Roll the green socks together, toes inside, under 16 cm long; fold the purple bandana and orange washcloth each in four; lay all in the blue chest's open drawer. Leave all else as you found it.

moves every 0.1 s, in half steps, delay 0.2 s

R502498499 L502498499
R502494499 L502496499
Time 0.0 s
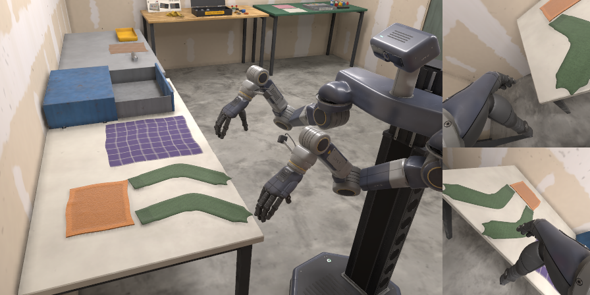C530 R517660558500600500416500446096t515488623i521606624m504606625r487607622l472604602e578667605 L546670456500600500584500554096t515512623i521394624m504394625r487393622l472396602e614673496

R504484498e500486500 L504486498e500486500
R504472500e502474499 L504472500e502472499
R504460500e502462499 L503458501e500460500
R504450498e496454502 L503450501e496454502
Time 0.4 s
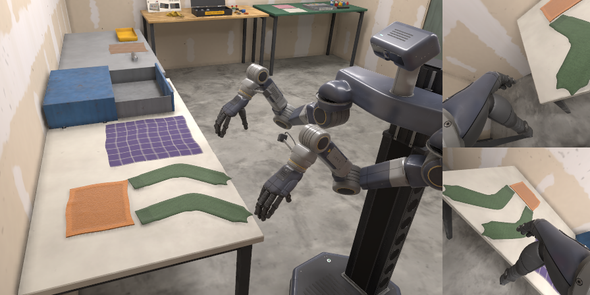C530 R517658558500600500416500446096t515488623i521606624m504606625r487607622l472604602e577665605 L546667456500600500584500554096t515512623i521394624m504394625r487393622l472396602e614672496

R502446499e494452501 L502448499e494452501
R502452499e497456499 L504454498e497456499
R502456499e500458500 L504456498e500458500
R504458500e500460500 L504458498e500458500
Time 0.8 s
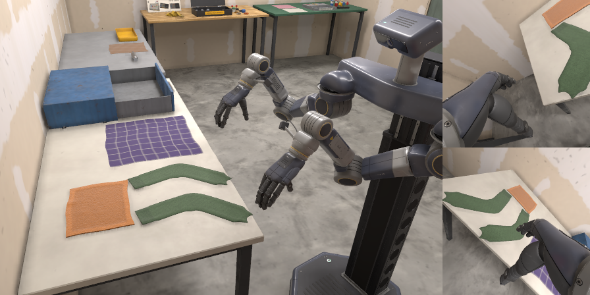C530 R517647558500600500416500446096t515488623i521606624m504606625r487607622l472604602e577655605 L546657456500600500584500554096t515512623i521394624m504394625r487393622l472396602e613662497

R504458500e500460500 L502458499e500460500
R504458498e500460500 L503460501e500460500
R502460499e502462499 L503462501e502462499
R502458499e502460499 L504458498e500460500
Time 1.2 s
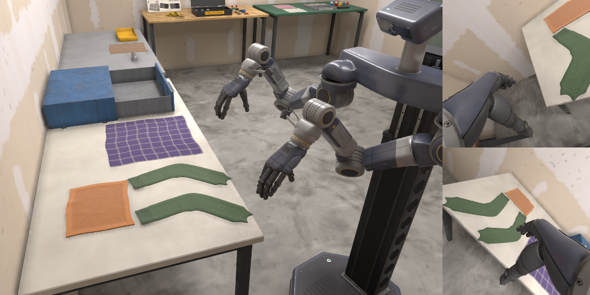C530 R517638558500600500416500446096t515488623i521606624m504606625r487607622l472604602e577646605 L546648456500600500584500554096t515512623i521394624m504394625r487393622l472396602e613653496

R504458498e500460500 L504456498e500458500
R504458500e500462500 L504458498e500458500
R503464501e504466498 L502466499e503464501
R502476499e507474497 L502476499e506472499
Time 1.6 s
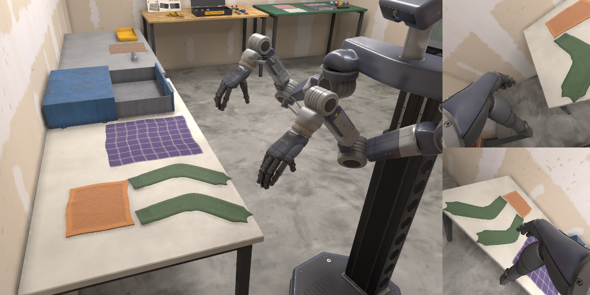C530 R517629558500600500416500446096t515488623i521606624m504606625r487607622l472604602e577637605 L546639456500600500584500554096t515512623i521394624m504394625r487393622l472396602e613644496

R504490498
hold
hold
hold
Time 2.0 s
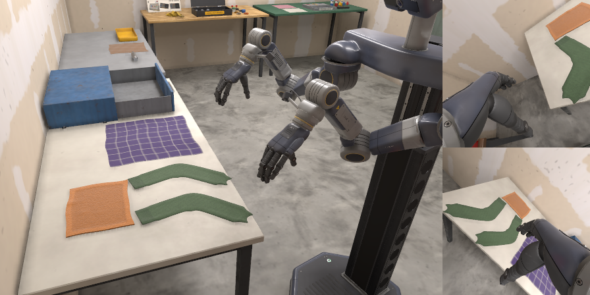C530 R517625558500600500416500446096t515488623i521606624m504606625r487607622l472604602e578632605 L546635456500600500584500554096t515512623i521394624m504394625r487393622l472396602e614638496

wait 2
L504496498
L500490496499500503500
L497484493499502507500e491500491
L494478487500504509500e487502482
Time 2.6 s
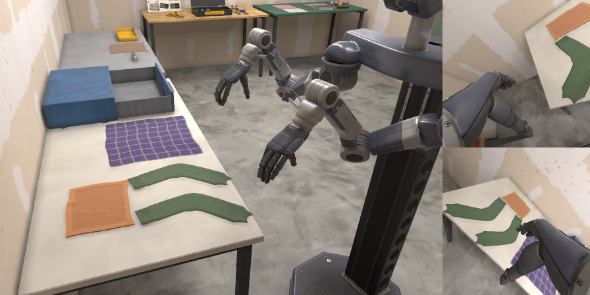C530 R517625558500600500416500446096t515488623i521606624m504606625r487607622l472604602e578632605 L546635456500600500584500554096t515512623i521394624m504394625r487393622l472396602e614638496

L492470482498504510500e483500477
L491462480495504513500e481500474
L489456476494506516500e479502468
L488450475492508517500e475502461
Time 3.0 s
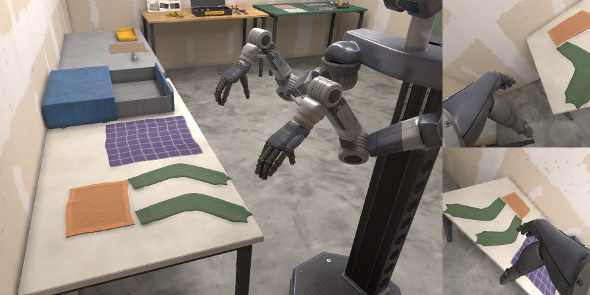C530 R517625558500600500416500446096t515488623i521606624m504606625r487607622l472604602e578632605 L543630453495600498585505552096t515512623i521394624m504394625r487393622l472396602e612638493

L489444472491510518500e474500453
L491442471490510520500e475502446
L494440472485512520500e477502440
L496438473482514519500e477502436
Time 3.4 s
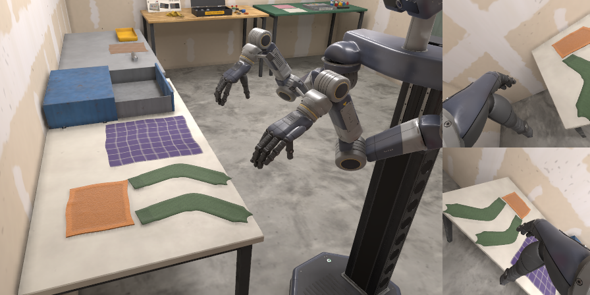C530 R517625558500600500416500446096t515488623i521606624m504606625r487607622l472604602e578632605 L540619448482598493587519546096t515512623i521394624m504394625r487393622l472396602e607638484

L499438474480516518500e478500429
L502442477476518515500e482502423
L504448480473520513500e487500416
L508456483470520512500e494502412
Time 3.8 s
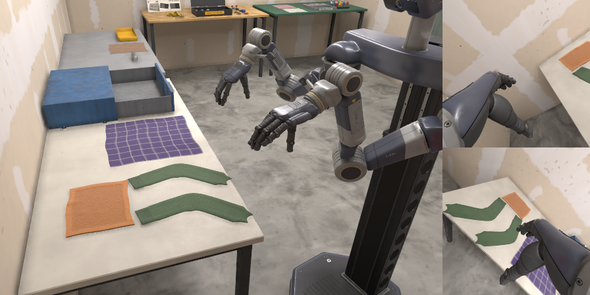C530 R517625558500600500416500446096t515488623i521606624m504606625r487607622l472604602e578632605 L538606442467593483587537533096t515512623i521394624m504394625r487393622l472396602e601639470

L509466487468520508500e502502409
L512476488467520504500e507500406
L512486488466520503500e514500403
L514498487467520500500e525500402
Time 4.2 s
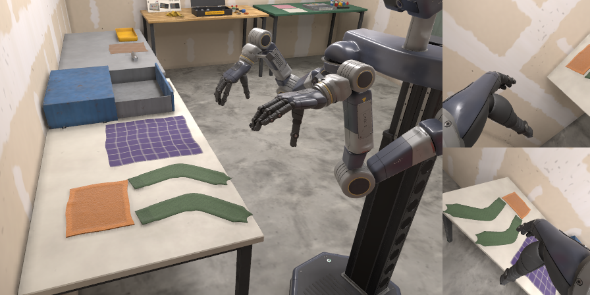C530 R517625558500600500416500446096t515488623i521606624m504606625r487607622l472604602e578632605 L538596438457584468587548510096t515512623i521394624m504394625r487393622l472396602e600639451

L514508487468520497500e535500404
L516518486470520496500e543500407
L517530485473518495500e551500410
L519542484478518490500e557498414
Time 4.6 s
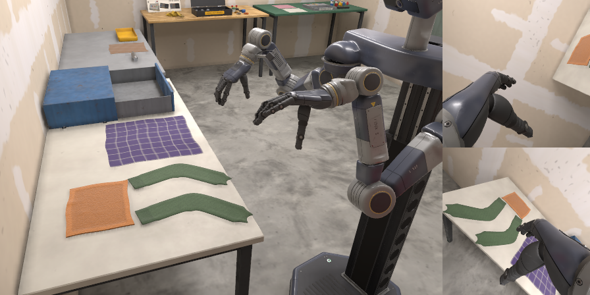C530 R517625558500600500416500446096t515488623i521606624m504606625r487607622l472604602e578632605 L540595435451574454587547484096t515512623i521394624m504394625r487393622l472396602e605639430

L522554485482518486500e565496421
L527566487485518483500e572496427
L534576488488518479500e577496433
L541584490493516477500e581498442
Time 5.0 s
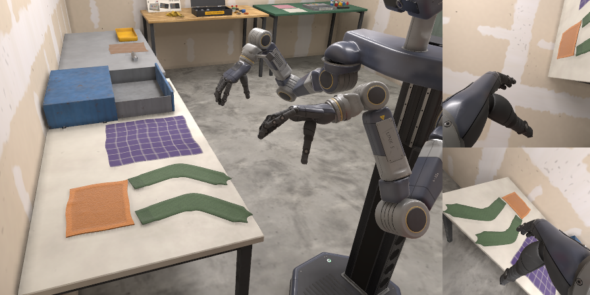C530 R517625558500600500416500446096t515488623i521606624m504606625r487607622l472604602e578632605 L543604431450569448586536464096t515512623i521394624m504394625r487393622l472396602e618638411

L548588489499514474500e583496450
L556590492503514474500e586496458
L562590495507512472500e585496465
L565588498512510473500e583496475
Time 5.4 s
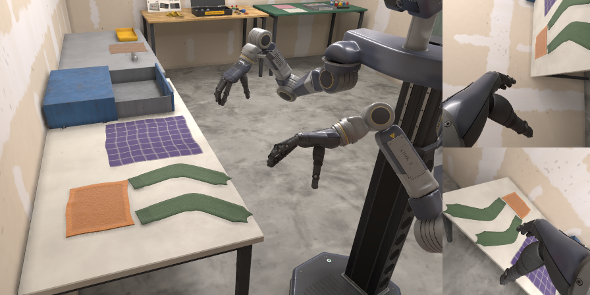C530 R517625558500600500416500446096t515488623i521606624m504606625r487607622l472604602e578632605 L552622429456574450586519452096t515512623i521394624m504394625r487393622l472396602e636638398

L568584504514510474500e582496482
L572578508517508475500e579496490
L572570513519504474500e574494492
L572562517521504475500e569494497
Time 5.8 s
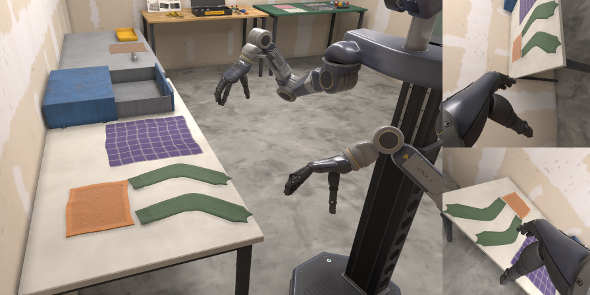C530 R517625558500600500416500446096t515488623i521606624m504606625r487607622l472604602e578632605 L566643430468585459584506445096t515512623i521394624m504394625r487393622l472396602e655637392

L569554521523502478500e566496500
L564544523522500481500e559496503
L559536523521500484500e554496508
L553530524522500485500e549496510
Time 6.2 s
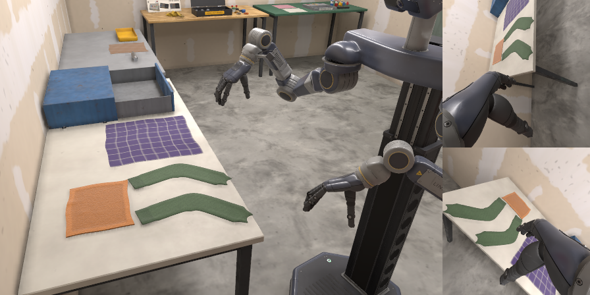C530 R517625558500600500416500446096t515488623i521606624m504606625r487607622l472604602e578632605 L582657434483595474582499443096t515512623i521394624m504394625r487393622l472396602e671637392

L547524525520498486500e540498510
L540518523516498488500e533498509
L533514520514498491500e528498509
L527510516513500494500e526498508
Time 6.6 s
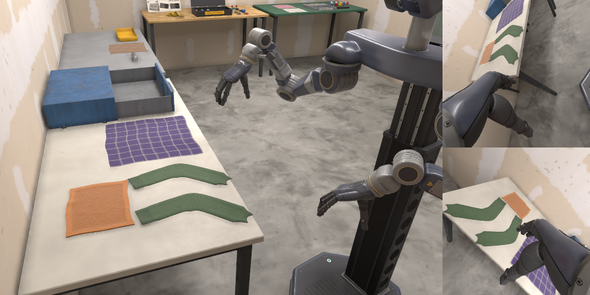C530 R517625558500600500416500446096t515488623i521606624m504606625r487607622l472604602e578632605 L594664440494599489583499444096t515512623i521394624m504394625r487393622l472396602e682636394

L521506512509500496500e518498505
L515502508506498495500
L508502503
hold
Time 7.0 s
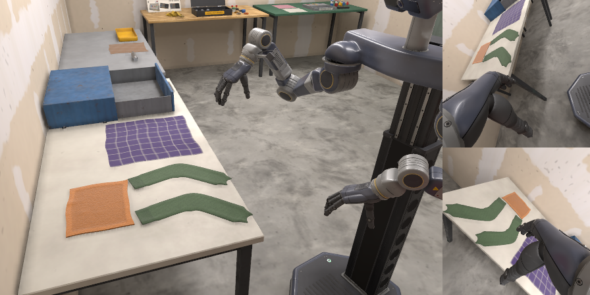C530 R517625558500600500416500446096t515488623i521606624m504606625r487607622l472604602e578632605 L600667444499600499583500444096t515512623i521394624m504394625r487393622l472396602e688636396

hold
L503498501
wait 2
Li501500500r500505501
Lm501500500r500528499l501515506
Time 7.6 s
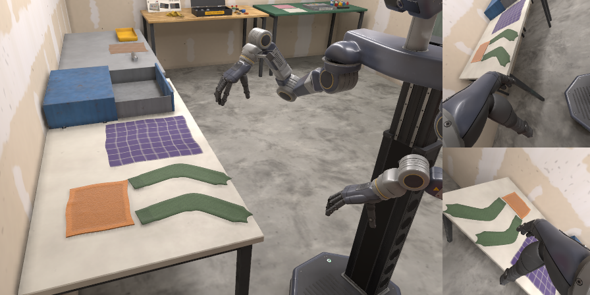C530 R517625558500600500416500446096t515488623i521606624m504606625r487607622l472604602e578632605 L601667445501600500583500445096t515512623i521394624m504394625r487393622l472396602e688636396

Li502500500m502500500r501560477l505546502
Lr502558452l507563477
Lr505533448l506547454
Ll504518458
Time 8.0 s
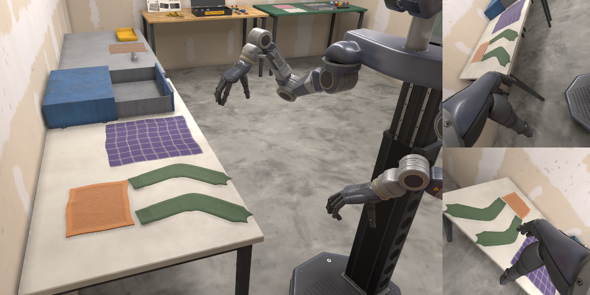C530 R517625558500600500416500446096t515488623i521606624m504606625r487607622l472604602e578632605 L601667445501600500583500445096t515512623i523395624m505394625r486442611l473429608e688636396

Lr500500489l500500480
Ll501500496
Lr500500499l501500498
Ri501500500r500495501
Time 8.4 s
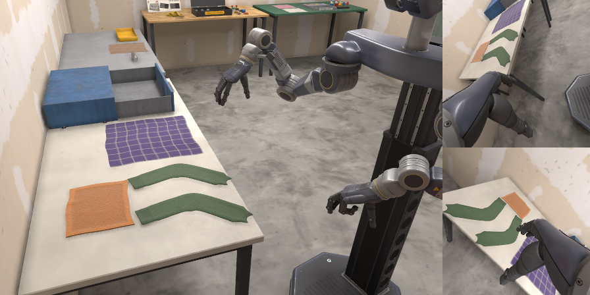C530 R517625558500600500416500446096t515488623i521606624m504606625r487607622l472604602e578632605 L601667445501600500583500445096t515512623i523394624m506394625r490460567l479462562e688636396

Rm501500500r500472499l501485506 Ll500499498
Ri502500500m502500500r501440477l505454502
Rr502442452l507437477
Rr505467448l506453454
Rr502493468l504483460
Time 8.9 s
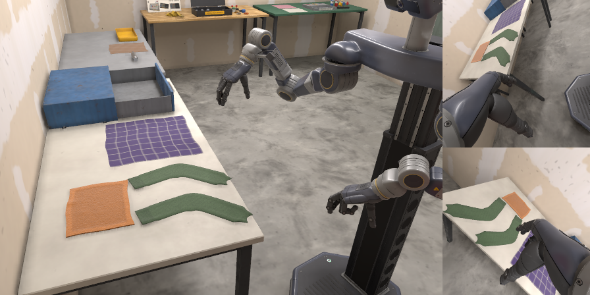C530 R517625558500600500416500446096t515488623i523605624m505606625r485558611l473571608e578632605 L601667445501600500583500445096t515512623i523394624m506394625r490460566l479461560e688636396

Rr500500489l500499479
Rr500500497l501500496
Rl501500496 B500499500
Rl501500498 B501495501
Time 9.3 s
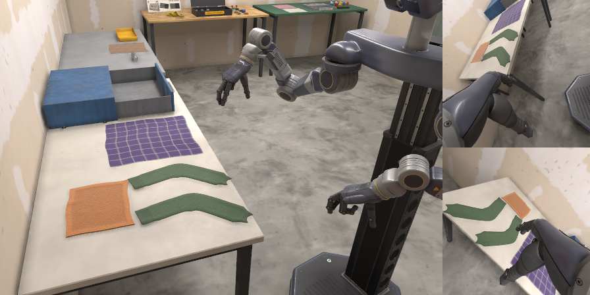C530 R517625558500600500416500446096t515488623i523606624m506606625r490540567l478539563e578632605 L601667445501600500583500445096t515512623i523394624m506394625r490460566l479461560e688636396

Rl500501498 B502488502
B504481503
B506474504
B507468506
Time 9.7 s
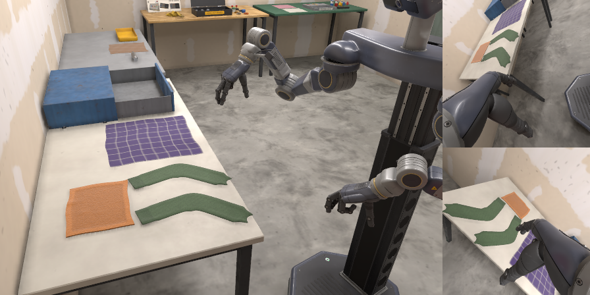C530 R516625559500600500416500446096t515488623i523606624m506606625r490540566l479539560e576632606 L599667447500600500584500445096t515512623i523394624m506394625r490460566l479461560e687636398

B508462507
B509457508
B510452508
B511447509
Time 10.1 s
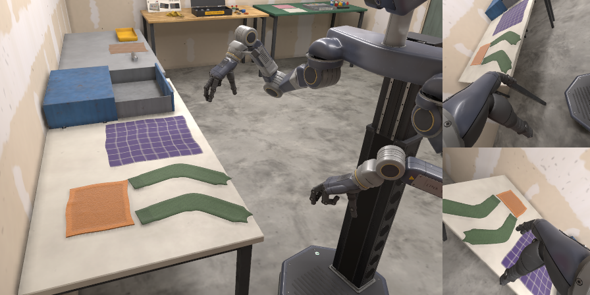C530 R503625568500600500417500444096t515488623i523606624m506606625r490540566l479539560e564632615 L589667457500600500585500447096t515512623i523394624m506394625r490460566l479461560e679636408

B512443510
B512440510
B513437511
B514434511
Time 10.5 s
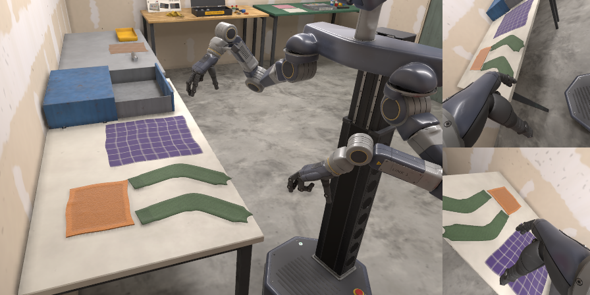C530 R485625581500600500419500442096t515488623i523606624m506606625r490540566l479539560e545632629 L573667472500600500586500449096t515512623i523394624m506394625r490460566l479461560e665636426

B514433512
B514433512
B514433512
B514433511
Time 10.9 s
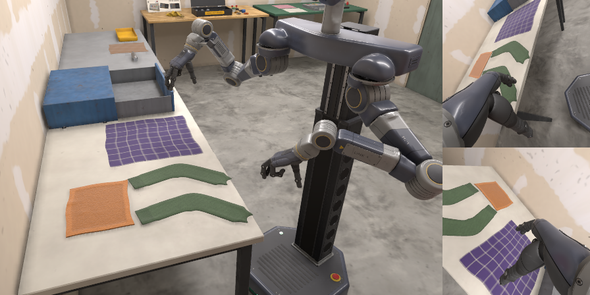C530 R461625596500600500421500439096t515488623i523606624m506606625r490540566l479539560e520632646 L554667491501600500588500452096t515512623i523394624m506394625r490460566l479461560e647636447

B513435511
B513437511
B513440511
B512443510
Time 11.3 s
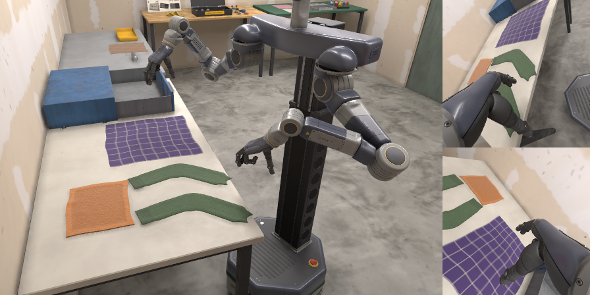C530 R437625611500600500423500436096t515488623i523606624m506606625r490540566l479539560e494632663 L533667509501600500589499455096t515512623i523394624m506394625r490460566l479461560e628636468

B511447509
B510452508
B509457507
B508463507
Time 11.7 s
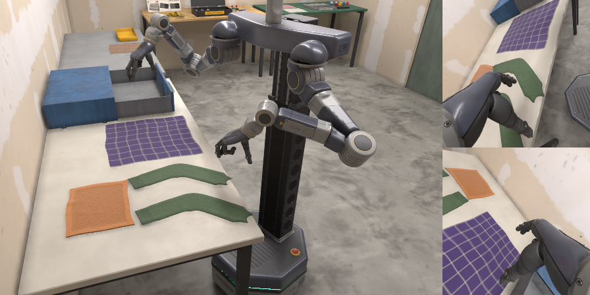C530 R416625622500600500425500434096t515488623i523606624m506606625r490540566l479539560e472632676 L516667523501600500591499458096t515512623i523394624m506394625r490460566l479461560e612636486

B507469506
B505475504
B503481503
B502488502
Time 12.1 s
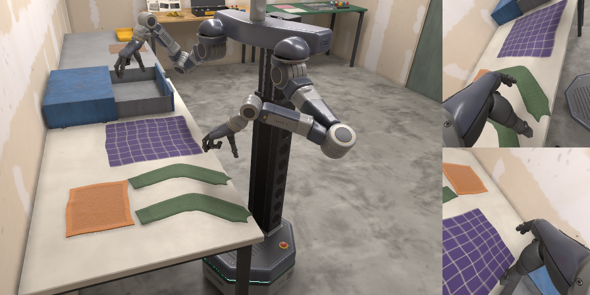C530 R403625629500600500426500432096t515488623i523606624m506606625r490540566l479539560e456632684 L504667532501600500592499460096t515512623i523394624m506394625r490460566l479461560e600635497

hold
hold
hold
hold
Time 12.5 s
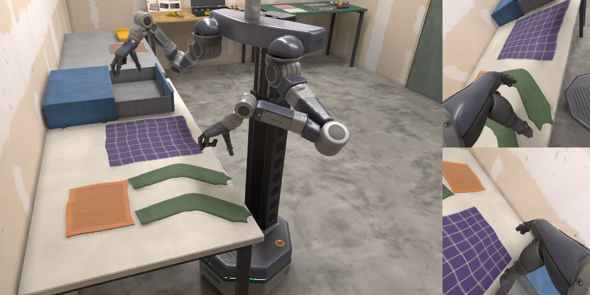C530 R399625631500600500427500432096t515488623i523606624m506606625r490540566l479539560e451632688 L501667534501600500592499460096t515512623i523394624m506394625r490460566l479461560e596635501

hold
hold
hold
hold
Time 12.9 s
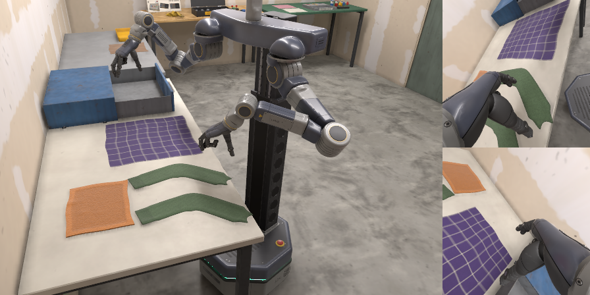C530 R400625631500600500427500432096t515488623i523606624m506606625r490540566l479539560e451632687 L502667534501600500592500460096t515512623i523394624m506394625r490460566l479461560e596636501

hold
R514518465500502500500t500507501i500489501m500492500 L503506501t500493501i501511501m500508500
R524540429500504500500t500512501i500485501m500488500 L503510501t500488501i501515501m500512500
R528548414t500512501i501487500m500488500 L502512499t500488501i500513500m500512500
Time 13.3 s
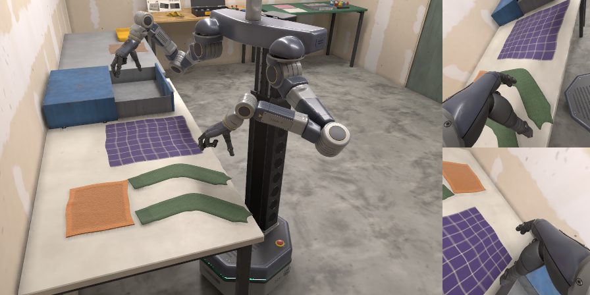C530 R400626630500600500426500433096t515488623i523605624m506606625r490540566l479539560e451632687 L501667534500600500592500460096t515512623i523395624m506394625r490460566l479461560e596636501

R530546413500504500500t500512500i501496500m500488500 L501512497t500488500i500504500m500512500
R528544414t500505500i500496500m500495500e481520469 L502512499t500495500i500504500m500505500
R529546416500504500500t500505500m500495500 L501512502t500495500m500505500
R530546418498504501500t500504500m500499500r500500499l500500499 L501512502t500496500m500501500r500500499l500500499
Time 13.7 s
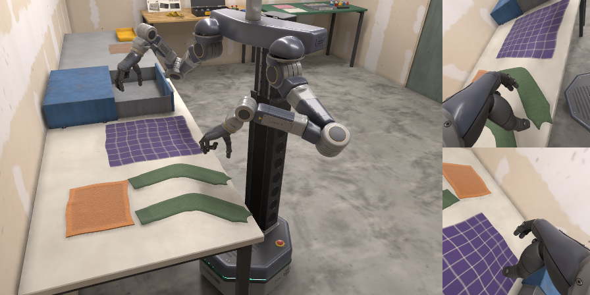C530 R406636611500600500424501435072t515503624i524591625m506590625r490540566l479539560e448638681 L501670534501600500592499460072t515497624i524409625m506410625r490460566l479461560e597636502

R529546416498504501500t500510500i500495500m500496499r500500498l500500498 L503514501t500490500i500505500m500504500r500500498l500500498
R527546417t500502500i500498500m500499500r500500499l501500500 L502512499t500498500i500502500m500501500r499500500l500500499
R529546416501504502500t500498500i500501500r500500501l500500501e474512448 L500512500t500502500i500499500r500500501
R527546417i500502500l500500501e473510446 L501512502i500498500r500500501l500500501
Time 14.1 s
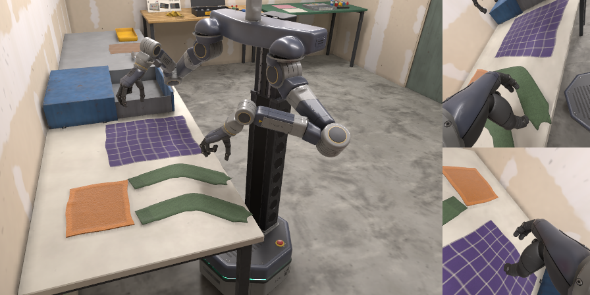C530 R412647592501600500423500437061t515510624i523585625m506587625r490540565l478539559e443642672 L501673534501600500592499460061t515490624i524415625m506413625r490460565l479461559e597638503

R527546417498504501500e477512440 L503512501
R528546418 L503512501
R529546416500504500500 L501512502
R527546417500504500500 L501512502
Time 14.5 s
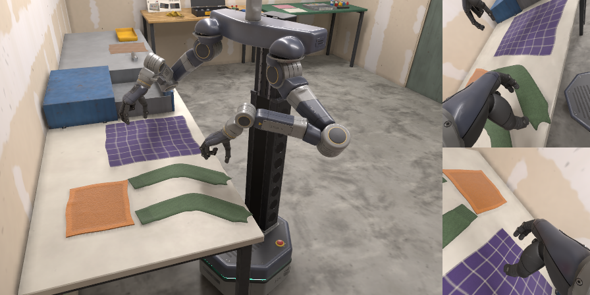C530 R418657574500600500421500439065t515507624i523587625m506587625r490540566l478539560e438645659 L501676534501600500592499460065t515493624i524413625m506413625r490460566l478461560e598638504

R527546417500504500500 L500512500
R528546418498504501500e490504432 L500512500
R528546418498504501500 L501512502
R527546417498504501500 L501512502
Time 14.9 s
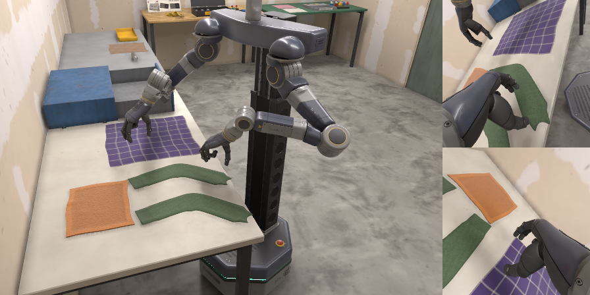C530 R424668555500600501419501441065t515507624i523587625m506587625r490540566l478539560e435648644 L501679534501600500592500460065t515493624i524413625m506413625r490460566l478461560e598639505

R528548418 L501514502
R526550424498502501500 L501518502
R522552433498504501500e508500441 L501526502
R514562458e512506468 L501546502
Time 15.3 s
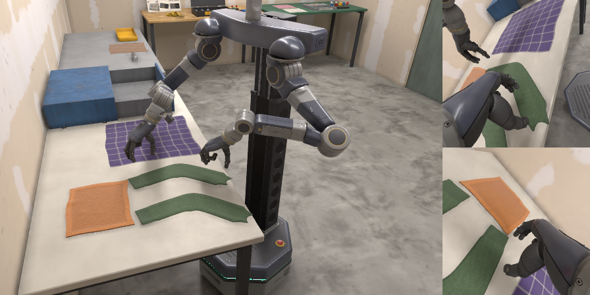C530 R430679536500600500418500443065t515507624i523587625m506587625r490540566l478539560e435649628 L501682534501600500592500460065t515493624i524413625m506413625r490460566l478461560e599640506

R505572482e517516494 L501564502
R503564496 L501562502
R501546502 L502546504
R500524504 L501524502
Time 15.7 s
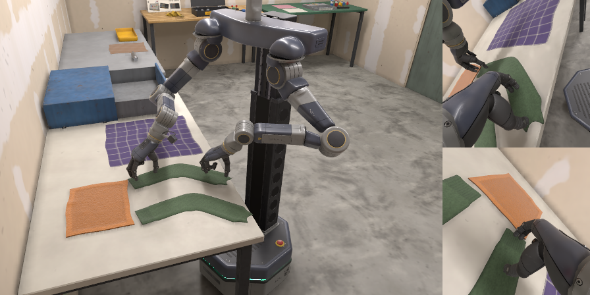C530 R432693528500600500417500445065t515507624i523587625m506587625r490540566l478539560e438651620 L501693534501600500592499460065t515493624i524413625m506413625r490460566l478461560e600642509

R500508504
Rm501500500 Lm501499501
L502508499499500498500
hold
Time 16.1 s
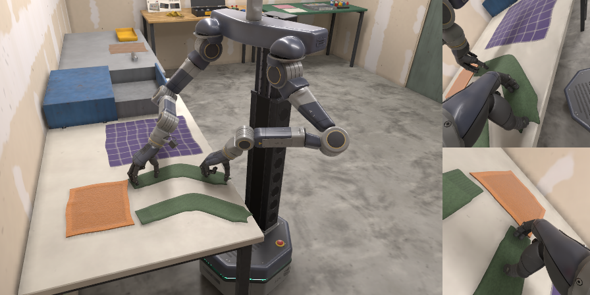C530 R432697528499600499417499444065t515507624i524587625m506587625r490540566l478539560e440653621 L501697534499600500592501460065t515493624i524414625m506414625r490460566l478461560e600643510

R502508504502500499500m500500501 L503508501
Rt499501500 Lm500498501
Rt499505500i500496500m500496501 Lt500495500i500504500m500503501
R503508505t500506500i500495500m500495500 L501508502i500505500m500505500
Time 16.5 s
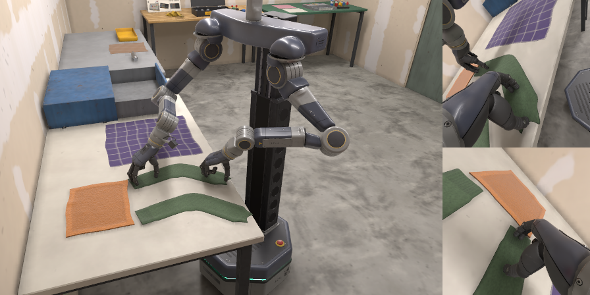C530 R432697528500600500417499445066t515506624i524587625m506587625r490540566l478539560e439653621 L501697534499600500592501460065t515493624i524414625m506414625r490460566l478461560e600643510

R505508506i500495500 L496508502t500495500i500505500
R505508506t500506500i500495500m500495500 L496508502t500495500i500505500m500505500
R505508506i500495500m500495500 L498508501t500495500i500505500m500504500
R508508507t500505500i500495500 L498508501t500495500i500505500m500504500
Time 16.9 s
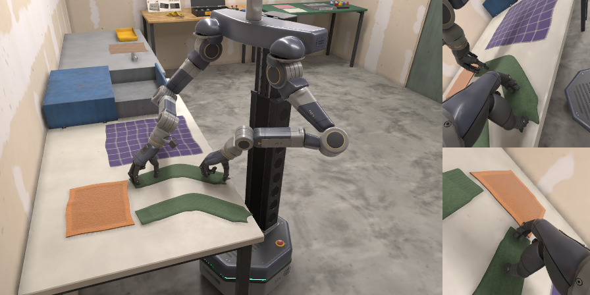C530 R433697528500600500417499444059t515509624i524583625m506583625r490540566l478539560e440653621 L500697534499600500592501460058t515491624i524418625m506418625r490460566l478461560e600643510

R508508507t500505500i500495500m500496500 L496508502t500495500i500505500m500504500
R506508508t500505500i500495500m500496500 L497508504t500495500i500505500m500504501
R506508508t500505500i500495500m500496500 L499508503t500495500i500505500m500504501
R506508508i500495500m500496500 L498508501t500495500m500504500
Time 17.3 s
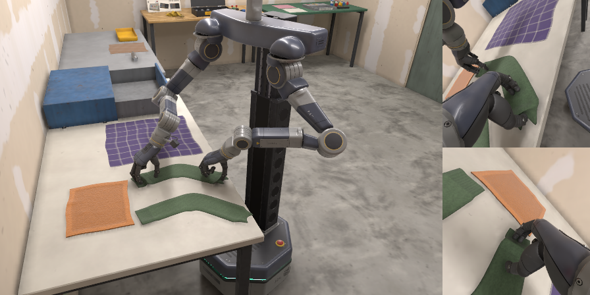C530 R434697529500600499417499444049t515514624i524578625m506578625r490540566l478539560e440653621 L499697535499600500592501460050t515487624i524422625m506423624r490460566l478461560e598644510

R506508508t500504500i500495500m500496500 L498508501t500496500i500504500m500504500
R505508506t500504501i500495500m500496501 L498508501t500496500i500504500m500504500
R505508506i500495500m500496501 L496508502t501496500i500504500m500504500
R508508507t500504500i500495500m500496500 L496508502t501495500i500504500m500504500
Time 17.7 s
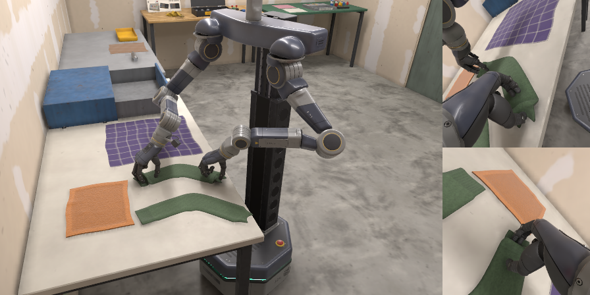C530 R435697530500600499417499444040t515518624i524572625m506573625r490540566l478539560e440654622 L498697535499600500592501460041t514483624i524426625m506427625r490460566l478461560e597645510

R508510507t500505500i500495500m500495500 L496508502i500504500m500504500
R506510508t500505500i500495500m500495500 L498508501t500495500m500503501
R506508508i500495500m500496500 L498508501i500503501m500503501
R505508506t500504500i500495500m500496500 L496508502t500495500i500503501m500504501
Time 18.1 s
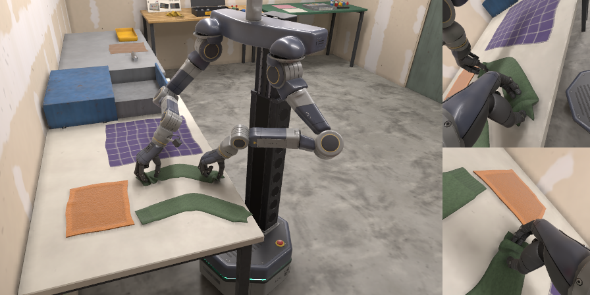C530 R436697530500600499417500445029t515523624i524567625m506568625r490540566l478539560e441654622 L497697536499600500592501460033t515480624i524431625m506432624r490460566l478461560e596646510

R505510506t500504500i500495500m500496500 L496508502t500495500i500503500m500504500
R508508507t500504500i500495500m500496500 L498510501t500495500i500504500m500504500
R508508507t500504500i500495500m500496500 L498508501t500495500i500504500m500504500
R505508506t500504500i500495500m500496500 L496508502t501495500m500504501
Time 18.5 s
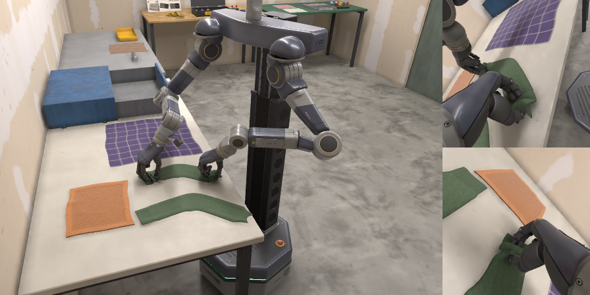C530 R437697531500600499417500444019t515528624i524561625m506562625r490540566l478539560e441655623 L495697536499600500592501460023t514475624i524436625m506437625r490460566l478461560e595647510

R505508506t500504500i500495500m500496500 L496508502t501495500i500504500m500504500
R508508507t500504500i500495500m500496500 L498508501t501495500i500503501m500504501
R508508507t500504500i500495500m500496500 L496508502t500495500i500503501m500504501
R506508508t500504500i500494499m500496500 L496510502t500495500i500504500m500504500
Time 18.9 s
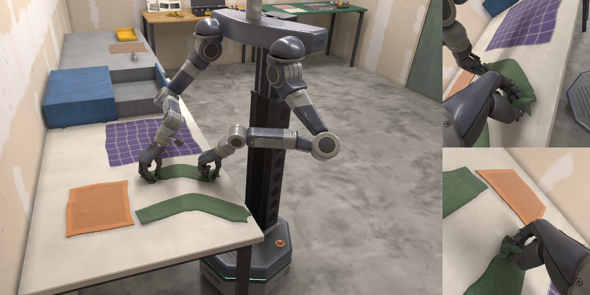C530 R438697532500600499417499444009t515533624i524555626m506557625r490540566l478539560e442655623 L494697537499600500592501460014t515470624i524441625m506442625r490460566l478461560e593648510

R506506508t500504500m500496500e496498502 L498506501t500495500i500504500m500505500
R507486506t500505500i499499499m500495500e492492497 L502486499t500494500i500504501
R506462499t500501500m500495500e488486488 L503462496t500493499i500504500m500504500
R508442483m500494499e485478467 L509442482t500493500i500507499m500505500
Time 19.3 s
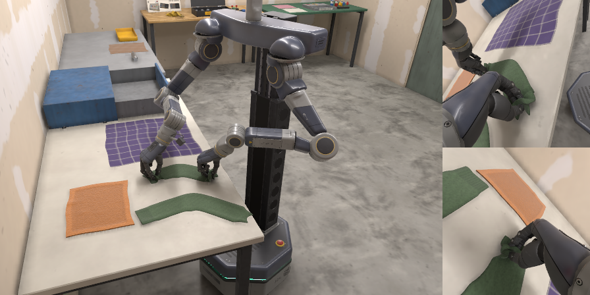C530 R439696533500600500417500445004t515534625i525552626m506554626r490540566l478539560e442655624 L493697537500600500592500460004t515466625i524446625m506447625r490460566l478461560e592648510

R516438468t500506499m500498499e484472448 L517438466t500492499m500506499
R524438451t501517495i499494498m499495497r500500498l501500499e488466431 L524440447t501490497i499505498m500504497
R529440438t503527490i497489496m498490494r500500497l501500497e494462417 L528442432t502477492i496510496m499510494r500500497l501500498
R533448429t504532486i496485494m498486492e503460412 L532448426t504468486i495515494m498515491
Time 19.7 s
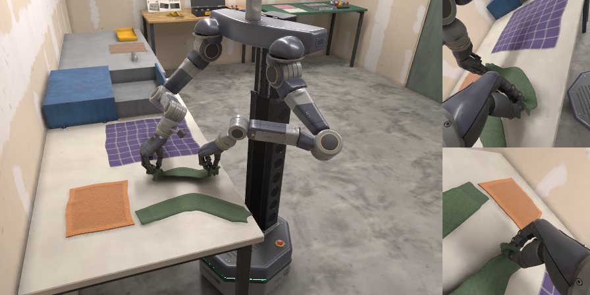C530 R441685527500600500417500445004t515534625i524553625m507552626r490540566l478539560e439651617 L496685531500600500592500460000t514465626i525450626m507449627r490460566l478461560e594644507

R537458428500502500500r500500497l501500497e513460414 L535458424t504467485i495516493m498517491r500500497l501499497
R541474428500504500500t504531486m499486492r500500497l501500497e524464418 L541474422500504500500r500500497l501500497
R546488428498504501500t504532486i497485493r500500497e534468420 L546488419500506500500i500517492r500500497
R549498426498506501500r500500497l500500498e544470424 L548498418500506500500r500500497l500500498
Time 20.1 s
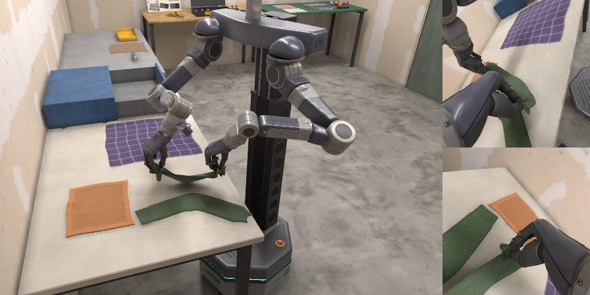C530 R449674511500600501416500445001t515536625i523552626m508551626r490540562l479539556e439642599 L503674514500600500592500460000t513463625i519449626m506449626r490460563l479460557e601635504

R547502430498506501500i495486494r500500497l500500498e549470431 L546504423500506500500i497516493r500500497l500500498
R529502458i493489495m496485492l500500498 L529504453i494514494l500500498e505500506
Rr500501498l500501498 Lt504467485r500499497l500499498
Ri494488495 L498498505l500499498
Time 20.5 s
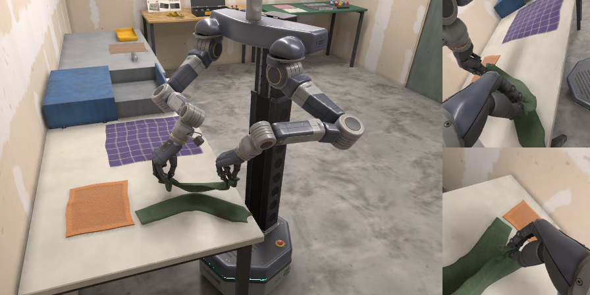C530 R459674495500600500414500449000t515536625i527549625m508552626r491540559l479539553e449635582 L513674497499600500590501456000t514463625i525453625m506450626r490460559l479461554e607631507

Rt504532486i494487494
Rr499501499l500501499 Lr499499499l500499499
hold
Ri499485494r499501499l500501499 L503500501r500499499l500499499
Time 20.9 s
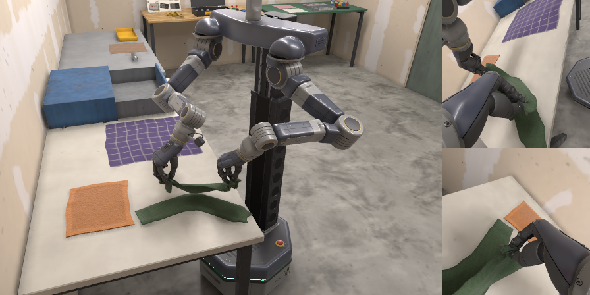C530 R459674495500600500414500449000t514536625i522551626m508551626r491541557l479540552e450635581 L513674497500600500590501456000t514463625i525454624m505450626r490459557l479460552e607632507

Rr500502499 Lr500498499
hold
Ri502485493
hold
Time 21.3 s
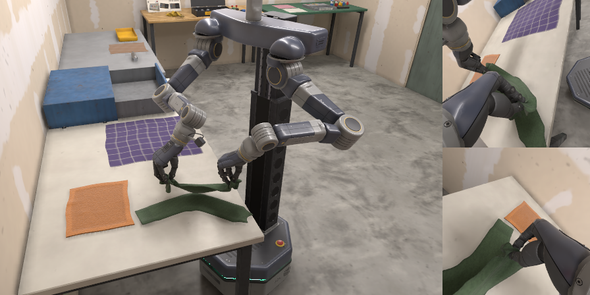C530 R459674495500600500414500449001t513535625i517550625m507550626r490542556l478541551e450635581 L514674496500600500590501456000t514463625i525454624m505450626r490457556l478458551e608632508

Rt505534485
Ri494490495
hold
R502498504
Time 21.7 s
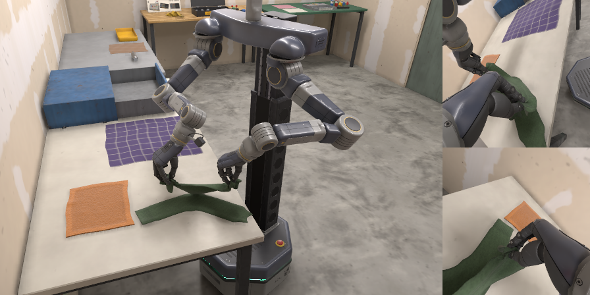C530 R459674495500600500414500449000t515535625i526547624m508550626r490543556l478541551e450635581 L514674497500600500590500456000t514463625i525454624m505450626r490457556l478458551e608632507

Ri495488494
hold
Ri494489495
hold
hold
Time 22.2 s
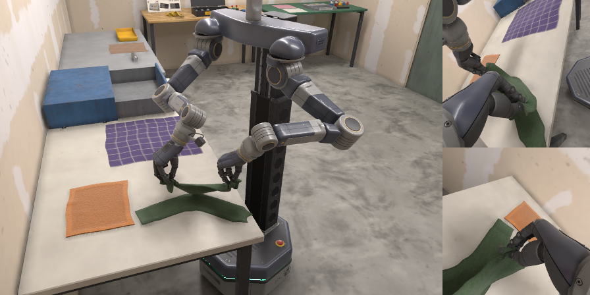C530 R459674495500600500414500449000t515536625i526547624m508550626r490543556l478541551e450635581 L514674497500600500590501456000t514463625i525454624m505450626r490457556l478458551e608632507

Ri496487494
hold
hold
Ri494489495
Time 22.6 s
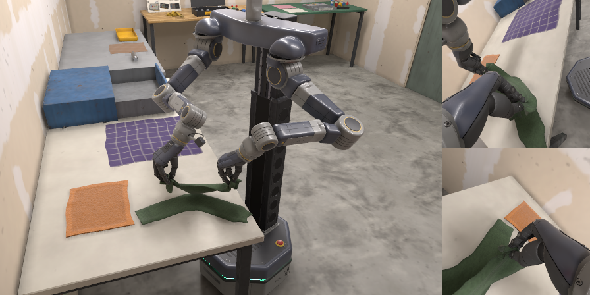C530 R459674495500600500414500449000t514536625i525548625m508550626r490543556l478541551e450635581 L514674497500600500590501456000t514463625i525454624m505450626r490457556l478458551e608632507

Rt504534485m497485491
hold
Ri493489495
hold
Ri494487494
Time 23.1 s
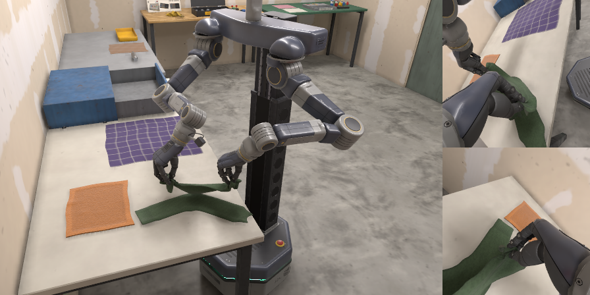C530 R459674495500600500414500449000t514536625i526548625m506550626r490543556l478541551e450635581 L514674497500600500590501456000t514463625i525454624m505450626r490457556l478458551e608632507

Ri498485493
hold
hold
hold
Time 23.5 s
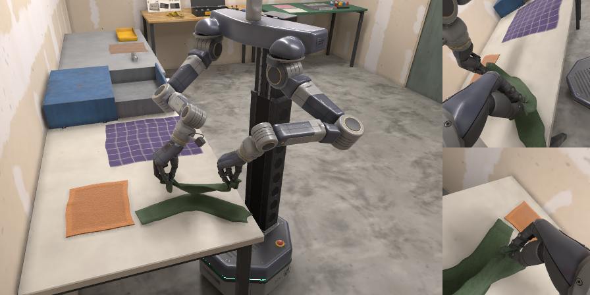C530 R459674495500600500414500449000t513536625i523549625m506550626r490543556l478541551e450635581 L514674497500600500590501456000t514463625i525454624m505450626r490457556l478458551e608632507

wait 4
R500526487 L501526488
R501552473 L501552473
R502560471 L502560471
R502554475 L502554475
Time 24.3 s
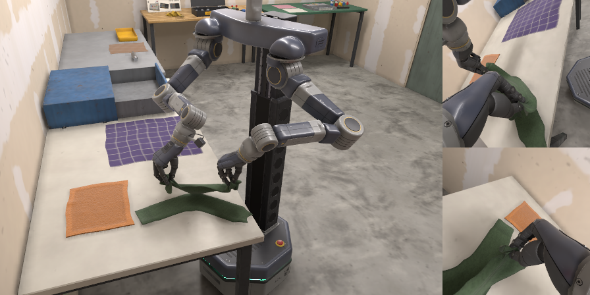C530 R459676494500600500414500449000t513536625i522550625m506550626r490543556l478541551e451635580 L514677495500600500590500456000t514463625i525454624m505450626r490457556l478458551e607633508

R501546482 L501546482
R499538487 L499538487
R499536489 L499536489e489508496
R500534491t505533486i498486494m499485492 L501534488i494511495m499515491
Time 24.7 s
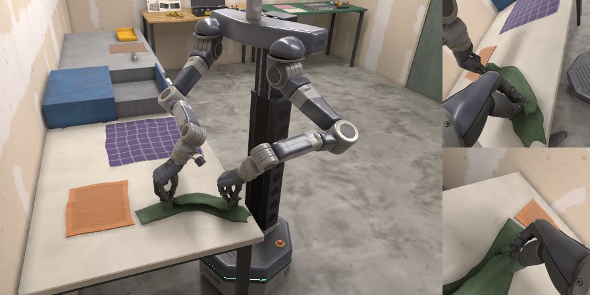C530 R460689488500600500414500449000t513536625i522550625m506550626r490543556l478541551e457636577 L514689489500600501590501456000t514463625i525454624m505450626r490457556l478458551e604637509

R497520493t504520492i501497498m500497496r500499502l500499501 L505520491t503480492i497501499m500503496r500501502l500501501
R496504495t502493499i503519502m501518500r500499503l501498505 L505506497t502508499i501482503m501486500r500501503l501502506
R495500498t502473500i502535501m501530501r500498508l501497506 L506500499t502524500i502464502m501467501r500502508l501502505
R493500499t501468500i501532499m500532500r500499505l501499507 L506500499t502531500i502465501m500471500r500501505
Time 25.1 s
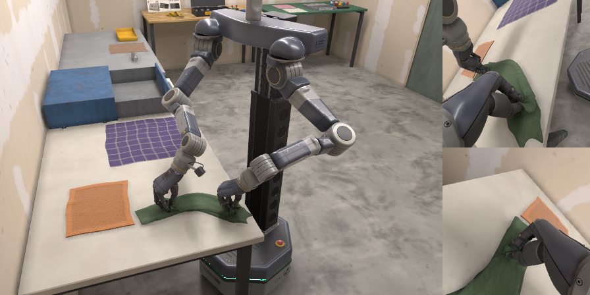C530 R459695485500600500414500449000t513536625i522550625m506551626r490543556l478541551e460637575 L514696486500600500590501456000t513463625i523452625m506449626r490457556l478459551e603639509

R493498499t501471498i499518498m500519499l500500504 L506498499t500525499i498473496m500479498l500500502
R496498500t501481497i499506499m500508499r500500502l500501503 L506500499t500511499i497481493m499485497r500500502l500500502
R496498500t500490498l500500501 L506498499t500502499i497487494m500493499
R494498501t499502500i500501500r500500502 L506498499i500498500m500499501r500500502l500500502
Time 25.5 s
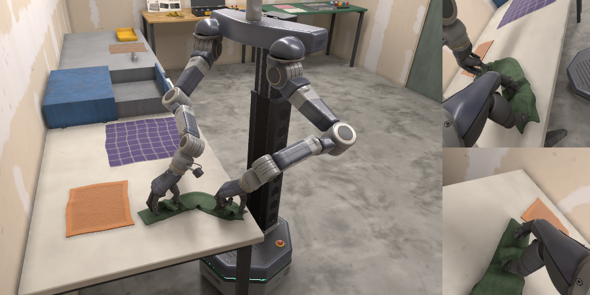C530 R458696484500600500414500449061t515508625i524584626m506584625r490541563l479539558e461636575 L516696486500600500590501456057t515490625i525418626m506418625r490459562l479461556e604639510

R493498499t499508502r500500502 L506498499i501505503r500500502
R493498499t500508501 L508498498i501507504m500503501
R496498500 L508498498r500501501l501500501
R496498500 L506498499
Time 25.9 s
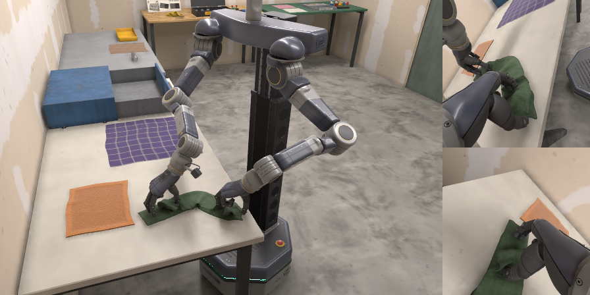C530 R457696483500600500414500449067t515503624i523585626m507586625r490541565l479539560e461636574 L517696485500600500590501456066t515492624i523410624m506413625r490459565l478461559e604639510

R493498499 L506498499i501501500
R493498499 L506500499
R495498498 L506500499i500501500
R496498500 L506498499
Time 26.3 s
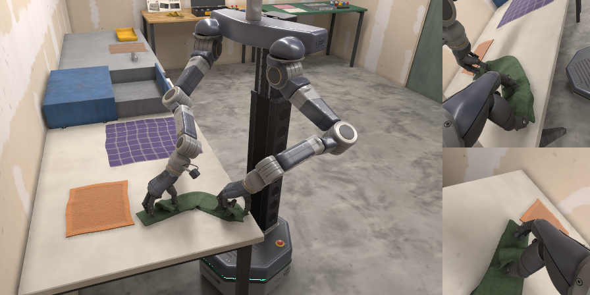C530 R455696483500600500414500449063t515508624i524586625m507586625r490541566l479539560e461635574 L518696484500600500590501456063t515492624i523414626m506414625r490460566l479461559e605639511

R494498501 L508498498
R493498499 L508498498
R493498499 L506498499
R494492501 L506492499t500498501i500499500
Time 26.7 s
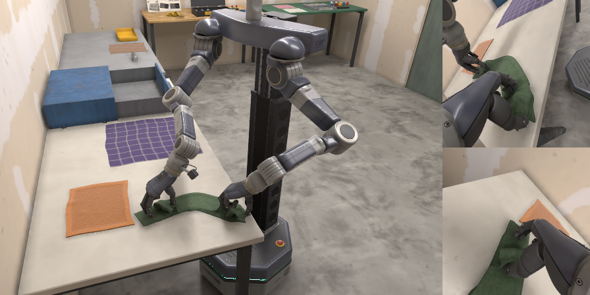C530 R454696482500600500414500449063t515508624i524586625m507586625r490541566l479539560e461635573 L520696484500600500590500456063t515492624i524414626m506414625r490460566l479461559e605639511

R495456503e484482499 L506464499501500502500t500499501i500501500m500501500
R493422510 L507436497503500505500t500499500
R479424532500498500500 L519436489507500515500m500501500e517484503
R462446555502496499500 L526450481510500522500
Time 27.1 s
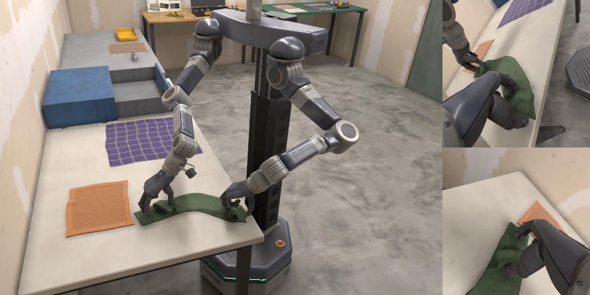C530 R453692481500600500414500449063t515508624i524586625m507586625r490541566l479539560e460633573 L521693483499600501590501456062t515491625i523414626m506414625r490460566l479461560e607638511

R450466572502494499500 L520472486508500516500
R443476582500492500500e436524576
R439482586500492500500e440522581
R439480586502492499500
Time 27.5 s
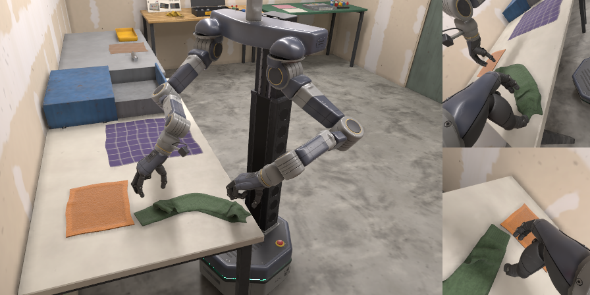C530 R445679491500600500416500446063t515508624i524586625m507586625r490541566l479539559e447635582 L525682480487599506589514456060t515490624i523415626m506415626r490460566l479461560e610636513

R441478582502492499500
R441478582500492500500
R442480584500492500500e471512584
R440480583500492500500e474508582 L501498502
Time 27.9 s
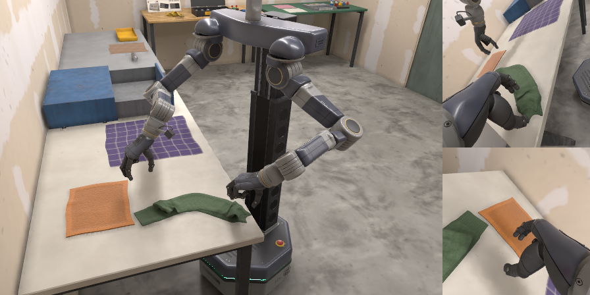C530 R432675509500600500419500441063t515508624i524586625m507586625r490541566l479539559e436640601 L525682480487599506589515456060t515490624i523415626m506415626r490460566l479461560e610636513

R440480583502492499500e483508581
R440480583502492499500e488506578
R440478583500492500500e492504579
R446480578500492500500e498502572
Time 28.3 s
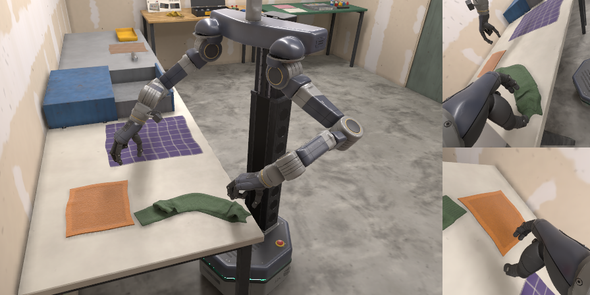C530 R418670527500600500423500436063t515508624i524586625m507586625r490541566l479539559e431643620 L525682480487599506589515456060t515490624i523415626m506415626r490460566l479461560e610636513

R467488548
R490496516
hold
R500498500500500500500
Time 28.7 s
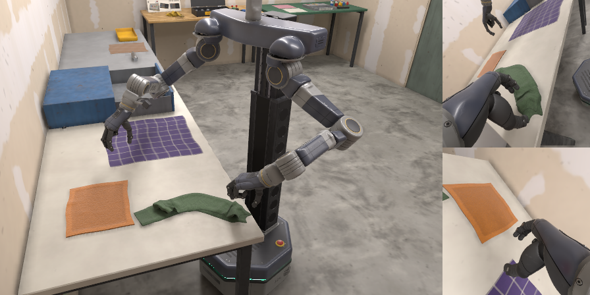C530 R407667542500600500426500432063t515508624i524586625m507586625r490541566l479539559e430643634 L525682480487599506589514456060t515490624i523415626m506415626r490460566l479461560e610636513

hold
hold
hold
L499498503
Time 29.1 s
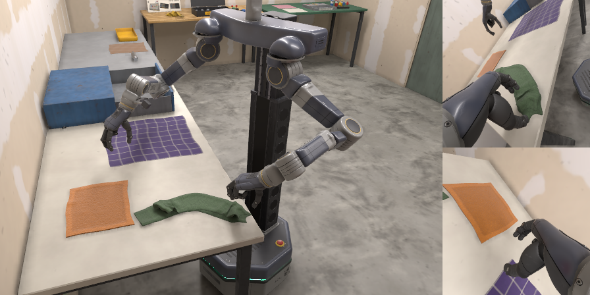C530 R407667542500600500426500432063t515508624i524586625m507586625r490541566l479539559e430643634 L525682479487599506589514456060t515490624i523415626m506415626r490460566l479461560e610636513

L499498503
hold
hold
L498534505
L494570507
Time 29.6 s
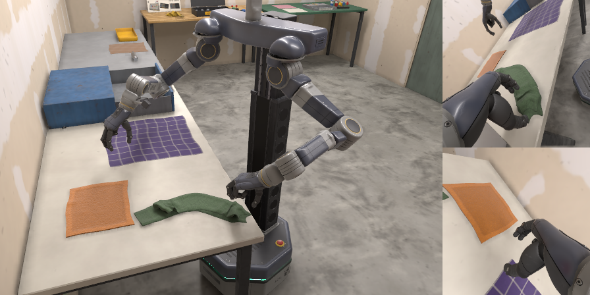C530 R407667542500600500426500432063t515508624i524586625m507586625r490541566l479539559e430643634 L525682480487599506589514456060t515490624i523415626m506415626r490460566l479461560e610636513

L494570505
L497550504t500496500i500503500m500504500e489514501
L497526504t500495500i500504500m500505500e495504498
L497506504t500495500i500504500m500505500
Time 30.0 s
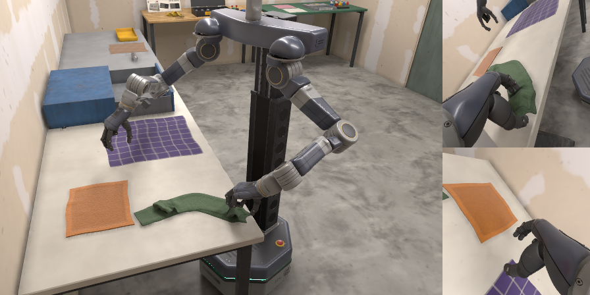C530 R407667542500600500426500432063t515508624i524586625m507586625r490541566l479539559e430643634 L524693480487599506589515456060t515490624i523415626m506415626r490460566l479461560e607641515

L495506504500500500500t499495501i500504500m500505500
L495506504i500505500m500505500
L495506504t500495500i500505500m500505500
L495506504t500496500i500506500m500505500
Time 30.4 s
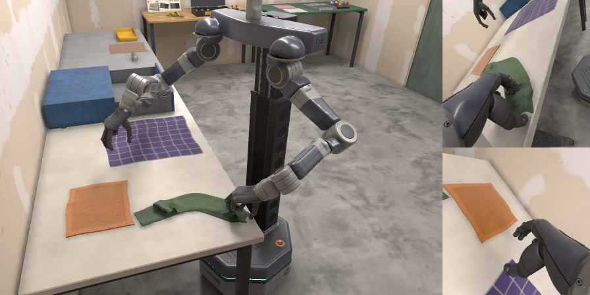C530 R407666542500600500426500432063t515508624i524586625m507586625r490541566l479539559e430643634 L523696481488599506589514456053t515488624i523420626m506421626r490460566l479461560e606641515

L494506507i500506500m500505500
L494506507t499495500i500506500m500506500
L494506507i500506500m500506500
Lt500494500i500506500m500506500
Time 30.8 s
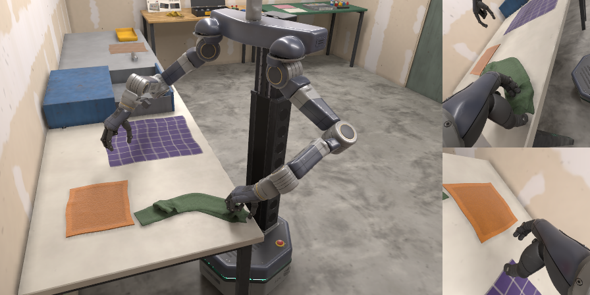C530 R407667542500600500426500432063t515508624i524586625m507586625r490541566l479539559e430643634 L523696481488599505589513456046t515488625i523427626m506428626r490460566l479461560e606641515

L495508504t500494500i500506500m500506500
L494508505t500494500i500506500m500506500
L494508507t500493500i500506500m500506500
L494508507t500493500i500507500m500506500
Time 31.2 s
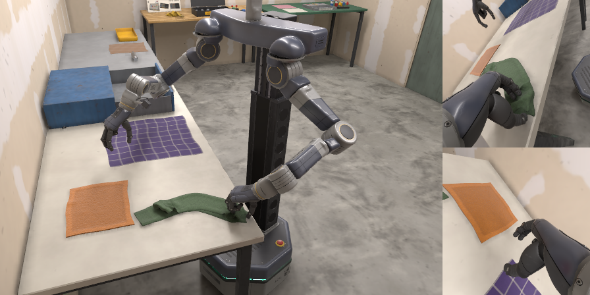C530 R407666542500600500426500432063t515508624i524586625m507586625r490541566l479539559e430643634 L522696481488599505589513456036t515486625i523434626m506435626r490460566l479461560e606641514

Lt500493500i500507500m500506500
L496508506t500492500i500507500m500506500
L494508507t500492499i500507499m500506499
L494508505t500492500i500507499m500506499
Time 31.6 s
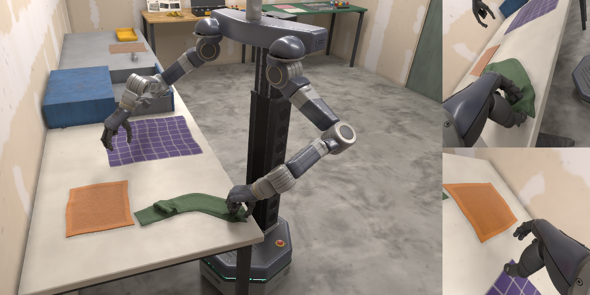C530 R407666542500600500426500432063t515508624i524586625m507586625r490541566l479539559e430643634 L521696482488599505589513456025t515482625i524442626m506442626r490460566l479461560e605642514

L494508505t501492500i500507499m500506500
L495508504t500493500m500505500
L496508506t500492500m500505500
L496510506t500491500
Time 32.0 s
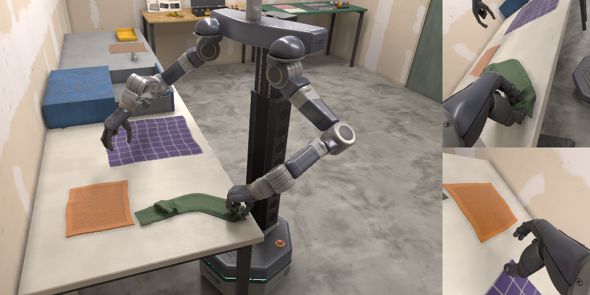C530 R407666542500600500426500432063t515508624i524586625m507586625r490541566l479539559e430643634 L520696482488599506589513456012t515477625i524450626m506449626r490460566l479461560e605642514

L496510506t501491499
L494504505500500500500t501490499
L485478511494500487500t501490499
L474448516488500475500t501494499i500501500m500501499
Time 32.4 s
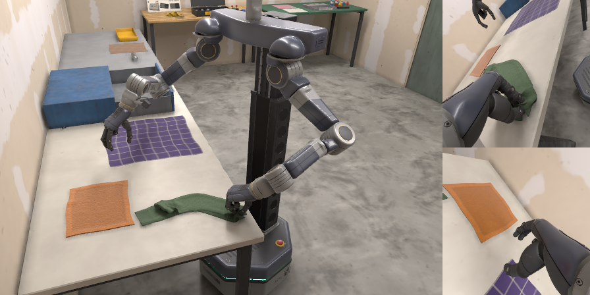C530 R407666542500600500426500432063t515508624i524586625m507586625r490541566l479539559e430643634 L519696483488599506589513456003t514471625i523454624m506453626r490460566l479461560e605642514

L462436522484500470500t502485495i498505498m499506496r500500499l500500499e480436430
L449442528483500468500t503474490i496510495m498511493r500500497l500500497e458436420
L441458534483500468500t504468486i495514493m498514491e430444420
L433472536483498468500r500500497l501500497
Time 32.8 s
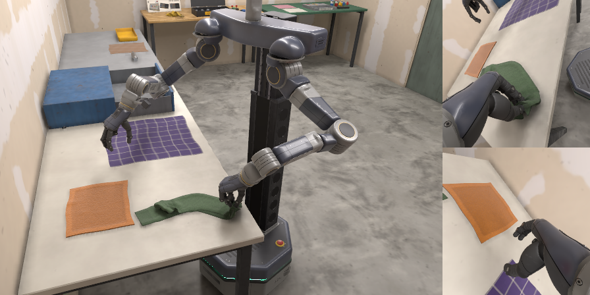C530 R407667542500600500426500432063t515508624i524586625m507586625r490541566l479539559e430643634 L514688485504600498590496456000t515468625i524453625m506453626r490460566l479461559e603634505

L431494537483498468500t504469487m497513492r500500497l501499498
L433514536485500467500r500500497l501499498
L447540529485500467500r500500497l500500498
L464554521484500470500r500500497l500500498e393494484
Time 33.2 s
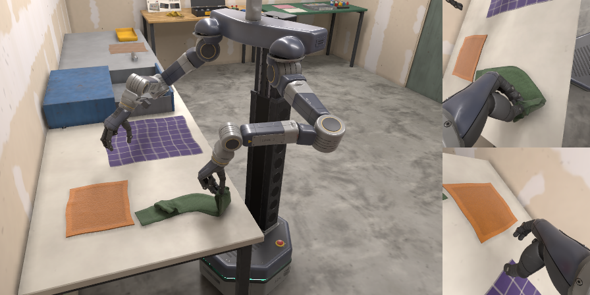C530 R407666542500600500426500432063t515508624i524586625m507586625r490541566l479539559e430643634 L501682491528595486585468458000t514467625i522452625m506453625r490460562l479460556e584623489

L483538515490500483500l500500498
Lr500499498l500499498
hold
Ll500499499
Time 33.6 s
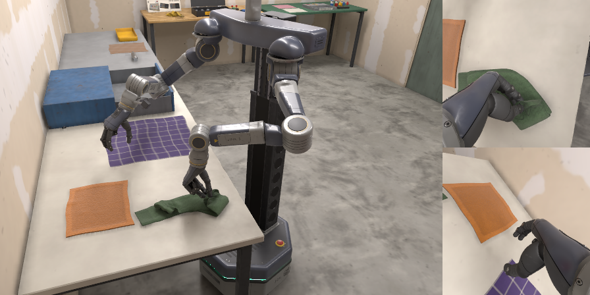C530 R407667542500600500426500432063t515508624i524586625m507586625r490541566l479539559e430643634 L493690496548585477576447462000t514467625i522452625m506453625r490460559l479460553e563621484

Lr499499499l500499499
hold
L500500500r499499499
L500502500r500499499
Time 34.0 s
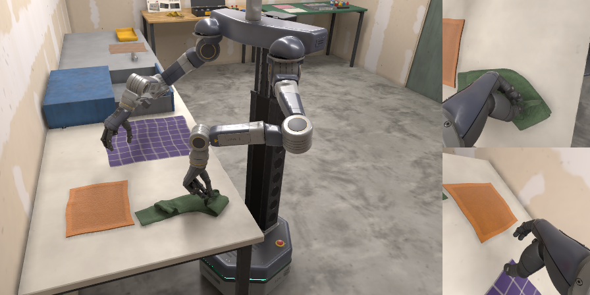C530 R407666542500600500426500432063t515508624i524586625m507586625r490541566l479539559e430643634 L493690496547585476576447462000t514467625i522452625m506453625r490459557l478459552e563622484

Lr500498499
hold
hold
hold
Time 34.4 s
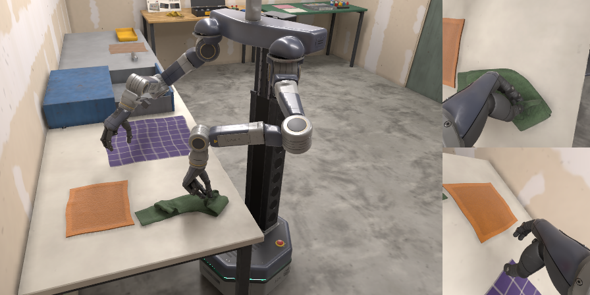C530 R407667542500600500426500432063t515508624i524586625m507586625r490541566l479539559e430643634 L493691495547585477576447462000t514467625i522452625m506453625r490457556l478458551e563622484

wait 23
L501496502
Lt504475490i498509496m499508494r500500501l500500501
L501496502t502494497i502492501m500491499r500501502l501501504
L503496501t501511500i502478501m500477501r500504506l501502507
L503496501t500517501i502478501m499478501r500502505l500502504
L500496500t500518501i500483500m499482500r500501504
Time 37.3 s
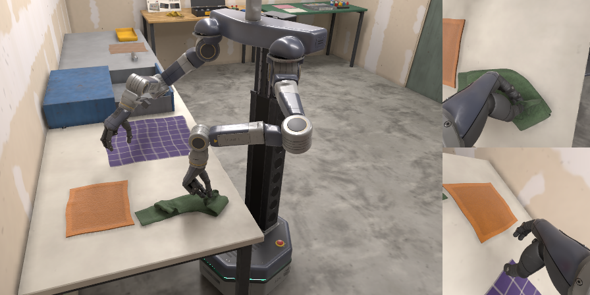C530 R407667542500600500426500432063t515508624i524586625m507586625r490541566l479539559e430643634 L493690496547585477576447462000t515465624i522450625m508451625r490457557l478458552e563622484

L500496500t500508500i500490499m499490499r500500502l500500502
L501496502m499495500r500500502
L503494501r500500502
Lr500500502
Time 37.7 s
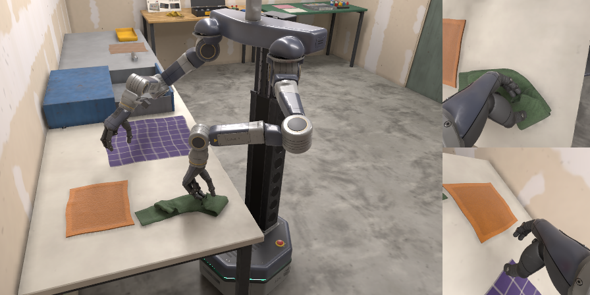C530 R407667542500600500426500432063t515508624i524586625m507586625r490541566l479539559e430643634 L493690495547585477576447462039t515482624i524428626m507427625r490460563l478460557e563621484

L501496502r500500502l501500501
L501496502
L501496502l500501501
L501490502t500504500i500496500m500496500
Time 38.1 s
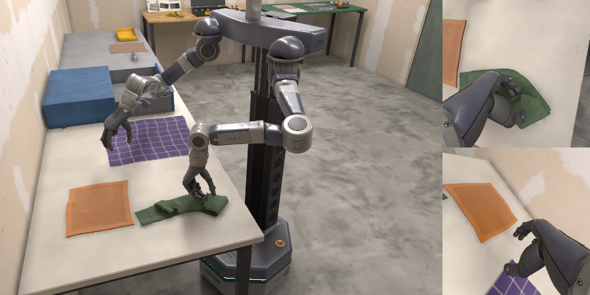C530 R407667542500600500426500432063t515508624i524586625m507586625r490541566l479539559e430643634 L493689495547585477576447462042t515482624i524425625m506425625r490460565l478460559e563621484

L503460501t500508500i500492500m500492500
L504434500502500504500t500504500i500496500m500496500
L508442498505500511500t500504500i500497500m500497500e529480495
L514466496511500519500e550498503
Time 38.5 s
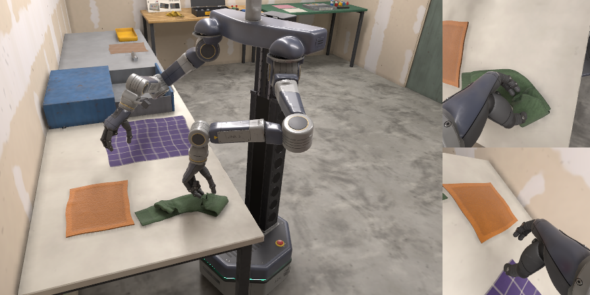C530 R407667542500600500426500432063t515508624i524586625m507586625r490541566l479539559e430643634 L493685495547585476576447462049t515485624i524421625m506421625r490460566l478461560e563619483

L519484493514500525500
L520492491515500528500
L521496493516500530500
L519498493514500531500
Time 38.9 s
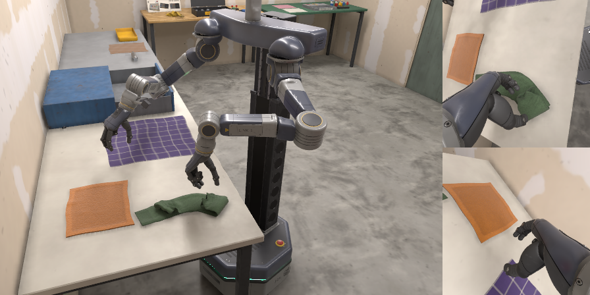C530 R407667542500600500426500432063t515508624i524586625m507586625r490541566l479539559e430644634 L495677494535592482582461459056t515489624i524418625m506418625r490460566l478461560e574619484

L519498493514500529500
L519498493515500528500
L518496492515500528500
L518498492515500528500e538536544
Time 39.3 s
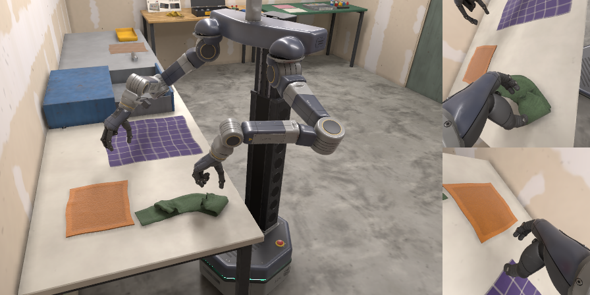C530 R407666542500600500426500432063t515508624i524586625m507586625r490541566l479539559e430644634 L498676493513599493589485456056t515489624i524418625m506418625r490460566l478461560e589628493

L519498493516500530500e535536548
L519498493514500531500
L521498493514500529500
L519498493514500526500
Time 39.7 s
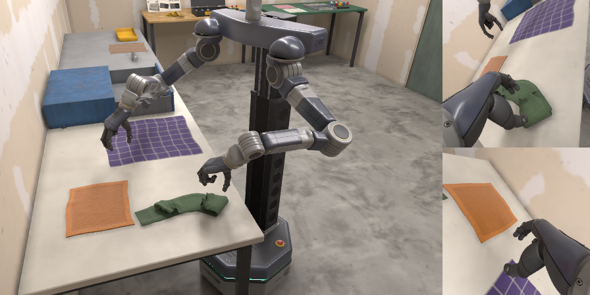C530 R407666542500600500426500432063t515508624i524586625m507586625r490541566l479539559e430643634 L501676491491599505589511456056t515489624i524418625m506418625r490460566l478461560e598636503

L511500495508500516500
L502500499503500505500
hold
hold
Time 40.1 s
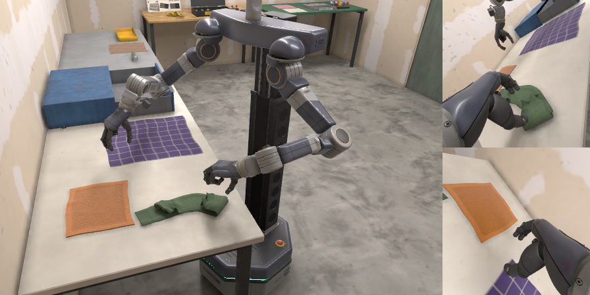C530 R407667542500600500426500432063t515508624i524586625m507586625r490541566l479539559e430643634 L504676490472595513585531458056t515489624i524418625m506418625r490460566l478461560e601644512

L505530502
L507562501e494518516
L506572499e492520515
L505564497e489520514
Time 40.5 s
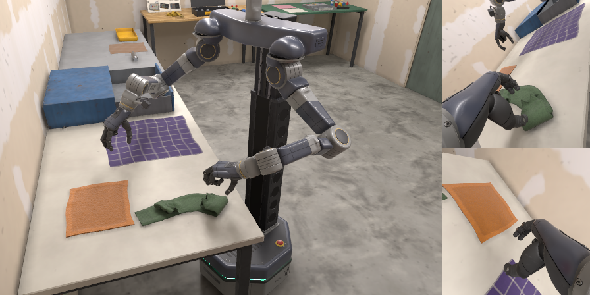C530 R407667542500600500426500432063t515508624i524586625m507586625r490541566l479539559e430643634 L504678490472595514585531458056t515489624i524418625m506418625r490460566l478461560e601645513

L503552501e489516510
L501538502t500495500i500504500m500504500
L499520503t500494500i500505500m500505500
Li500505500m500505500
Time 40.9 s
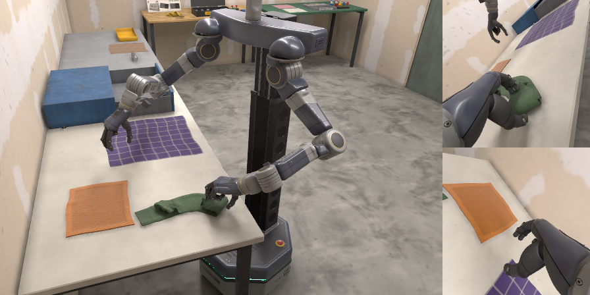C530 R407667542500600500426500432063t515508624i524586625m507586625r490541566l479539559e430643634 L505692489472595514585531458056t515489624i524418625m506418625r490460566l478461560e599649516

L497504504t500496500i500505500m500505500
L497504504t500496500i500504500m500505500
L497504504i500505500m500505500
L497504504t500497500i500504500m500505500
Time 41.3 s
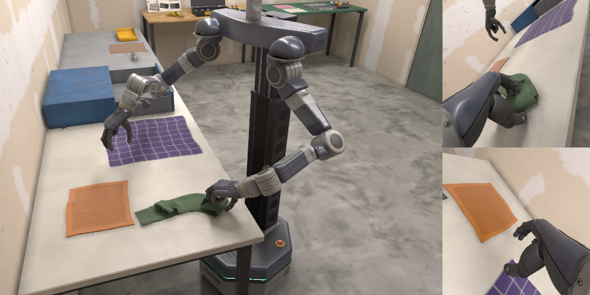C530 R407666542500600500426500432063t515508624i524586625m507586625r490541566l479539559e430643634 L505695490472595514585531458044t515483624i524424625m506424625r490460566l478461560e598650517

L497504504t500497500i500504500m500505500
L495504504t500497500i500504500m500505500
L495504504t500497501i500504501m500505500
L497504504t500497501i500504501m500505500
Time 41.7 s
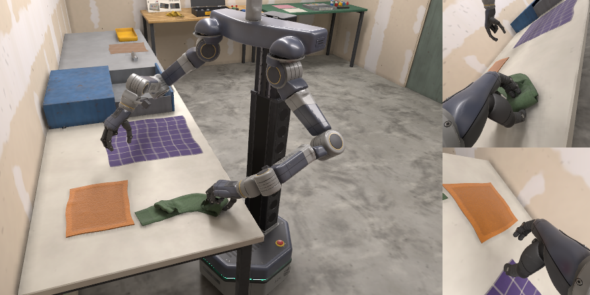C530 R407667542500600500426500432063t515508624i524586625m507586625r490541566l479539559e430643634 L504695490473595514585531458034t515479624i524429625m506430625r490460566l478461560e598650517

L497504504t500497501i500505500m500505500
L497506504t500496500i500507500m500506500
L497506504t500495500i500507500m500506500
L498506505t500495500i500507500m500506500
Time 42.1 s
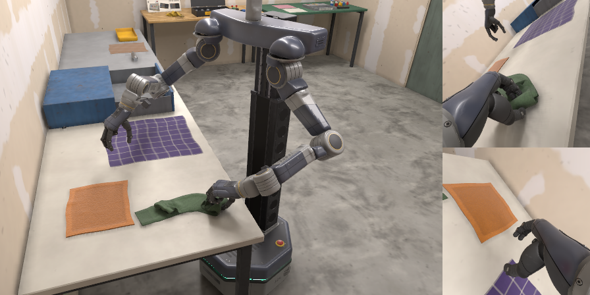C530 R407666542500600500426500432063t515508624i524586625m507586625r490541566l479539559e430643634 L504695490472595514585531458024t515474625i524434626m506436626r490460566l478461560e598650517

L498506505i500508499m500506499
L497504504t500496500i500508499m500506499
L497504504t500496500i499507499m500506499
L497506504t500496500i499506499m500506499
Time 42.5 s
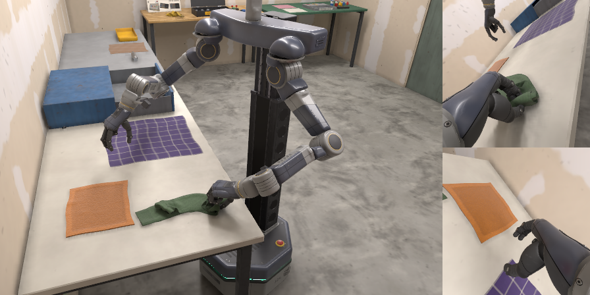C530 R407667542500600500426500432063t515508624i524586625m507586625r490541566l479539559e430643634 L503696490472595514585531458010t515468624i524442626m506442626r490460566l478461560e597651517

L497506504t500495500i499507499m500506499
Lt500499500m500502499
L497508504t500492498i499504498m500504498
L497506504499498498500t501481494i497509496m499510495r500500498l501499498
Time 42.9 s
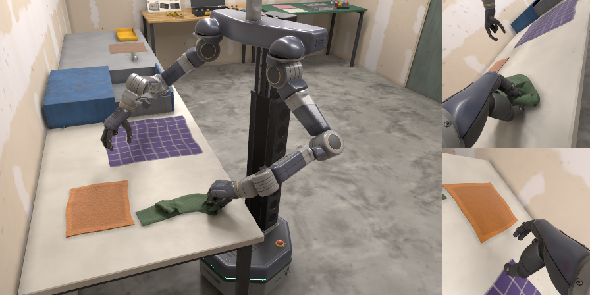C530 R407666542500600500426500432063t515508624i524586625m507586625r490541566l479539559e430643634 L502696491472595514585531458006t515467625i525447626m506446626r490460566l478461560e597651517

L491488504499488489500t503470488i496513494m499515492r500500497
L486466504501478479500t504467486i495514494m498516492l501499497
L478452504502474475500t504466486r500500497
L471450505501474473500r500500497l500500498e493456446
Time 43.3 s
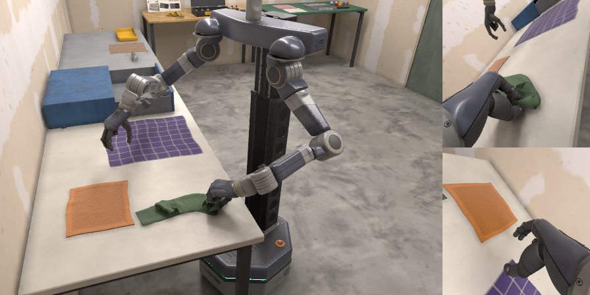C530 R407667542500600500426500432063t515508624i524586625m507586625r490541566l479539559e430643634 L502695491475596513588528461003t515468625i524451625m507448625r490460564l479460558e597650516

L464454503501474473500t504465486r500500497l500500498e479452437
L459460502501472473500m496515492r500500497l500500498e466454436
L454466501502472475500t504465485l500499498e452456439
L453472502500472476500i493512494r500499497l500499498
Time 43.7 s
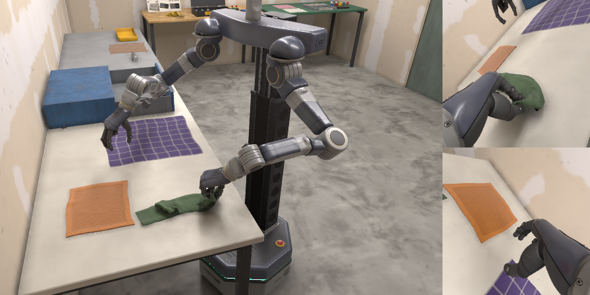C530 R407666542500600500426500432063t515508624i524586625m507586625r490541566l479539559e430643634 L496685491493599510597509480002t515468625i526453625m509449625r490460561l479460556e596641506

L450478501499472474500l500499498
L445484501501472473500l500499498
L444490502502472475500t505464485r500499499l500499498
L445496501502472475500
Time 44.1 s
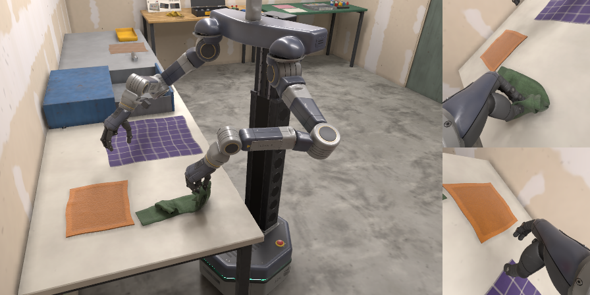C530 R407667542500600500426500432063t515508624i524586625m507586625r490541566l479539559e430643634 L486679491510599511599489500001t514468625i526454624m506450626r490459558l478459553e583632493

L445504501499472474500r499499499
L448514502499474474500r499499499
L454524501502474475500
L461534501502472475500r500499500
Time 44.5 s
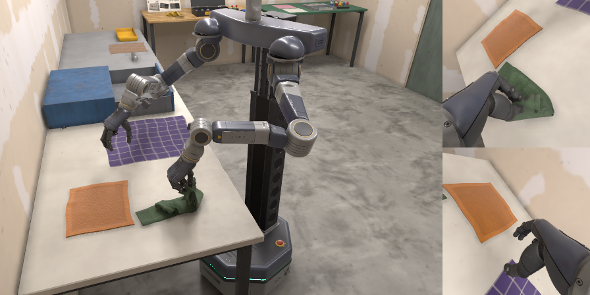C530 R407667542500600500426500432063t515508624i524586625m507586625r490541566l479539559e430643634 L474678491527595516593470521001t513468625i526454624m506450626r490458556l478458551e563625485

L471544500499472474500e419490511
L482546499500476476500
L493528499500486485500
hold
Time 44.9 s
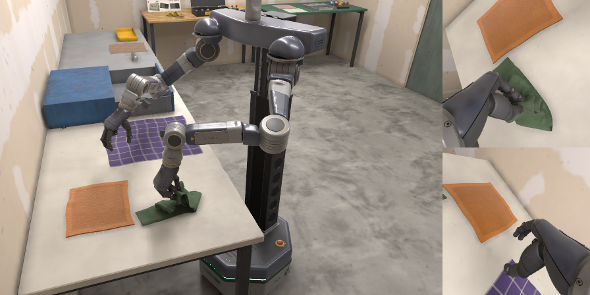C530 R407667542500600500426500432063t515508624i524586625m507586625r490541566l479539559e430643634 L466686491542588524579452538001t512468625i525454624m506450626r490457556l478458551e544622486

hold
L503498501499500503500
hold
hold
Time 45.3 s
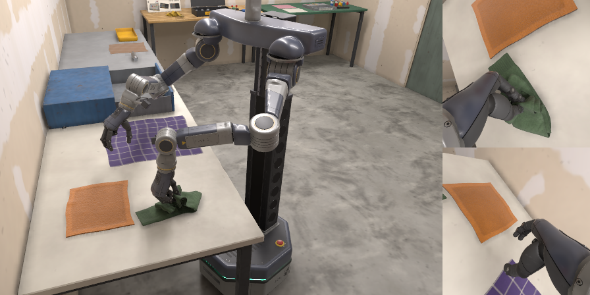C530 R407667542500600500426500432063t515508624i524586625m507586625r490541566l479539559e430644634 L465689491546585527573447543001t512468625i525455624m506450626r490457556l478458551e539622488

hold
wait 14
L503496501t505471489i496505498m499509494r500500501l501501501
Lt504492497i499490502m500492499r500500503l501502503
L501496502t503513500i499473502m500479501r500502508l500501505
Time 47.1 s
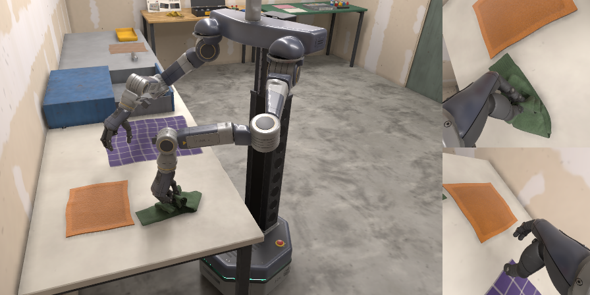C530 R407667542500600500426500432063t515508624i524586625m507586625r490541566l479539559e430644634 L465689491545585527573447543001t512468625i525455624m506450626r490457556l478458551e539623488

L501496502t502519499i500472500m500475500r500501505l501502507
Lt501521499i499477498m500480499l500501505
L503496501t500509499m500491499r500500502l501501503
L503496501t500502500i500496500
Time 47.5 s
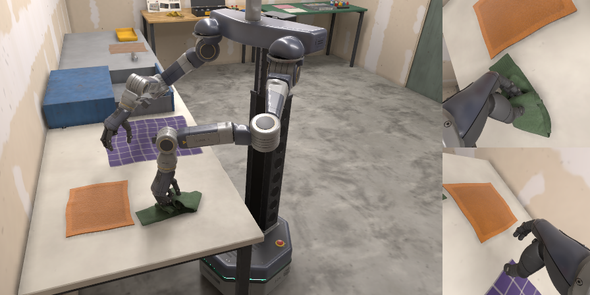C530 R407667542500600500426500432063t515508624i524586625m507586625r490541566l479539559e430644634 L465689491545585527573447543029t515476625i524433627m506431626r490459563l478460556e539622488

L501496502r500500502
L501496502r500500502
L501494502t500499500r500501501
Lr500501501
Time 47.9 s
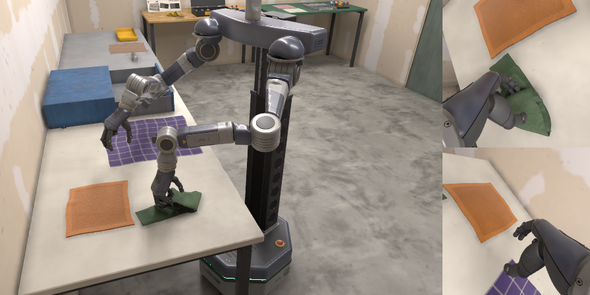C530 R407667542500600500426500432063t515508624i524586625m507586625r490541566l479539559e430644634 L465688491545585527573447543048t515485624i524422626m506422625r490459564l479461559e539622488

L503496501
L503496501
hold
L503490501t500504500i500496500m500496500
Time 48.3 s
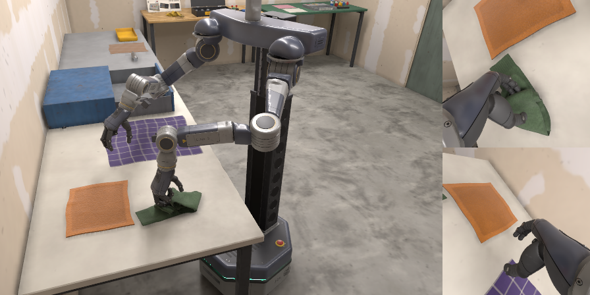C530 R407667542500600500426500432063t515508624i524586625m507586625r490541566l479539559e430644634 L465688491545585527573447543048t515484624i524422626m506422625r490460566l479461559e539622487

L503458501t500505500i500495500m500495500
L505430502500502504500t500504500i500497500m500496500
L513440505495506513500t500506500i500495500m500495500e533480485
L521466508492512521500e555496485
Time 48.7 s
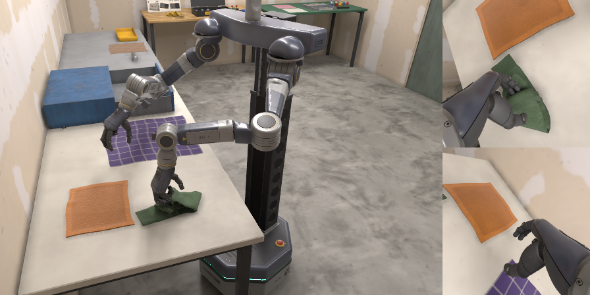C530 R407667542500600500426500432063t515508624i524586625m507586625r490541566l479539559e430644634 L465684491545585527573447543053t515487624i524419626m506419625r490460566l479461559e540620487

L525486511491514528500e568512490
L527494510490514531500
L527496512490516531500
L527496512490516531500
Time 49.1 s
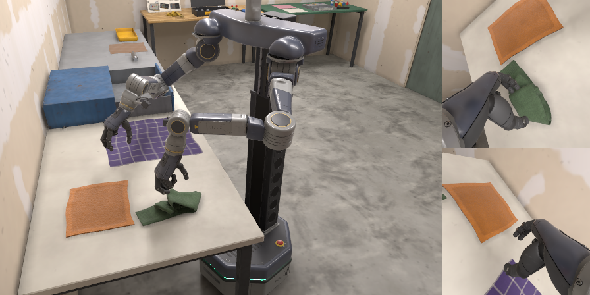C530 R407667542500600500426500432063t515508624i524586625m507586625r490541566l479539559e430644634 L468675492533592519583462540063t515492624i524414626m506414625r490460566l479461559e551619484

L527496512490516531500
L527496512492516530500
L527496512492514530500
L527496510490514531500e576530535
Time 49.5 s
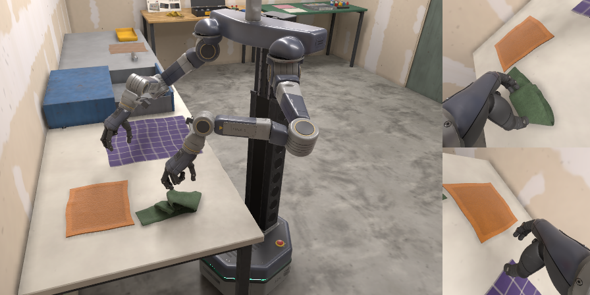C530 R407667542500600500426500432063t515508624i524586625m507586625r490541566l479539559e430644634 L473674493512599508594486531064t515493624i524414626m506414625r490460566l479461559e569626486

L527496510490516531500e577526542
L527496510490516531500e575526547
L525498511490516531500e571522549
L523498511492514530500e562512544
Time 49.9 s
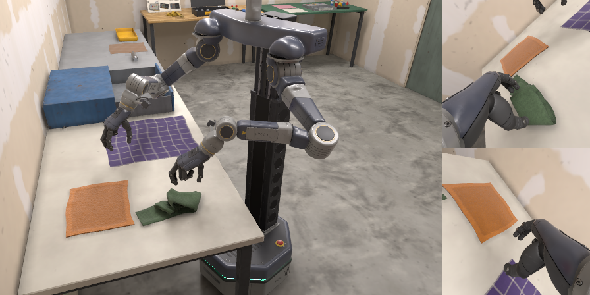C530 R407666542500600500426500432063t515508624i524586625m507586625r490541566l479539559e430643634 L477674495489599501597511520064t515493624i524414626m506414625r490460566l479461559e587633494

L514498507495508518500
L505498502498502505500
L501500502
hold
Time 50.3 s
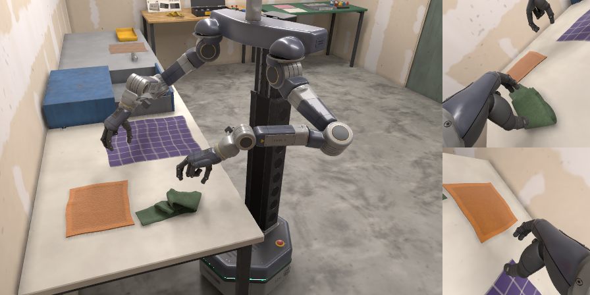C530 R407666542500600500426500432063t515508624i524586625m507586625r490541566l479539559e430644634 L481673497469595497595531510064t515493624i524414626m506414625r490460566l479461559e599636503

hold
R502498504
L503498501
L503498501
hold
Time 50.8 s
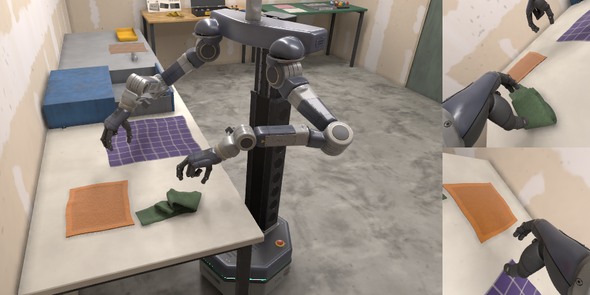C530 R407666542500600500426500432063t515508624i524586625m507586625r490541566l479539559e430644634 L481673497469595497595531510064t515493624i524414626m506414625r490460566l479461559e599636503

hold
L505532502500506500500
L508566503500512500500
L508578503500512500500
L506574504500512500500
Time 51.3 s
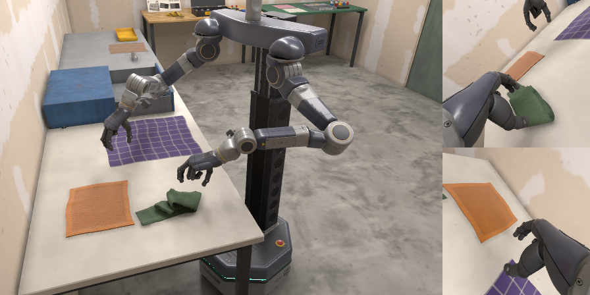C530 R407667542500600500426500432063t515508624i524586625m507586625r490541566l479539559e430644634 L482678497469595498595531507064t515493624i524414626m506414625r490460566l479461559e600635503

L504560505
L504542503t500495500i500503500m500504500
L499522503t500494500i500504500m500505500
Lt500494500i500504500m500505500
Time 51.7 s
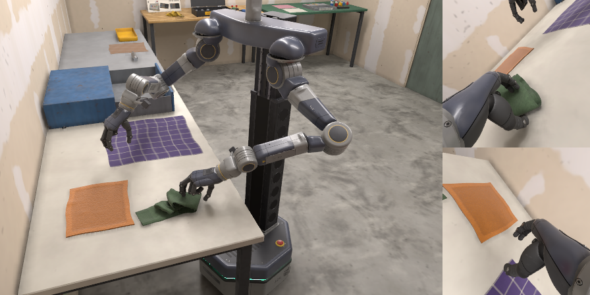C530 R407667542500600500426500432063t515508624i524586625m507586625r490541566l479539559e430644634 L483693497469595500595531500064t515493624i524414626m506414625r490460566l479461559e599635503

L497504504t500495500i500505500m500505500
L496504502t500496500i500505500m500505500
L496504502t500496500i500505500m500505500
L496504502t500496500i500505500m500505500
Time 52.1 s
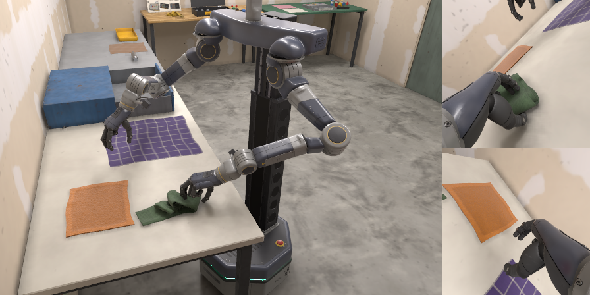C530 R407666542500600500426500432063t515508624i524586625m507586625r490541566l479539559e430644634 L482694497469595500595531500051t515486624i524420626m506421625r490460566l479461559e598636503

L496504502t500496500i500506500m500505500
L496504502t500496500i500506499m500505500
L496504502i500506499m500505500
L496504502t500497500i500505500m500505500
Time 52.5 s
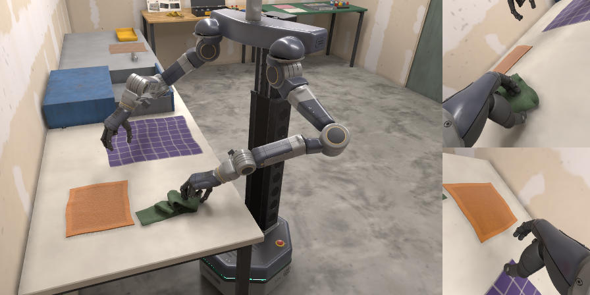C530 R407667542500600500426500432063t515508624i524586625m507586625r490541566l479539559e430644634 L482695497470595500595530500040t515482624i524427626m506427625r490460566l479461559e597637503

L496504502t500497500m500505500
L496504502i500504500m500505500
L496504502t500497501i500505500m500505500
L496504502i500505500m500505500
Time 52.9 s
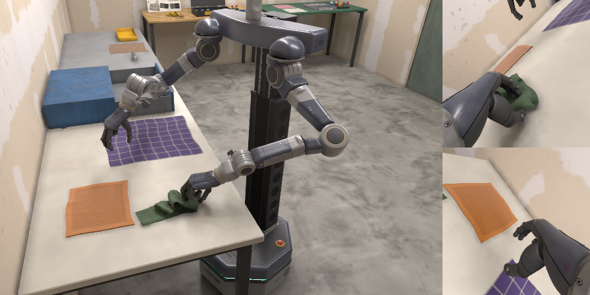C530 R407666542500600500426500432063t515508624i524586625m507586625r490541566l479539559e430644634 L481695497470595500595530500030t515477624i524432625m506433625r490460566l479461559e597637503

L495504504t500497501i500504500m500505500
L495506504t500496500i500505500m500505500
L496506502t500496500i500505500m500505500
L496506502t500496500i500505500m500505500
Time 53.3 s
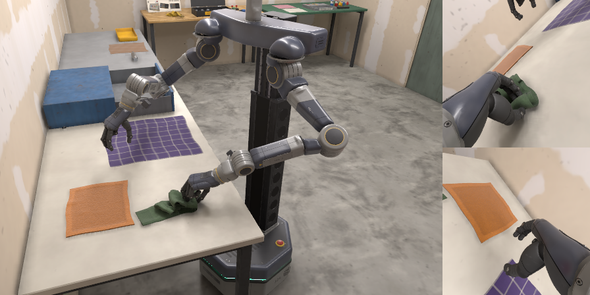C530 R407666542500600500426500432063t515508624i524586625m507586625r490541566l479539559e430644634 L480695497469595500595531500020t515473624i524438625m506438625r490460566l479461559e596638502

Lt500496501i500505500m500506500
L497506504i499506500m500506500
Lt500495500i499506500m500507499
L496508502t500493499i499507499m500507499
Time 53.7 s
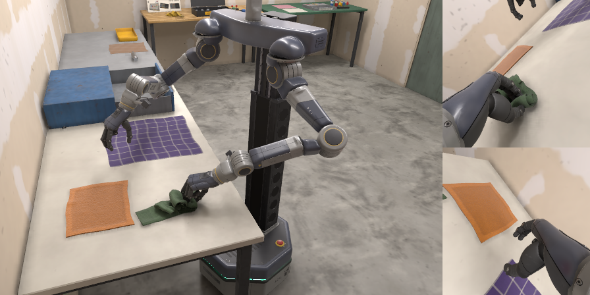C530 R407666542500600500426500432063t515508624i524586625m507586625r490541566l479539559e430644634 L480696497469595500595531500011t515469625i524443626m507443626r490460566l479461559e596638502

L496510502t500492499i500508498m500507499
L496506502t500493498i499505498m499504498e492496493
L491484500504492489500t501481494i497510496m498509495r500500498l500500499e483502492
L482458495508484479500t503470488i495514494m498514492r500500497l500500497
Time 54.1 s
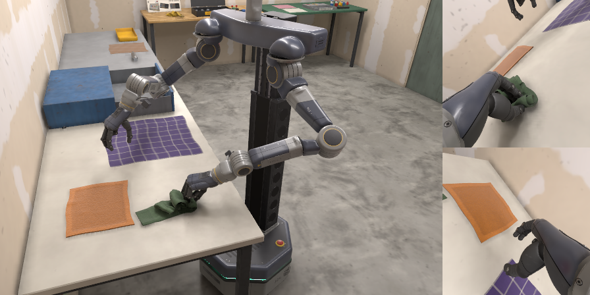C530 R407666542500600500426500432063t515508624i524586625m507586625r490541566l479539559e430644634 L479695497469595500595531500005t515468625i525448626m507447627r490460566l479461559e595638502

L471444485509478476500t504468486i495516493m499515491l501500497
L464444479509476476500r500500497
L459452477509476476500m500514492r500500497l501499498
L453460475508478474500i492513494l500500498
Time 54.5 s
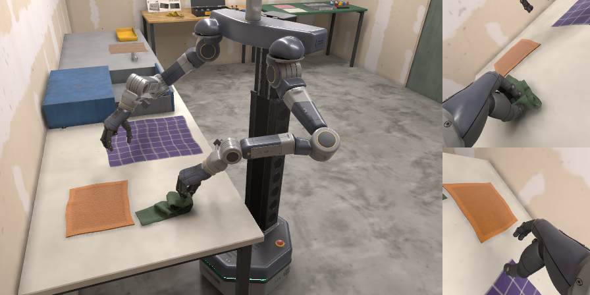C530 R407667542500600500426500432063t515508624i524586625m507586625r490541566l479539559e430644634 L475687495483599503598516514002t515467625i526450625m504449625r490460563l479461557e589639499

L447466472508478474500r500500497l500500498
L444472471507478477500t504468486l500500498e401452462
L443480472507478477500i499517493r500499497l500499498
L442488470509478476500l500499498
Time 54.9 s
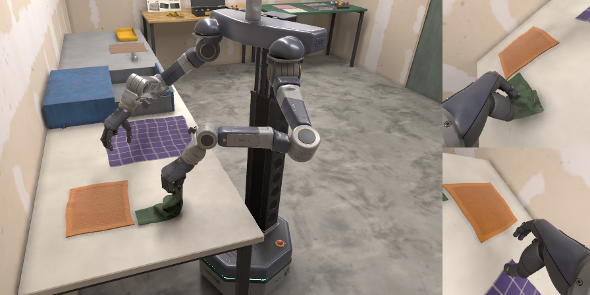C530 R407667542500600500426500432063t515508624i524586625m507586625r490541566l479539559e430644634 L464679489502600508595496531003t514467625i519449626m508449625r490460560l479461554e570633490

L442498470509478476500
L444506469507478477500t505467486m496514492r500499499l500499499
L446518470507478477500
L452530472509478476500r499499499l500499499
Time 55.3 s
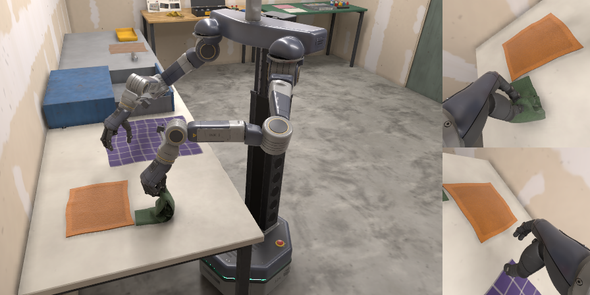C530 R407667542500600500426500432063t515508624i524586625m507586625r490541566l479539559e430644634 L452678482518597517586476545003t514467625i520449626m508449625r490459557l479460552e547624486

L465544477509478476500r499499499
L477550484505480478500
L490534493502486486500r500499499
L501512497t505466486
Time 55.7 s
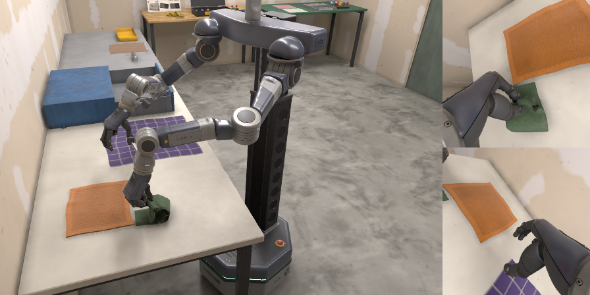C530 R407667542500600500426500432063t515508624i524586625m507586625r490541566l479539559e430644634 L443685477532591528572458555003t514467625i520450626m509449625r490458556l478458551e525620493

hold
Lm496515493
hold
hold
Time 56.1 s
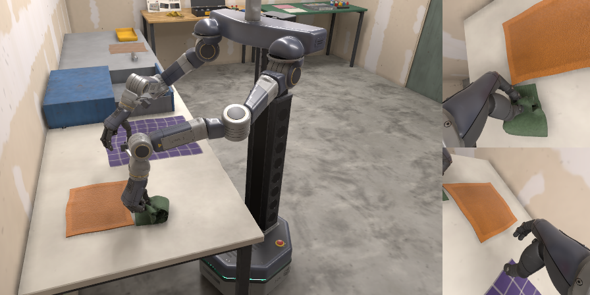C530 R407666542500600500426500432063t515508624i524586625m507586625r490541566l479539559e430644634 L442688476534589530567455558003t514467625i520450626m509449625r490457556l478458551e518619498

Li499517493m497515492
hold
hold
Lt505464485i498515493
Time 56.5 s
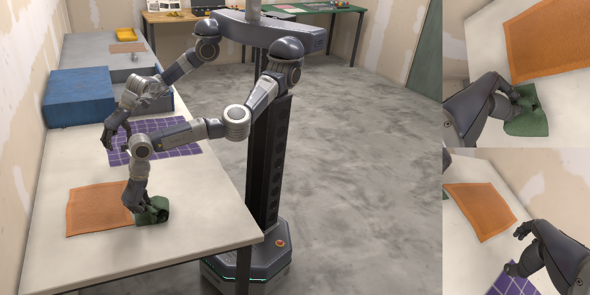C530 R407667542500600500426500432063t515508624i524586625m507586625r490541566l479539559e430644634 L442688476534589530567455558003t513468625i520451625m507451626r490457556l478458551e518620498

hold
L503500501
Li494513494m496515491
L503498501t504463485i493513494
hold
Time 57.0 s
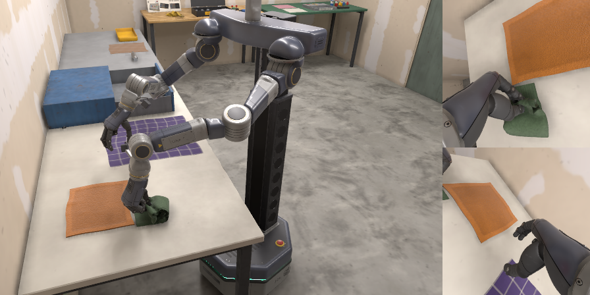C530 R407667542500600500426500432063t515508624i524586625m507586625r490541566l479539559e430644634 L442689476534589530567455558002t514469626i526453625m508450626r490457556l478458551e518620498

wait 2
L503496501t503470489i497508497m497509494r500500501l500500501
Lt502492496i501489502m500490499r500501504l501501503
L503496501t501513499i500473501m499478500r500502508l501502507
L504496503t501521499i501472500m499475500r500501505l500502505
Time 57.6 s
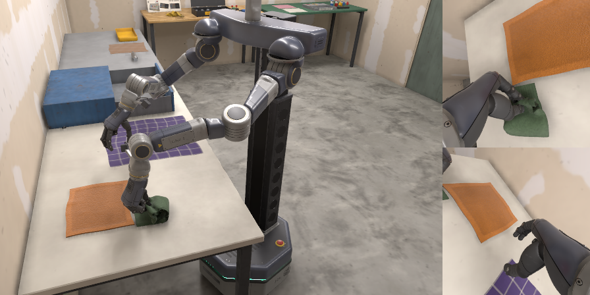C530 R407667542500600500426500432063t515508624i524586625m507586625r490541566l479539559e430644634 L442688476534589530567455558003t514468626i525451625m507449626r490457556l478458551e518619498

L504496503t500523500i499476497m498481499
L503496501t500511499i499488498m499488499r500500502l500500502
L503496501t500503500m500495500
L504496503i499500500r500500502
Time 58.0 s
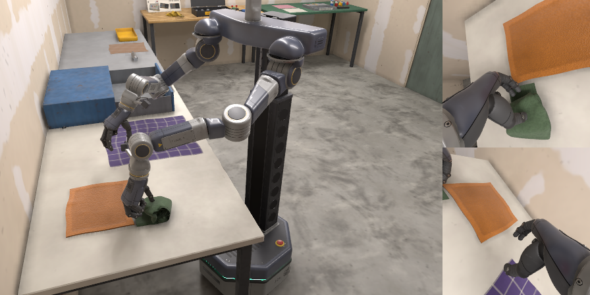C530 R407667542500600500426500432063t515508624i524586625m507586625r490541566l479539559e430644634 L442688476534589530567455558049t515486624i525421625m506423625r490459562l478461557e518619497

L503496501t500499500r500500502l501500501
L503496501t500499500
L504496503r500501501
L504496503l500500501
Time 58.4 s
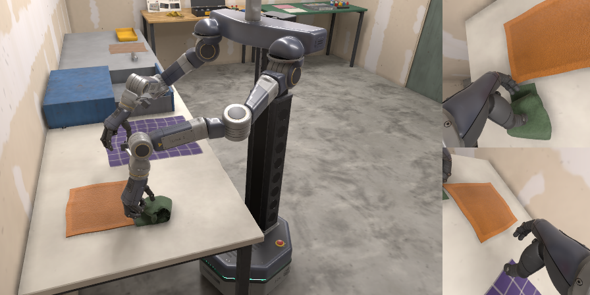C530 R407667542500600500426500432063t515508624i524586625m507586625r490541566l479539559e430644634 L442687476534589530567455558052t515487624i524420625m506420625r490459565l479461559e518619497

L503496501
L503496501
L503496501
L503496501
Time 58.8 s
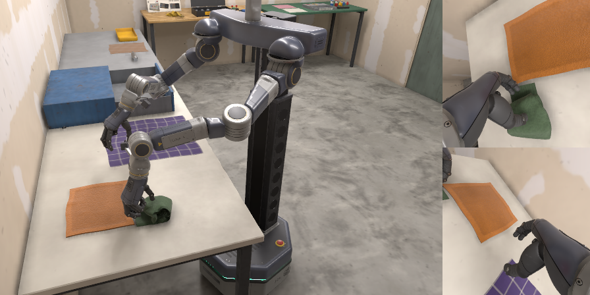C530 R407667542500600500426500432063t515508624i524586625m507586625r490541566l479539559e430644634 L442687476534589530567455558052t515487624i524420625m506420625r490460566l479461560e518619497

L504488503
L504456503e505476491
R505498497t500505500i500496500m500496500 L507424501499500503500e514462478
R518498487499500498500t500506500i500495500m500495500 L519424502495500509500t500495499i500502500m500503499l500500499
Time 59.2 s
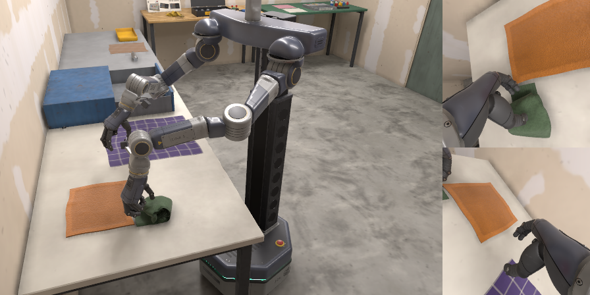C530 R407667542500600500426500432063t515508624i524586625m507586625r490541566l479539559e430644634 L442685476535589530567455558052t515487624i524420625m506420625r490460566l479461560e518619497

R531500472496502497500i500495500m500495500 L533444505492500515500t500498500m500502500l501500500
R545502459496502497500t500501500i500499500m500499500 L549466506489498523500t500496500i500502500m500502500l500500499
R553502449496502495500t500507500i500497500m500497500r500500499l500500499e502498457 L561482509487498528500t500501500m501500500l500501500
R558500444494502496500t500502500r500499500l501500500e502496453 L564490510486498531500t500501500
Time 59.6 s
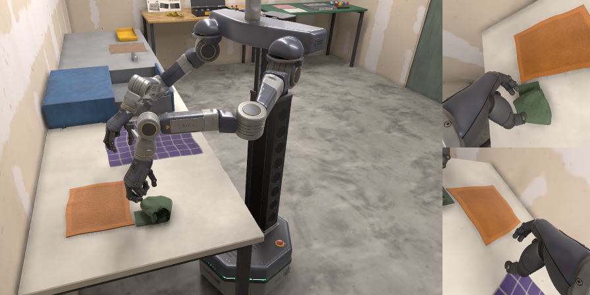C530 R411667538502600498426500433053t515513624i524581625m507581625r490541566l479539559e430644631 L446671476526593525571464561047t515484624i524421625m506422625r490460566l479461559e528613490

R559500446494502496500t500505500i500497500m500496500e506496451 L563492513486498531500
R557502447493502494500t500499500i500499500m500499500r500500501l500500501e508498450 L561492513485498529500
R552502451493502494500 L557492513484500527500m499500500l500499500
R533500471m500501500 L534494511491500518500
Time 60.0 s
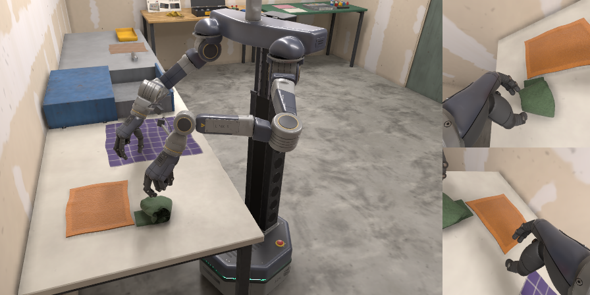C530 R424667526505600495425500434046t515517624i524578626m507578625r490540566l479539559e431644621 L459669478504599514575488565048t515484624i524422625m507422625r490460566l478462559e554620484

R511500490t500499500 L511496506
hold
Ll501500500
hold
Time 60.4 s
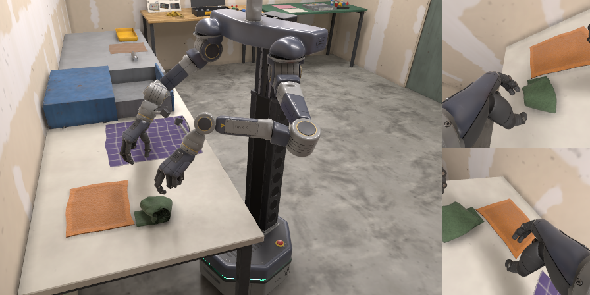C530 R430668520507599492425500434047t515516624i524578626m507578625r490540566l478539560e433643615 L465668479493599508575501566048t515484624i524422625m506422625r490460566l478461559e567625486

hold
R504498503 L502496504
hold
hold
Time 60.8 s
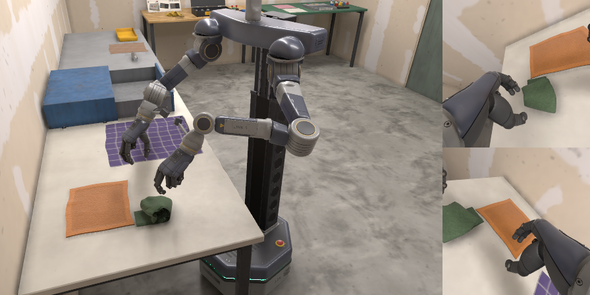C530 R430668520507599492425500434048t515516624i524578626m507578625r490540566l478539560e433644615 L465668479493599508576500566048t515484624i524422625m506422625r490460566l479461559e567625486

R501498502
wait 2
B502503496
B507512485
B513524469
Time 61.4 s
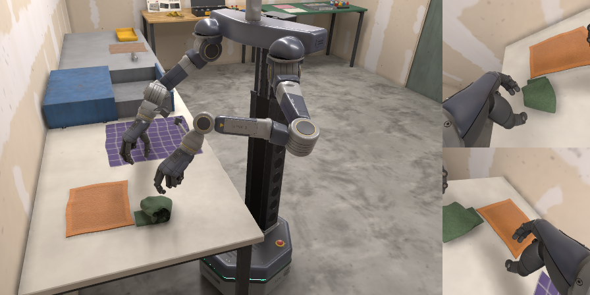C530 R430668520507599492425500434048t515516624i524578626m507578625r490540566l478539560e433644615 L465668479493599508576500565048t515484624i524422625m506422625r490460566l479461559e567625485

B520535455
B527543444
B531548437
B532550433
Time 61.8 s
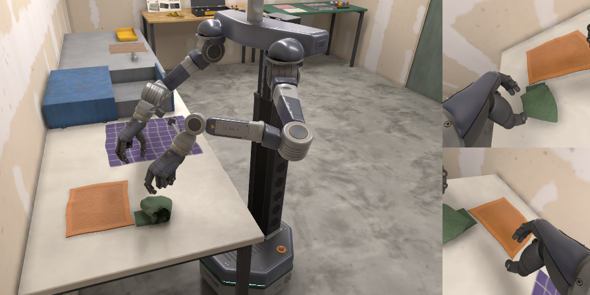C530 R425667520506599491419500441048t515516624i524578626m507578625r490540566l478539560e436643613 L456667476494599508581500559048t515484624i524422625m506422625r490460566l479461559e559625473

L500498504 B530549434
B527545440
B523537450
B517527463
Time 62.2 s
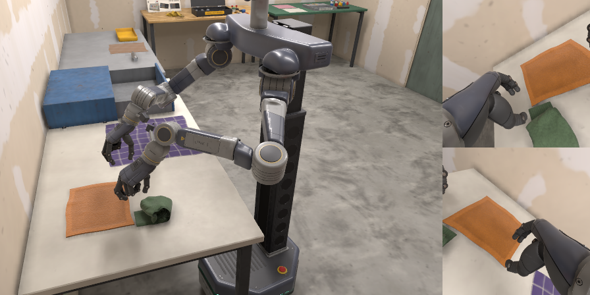C530 R413668518504599491409500458048t515516624i524578626m507578625r490540566l478539560e443643609 L435668469496599510591500542048t515484624i524422625m506422625r490460566l479461559e535625447

B510516479
hold
hold
hold
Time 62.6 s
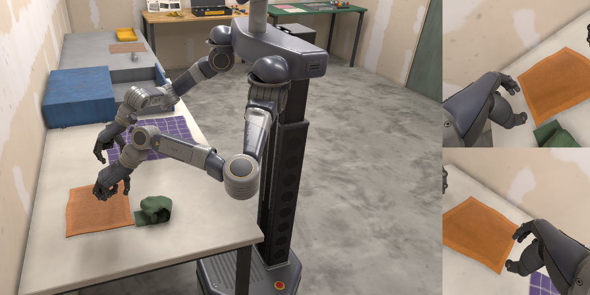C530 R406668518503599490405500469048t515516624i524578626m507578625r490540566l478539560e446644606 L422668467497599510595500531048t515484624i524422625m506422625r490460566l479461559e519625434

hold
hold
hold
hold
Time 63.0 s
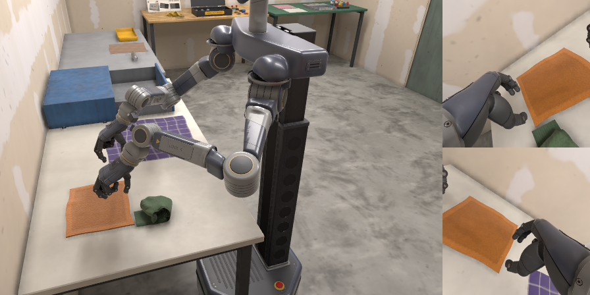C530 R407667520503599490405500469048t515516624i524578626m507578625r490540566l478539560e446644606 L423667469497599510595500531048t515484624i524422625m506422625r490460566l479461559e519625434

hold
hold
hold
R474532497 L476532496
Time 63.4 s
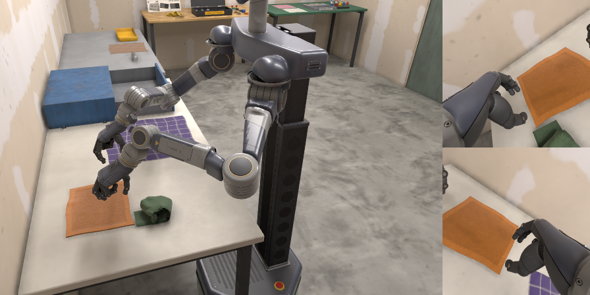C530 R407668519503599490405500469048t515516624i524578626m507578625r490540566l478539560e446644605 L423668468497599510595500531048t515484624i524422625m506422625r490460566l479461559e519625434

R447564491 L449564491
R438578489 L439576488
R439576491 L441576488e458518528
R454578495 L456576492e466520527
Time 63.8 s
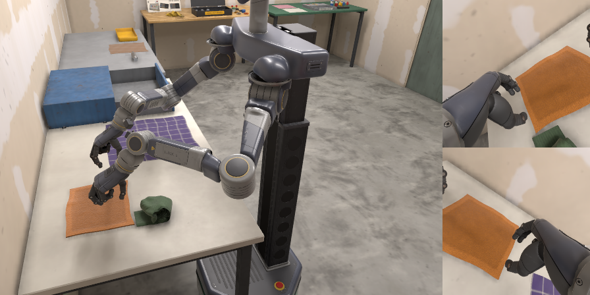C530 R401674518503599490405500469048t515516624i524578626m507578625r490540566l479539560e447645604 L417674467497599510595500531048t515485624i524422625m506422625r490460566l479461559e516627436

R472576497 L473574495e475524527
R488564499 L488562499e486524522
R498546501 L498546501
R503524501 L500524500
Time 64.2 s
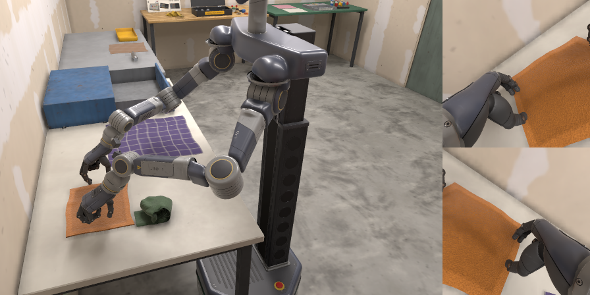C530 R390692516504599490405501469048t515516624i524578626m507578625r490540566l479539560e448646601 L407691464497599510595499531048t515485624i524422625m506422625r490460566l479461559e509632442

R504512503 L503508501
Li500499500
hold
Rt500504501i500496500m500497501 Lt500496500i500504500m500503501
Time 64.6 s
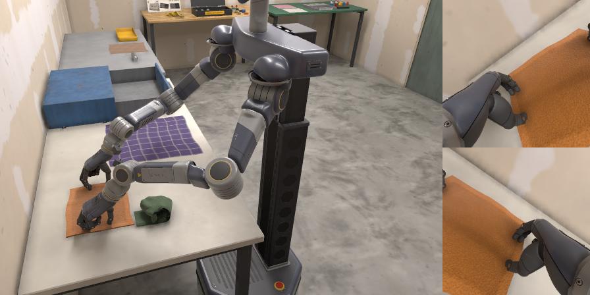C530 R390696516502599490405499469047t515516624i524578625m507578625r490540566l479539560e449648600 L407697464496599510595501531047t515485624i524422625m506422624r490460566l479461559e508634444

Rt500505500i500495500m500496501 Lt500495500m500504501
Ri500495500 Li500504500
Rt500505500i500495500m500496501 Lt500496500i500504500m500504500
Rt500504500i500495500m500496500 Lt500496500i500504500m500504500
Rt500504500i500494500m500496500 Li500504500
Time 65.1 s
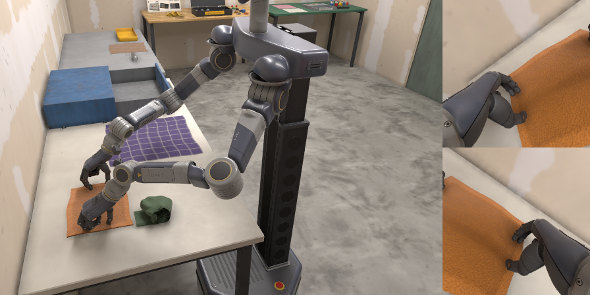C530 R390696516502599490405499469042t515518624i524574626m507575625r490540566l479539560e449648600 L406697464496599510595501531042t515482624i524425625m506425625r490460566l479461559e508635444

Rt500505500i500494500m500496501 Lt500496500i500504500m500504501
R504512503i500494500m500496501 Lt500496500i500504500
Rt500505500i500494500m500496501 Lt500496500i500504500m500504501
Rt500505500i500494500m500496501 Lt499496500i500504500m500504500
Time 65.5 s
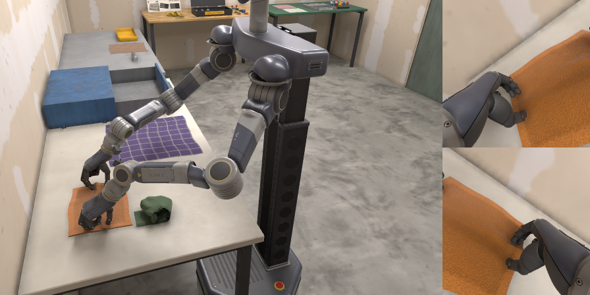C530 R390696516502599490405499469035t515520624i524568626m507571625r490540566l479539560e449648600 L407697464496599510595501531035t515480624i524430625m506429625r490460566l479461559e508635444

Rt500506500i500494500m499496501 Lt499496500i500505500m500504500
Rt500506500i500493500m499496501 Lt499495500i500505500m500504500
Rt500506499i500493499m500495500 Lt500495500i500505500m500504501
Rt500507499i500493499m500496500 Lt500495500i500505500m500503501
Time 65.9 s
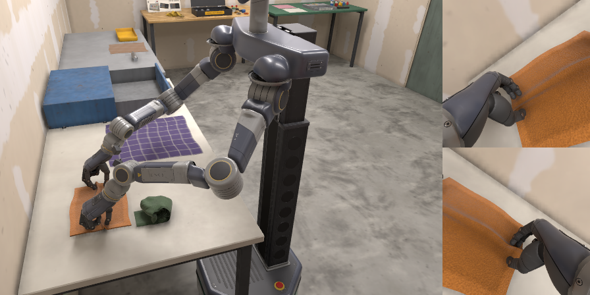C530 R390696516502599490405499469025t515523625i524561626m507565625r490540566l479539560e449648600 L406697464496599510595501531027t515477624i524435625m506434625r490460566l479461559e508635444

Ri500493500m500496501 Lt500495500i500505500m500504501
Rt499505500m500497501 Lt500495500i500505500m500504501
Rt499504500i500493499m500497501 Lt500494500i500505500m500504501
Rt499504500m500496500 Lt499494500i500506500m500504501
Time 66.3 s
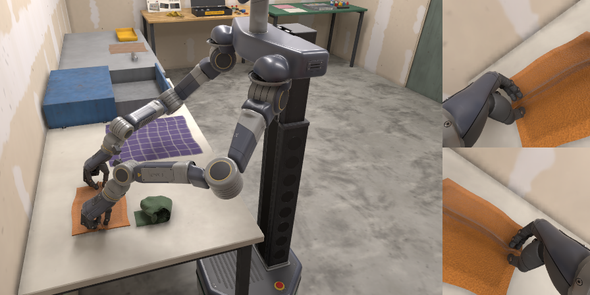C530 R390696516503599490405499469012t516529624i524554626m506559624r490540566l479539560e449648600 L406697464496599510595501531018t515472625i524441626m506439625r490460566l479461559e508634444

Rt499506500m500496501 L503510501t499494500i500506500m500505500
Rt499501500m500496501 Lt499493499i500506499m500505500
Ri499498499m500496500 Lt500497499i500507498m500505500
Lm500505500
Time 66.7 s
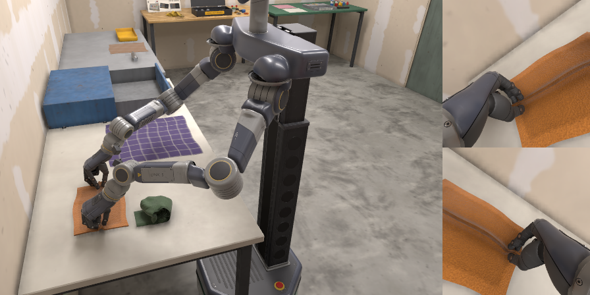C530 R390696516502599490405499469006t516531625i525549625m506554625r490540566l479539560e449648600 L406696464496599510595501531008t515468625i524447626m506445625r490460566l479461559e508634444

Rt501514497i497493498m499496498r500500498l500500499 Li499501500m500505500
Rt502525492i496489495m499492495r500500497l501500497 Lt500489498i498503499m500502499
Rt503533487i495485493m499488493 Lt501478493i497508497m499506496r500499498l500500498
Ri494485493r500500497l501501497 Lt503468488i496513494m498511493r500500497
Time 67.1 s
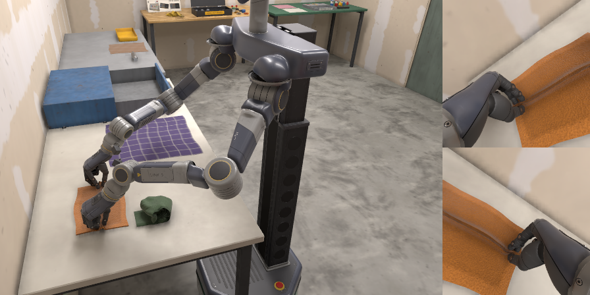C530 R390696516502599490405499469005t515530625i524548625m506551625r490540566l478539560e449648600 L406696464496599510595501531005t515470625i525450625m507450625r490460566l479461559e508634444

R502508504r500500497l501500497 L504506498t503467486i495515493r500500497l501500497
R500490504 L502486499m500512493r500500497
R496466506r500500497l500500498e487486506 L500464500i495513494r500500497l501500498
R486442513500502500500l500500498e480476509 L488440508r500500497l500500498
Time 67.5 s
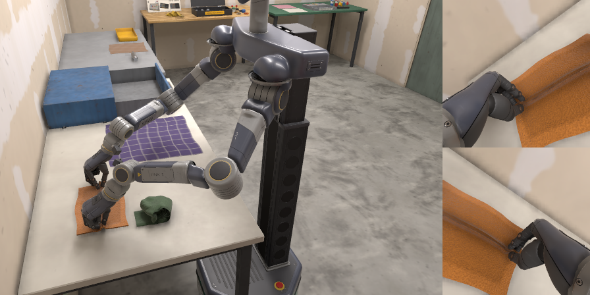C530 R390696516503599490405499469001t515534624i525549625m506550624r490540562l479540556e449648600 L406696465496599510595500530001t514466625i525451625m502450624r490460563l479461557e508634444

R476430520t503530487m499488493r500500497l500500498e477470508 L476430515r500500497l500500498
R463426526l500501498e475466507 L463424526t502468487m497512494l500500498
R454424530r499501498e473460508 L456424529r500499497l500499498
R451424532l500501499 L454424530l500499498
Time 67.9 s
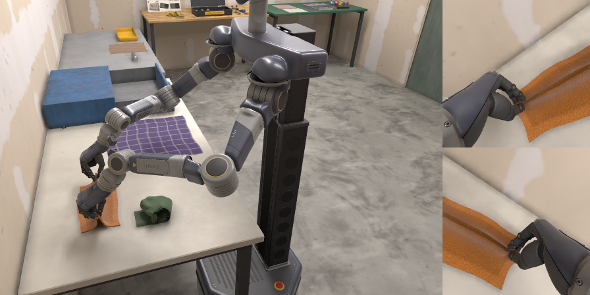C530 R387686518503599490405500470001t515534624i525549625m505550624r491540559l479539553e446644602 L403686466497599510595500531000t517466625i527451625m508450624r490460560l479461554e505630443

R456430529m502489494l500501499 L457430527
R475456518r500501499 L474456516t503469486m503512493r499499499l500499499e467470515
R493484510l500501499 Ll500499499
Rr500501499 Lr500499499
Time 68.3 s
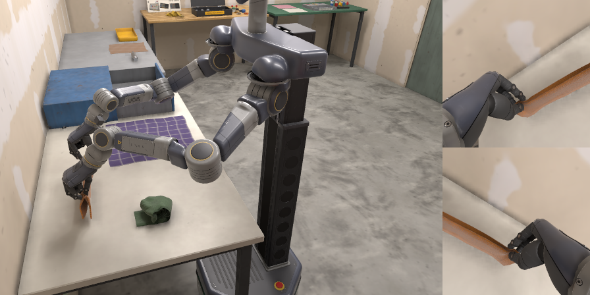C530 R376670524503599490405500470000t515534624i525549625m504549624r490541557l479541552e440635604 L393670472497599510595500531000t515465625i527451625m502450625r490459557l479460552e494621446

Rr500502499 Li492513494r500498499
hold
L502500499i493515493
Li496518493m499513493
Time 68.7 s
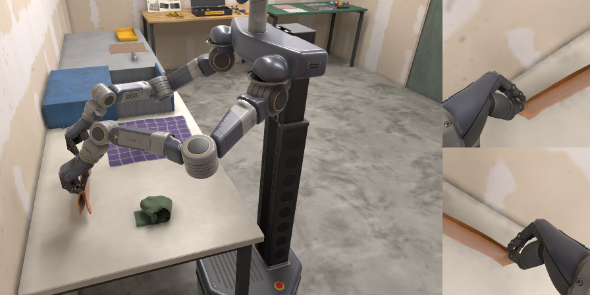C530 R375668525503599490405500470000t515534624i525549625m506550624r490542556l478542551e440634604 L392668473497599510595500531000t516465625i526450626m506450625r490458556l478459551e493619447

hold
hold
Lt501468486m499514492
Li492514494
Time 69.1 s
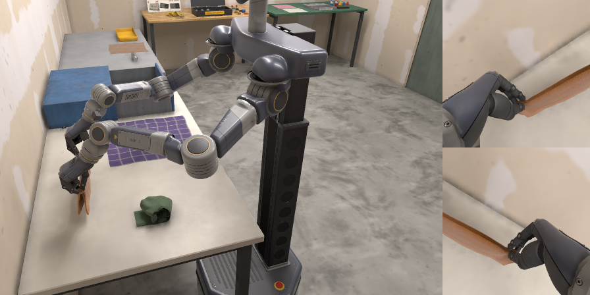C530 R375668525503599490405500470000t515534624i525549625m506550624r490543556l478542551e440634604 L392668473497599510595500531000t517465625i527451625m506450625r490457556l478459551e493619447

hold
hold
Li495517493
hold
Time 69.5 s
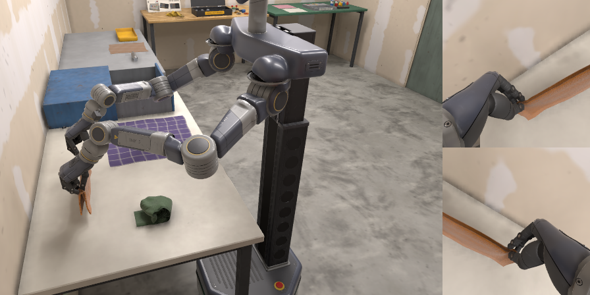C530 R375668525503599490405500470000t515534624i525549625m506550624r490543556l478542551e440634604 L392668473497599510595500531000t516465625i524450626m505451625r490457556l478459551e493619447

Li496517492
hold
Li496518492
hold
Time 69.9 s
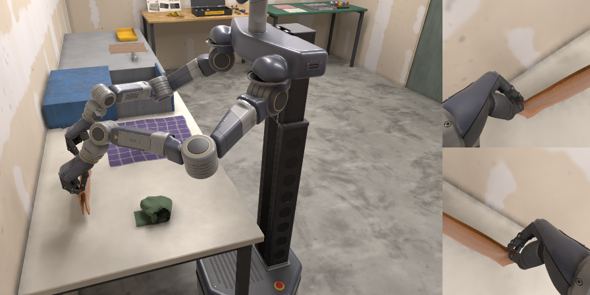C530 R376668524503599490405500470000t515534624i525549625m506550624r490543556l478542551e440634604 L392668473497599510595500531000t516464625i522448626m505451625r490457556l478459551e493619447

hold
Li493516493
hold
hold
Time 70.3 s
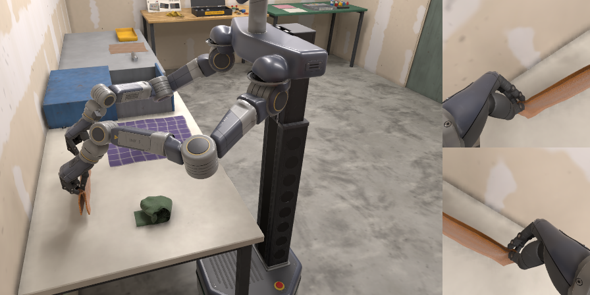C530 R375668525503599490405500470000t515534624i525549625m506550624r490543556l478542551e440634604 L392668473497599510595500531000t517465625i526450626m505450625r490457556l478459551e493619447

hold
hold
hold
hold
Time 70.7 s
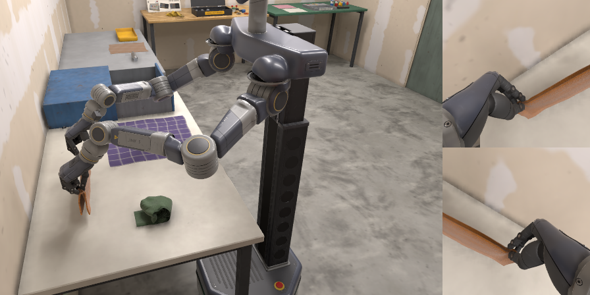C530 R375668525503599490405500470000t515534624i525549625m506550624r490543556l478542551e440634604 L392668473497599510595500531000t517465625i527451625m505451625r490457556l478459551e493619447

hold
hold
hold
hold
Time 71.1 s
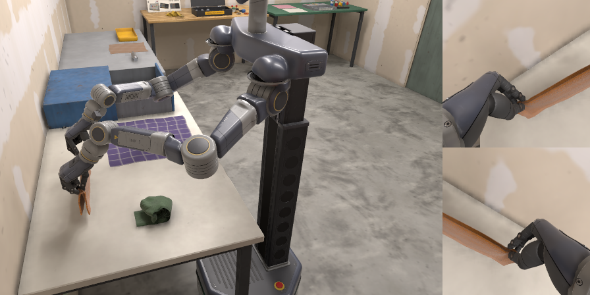C530 R375668525503599490405500470000t515534624i525549625m506550624r490543556l478542551e440634604 L392668473497599510595500531000t517465625i527451625m505451625r490457556l478459551e493619447

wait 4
R513512505496500515500 L514512502495500513500
R525524511493500528500 L527524505490500527500
R532528512490500531500 L535528508490500531500
R532528512490500531500 L536528510491500533500
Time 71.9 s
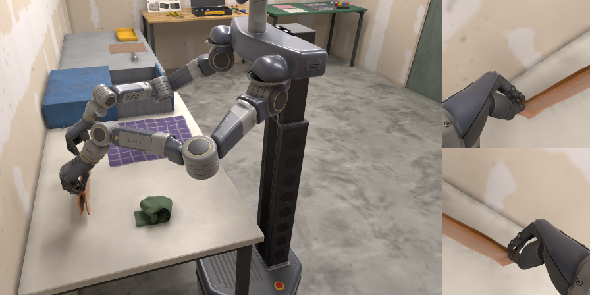C530 R376669525499599489405496470000t516534624i525549625m506550624r490543556l478542551e441637606 L392669473493599508595504531000t517465625i527451625m505451625r490457556l478459551e495621446

R535532513491500528500 L536532510490500531500
R537534514492500526500e562554529 L536536512492500526500
R542536514493498523500 L541538512494502520500e556560511
R544540515495498518500 L546540514494502516500e559556517
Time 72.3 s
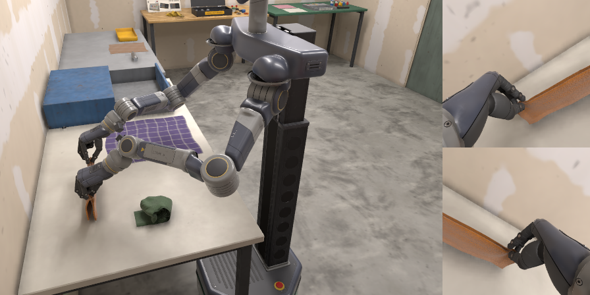C530 R382676527477596482408473471000t516535624i526549625m506550625r490543556l478542551e453650613 L399676475470596501591528530000t517464625i527451625m505450625r490457556l478459551e508634443

R547540516497500512500 L549538515495500513500e558554521
R547538516498500510500 L546538514496500511500e557550524
R545536516496500506500 L545536512497500508500e553542524
R543534516 L543534513
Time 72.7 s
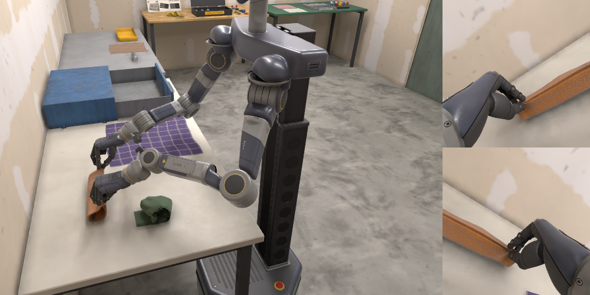C530 R391684529465591478413459472000t516535624i526550626m506550625r490543556l478542551e469661618 L407684478458591498587540528000t517464625i527450625m505450626r490457556l478459551e521646447

R543532516501500502500 L543532513
R540528515t503529488 L541526512i492514494
R526514508t501519493i496494497m499496496r500499502l500499501 L528514507t500480491i495507497m501505495r500501502l500501501
R511502504t500499499i499510500m500512500r500499504l501498505 Lt498500498i497491500m501488499r500501504l500501503
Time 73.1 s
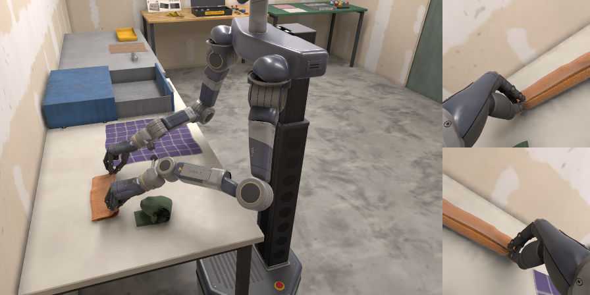C530 R400692532462589477414456473000t516535624i526550626m506550625r490543556l478542551e485668618 L417692481455589497586544527000t517464625i527450625m505450626r490457556l478459551e532654452

R504498503500500500500t499486500i499521500m500516500r500497507 L503500501t498515500i497478501m501478500r500503507l501502507
R502498504t499482501i500520499m501521500r500498508l501499507 L503498501t497518500i498479499m500480500r500502507
R505496502t499484501i499516499r500499505 L506494504t498517500i498484499m500485500r500501505
R507494501t500493500i499507499m500508500 Lt499507500i499493499m500495500l500500502
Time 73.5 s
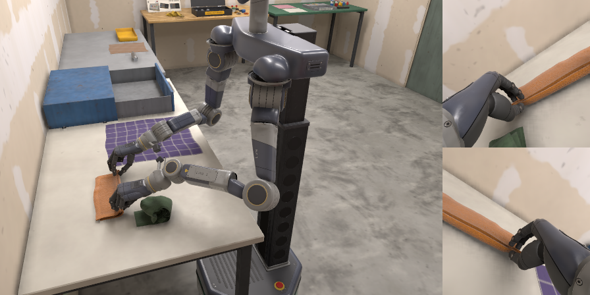C530 R403694534461589477414456473012t516533623i525559626m506560625r490541560l479540555e491669617 L420694482455589497586544527011t516466624i525442626m506439625r490459560l478460554e536656454

R507494501t500499500i499502500r500500501l500500501 L505496502t500501500r500500502
R505496502 L505496502l500500501
R504498503 L504496503
R504498503m500499500 L504496503
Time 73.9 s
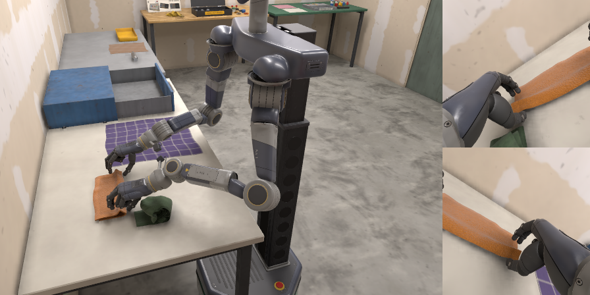C530 R404693534461589477414456473041t515519624i524575625m506575625r490540565l479539559e492669617 L421693482455589497586544527041t515482624i523426625m506425625r490460565l479461559e536656453

R505496502 L506496504
R505496502
R505496502 L505498502
R505496502 L505496502
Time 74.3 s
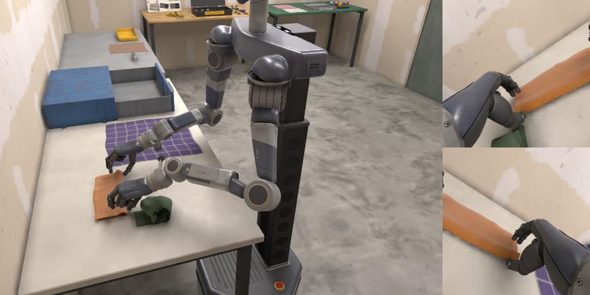C530 R405692534462589477414456473040t515519624i524574625m506574625r490540566l479539559e492669617 L421692482455589497586544527040t515481624i523426625m506426625r490460566l478461559e537656453

hold
hold
hold
hold
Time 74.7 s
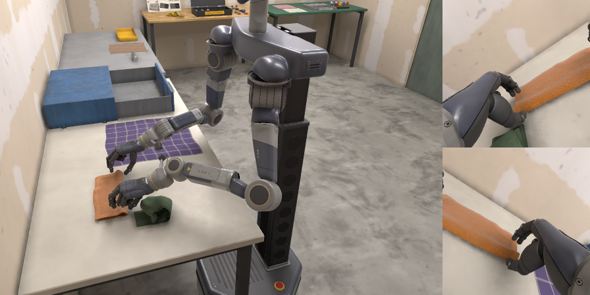C530 R405692534462589477414456473040t515519624i524574625m506574625r490540566l479539559e493669617 L422692482455589497586544527040t515481624i523426625m506426625r490460566l478461559e537656453

hold
R501500502 L500500500
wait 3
R498462501504498489500t500491500i500508500m500509500e444484517 L503458501e486482480
R496430497509494481500t500490500i500510500m500511500e398466523 L504418498499500498500t500505500i500496500m500495500e478464462
R498440486508482485500e403458523 L510414484500498491500t500509500i500491500m500491500e476452454
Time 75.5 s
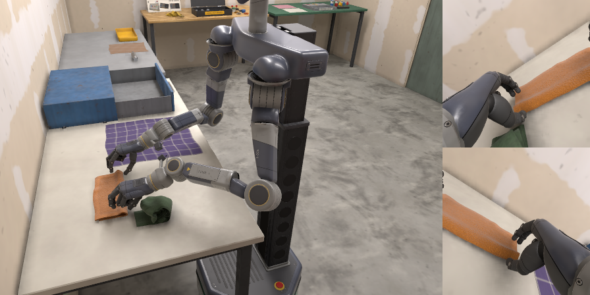C530 R405692534462589477414456473040t515519624i524574625m506574625r490540566l479539559e493669617 L422692482455589497586544527040t515481624i523426625m506426625r490460566l478461559e537656453

R498472481509470491500 L521430468501496484500e483444449
R498488481509466496500 L531446453502496477500e490432445
R497494479508464498500 L538458440504496470500e496424444
R496496478508464498500 L542462434504494465500e501422449
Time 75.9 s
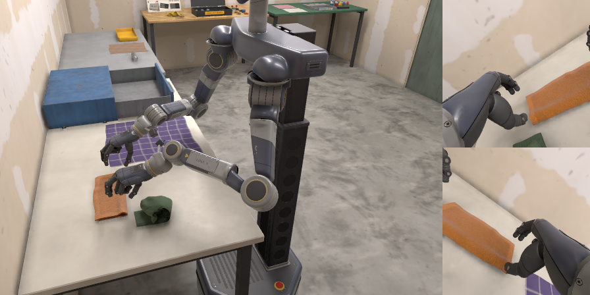C530 R405682532474594479415468459059t515510624i524584625m506584625r490540566l479539559e473661623 L424676478461592496588538529055t515488624i523418625m506418625r490460566l479461559e533646444

R496496478510464498500 L544464433504494465500e503424459
R497496479510464498500 L543464436505494464500e504426465
R497496479508464498500 L540468439505494467500e503438474
R497496479508464498500 L525478464502496481500e500464487
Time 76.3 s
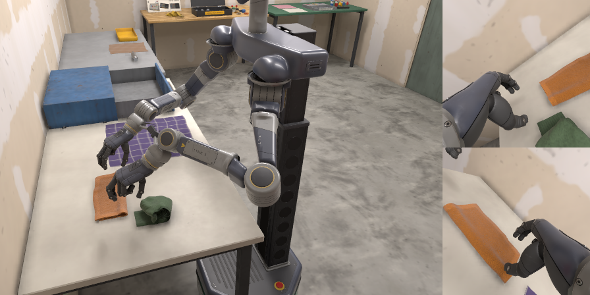C530 R404681527481596480429473435060t515509624i524584625m506585625r490540566l479539559e460651627 L434667464484599498593516533058t515489624i523417625m506417625r490460566l479461559e534630433

R496496478508464498500 L508492489501500493500
R496496478508464498500 L503498501
R497496479507464497500 L501500502500500500500
R497494479507464497500
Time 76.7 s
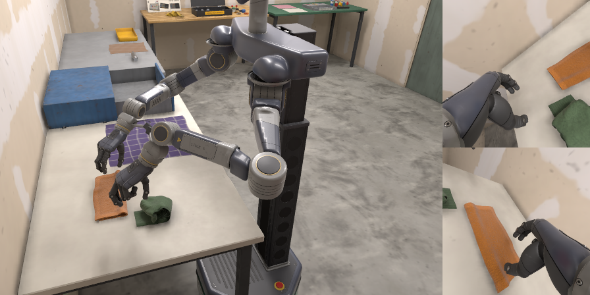C530 R403680522487598483449479416060t515509624i524584625m506585625r490540566l479539559e448638627 L440663456500600500593500536058t515489624i523417625m506417625r490460566l479461559e535621429

R498494477508464498500
R498494477508464498500
R498496477510462498500
R498496477510462498500
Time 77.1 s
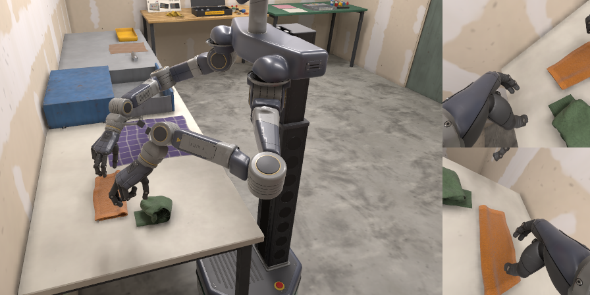C530 R402680517493599487474485405060t515509624i524584625m506585625r490540566l479539559e440629621 L440663456500600500593500536058t515489624i523417625m506417625r490460566l479461559e535621429

R498496477508464498500
R497496479508464498500
R497496479509464500500
R498496477509464500500
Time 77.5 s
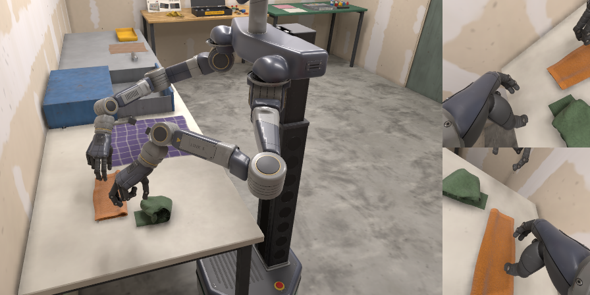C530 R401679512498600493501493400060t515509624i524584625m506585625r490540566l479539559e437626609 L440663456500600500593500536058t515489624i523417625m506417625r490460566l479461559e535621429

R497494479508466498500
R499496489505480497500
hold
hold
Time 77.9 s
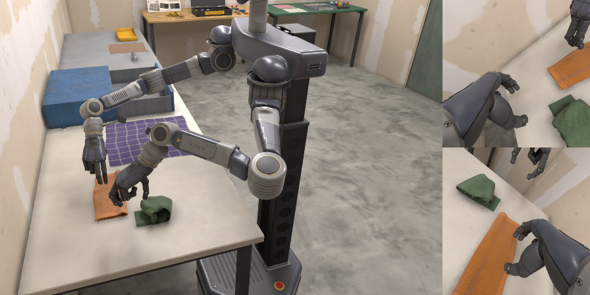C530 R400678507500600499528499404060t515509624i524584625m506585625r490540566l479539559e435623594 L440663456500600500593500536058t515489624i523417625m506417625r490460566l479461559e535621429

R502498504499500503500
hold
R503500501500500500500
L501498502
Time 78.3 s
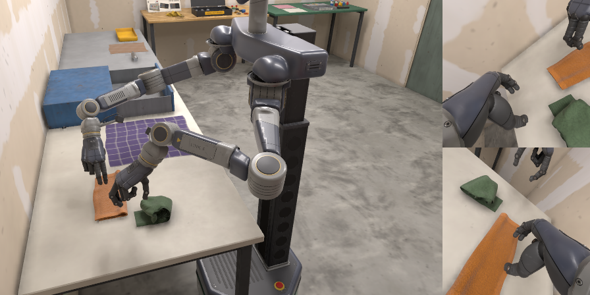C530 R400678506500600500530500405060t515509624i524584625m506585625r490540566l479539559e435622592 L440663456500600500593500536058t515489624i523417625m506417625r490460566l479461559e535621429

hold
R502498504
hold
R503498505 L502498504
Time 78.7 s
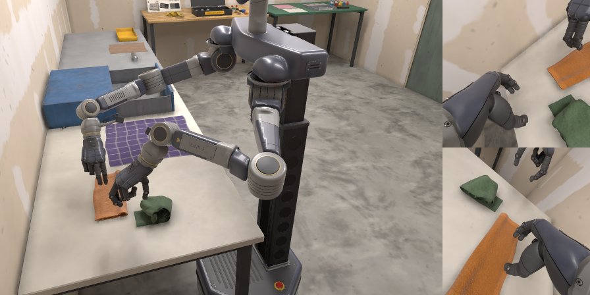C530 R400678506500600500530500405060t515509624i524584625m506585625r490540566l479539559e435622592 L440663456500600500593500536058t515489624i523417625m506417625r490460566l479461559e535621429

hold
R502498504
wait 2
R508530494500498500500e504506485 L504498503
R513562485e511520471
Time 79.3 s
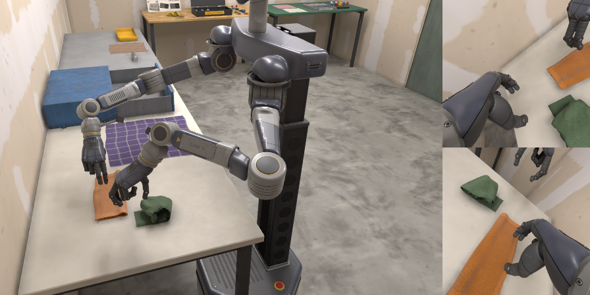C530 R400678506500600500530500405060t515509624i524584625m506585625r490540566l479539559e435622592 L440663456500600500593500536058t515489624i523417625m506417625r490460566l479461559e534621429

R516572482500498500500e517528466
R513566485e517526466
R509554491
R506540499
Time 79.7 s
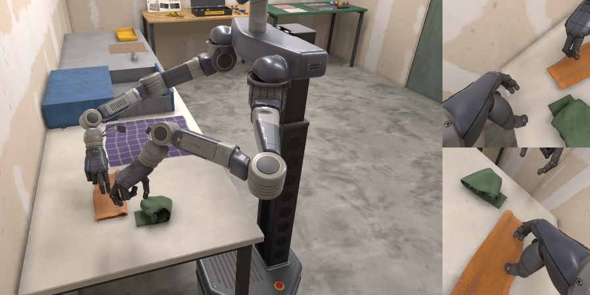C530 R402689504500600500532500405060t515509624i524584625m506585625r490540566l479539559e437626588 L440663456500600500593500536058t515489624i523417625m506417625r490460566l479461559e535621429

R504520503
Rt500506500i500496500m500497501
Ri500495500m500496501
Rt500506500i500495500m500496501
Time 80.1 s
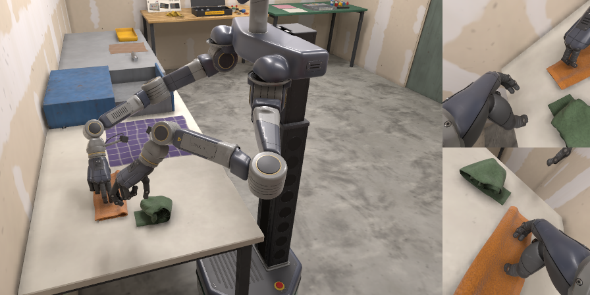C530 R403696502500600499532499405060t515508624i524583625m506584624r490540566l479539559e439629584 L440663456500600500593500536058t515489624i523417625m506417625r490460566l479461559e535621429

Ri500495500m500495500
R502516508t500506500i500495500
Ri500495500m500496500
Rt500501500i500495500m500496500
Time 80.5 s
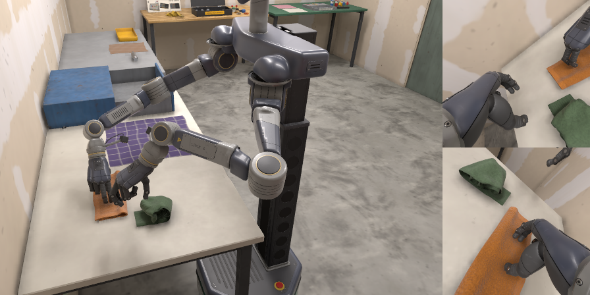C530 R403696502500600499532499405056t515510624i524580625m506580625r490540566l479539559e439629584 L440663456500600500593500536058t515489624i523417625m506417625r490460566l479461559e534621429

hold
Ri500495500m500496501
hold
Ri500496500m500496500
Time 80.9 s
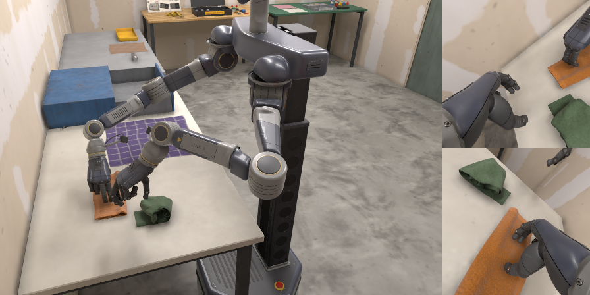C530 R403696501500600499532499405052t515509624i524576625m506576625r490540566l479539559e439629584 L440663456500600500593500536058t515489624i523417625m506417625r490460566l479461559e534621429

Ri500496500m500496500
Ri500496500m500496500
Ri500496500
Ri500496500m500496500
Rm500496501
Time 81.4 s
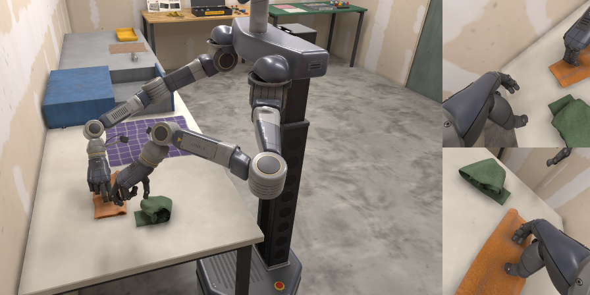C530 R403696501500600499532499405048t515509624i524573625m506572625r490540566l479539559e439629584 L440663456500600500593500536058t515489624i523417625m506417625r490460566l479461559e534621429

Ri500496501
Ri500496500m500496500
Ri500495500m500495500
Ri500494500
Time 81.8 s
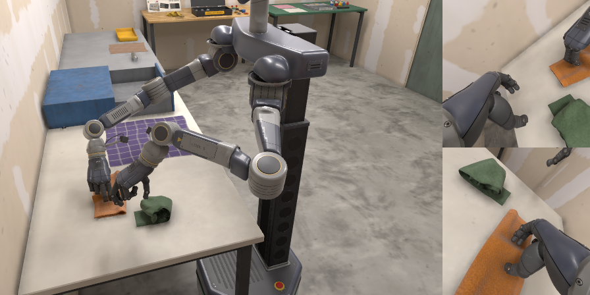C530 R403696501500600499532499405045t515509624i524569626m506569625r490540566l479539559e439629584 L440663456500600500593500536058t515489624i523417625m506417625r490460566l479461559e534621429

Rm500496500
Ri500495500m500496500
Ri500495500m500496501
Ri500495500m500496501
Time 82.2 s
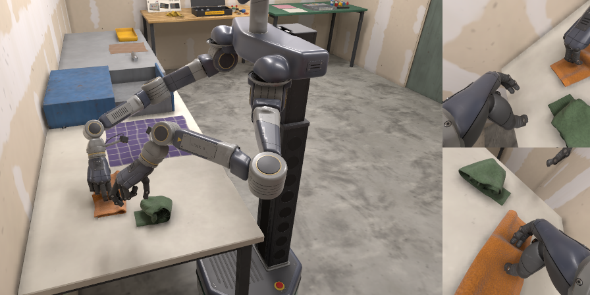C530 R403696501500600499532499405040t515509624i524564625m506564625r490540566l479539559e439629584 L440663456500600500593500536058t515489624i523417625m506417625r490460566l479461559e534621429

Ri500495500m500496500
Ri500495500m500495500
Ri500495500
Ri500495500m500496500
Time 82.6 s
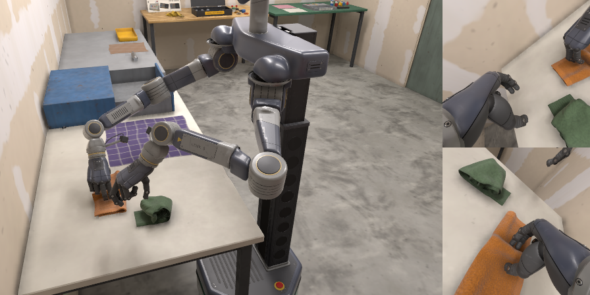C530 R403696501500600499532499405034t515509624i524558625m506559625r490540566l479539559e439629584 L440663456500600500593500536058t515489624i523417625m506417625r490460566l479461559e534621429

Ri500495500m500496500
Ri500495500m500496501
Ri500495500m500497501
Ri500496499m500496500
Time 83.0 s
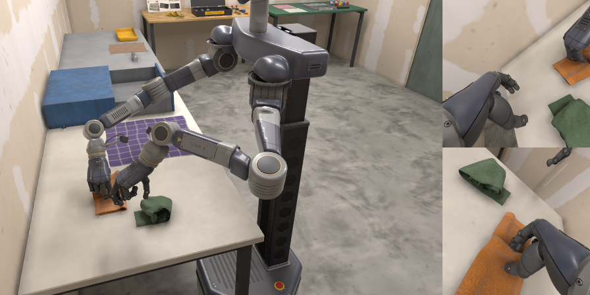C530 R403696501500600499532499405028t515510624i524551625m506553624r490540566l479539559e439628584 L440663456500600500593500536058t515489624i523417625m506417625r490460566l479461559e534621429

Rm500496500
Rm500496501
Rt501518499i499497499m499498499r500500499l500500499
Rt502529496i497493497m499494496r500500497l500500497
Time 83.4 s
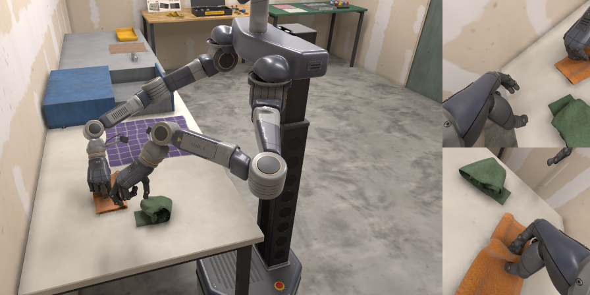C530 R403696502500600500532500405021t515510624i523544624m506547624r490540566l479539559e439628584 L440663456500600500593500536058t515489624i523417625m506417625r490460566l479461559e534621429

Rt503538492i496490495m499491494
Rm499490495r500500497l501501497
R504510505t502530492r500500497l501501498
R504488503t502530491m499490495l501501498
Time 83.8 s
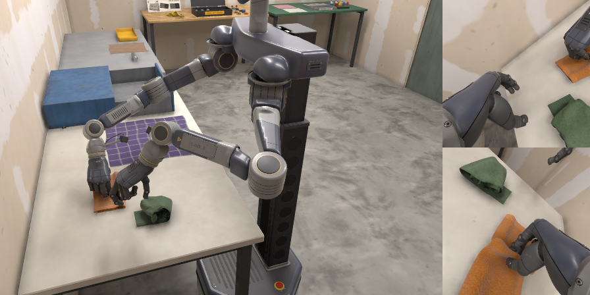C530 R402696502499600500531501405008t515521624i522543623m505544622r490540563l479539557e439628584 L440663456500600500593500536058t515489624i523417625m506417625r490460566l479461559e534621429

R504462503t502532491r500500497l500500498
R504434503l500500498 L501498502
R503414505r500501497l500500498e481464522
R501408506t502532490l500501498e484460518
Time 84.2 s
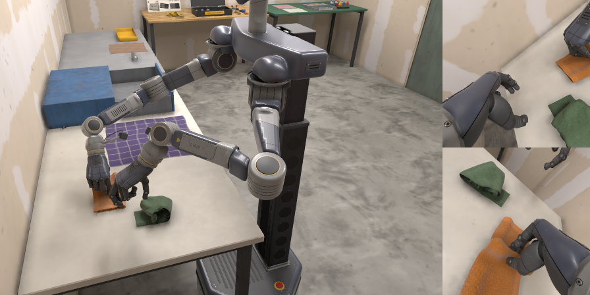C530 R403691502500600501532501405007t516522624i523543623m506544623r490540560l479540554e438627585 L440663456500600500593500536058t515489624i523417625m506417625r490460566l479461559e535621429

R495412509498502501500e484458518
R484430518496510502500r499501499l500501499e488472527
R470450530494518501500r499501499l500501499e493484536
R455470541492526502500
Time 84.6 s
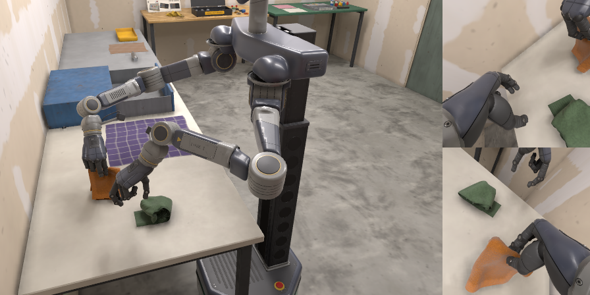C530 R402672503499600499530500405006t516522624i523543623m506544624r491541557l479541552e434619591 L440663456500600500593500536058t515489624i523417625m506417625r490460566l479461559e535621429

R447486551493532503500r500501499
R444494555491534504500
R443494553490534502500r500501499
R443494553491534504500
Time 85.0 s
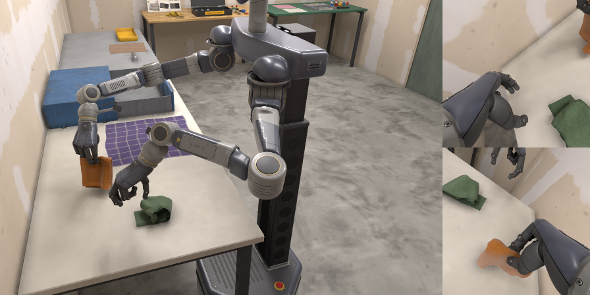C530 R391667512497600494510495401006t514523624i523543623m506545624r490542556l478542551e433618601 L440663456500600500593500536058t515489624i523417625m506417625r490460566l479461559e535621429

R444494550491532504500e508504540
R442494551491532504500e507502534
R443494553491534504500e508504532
R443494553489534505500m498488493e510506531
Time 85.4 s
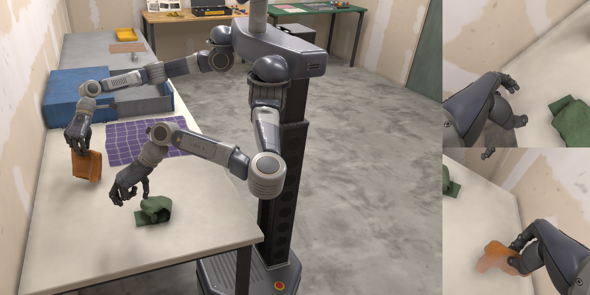C530 R378666523492599488485487402006t513523624i523543623m506545624r490543556l478542551e435620612 L440663456500600500593500536058t515489624i523417625m506417625r490460566l479461559e535621429

R443494553491534504500e507502525
R445494552491534504500
R444494550491534504500
R444494550491534504500
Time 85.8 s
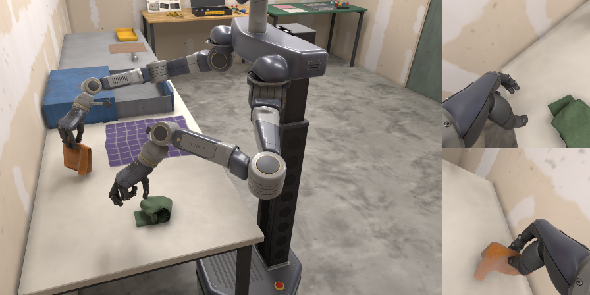C530 R364664534486598484461479410006t512523624i523543623m506546625r490543556l478542551e436621619 L440663456500600500593500536058t515489624i523417625m506417625r490460566l479461559e535621429

R442494551491534504500
R442494551491534504500e501494506
R444494550491534504500e500492504
R444492550492534506500e497494499
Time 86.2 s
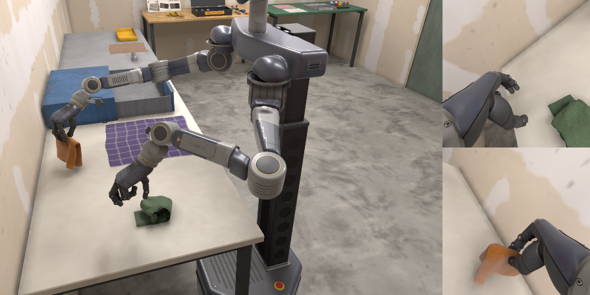C530 R351663545479596481440472425006t512524624i523543623m506546625r490543556l478542551e438622622 L440663456500600500593500536058t515489624i523417625m506417625r490460566l479461559e535621429

R444494550492534506500e495494494
R444494550491534504500e495492489
R449494546491532504500e493492485
R471496527495520503500
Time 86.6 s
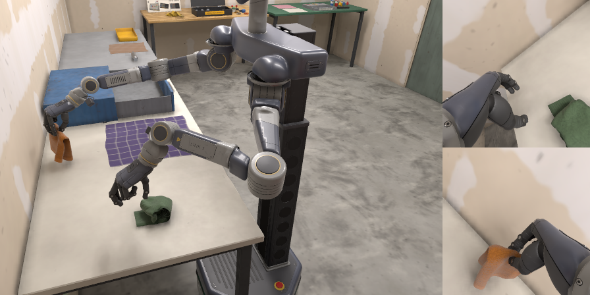C530 R337662556470594481424465445006t511524624i523543623m506546625r490543556l478542551e438620623 L440663456500600500593500536058t515489624i523417625m506417625r490460566l479461559e535621429

R493498508
hold
hold
hold
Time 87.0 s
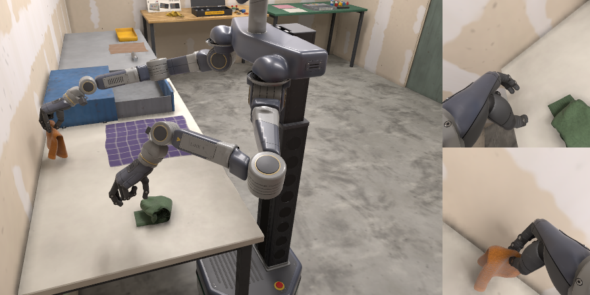C530 R331662561467593482418463456005t510524624i523543623m506546625r490543556l478542551e437619622 L440663456500600500593500536058t515489624i523417625m506417625r490460566l479461559e535621429

hold
hold
R504498498
hold
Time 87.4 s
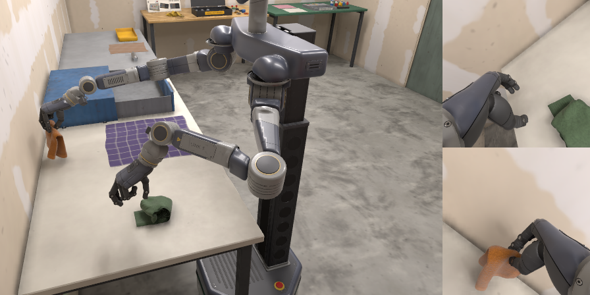C530 R331662561467593482419463456005t510524624i523543623m506546625r490543556l478542551e437619622 L440663456500600500593500536058t515489624i523417625m506417625r490460566l479461559e535621429

hold
hold
hold
hold
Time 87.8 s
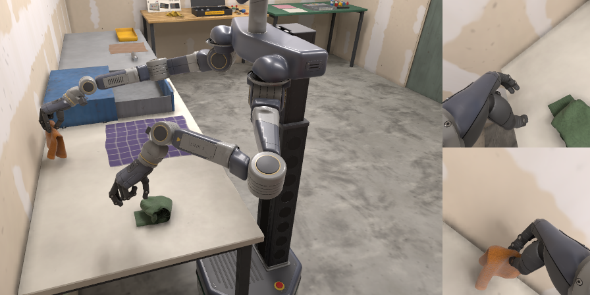C530 R332662561467593482419463456005t510524624i523543623m506546625r490543556l478542551e437619621 L440663456500600500593500536058t515489624i523417625m506417625r490460566l479461559e535621429

hold
hold
hold
hold
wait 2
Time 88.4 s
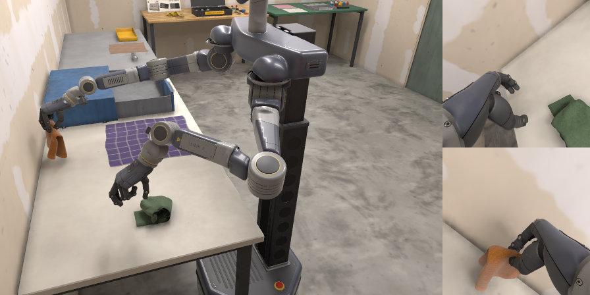C530 R332662561467593482419463456005t510524624i523543623m506546625r490543556l478542551e437619621 L440663456500600500593500536058t515489624i523417625m506417625r490460566l479461559e535621429

hold
hold
hold
R505504502
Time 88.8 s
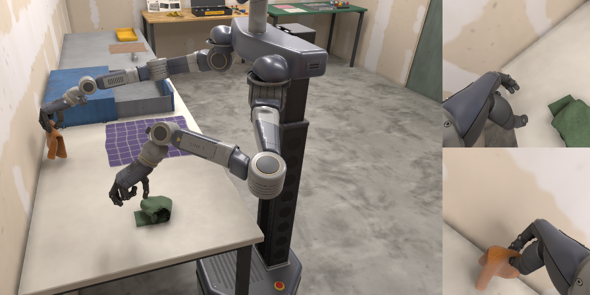C530 R332662561467593482419463456005t510524624i523543623m506546625r490543556l478542551e437619621 L440663456500600500593500536058t515489624i523417625m506417625r490460566l479461559e535621429

R514530507498502505500
R526558512495502509500
R536566516495500509500
R541556521496500506500
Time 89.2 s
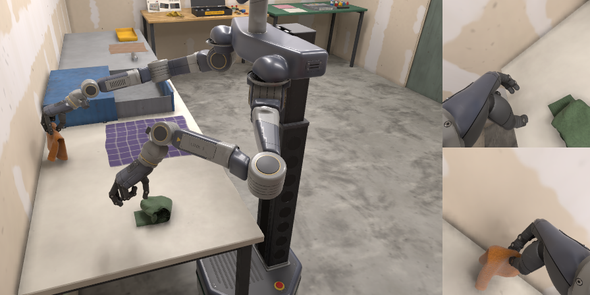C530 R333667561465592481419460457005t510524624i523543623m507547625r490543556l478542551e438621623 L440663456500600500593500536058t515489624i523417625m506417625r490460566l479461559e535621429

R547548525497500504500
R551542525e537532536
R551538525
R551536525
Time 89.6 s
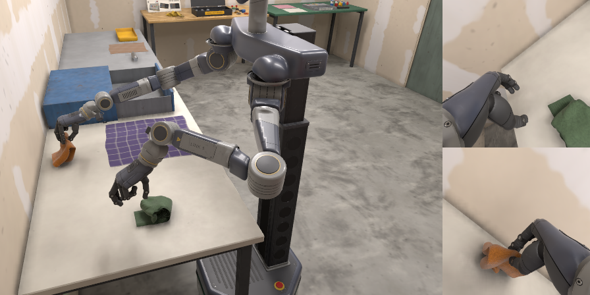C530 R342679566461590479421456458005t510524624i523543623m507547625r490543556l478542551e445631630 L440663456500600500593500536058t515489624i523417625m506417625r490460566l479461559e535621429

R549532524
R549528524
R547526525
R546524523
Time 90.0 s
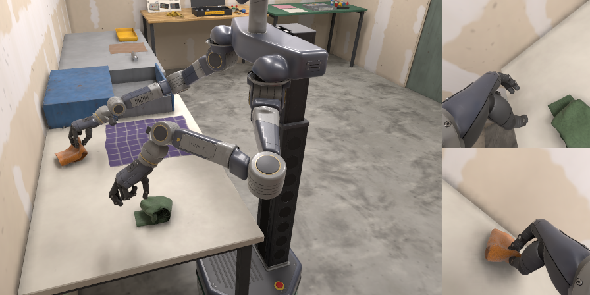C530 R352687572461590479421456458005t510524624i523543623m507547625r490543556l478542551e455639637 L440663456500600500593500536058t515489624i523417625m506417625r490460566l479461559e535621429

R545522521
R542520520t507529492i496492496m498487492
R526510514t506521495i500502500m499498496r500499502l500499501
R511502506t505503500i502520504m500513499r500498506l501498505
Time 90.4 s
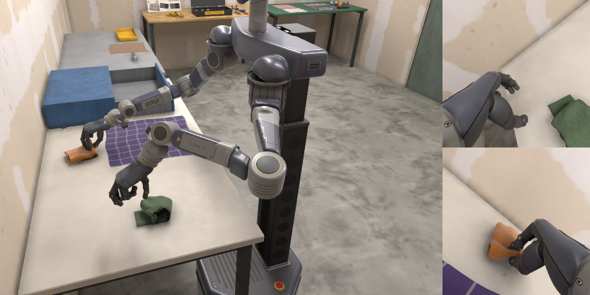C530 R362692577461590479421456458005t510524624i523543623m507547625r490543556l478542551e465646641 L440663456500600500593500536058t515489624i523417625m506417625r490460566l479461559e535621429

R504498503t504489501i502533503m500529500r500497507
R503496501t503485501i499532500r500499507l500499504
R504494503t501486500i498519499m500520500
R505494502t501495500i498509499r500501503l500500502
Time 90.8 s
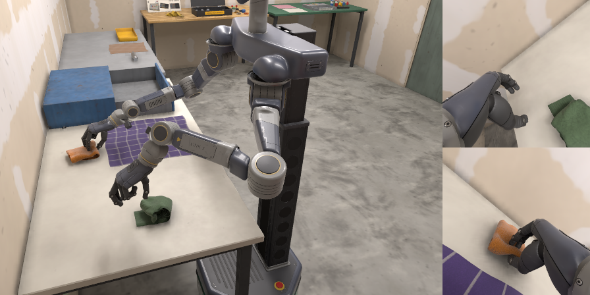C530 R364693578461590479421456457030t514521625i526566627m506567625r490540562l479540555e469647643 L440663456500600500593500536058t515489624i523417625m506417625r490460566l479461559e534621429

Rt500499500r500500502
R504496500l500500502
R505496502
R505496502
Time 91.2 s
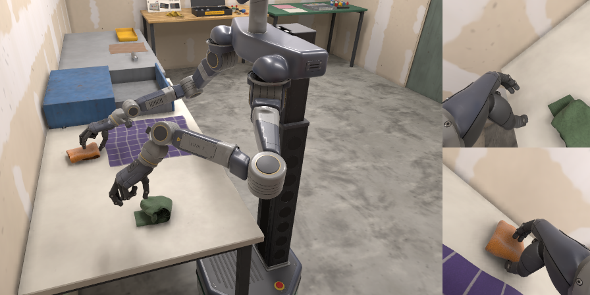C530 R365692578461590479421456458053t515513625i523580625m506580625r490540566l478540558e469647643 L440663456500600500593500536058t515489624i523417625m506417625r490460566l479461559e534621429

Rl501499501
R504496503
R504494503
R505494502
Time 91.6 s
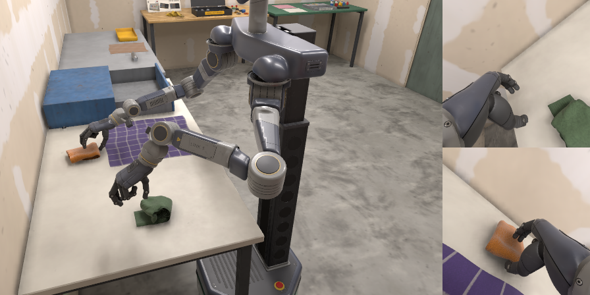C530 R365692579461590479421456457053t515513625i523581625m506581625r490540566l479539559e470647643 L440663456500600500593500536058t515489624i523417625m506417625r490460566l479461559e534621429

hold
R504496500
R504496500
R505490502
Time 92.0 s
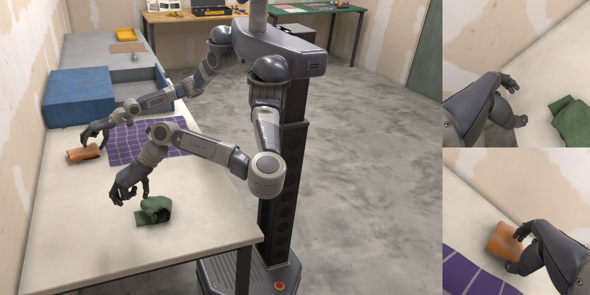C530 R366691579461590479421456458053t515513625i523581625m506581625r490540566l479539559e471647644 L440663456500600500593500536058t515489624i523417625m506417625r490460566l479461559e534621429

R506456504505500491500
R510422502508500483500t500497500i500503500m500503500e474460521
R523416492509500481500e469456519
R535430481510502480500t500498500e471466509
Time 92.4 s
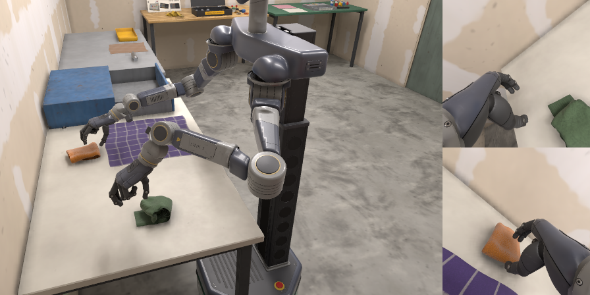C530 R367684580465592481419460457053t515513625i523581625m506581625r490540566l479539559e471646645 L440663456500600500593500536058t515489624i523417625m506417625r490460566l479461559e534621429

R549450464509504482500e477480498
R563466451508506483500e477490489
R570474443508508483500
R574476441509508482500
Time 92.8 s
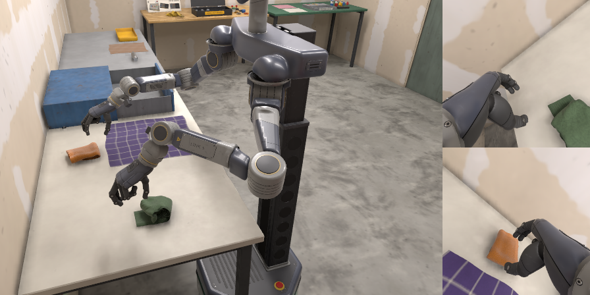C530 R376671574478597488414475456058t515510625i523583625m506583625r490540566l479539559e465639647 L440663456500600500593500536058t515489624i523417625m506417625r490460566l479461559e535621429

R574478441509506482500
R572478442509506482500e456482467
R574478441507508481500e451480461
R569480444508508483500e453484456
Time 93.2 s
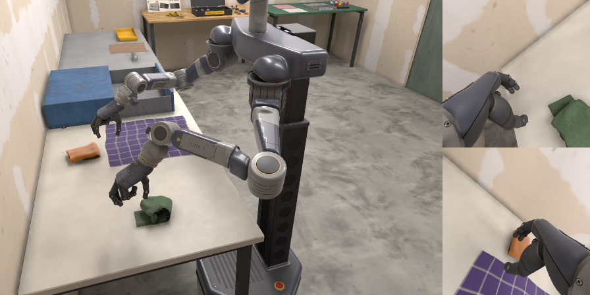C530 R392666561490599496409489460058t515510625i523583625m506583625r490540566l479539559e459639642 L440663456500600500593500536058t515489624i523417625m506417625r490460566l479461559e534621429

R542488467504504489500e470490468
R515496491
hold
hold
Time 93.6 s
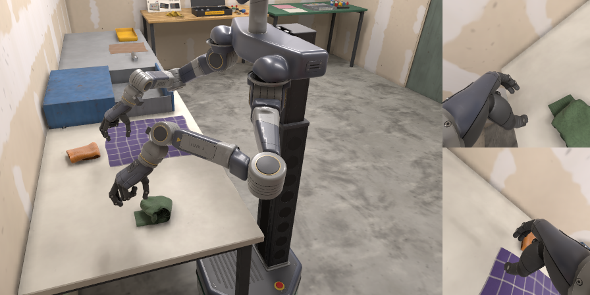C530 R404663552499600500407499464058t515510625i523583625m506583625r490540566l479539559e451635635 L440663456500600500593500536058t515489624i523417625m506417625r490460566l479461559e534621429

hold
hold
R500498500
R500500500
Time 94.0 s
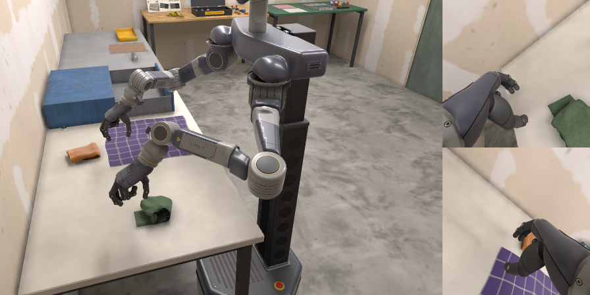C530 R404663552500600499407500464058t515510625i523583625m506583625r490540566l479539559e451635635 L440663456500600500593500536058t515489624i523417625m506417625r490460566l479461559e534621429

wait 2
R501498502
hold
B499498500
B496492500
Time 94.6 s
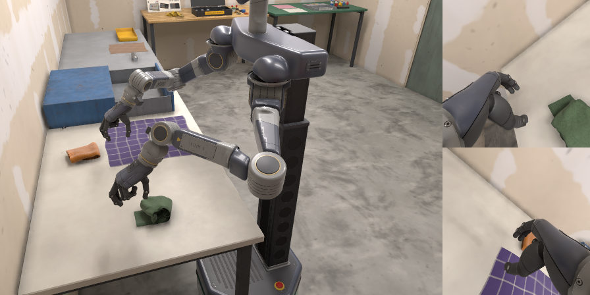C530 R403663552500600499407500464058t515510625i523583625m506583625r490540566l479539559e451635635 L440663456500600500593500536058t515489624i523417625m506417625r490460566l479461559e534621429

B491484500
R503498507500500500500 B485476500
B481468500
B477460500
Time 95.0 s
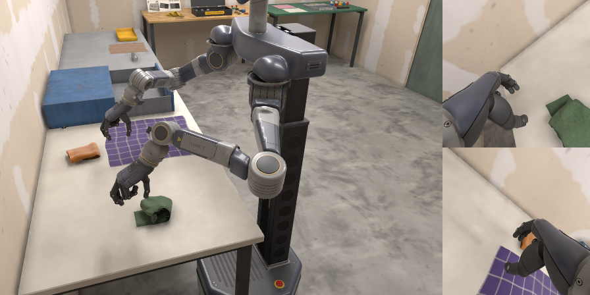C530 R404663555500600500407500464058t515510625i523583625m506583625r490540566l479539559e451635638 L440664459500600500593500536058t515489624i523417625m506417625r490460566l479461559e535621433

B474454500
B471450500
B469447500
B467444500
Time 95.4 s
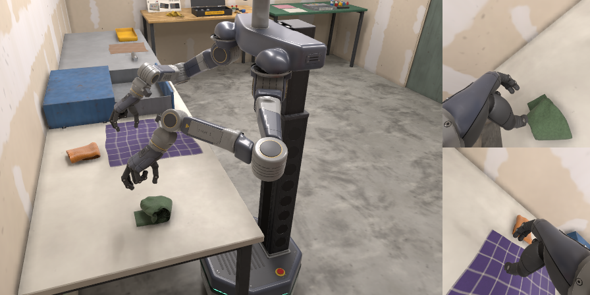C530 R408663575500600500407500464058t515510625i523583625m506583625r490540566l479539559e455635658 L444663479500600500593500536058t515489624i523417625m506417625r490460566l479461559e539621452

B466442500
B466441500
B466442499
B468445499
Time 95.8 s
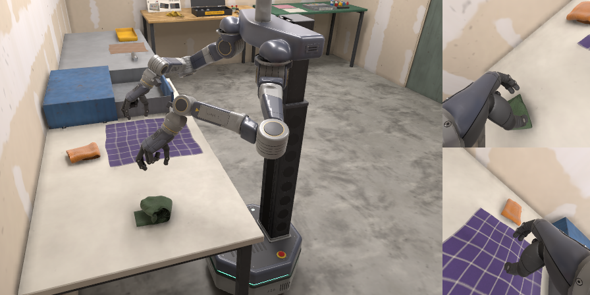C530 R413663603500600500407500464058t515510625i523583625m506583625r490540566l479539559e460635685 L449663507500600500593500536058t515489624i523417625m506417625r490460566l479461559e544621480

B470448500
B472452500
B475458500
B479465500
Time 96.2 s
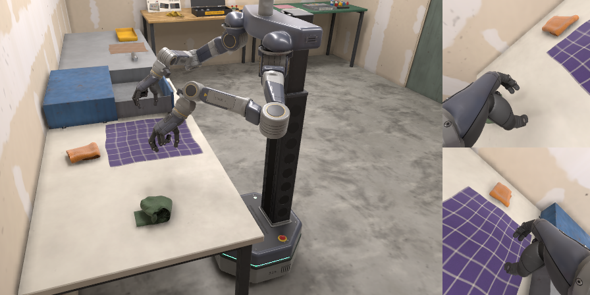C530 R418663632500600500407500464058t515510625i523583625m506583625r490540566l479539559e465635713 L454663536500600500593500536058t515489624i523417625m506417625r490460566l479461559e549621508

B484471500
B488479500
B493487500
hold
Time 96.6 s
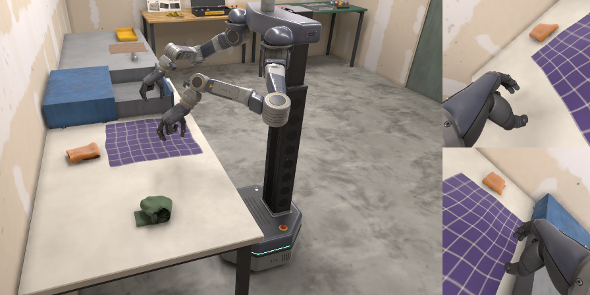C530 R422663650500600500407500464058t515510625i523583625m506583625r490540566l479539559e469635732 L458663554500600500593500536058t515489624i523417625m506417625r490460566l479461559e552621527

hold
R500502496 L497504499 B500500500
R487520500 L477520517
R472538506500502500500 L456538538500502500500
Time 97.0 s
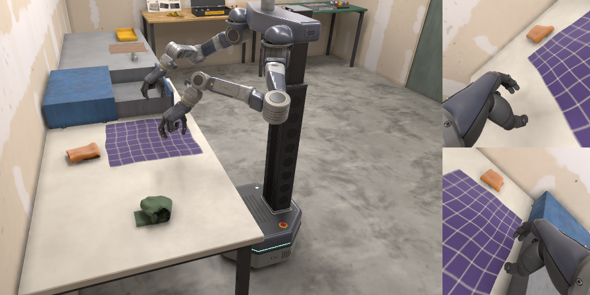C530 R422663654500600500407500464058t515510625i523583625m506583625r490540566l479539559e469635735 L458663557500600500593500536058t515489624i523417625m506417625r490460566l479461559e553621530

R464548508500504500500 L444546546500504500500
R464550503 L441550543
R464548499500502500500 L442550540499502503500e436516528
R467546500 L445548539499504503500
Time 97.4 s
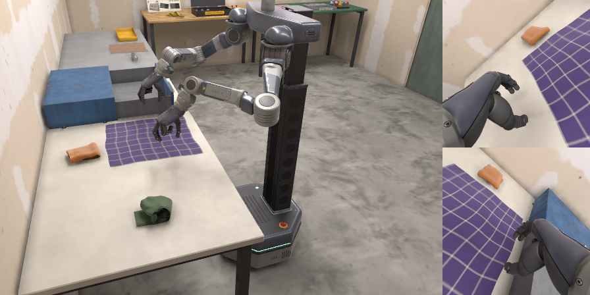C530 R417671654500600500406500465058t515510625i523583625m506583625r490540566l479539559e470638734 L450670563501600500594499534058t515489624i523417625m506417625r490460566l479461559e543625533

R472550502499502503500e502510490 L454552535
R479556503499504503500e504514489 L466558527
R487562501e508520489 L481562516
R497566499500500500500 L494564505
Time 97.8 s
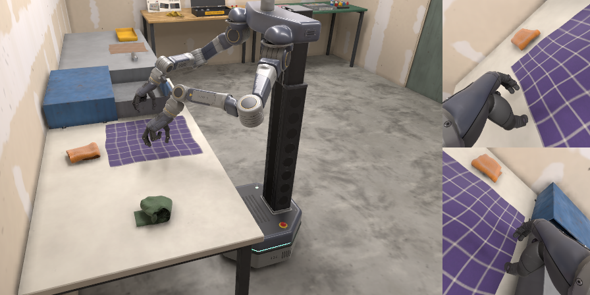C530 R409682654500600500406500467058t515510625i523583625m506583625r490540566l479539559e471640732 L437682572500600500595500532058t515489624i523417625m506417625r490460566l479461559e531629540

R502554499 L503554501
R504538500 L504538500
R503520501 L503518501
L503506501
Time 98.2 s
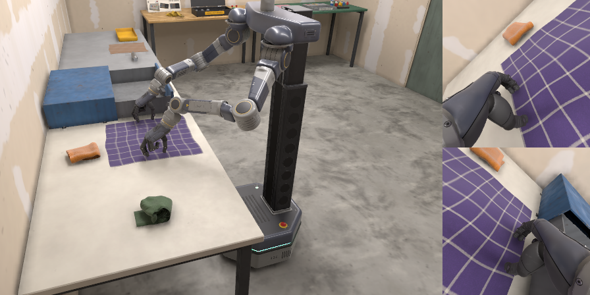C530 R407695654500600500405500467058t515510625i523583625m506583625r490540566l479539559e473645730 L434696574500600500595500532058t515489624i523417625m506417625r490460566l479461559e529635544

hold
hold
Rt500505500i500495500m500495501 Lt501494500i500505500m500505500
hold
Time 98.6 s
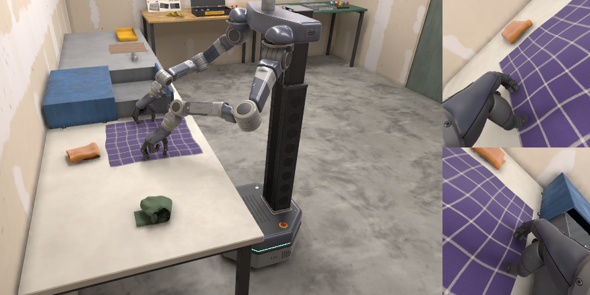C530 R407697654500600500405500467058t515510624i523584625m506583625r490540566l479539559e474646730 L435697574499600500595501532058t514490624i523417625m506417625r490460566l479461559e529636545

Rm500495500 Li500505500
Rt500505500i500495500m500495500 Lt501495500i500505500m500504500
Ri500495500m500495500 Lt501495500i500505500m500504500
Rm500495500 Lt501500500i500505500m500504500
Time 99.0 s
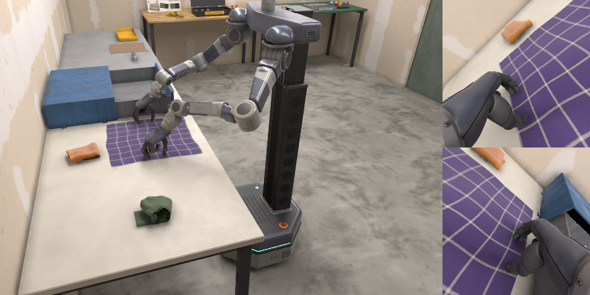C530 R407697654499600500405499467052t514512624i523579625m506579625r490540566l479539559e474646730 L435697574499600500595501532051t514487624i523421625m506421625r490460566l479461559e529636545

Rt501505500i500495500m500495500 Lt500501500i500505500m500504500
Ri500495500m500495500 Li500505500m500504500
Rt501505500i500495500m500495500 Lm500504500
Rt501505500i500495500m500495500 Li500504500m500504500
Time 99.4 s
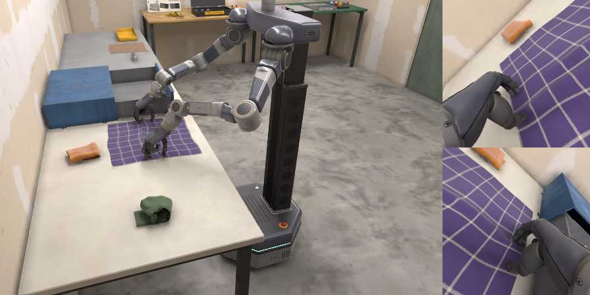C530 R407697654500600500405500467045t514514624i523575625m506573625r490540566l479539559e474646730 L434697574499600500595501532045t515486624i523426625m506426625r490460566l479461559e529636545

Rt500506500i500495500m500495500 Li500504500m500504500
Ri500495500m500495500 Li500504500m500504500
Rt500506500i500495500m500495500 Li500504500m500504500
Rt501506500i500495500m500495500 Li500504500m500504500
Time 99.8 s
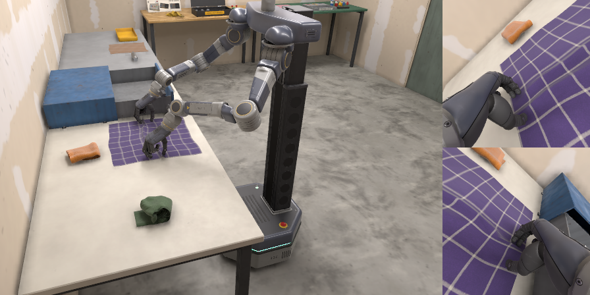C530 R407697654500600500405500467037t515517625i523569625m506567625r490540566l479539559e474646730 L434697574499600500595501532041t515486624i524430625m506431625r490460566l479461559e529636545

Rt501507500i500495500m500495500 Li500504500m500504500
Rt501507500i500495500m500495500 Li500504500m500504500
Rt501507500i500495500m500495500 Li500504500m500504500
Rt500508500i500495500m500495500 Li500504500m500504500
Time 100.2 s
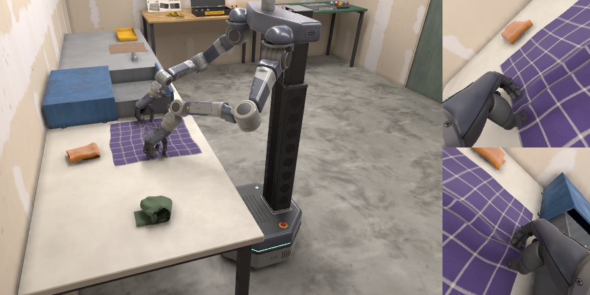C530 R407697654500600500405500467027t514520625i523563625m506561625r490540566l479539559e474645730 L434697574499600500595501532036t515486624i524435625m506436625r490460566l479461559e529636545

Rt500508499i500495500m500495500 Li500504500m500504500
Rt500509499i500495500m500495500 Li500504500m500504500
Rt501509499i500495500m500495500 Li500504500m500504500
Ri500495500m500495500 Li500504500m500504500
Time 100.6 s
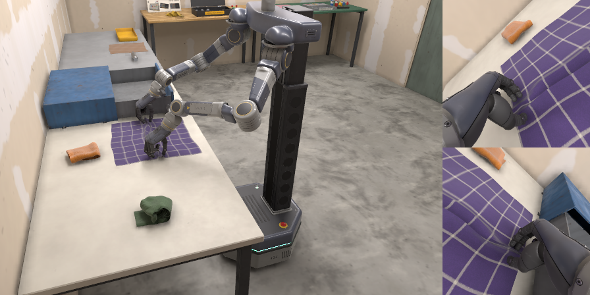C530 R407697654500600500406500467016t514525625i523557626m506555625r490540566l479539559e474645730 L434697574499600500595501532031t515486624i524440625m506441625r490460566l479461559e529636545

Rt500505500i500495500m500495500 Li500504500m500504500
Rt500505500i500495499m500496500 Li500504500m500504500
Rt500505500 Li500504500m500504500
Rt500502500i500499500 Li500504500m500504500
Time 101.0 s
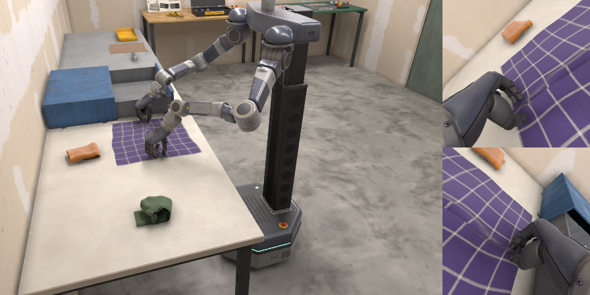C530 R407697654499600500405499467002t515533624i523550626m507549625r490540566l479539559e474646730 L434697574499600500595501532026t515486624i524445625m506446625r490460566l479461559e529636545

Rt501510497i499495498m499495497r500500499l500500499 Li500504500m500504500
Rt501516495i497492497m499492496r500500497l500500497 Li500504500m500504501
Rt502520493i497491496m498490495l501500497 Lt500494500i500501500m500499500
Rr500500497 Lt501487499i499502499m500502499r500500499l500500499
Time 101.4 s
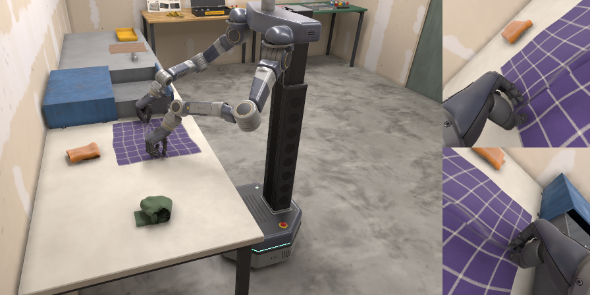C530 R407697654499600500405499467000t515534625i524549625m507548626r490540566l479539559e474646730 L434697574499600500595501532020t515486624i523450625m506451625r490460566l479461559e529636545

Rr500500497l501501498 Lt501480498i498505498m499504497r500500497l501500497
Rr500500497l500500498 Lt502478496i498507497m499508496
Rr500500497l500500498 L501506497500500500500t501483497i499506498m499507497r500500497
Rr500500497l500500498 Li499506497r500500497l501500498
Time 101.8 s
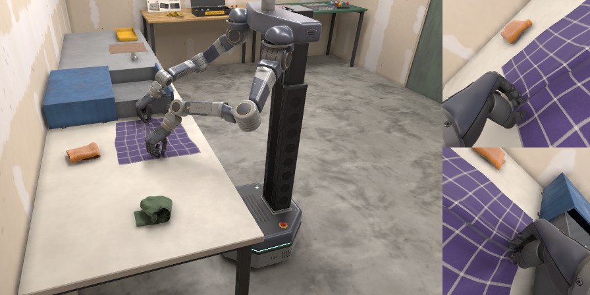C530 R407697654500600500406500467000t515536624i524548625m503545625r490540562l479539556e474646730 L435697574500600500595500532007t515476623i522454624m506454624r490460565l479461558e529636545

R501496502l500501498 L501492497t501488497l501500498
R501474502r500501497l500501498 L499472498t501486496r500500497l500500498e496482491
R494450496 L495450494t501487497i497505498r500500497l500500498e491470486
R487436486l500501499 L490436487l500500498e487464486
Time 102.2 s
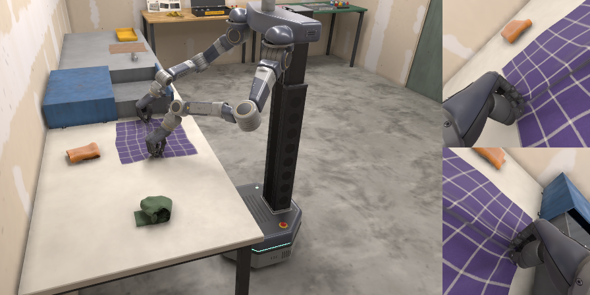C530 R407697654500600500405500467000t516536624i524548625m503545625r490540559l479540553e474645730 L435697574500600500595500532000t516469623i524456623m505457623r490460561l479461555e529636544

R479430479r499501499l500501499 L478430477r500499498l500499498
R469426472e454454473 L469426470t501487496i498507497r500499498
R463426469r500502499l500501499e452448467 L464426466l500499499
R462428467e456452463 L464428466r499499499l500499499
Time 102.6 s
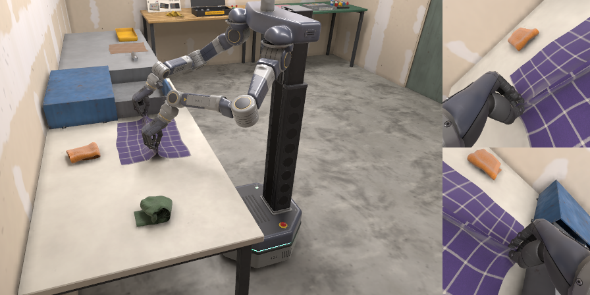C530 R404684651500600500405500467000t516536624i524548625m503545625r490541557l478541552e468640728 L431684571500600500595500533000t516468623i523455624m505457623r490460558l479460553e527629542

R469442470e465462463 L469440470
R476464476e477472469 L476462476r500499499l500499499
R483496483r499501500 L483498483r500498499
R491532491 L490532489
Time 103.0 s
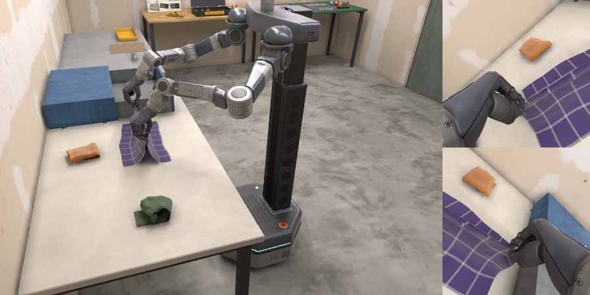C530 R396670644500600500405500467000t516536624i524549625m503545625r490542556l478542551e459630721 L423670563500600500595500532000t516468623i524456624m505457623r490459557l478459551e522620540

R496558497 L497558495
R500572500 L500572500
R501558502 L503560501
R504528503 L503528501e498508505
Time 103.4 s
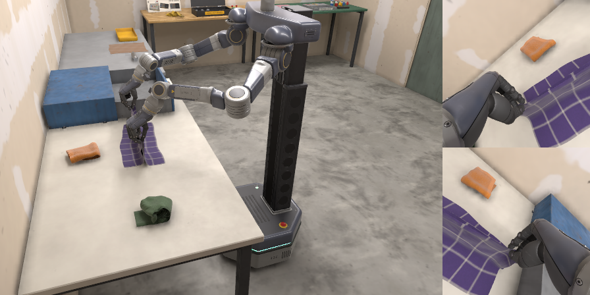C530 R393675641500600500405500468000t516536624i524549625m503545625r490543556l478542551e459631717 L420675561500600500595500532000t516468623i524456624m505457623r490457556l478458551e520622542

R504504503
hold
hold
hold
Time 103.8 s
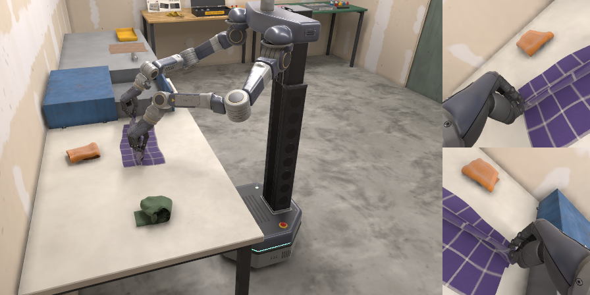C530 R393683641500600500405500467000t516536624i524549625m503545625r490543556l478542551e461635717 L420683561500600500595500533000t516468623i524456624m505457623r490457556l478458551e521626543

hold
L502500499
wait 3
R501464502e489480501 L504462498
R501428502e482464504 L504426498
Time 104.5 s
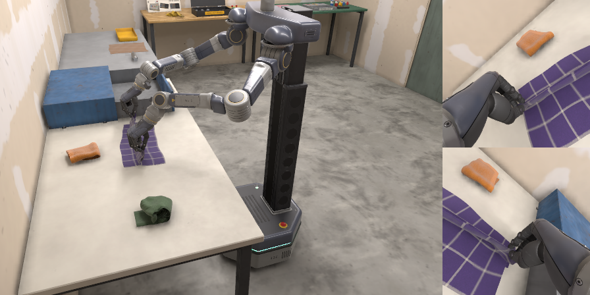C530 R393683641500600500405500468000t516536624i524549625m503545625r490543556l478542551e461635717 L420683561500600500595500533000t516468623i524456624m505457623r490457556l478458551e521626544

R503412501e481462502 L503412501
R503414501e482462499 L503416501
R503414501e481460498 L502414499
R501416502e482460495 L502416499
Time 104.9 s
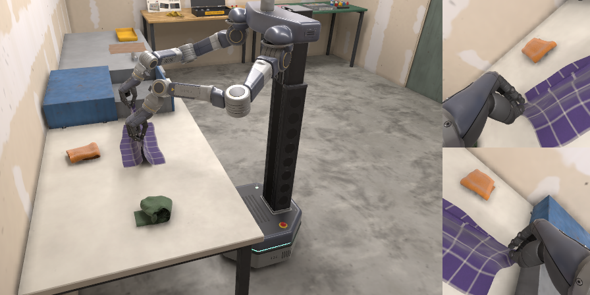C530 R393668641500600500405500468000t516537624i524549625m503545625r490543556l478542551e458629718 L420668561500600500595500533000t516468623i524456624m505457623r490457556l478458551e520620541

R503416501e483458492 L503416501
R503420501e485458492 L503420501
R503450501 L503450501
hold
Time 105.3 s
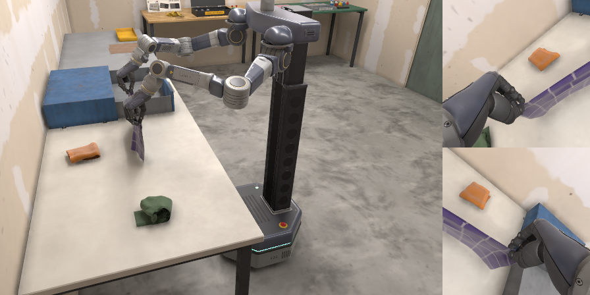C530 R393650641500600500405500468000t516537624i524549625m503545625r490543556l478542551e454620718 L420650560500600500595500533000t516468623i524456624m505457623r490457556l478458551e519611540

hold
hold
hold
L504498500
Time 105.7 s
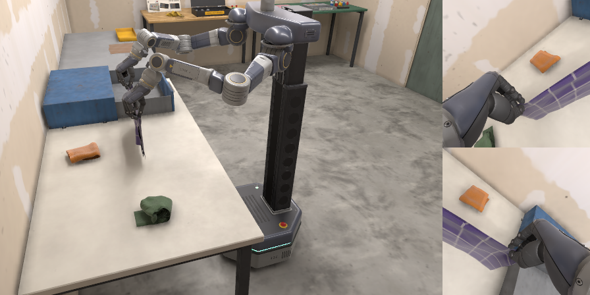C530 R393646641500600500405500468000t516537624i524549625m503545625r490543556l478542551e453617717 L420646560500600500595500533000t516468623i524456624m505457623r490457556l478458551e518608540

hold
hold
hold
hold
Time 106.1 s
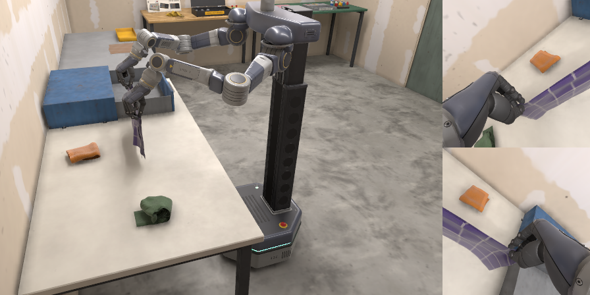C530 R393646641500600500405500468000t516537624i524549625m503545625r490543556l478542551e453617717 L421646560500600500595500533000t516468623i524456624m505457623r490457556l478458551e518608539

hold
hold
hold
hold
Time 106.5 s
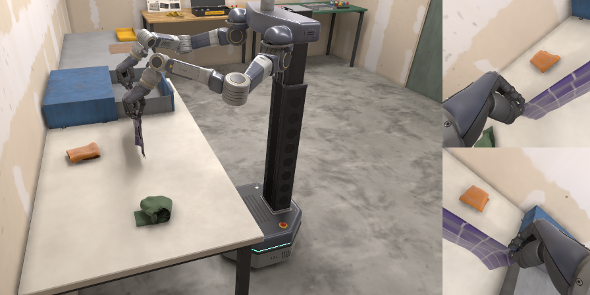C530 R393646641500600500405500468000t516537624i524549625m503545625r490543556l478542551e453617717 L420646560500600500595500533000t516468623i524456624m505457623r490457556l478458551e518608539

hold
hold
hold
hold
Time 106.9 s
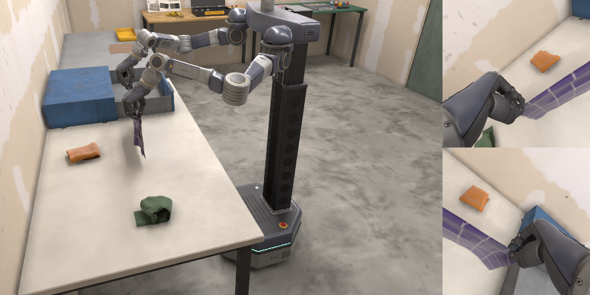C530 R393646641500600500405500468000t516537624i524549625m503545625r490543556l478542551e453617717 L420646560500600500595500533000t516468623i524456624m505457623r490457556l478458551e518608539

hold
hold
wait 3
R529520511497500508500 L531520510496500506500
R557544522495500513500 L559544519495500513500
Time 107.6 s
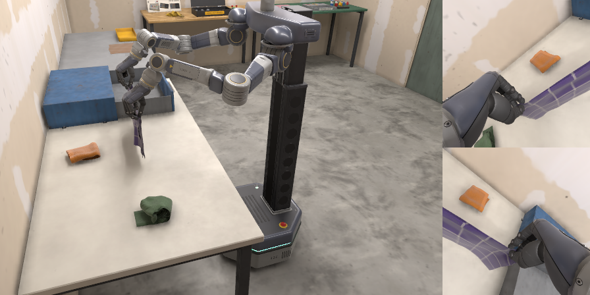C530 R393646641500600500405500468000t516537624i524549625m503545625r490543556l478542551e453617717 L420646560500600500595500533000t516468623i524456624m505457623r490457556l478458551e518608539

R569554525495500513500 L570554523496500515500e564548477
R568554523497500512500 L567556522497500512500e560546483
R564560523496500511500 L564560519498500510500e558550491
R561564522497500508500 L562564520497500508500e555554499
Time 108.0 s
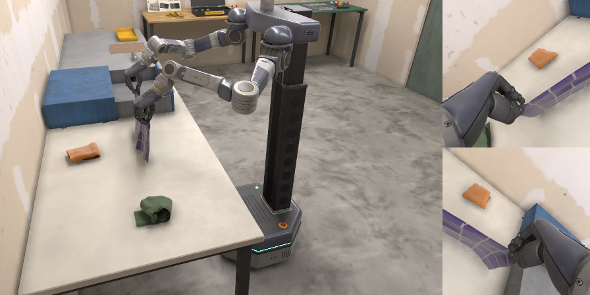C530 R402654644492600497406492468000t516537624i524549625m503545625r490543556l478542551e459626725 L430654564492600497594508533000t516468623i524456624m505457623r490457556l478458551e528615536

R560562520497500508500 L562564520496500506500e556552502
R561562522499500507500e558548530 L562562520497500508500e558550506
R561560522499500507500e560544529 L559560519497500508500
R558560521498500505500e563542526 L559560519498502505500
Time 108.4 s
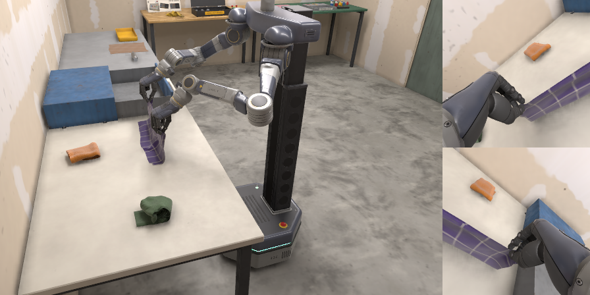C530 R415667649485599495407484468000t516537624i524549625m503545625r490543556l478542551e471639734 L443668568485599495593516532000t516468623i524456624m505457623r490457556l478458551e541627535

R555560519498500505500e564538523 L557560518497502504500
R553558519 L553558515497500504500
R550554518499500503500 L551554516
R548550517 L550550517
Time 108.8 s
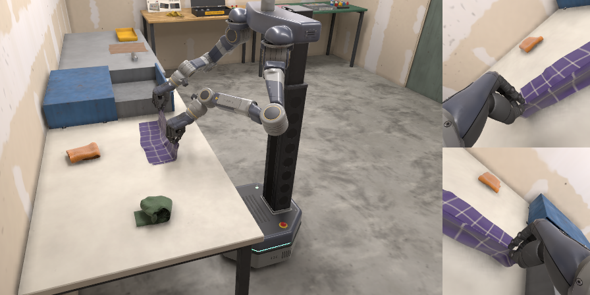C530 R428681653480598493408479468000t516537624i524549625m503545625r490543556l478542551e485649740 L455681572480598494593521531000t516468623i524456624m505457623r490457556l478458551e555637538

R545544516 L546544514500500500500
R540536515 L539536513i497505498
R525520511t500510496i499498499m503501498r500499502l500499501 L526520508t500492498i499498500m501497500r500501502l500501501
R510506507t500497499i501511501m503513501r500499503l501498505 L511504504500500500500t499501500i501486502m502485502r500501504l501502505
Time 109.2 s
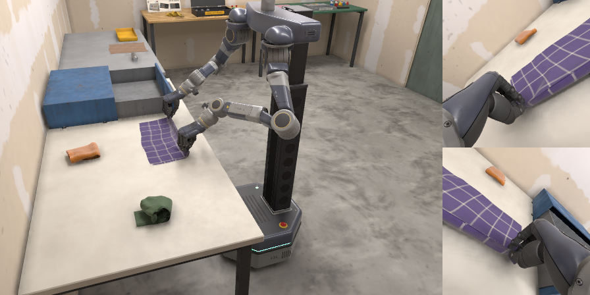C530 R438692657479597493408477469000t516537624i524549625m503545625r490543556l478542551e497653744 L466692576479597493592522532000t516468623i524456624m505457623r490457556l478458551e566644542

R504500503t499488500i500517501m503524502r500498508l501498506 L503498501t499507501i501477502m501480502r500503507
R503498501t498485501i500517500m501521500r500498507l501498507 L503498501t499510501i502478500m501478501r500502507l501501507
R504496500t499489501i499513499m501513499 L505498502i500486500r500501505
R505496502m500504499r500499503 L505496502t500503500m500493500r500500502
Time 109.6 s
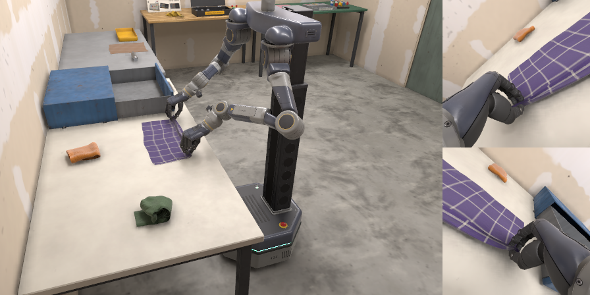C530 R441694658479597493408478469008t516534623i525557626m506558625r490542560l478540555e500653746 L469695577479597493592522532010t515469623i524444626m506444625r490459560l479460555e569645544

R505498502 Lr500500502
R505498502 L503498501r500500501
L505498502
R503496501
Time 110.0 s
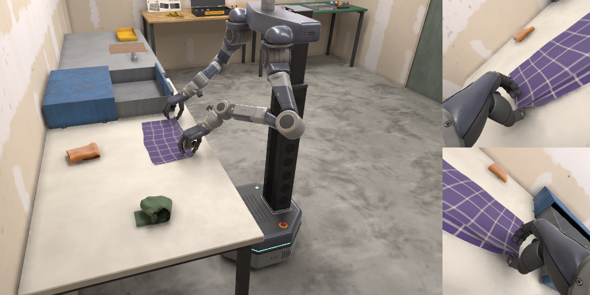C530 R442694658479598493408478468032t515523624i524570625m506570625r490540566l479539559e500653746 L470694577479597493592522532031t515476624i524430626m506430625r490460565l479461559e570644543

R504496500 L505498502
hold
L503498501
hold
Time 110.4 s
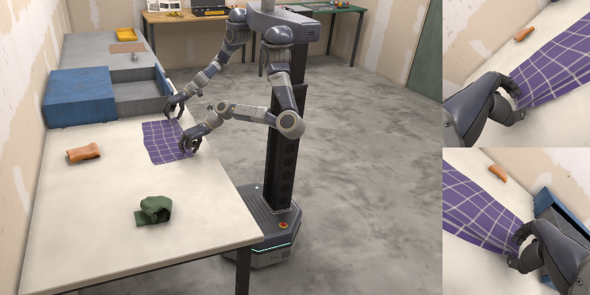C530 R443694658479598493408478468032t515523624i524570625m506570625r490540566l479539559e500652747 L470694577479597493592522532031t515476624i524430626m506430625r490460566l479461559e570644543

hold
R496460500503500492500e470490492 L495458498503500492500e469474477
R488424497508498483500t500495500i500505500m500505500 L490422498505502482500t500504500i500495499m500495500
R484430485508488483500t500487500i500513500m500513500 L486430509505512482500t500512500i500488499m500488500
R485456476506480489500 L487456515503520488500i500489500
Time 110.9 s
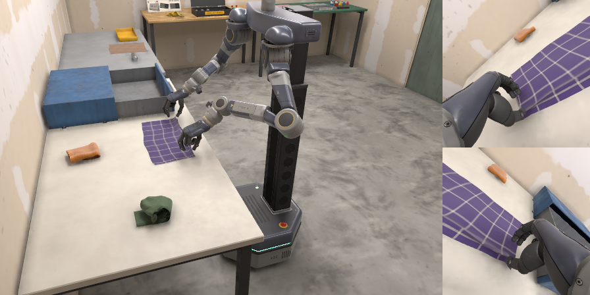C530 R442688658483598494407482468032t515523624i524571625m506570625r490540566l479539559e498652746 L470688577483598494593518532031t515476624i524430626m506430625r490460566l479461559e568642541

R486476471505472496500 L490476522499528494500
R487490467502466499500 L491490528498534496500
R485498467502466499500 L491496528499534498500
R482498466502466499500 L490498527499534498500e477462484
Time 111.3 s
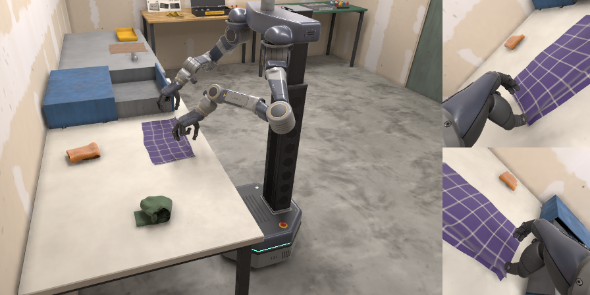C530 R439679652491600497413491452057t515511624i524583625m506583625r490540566l479539559e485647743 L467680581491600498598509515054t515488624i524419625m506419625r490460566l479461559e559633535

R481498465503466501500 L490500527499536498500e475456483
R481498465503466501500 L489498529499536498500
R484498466500464500500e459460488 L490498527499534498500
R485498467500464500500e460458485 L491498528499534498500
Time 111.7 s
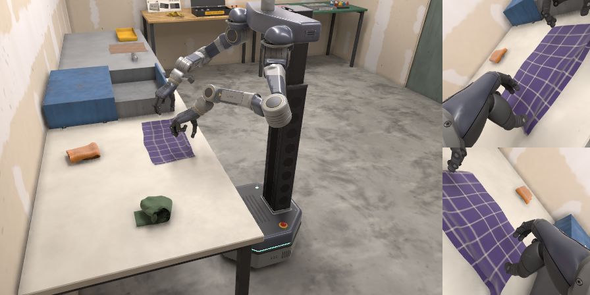C530 R434679645492600497428492431058t515510624i524583625m506583625r490540566l479539559e477640741 L464680587492600499599508488055t515488624i524419625m506418625r490460566l479461559e554624532

R485498467502466499500 L491498528499536498500
R482498466502466499500 L491498528499536498500
R481498465502466499500 L491496528501534497500
R484496466503466501500 L489496529501534497500
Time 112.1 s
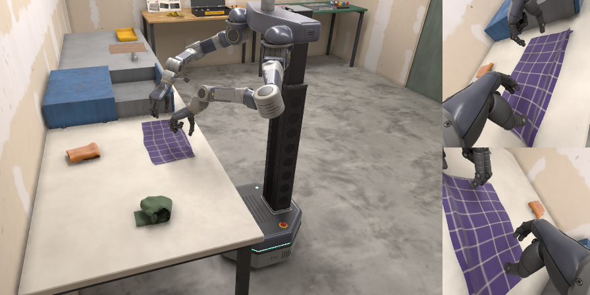C530 R431679637494600497450494414058t515510624i524583625m506583625r490540566l479539559e468631738 L462679593494600500592506462055t515488624i524418625m506418625r490460566l479461559e546615530

R484496466503464501500 L488498527499534498500e453460509
R484498466502464499500 L490498527499534498500e455470512
R484498466502466499500 L491498528499536498500e460490514
R484498466503466501500 L491498528499536498500e468506513
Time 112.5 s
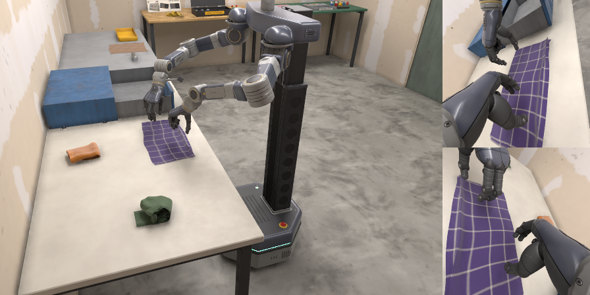C530 R426679629495600498474496403058t515510624i524583625m506583625r490540566l479539559e461625730 L459679599496600501580504440055t515488624i524419625m506418625r490460566l479461559e536606530

R484496466501464502500 L491496528499536498500
R484496466502464499500 L492496530499536498500
R484498466502464499500 L492498530499534498500
R483498464503464501500 L491498528499534498500
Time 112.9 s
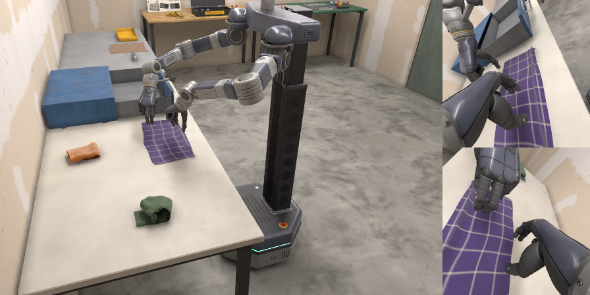C530 R422678621496600498500498400058t515510624i524583625m506583625r490540566l479539559e456624719 L457679605498600501561502420055t515488624i524418625m506418625r490460566l479461559e529605533

R484498466503466501500 L489498529499536498500e461518525
R485498467503468501500 L490498527499534498500
R492498482500480500500 L495498518499520498500
R500498496 L501498506500506500500
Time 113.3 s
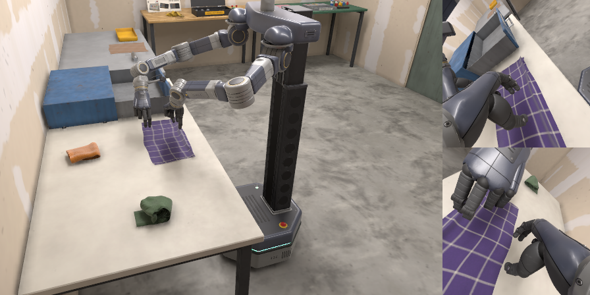C530 R418678613497600499527500404058t515510624i524583625m506583625r490540566l479539559e453623703 L454678611500600500538501407055t515488624i524418625m506418625r490460566l479461559e522610538

hold
R504498503501500502500
R504504500e499494494 L504504503
R514530491500498500500e503506488 L507530515498498501500
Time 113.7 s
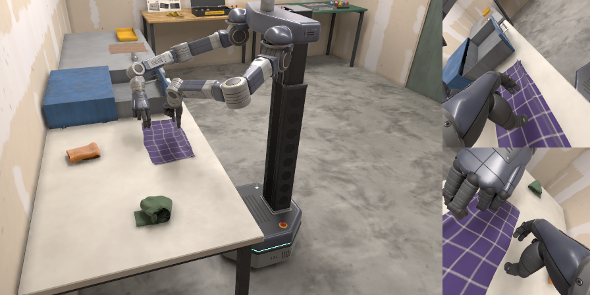C530 R418678611497600499532500405058t515510624i524583625m506583625r490540566l479539559e453622697 L454678612500600500532500405055t515488624i524418625m506418625r490460566l479461559e519612540

R526556484500496500500 L510556526498496501500
R531570481500494500500 L512568530500494500500
R527566483 L511566528500494500500e491532518
R519556489 L508554518e492524515
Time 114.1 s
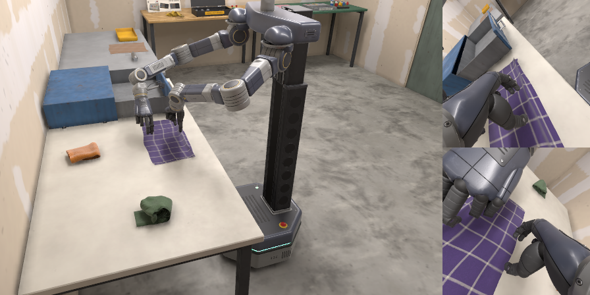C530 R421687609497600499535500406058t515510624i524583625m506583625r490540566l479539559e454624696 L455687616500600500534500406055t515488624i524418625m506418625r490460566l479461559e518614541

R510540498 L506540508
R505522502 L504522503
R502508504500498500500i500500501m500501501 L503506501
Rt500506501i500494501m500496501 L502506499498500501500t500494500i500505500m500504500
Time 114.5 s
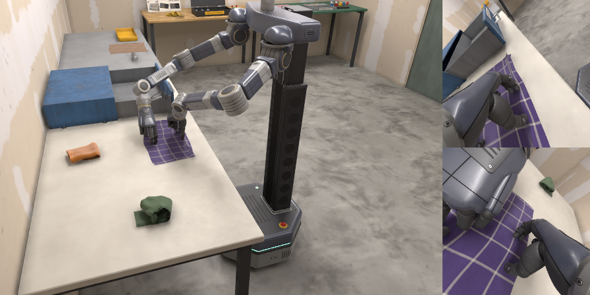C530 R424697606497600499535500406058t515509624i524583625m506583625r490540566l479539559e457630692 L456697619500600500536500407054t515488624i524419625m506419625r490460566l479461559e516620544

R501510502t500506500
Ri500495500m500495500 Lm500504500
R502510504i500495500m500495500 Lt500495500i500505500m500504500
Rt501505500i500495500m500495500 Li500505500m500504500
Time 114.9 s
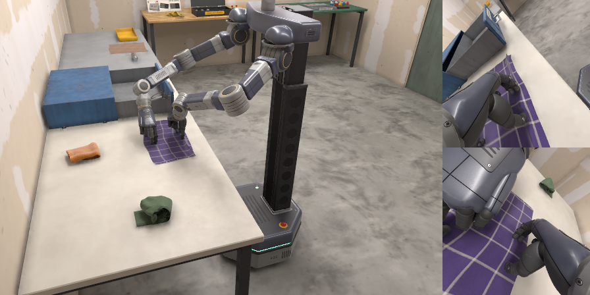C530 R424697606497600498536500407053t514512624i524580626m506580625r490540566l479539559e457630691 L456697620499600500536501407048t515485624i524422625m506422625r490460566l479461559e517621544

Rt501505500i500495500m500495500 Lt501496500m500504500
Ri500495500m500495500 Lt501496500i500505500m500504500
Rt501505500i500494500m500495500 Lt500496500i500505500m500504500
Rm500495500 Lt500496500i500505500m500504500
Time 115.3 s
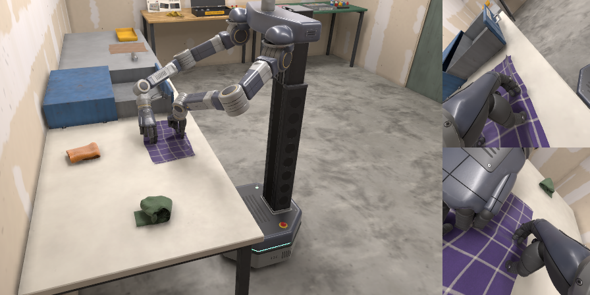C530 R424697606497600498536499407046t514515624i523576626m506574625r490540566l479539559e457630691 L456697620499600500536501407041t515482624i524425625m506427625r490460566l479461559e517621544

Rt501505500i500494500m500495500 Lt500496500i500505500m500504500
Ri500494500m500495500 Lt500496500i500505500m500504500
Rt500505500i500494500m500495500 Lt500496500i500505500m500504500
Rt500505500i500494500m500495500 Lt501496500i500505500m500504500
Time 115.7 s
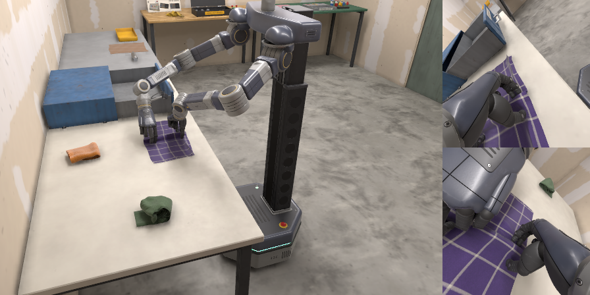C530 R424697606497600498536499407037t515518624i523571626m506568625r490540566l479539559e457630691 L456697620499600500536500407033t514479624i524430625m506432625r490460566l479461559e517621544

Rt500505500i500494500m500495500 Lt501496500i500505500m500504500
Rt501505500i500494500m500495500 Lt501495500i500505500m500504500
Rt501505500i500495500m500495500 Li500504500m500504500
Rt501505500i500495500m500495500 Lt500495500i500504500m500504500
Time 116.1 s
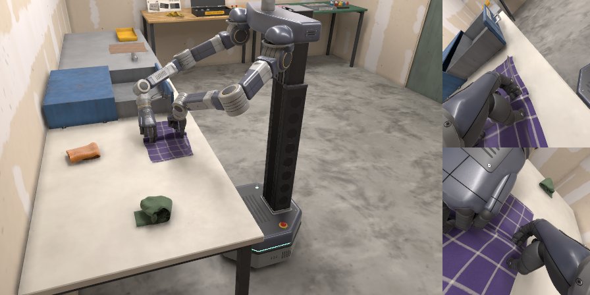C530 R424697606497600498536499407027t514521624i523564626m506562625r490540566l479539559e457630691 L456697620499600500536500407024t515475624i524435625m506437625r490460566l479461559e516621544

Rt500505500i500495500m500495500 Lt500495500i499504500m500504500
Rt500506500i500495500m500495500 Lt500495500i499504500m500504500
Rt500506500i500495500m500495500 Lt500495500i500504500m500504500
Rt501506500i500495500m500495500 Lt501495500i500504500m500504500
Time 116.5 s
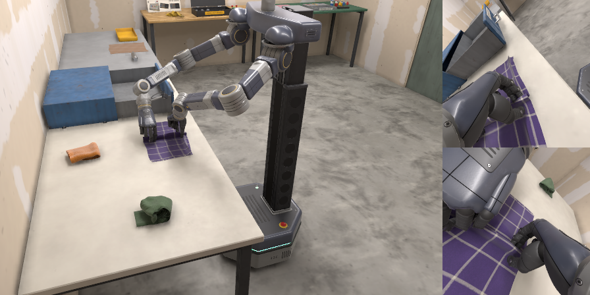C530 R424697606497600498536500407016t515526624i523557625m506556625r490540566l479539559e457630691 L456697619499600500536500407015t515471624i524440625m506442625r490460566l479461559e516621544

Rt501507500i500495500m500495500 Lt501494500i500504500m500505500
Rt501502499i500494499m500494499 Lt501498500i500505500m500505500
Rt501507499i500497499m500497499 Li500505500m500506500
Rt501516496i499493497m499493496r500501498l500500499 Li500506499m500501499
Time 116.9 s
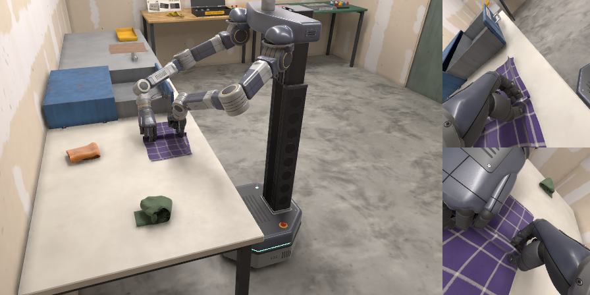C530 R424696606497600498536500407010t515528625i524553626m506552626r490540566l479539559e457630691 L456697619499600500536500407010t515469625i524444626m506444626r490460566l479461559e516621544

Rt502524493i497490496m499491494r500500497l501500497 Li500507499
Rt503526492i497489496m499489494 Lt500497499m500499499
Rt503525492m499490495r500500497l501501497 Lt501488497i498504498m500506498r500500499
Ri498491496r500500497 Lt502481495i497506497m500510497r500500497l500500497
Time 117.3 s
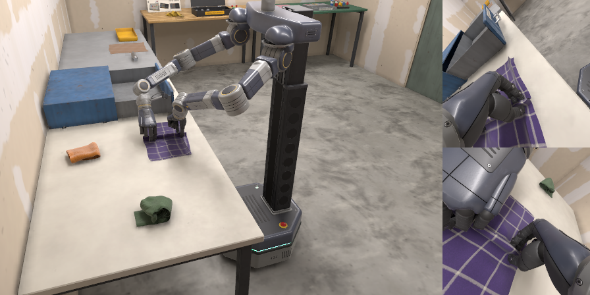C530 R424696606497600499536500407004t514531624i524551625m506548624r490540564l479539557e457630691 L456697620499600500536500407009t515470625i525448626m506445626r490460566l479461559e516621544

Rl500500498 Lt503476492i497508496m499512495
Rr500500497l500500498 Lr500500497
Rl500500498 Li497509496r500500497l501499498
R500498504r500501497l500501498 L502494499l501499498
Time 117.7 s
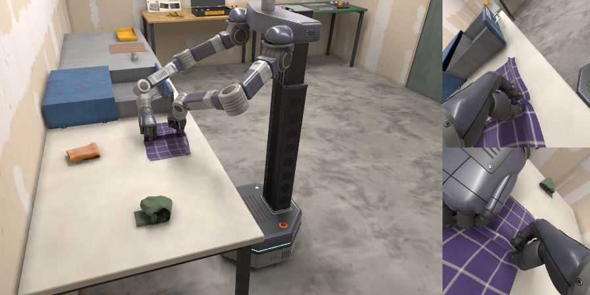C530 R424697606497600499536500407000t514533624i524549625m505548624r490540561l479540555e457630691 L456697619499600500536500407000t515464624i524450625m506449625r490460563l479460557e516621544

R500474504l500501498 L502470499r500500497l501499498
R501444502r500501498 L503442501r500500497l500500498
R503420501r500501499l500501499e483462517 L505422502l500500498e499452487
R504410503r500501499l500501499e481454516 L505410502r500499498l500500498e497444488
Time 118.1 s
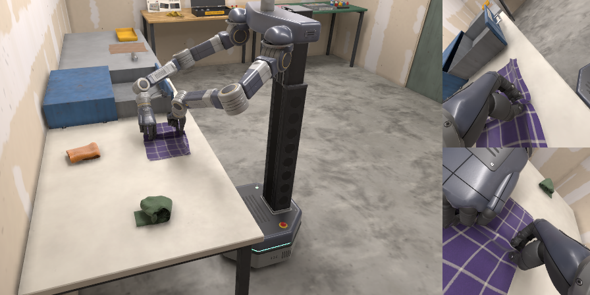C530 R424693606497600499536500407000t515533624i524549625m505548624r490541558l478541552e456629692 L456693619500600500536500407000t514464624i523450625m506449625r490460560l479459554e517619544

R504404503r500501499 L504404503l500499498e498446490
R503402501500500500500r500501499 L504404503r500499498e502448490
R503402501501500502500r499501499 L504404503r499499499e503448492
R508404503500500504500 L508404503r499499499e504450494
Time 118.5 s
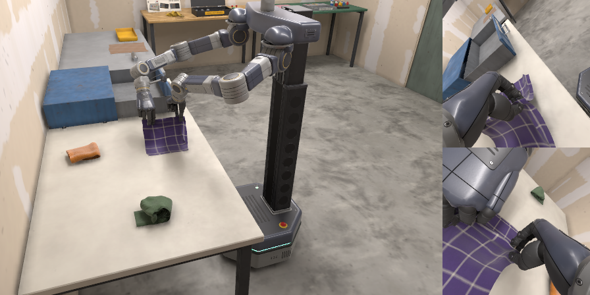C530 R424673607497600499536500407000t515533624i524549625m505548624r490542556l478542551e452620697 L456673619499600499536500407000t514464624i523450625m506449625r490459558l479459552e517608541

R514404507496500506500e493476508 L516404506r499498499e506452495
R519404509495500509500r500501500e493460523 L519404509e508452494
R524406509494500511500e493446528 L522406510t503480493e510454498
R525406511495500513500 L524406509l500500499e509454500
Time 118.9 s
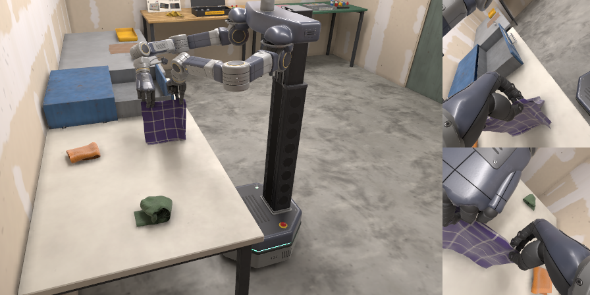C530 R426652607493600497536500407000t515533624i524549625m505548624r490542556l478542551e450612700 L458652620499600500536500407000t514464624i523450625m506449625r490458556l478458551e518596539

R526406508495500513500 L524406509e510452502
R526406508495500513500 L525408511m500509495e509454505
R527406510495500513500 L525408511
R519428509498500510500 L521428508m499510495
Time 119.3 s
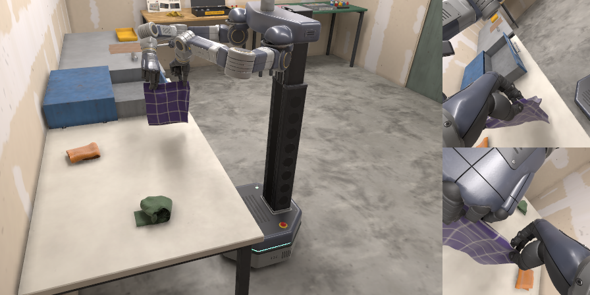C530 R431631609483598493536500407000t515533624i524549625m505548625r490543556l478542551e449600706 L463631622499600500536500407000t514464624i523449625m506449625r490457556l478458551e521585538

R509466505 L511466504i497511496e496500502
Le494508501
R497502499 L500502500
Lt503479492
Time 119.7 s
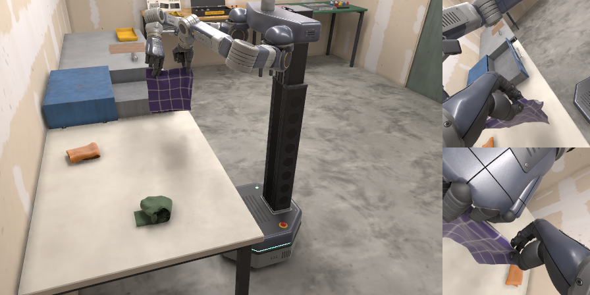C530 R434619610477597492536501407000t515533624i524549625m505548625r490543556l478542551e450593709 L466619623499600500536500407000t514464624i523450626m506450625r490457556l478458551e522579539

R503500501498500501500
hold
hold
hold
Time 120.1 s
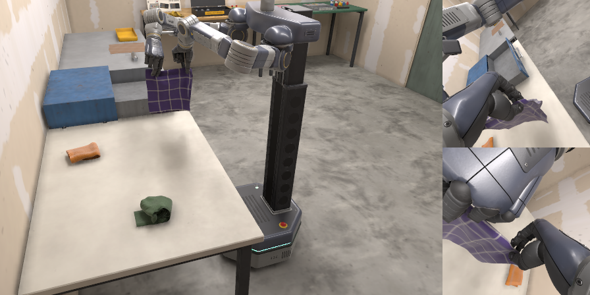C530 R434619610477597491536500407000t515533624i524549625m505548625r490543556l478542551e450593709 L466619623499600500536500407000t514465624i523450626m506450625r490457556l478458551e522579539

hold
hold
hold
R503498501
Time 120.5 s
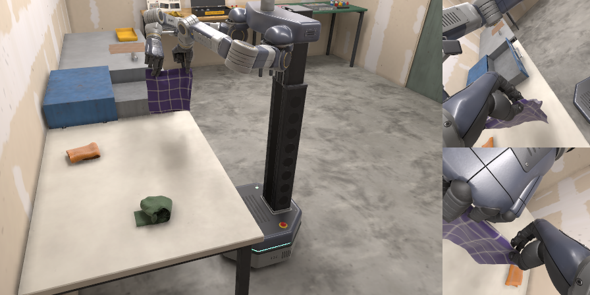C530 R434619610477597491536500407000t515533624i524549625m505548625r490543556l478542551e450593709 L466619623499600500536500407000t514465624i523450626m506450625r490457556l478458551e522579539

hold
hold
hold
hold
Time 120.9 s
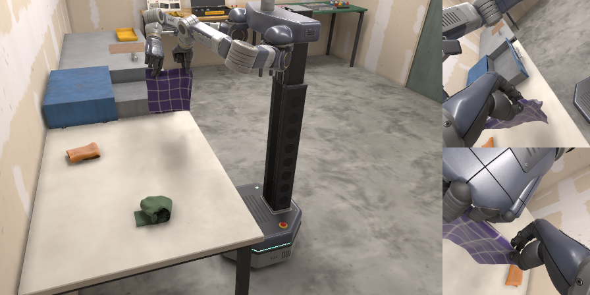C530 R434619610477597491536500407000t515533624i524549625m505548625r490543556l478542551e450593709 L466619623499600500536500407000t514465624i523450626m506450625r490457556l478458551e522579539

hold
hold
hold
hold
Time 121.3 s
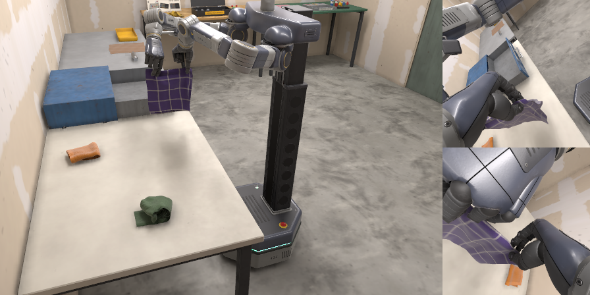C530 R434619610477597491536500407000t515533624i524549625m505548625r490543556l478542551e450593709 L466619623499600500536500407000t514465624i523450626m506450625r490457556l478458551e522579539

Le494514501
Le488532499
Le483540501
Le486532502
hold
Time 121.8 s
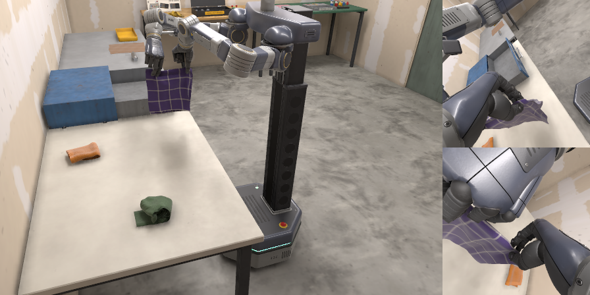C530 R434619610477597491536500407000t515533624i524549625m505548625r490543556l478542551e450593709 L466619623499600500536500407000t514465624i523450626m506450625r490457556l478458551e521583539

hold
hold
B501496500
B502488500
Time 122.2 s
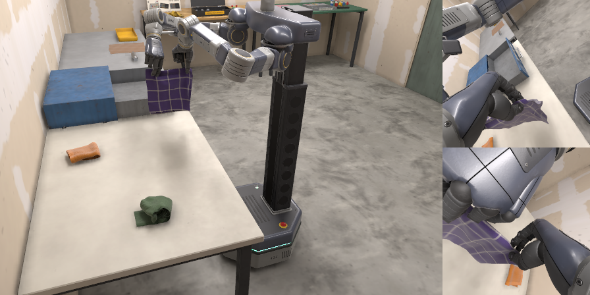C530 R434619610477597491536500407000t515533624i524549625m505548625r490543556l478542551e450593709 L466619623499600500536500407000t514465624i523450626m506450625r490457556l478458551e519587539

B503479500
B505470500
B506461499
B507454499
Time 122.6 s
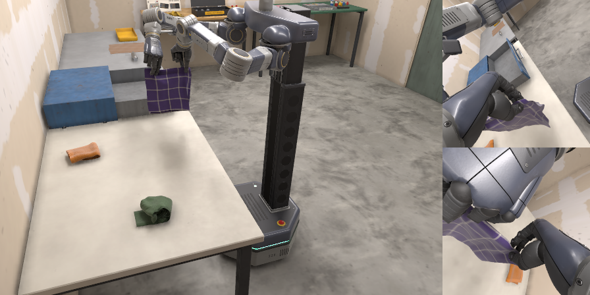C530 R431619614477597492536501407000t515533624i524549625m505548625r490543556l478542551e447593713 L463619627499600500536500407000t514465624i523450626m506450625r490457556l478458551e517586543

B508448500
B510443500
B510439500
B511436499
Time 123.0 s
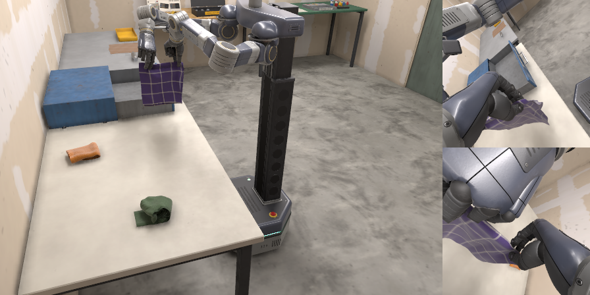C530 R420619634477597491536500407000t515533624i524549625m505548625r490543556l478542551e438593731 L453619647499600500536500407000t514465624i523450626m506450625r490457556l478458551e507586561

B511434499
B511433500
B511433500
B510435499
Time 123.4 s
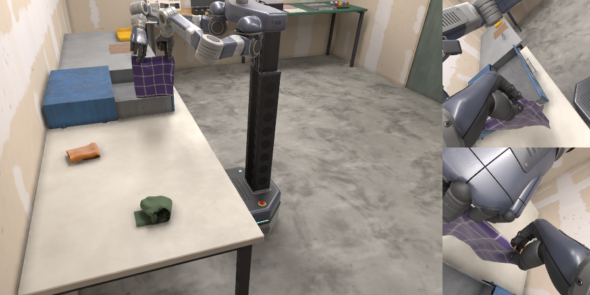C530 R406619660477597491536500407000t515533624i524549625m505548625r490543556l478542551e424593755 L438619673499600500536500407000t514465624i523450626m506450625r490457556l478458551e493586585

B510438499
B509443500
B509448500
B507455500
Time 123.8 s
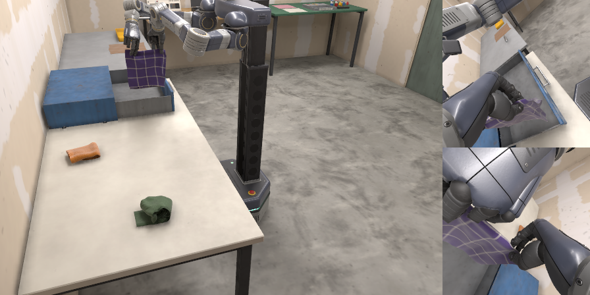C530 R392619686477597491535500407000t515533624i524549625m505548625r490543556l478542551e410593781 L425619699499600499536500407000t514465624i523450626m506450625r490457556l478458551e479586611

B506462500
B505470500
B504478499
B502487499
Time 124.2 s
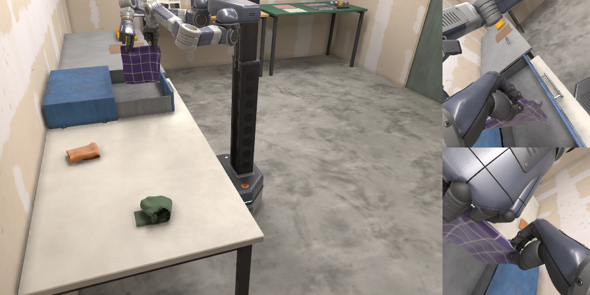C530 R383619703477597491536500407000t515533624i524549625m505548625r490543556l478542551e400593799 L415619715500600499536500407000t514465624i523450626m506450625r490457556l478458551e470586629

hold
hold
B500500500
hold
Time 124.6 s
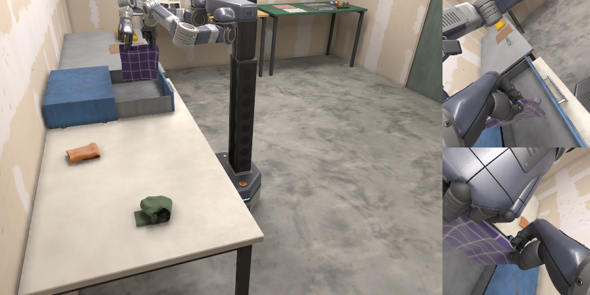C530 R381619707477597491535500406000t515533624i524549625m505548625r490543556l478542551e397593805 L413619720500600499536500407000t514465624i523450626m506450625r490457556l478458551e466586635

hold
hold
hold
hold
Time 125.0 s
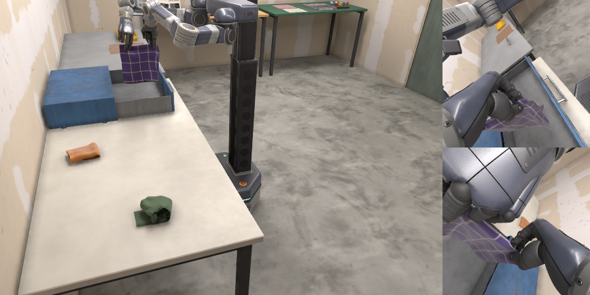C530 R381619707477597491535500406000t515533624i524549625m505548625r490543556l478542551e397593805 L413619719499600500536500407000t514465624i523450626m506450625r490457556l478458551e466586635

hold
hold
hold
hold
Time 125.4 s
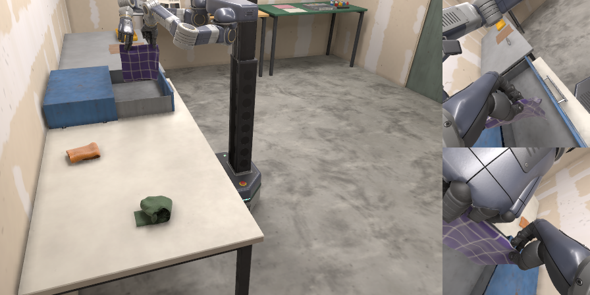C530 R381619707477597491535500406000t515533624i524549625m505548625r490543556l478542551e397593805 L413619719499600500536500407000t514465624i523450626m506450625r490457556l478458551e466586635

hold
hold
hold
hold
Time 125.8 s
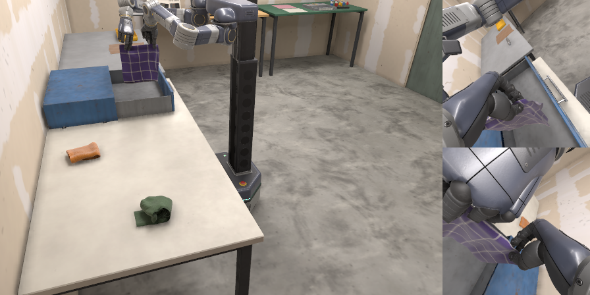C530 R381619707477597491535500406000t515533624i524549625m505548625r490543556l478542551e397593805 L413619719499600500536500407000t514465624i523450626m506450625r490457556l478458551e466586635

hold
hold
hold
hold
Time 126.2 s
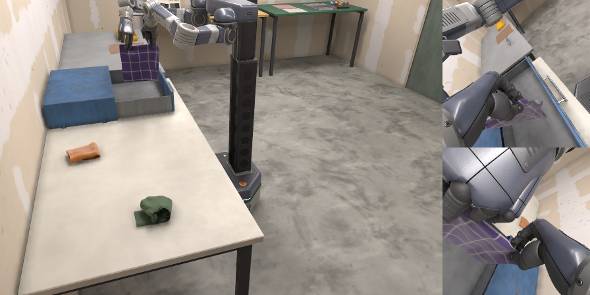C530 R381619707477597491535500406000t515533624i524549625m505548625r490543556l478542551e397593805 L413619719499600500536500407000t514465624i523450626m506450625r490457556l478458551e466586635

hold
hold
hold
hold
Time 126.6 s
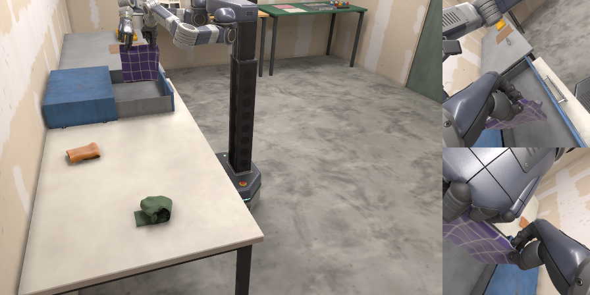C530 R381619707477597491535500406000t515533624i524549625m505548625r490543556l478542551e397593805 L413619719499600500536500407000t514465624i523450626m506450625r490457556l478458551e466586635

hold
hold
hold
hold
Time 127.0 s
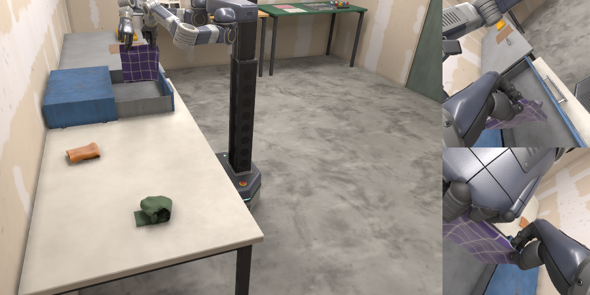C530 R381619707477597491535500406000t515533624i524549625m505548625r490543556l478542551e397593805 L413619719499600500536500407000t514465624i523450626m506450625r490457556l478458551e466586635

hold
hold
hold
hold
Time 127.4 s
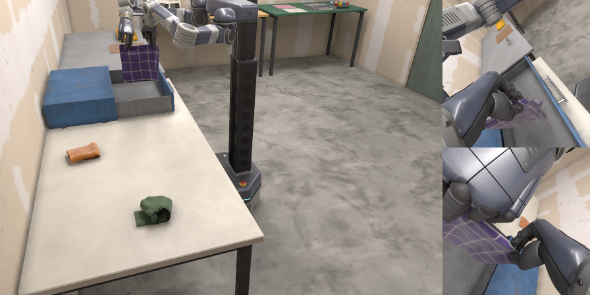C530 R381619707477597491535500406000t515533624i524549625m505548625r490543556l478542551e397593805 L413619719499600500536500407000t514465624i523450626m506450625r490457556l478458551e466586635

hold
hold
hold
hold
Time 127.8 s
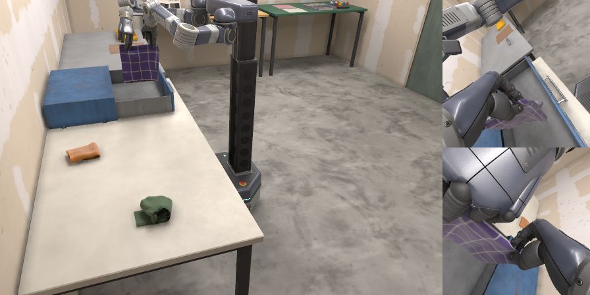C530 R381619707477597491535500406000t515533624i524549625m505548625r490543556l478542551e397593805 L413619719499600500536500407000t514465624i523450626m506450625r490457556l478458551e466586635

hold
hold
hold
hold
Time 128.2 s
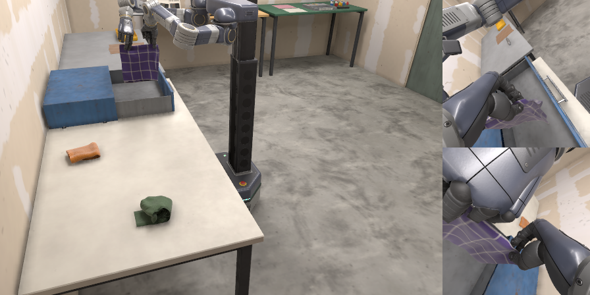C530 R381619707477597491535500406000t515533624i524549625m505548625r490543556l478542551e397593805 L413619719499600500536500407000t514465624i523450626m506450625r490457556l478458551e466586635

hold
hold
hold
R503528472 L504528471
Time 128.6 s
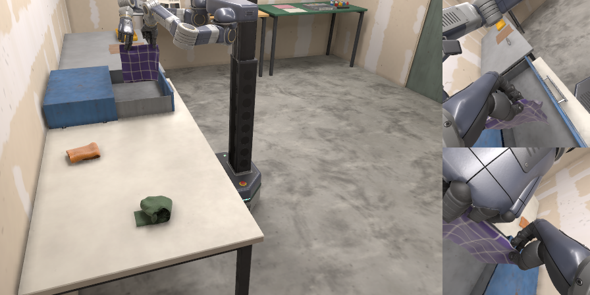C530 R381619707477597491535500406000t515533624i524549625m505548625r490543556l478542551e397593805 L413619719499600500536500407000t514465624i523450626m506450625r490457556l478458551e466586635

R505556445 L506558442
R505568436 L506568433e546550470
R503568446 L502566444500502500500e536544479
R497564479497502499500 L498564477497502499500e510534493
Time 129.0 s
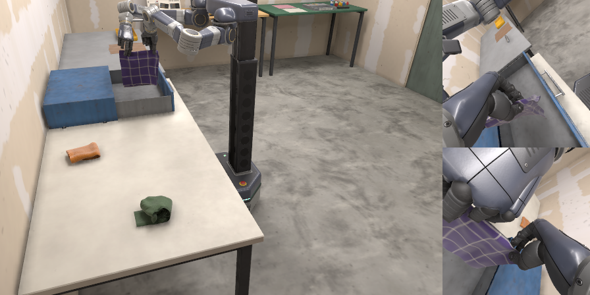C530 R381627699478597491535500406000t515533624i524549625m505548625r490543556l478542551e397596801 L414628712499600500536500407000t514465624i523450626m506450625r490457556l478458551e470592632

R488560512495502498500e502538514 L492560511495500498500e484526508
R483558543494500496500e505542540 L484558543495500498500e461516520
R480558560494500496500e509550553 L480558560495500498500e445510532
R479560565494500496500e513554556 L478560566492500497500e441510539
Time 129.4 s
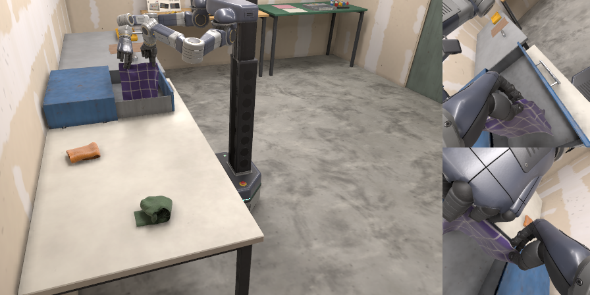C530 R380642696479597490535498406000t515533624i524549625m505548625r490543556l478542551e397604797 L412642708501600498535498406000t514465624i523450626m506450625r490457556l478458551e474600630

R479560563494500496500e518552553 L479560565493500499500e437512545
R480560560493498494500e522552547 L481560564493500499500e438514547
R480560560494498496500t502520493e524550542 L480562562493498499500e442516551
R480562560494500496500e527548538 L480562562495498498500e443520553
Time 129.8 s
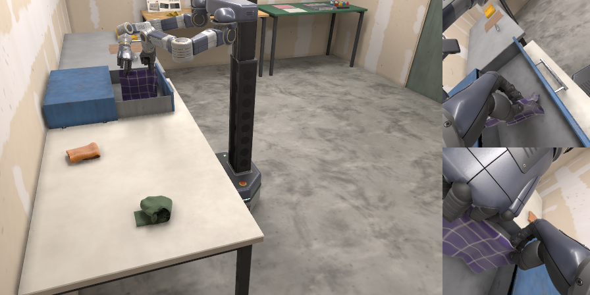C530 R375655709482597485535492406000t515533624i524549625m505548625r490543556l478542551e400615810 L407655721503600493534492406000t514465624i523450626m506450625r490457556l478458551e462602638

R480562560496500495500m500491495 L480560562495500498500e449520557
R480560558496500495500 L480560562496500500500
R481558555496500497500t502521493 L481560559496500500500
R482558552496500497500i497491497 L482560557496500500500
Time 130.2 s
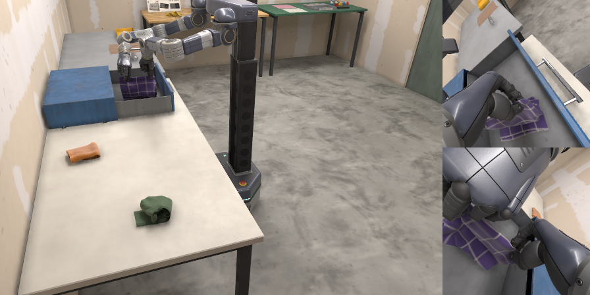C530 R370669722485597481535487407000t515534624i524549625m507548625r490543556l478542551e406625819 L402669734505599488534487407000t514465624i523450626m506450625r490457556l478458551e450606649

R482558552 L483558554496500500500
R483554550497500499500i496489496m497490496e518522509 L484554551e473522561
R484548547497500499500t502522492m497490495e514516507 L483548550498498501500
R484542543m498489495e511514504 L484542547
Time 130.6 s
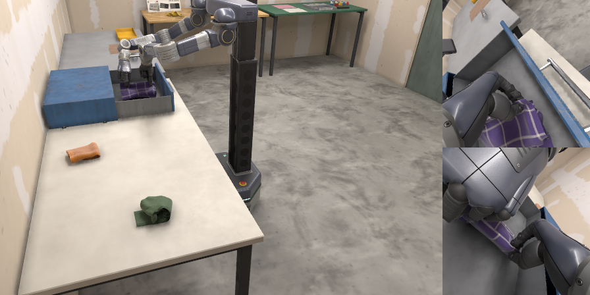C530 R365682734487597478534484408000t516533624i524549625m508548625r490543556l478542551e412634824 L398682746506599484534483407000t514465624i523450626m506450625r490457556l478458551e442612662

R489534538e507510501 L488534541
R495518522 L494518525
hold
R501500497
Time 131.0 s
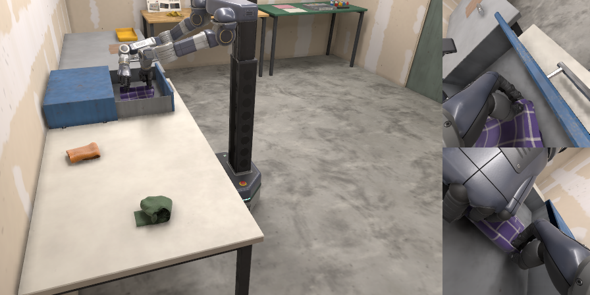C530 R362691743488597477534483408000t515533625i523549625m505547625r490543556l478542551e415637826 L395691755506598484534482408000t514465624i523450626m506450625r490457556l478458551e438616673

hold
hold
hold
R503498501 L502496504
R501498502t502515495i500498499m501499497r500499502l500499501 Lt502487495i500503498m500502497r500501502l500501501
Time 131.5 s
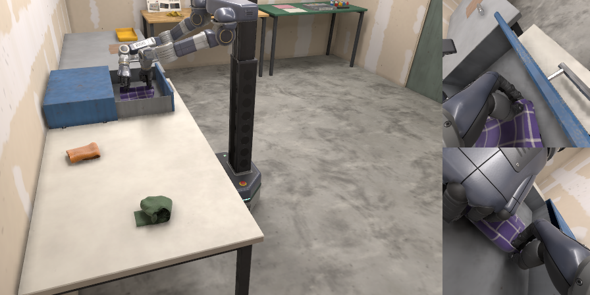C530 R362691743488597478534483408000t515533625i523549625m505547625r490543556l478542551e415637826 L395691755506599484534483408000t514465624i523450626m506450625r490457556l478458551e437617674

R501498502t501501499i501512501m502514501r500497504l500499503 L503496501t501502499i501489501m500489500r500501504l501501503
R501496502t500490500i501519501m501522501r500498508l501497506 L501496502t501512500i501481500m500482500r501503507l501502507
Rt500486500i500520500m500518500r500499505l501498507 Lt500516501i500482500m500482500r500502508l501501505
R503496501t500488501m500513500 L501496502i500487499m500488500r500501505
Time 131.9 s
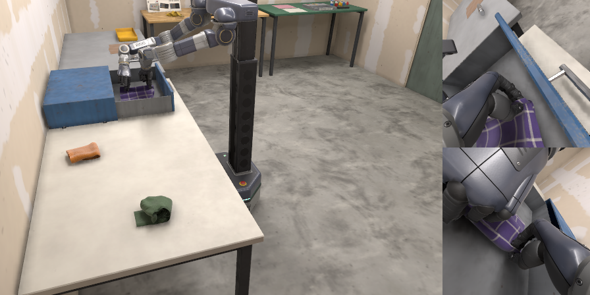C530 R362691744488597478534483408001t515535624i524551626m506551625r490542558l478541552e415637826 L394691756506599484535483408001t515463623i524448625m507447624r490458558l478459552e437616675

R503496501t500496500i500507499r500500502 Lm500495501r500500502l500500502
R501496502i500502499m500503500r500500502 L501496502t500501500i500498500r500500501
R501496502r500500502 Ll500500502
R502496504r500500502 L501496502
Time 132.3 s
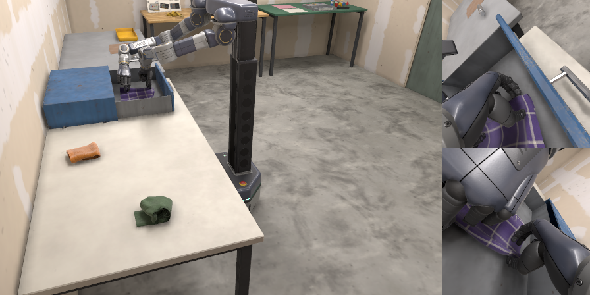C530 R361691744488597478534483408034t515522624i524571626m506571626r490541563l478539559e415637826 L394690756506599484534483408034t515478624i524429625m506429625r490460565l479460557e437616676

hold
R503496501 L503498501
L503498501
hold
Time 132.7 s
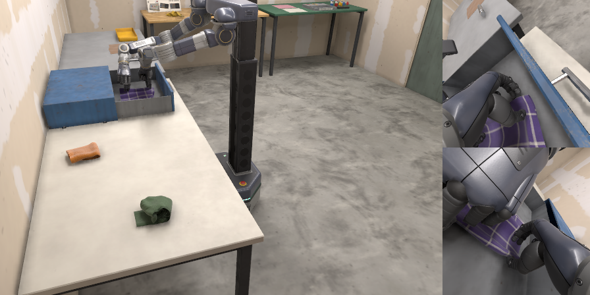C530 R361690745488597478534483408034t515522624i524571625m506572625r490540566l478539559e415637826 L394690757506599484534483408035t515478624i524428625m506428626r490460566l478461559e437616676

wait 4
R504498498 L504498498
hold
hold
R504454498 L504454498
R504410498 L504410498
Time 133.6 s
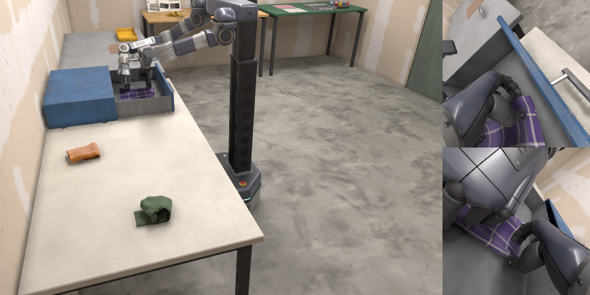C530 R361690745488597478534483408034t515522624i524571625m506572625r490540566l478539559e415637827 L394690757506599484535483408035t515478624i524428625m506428626r490460566l478460559e437616676

R504394498e482454517 L505394496e493446485
R505400496t500495500i500505500m500504500e480452514 L507402490t500504500i500496500m500496500e497446484
R503418492499506498500t500492500i500508500m500508500e485462509 L512420473500494500500t500513500i500487500m500487500e508454470
R502440486499510498500m500507500 L518442454500488500500t500520500i500480500m500480500
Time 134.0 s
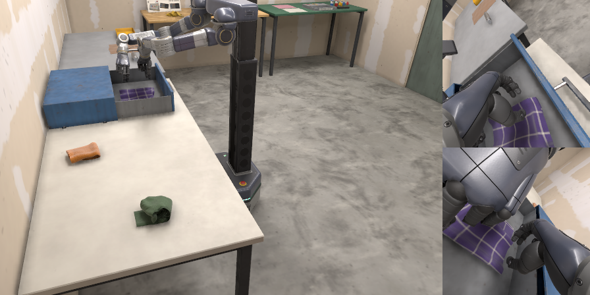C530 R361672745487597478534483408034t515522624i524571625m506572625r490540566l478539559e413631830 L394672757505599484535483408035t515478624i524428625m506428626r490460566l478460559e436608673

R503466479497514499500 L524464429501482502500t500525500i500476500m500475499
R504482471496518497500 L532482408501478502500t501519500i500478499m500477500e544482415
R505490469496520497500 L535492400501476502500t500515498m500485499e555482410
R505492469497520499500 L536494402501474502500e563490413
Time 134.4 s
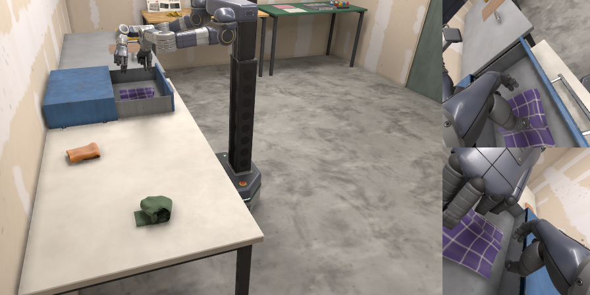C530 R362661742487596477526481405050t515515624i524579625m506579625r490540566l478539559e411625832 L398661745506599485544484412083t515502625i524404626m507404626r490460566l478460559e440600663

R504494471497520499500 L536494402501474502500t500504499e572492418
R505494473496520497500 L536496402501476502500e579492423
R504494471496520497500 L536496402501476502500e583490433
R504494470497520499500 L536496402501474502500e590492438
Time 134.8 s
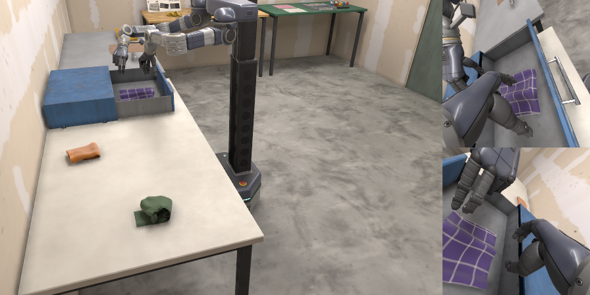C530 R362660735485596478511479403050t515515624i524579625m506579625r490540566l478539559e411625831 L406660723507599487561486422096t515512623i524394624m507393625r490460566l478460559e454597643

R504492471497520499500 L536494402501474502500e593494448
R504492471496522497500 L534492403501476502500e598496454
R504494471496520497500 L534492403501476502500e603496461
R506494471497520499500 L536494402501476502500e604498472
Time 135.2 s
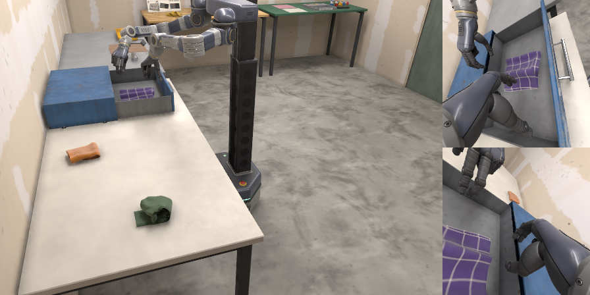C530 R362658729484596478495477403050t515515624i524579625m506579625r490540566l478539559e410624831 L413659701507599490575488435096t515512623i524394624m507393625r490460566l478460559e475595630

R504494471499520498500 L536494402501476502500e603498481
R504494471496520497500 L536496402499474503500e601498489
R503494474496520497500 L534494403499474503500e596500497
R503494474497522499500 L534494403501476502500e590502504
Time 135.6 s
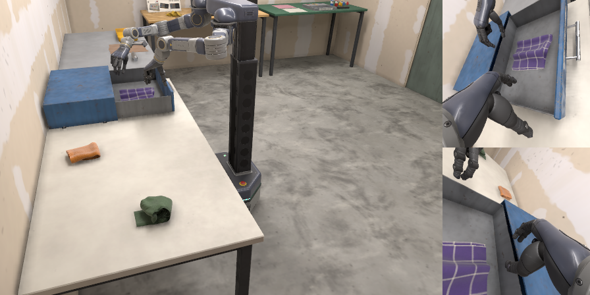C530 R363657722482596479480476405050t515515624i524579625m506579625r490540566l478539559e408621829 L421657679506600492586491450096t515512623i524394624m507393625r490460566l478460559e499595623

R504494471497522499500 L534494403501476502500e588508510
R504490471496520497500 L533494401501474502500e579506514
R503494474496520497500 L534494403501474502500e574506516
R503492472497520499500 L534492403501476502500e566506518
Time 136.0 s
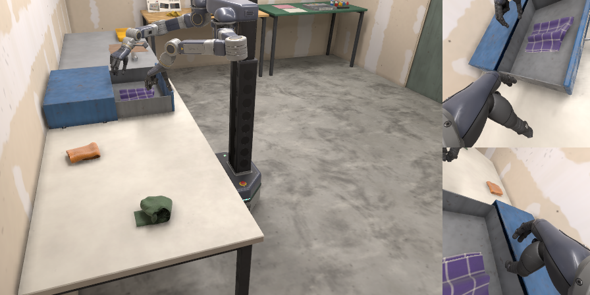C530 R363656716480596480465474410050t515515624i524579625m506579625r490540566l478539559e406619825 L428657658506600495594493468096t515512623i524394624m507393625r490460566l478460559e520595624

R504494471496522497500 L535494404501476502500e555508519
R503494474496522497500 L535494404499474503500e546508518
R503494474496520497500 L535494404499474503500e539506517
R503494474496520497500 L535492404502476504500e531502514
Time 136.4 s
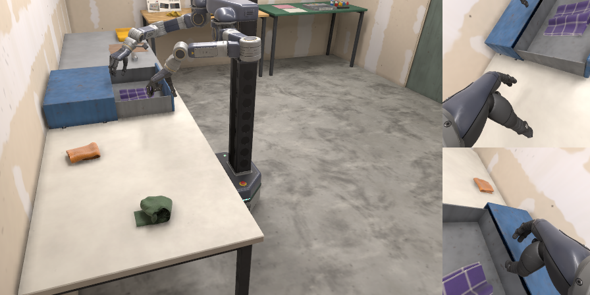C530 R364655709479596481450473418050t515515624i524579625m506579625r490540566l478539559e404620818 L436655636505600497599495486096t515512623i524394624m507393625r490460566l478460559e535597628

R503494474499520498500 L535492404502476504500
R503494472499520498500 L534494403501474502500
R503492472497520499500 L534494403501474502500e509504505
R503494474496522497500e494498459 L535492404499476503500e506502504
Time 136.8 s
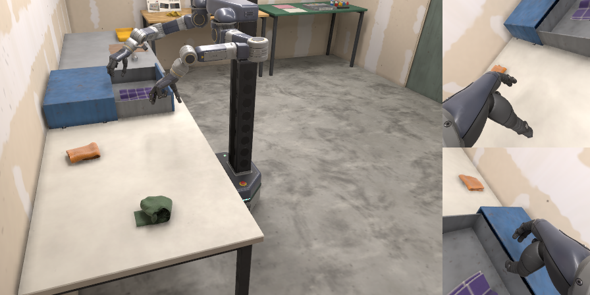C530 R364654703478596483438473426050t515515624i524579625m506579625r490540566l478539559e402622810 L443654614503600498600497505096t515512623i524394624m507393625r490460566l478460559e543599632

R502492475496522497500 L535492404499476503500e500502500
R503492474497520499500 L533492405501474502500e491504495
R503494474497520499500 L533494405501474502500e491506495
R502494477497518499500 L532494412499476503500e485504492
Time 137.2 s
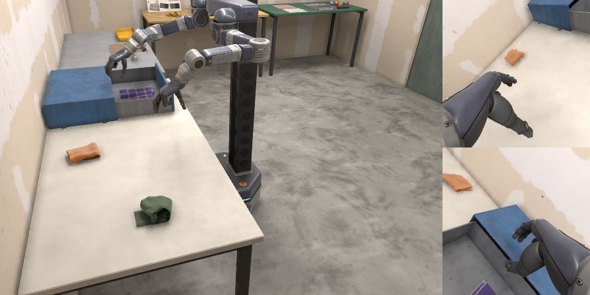C530 R364652697477596484426472438050t515515624i524579625m506579625r490540566l478539559e401622801 L451653592501600500597499524096t515512623i524394624m507393625r490460566l478460559e545600633

R502496486499512498500 L521494446499486503500e491502495
hold
hold
hold
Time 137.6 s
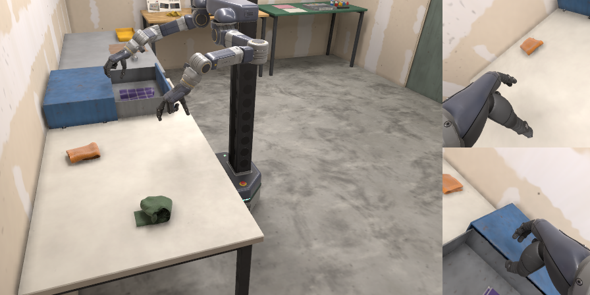C530 R365652692477596485420473447050t515515624i524579625m506579625r490540566l478539559e401621793 L456652577499600501593500537096t515512623i524394624m507393625r490460566l478460559e543601632

hold
hold
R501500502
R500500504 L500498504
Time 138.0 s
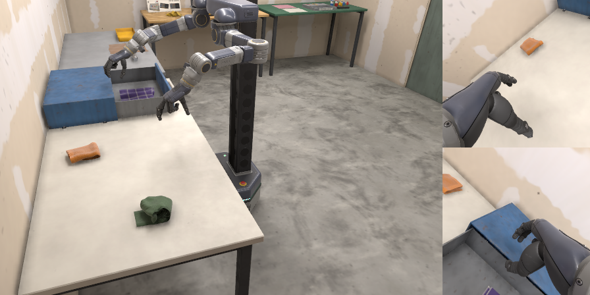C530 R365652692477596485420473447050t515515624i524579625m506579625r490540566l478539559e401621793 L456652577500600500593500537096t515512623i524394624m507393625r490460566l478460559e543601632

hold
hold
hold
hold
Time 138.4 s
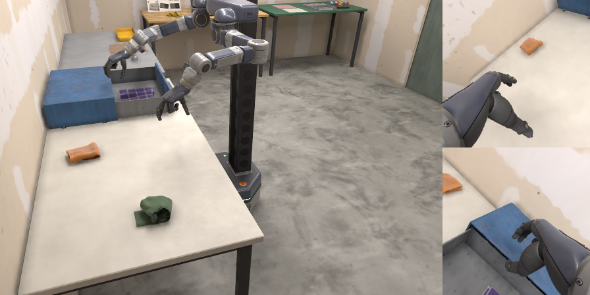C530 R364652692477596485420473447050t515515624i524579625m506579625r490540566l478539559e401621793 L456652577500600500593500537096t515512623i524394624m507393625r490460566l478460559e543601632

B500502500
B501507499
B503515499
B504523498
B505531498
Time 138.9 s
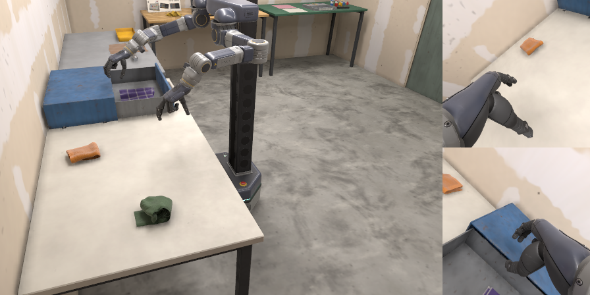C530 R365652692477596485420473447050t515515624i524579625m506579625r490540566l478539559e401621792 L456652577500600500593500537096t515512623i524394624m507393625r490460566l478460559e543601631

B506537497
B507543497
B508548497
B509553496
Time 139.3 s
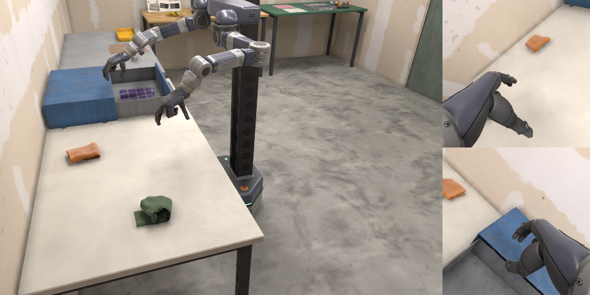C530 R366652680477596485419473447050t515515624i524579625m506579625r490540566l478539559e403621780 L457652564500600500593500537096t515512623i524394624m507393625r490460566l478460559e544601618

L501500502 B509557496
B509559496
B510560496
R502498504 B511561495
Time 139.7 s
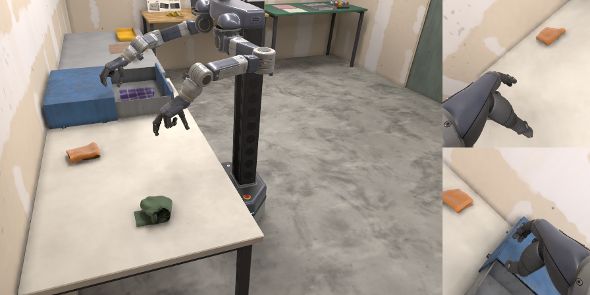C530 R369652658477596486419473448050t515515624i524579625m506579625r490540566l478539559e408621758 L459652542500600500594500535096t515512623i524394624m507393625r490460566l478460559e547601595

L500496504 B510560495
B510559495
B509556496
B509553496
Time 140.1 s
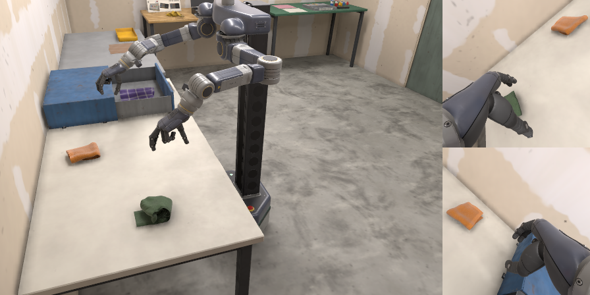C530 R373652633476596486418473449050t515515624i524579625m506579625r490540566l478539559e412621733 L460652515500600500594500534096t515512623i524394624m507393625r490460566l478460559e549601567

B508548497
B507543497
B506536497
B505529498
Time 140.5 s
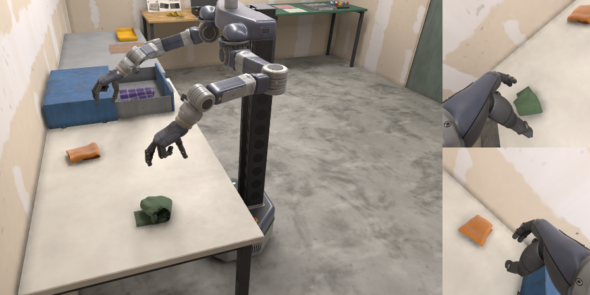C530 R375652611476596487418473450050t515515624i524579625m506579625r490540566l478539559e416621711 L461652492500600500594500533096t515512623i524394624m507393625r490460566l478460559e551600543

B503522499
B502515499
B501507499
hold
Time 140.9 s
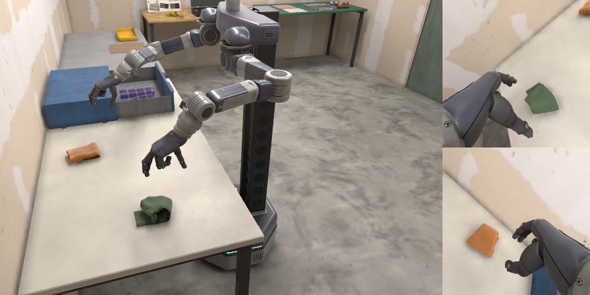C530 R377652599476596487417473451050t515515624i524579625m506579625r490540566l478539559e418622698 L462652479500600500595500532096t515512623i524394624m507393625r490460566l478460559e552600530

hold
R490526487 L493520503
R480554467 L485544500
R476568458 L479554499
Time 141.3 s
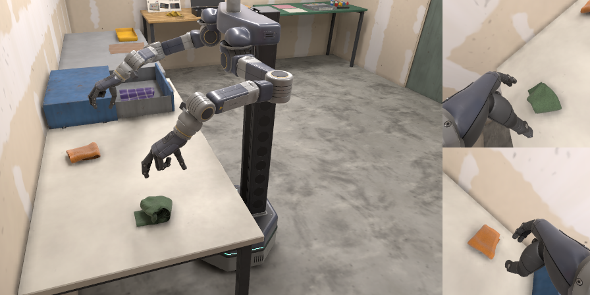C530 R377652598476596487417473451050t515515624i524579625m506579625r490540566l478539559e418622696 L462652478500600500595500532096t515512623i524394624m507393625r490460566l478460559e552600528

R475564461e509516458 L479552499
R477564464498500501500e511512457 L479548503e478520490
R476562467 L480546505e477516493
R476562467 L480548505e472524493
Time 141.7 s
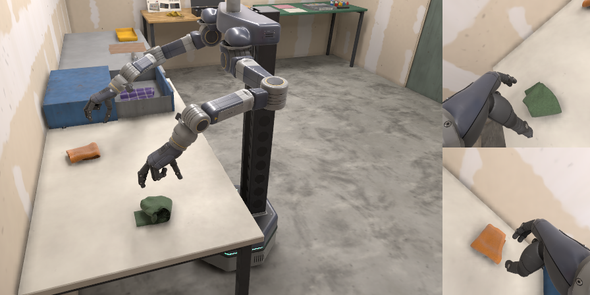C530 R372665589477596487417473451050t515515624i524579625m506579625r490540566l478539559e420626688 L458663478500600501595500532096t515512623i524394624m507393625r490460566l478460559e548607527

R479558468 L482546504
R488534479 L490528502
R497510495
L502496504
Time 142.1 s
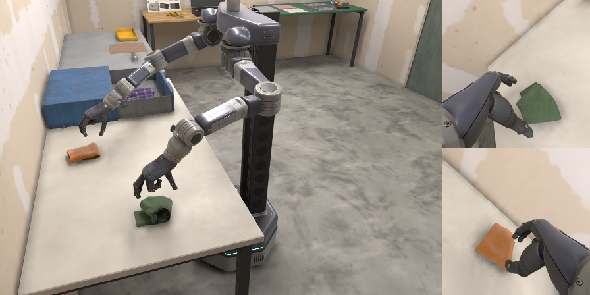C530 R366679581477596487417473451050t515515624i524579625m506579625r490540566l478539559e423628677 L453674478500600501595500532096t515512623i524394624m507393625r490460566l478460559e544611525

hold
hold
L501498502499500498500
hold
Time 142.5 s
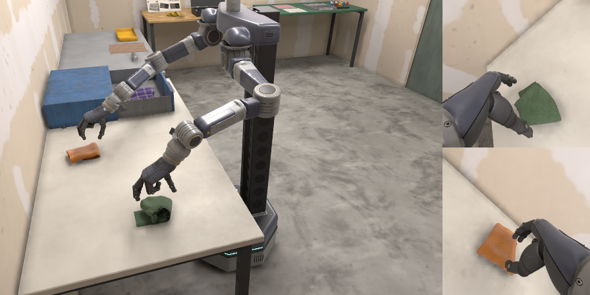C530 R365680581476596486417472451050t515515624i524579625m506579625r490540566l478539559e424629676 L453675478500600500595500532096t515512623i524394624m507393625r490460566l478460559e543612526

R503498501
R503498501
hold
hold
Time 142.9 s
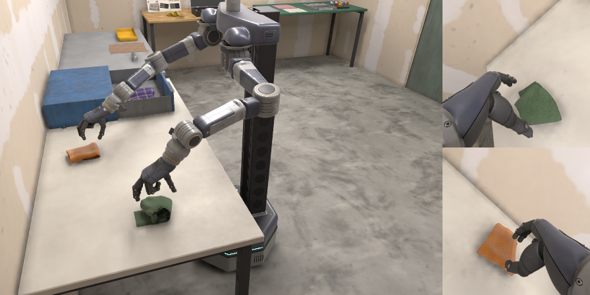C530 R365681580476596486417473451050t515515624i524579625m506579625r490540566l478539559e424629676 L453675478501600500595500532096t515512623i524394624m507393625r490460566l478460559e543612525

R501520502 L503532505
R502542504 L502564508
R502550504 L502578510e488546508
R501546502 L504572509e491538509
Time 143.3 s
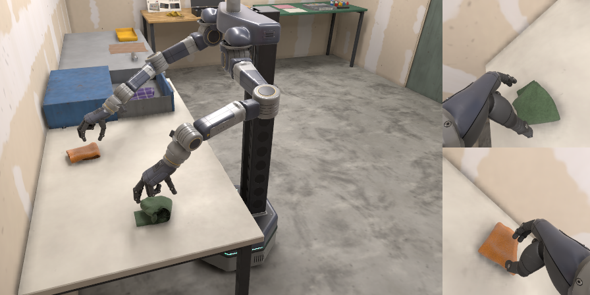C530 R366684580476596486417473451050t515515624i524579625m506579625r490541566l478539559e425629675 L453680479500600500595500532096t515512623i524394624m507393625r490460566l478460559e543613526

R504542503 L503556507e490532507
R502532504t500505500i500496500m500496500 L502540504t500496501i500507501m500505500e489524505
R499520503t500506500i500495500m500495500 L504520503t500488501i500515501m500513500e493514503
Rm500495500 Li500514500m500513500e496504502
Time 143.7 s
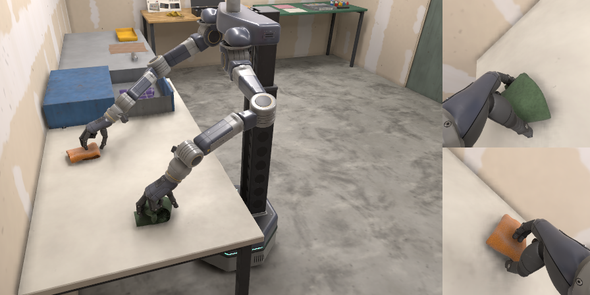C530 R366694580476596486417473451050t515515624i524579625m506579625r490541566l478539559e427633673 L453694480500600500595500532096t515512623i524395624m507393625r490460566l478460559e541622527

R499506503t500504500i500496500m500495500 L503498501t500487500i500512500m500513500
R496506502t500503500i500496500m500495500 L503498501t500488500i500512500m500513500
R496506502t500503500i500496500m500495500 L504498503t500486500i500513500m500512500
R498506501t500503500i500496500m500495500 Lt500487500i500512500m500512500
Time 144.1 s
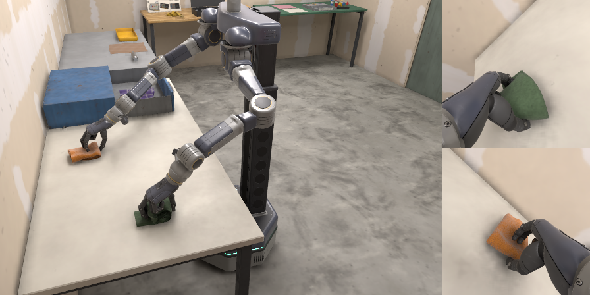C530 R365695580476596486417473451038t515521624i524574625m506574625r490540566l478539559e428633671 L454696480500600500595500532072t515497624i524412625m506409625r490460566l478460559e540623528

R499506503i500496500m500495500 L504498503t500488500i500512500m500512500
R499508503t500503500i500496500m500494499 L504498503t500490500i500510500m500512500
R499508503i500495500m500494499 L504498503t500491500i500505500m500506500
R499508503t500503501i500495500m500494500 Lt500496500i500504500m500505500
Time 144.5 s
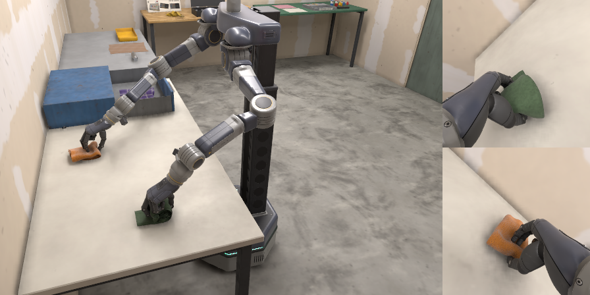C530 R365695579476596486417472451031t515524624i524570625m506569626r490540566l478539559e428633670 L454696480500600500595500532041t515483624i524427625m506425625r490460566l478460559e541623528

R497508504i500495500m500495500 L502498504t500497500m500503500
R497508504t500503500i500495500m500494500 L502498504t500496500
R499510503t500505500i500494500m500494500 L504498503t501490498i499505499m500504499
R499510503t500506500i500494500m500494500 L504498503t502480495i499510497m499508497r500500497l501500498
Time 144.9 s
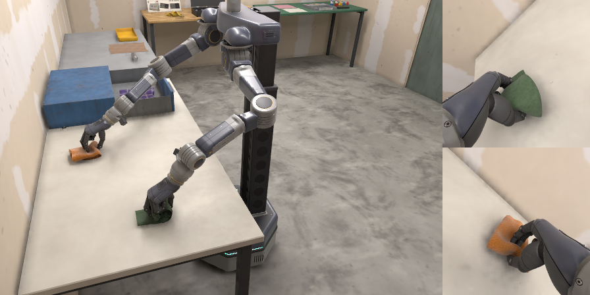C530 R364695579476596486417472451024t515526625i524565626m506565626r490540566l478539559e429633670 L455696480500600500595500532032t515478625i524431626m506431625r490460566l478460559e542623528

R499510503i499493499m500499499 Lt502480494i499512497m499510497
Rt500507499i499492499 L504500503t501488497i499507499m500506499r500500497l501500497
R502512504t500508499i499496499 L504500503t500497499i499503500m500502500r500500497
R500512504i500498499 L504498503t500500501i500502500m500500501l500500498
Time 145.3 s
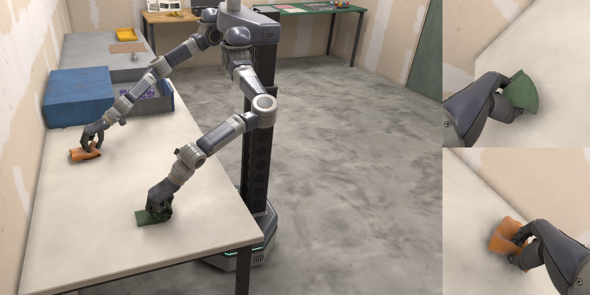C530 R363695579476596486417472451018t515529625i524561626m507562625r490540566l478539559e429633669 L455696480500600500595500532011t516464622i523439624m506439623r490460563l479460557e542623528

R499512503i499494499m500499500 L504498503t500501501i500502500r500500497l500500498
Rt503517495i498489497m499493498r500500498l501501499 Lt500501501i500501500m500500501r500499498l500500498
R499514503t504527490i497484495m499488496r500500497l501500497 L503500501l500499499
R497514504t505530487i497483493m499487494l501500497 L504500503t499500500r500498500l500499500
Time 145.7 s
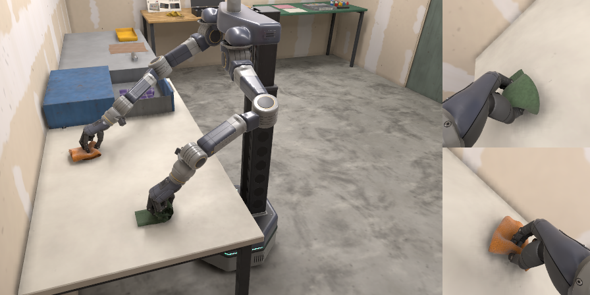C530 R363695578476596486417472451014t514532625i524560626m507562625r490540566l478539559e429632668 L456696481500600500595500532015t516468623i523439625m506438624r490460560l479460555e543624529

Rr500500497l501500497 Li500501500r500499502l500500502
R503510505i497484494r500500497 L502494504t499500500r500500503
R503486507l500500498 L500472504m501500500l501501502
R504460509r500500497l500500498 L498448505r500500502l501501502e513468494
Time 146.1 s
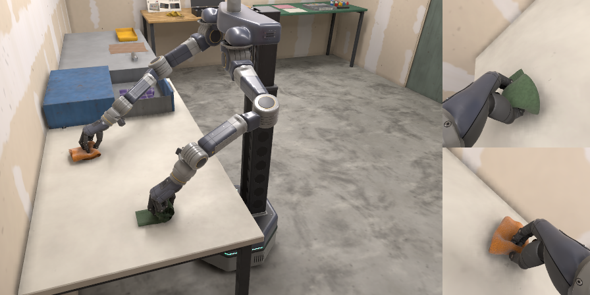C530 R362695578475596485418471451009t514535624i524557625m506559624r490540562l479539556e429632667 L457696481500600500595500532017t515470624i523438625m506438625r490459561l478460555e543624529

R508436516500502500500t505528488m499488495l500500498 L494438520t501500500r500500502e514458491
R517422527498504501500r500501497l500501498e473482550 L491436537l500500502e515458495
R526418541497506504500r500501497e475484560 L486436555e514458496
R530416550497508504500t505529488i496484494l500501499e480488562 L479438569r500500501e511456495
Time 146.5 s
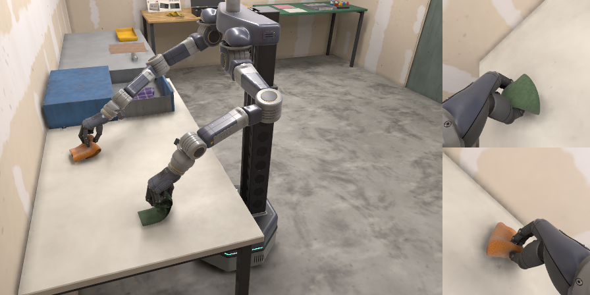C530 R363686580475596486417472452008t513535624i524556626m506559624r490540559l479539553e426631672 L455686483500600500595500532018t515471624i523438625m507438625r490459563l479461557e546618528

R532416554497508504500r500501498l500501499e483490559 L477442575t500499500e506454495
R532416554498508505500e486488555 L476442575e499456494
R532416554500508504500i498484493r499501499l500501499e489484547 L476442575e495456494
R530420550499506503500m500487494r499502499e490480540 L477446570t500499500e490460493
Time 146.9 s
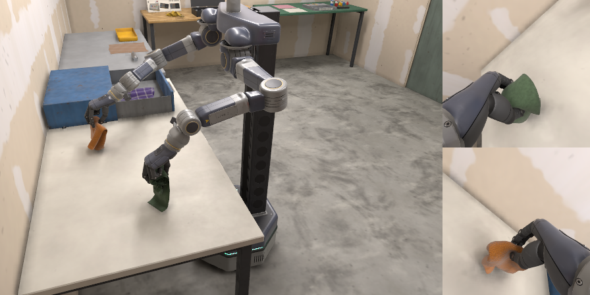C530 R369668590472595485415468458008t512535624i522556626m505559624r490542557l478541552e422628686 L451673498500600500595500532018t515471624i523438625m507438625r490459564l479461558e549608527

R519450531499504503500 L487466543r500500501
R506482513
Rm500487494 L501498502
hold
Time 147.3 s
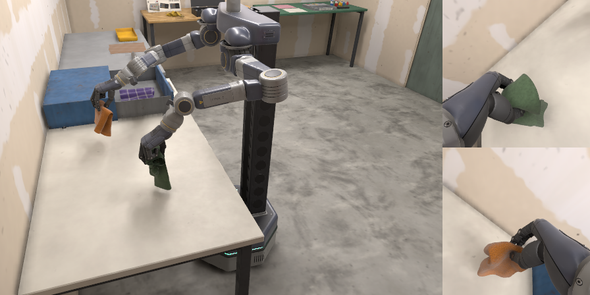C530 R374655599469594486414465461007t513535624i525555626m506559625r490543556l478542551e420626695 L447663509500600499595500532018t515471625i523438625m507438625r490459565l479461558e548599526

hold
Rt505530487
hold
hold
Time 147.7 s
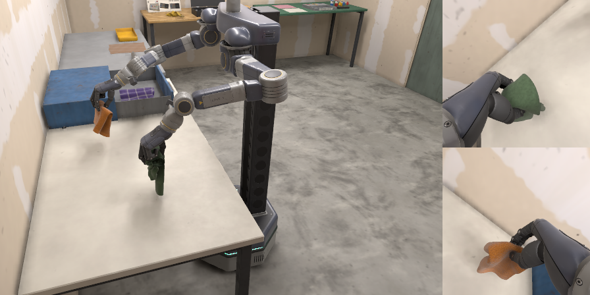C530 R374655598469594486414466461007t513535624i525555626m507559625r490543556l478542551e420625695 L447664509500600500595500532018t515471625i523438625m507438625r490459565l479461558e548600526

hold
hold
hold
hold
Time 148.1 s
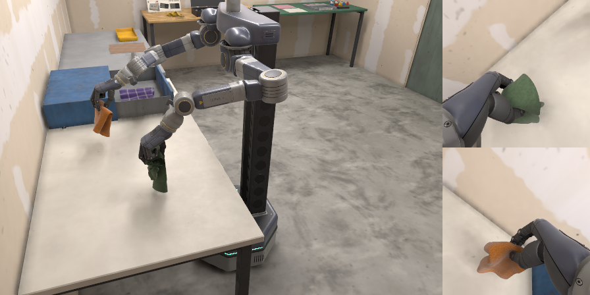C530 R374655598469594486414466461007t513535624i525555626m507559625r490543556l478542551e420625695 L447664509500600500595500532018t515471625i523438625m507438625r490459565l479461558e548600526

hold
hold
hold
hold
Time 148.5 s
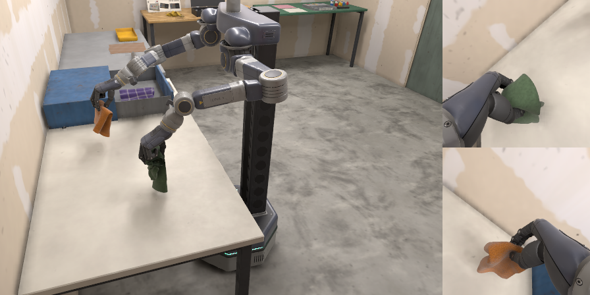C530 R374655598469594486414466461007t513535624i525555626m507559625r490543556l478542551e420625695 L447664509500600500595500532018t515471625i523438625m507438625r490459565l479461558e548600526

hold
hold
hold
hold
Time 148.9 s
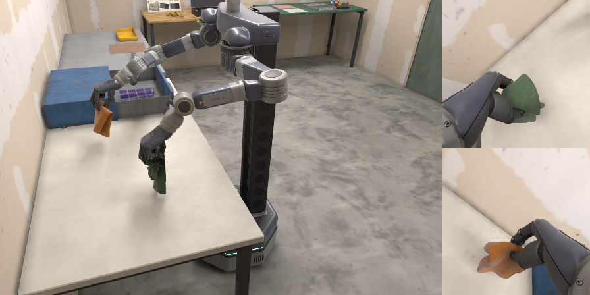C530 R374655598469594486414466461007t513535624i525555626m507559625r490543556l478542551e420625695 L447664509500600500595500532018t515471625i523438625m507438625r490459565l479461558e548600526

hold
hold
hold
hold
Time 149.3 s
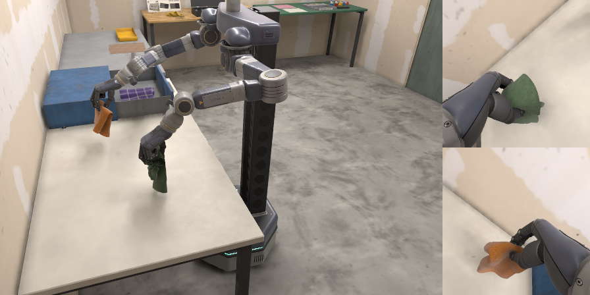C530 R374655598469594486414466461007t513535624i525555626m507559625r490543556l478542551e420625695 L447664509500600500595500532018t515471625i523438625m507438625r490459565l479461558e548600526

hold
hold
hold
hold
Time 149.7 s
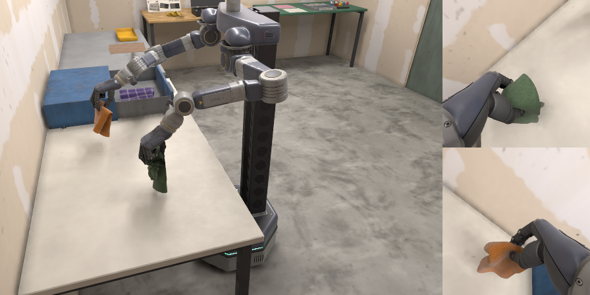C530 R374655598469594486414466461007t513535624i525555626m507559625r490543556l478542551e420625695 L447664509500600500595500532018t515471625i523438625m507438625r490459565l479461558e548600526

hold
hold
R511486543 L489486538499502503500
R522476585498500501500 L477472575500504504500
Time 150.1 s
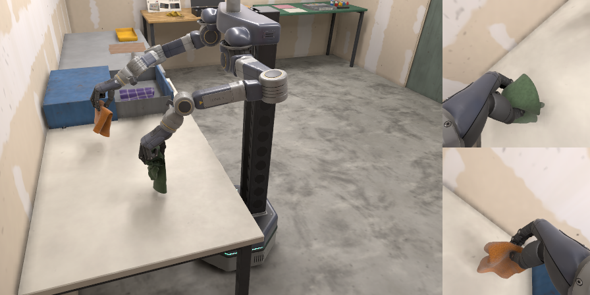C530 R374655598469594486414466461007t513535624i525555626m507559625r490543556l478542551e420625695 L447664509500600500595500532018t515471625i523438625m507438625r490459565l479461558e548600526

R527472605497502504500e514508593 L474464591497504504500e479478492
R527472605e520502590 L474466591497504504500e473476490
R525472601e525502588 L474468587500506504500e468484488
R525474596501500502500e532502589 L474470582500506504500e462490489
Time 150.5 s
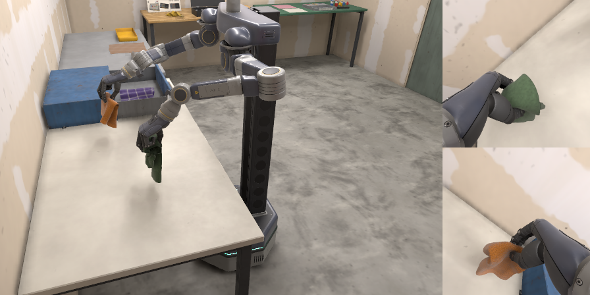C530 R378650615467593485415464462007t513535624i525555626m507559625r490543556l478542551e421627709 L442658524498600499595502530018t515471625i523438625m507438625r490459565l479461558e546597525

R526474598499500503500e541502589 L474470582499504503500e454490486
R527472600499502503500e548500588 L473468585499504503500e445490486
R527472600e555496585 L474468587500504504500e440490490
R524472599e563494583 L474468587500504504500e434488491
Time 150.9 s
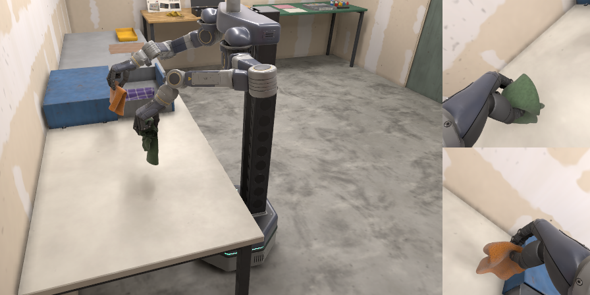C530 R383644636465592484415462463007t513535624i525555626m507559625r490543556l478542551e429628729 L435652542495600499596505526018t515471625i523438625m507438625r490459565l479461558e539594523

R524472599499500503500e574494583 L474468587500506504500e424486493
R525474596e583492578 L474468587499506503500e417486497
R521476596499502503500e590492571 L474470587499504503500e410486500
R515478594e592488561 L474476587500504504500e405484509
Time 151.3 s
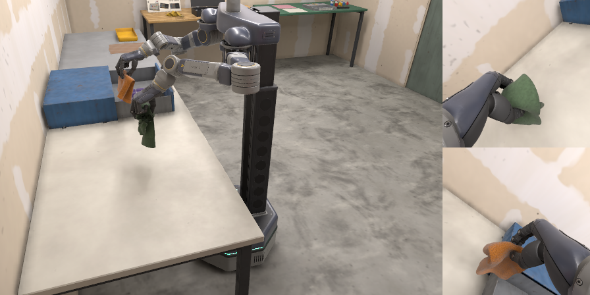C530 R388639658464592484416460464007t513535624i525555626m507559625r490543556l478542551e443627747 L429645561492600498597508523018t515471625i523438625m507438625r490459565l479461558e525591521

R504486589e589486549 L473482590499506503500e398486517
R491492586e581486537 L473490594e388488526
R479498583500502500500e568486528 L471494595501504502500e389490536
R474502581 L472498597501506502500e392496548
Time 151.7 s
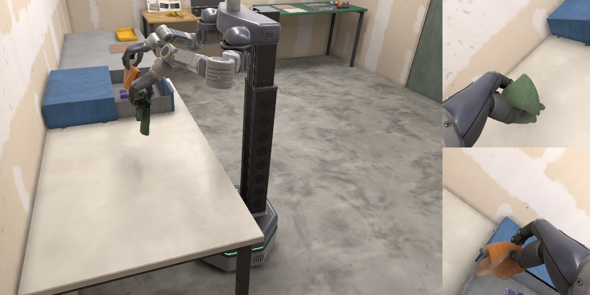C530 R390635678463591484416460465007t513535624i525555626m507559625r490543556l478542551e463625761 L423640581490600498598510519018t515471625i523438625m507438625r490459565l479461558e504588522

R473502579 L473500599500506500500e396494555
R473502579500502500500 L473500599500506500500e402494563
R474502581 L473498599
R475502580 L472498597500504500500
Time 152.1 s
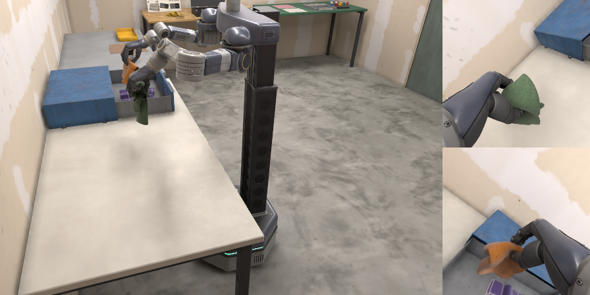C530 R383635696463592485415460466007t513535624i525555626m507559625r490543556l478542551e477621766 L416640602490599498598510516018t515471625i523438625m507438625r490459565l479461558e480586532

R475502578500502500500 L474500596500506500500e426504578
R474502576 L474500596501506502500e436498585
R475502578502500499500 L475500598501506502500e443502586
R475502578502500499500 L475498598501506502500e450506587
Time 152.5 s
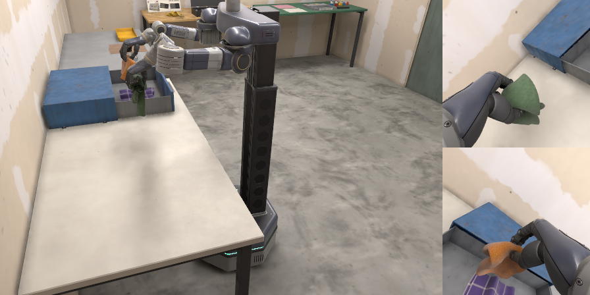C530 R377636714463592485414460467007t513535624i525555626m507559625r490543556l478542551e484619768 L409640624490599498599510512018t515471625i523438625m507438625r490459565l479461558e461586549

R475502578 L474498596500506500500e458506586
R474502576500502500500 L473498594e465504591
R474502576 L474498596501504502500e472508588
R474500576502502499500 L474498596501506502500e479510592
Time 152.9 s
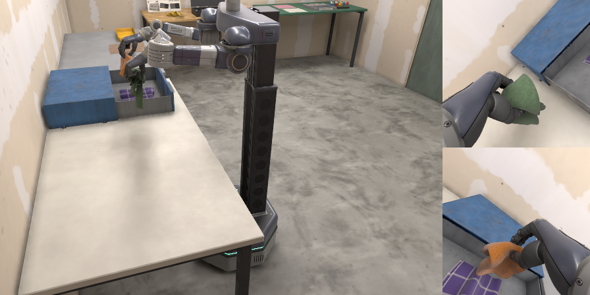C530 R371637731464592485414461467007t513535624i525555626m507559625r490543556l478542551e484619768 L402640646490600498599510508018t515471625i523438625m507438625r490459565l479461558e450586568

R474502576 L474498596501506502500e485512591
R476502575 L474498596503506501500e491510595
R476500577 L472498597503506501500e498510596
R475500578502502499500 L473500594501504502500e505512601
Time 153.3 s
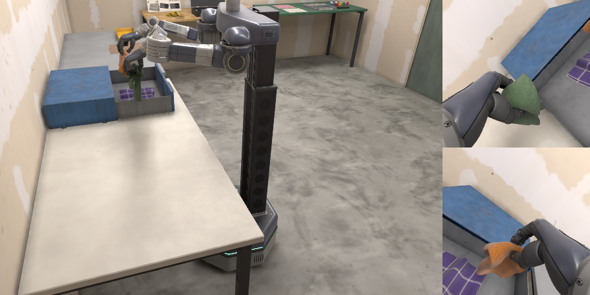C530 R364638749464592486413462468007t512535624i525555626m507559625r490543556l478542551e480620767 L396640667490599499599510504018t515471625i523438625m507438625r490459565l479461558e445588589

R474500576 L474498596501504502500e514512606
R476500571 L475498589501506502500e520514601
R487500543501502502500 L487498552e515510566
L498498514
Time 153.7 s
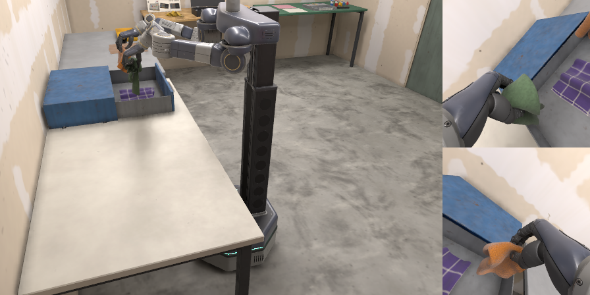C530 R358639766465593487413463468007t512535624i525555626m507559625r490543556l478542551e472618766 L389640689490600500600510501018t515471625i523438625m507438625r490459565l479461558e446590611

R503496496
hold
hold
hold
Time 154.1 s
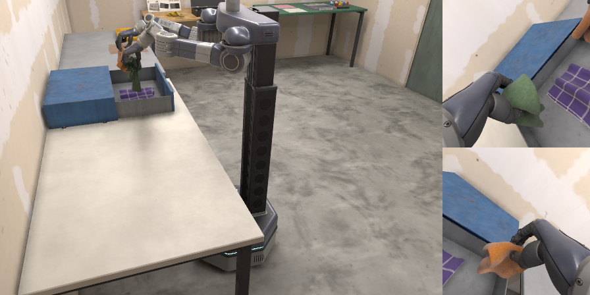C530 R356639770464593487413462469007t512535624i525555626m507559625r490543556l478542551e469617766 L388640693490599500599510500018t515471625i523438625m507438625r490459565l479461558e448591618

R504500500
hold
L505498496
hold
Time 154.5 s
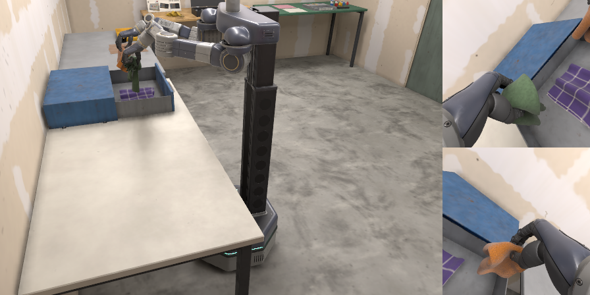C530 R356639770464593487413462469007t512535624i525555626m507559625r490543556l478542551e469618766 L388640693489599500599511499018t515471625i523438625m507438625r490459565l479461558e448591618

hold
hold
hold
R504496498
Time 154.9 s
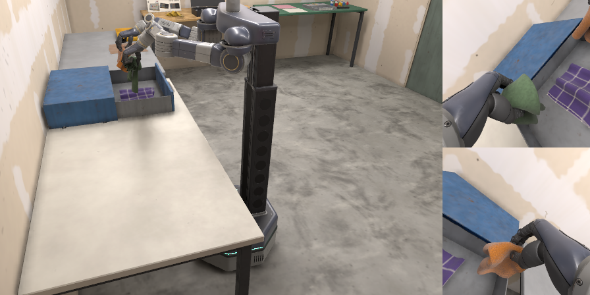C530 R356639770464593487413462469007t512535624i525555626m507559625r490543556l478542551e469618766 L388640693489599500599511500018t515471625i523438625m507438625r490459565l479461558e447591618

hold
hold
hold
hold
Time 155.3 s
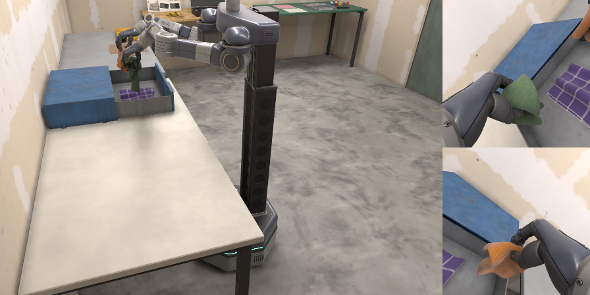C530 R356639770464593487413462469007t512535624i525555626m507559625r490543556l478542551e469618766 L388640693489599500599511500018t515471625i523438625m507438625r490459565l479461558e447591618

hold
hold
hold
hold
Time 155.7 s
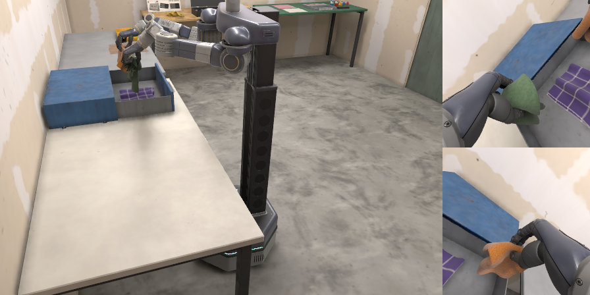C530 R356639770464593487413462469007t512535624i525555626m507559625r490543556l478542551e469618766 L388640693489599500599511500018t515471625i523438625m507438625r490459565l479461558e447591618

hold
hold
hold
R488536492 L502532499500500496500
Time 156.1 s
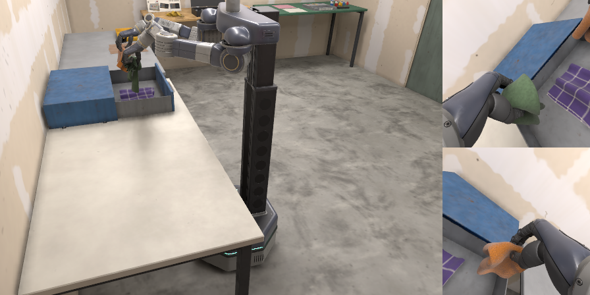C530 R356639770464593487413462469007t512535624i525555626m507559625r490543556l478542551e469618766 L388640693489599500599511500018t515471625i523438625m507438625r490459565l479461558e447591618

R473576488499500498500 L502568499500500491500
R465594487 L498584501500500491500
R468590488e463532473 L498580501500500491500e507538519
R480584490502500499500e471526476 L504576500498500492500e508534518
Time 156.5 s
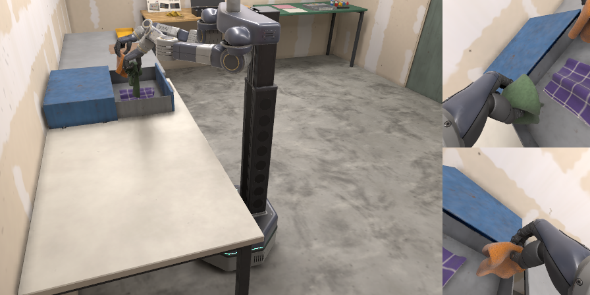C530 R352650768465593487413463469007t512535624i525555626m507559625r490543556l478542551e466621764 L388650693494600500600506500018t515471625i523438625m507438625r490459565l479461558e448596619

R493576494e476526478 L509570500499500494500e508536516
R513568500503500496500 L513564499e508534512
R532560507502500495500 L514558498
R543552513504500494500 L519552498502500499500
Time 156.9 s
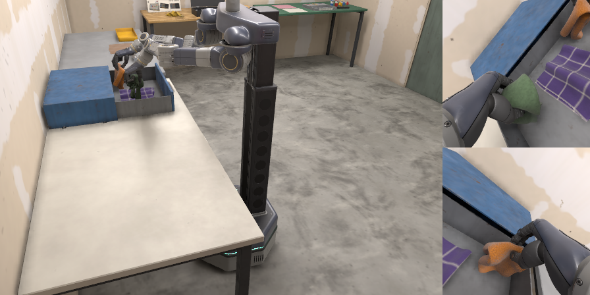C530 R348669767466593487412464469007t512535624i525555626m507559625r490543556l478542551e460628758 L388667694500600499600500500018t515471625i523438625m507438625r490459565l479461558e449604622

R549548515505500491500 L522548499
R551542516504500489500 L522546499
R551538516503500488500 L523544498
R548532513504500485500 L525540497
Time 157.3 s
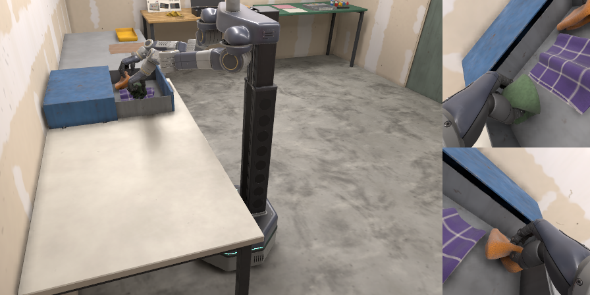C530 R357681770472595490410470468007t512535624i525555626m507559625r490543556l478542551e465633758 L392679694500600500600500500018t515471625i523438625m507438625r490459565l479461558e450610622

R548526513506500484500e517492512 L523536498
R548522513507498481500 L525534497e503514507
R544518515506500484500t506530488m499488495 L523530498m499499500e504512505
R528510509504500489500t504518493i498495498m499497498r500499502l500499501 L516518497t500506500i501493501m500493501l500500501e503508505
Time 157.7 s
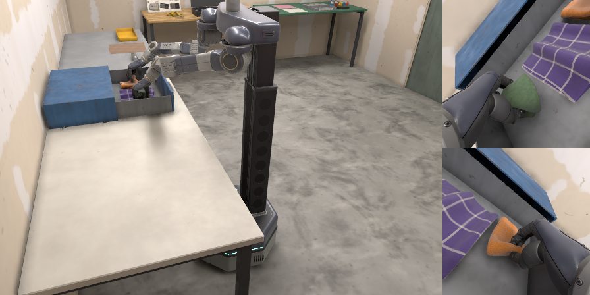C530 R368688774483598493407482467007t512534624i525554625m507558624r490543556l478542551e470634759 L396688694500600500600500500018t515471625i523438625m507438625r490459565l479461558e451615622

R512500501t503495499i500514501m500513501r500498505l501498505 L508504498t500518501i501480502m500480502
Rt503479500i501526501m500521502r501496507l500499506 L502494499t500525500i500475501m500474501r500500501
R504494498t503475500i499522500m500521501r500498507l501499507 L501494497t500520499i499478499m500480499
Ri498518499m500516500 Lm500488498
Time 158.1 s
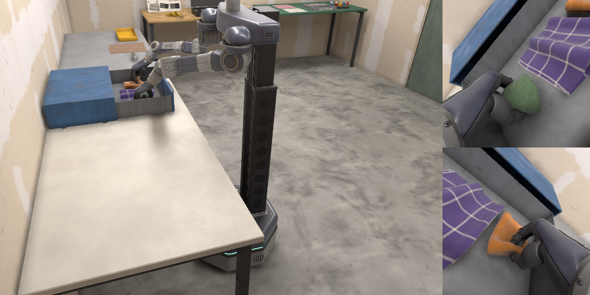C530 R373690776489599496407488466016t514532624i525562626m506565624r490542559l478540554e473633761 L399691694500600500600500500042t515482625i524425627m507425627r490459565l479461559e451616622

R504494498t500492500i499508499m500507500r500501503 L504496498
Rt500499500i500503500m500502500r500500502 L504494498t500502500m500498500
R502494499
R502494499t500501500i500499500 L501496497
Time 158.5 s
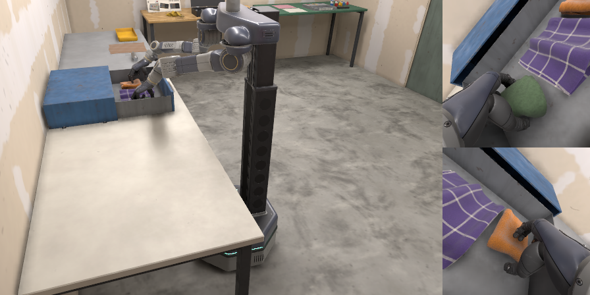C530 R373690776489599496407489466059t515509624i524584625m506584625r490540565l479539559e473632761 L399691694500600500600500500074t515497624i523409625m507408625r490459566l479461559e451616621

R504494498 L502496499
R504494498 L502494499
R504494498 L504494498
R504494498
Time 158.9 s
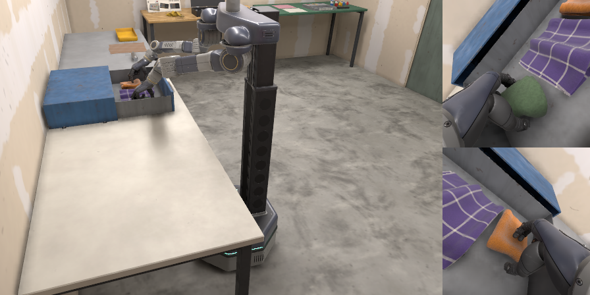C530 R373689776489599496407489466058t515510624i524583626m506583625r490540566l479539559e473632761 L399690694500600500600500500075t515498624i523408625m507408625r490459566l479461559e451616621

R504494498 L504496498
R504494498 L502494499
hold
R504494498 L504496498
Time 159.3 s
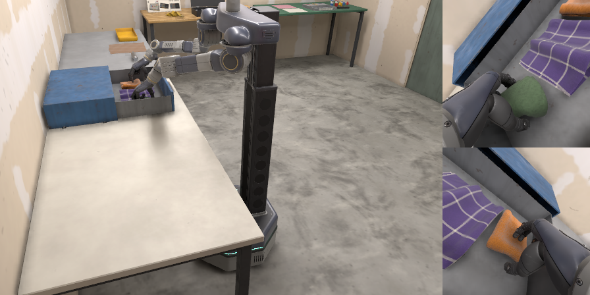C530 R373688776489599496407489466057t515511624i524583626m506583625r490540566l479539559e473632761 L399689694500600500600500500075t515498624i523408625m507408625r490459566l479461559e450615621

L504496498
R502496499
hold
hold
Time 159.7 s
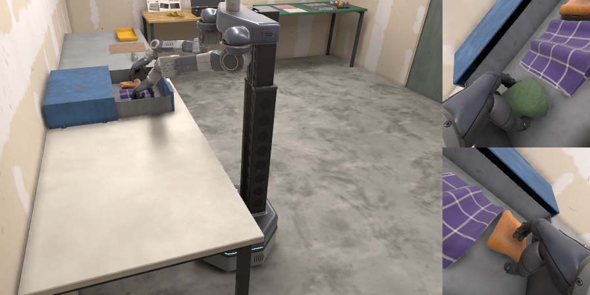C530 R374688776489599496407489466057t515511624i524583626m506583625r490540566l479539559e474632761 L399689694500600500600500500075t515498624i523408625m507408625r490459566l479461559e450615621

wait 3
R503496496 L503496496
hold
L503498496
L503498496
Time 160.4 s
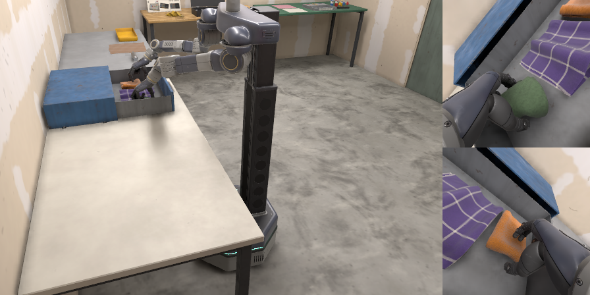C530 R373687776489599495407489466057t515511624i524583626m506583625r490540566l479539559e474632761 L399689693500600500600500500075t515498624i523408625m507408625r490459566l479461559e450615621

hold
R504490498 L504490498
R501454497 L504456498
R499414498 L501418497
R501396497499500503500e506456522 L504398498499500503500e489446492
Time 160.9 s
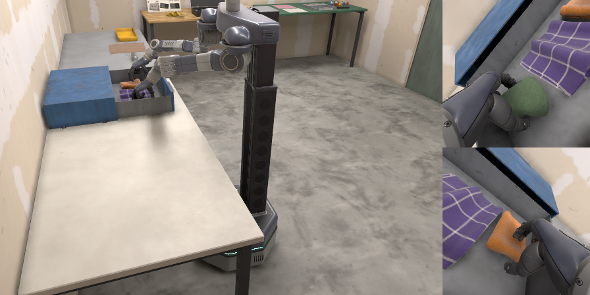C530 R374686776490599495407489466057t515511624i524583626m506583625r490540566l479539559e474632761 L399687693500600500600500500075t515498624i523408625m507408625r490459566l479461559e450615620

R503396496500500504500e507456519 L505396497498500505500e488442492
R504396498499500507500e505462515 L505398497501500511500e489448492
R502396499496500511500e506464513 L504398500500500515500e497450493
R502398499495500513500e507470510 L504398498499500518500e501450497
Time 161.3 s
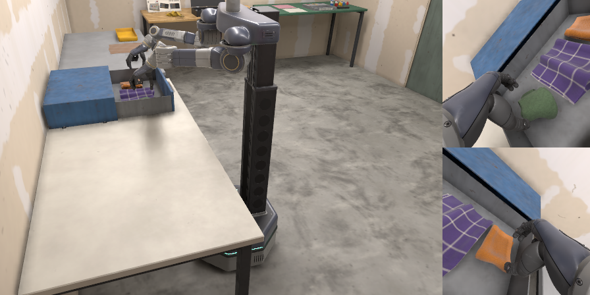C530 R373664776487599496407486466057t515511624i524583626m506583625r490540566l479539559e476623766 L399665693497600500600503500075t515498624i523408625m507408625r490459566l479461559e447604617

R504406500495500513500e506474508 L506406499500500520500e501454497
R504440500495500509500 L505442497500500513500
L504480498
hold
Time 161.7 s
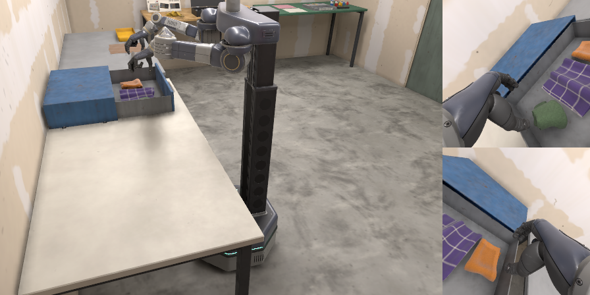C530 R373643776478597492409477467057t515511625i524583626m506583625r490540566l479539559e479616768 L399645693483599500599517500075t515498624i523408625m507408625r490459566l479461559e446593615

R501500497
hold
hold
hold
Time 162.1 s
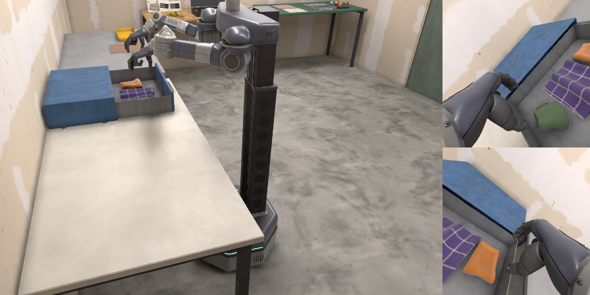C530 R372643776478597491409476467057t515511625i524583626m506583625r490540566l479539559e479616768 L399644693483599500599517500075t515498624i523408625m507408625r490459566l479461559e447592615

hold
R504498498
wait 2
R508522465502500495500t500496500i500505500m500504500
R514546432504500489500t500487500i500513500m500513500
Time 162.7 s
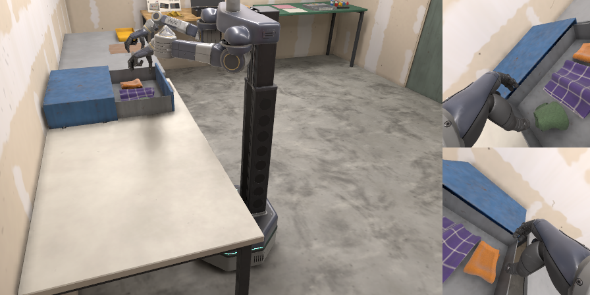C530 R373642776478597491409476467057t515511625i524583626m506583625r490540566l479539559e479616768 L399644693483599500599517500075t515498624i523408625m507408625r490459566l479461559e447592615

R515554418504500489500t500485500i500514500m500515500e519516498
R516552420504500489500i500510500
R516554420506500489500
R514554421506500489500
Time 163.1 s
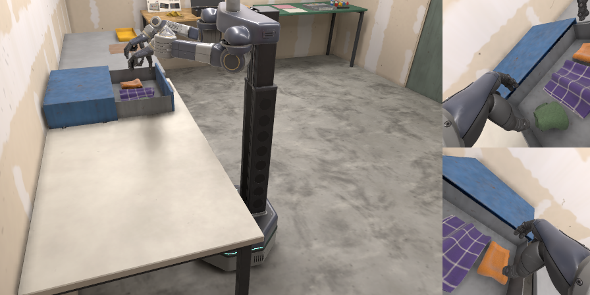C530 R375651764484598493407482467080t515500625i524594626m506594626r490540566l479539559e482619768 L399644693483599500599517500075t515498624i523408625m507408625r490459566l479461559e447592615

R514554421504500489500e492508497
R516554420503500488500e488506497
R515554423503500488500e482508495
R514556425504500489500e480512494
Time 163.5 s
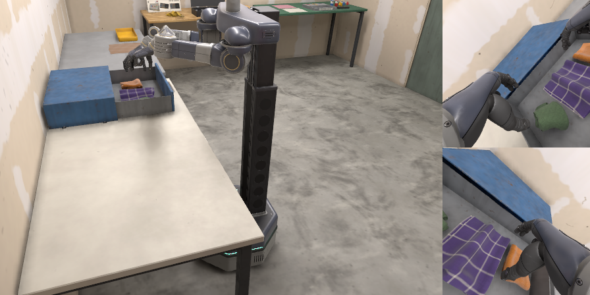C530 R378663747492600497406492466089t515495624i524598626m506599625r490540566l479539559e483621767 L399644693483599500599517500075t515498624i523408625m507408625r490459566l479461559e447592615

R510562447e484522490
R507568472501500497500e492530488
R506562489
R505552496
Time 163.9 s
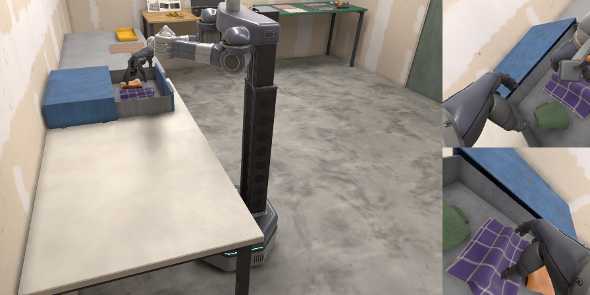C530 R381676732500600500406500466089t515495624i524598626m506599625r490540566l479539559e479624766 L399644693483599500599517500075t515498624i523408625m507408625r490459566l479461559e447592615

R502544499
R502538499
R501522497
hold
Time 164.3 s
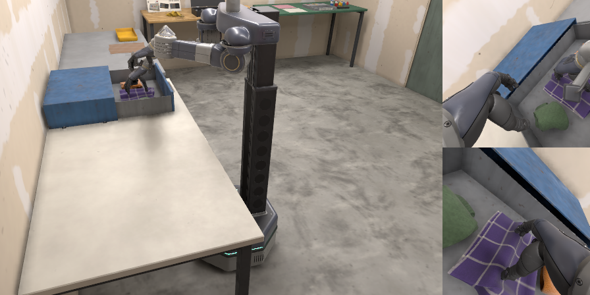C530 R381689731500600500406500466089t515495624i524598626m506599625r490540566l479539559e479630763 L399644693483599500599517500075t515498624i523408625m507408625r490459566l479461559e447592615

hold
R504498500
R504492500
R502458499
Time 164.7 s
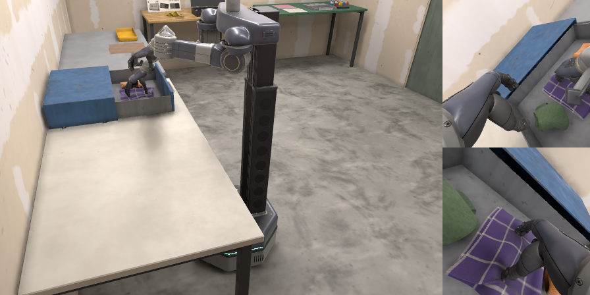C530 R381692731500600500406500466089t515495625i524598626m506599625r490540566l479539559e479632762 L399644693483599500599517500075t515498624i523408625m507408625r490459566l479461559e447592615

R502422499e495458518
R503406505
R503406512499500503500
R502412523497500508500
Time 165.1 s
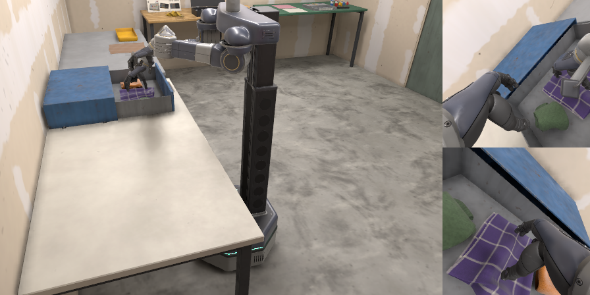C530 R381681732500600500406500466089t515495625i524598626m506599625r490540566l479539559e479628764 L399644693483599500599517500075t515498624i523408625m507408625r490459566l479461559e447592615

R503416536496498511500e520474510
R503418545494500511500e522476510
R503420549495500513500e523482507
R504422551495500513500e522488505
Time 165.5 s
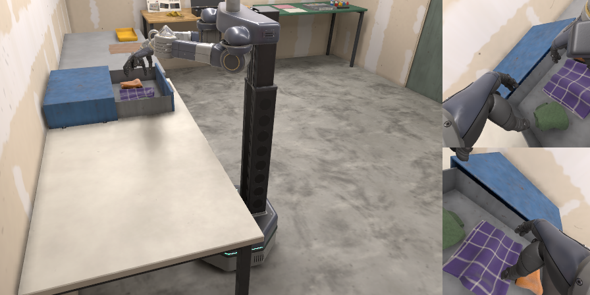C530 R381662738494600498406494466089t515495625i524598626m506599625r490540566l479539559e482620767 L399644693483599500599517500075t515498624i523408625m507408625r490459566l479461559e447592615

R504426547495500513500e515488504
R504454527497500508500
R504482509
hold
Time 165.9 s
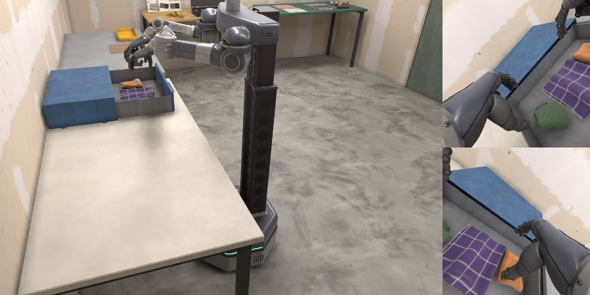C530 R381646748485599494407483467089t515495625i524598626m506599625r490540566l479539559e487617769 L399644693483599500599517500075t515498624i523408625m507408625r490459566l479461559e447592615

hold
R501500497
hold
hold
hold
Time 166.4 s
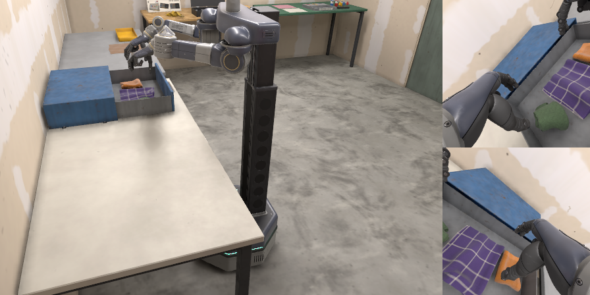C530 R381646749484599494407483467089t515495625i524598626m506599625r490540566l479539559e488616769 L399644693483599500599517500075t515498624i523408625m507408625r490459566l479461559e447592615

hold
hold
hold
hold
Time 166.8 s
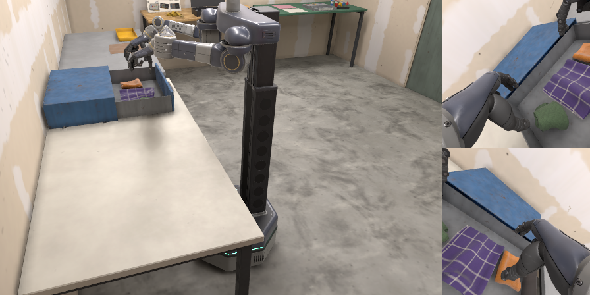C530 R381646749485599494407483467089t515495625i524598626m506599625r490540566l479539559e488616769 L399644693483599500599517500075t515498624i523408625m507408625r490459566l479461559e447592615

hold
hold
hold
hold
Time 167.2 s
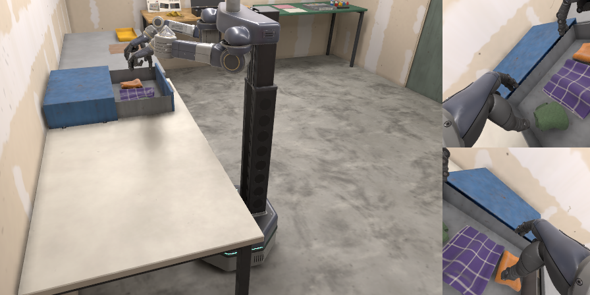C530 R381646749485599494407483467089t515495625i524598626m506599625r490540566l479539559e488616769 L399644693483599500599517500075t515498624i523408625m507408625r490459566l479461559e447592615

done
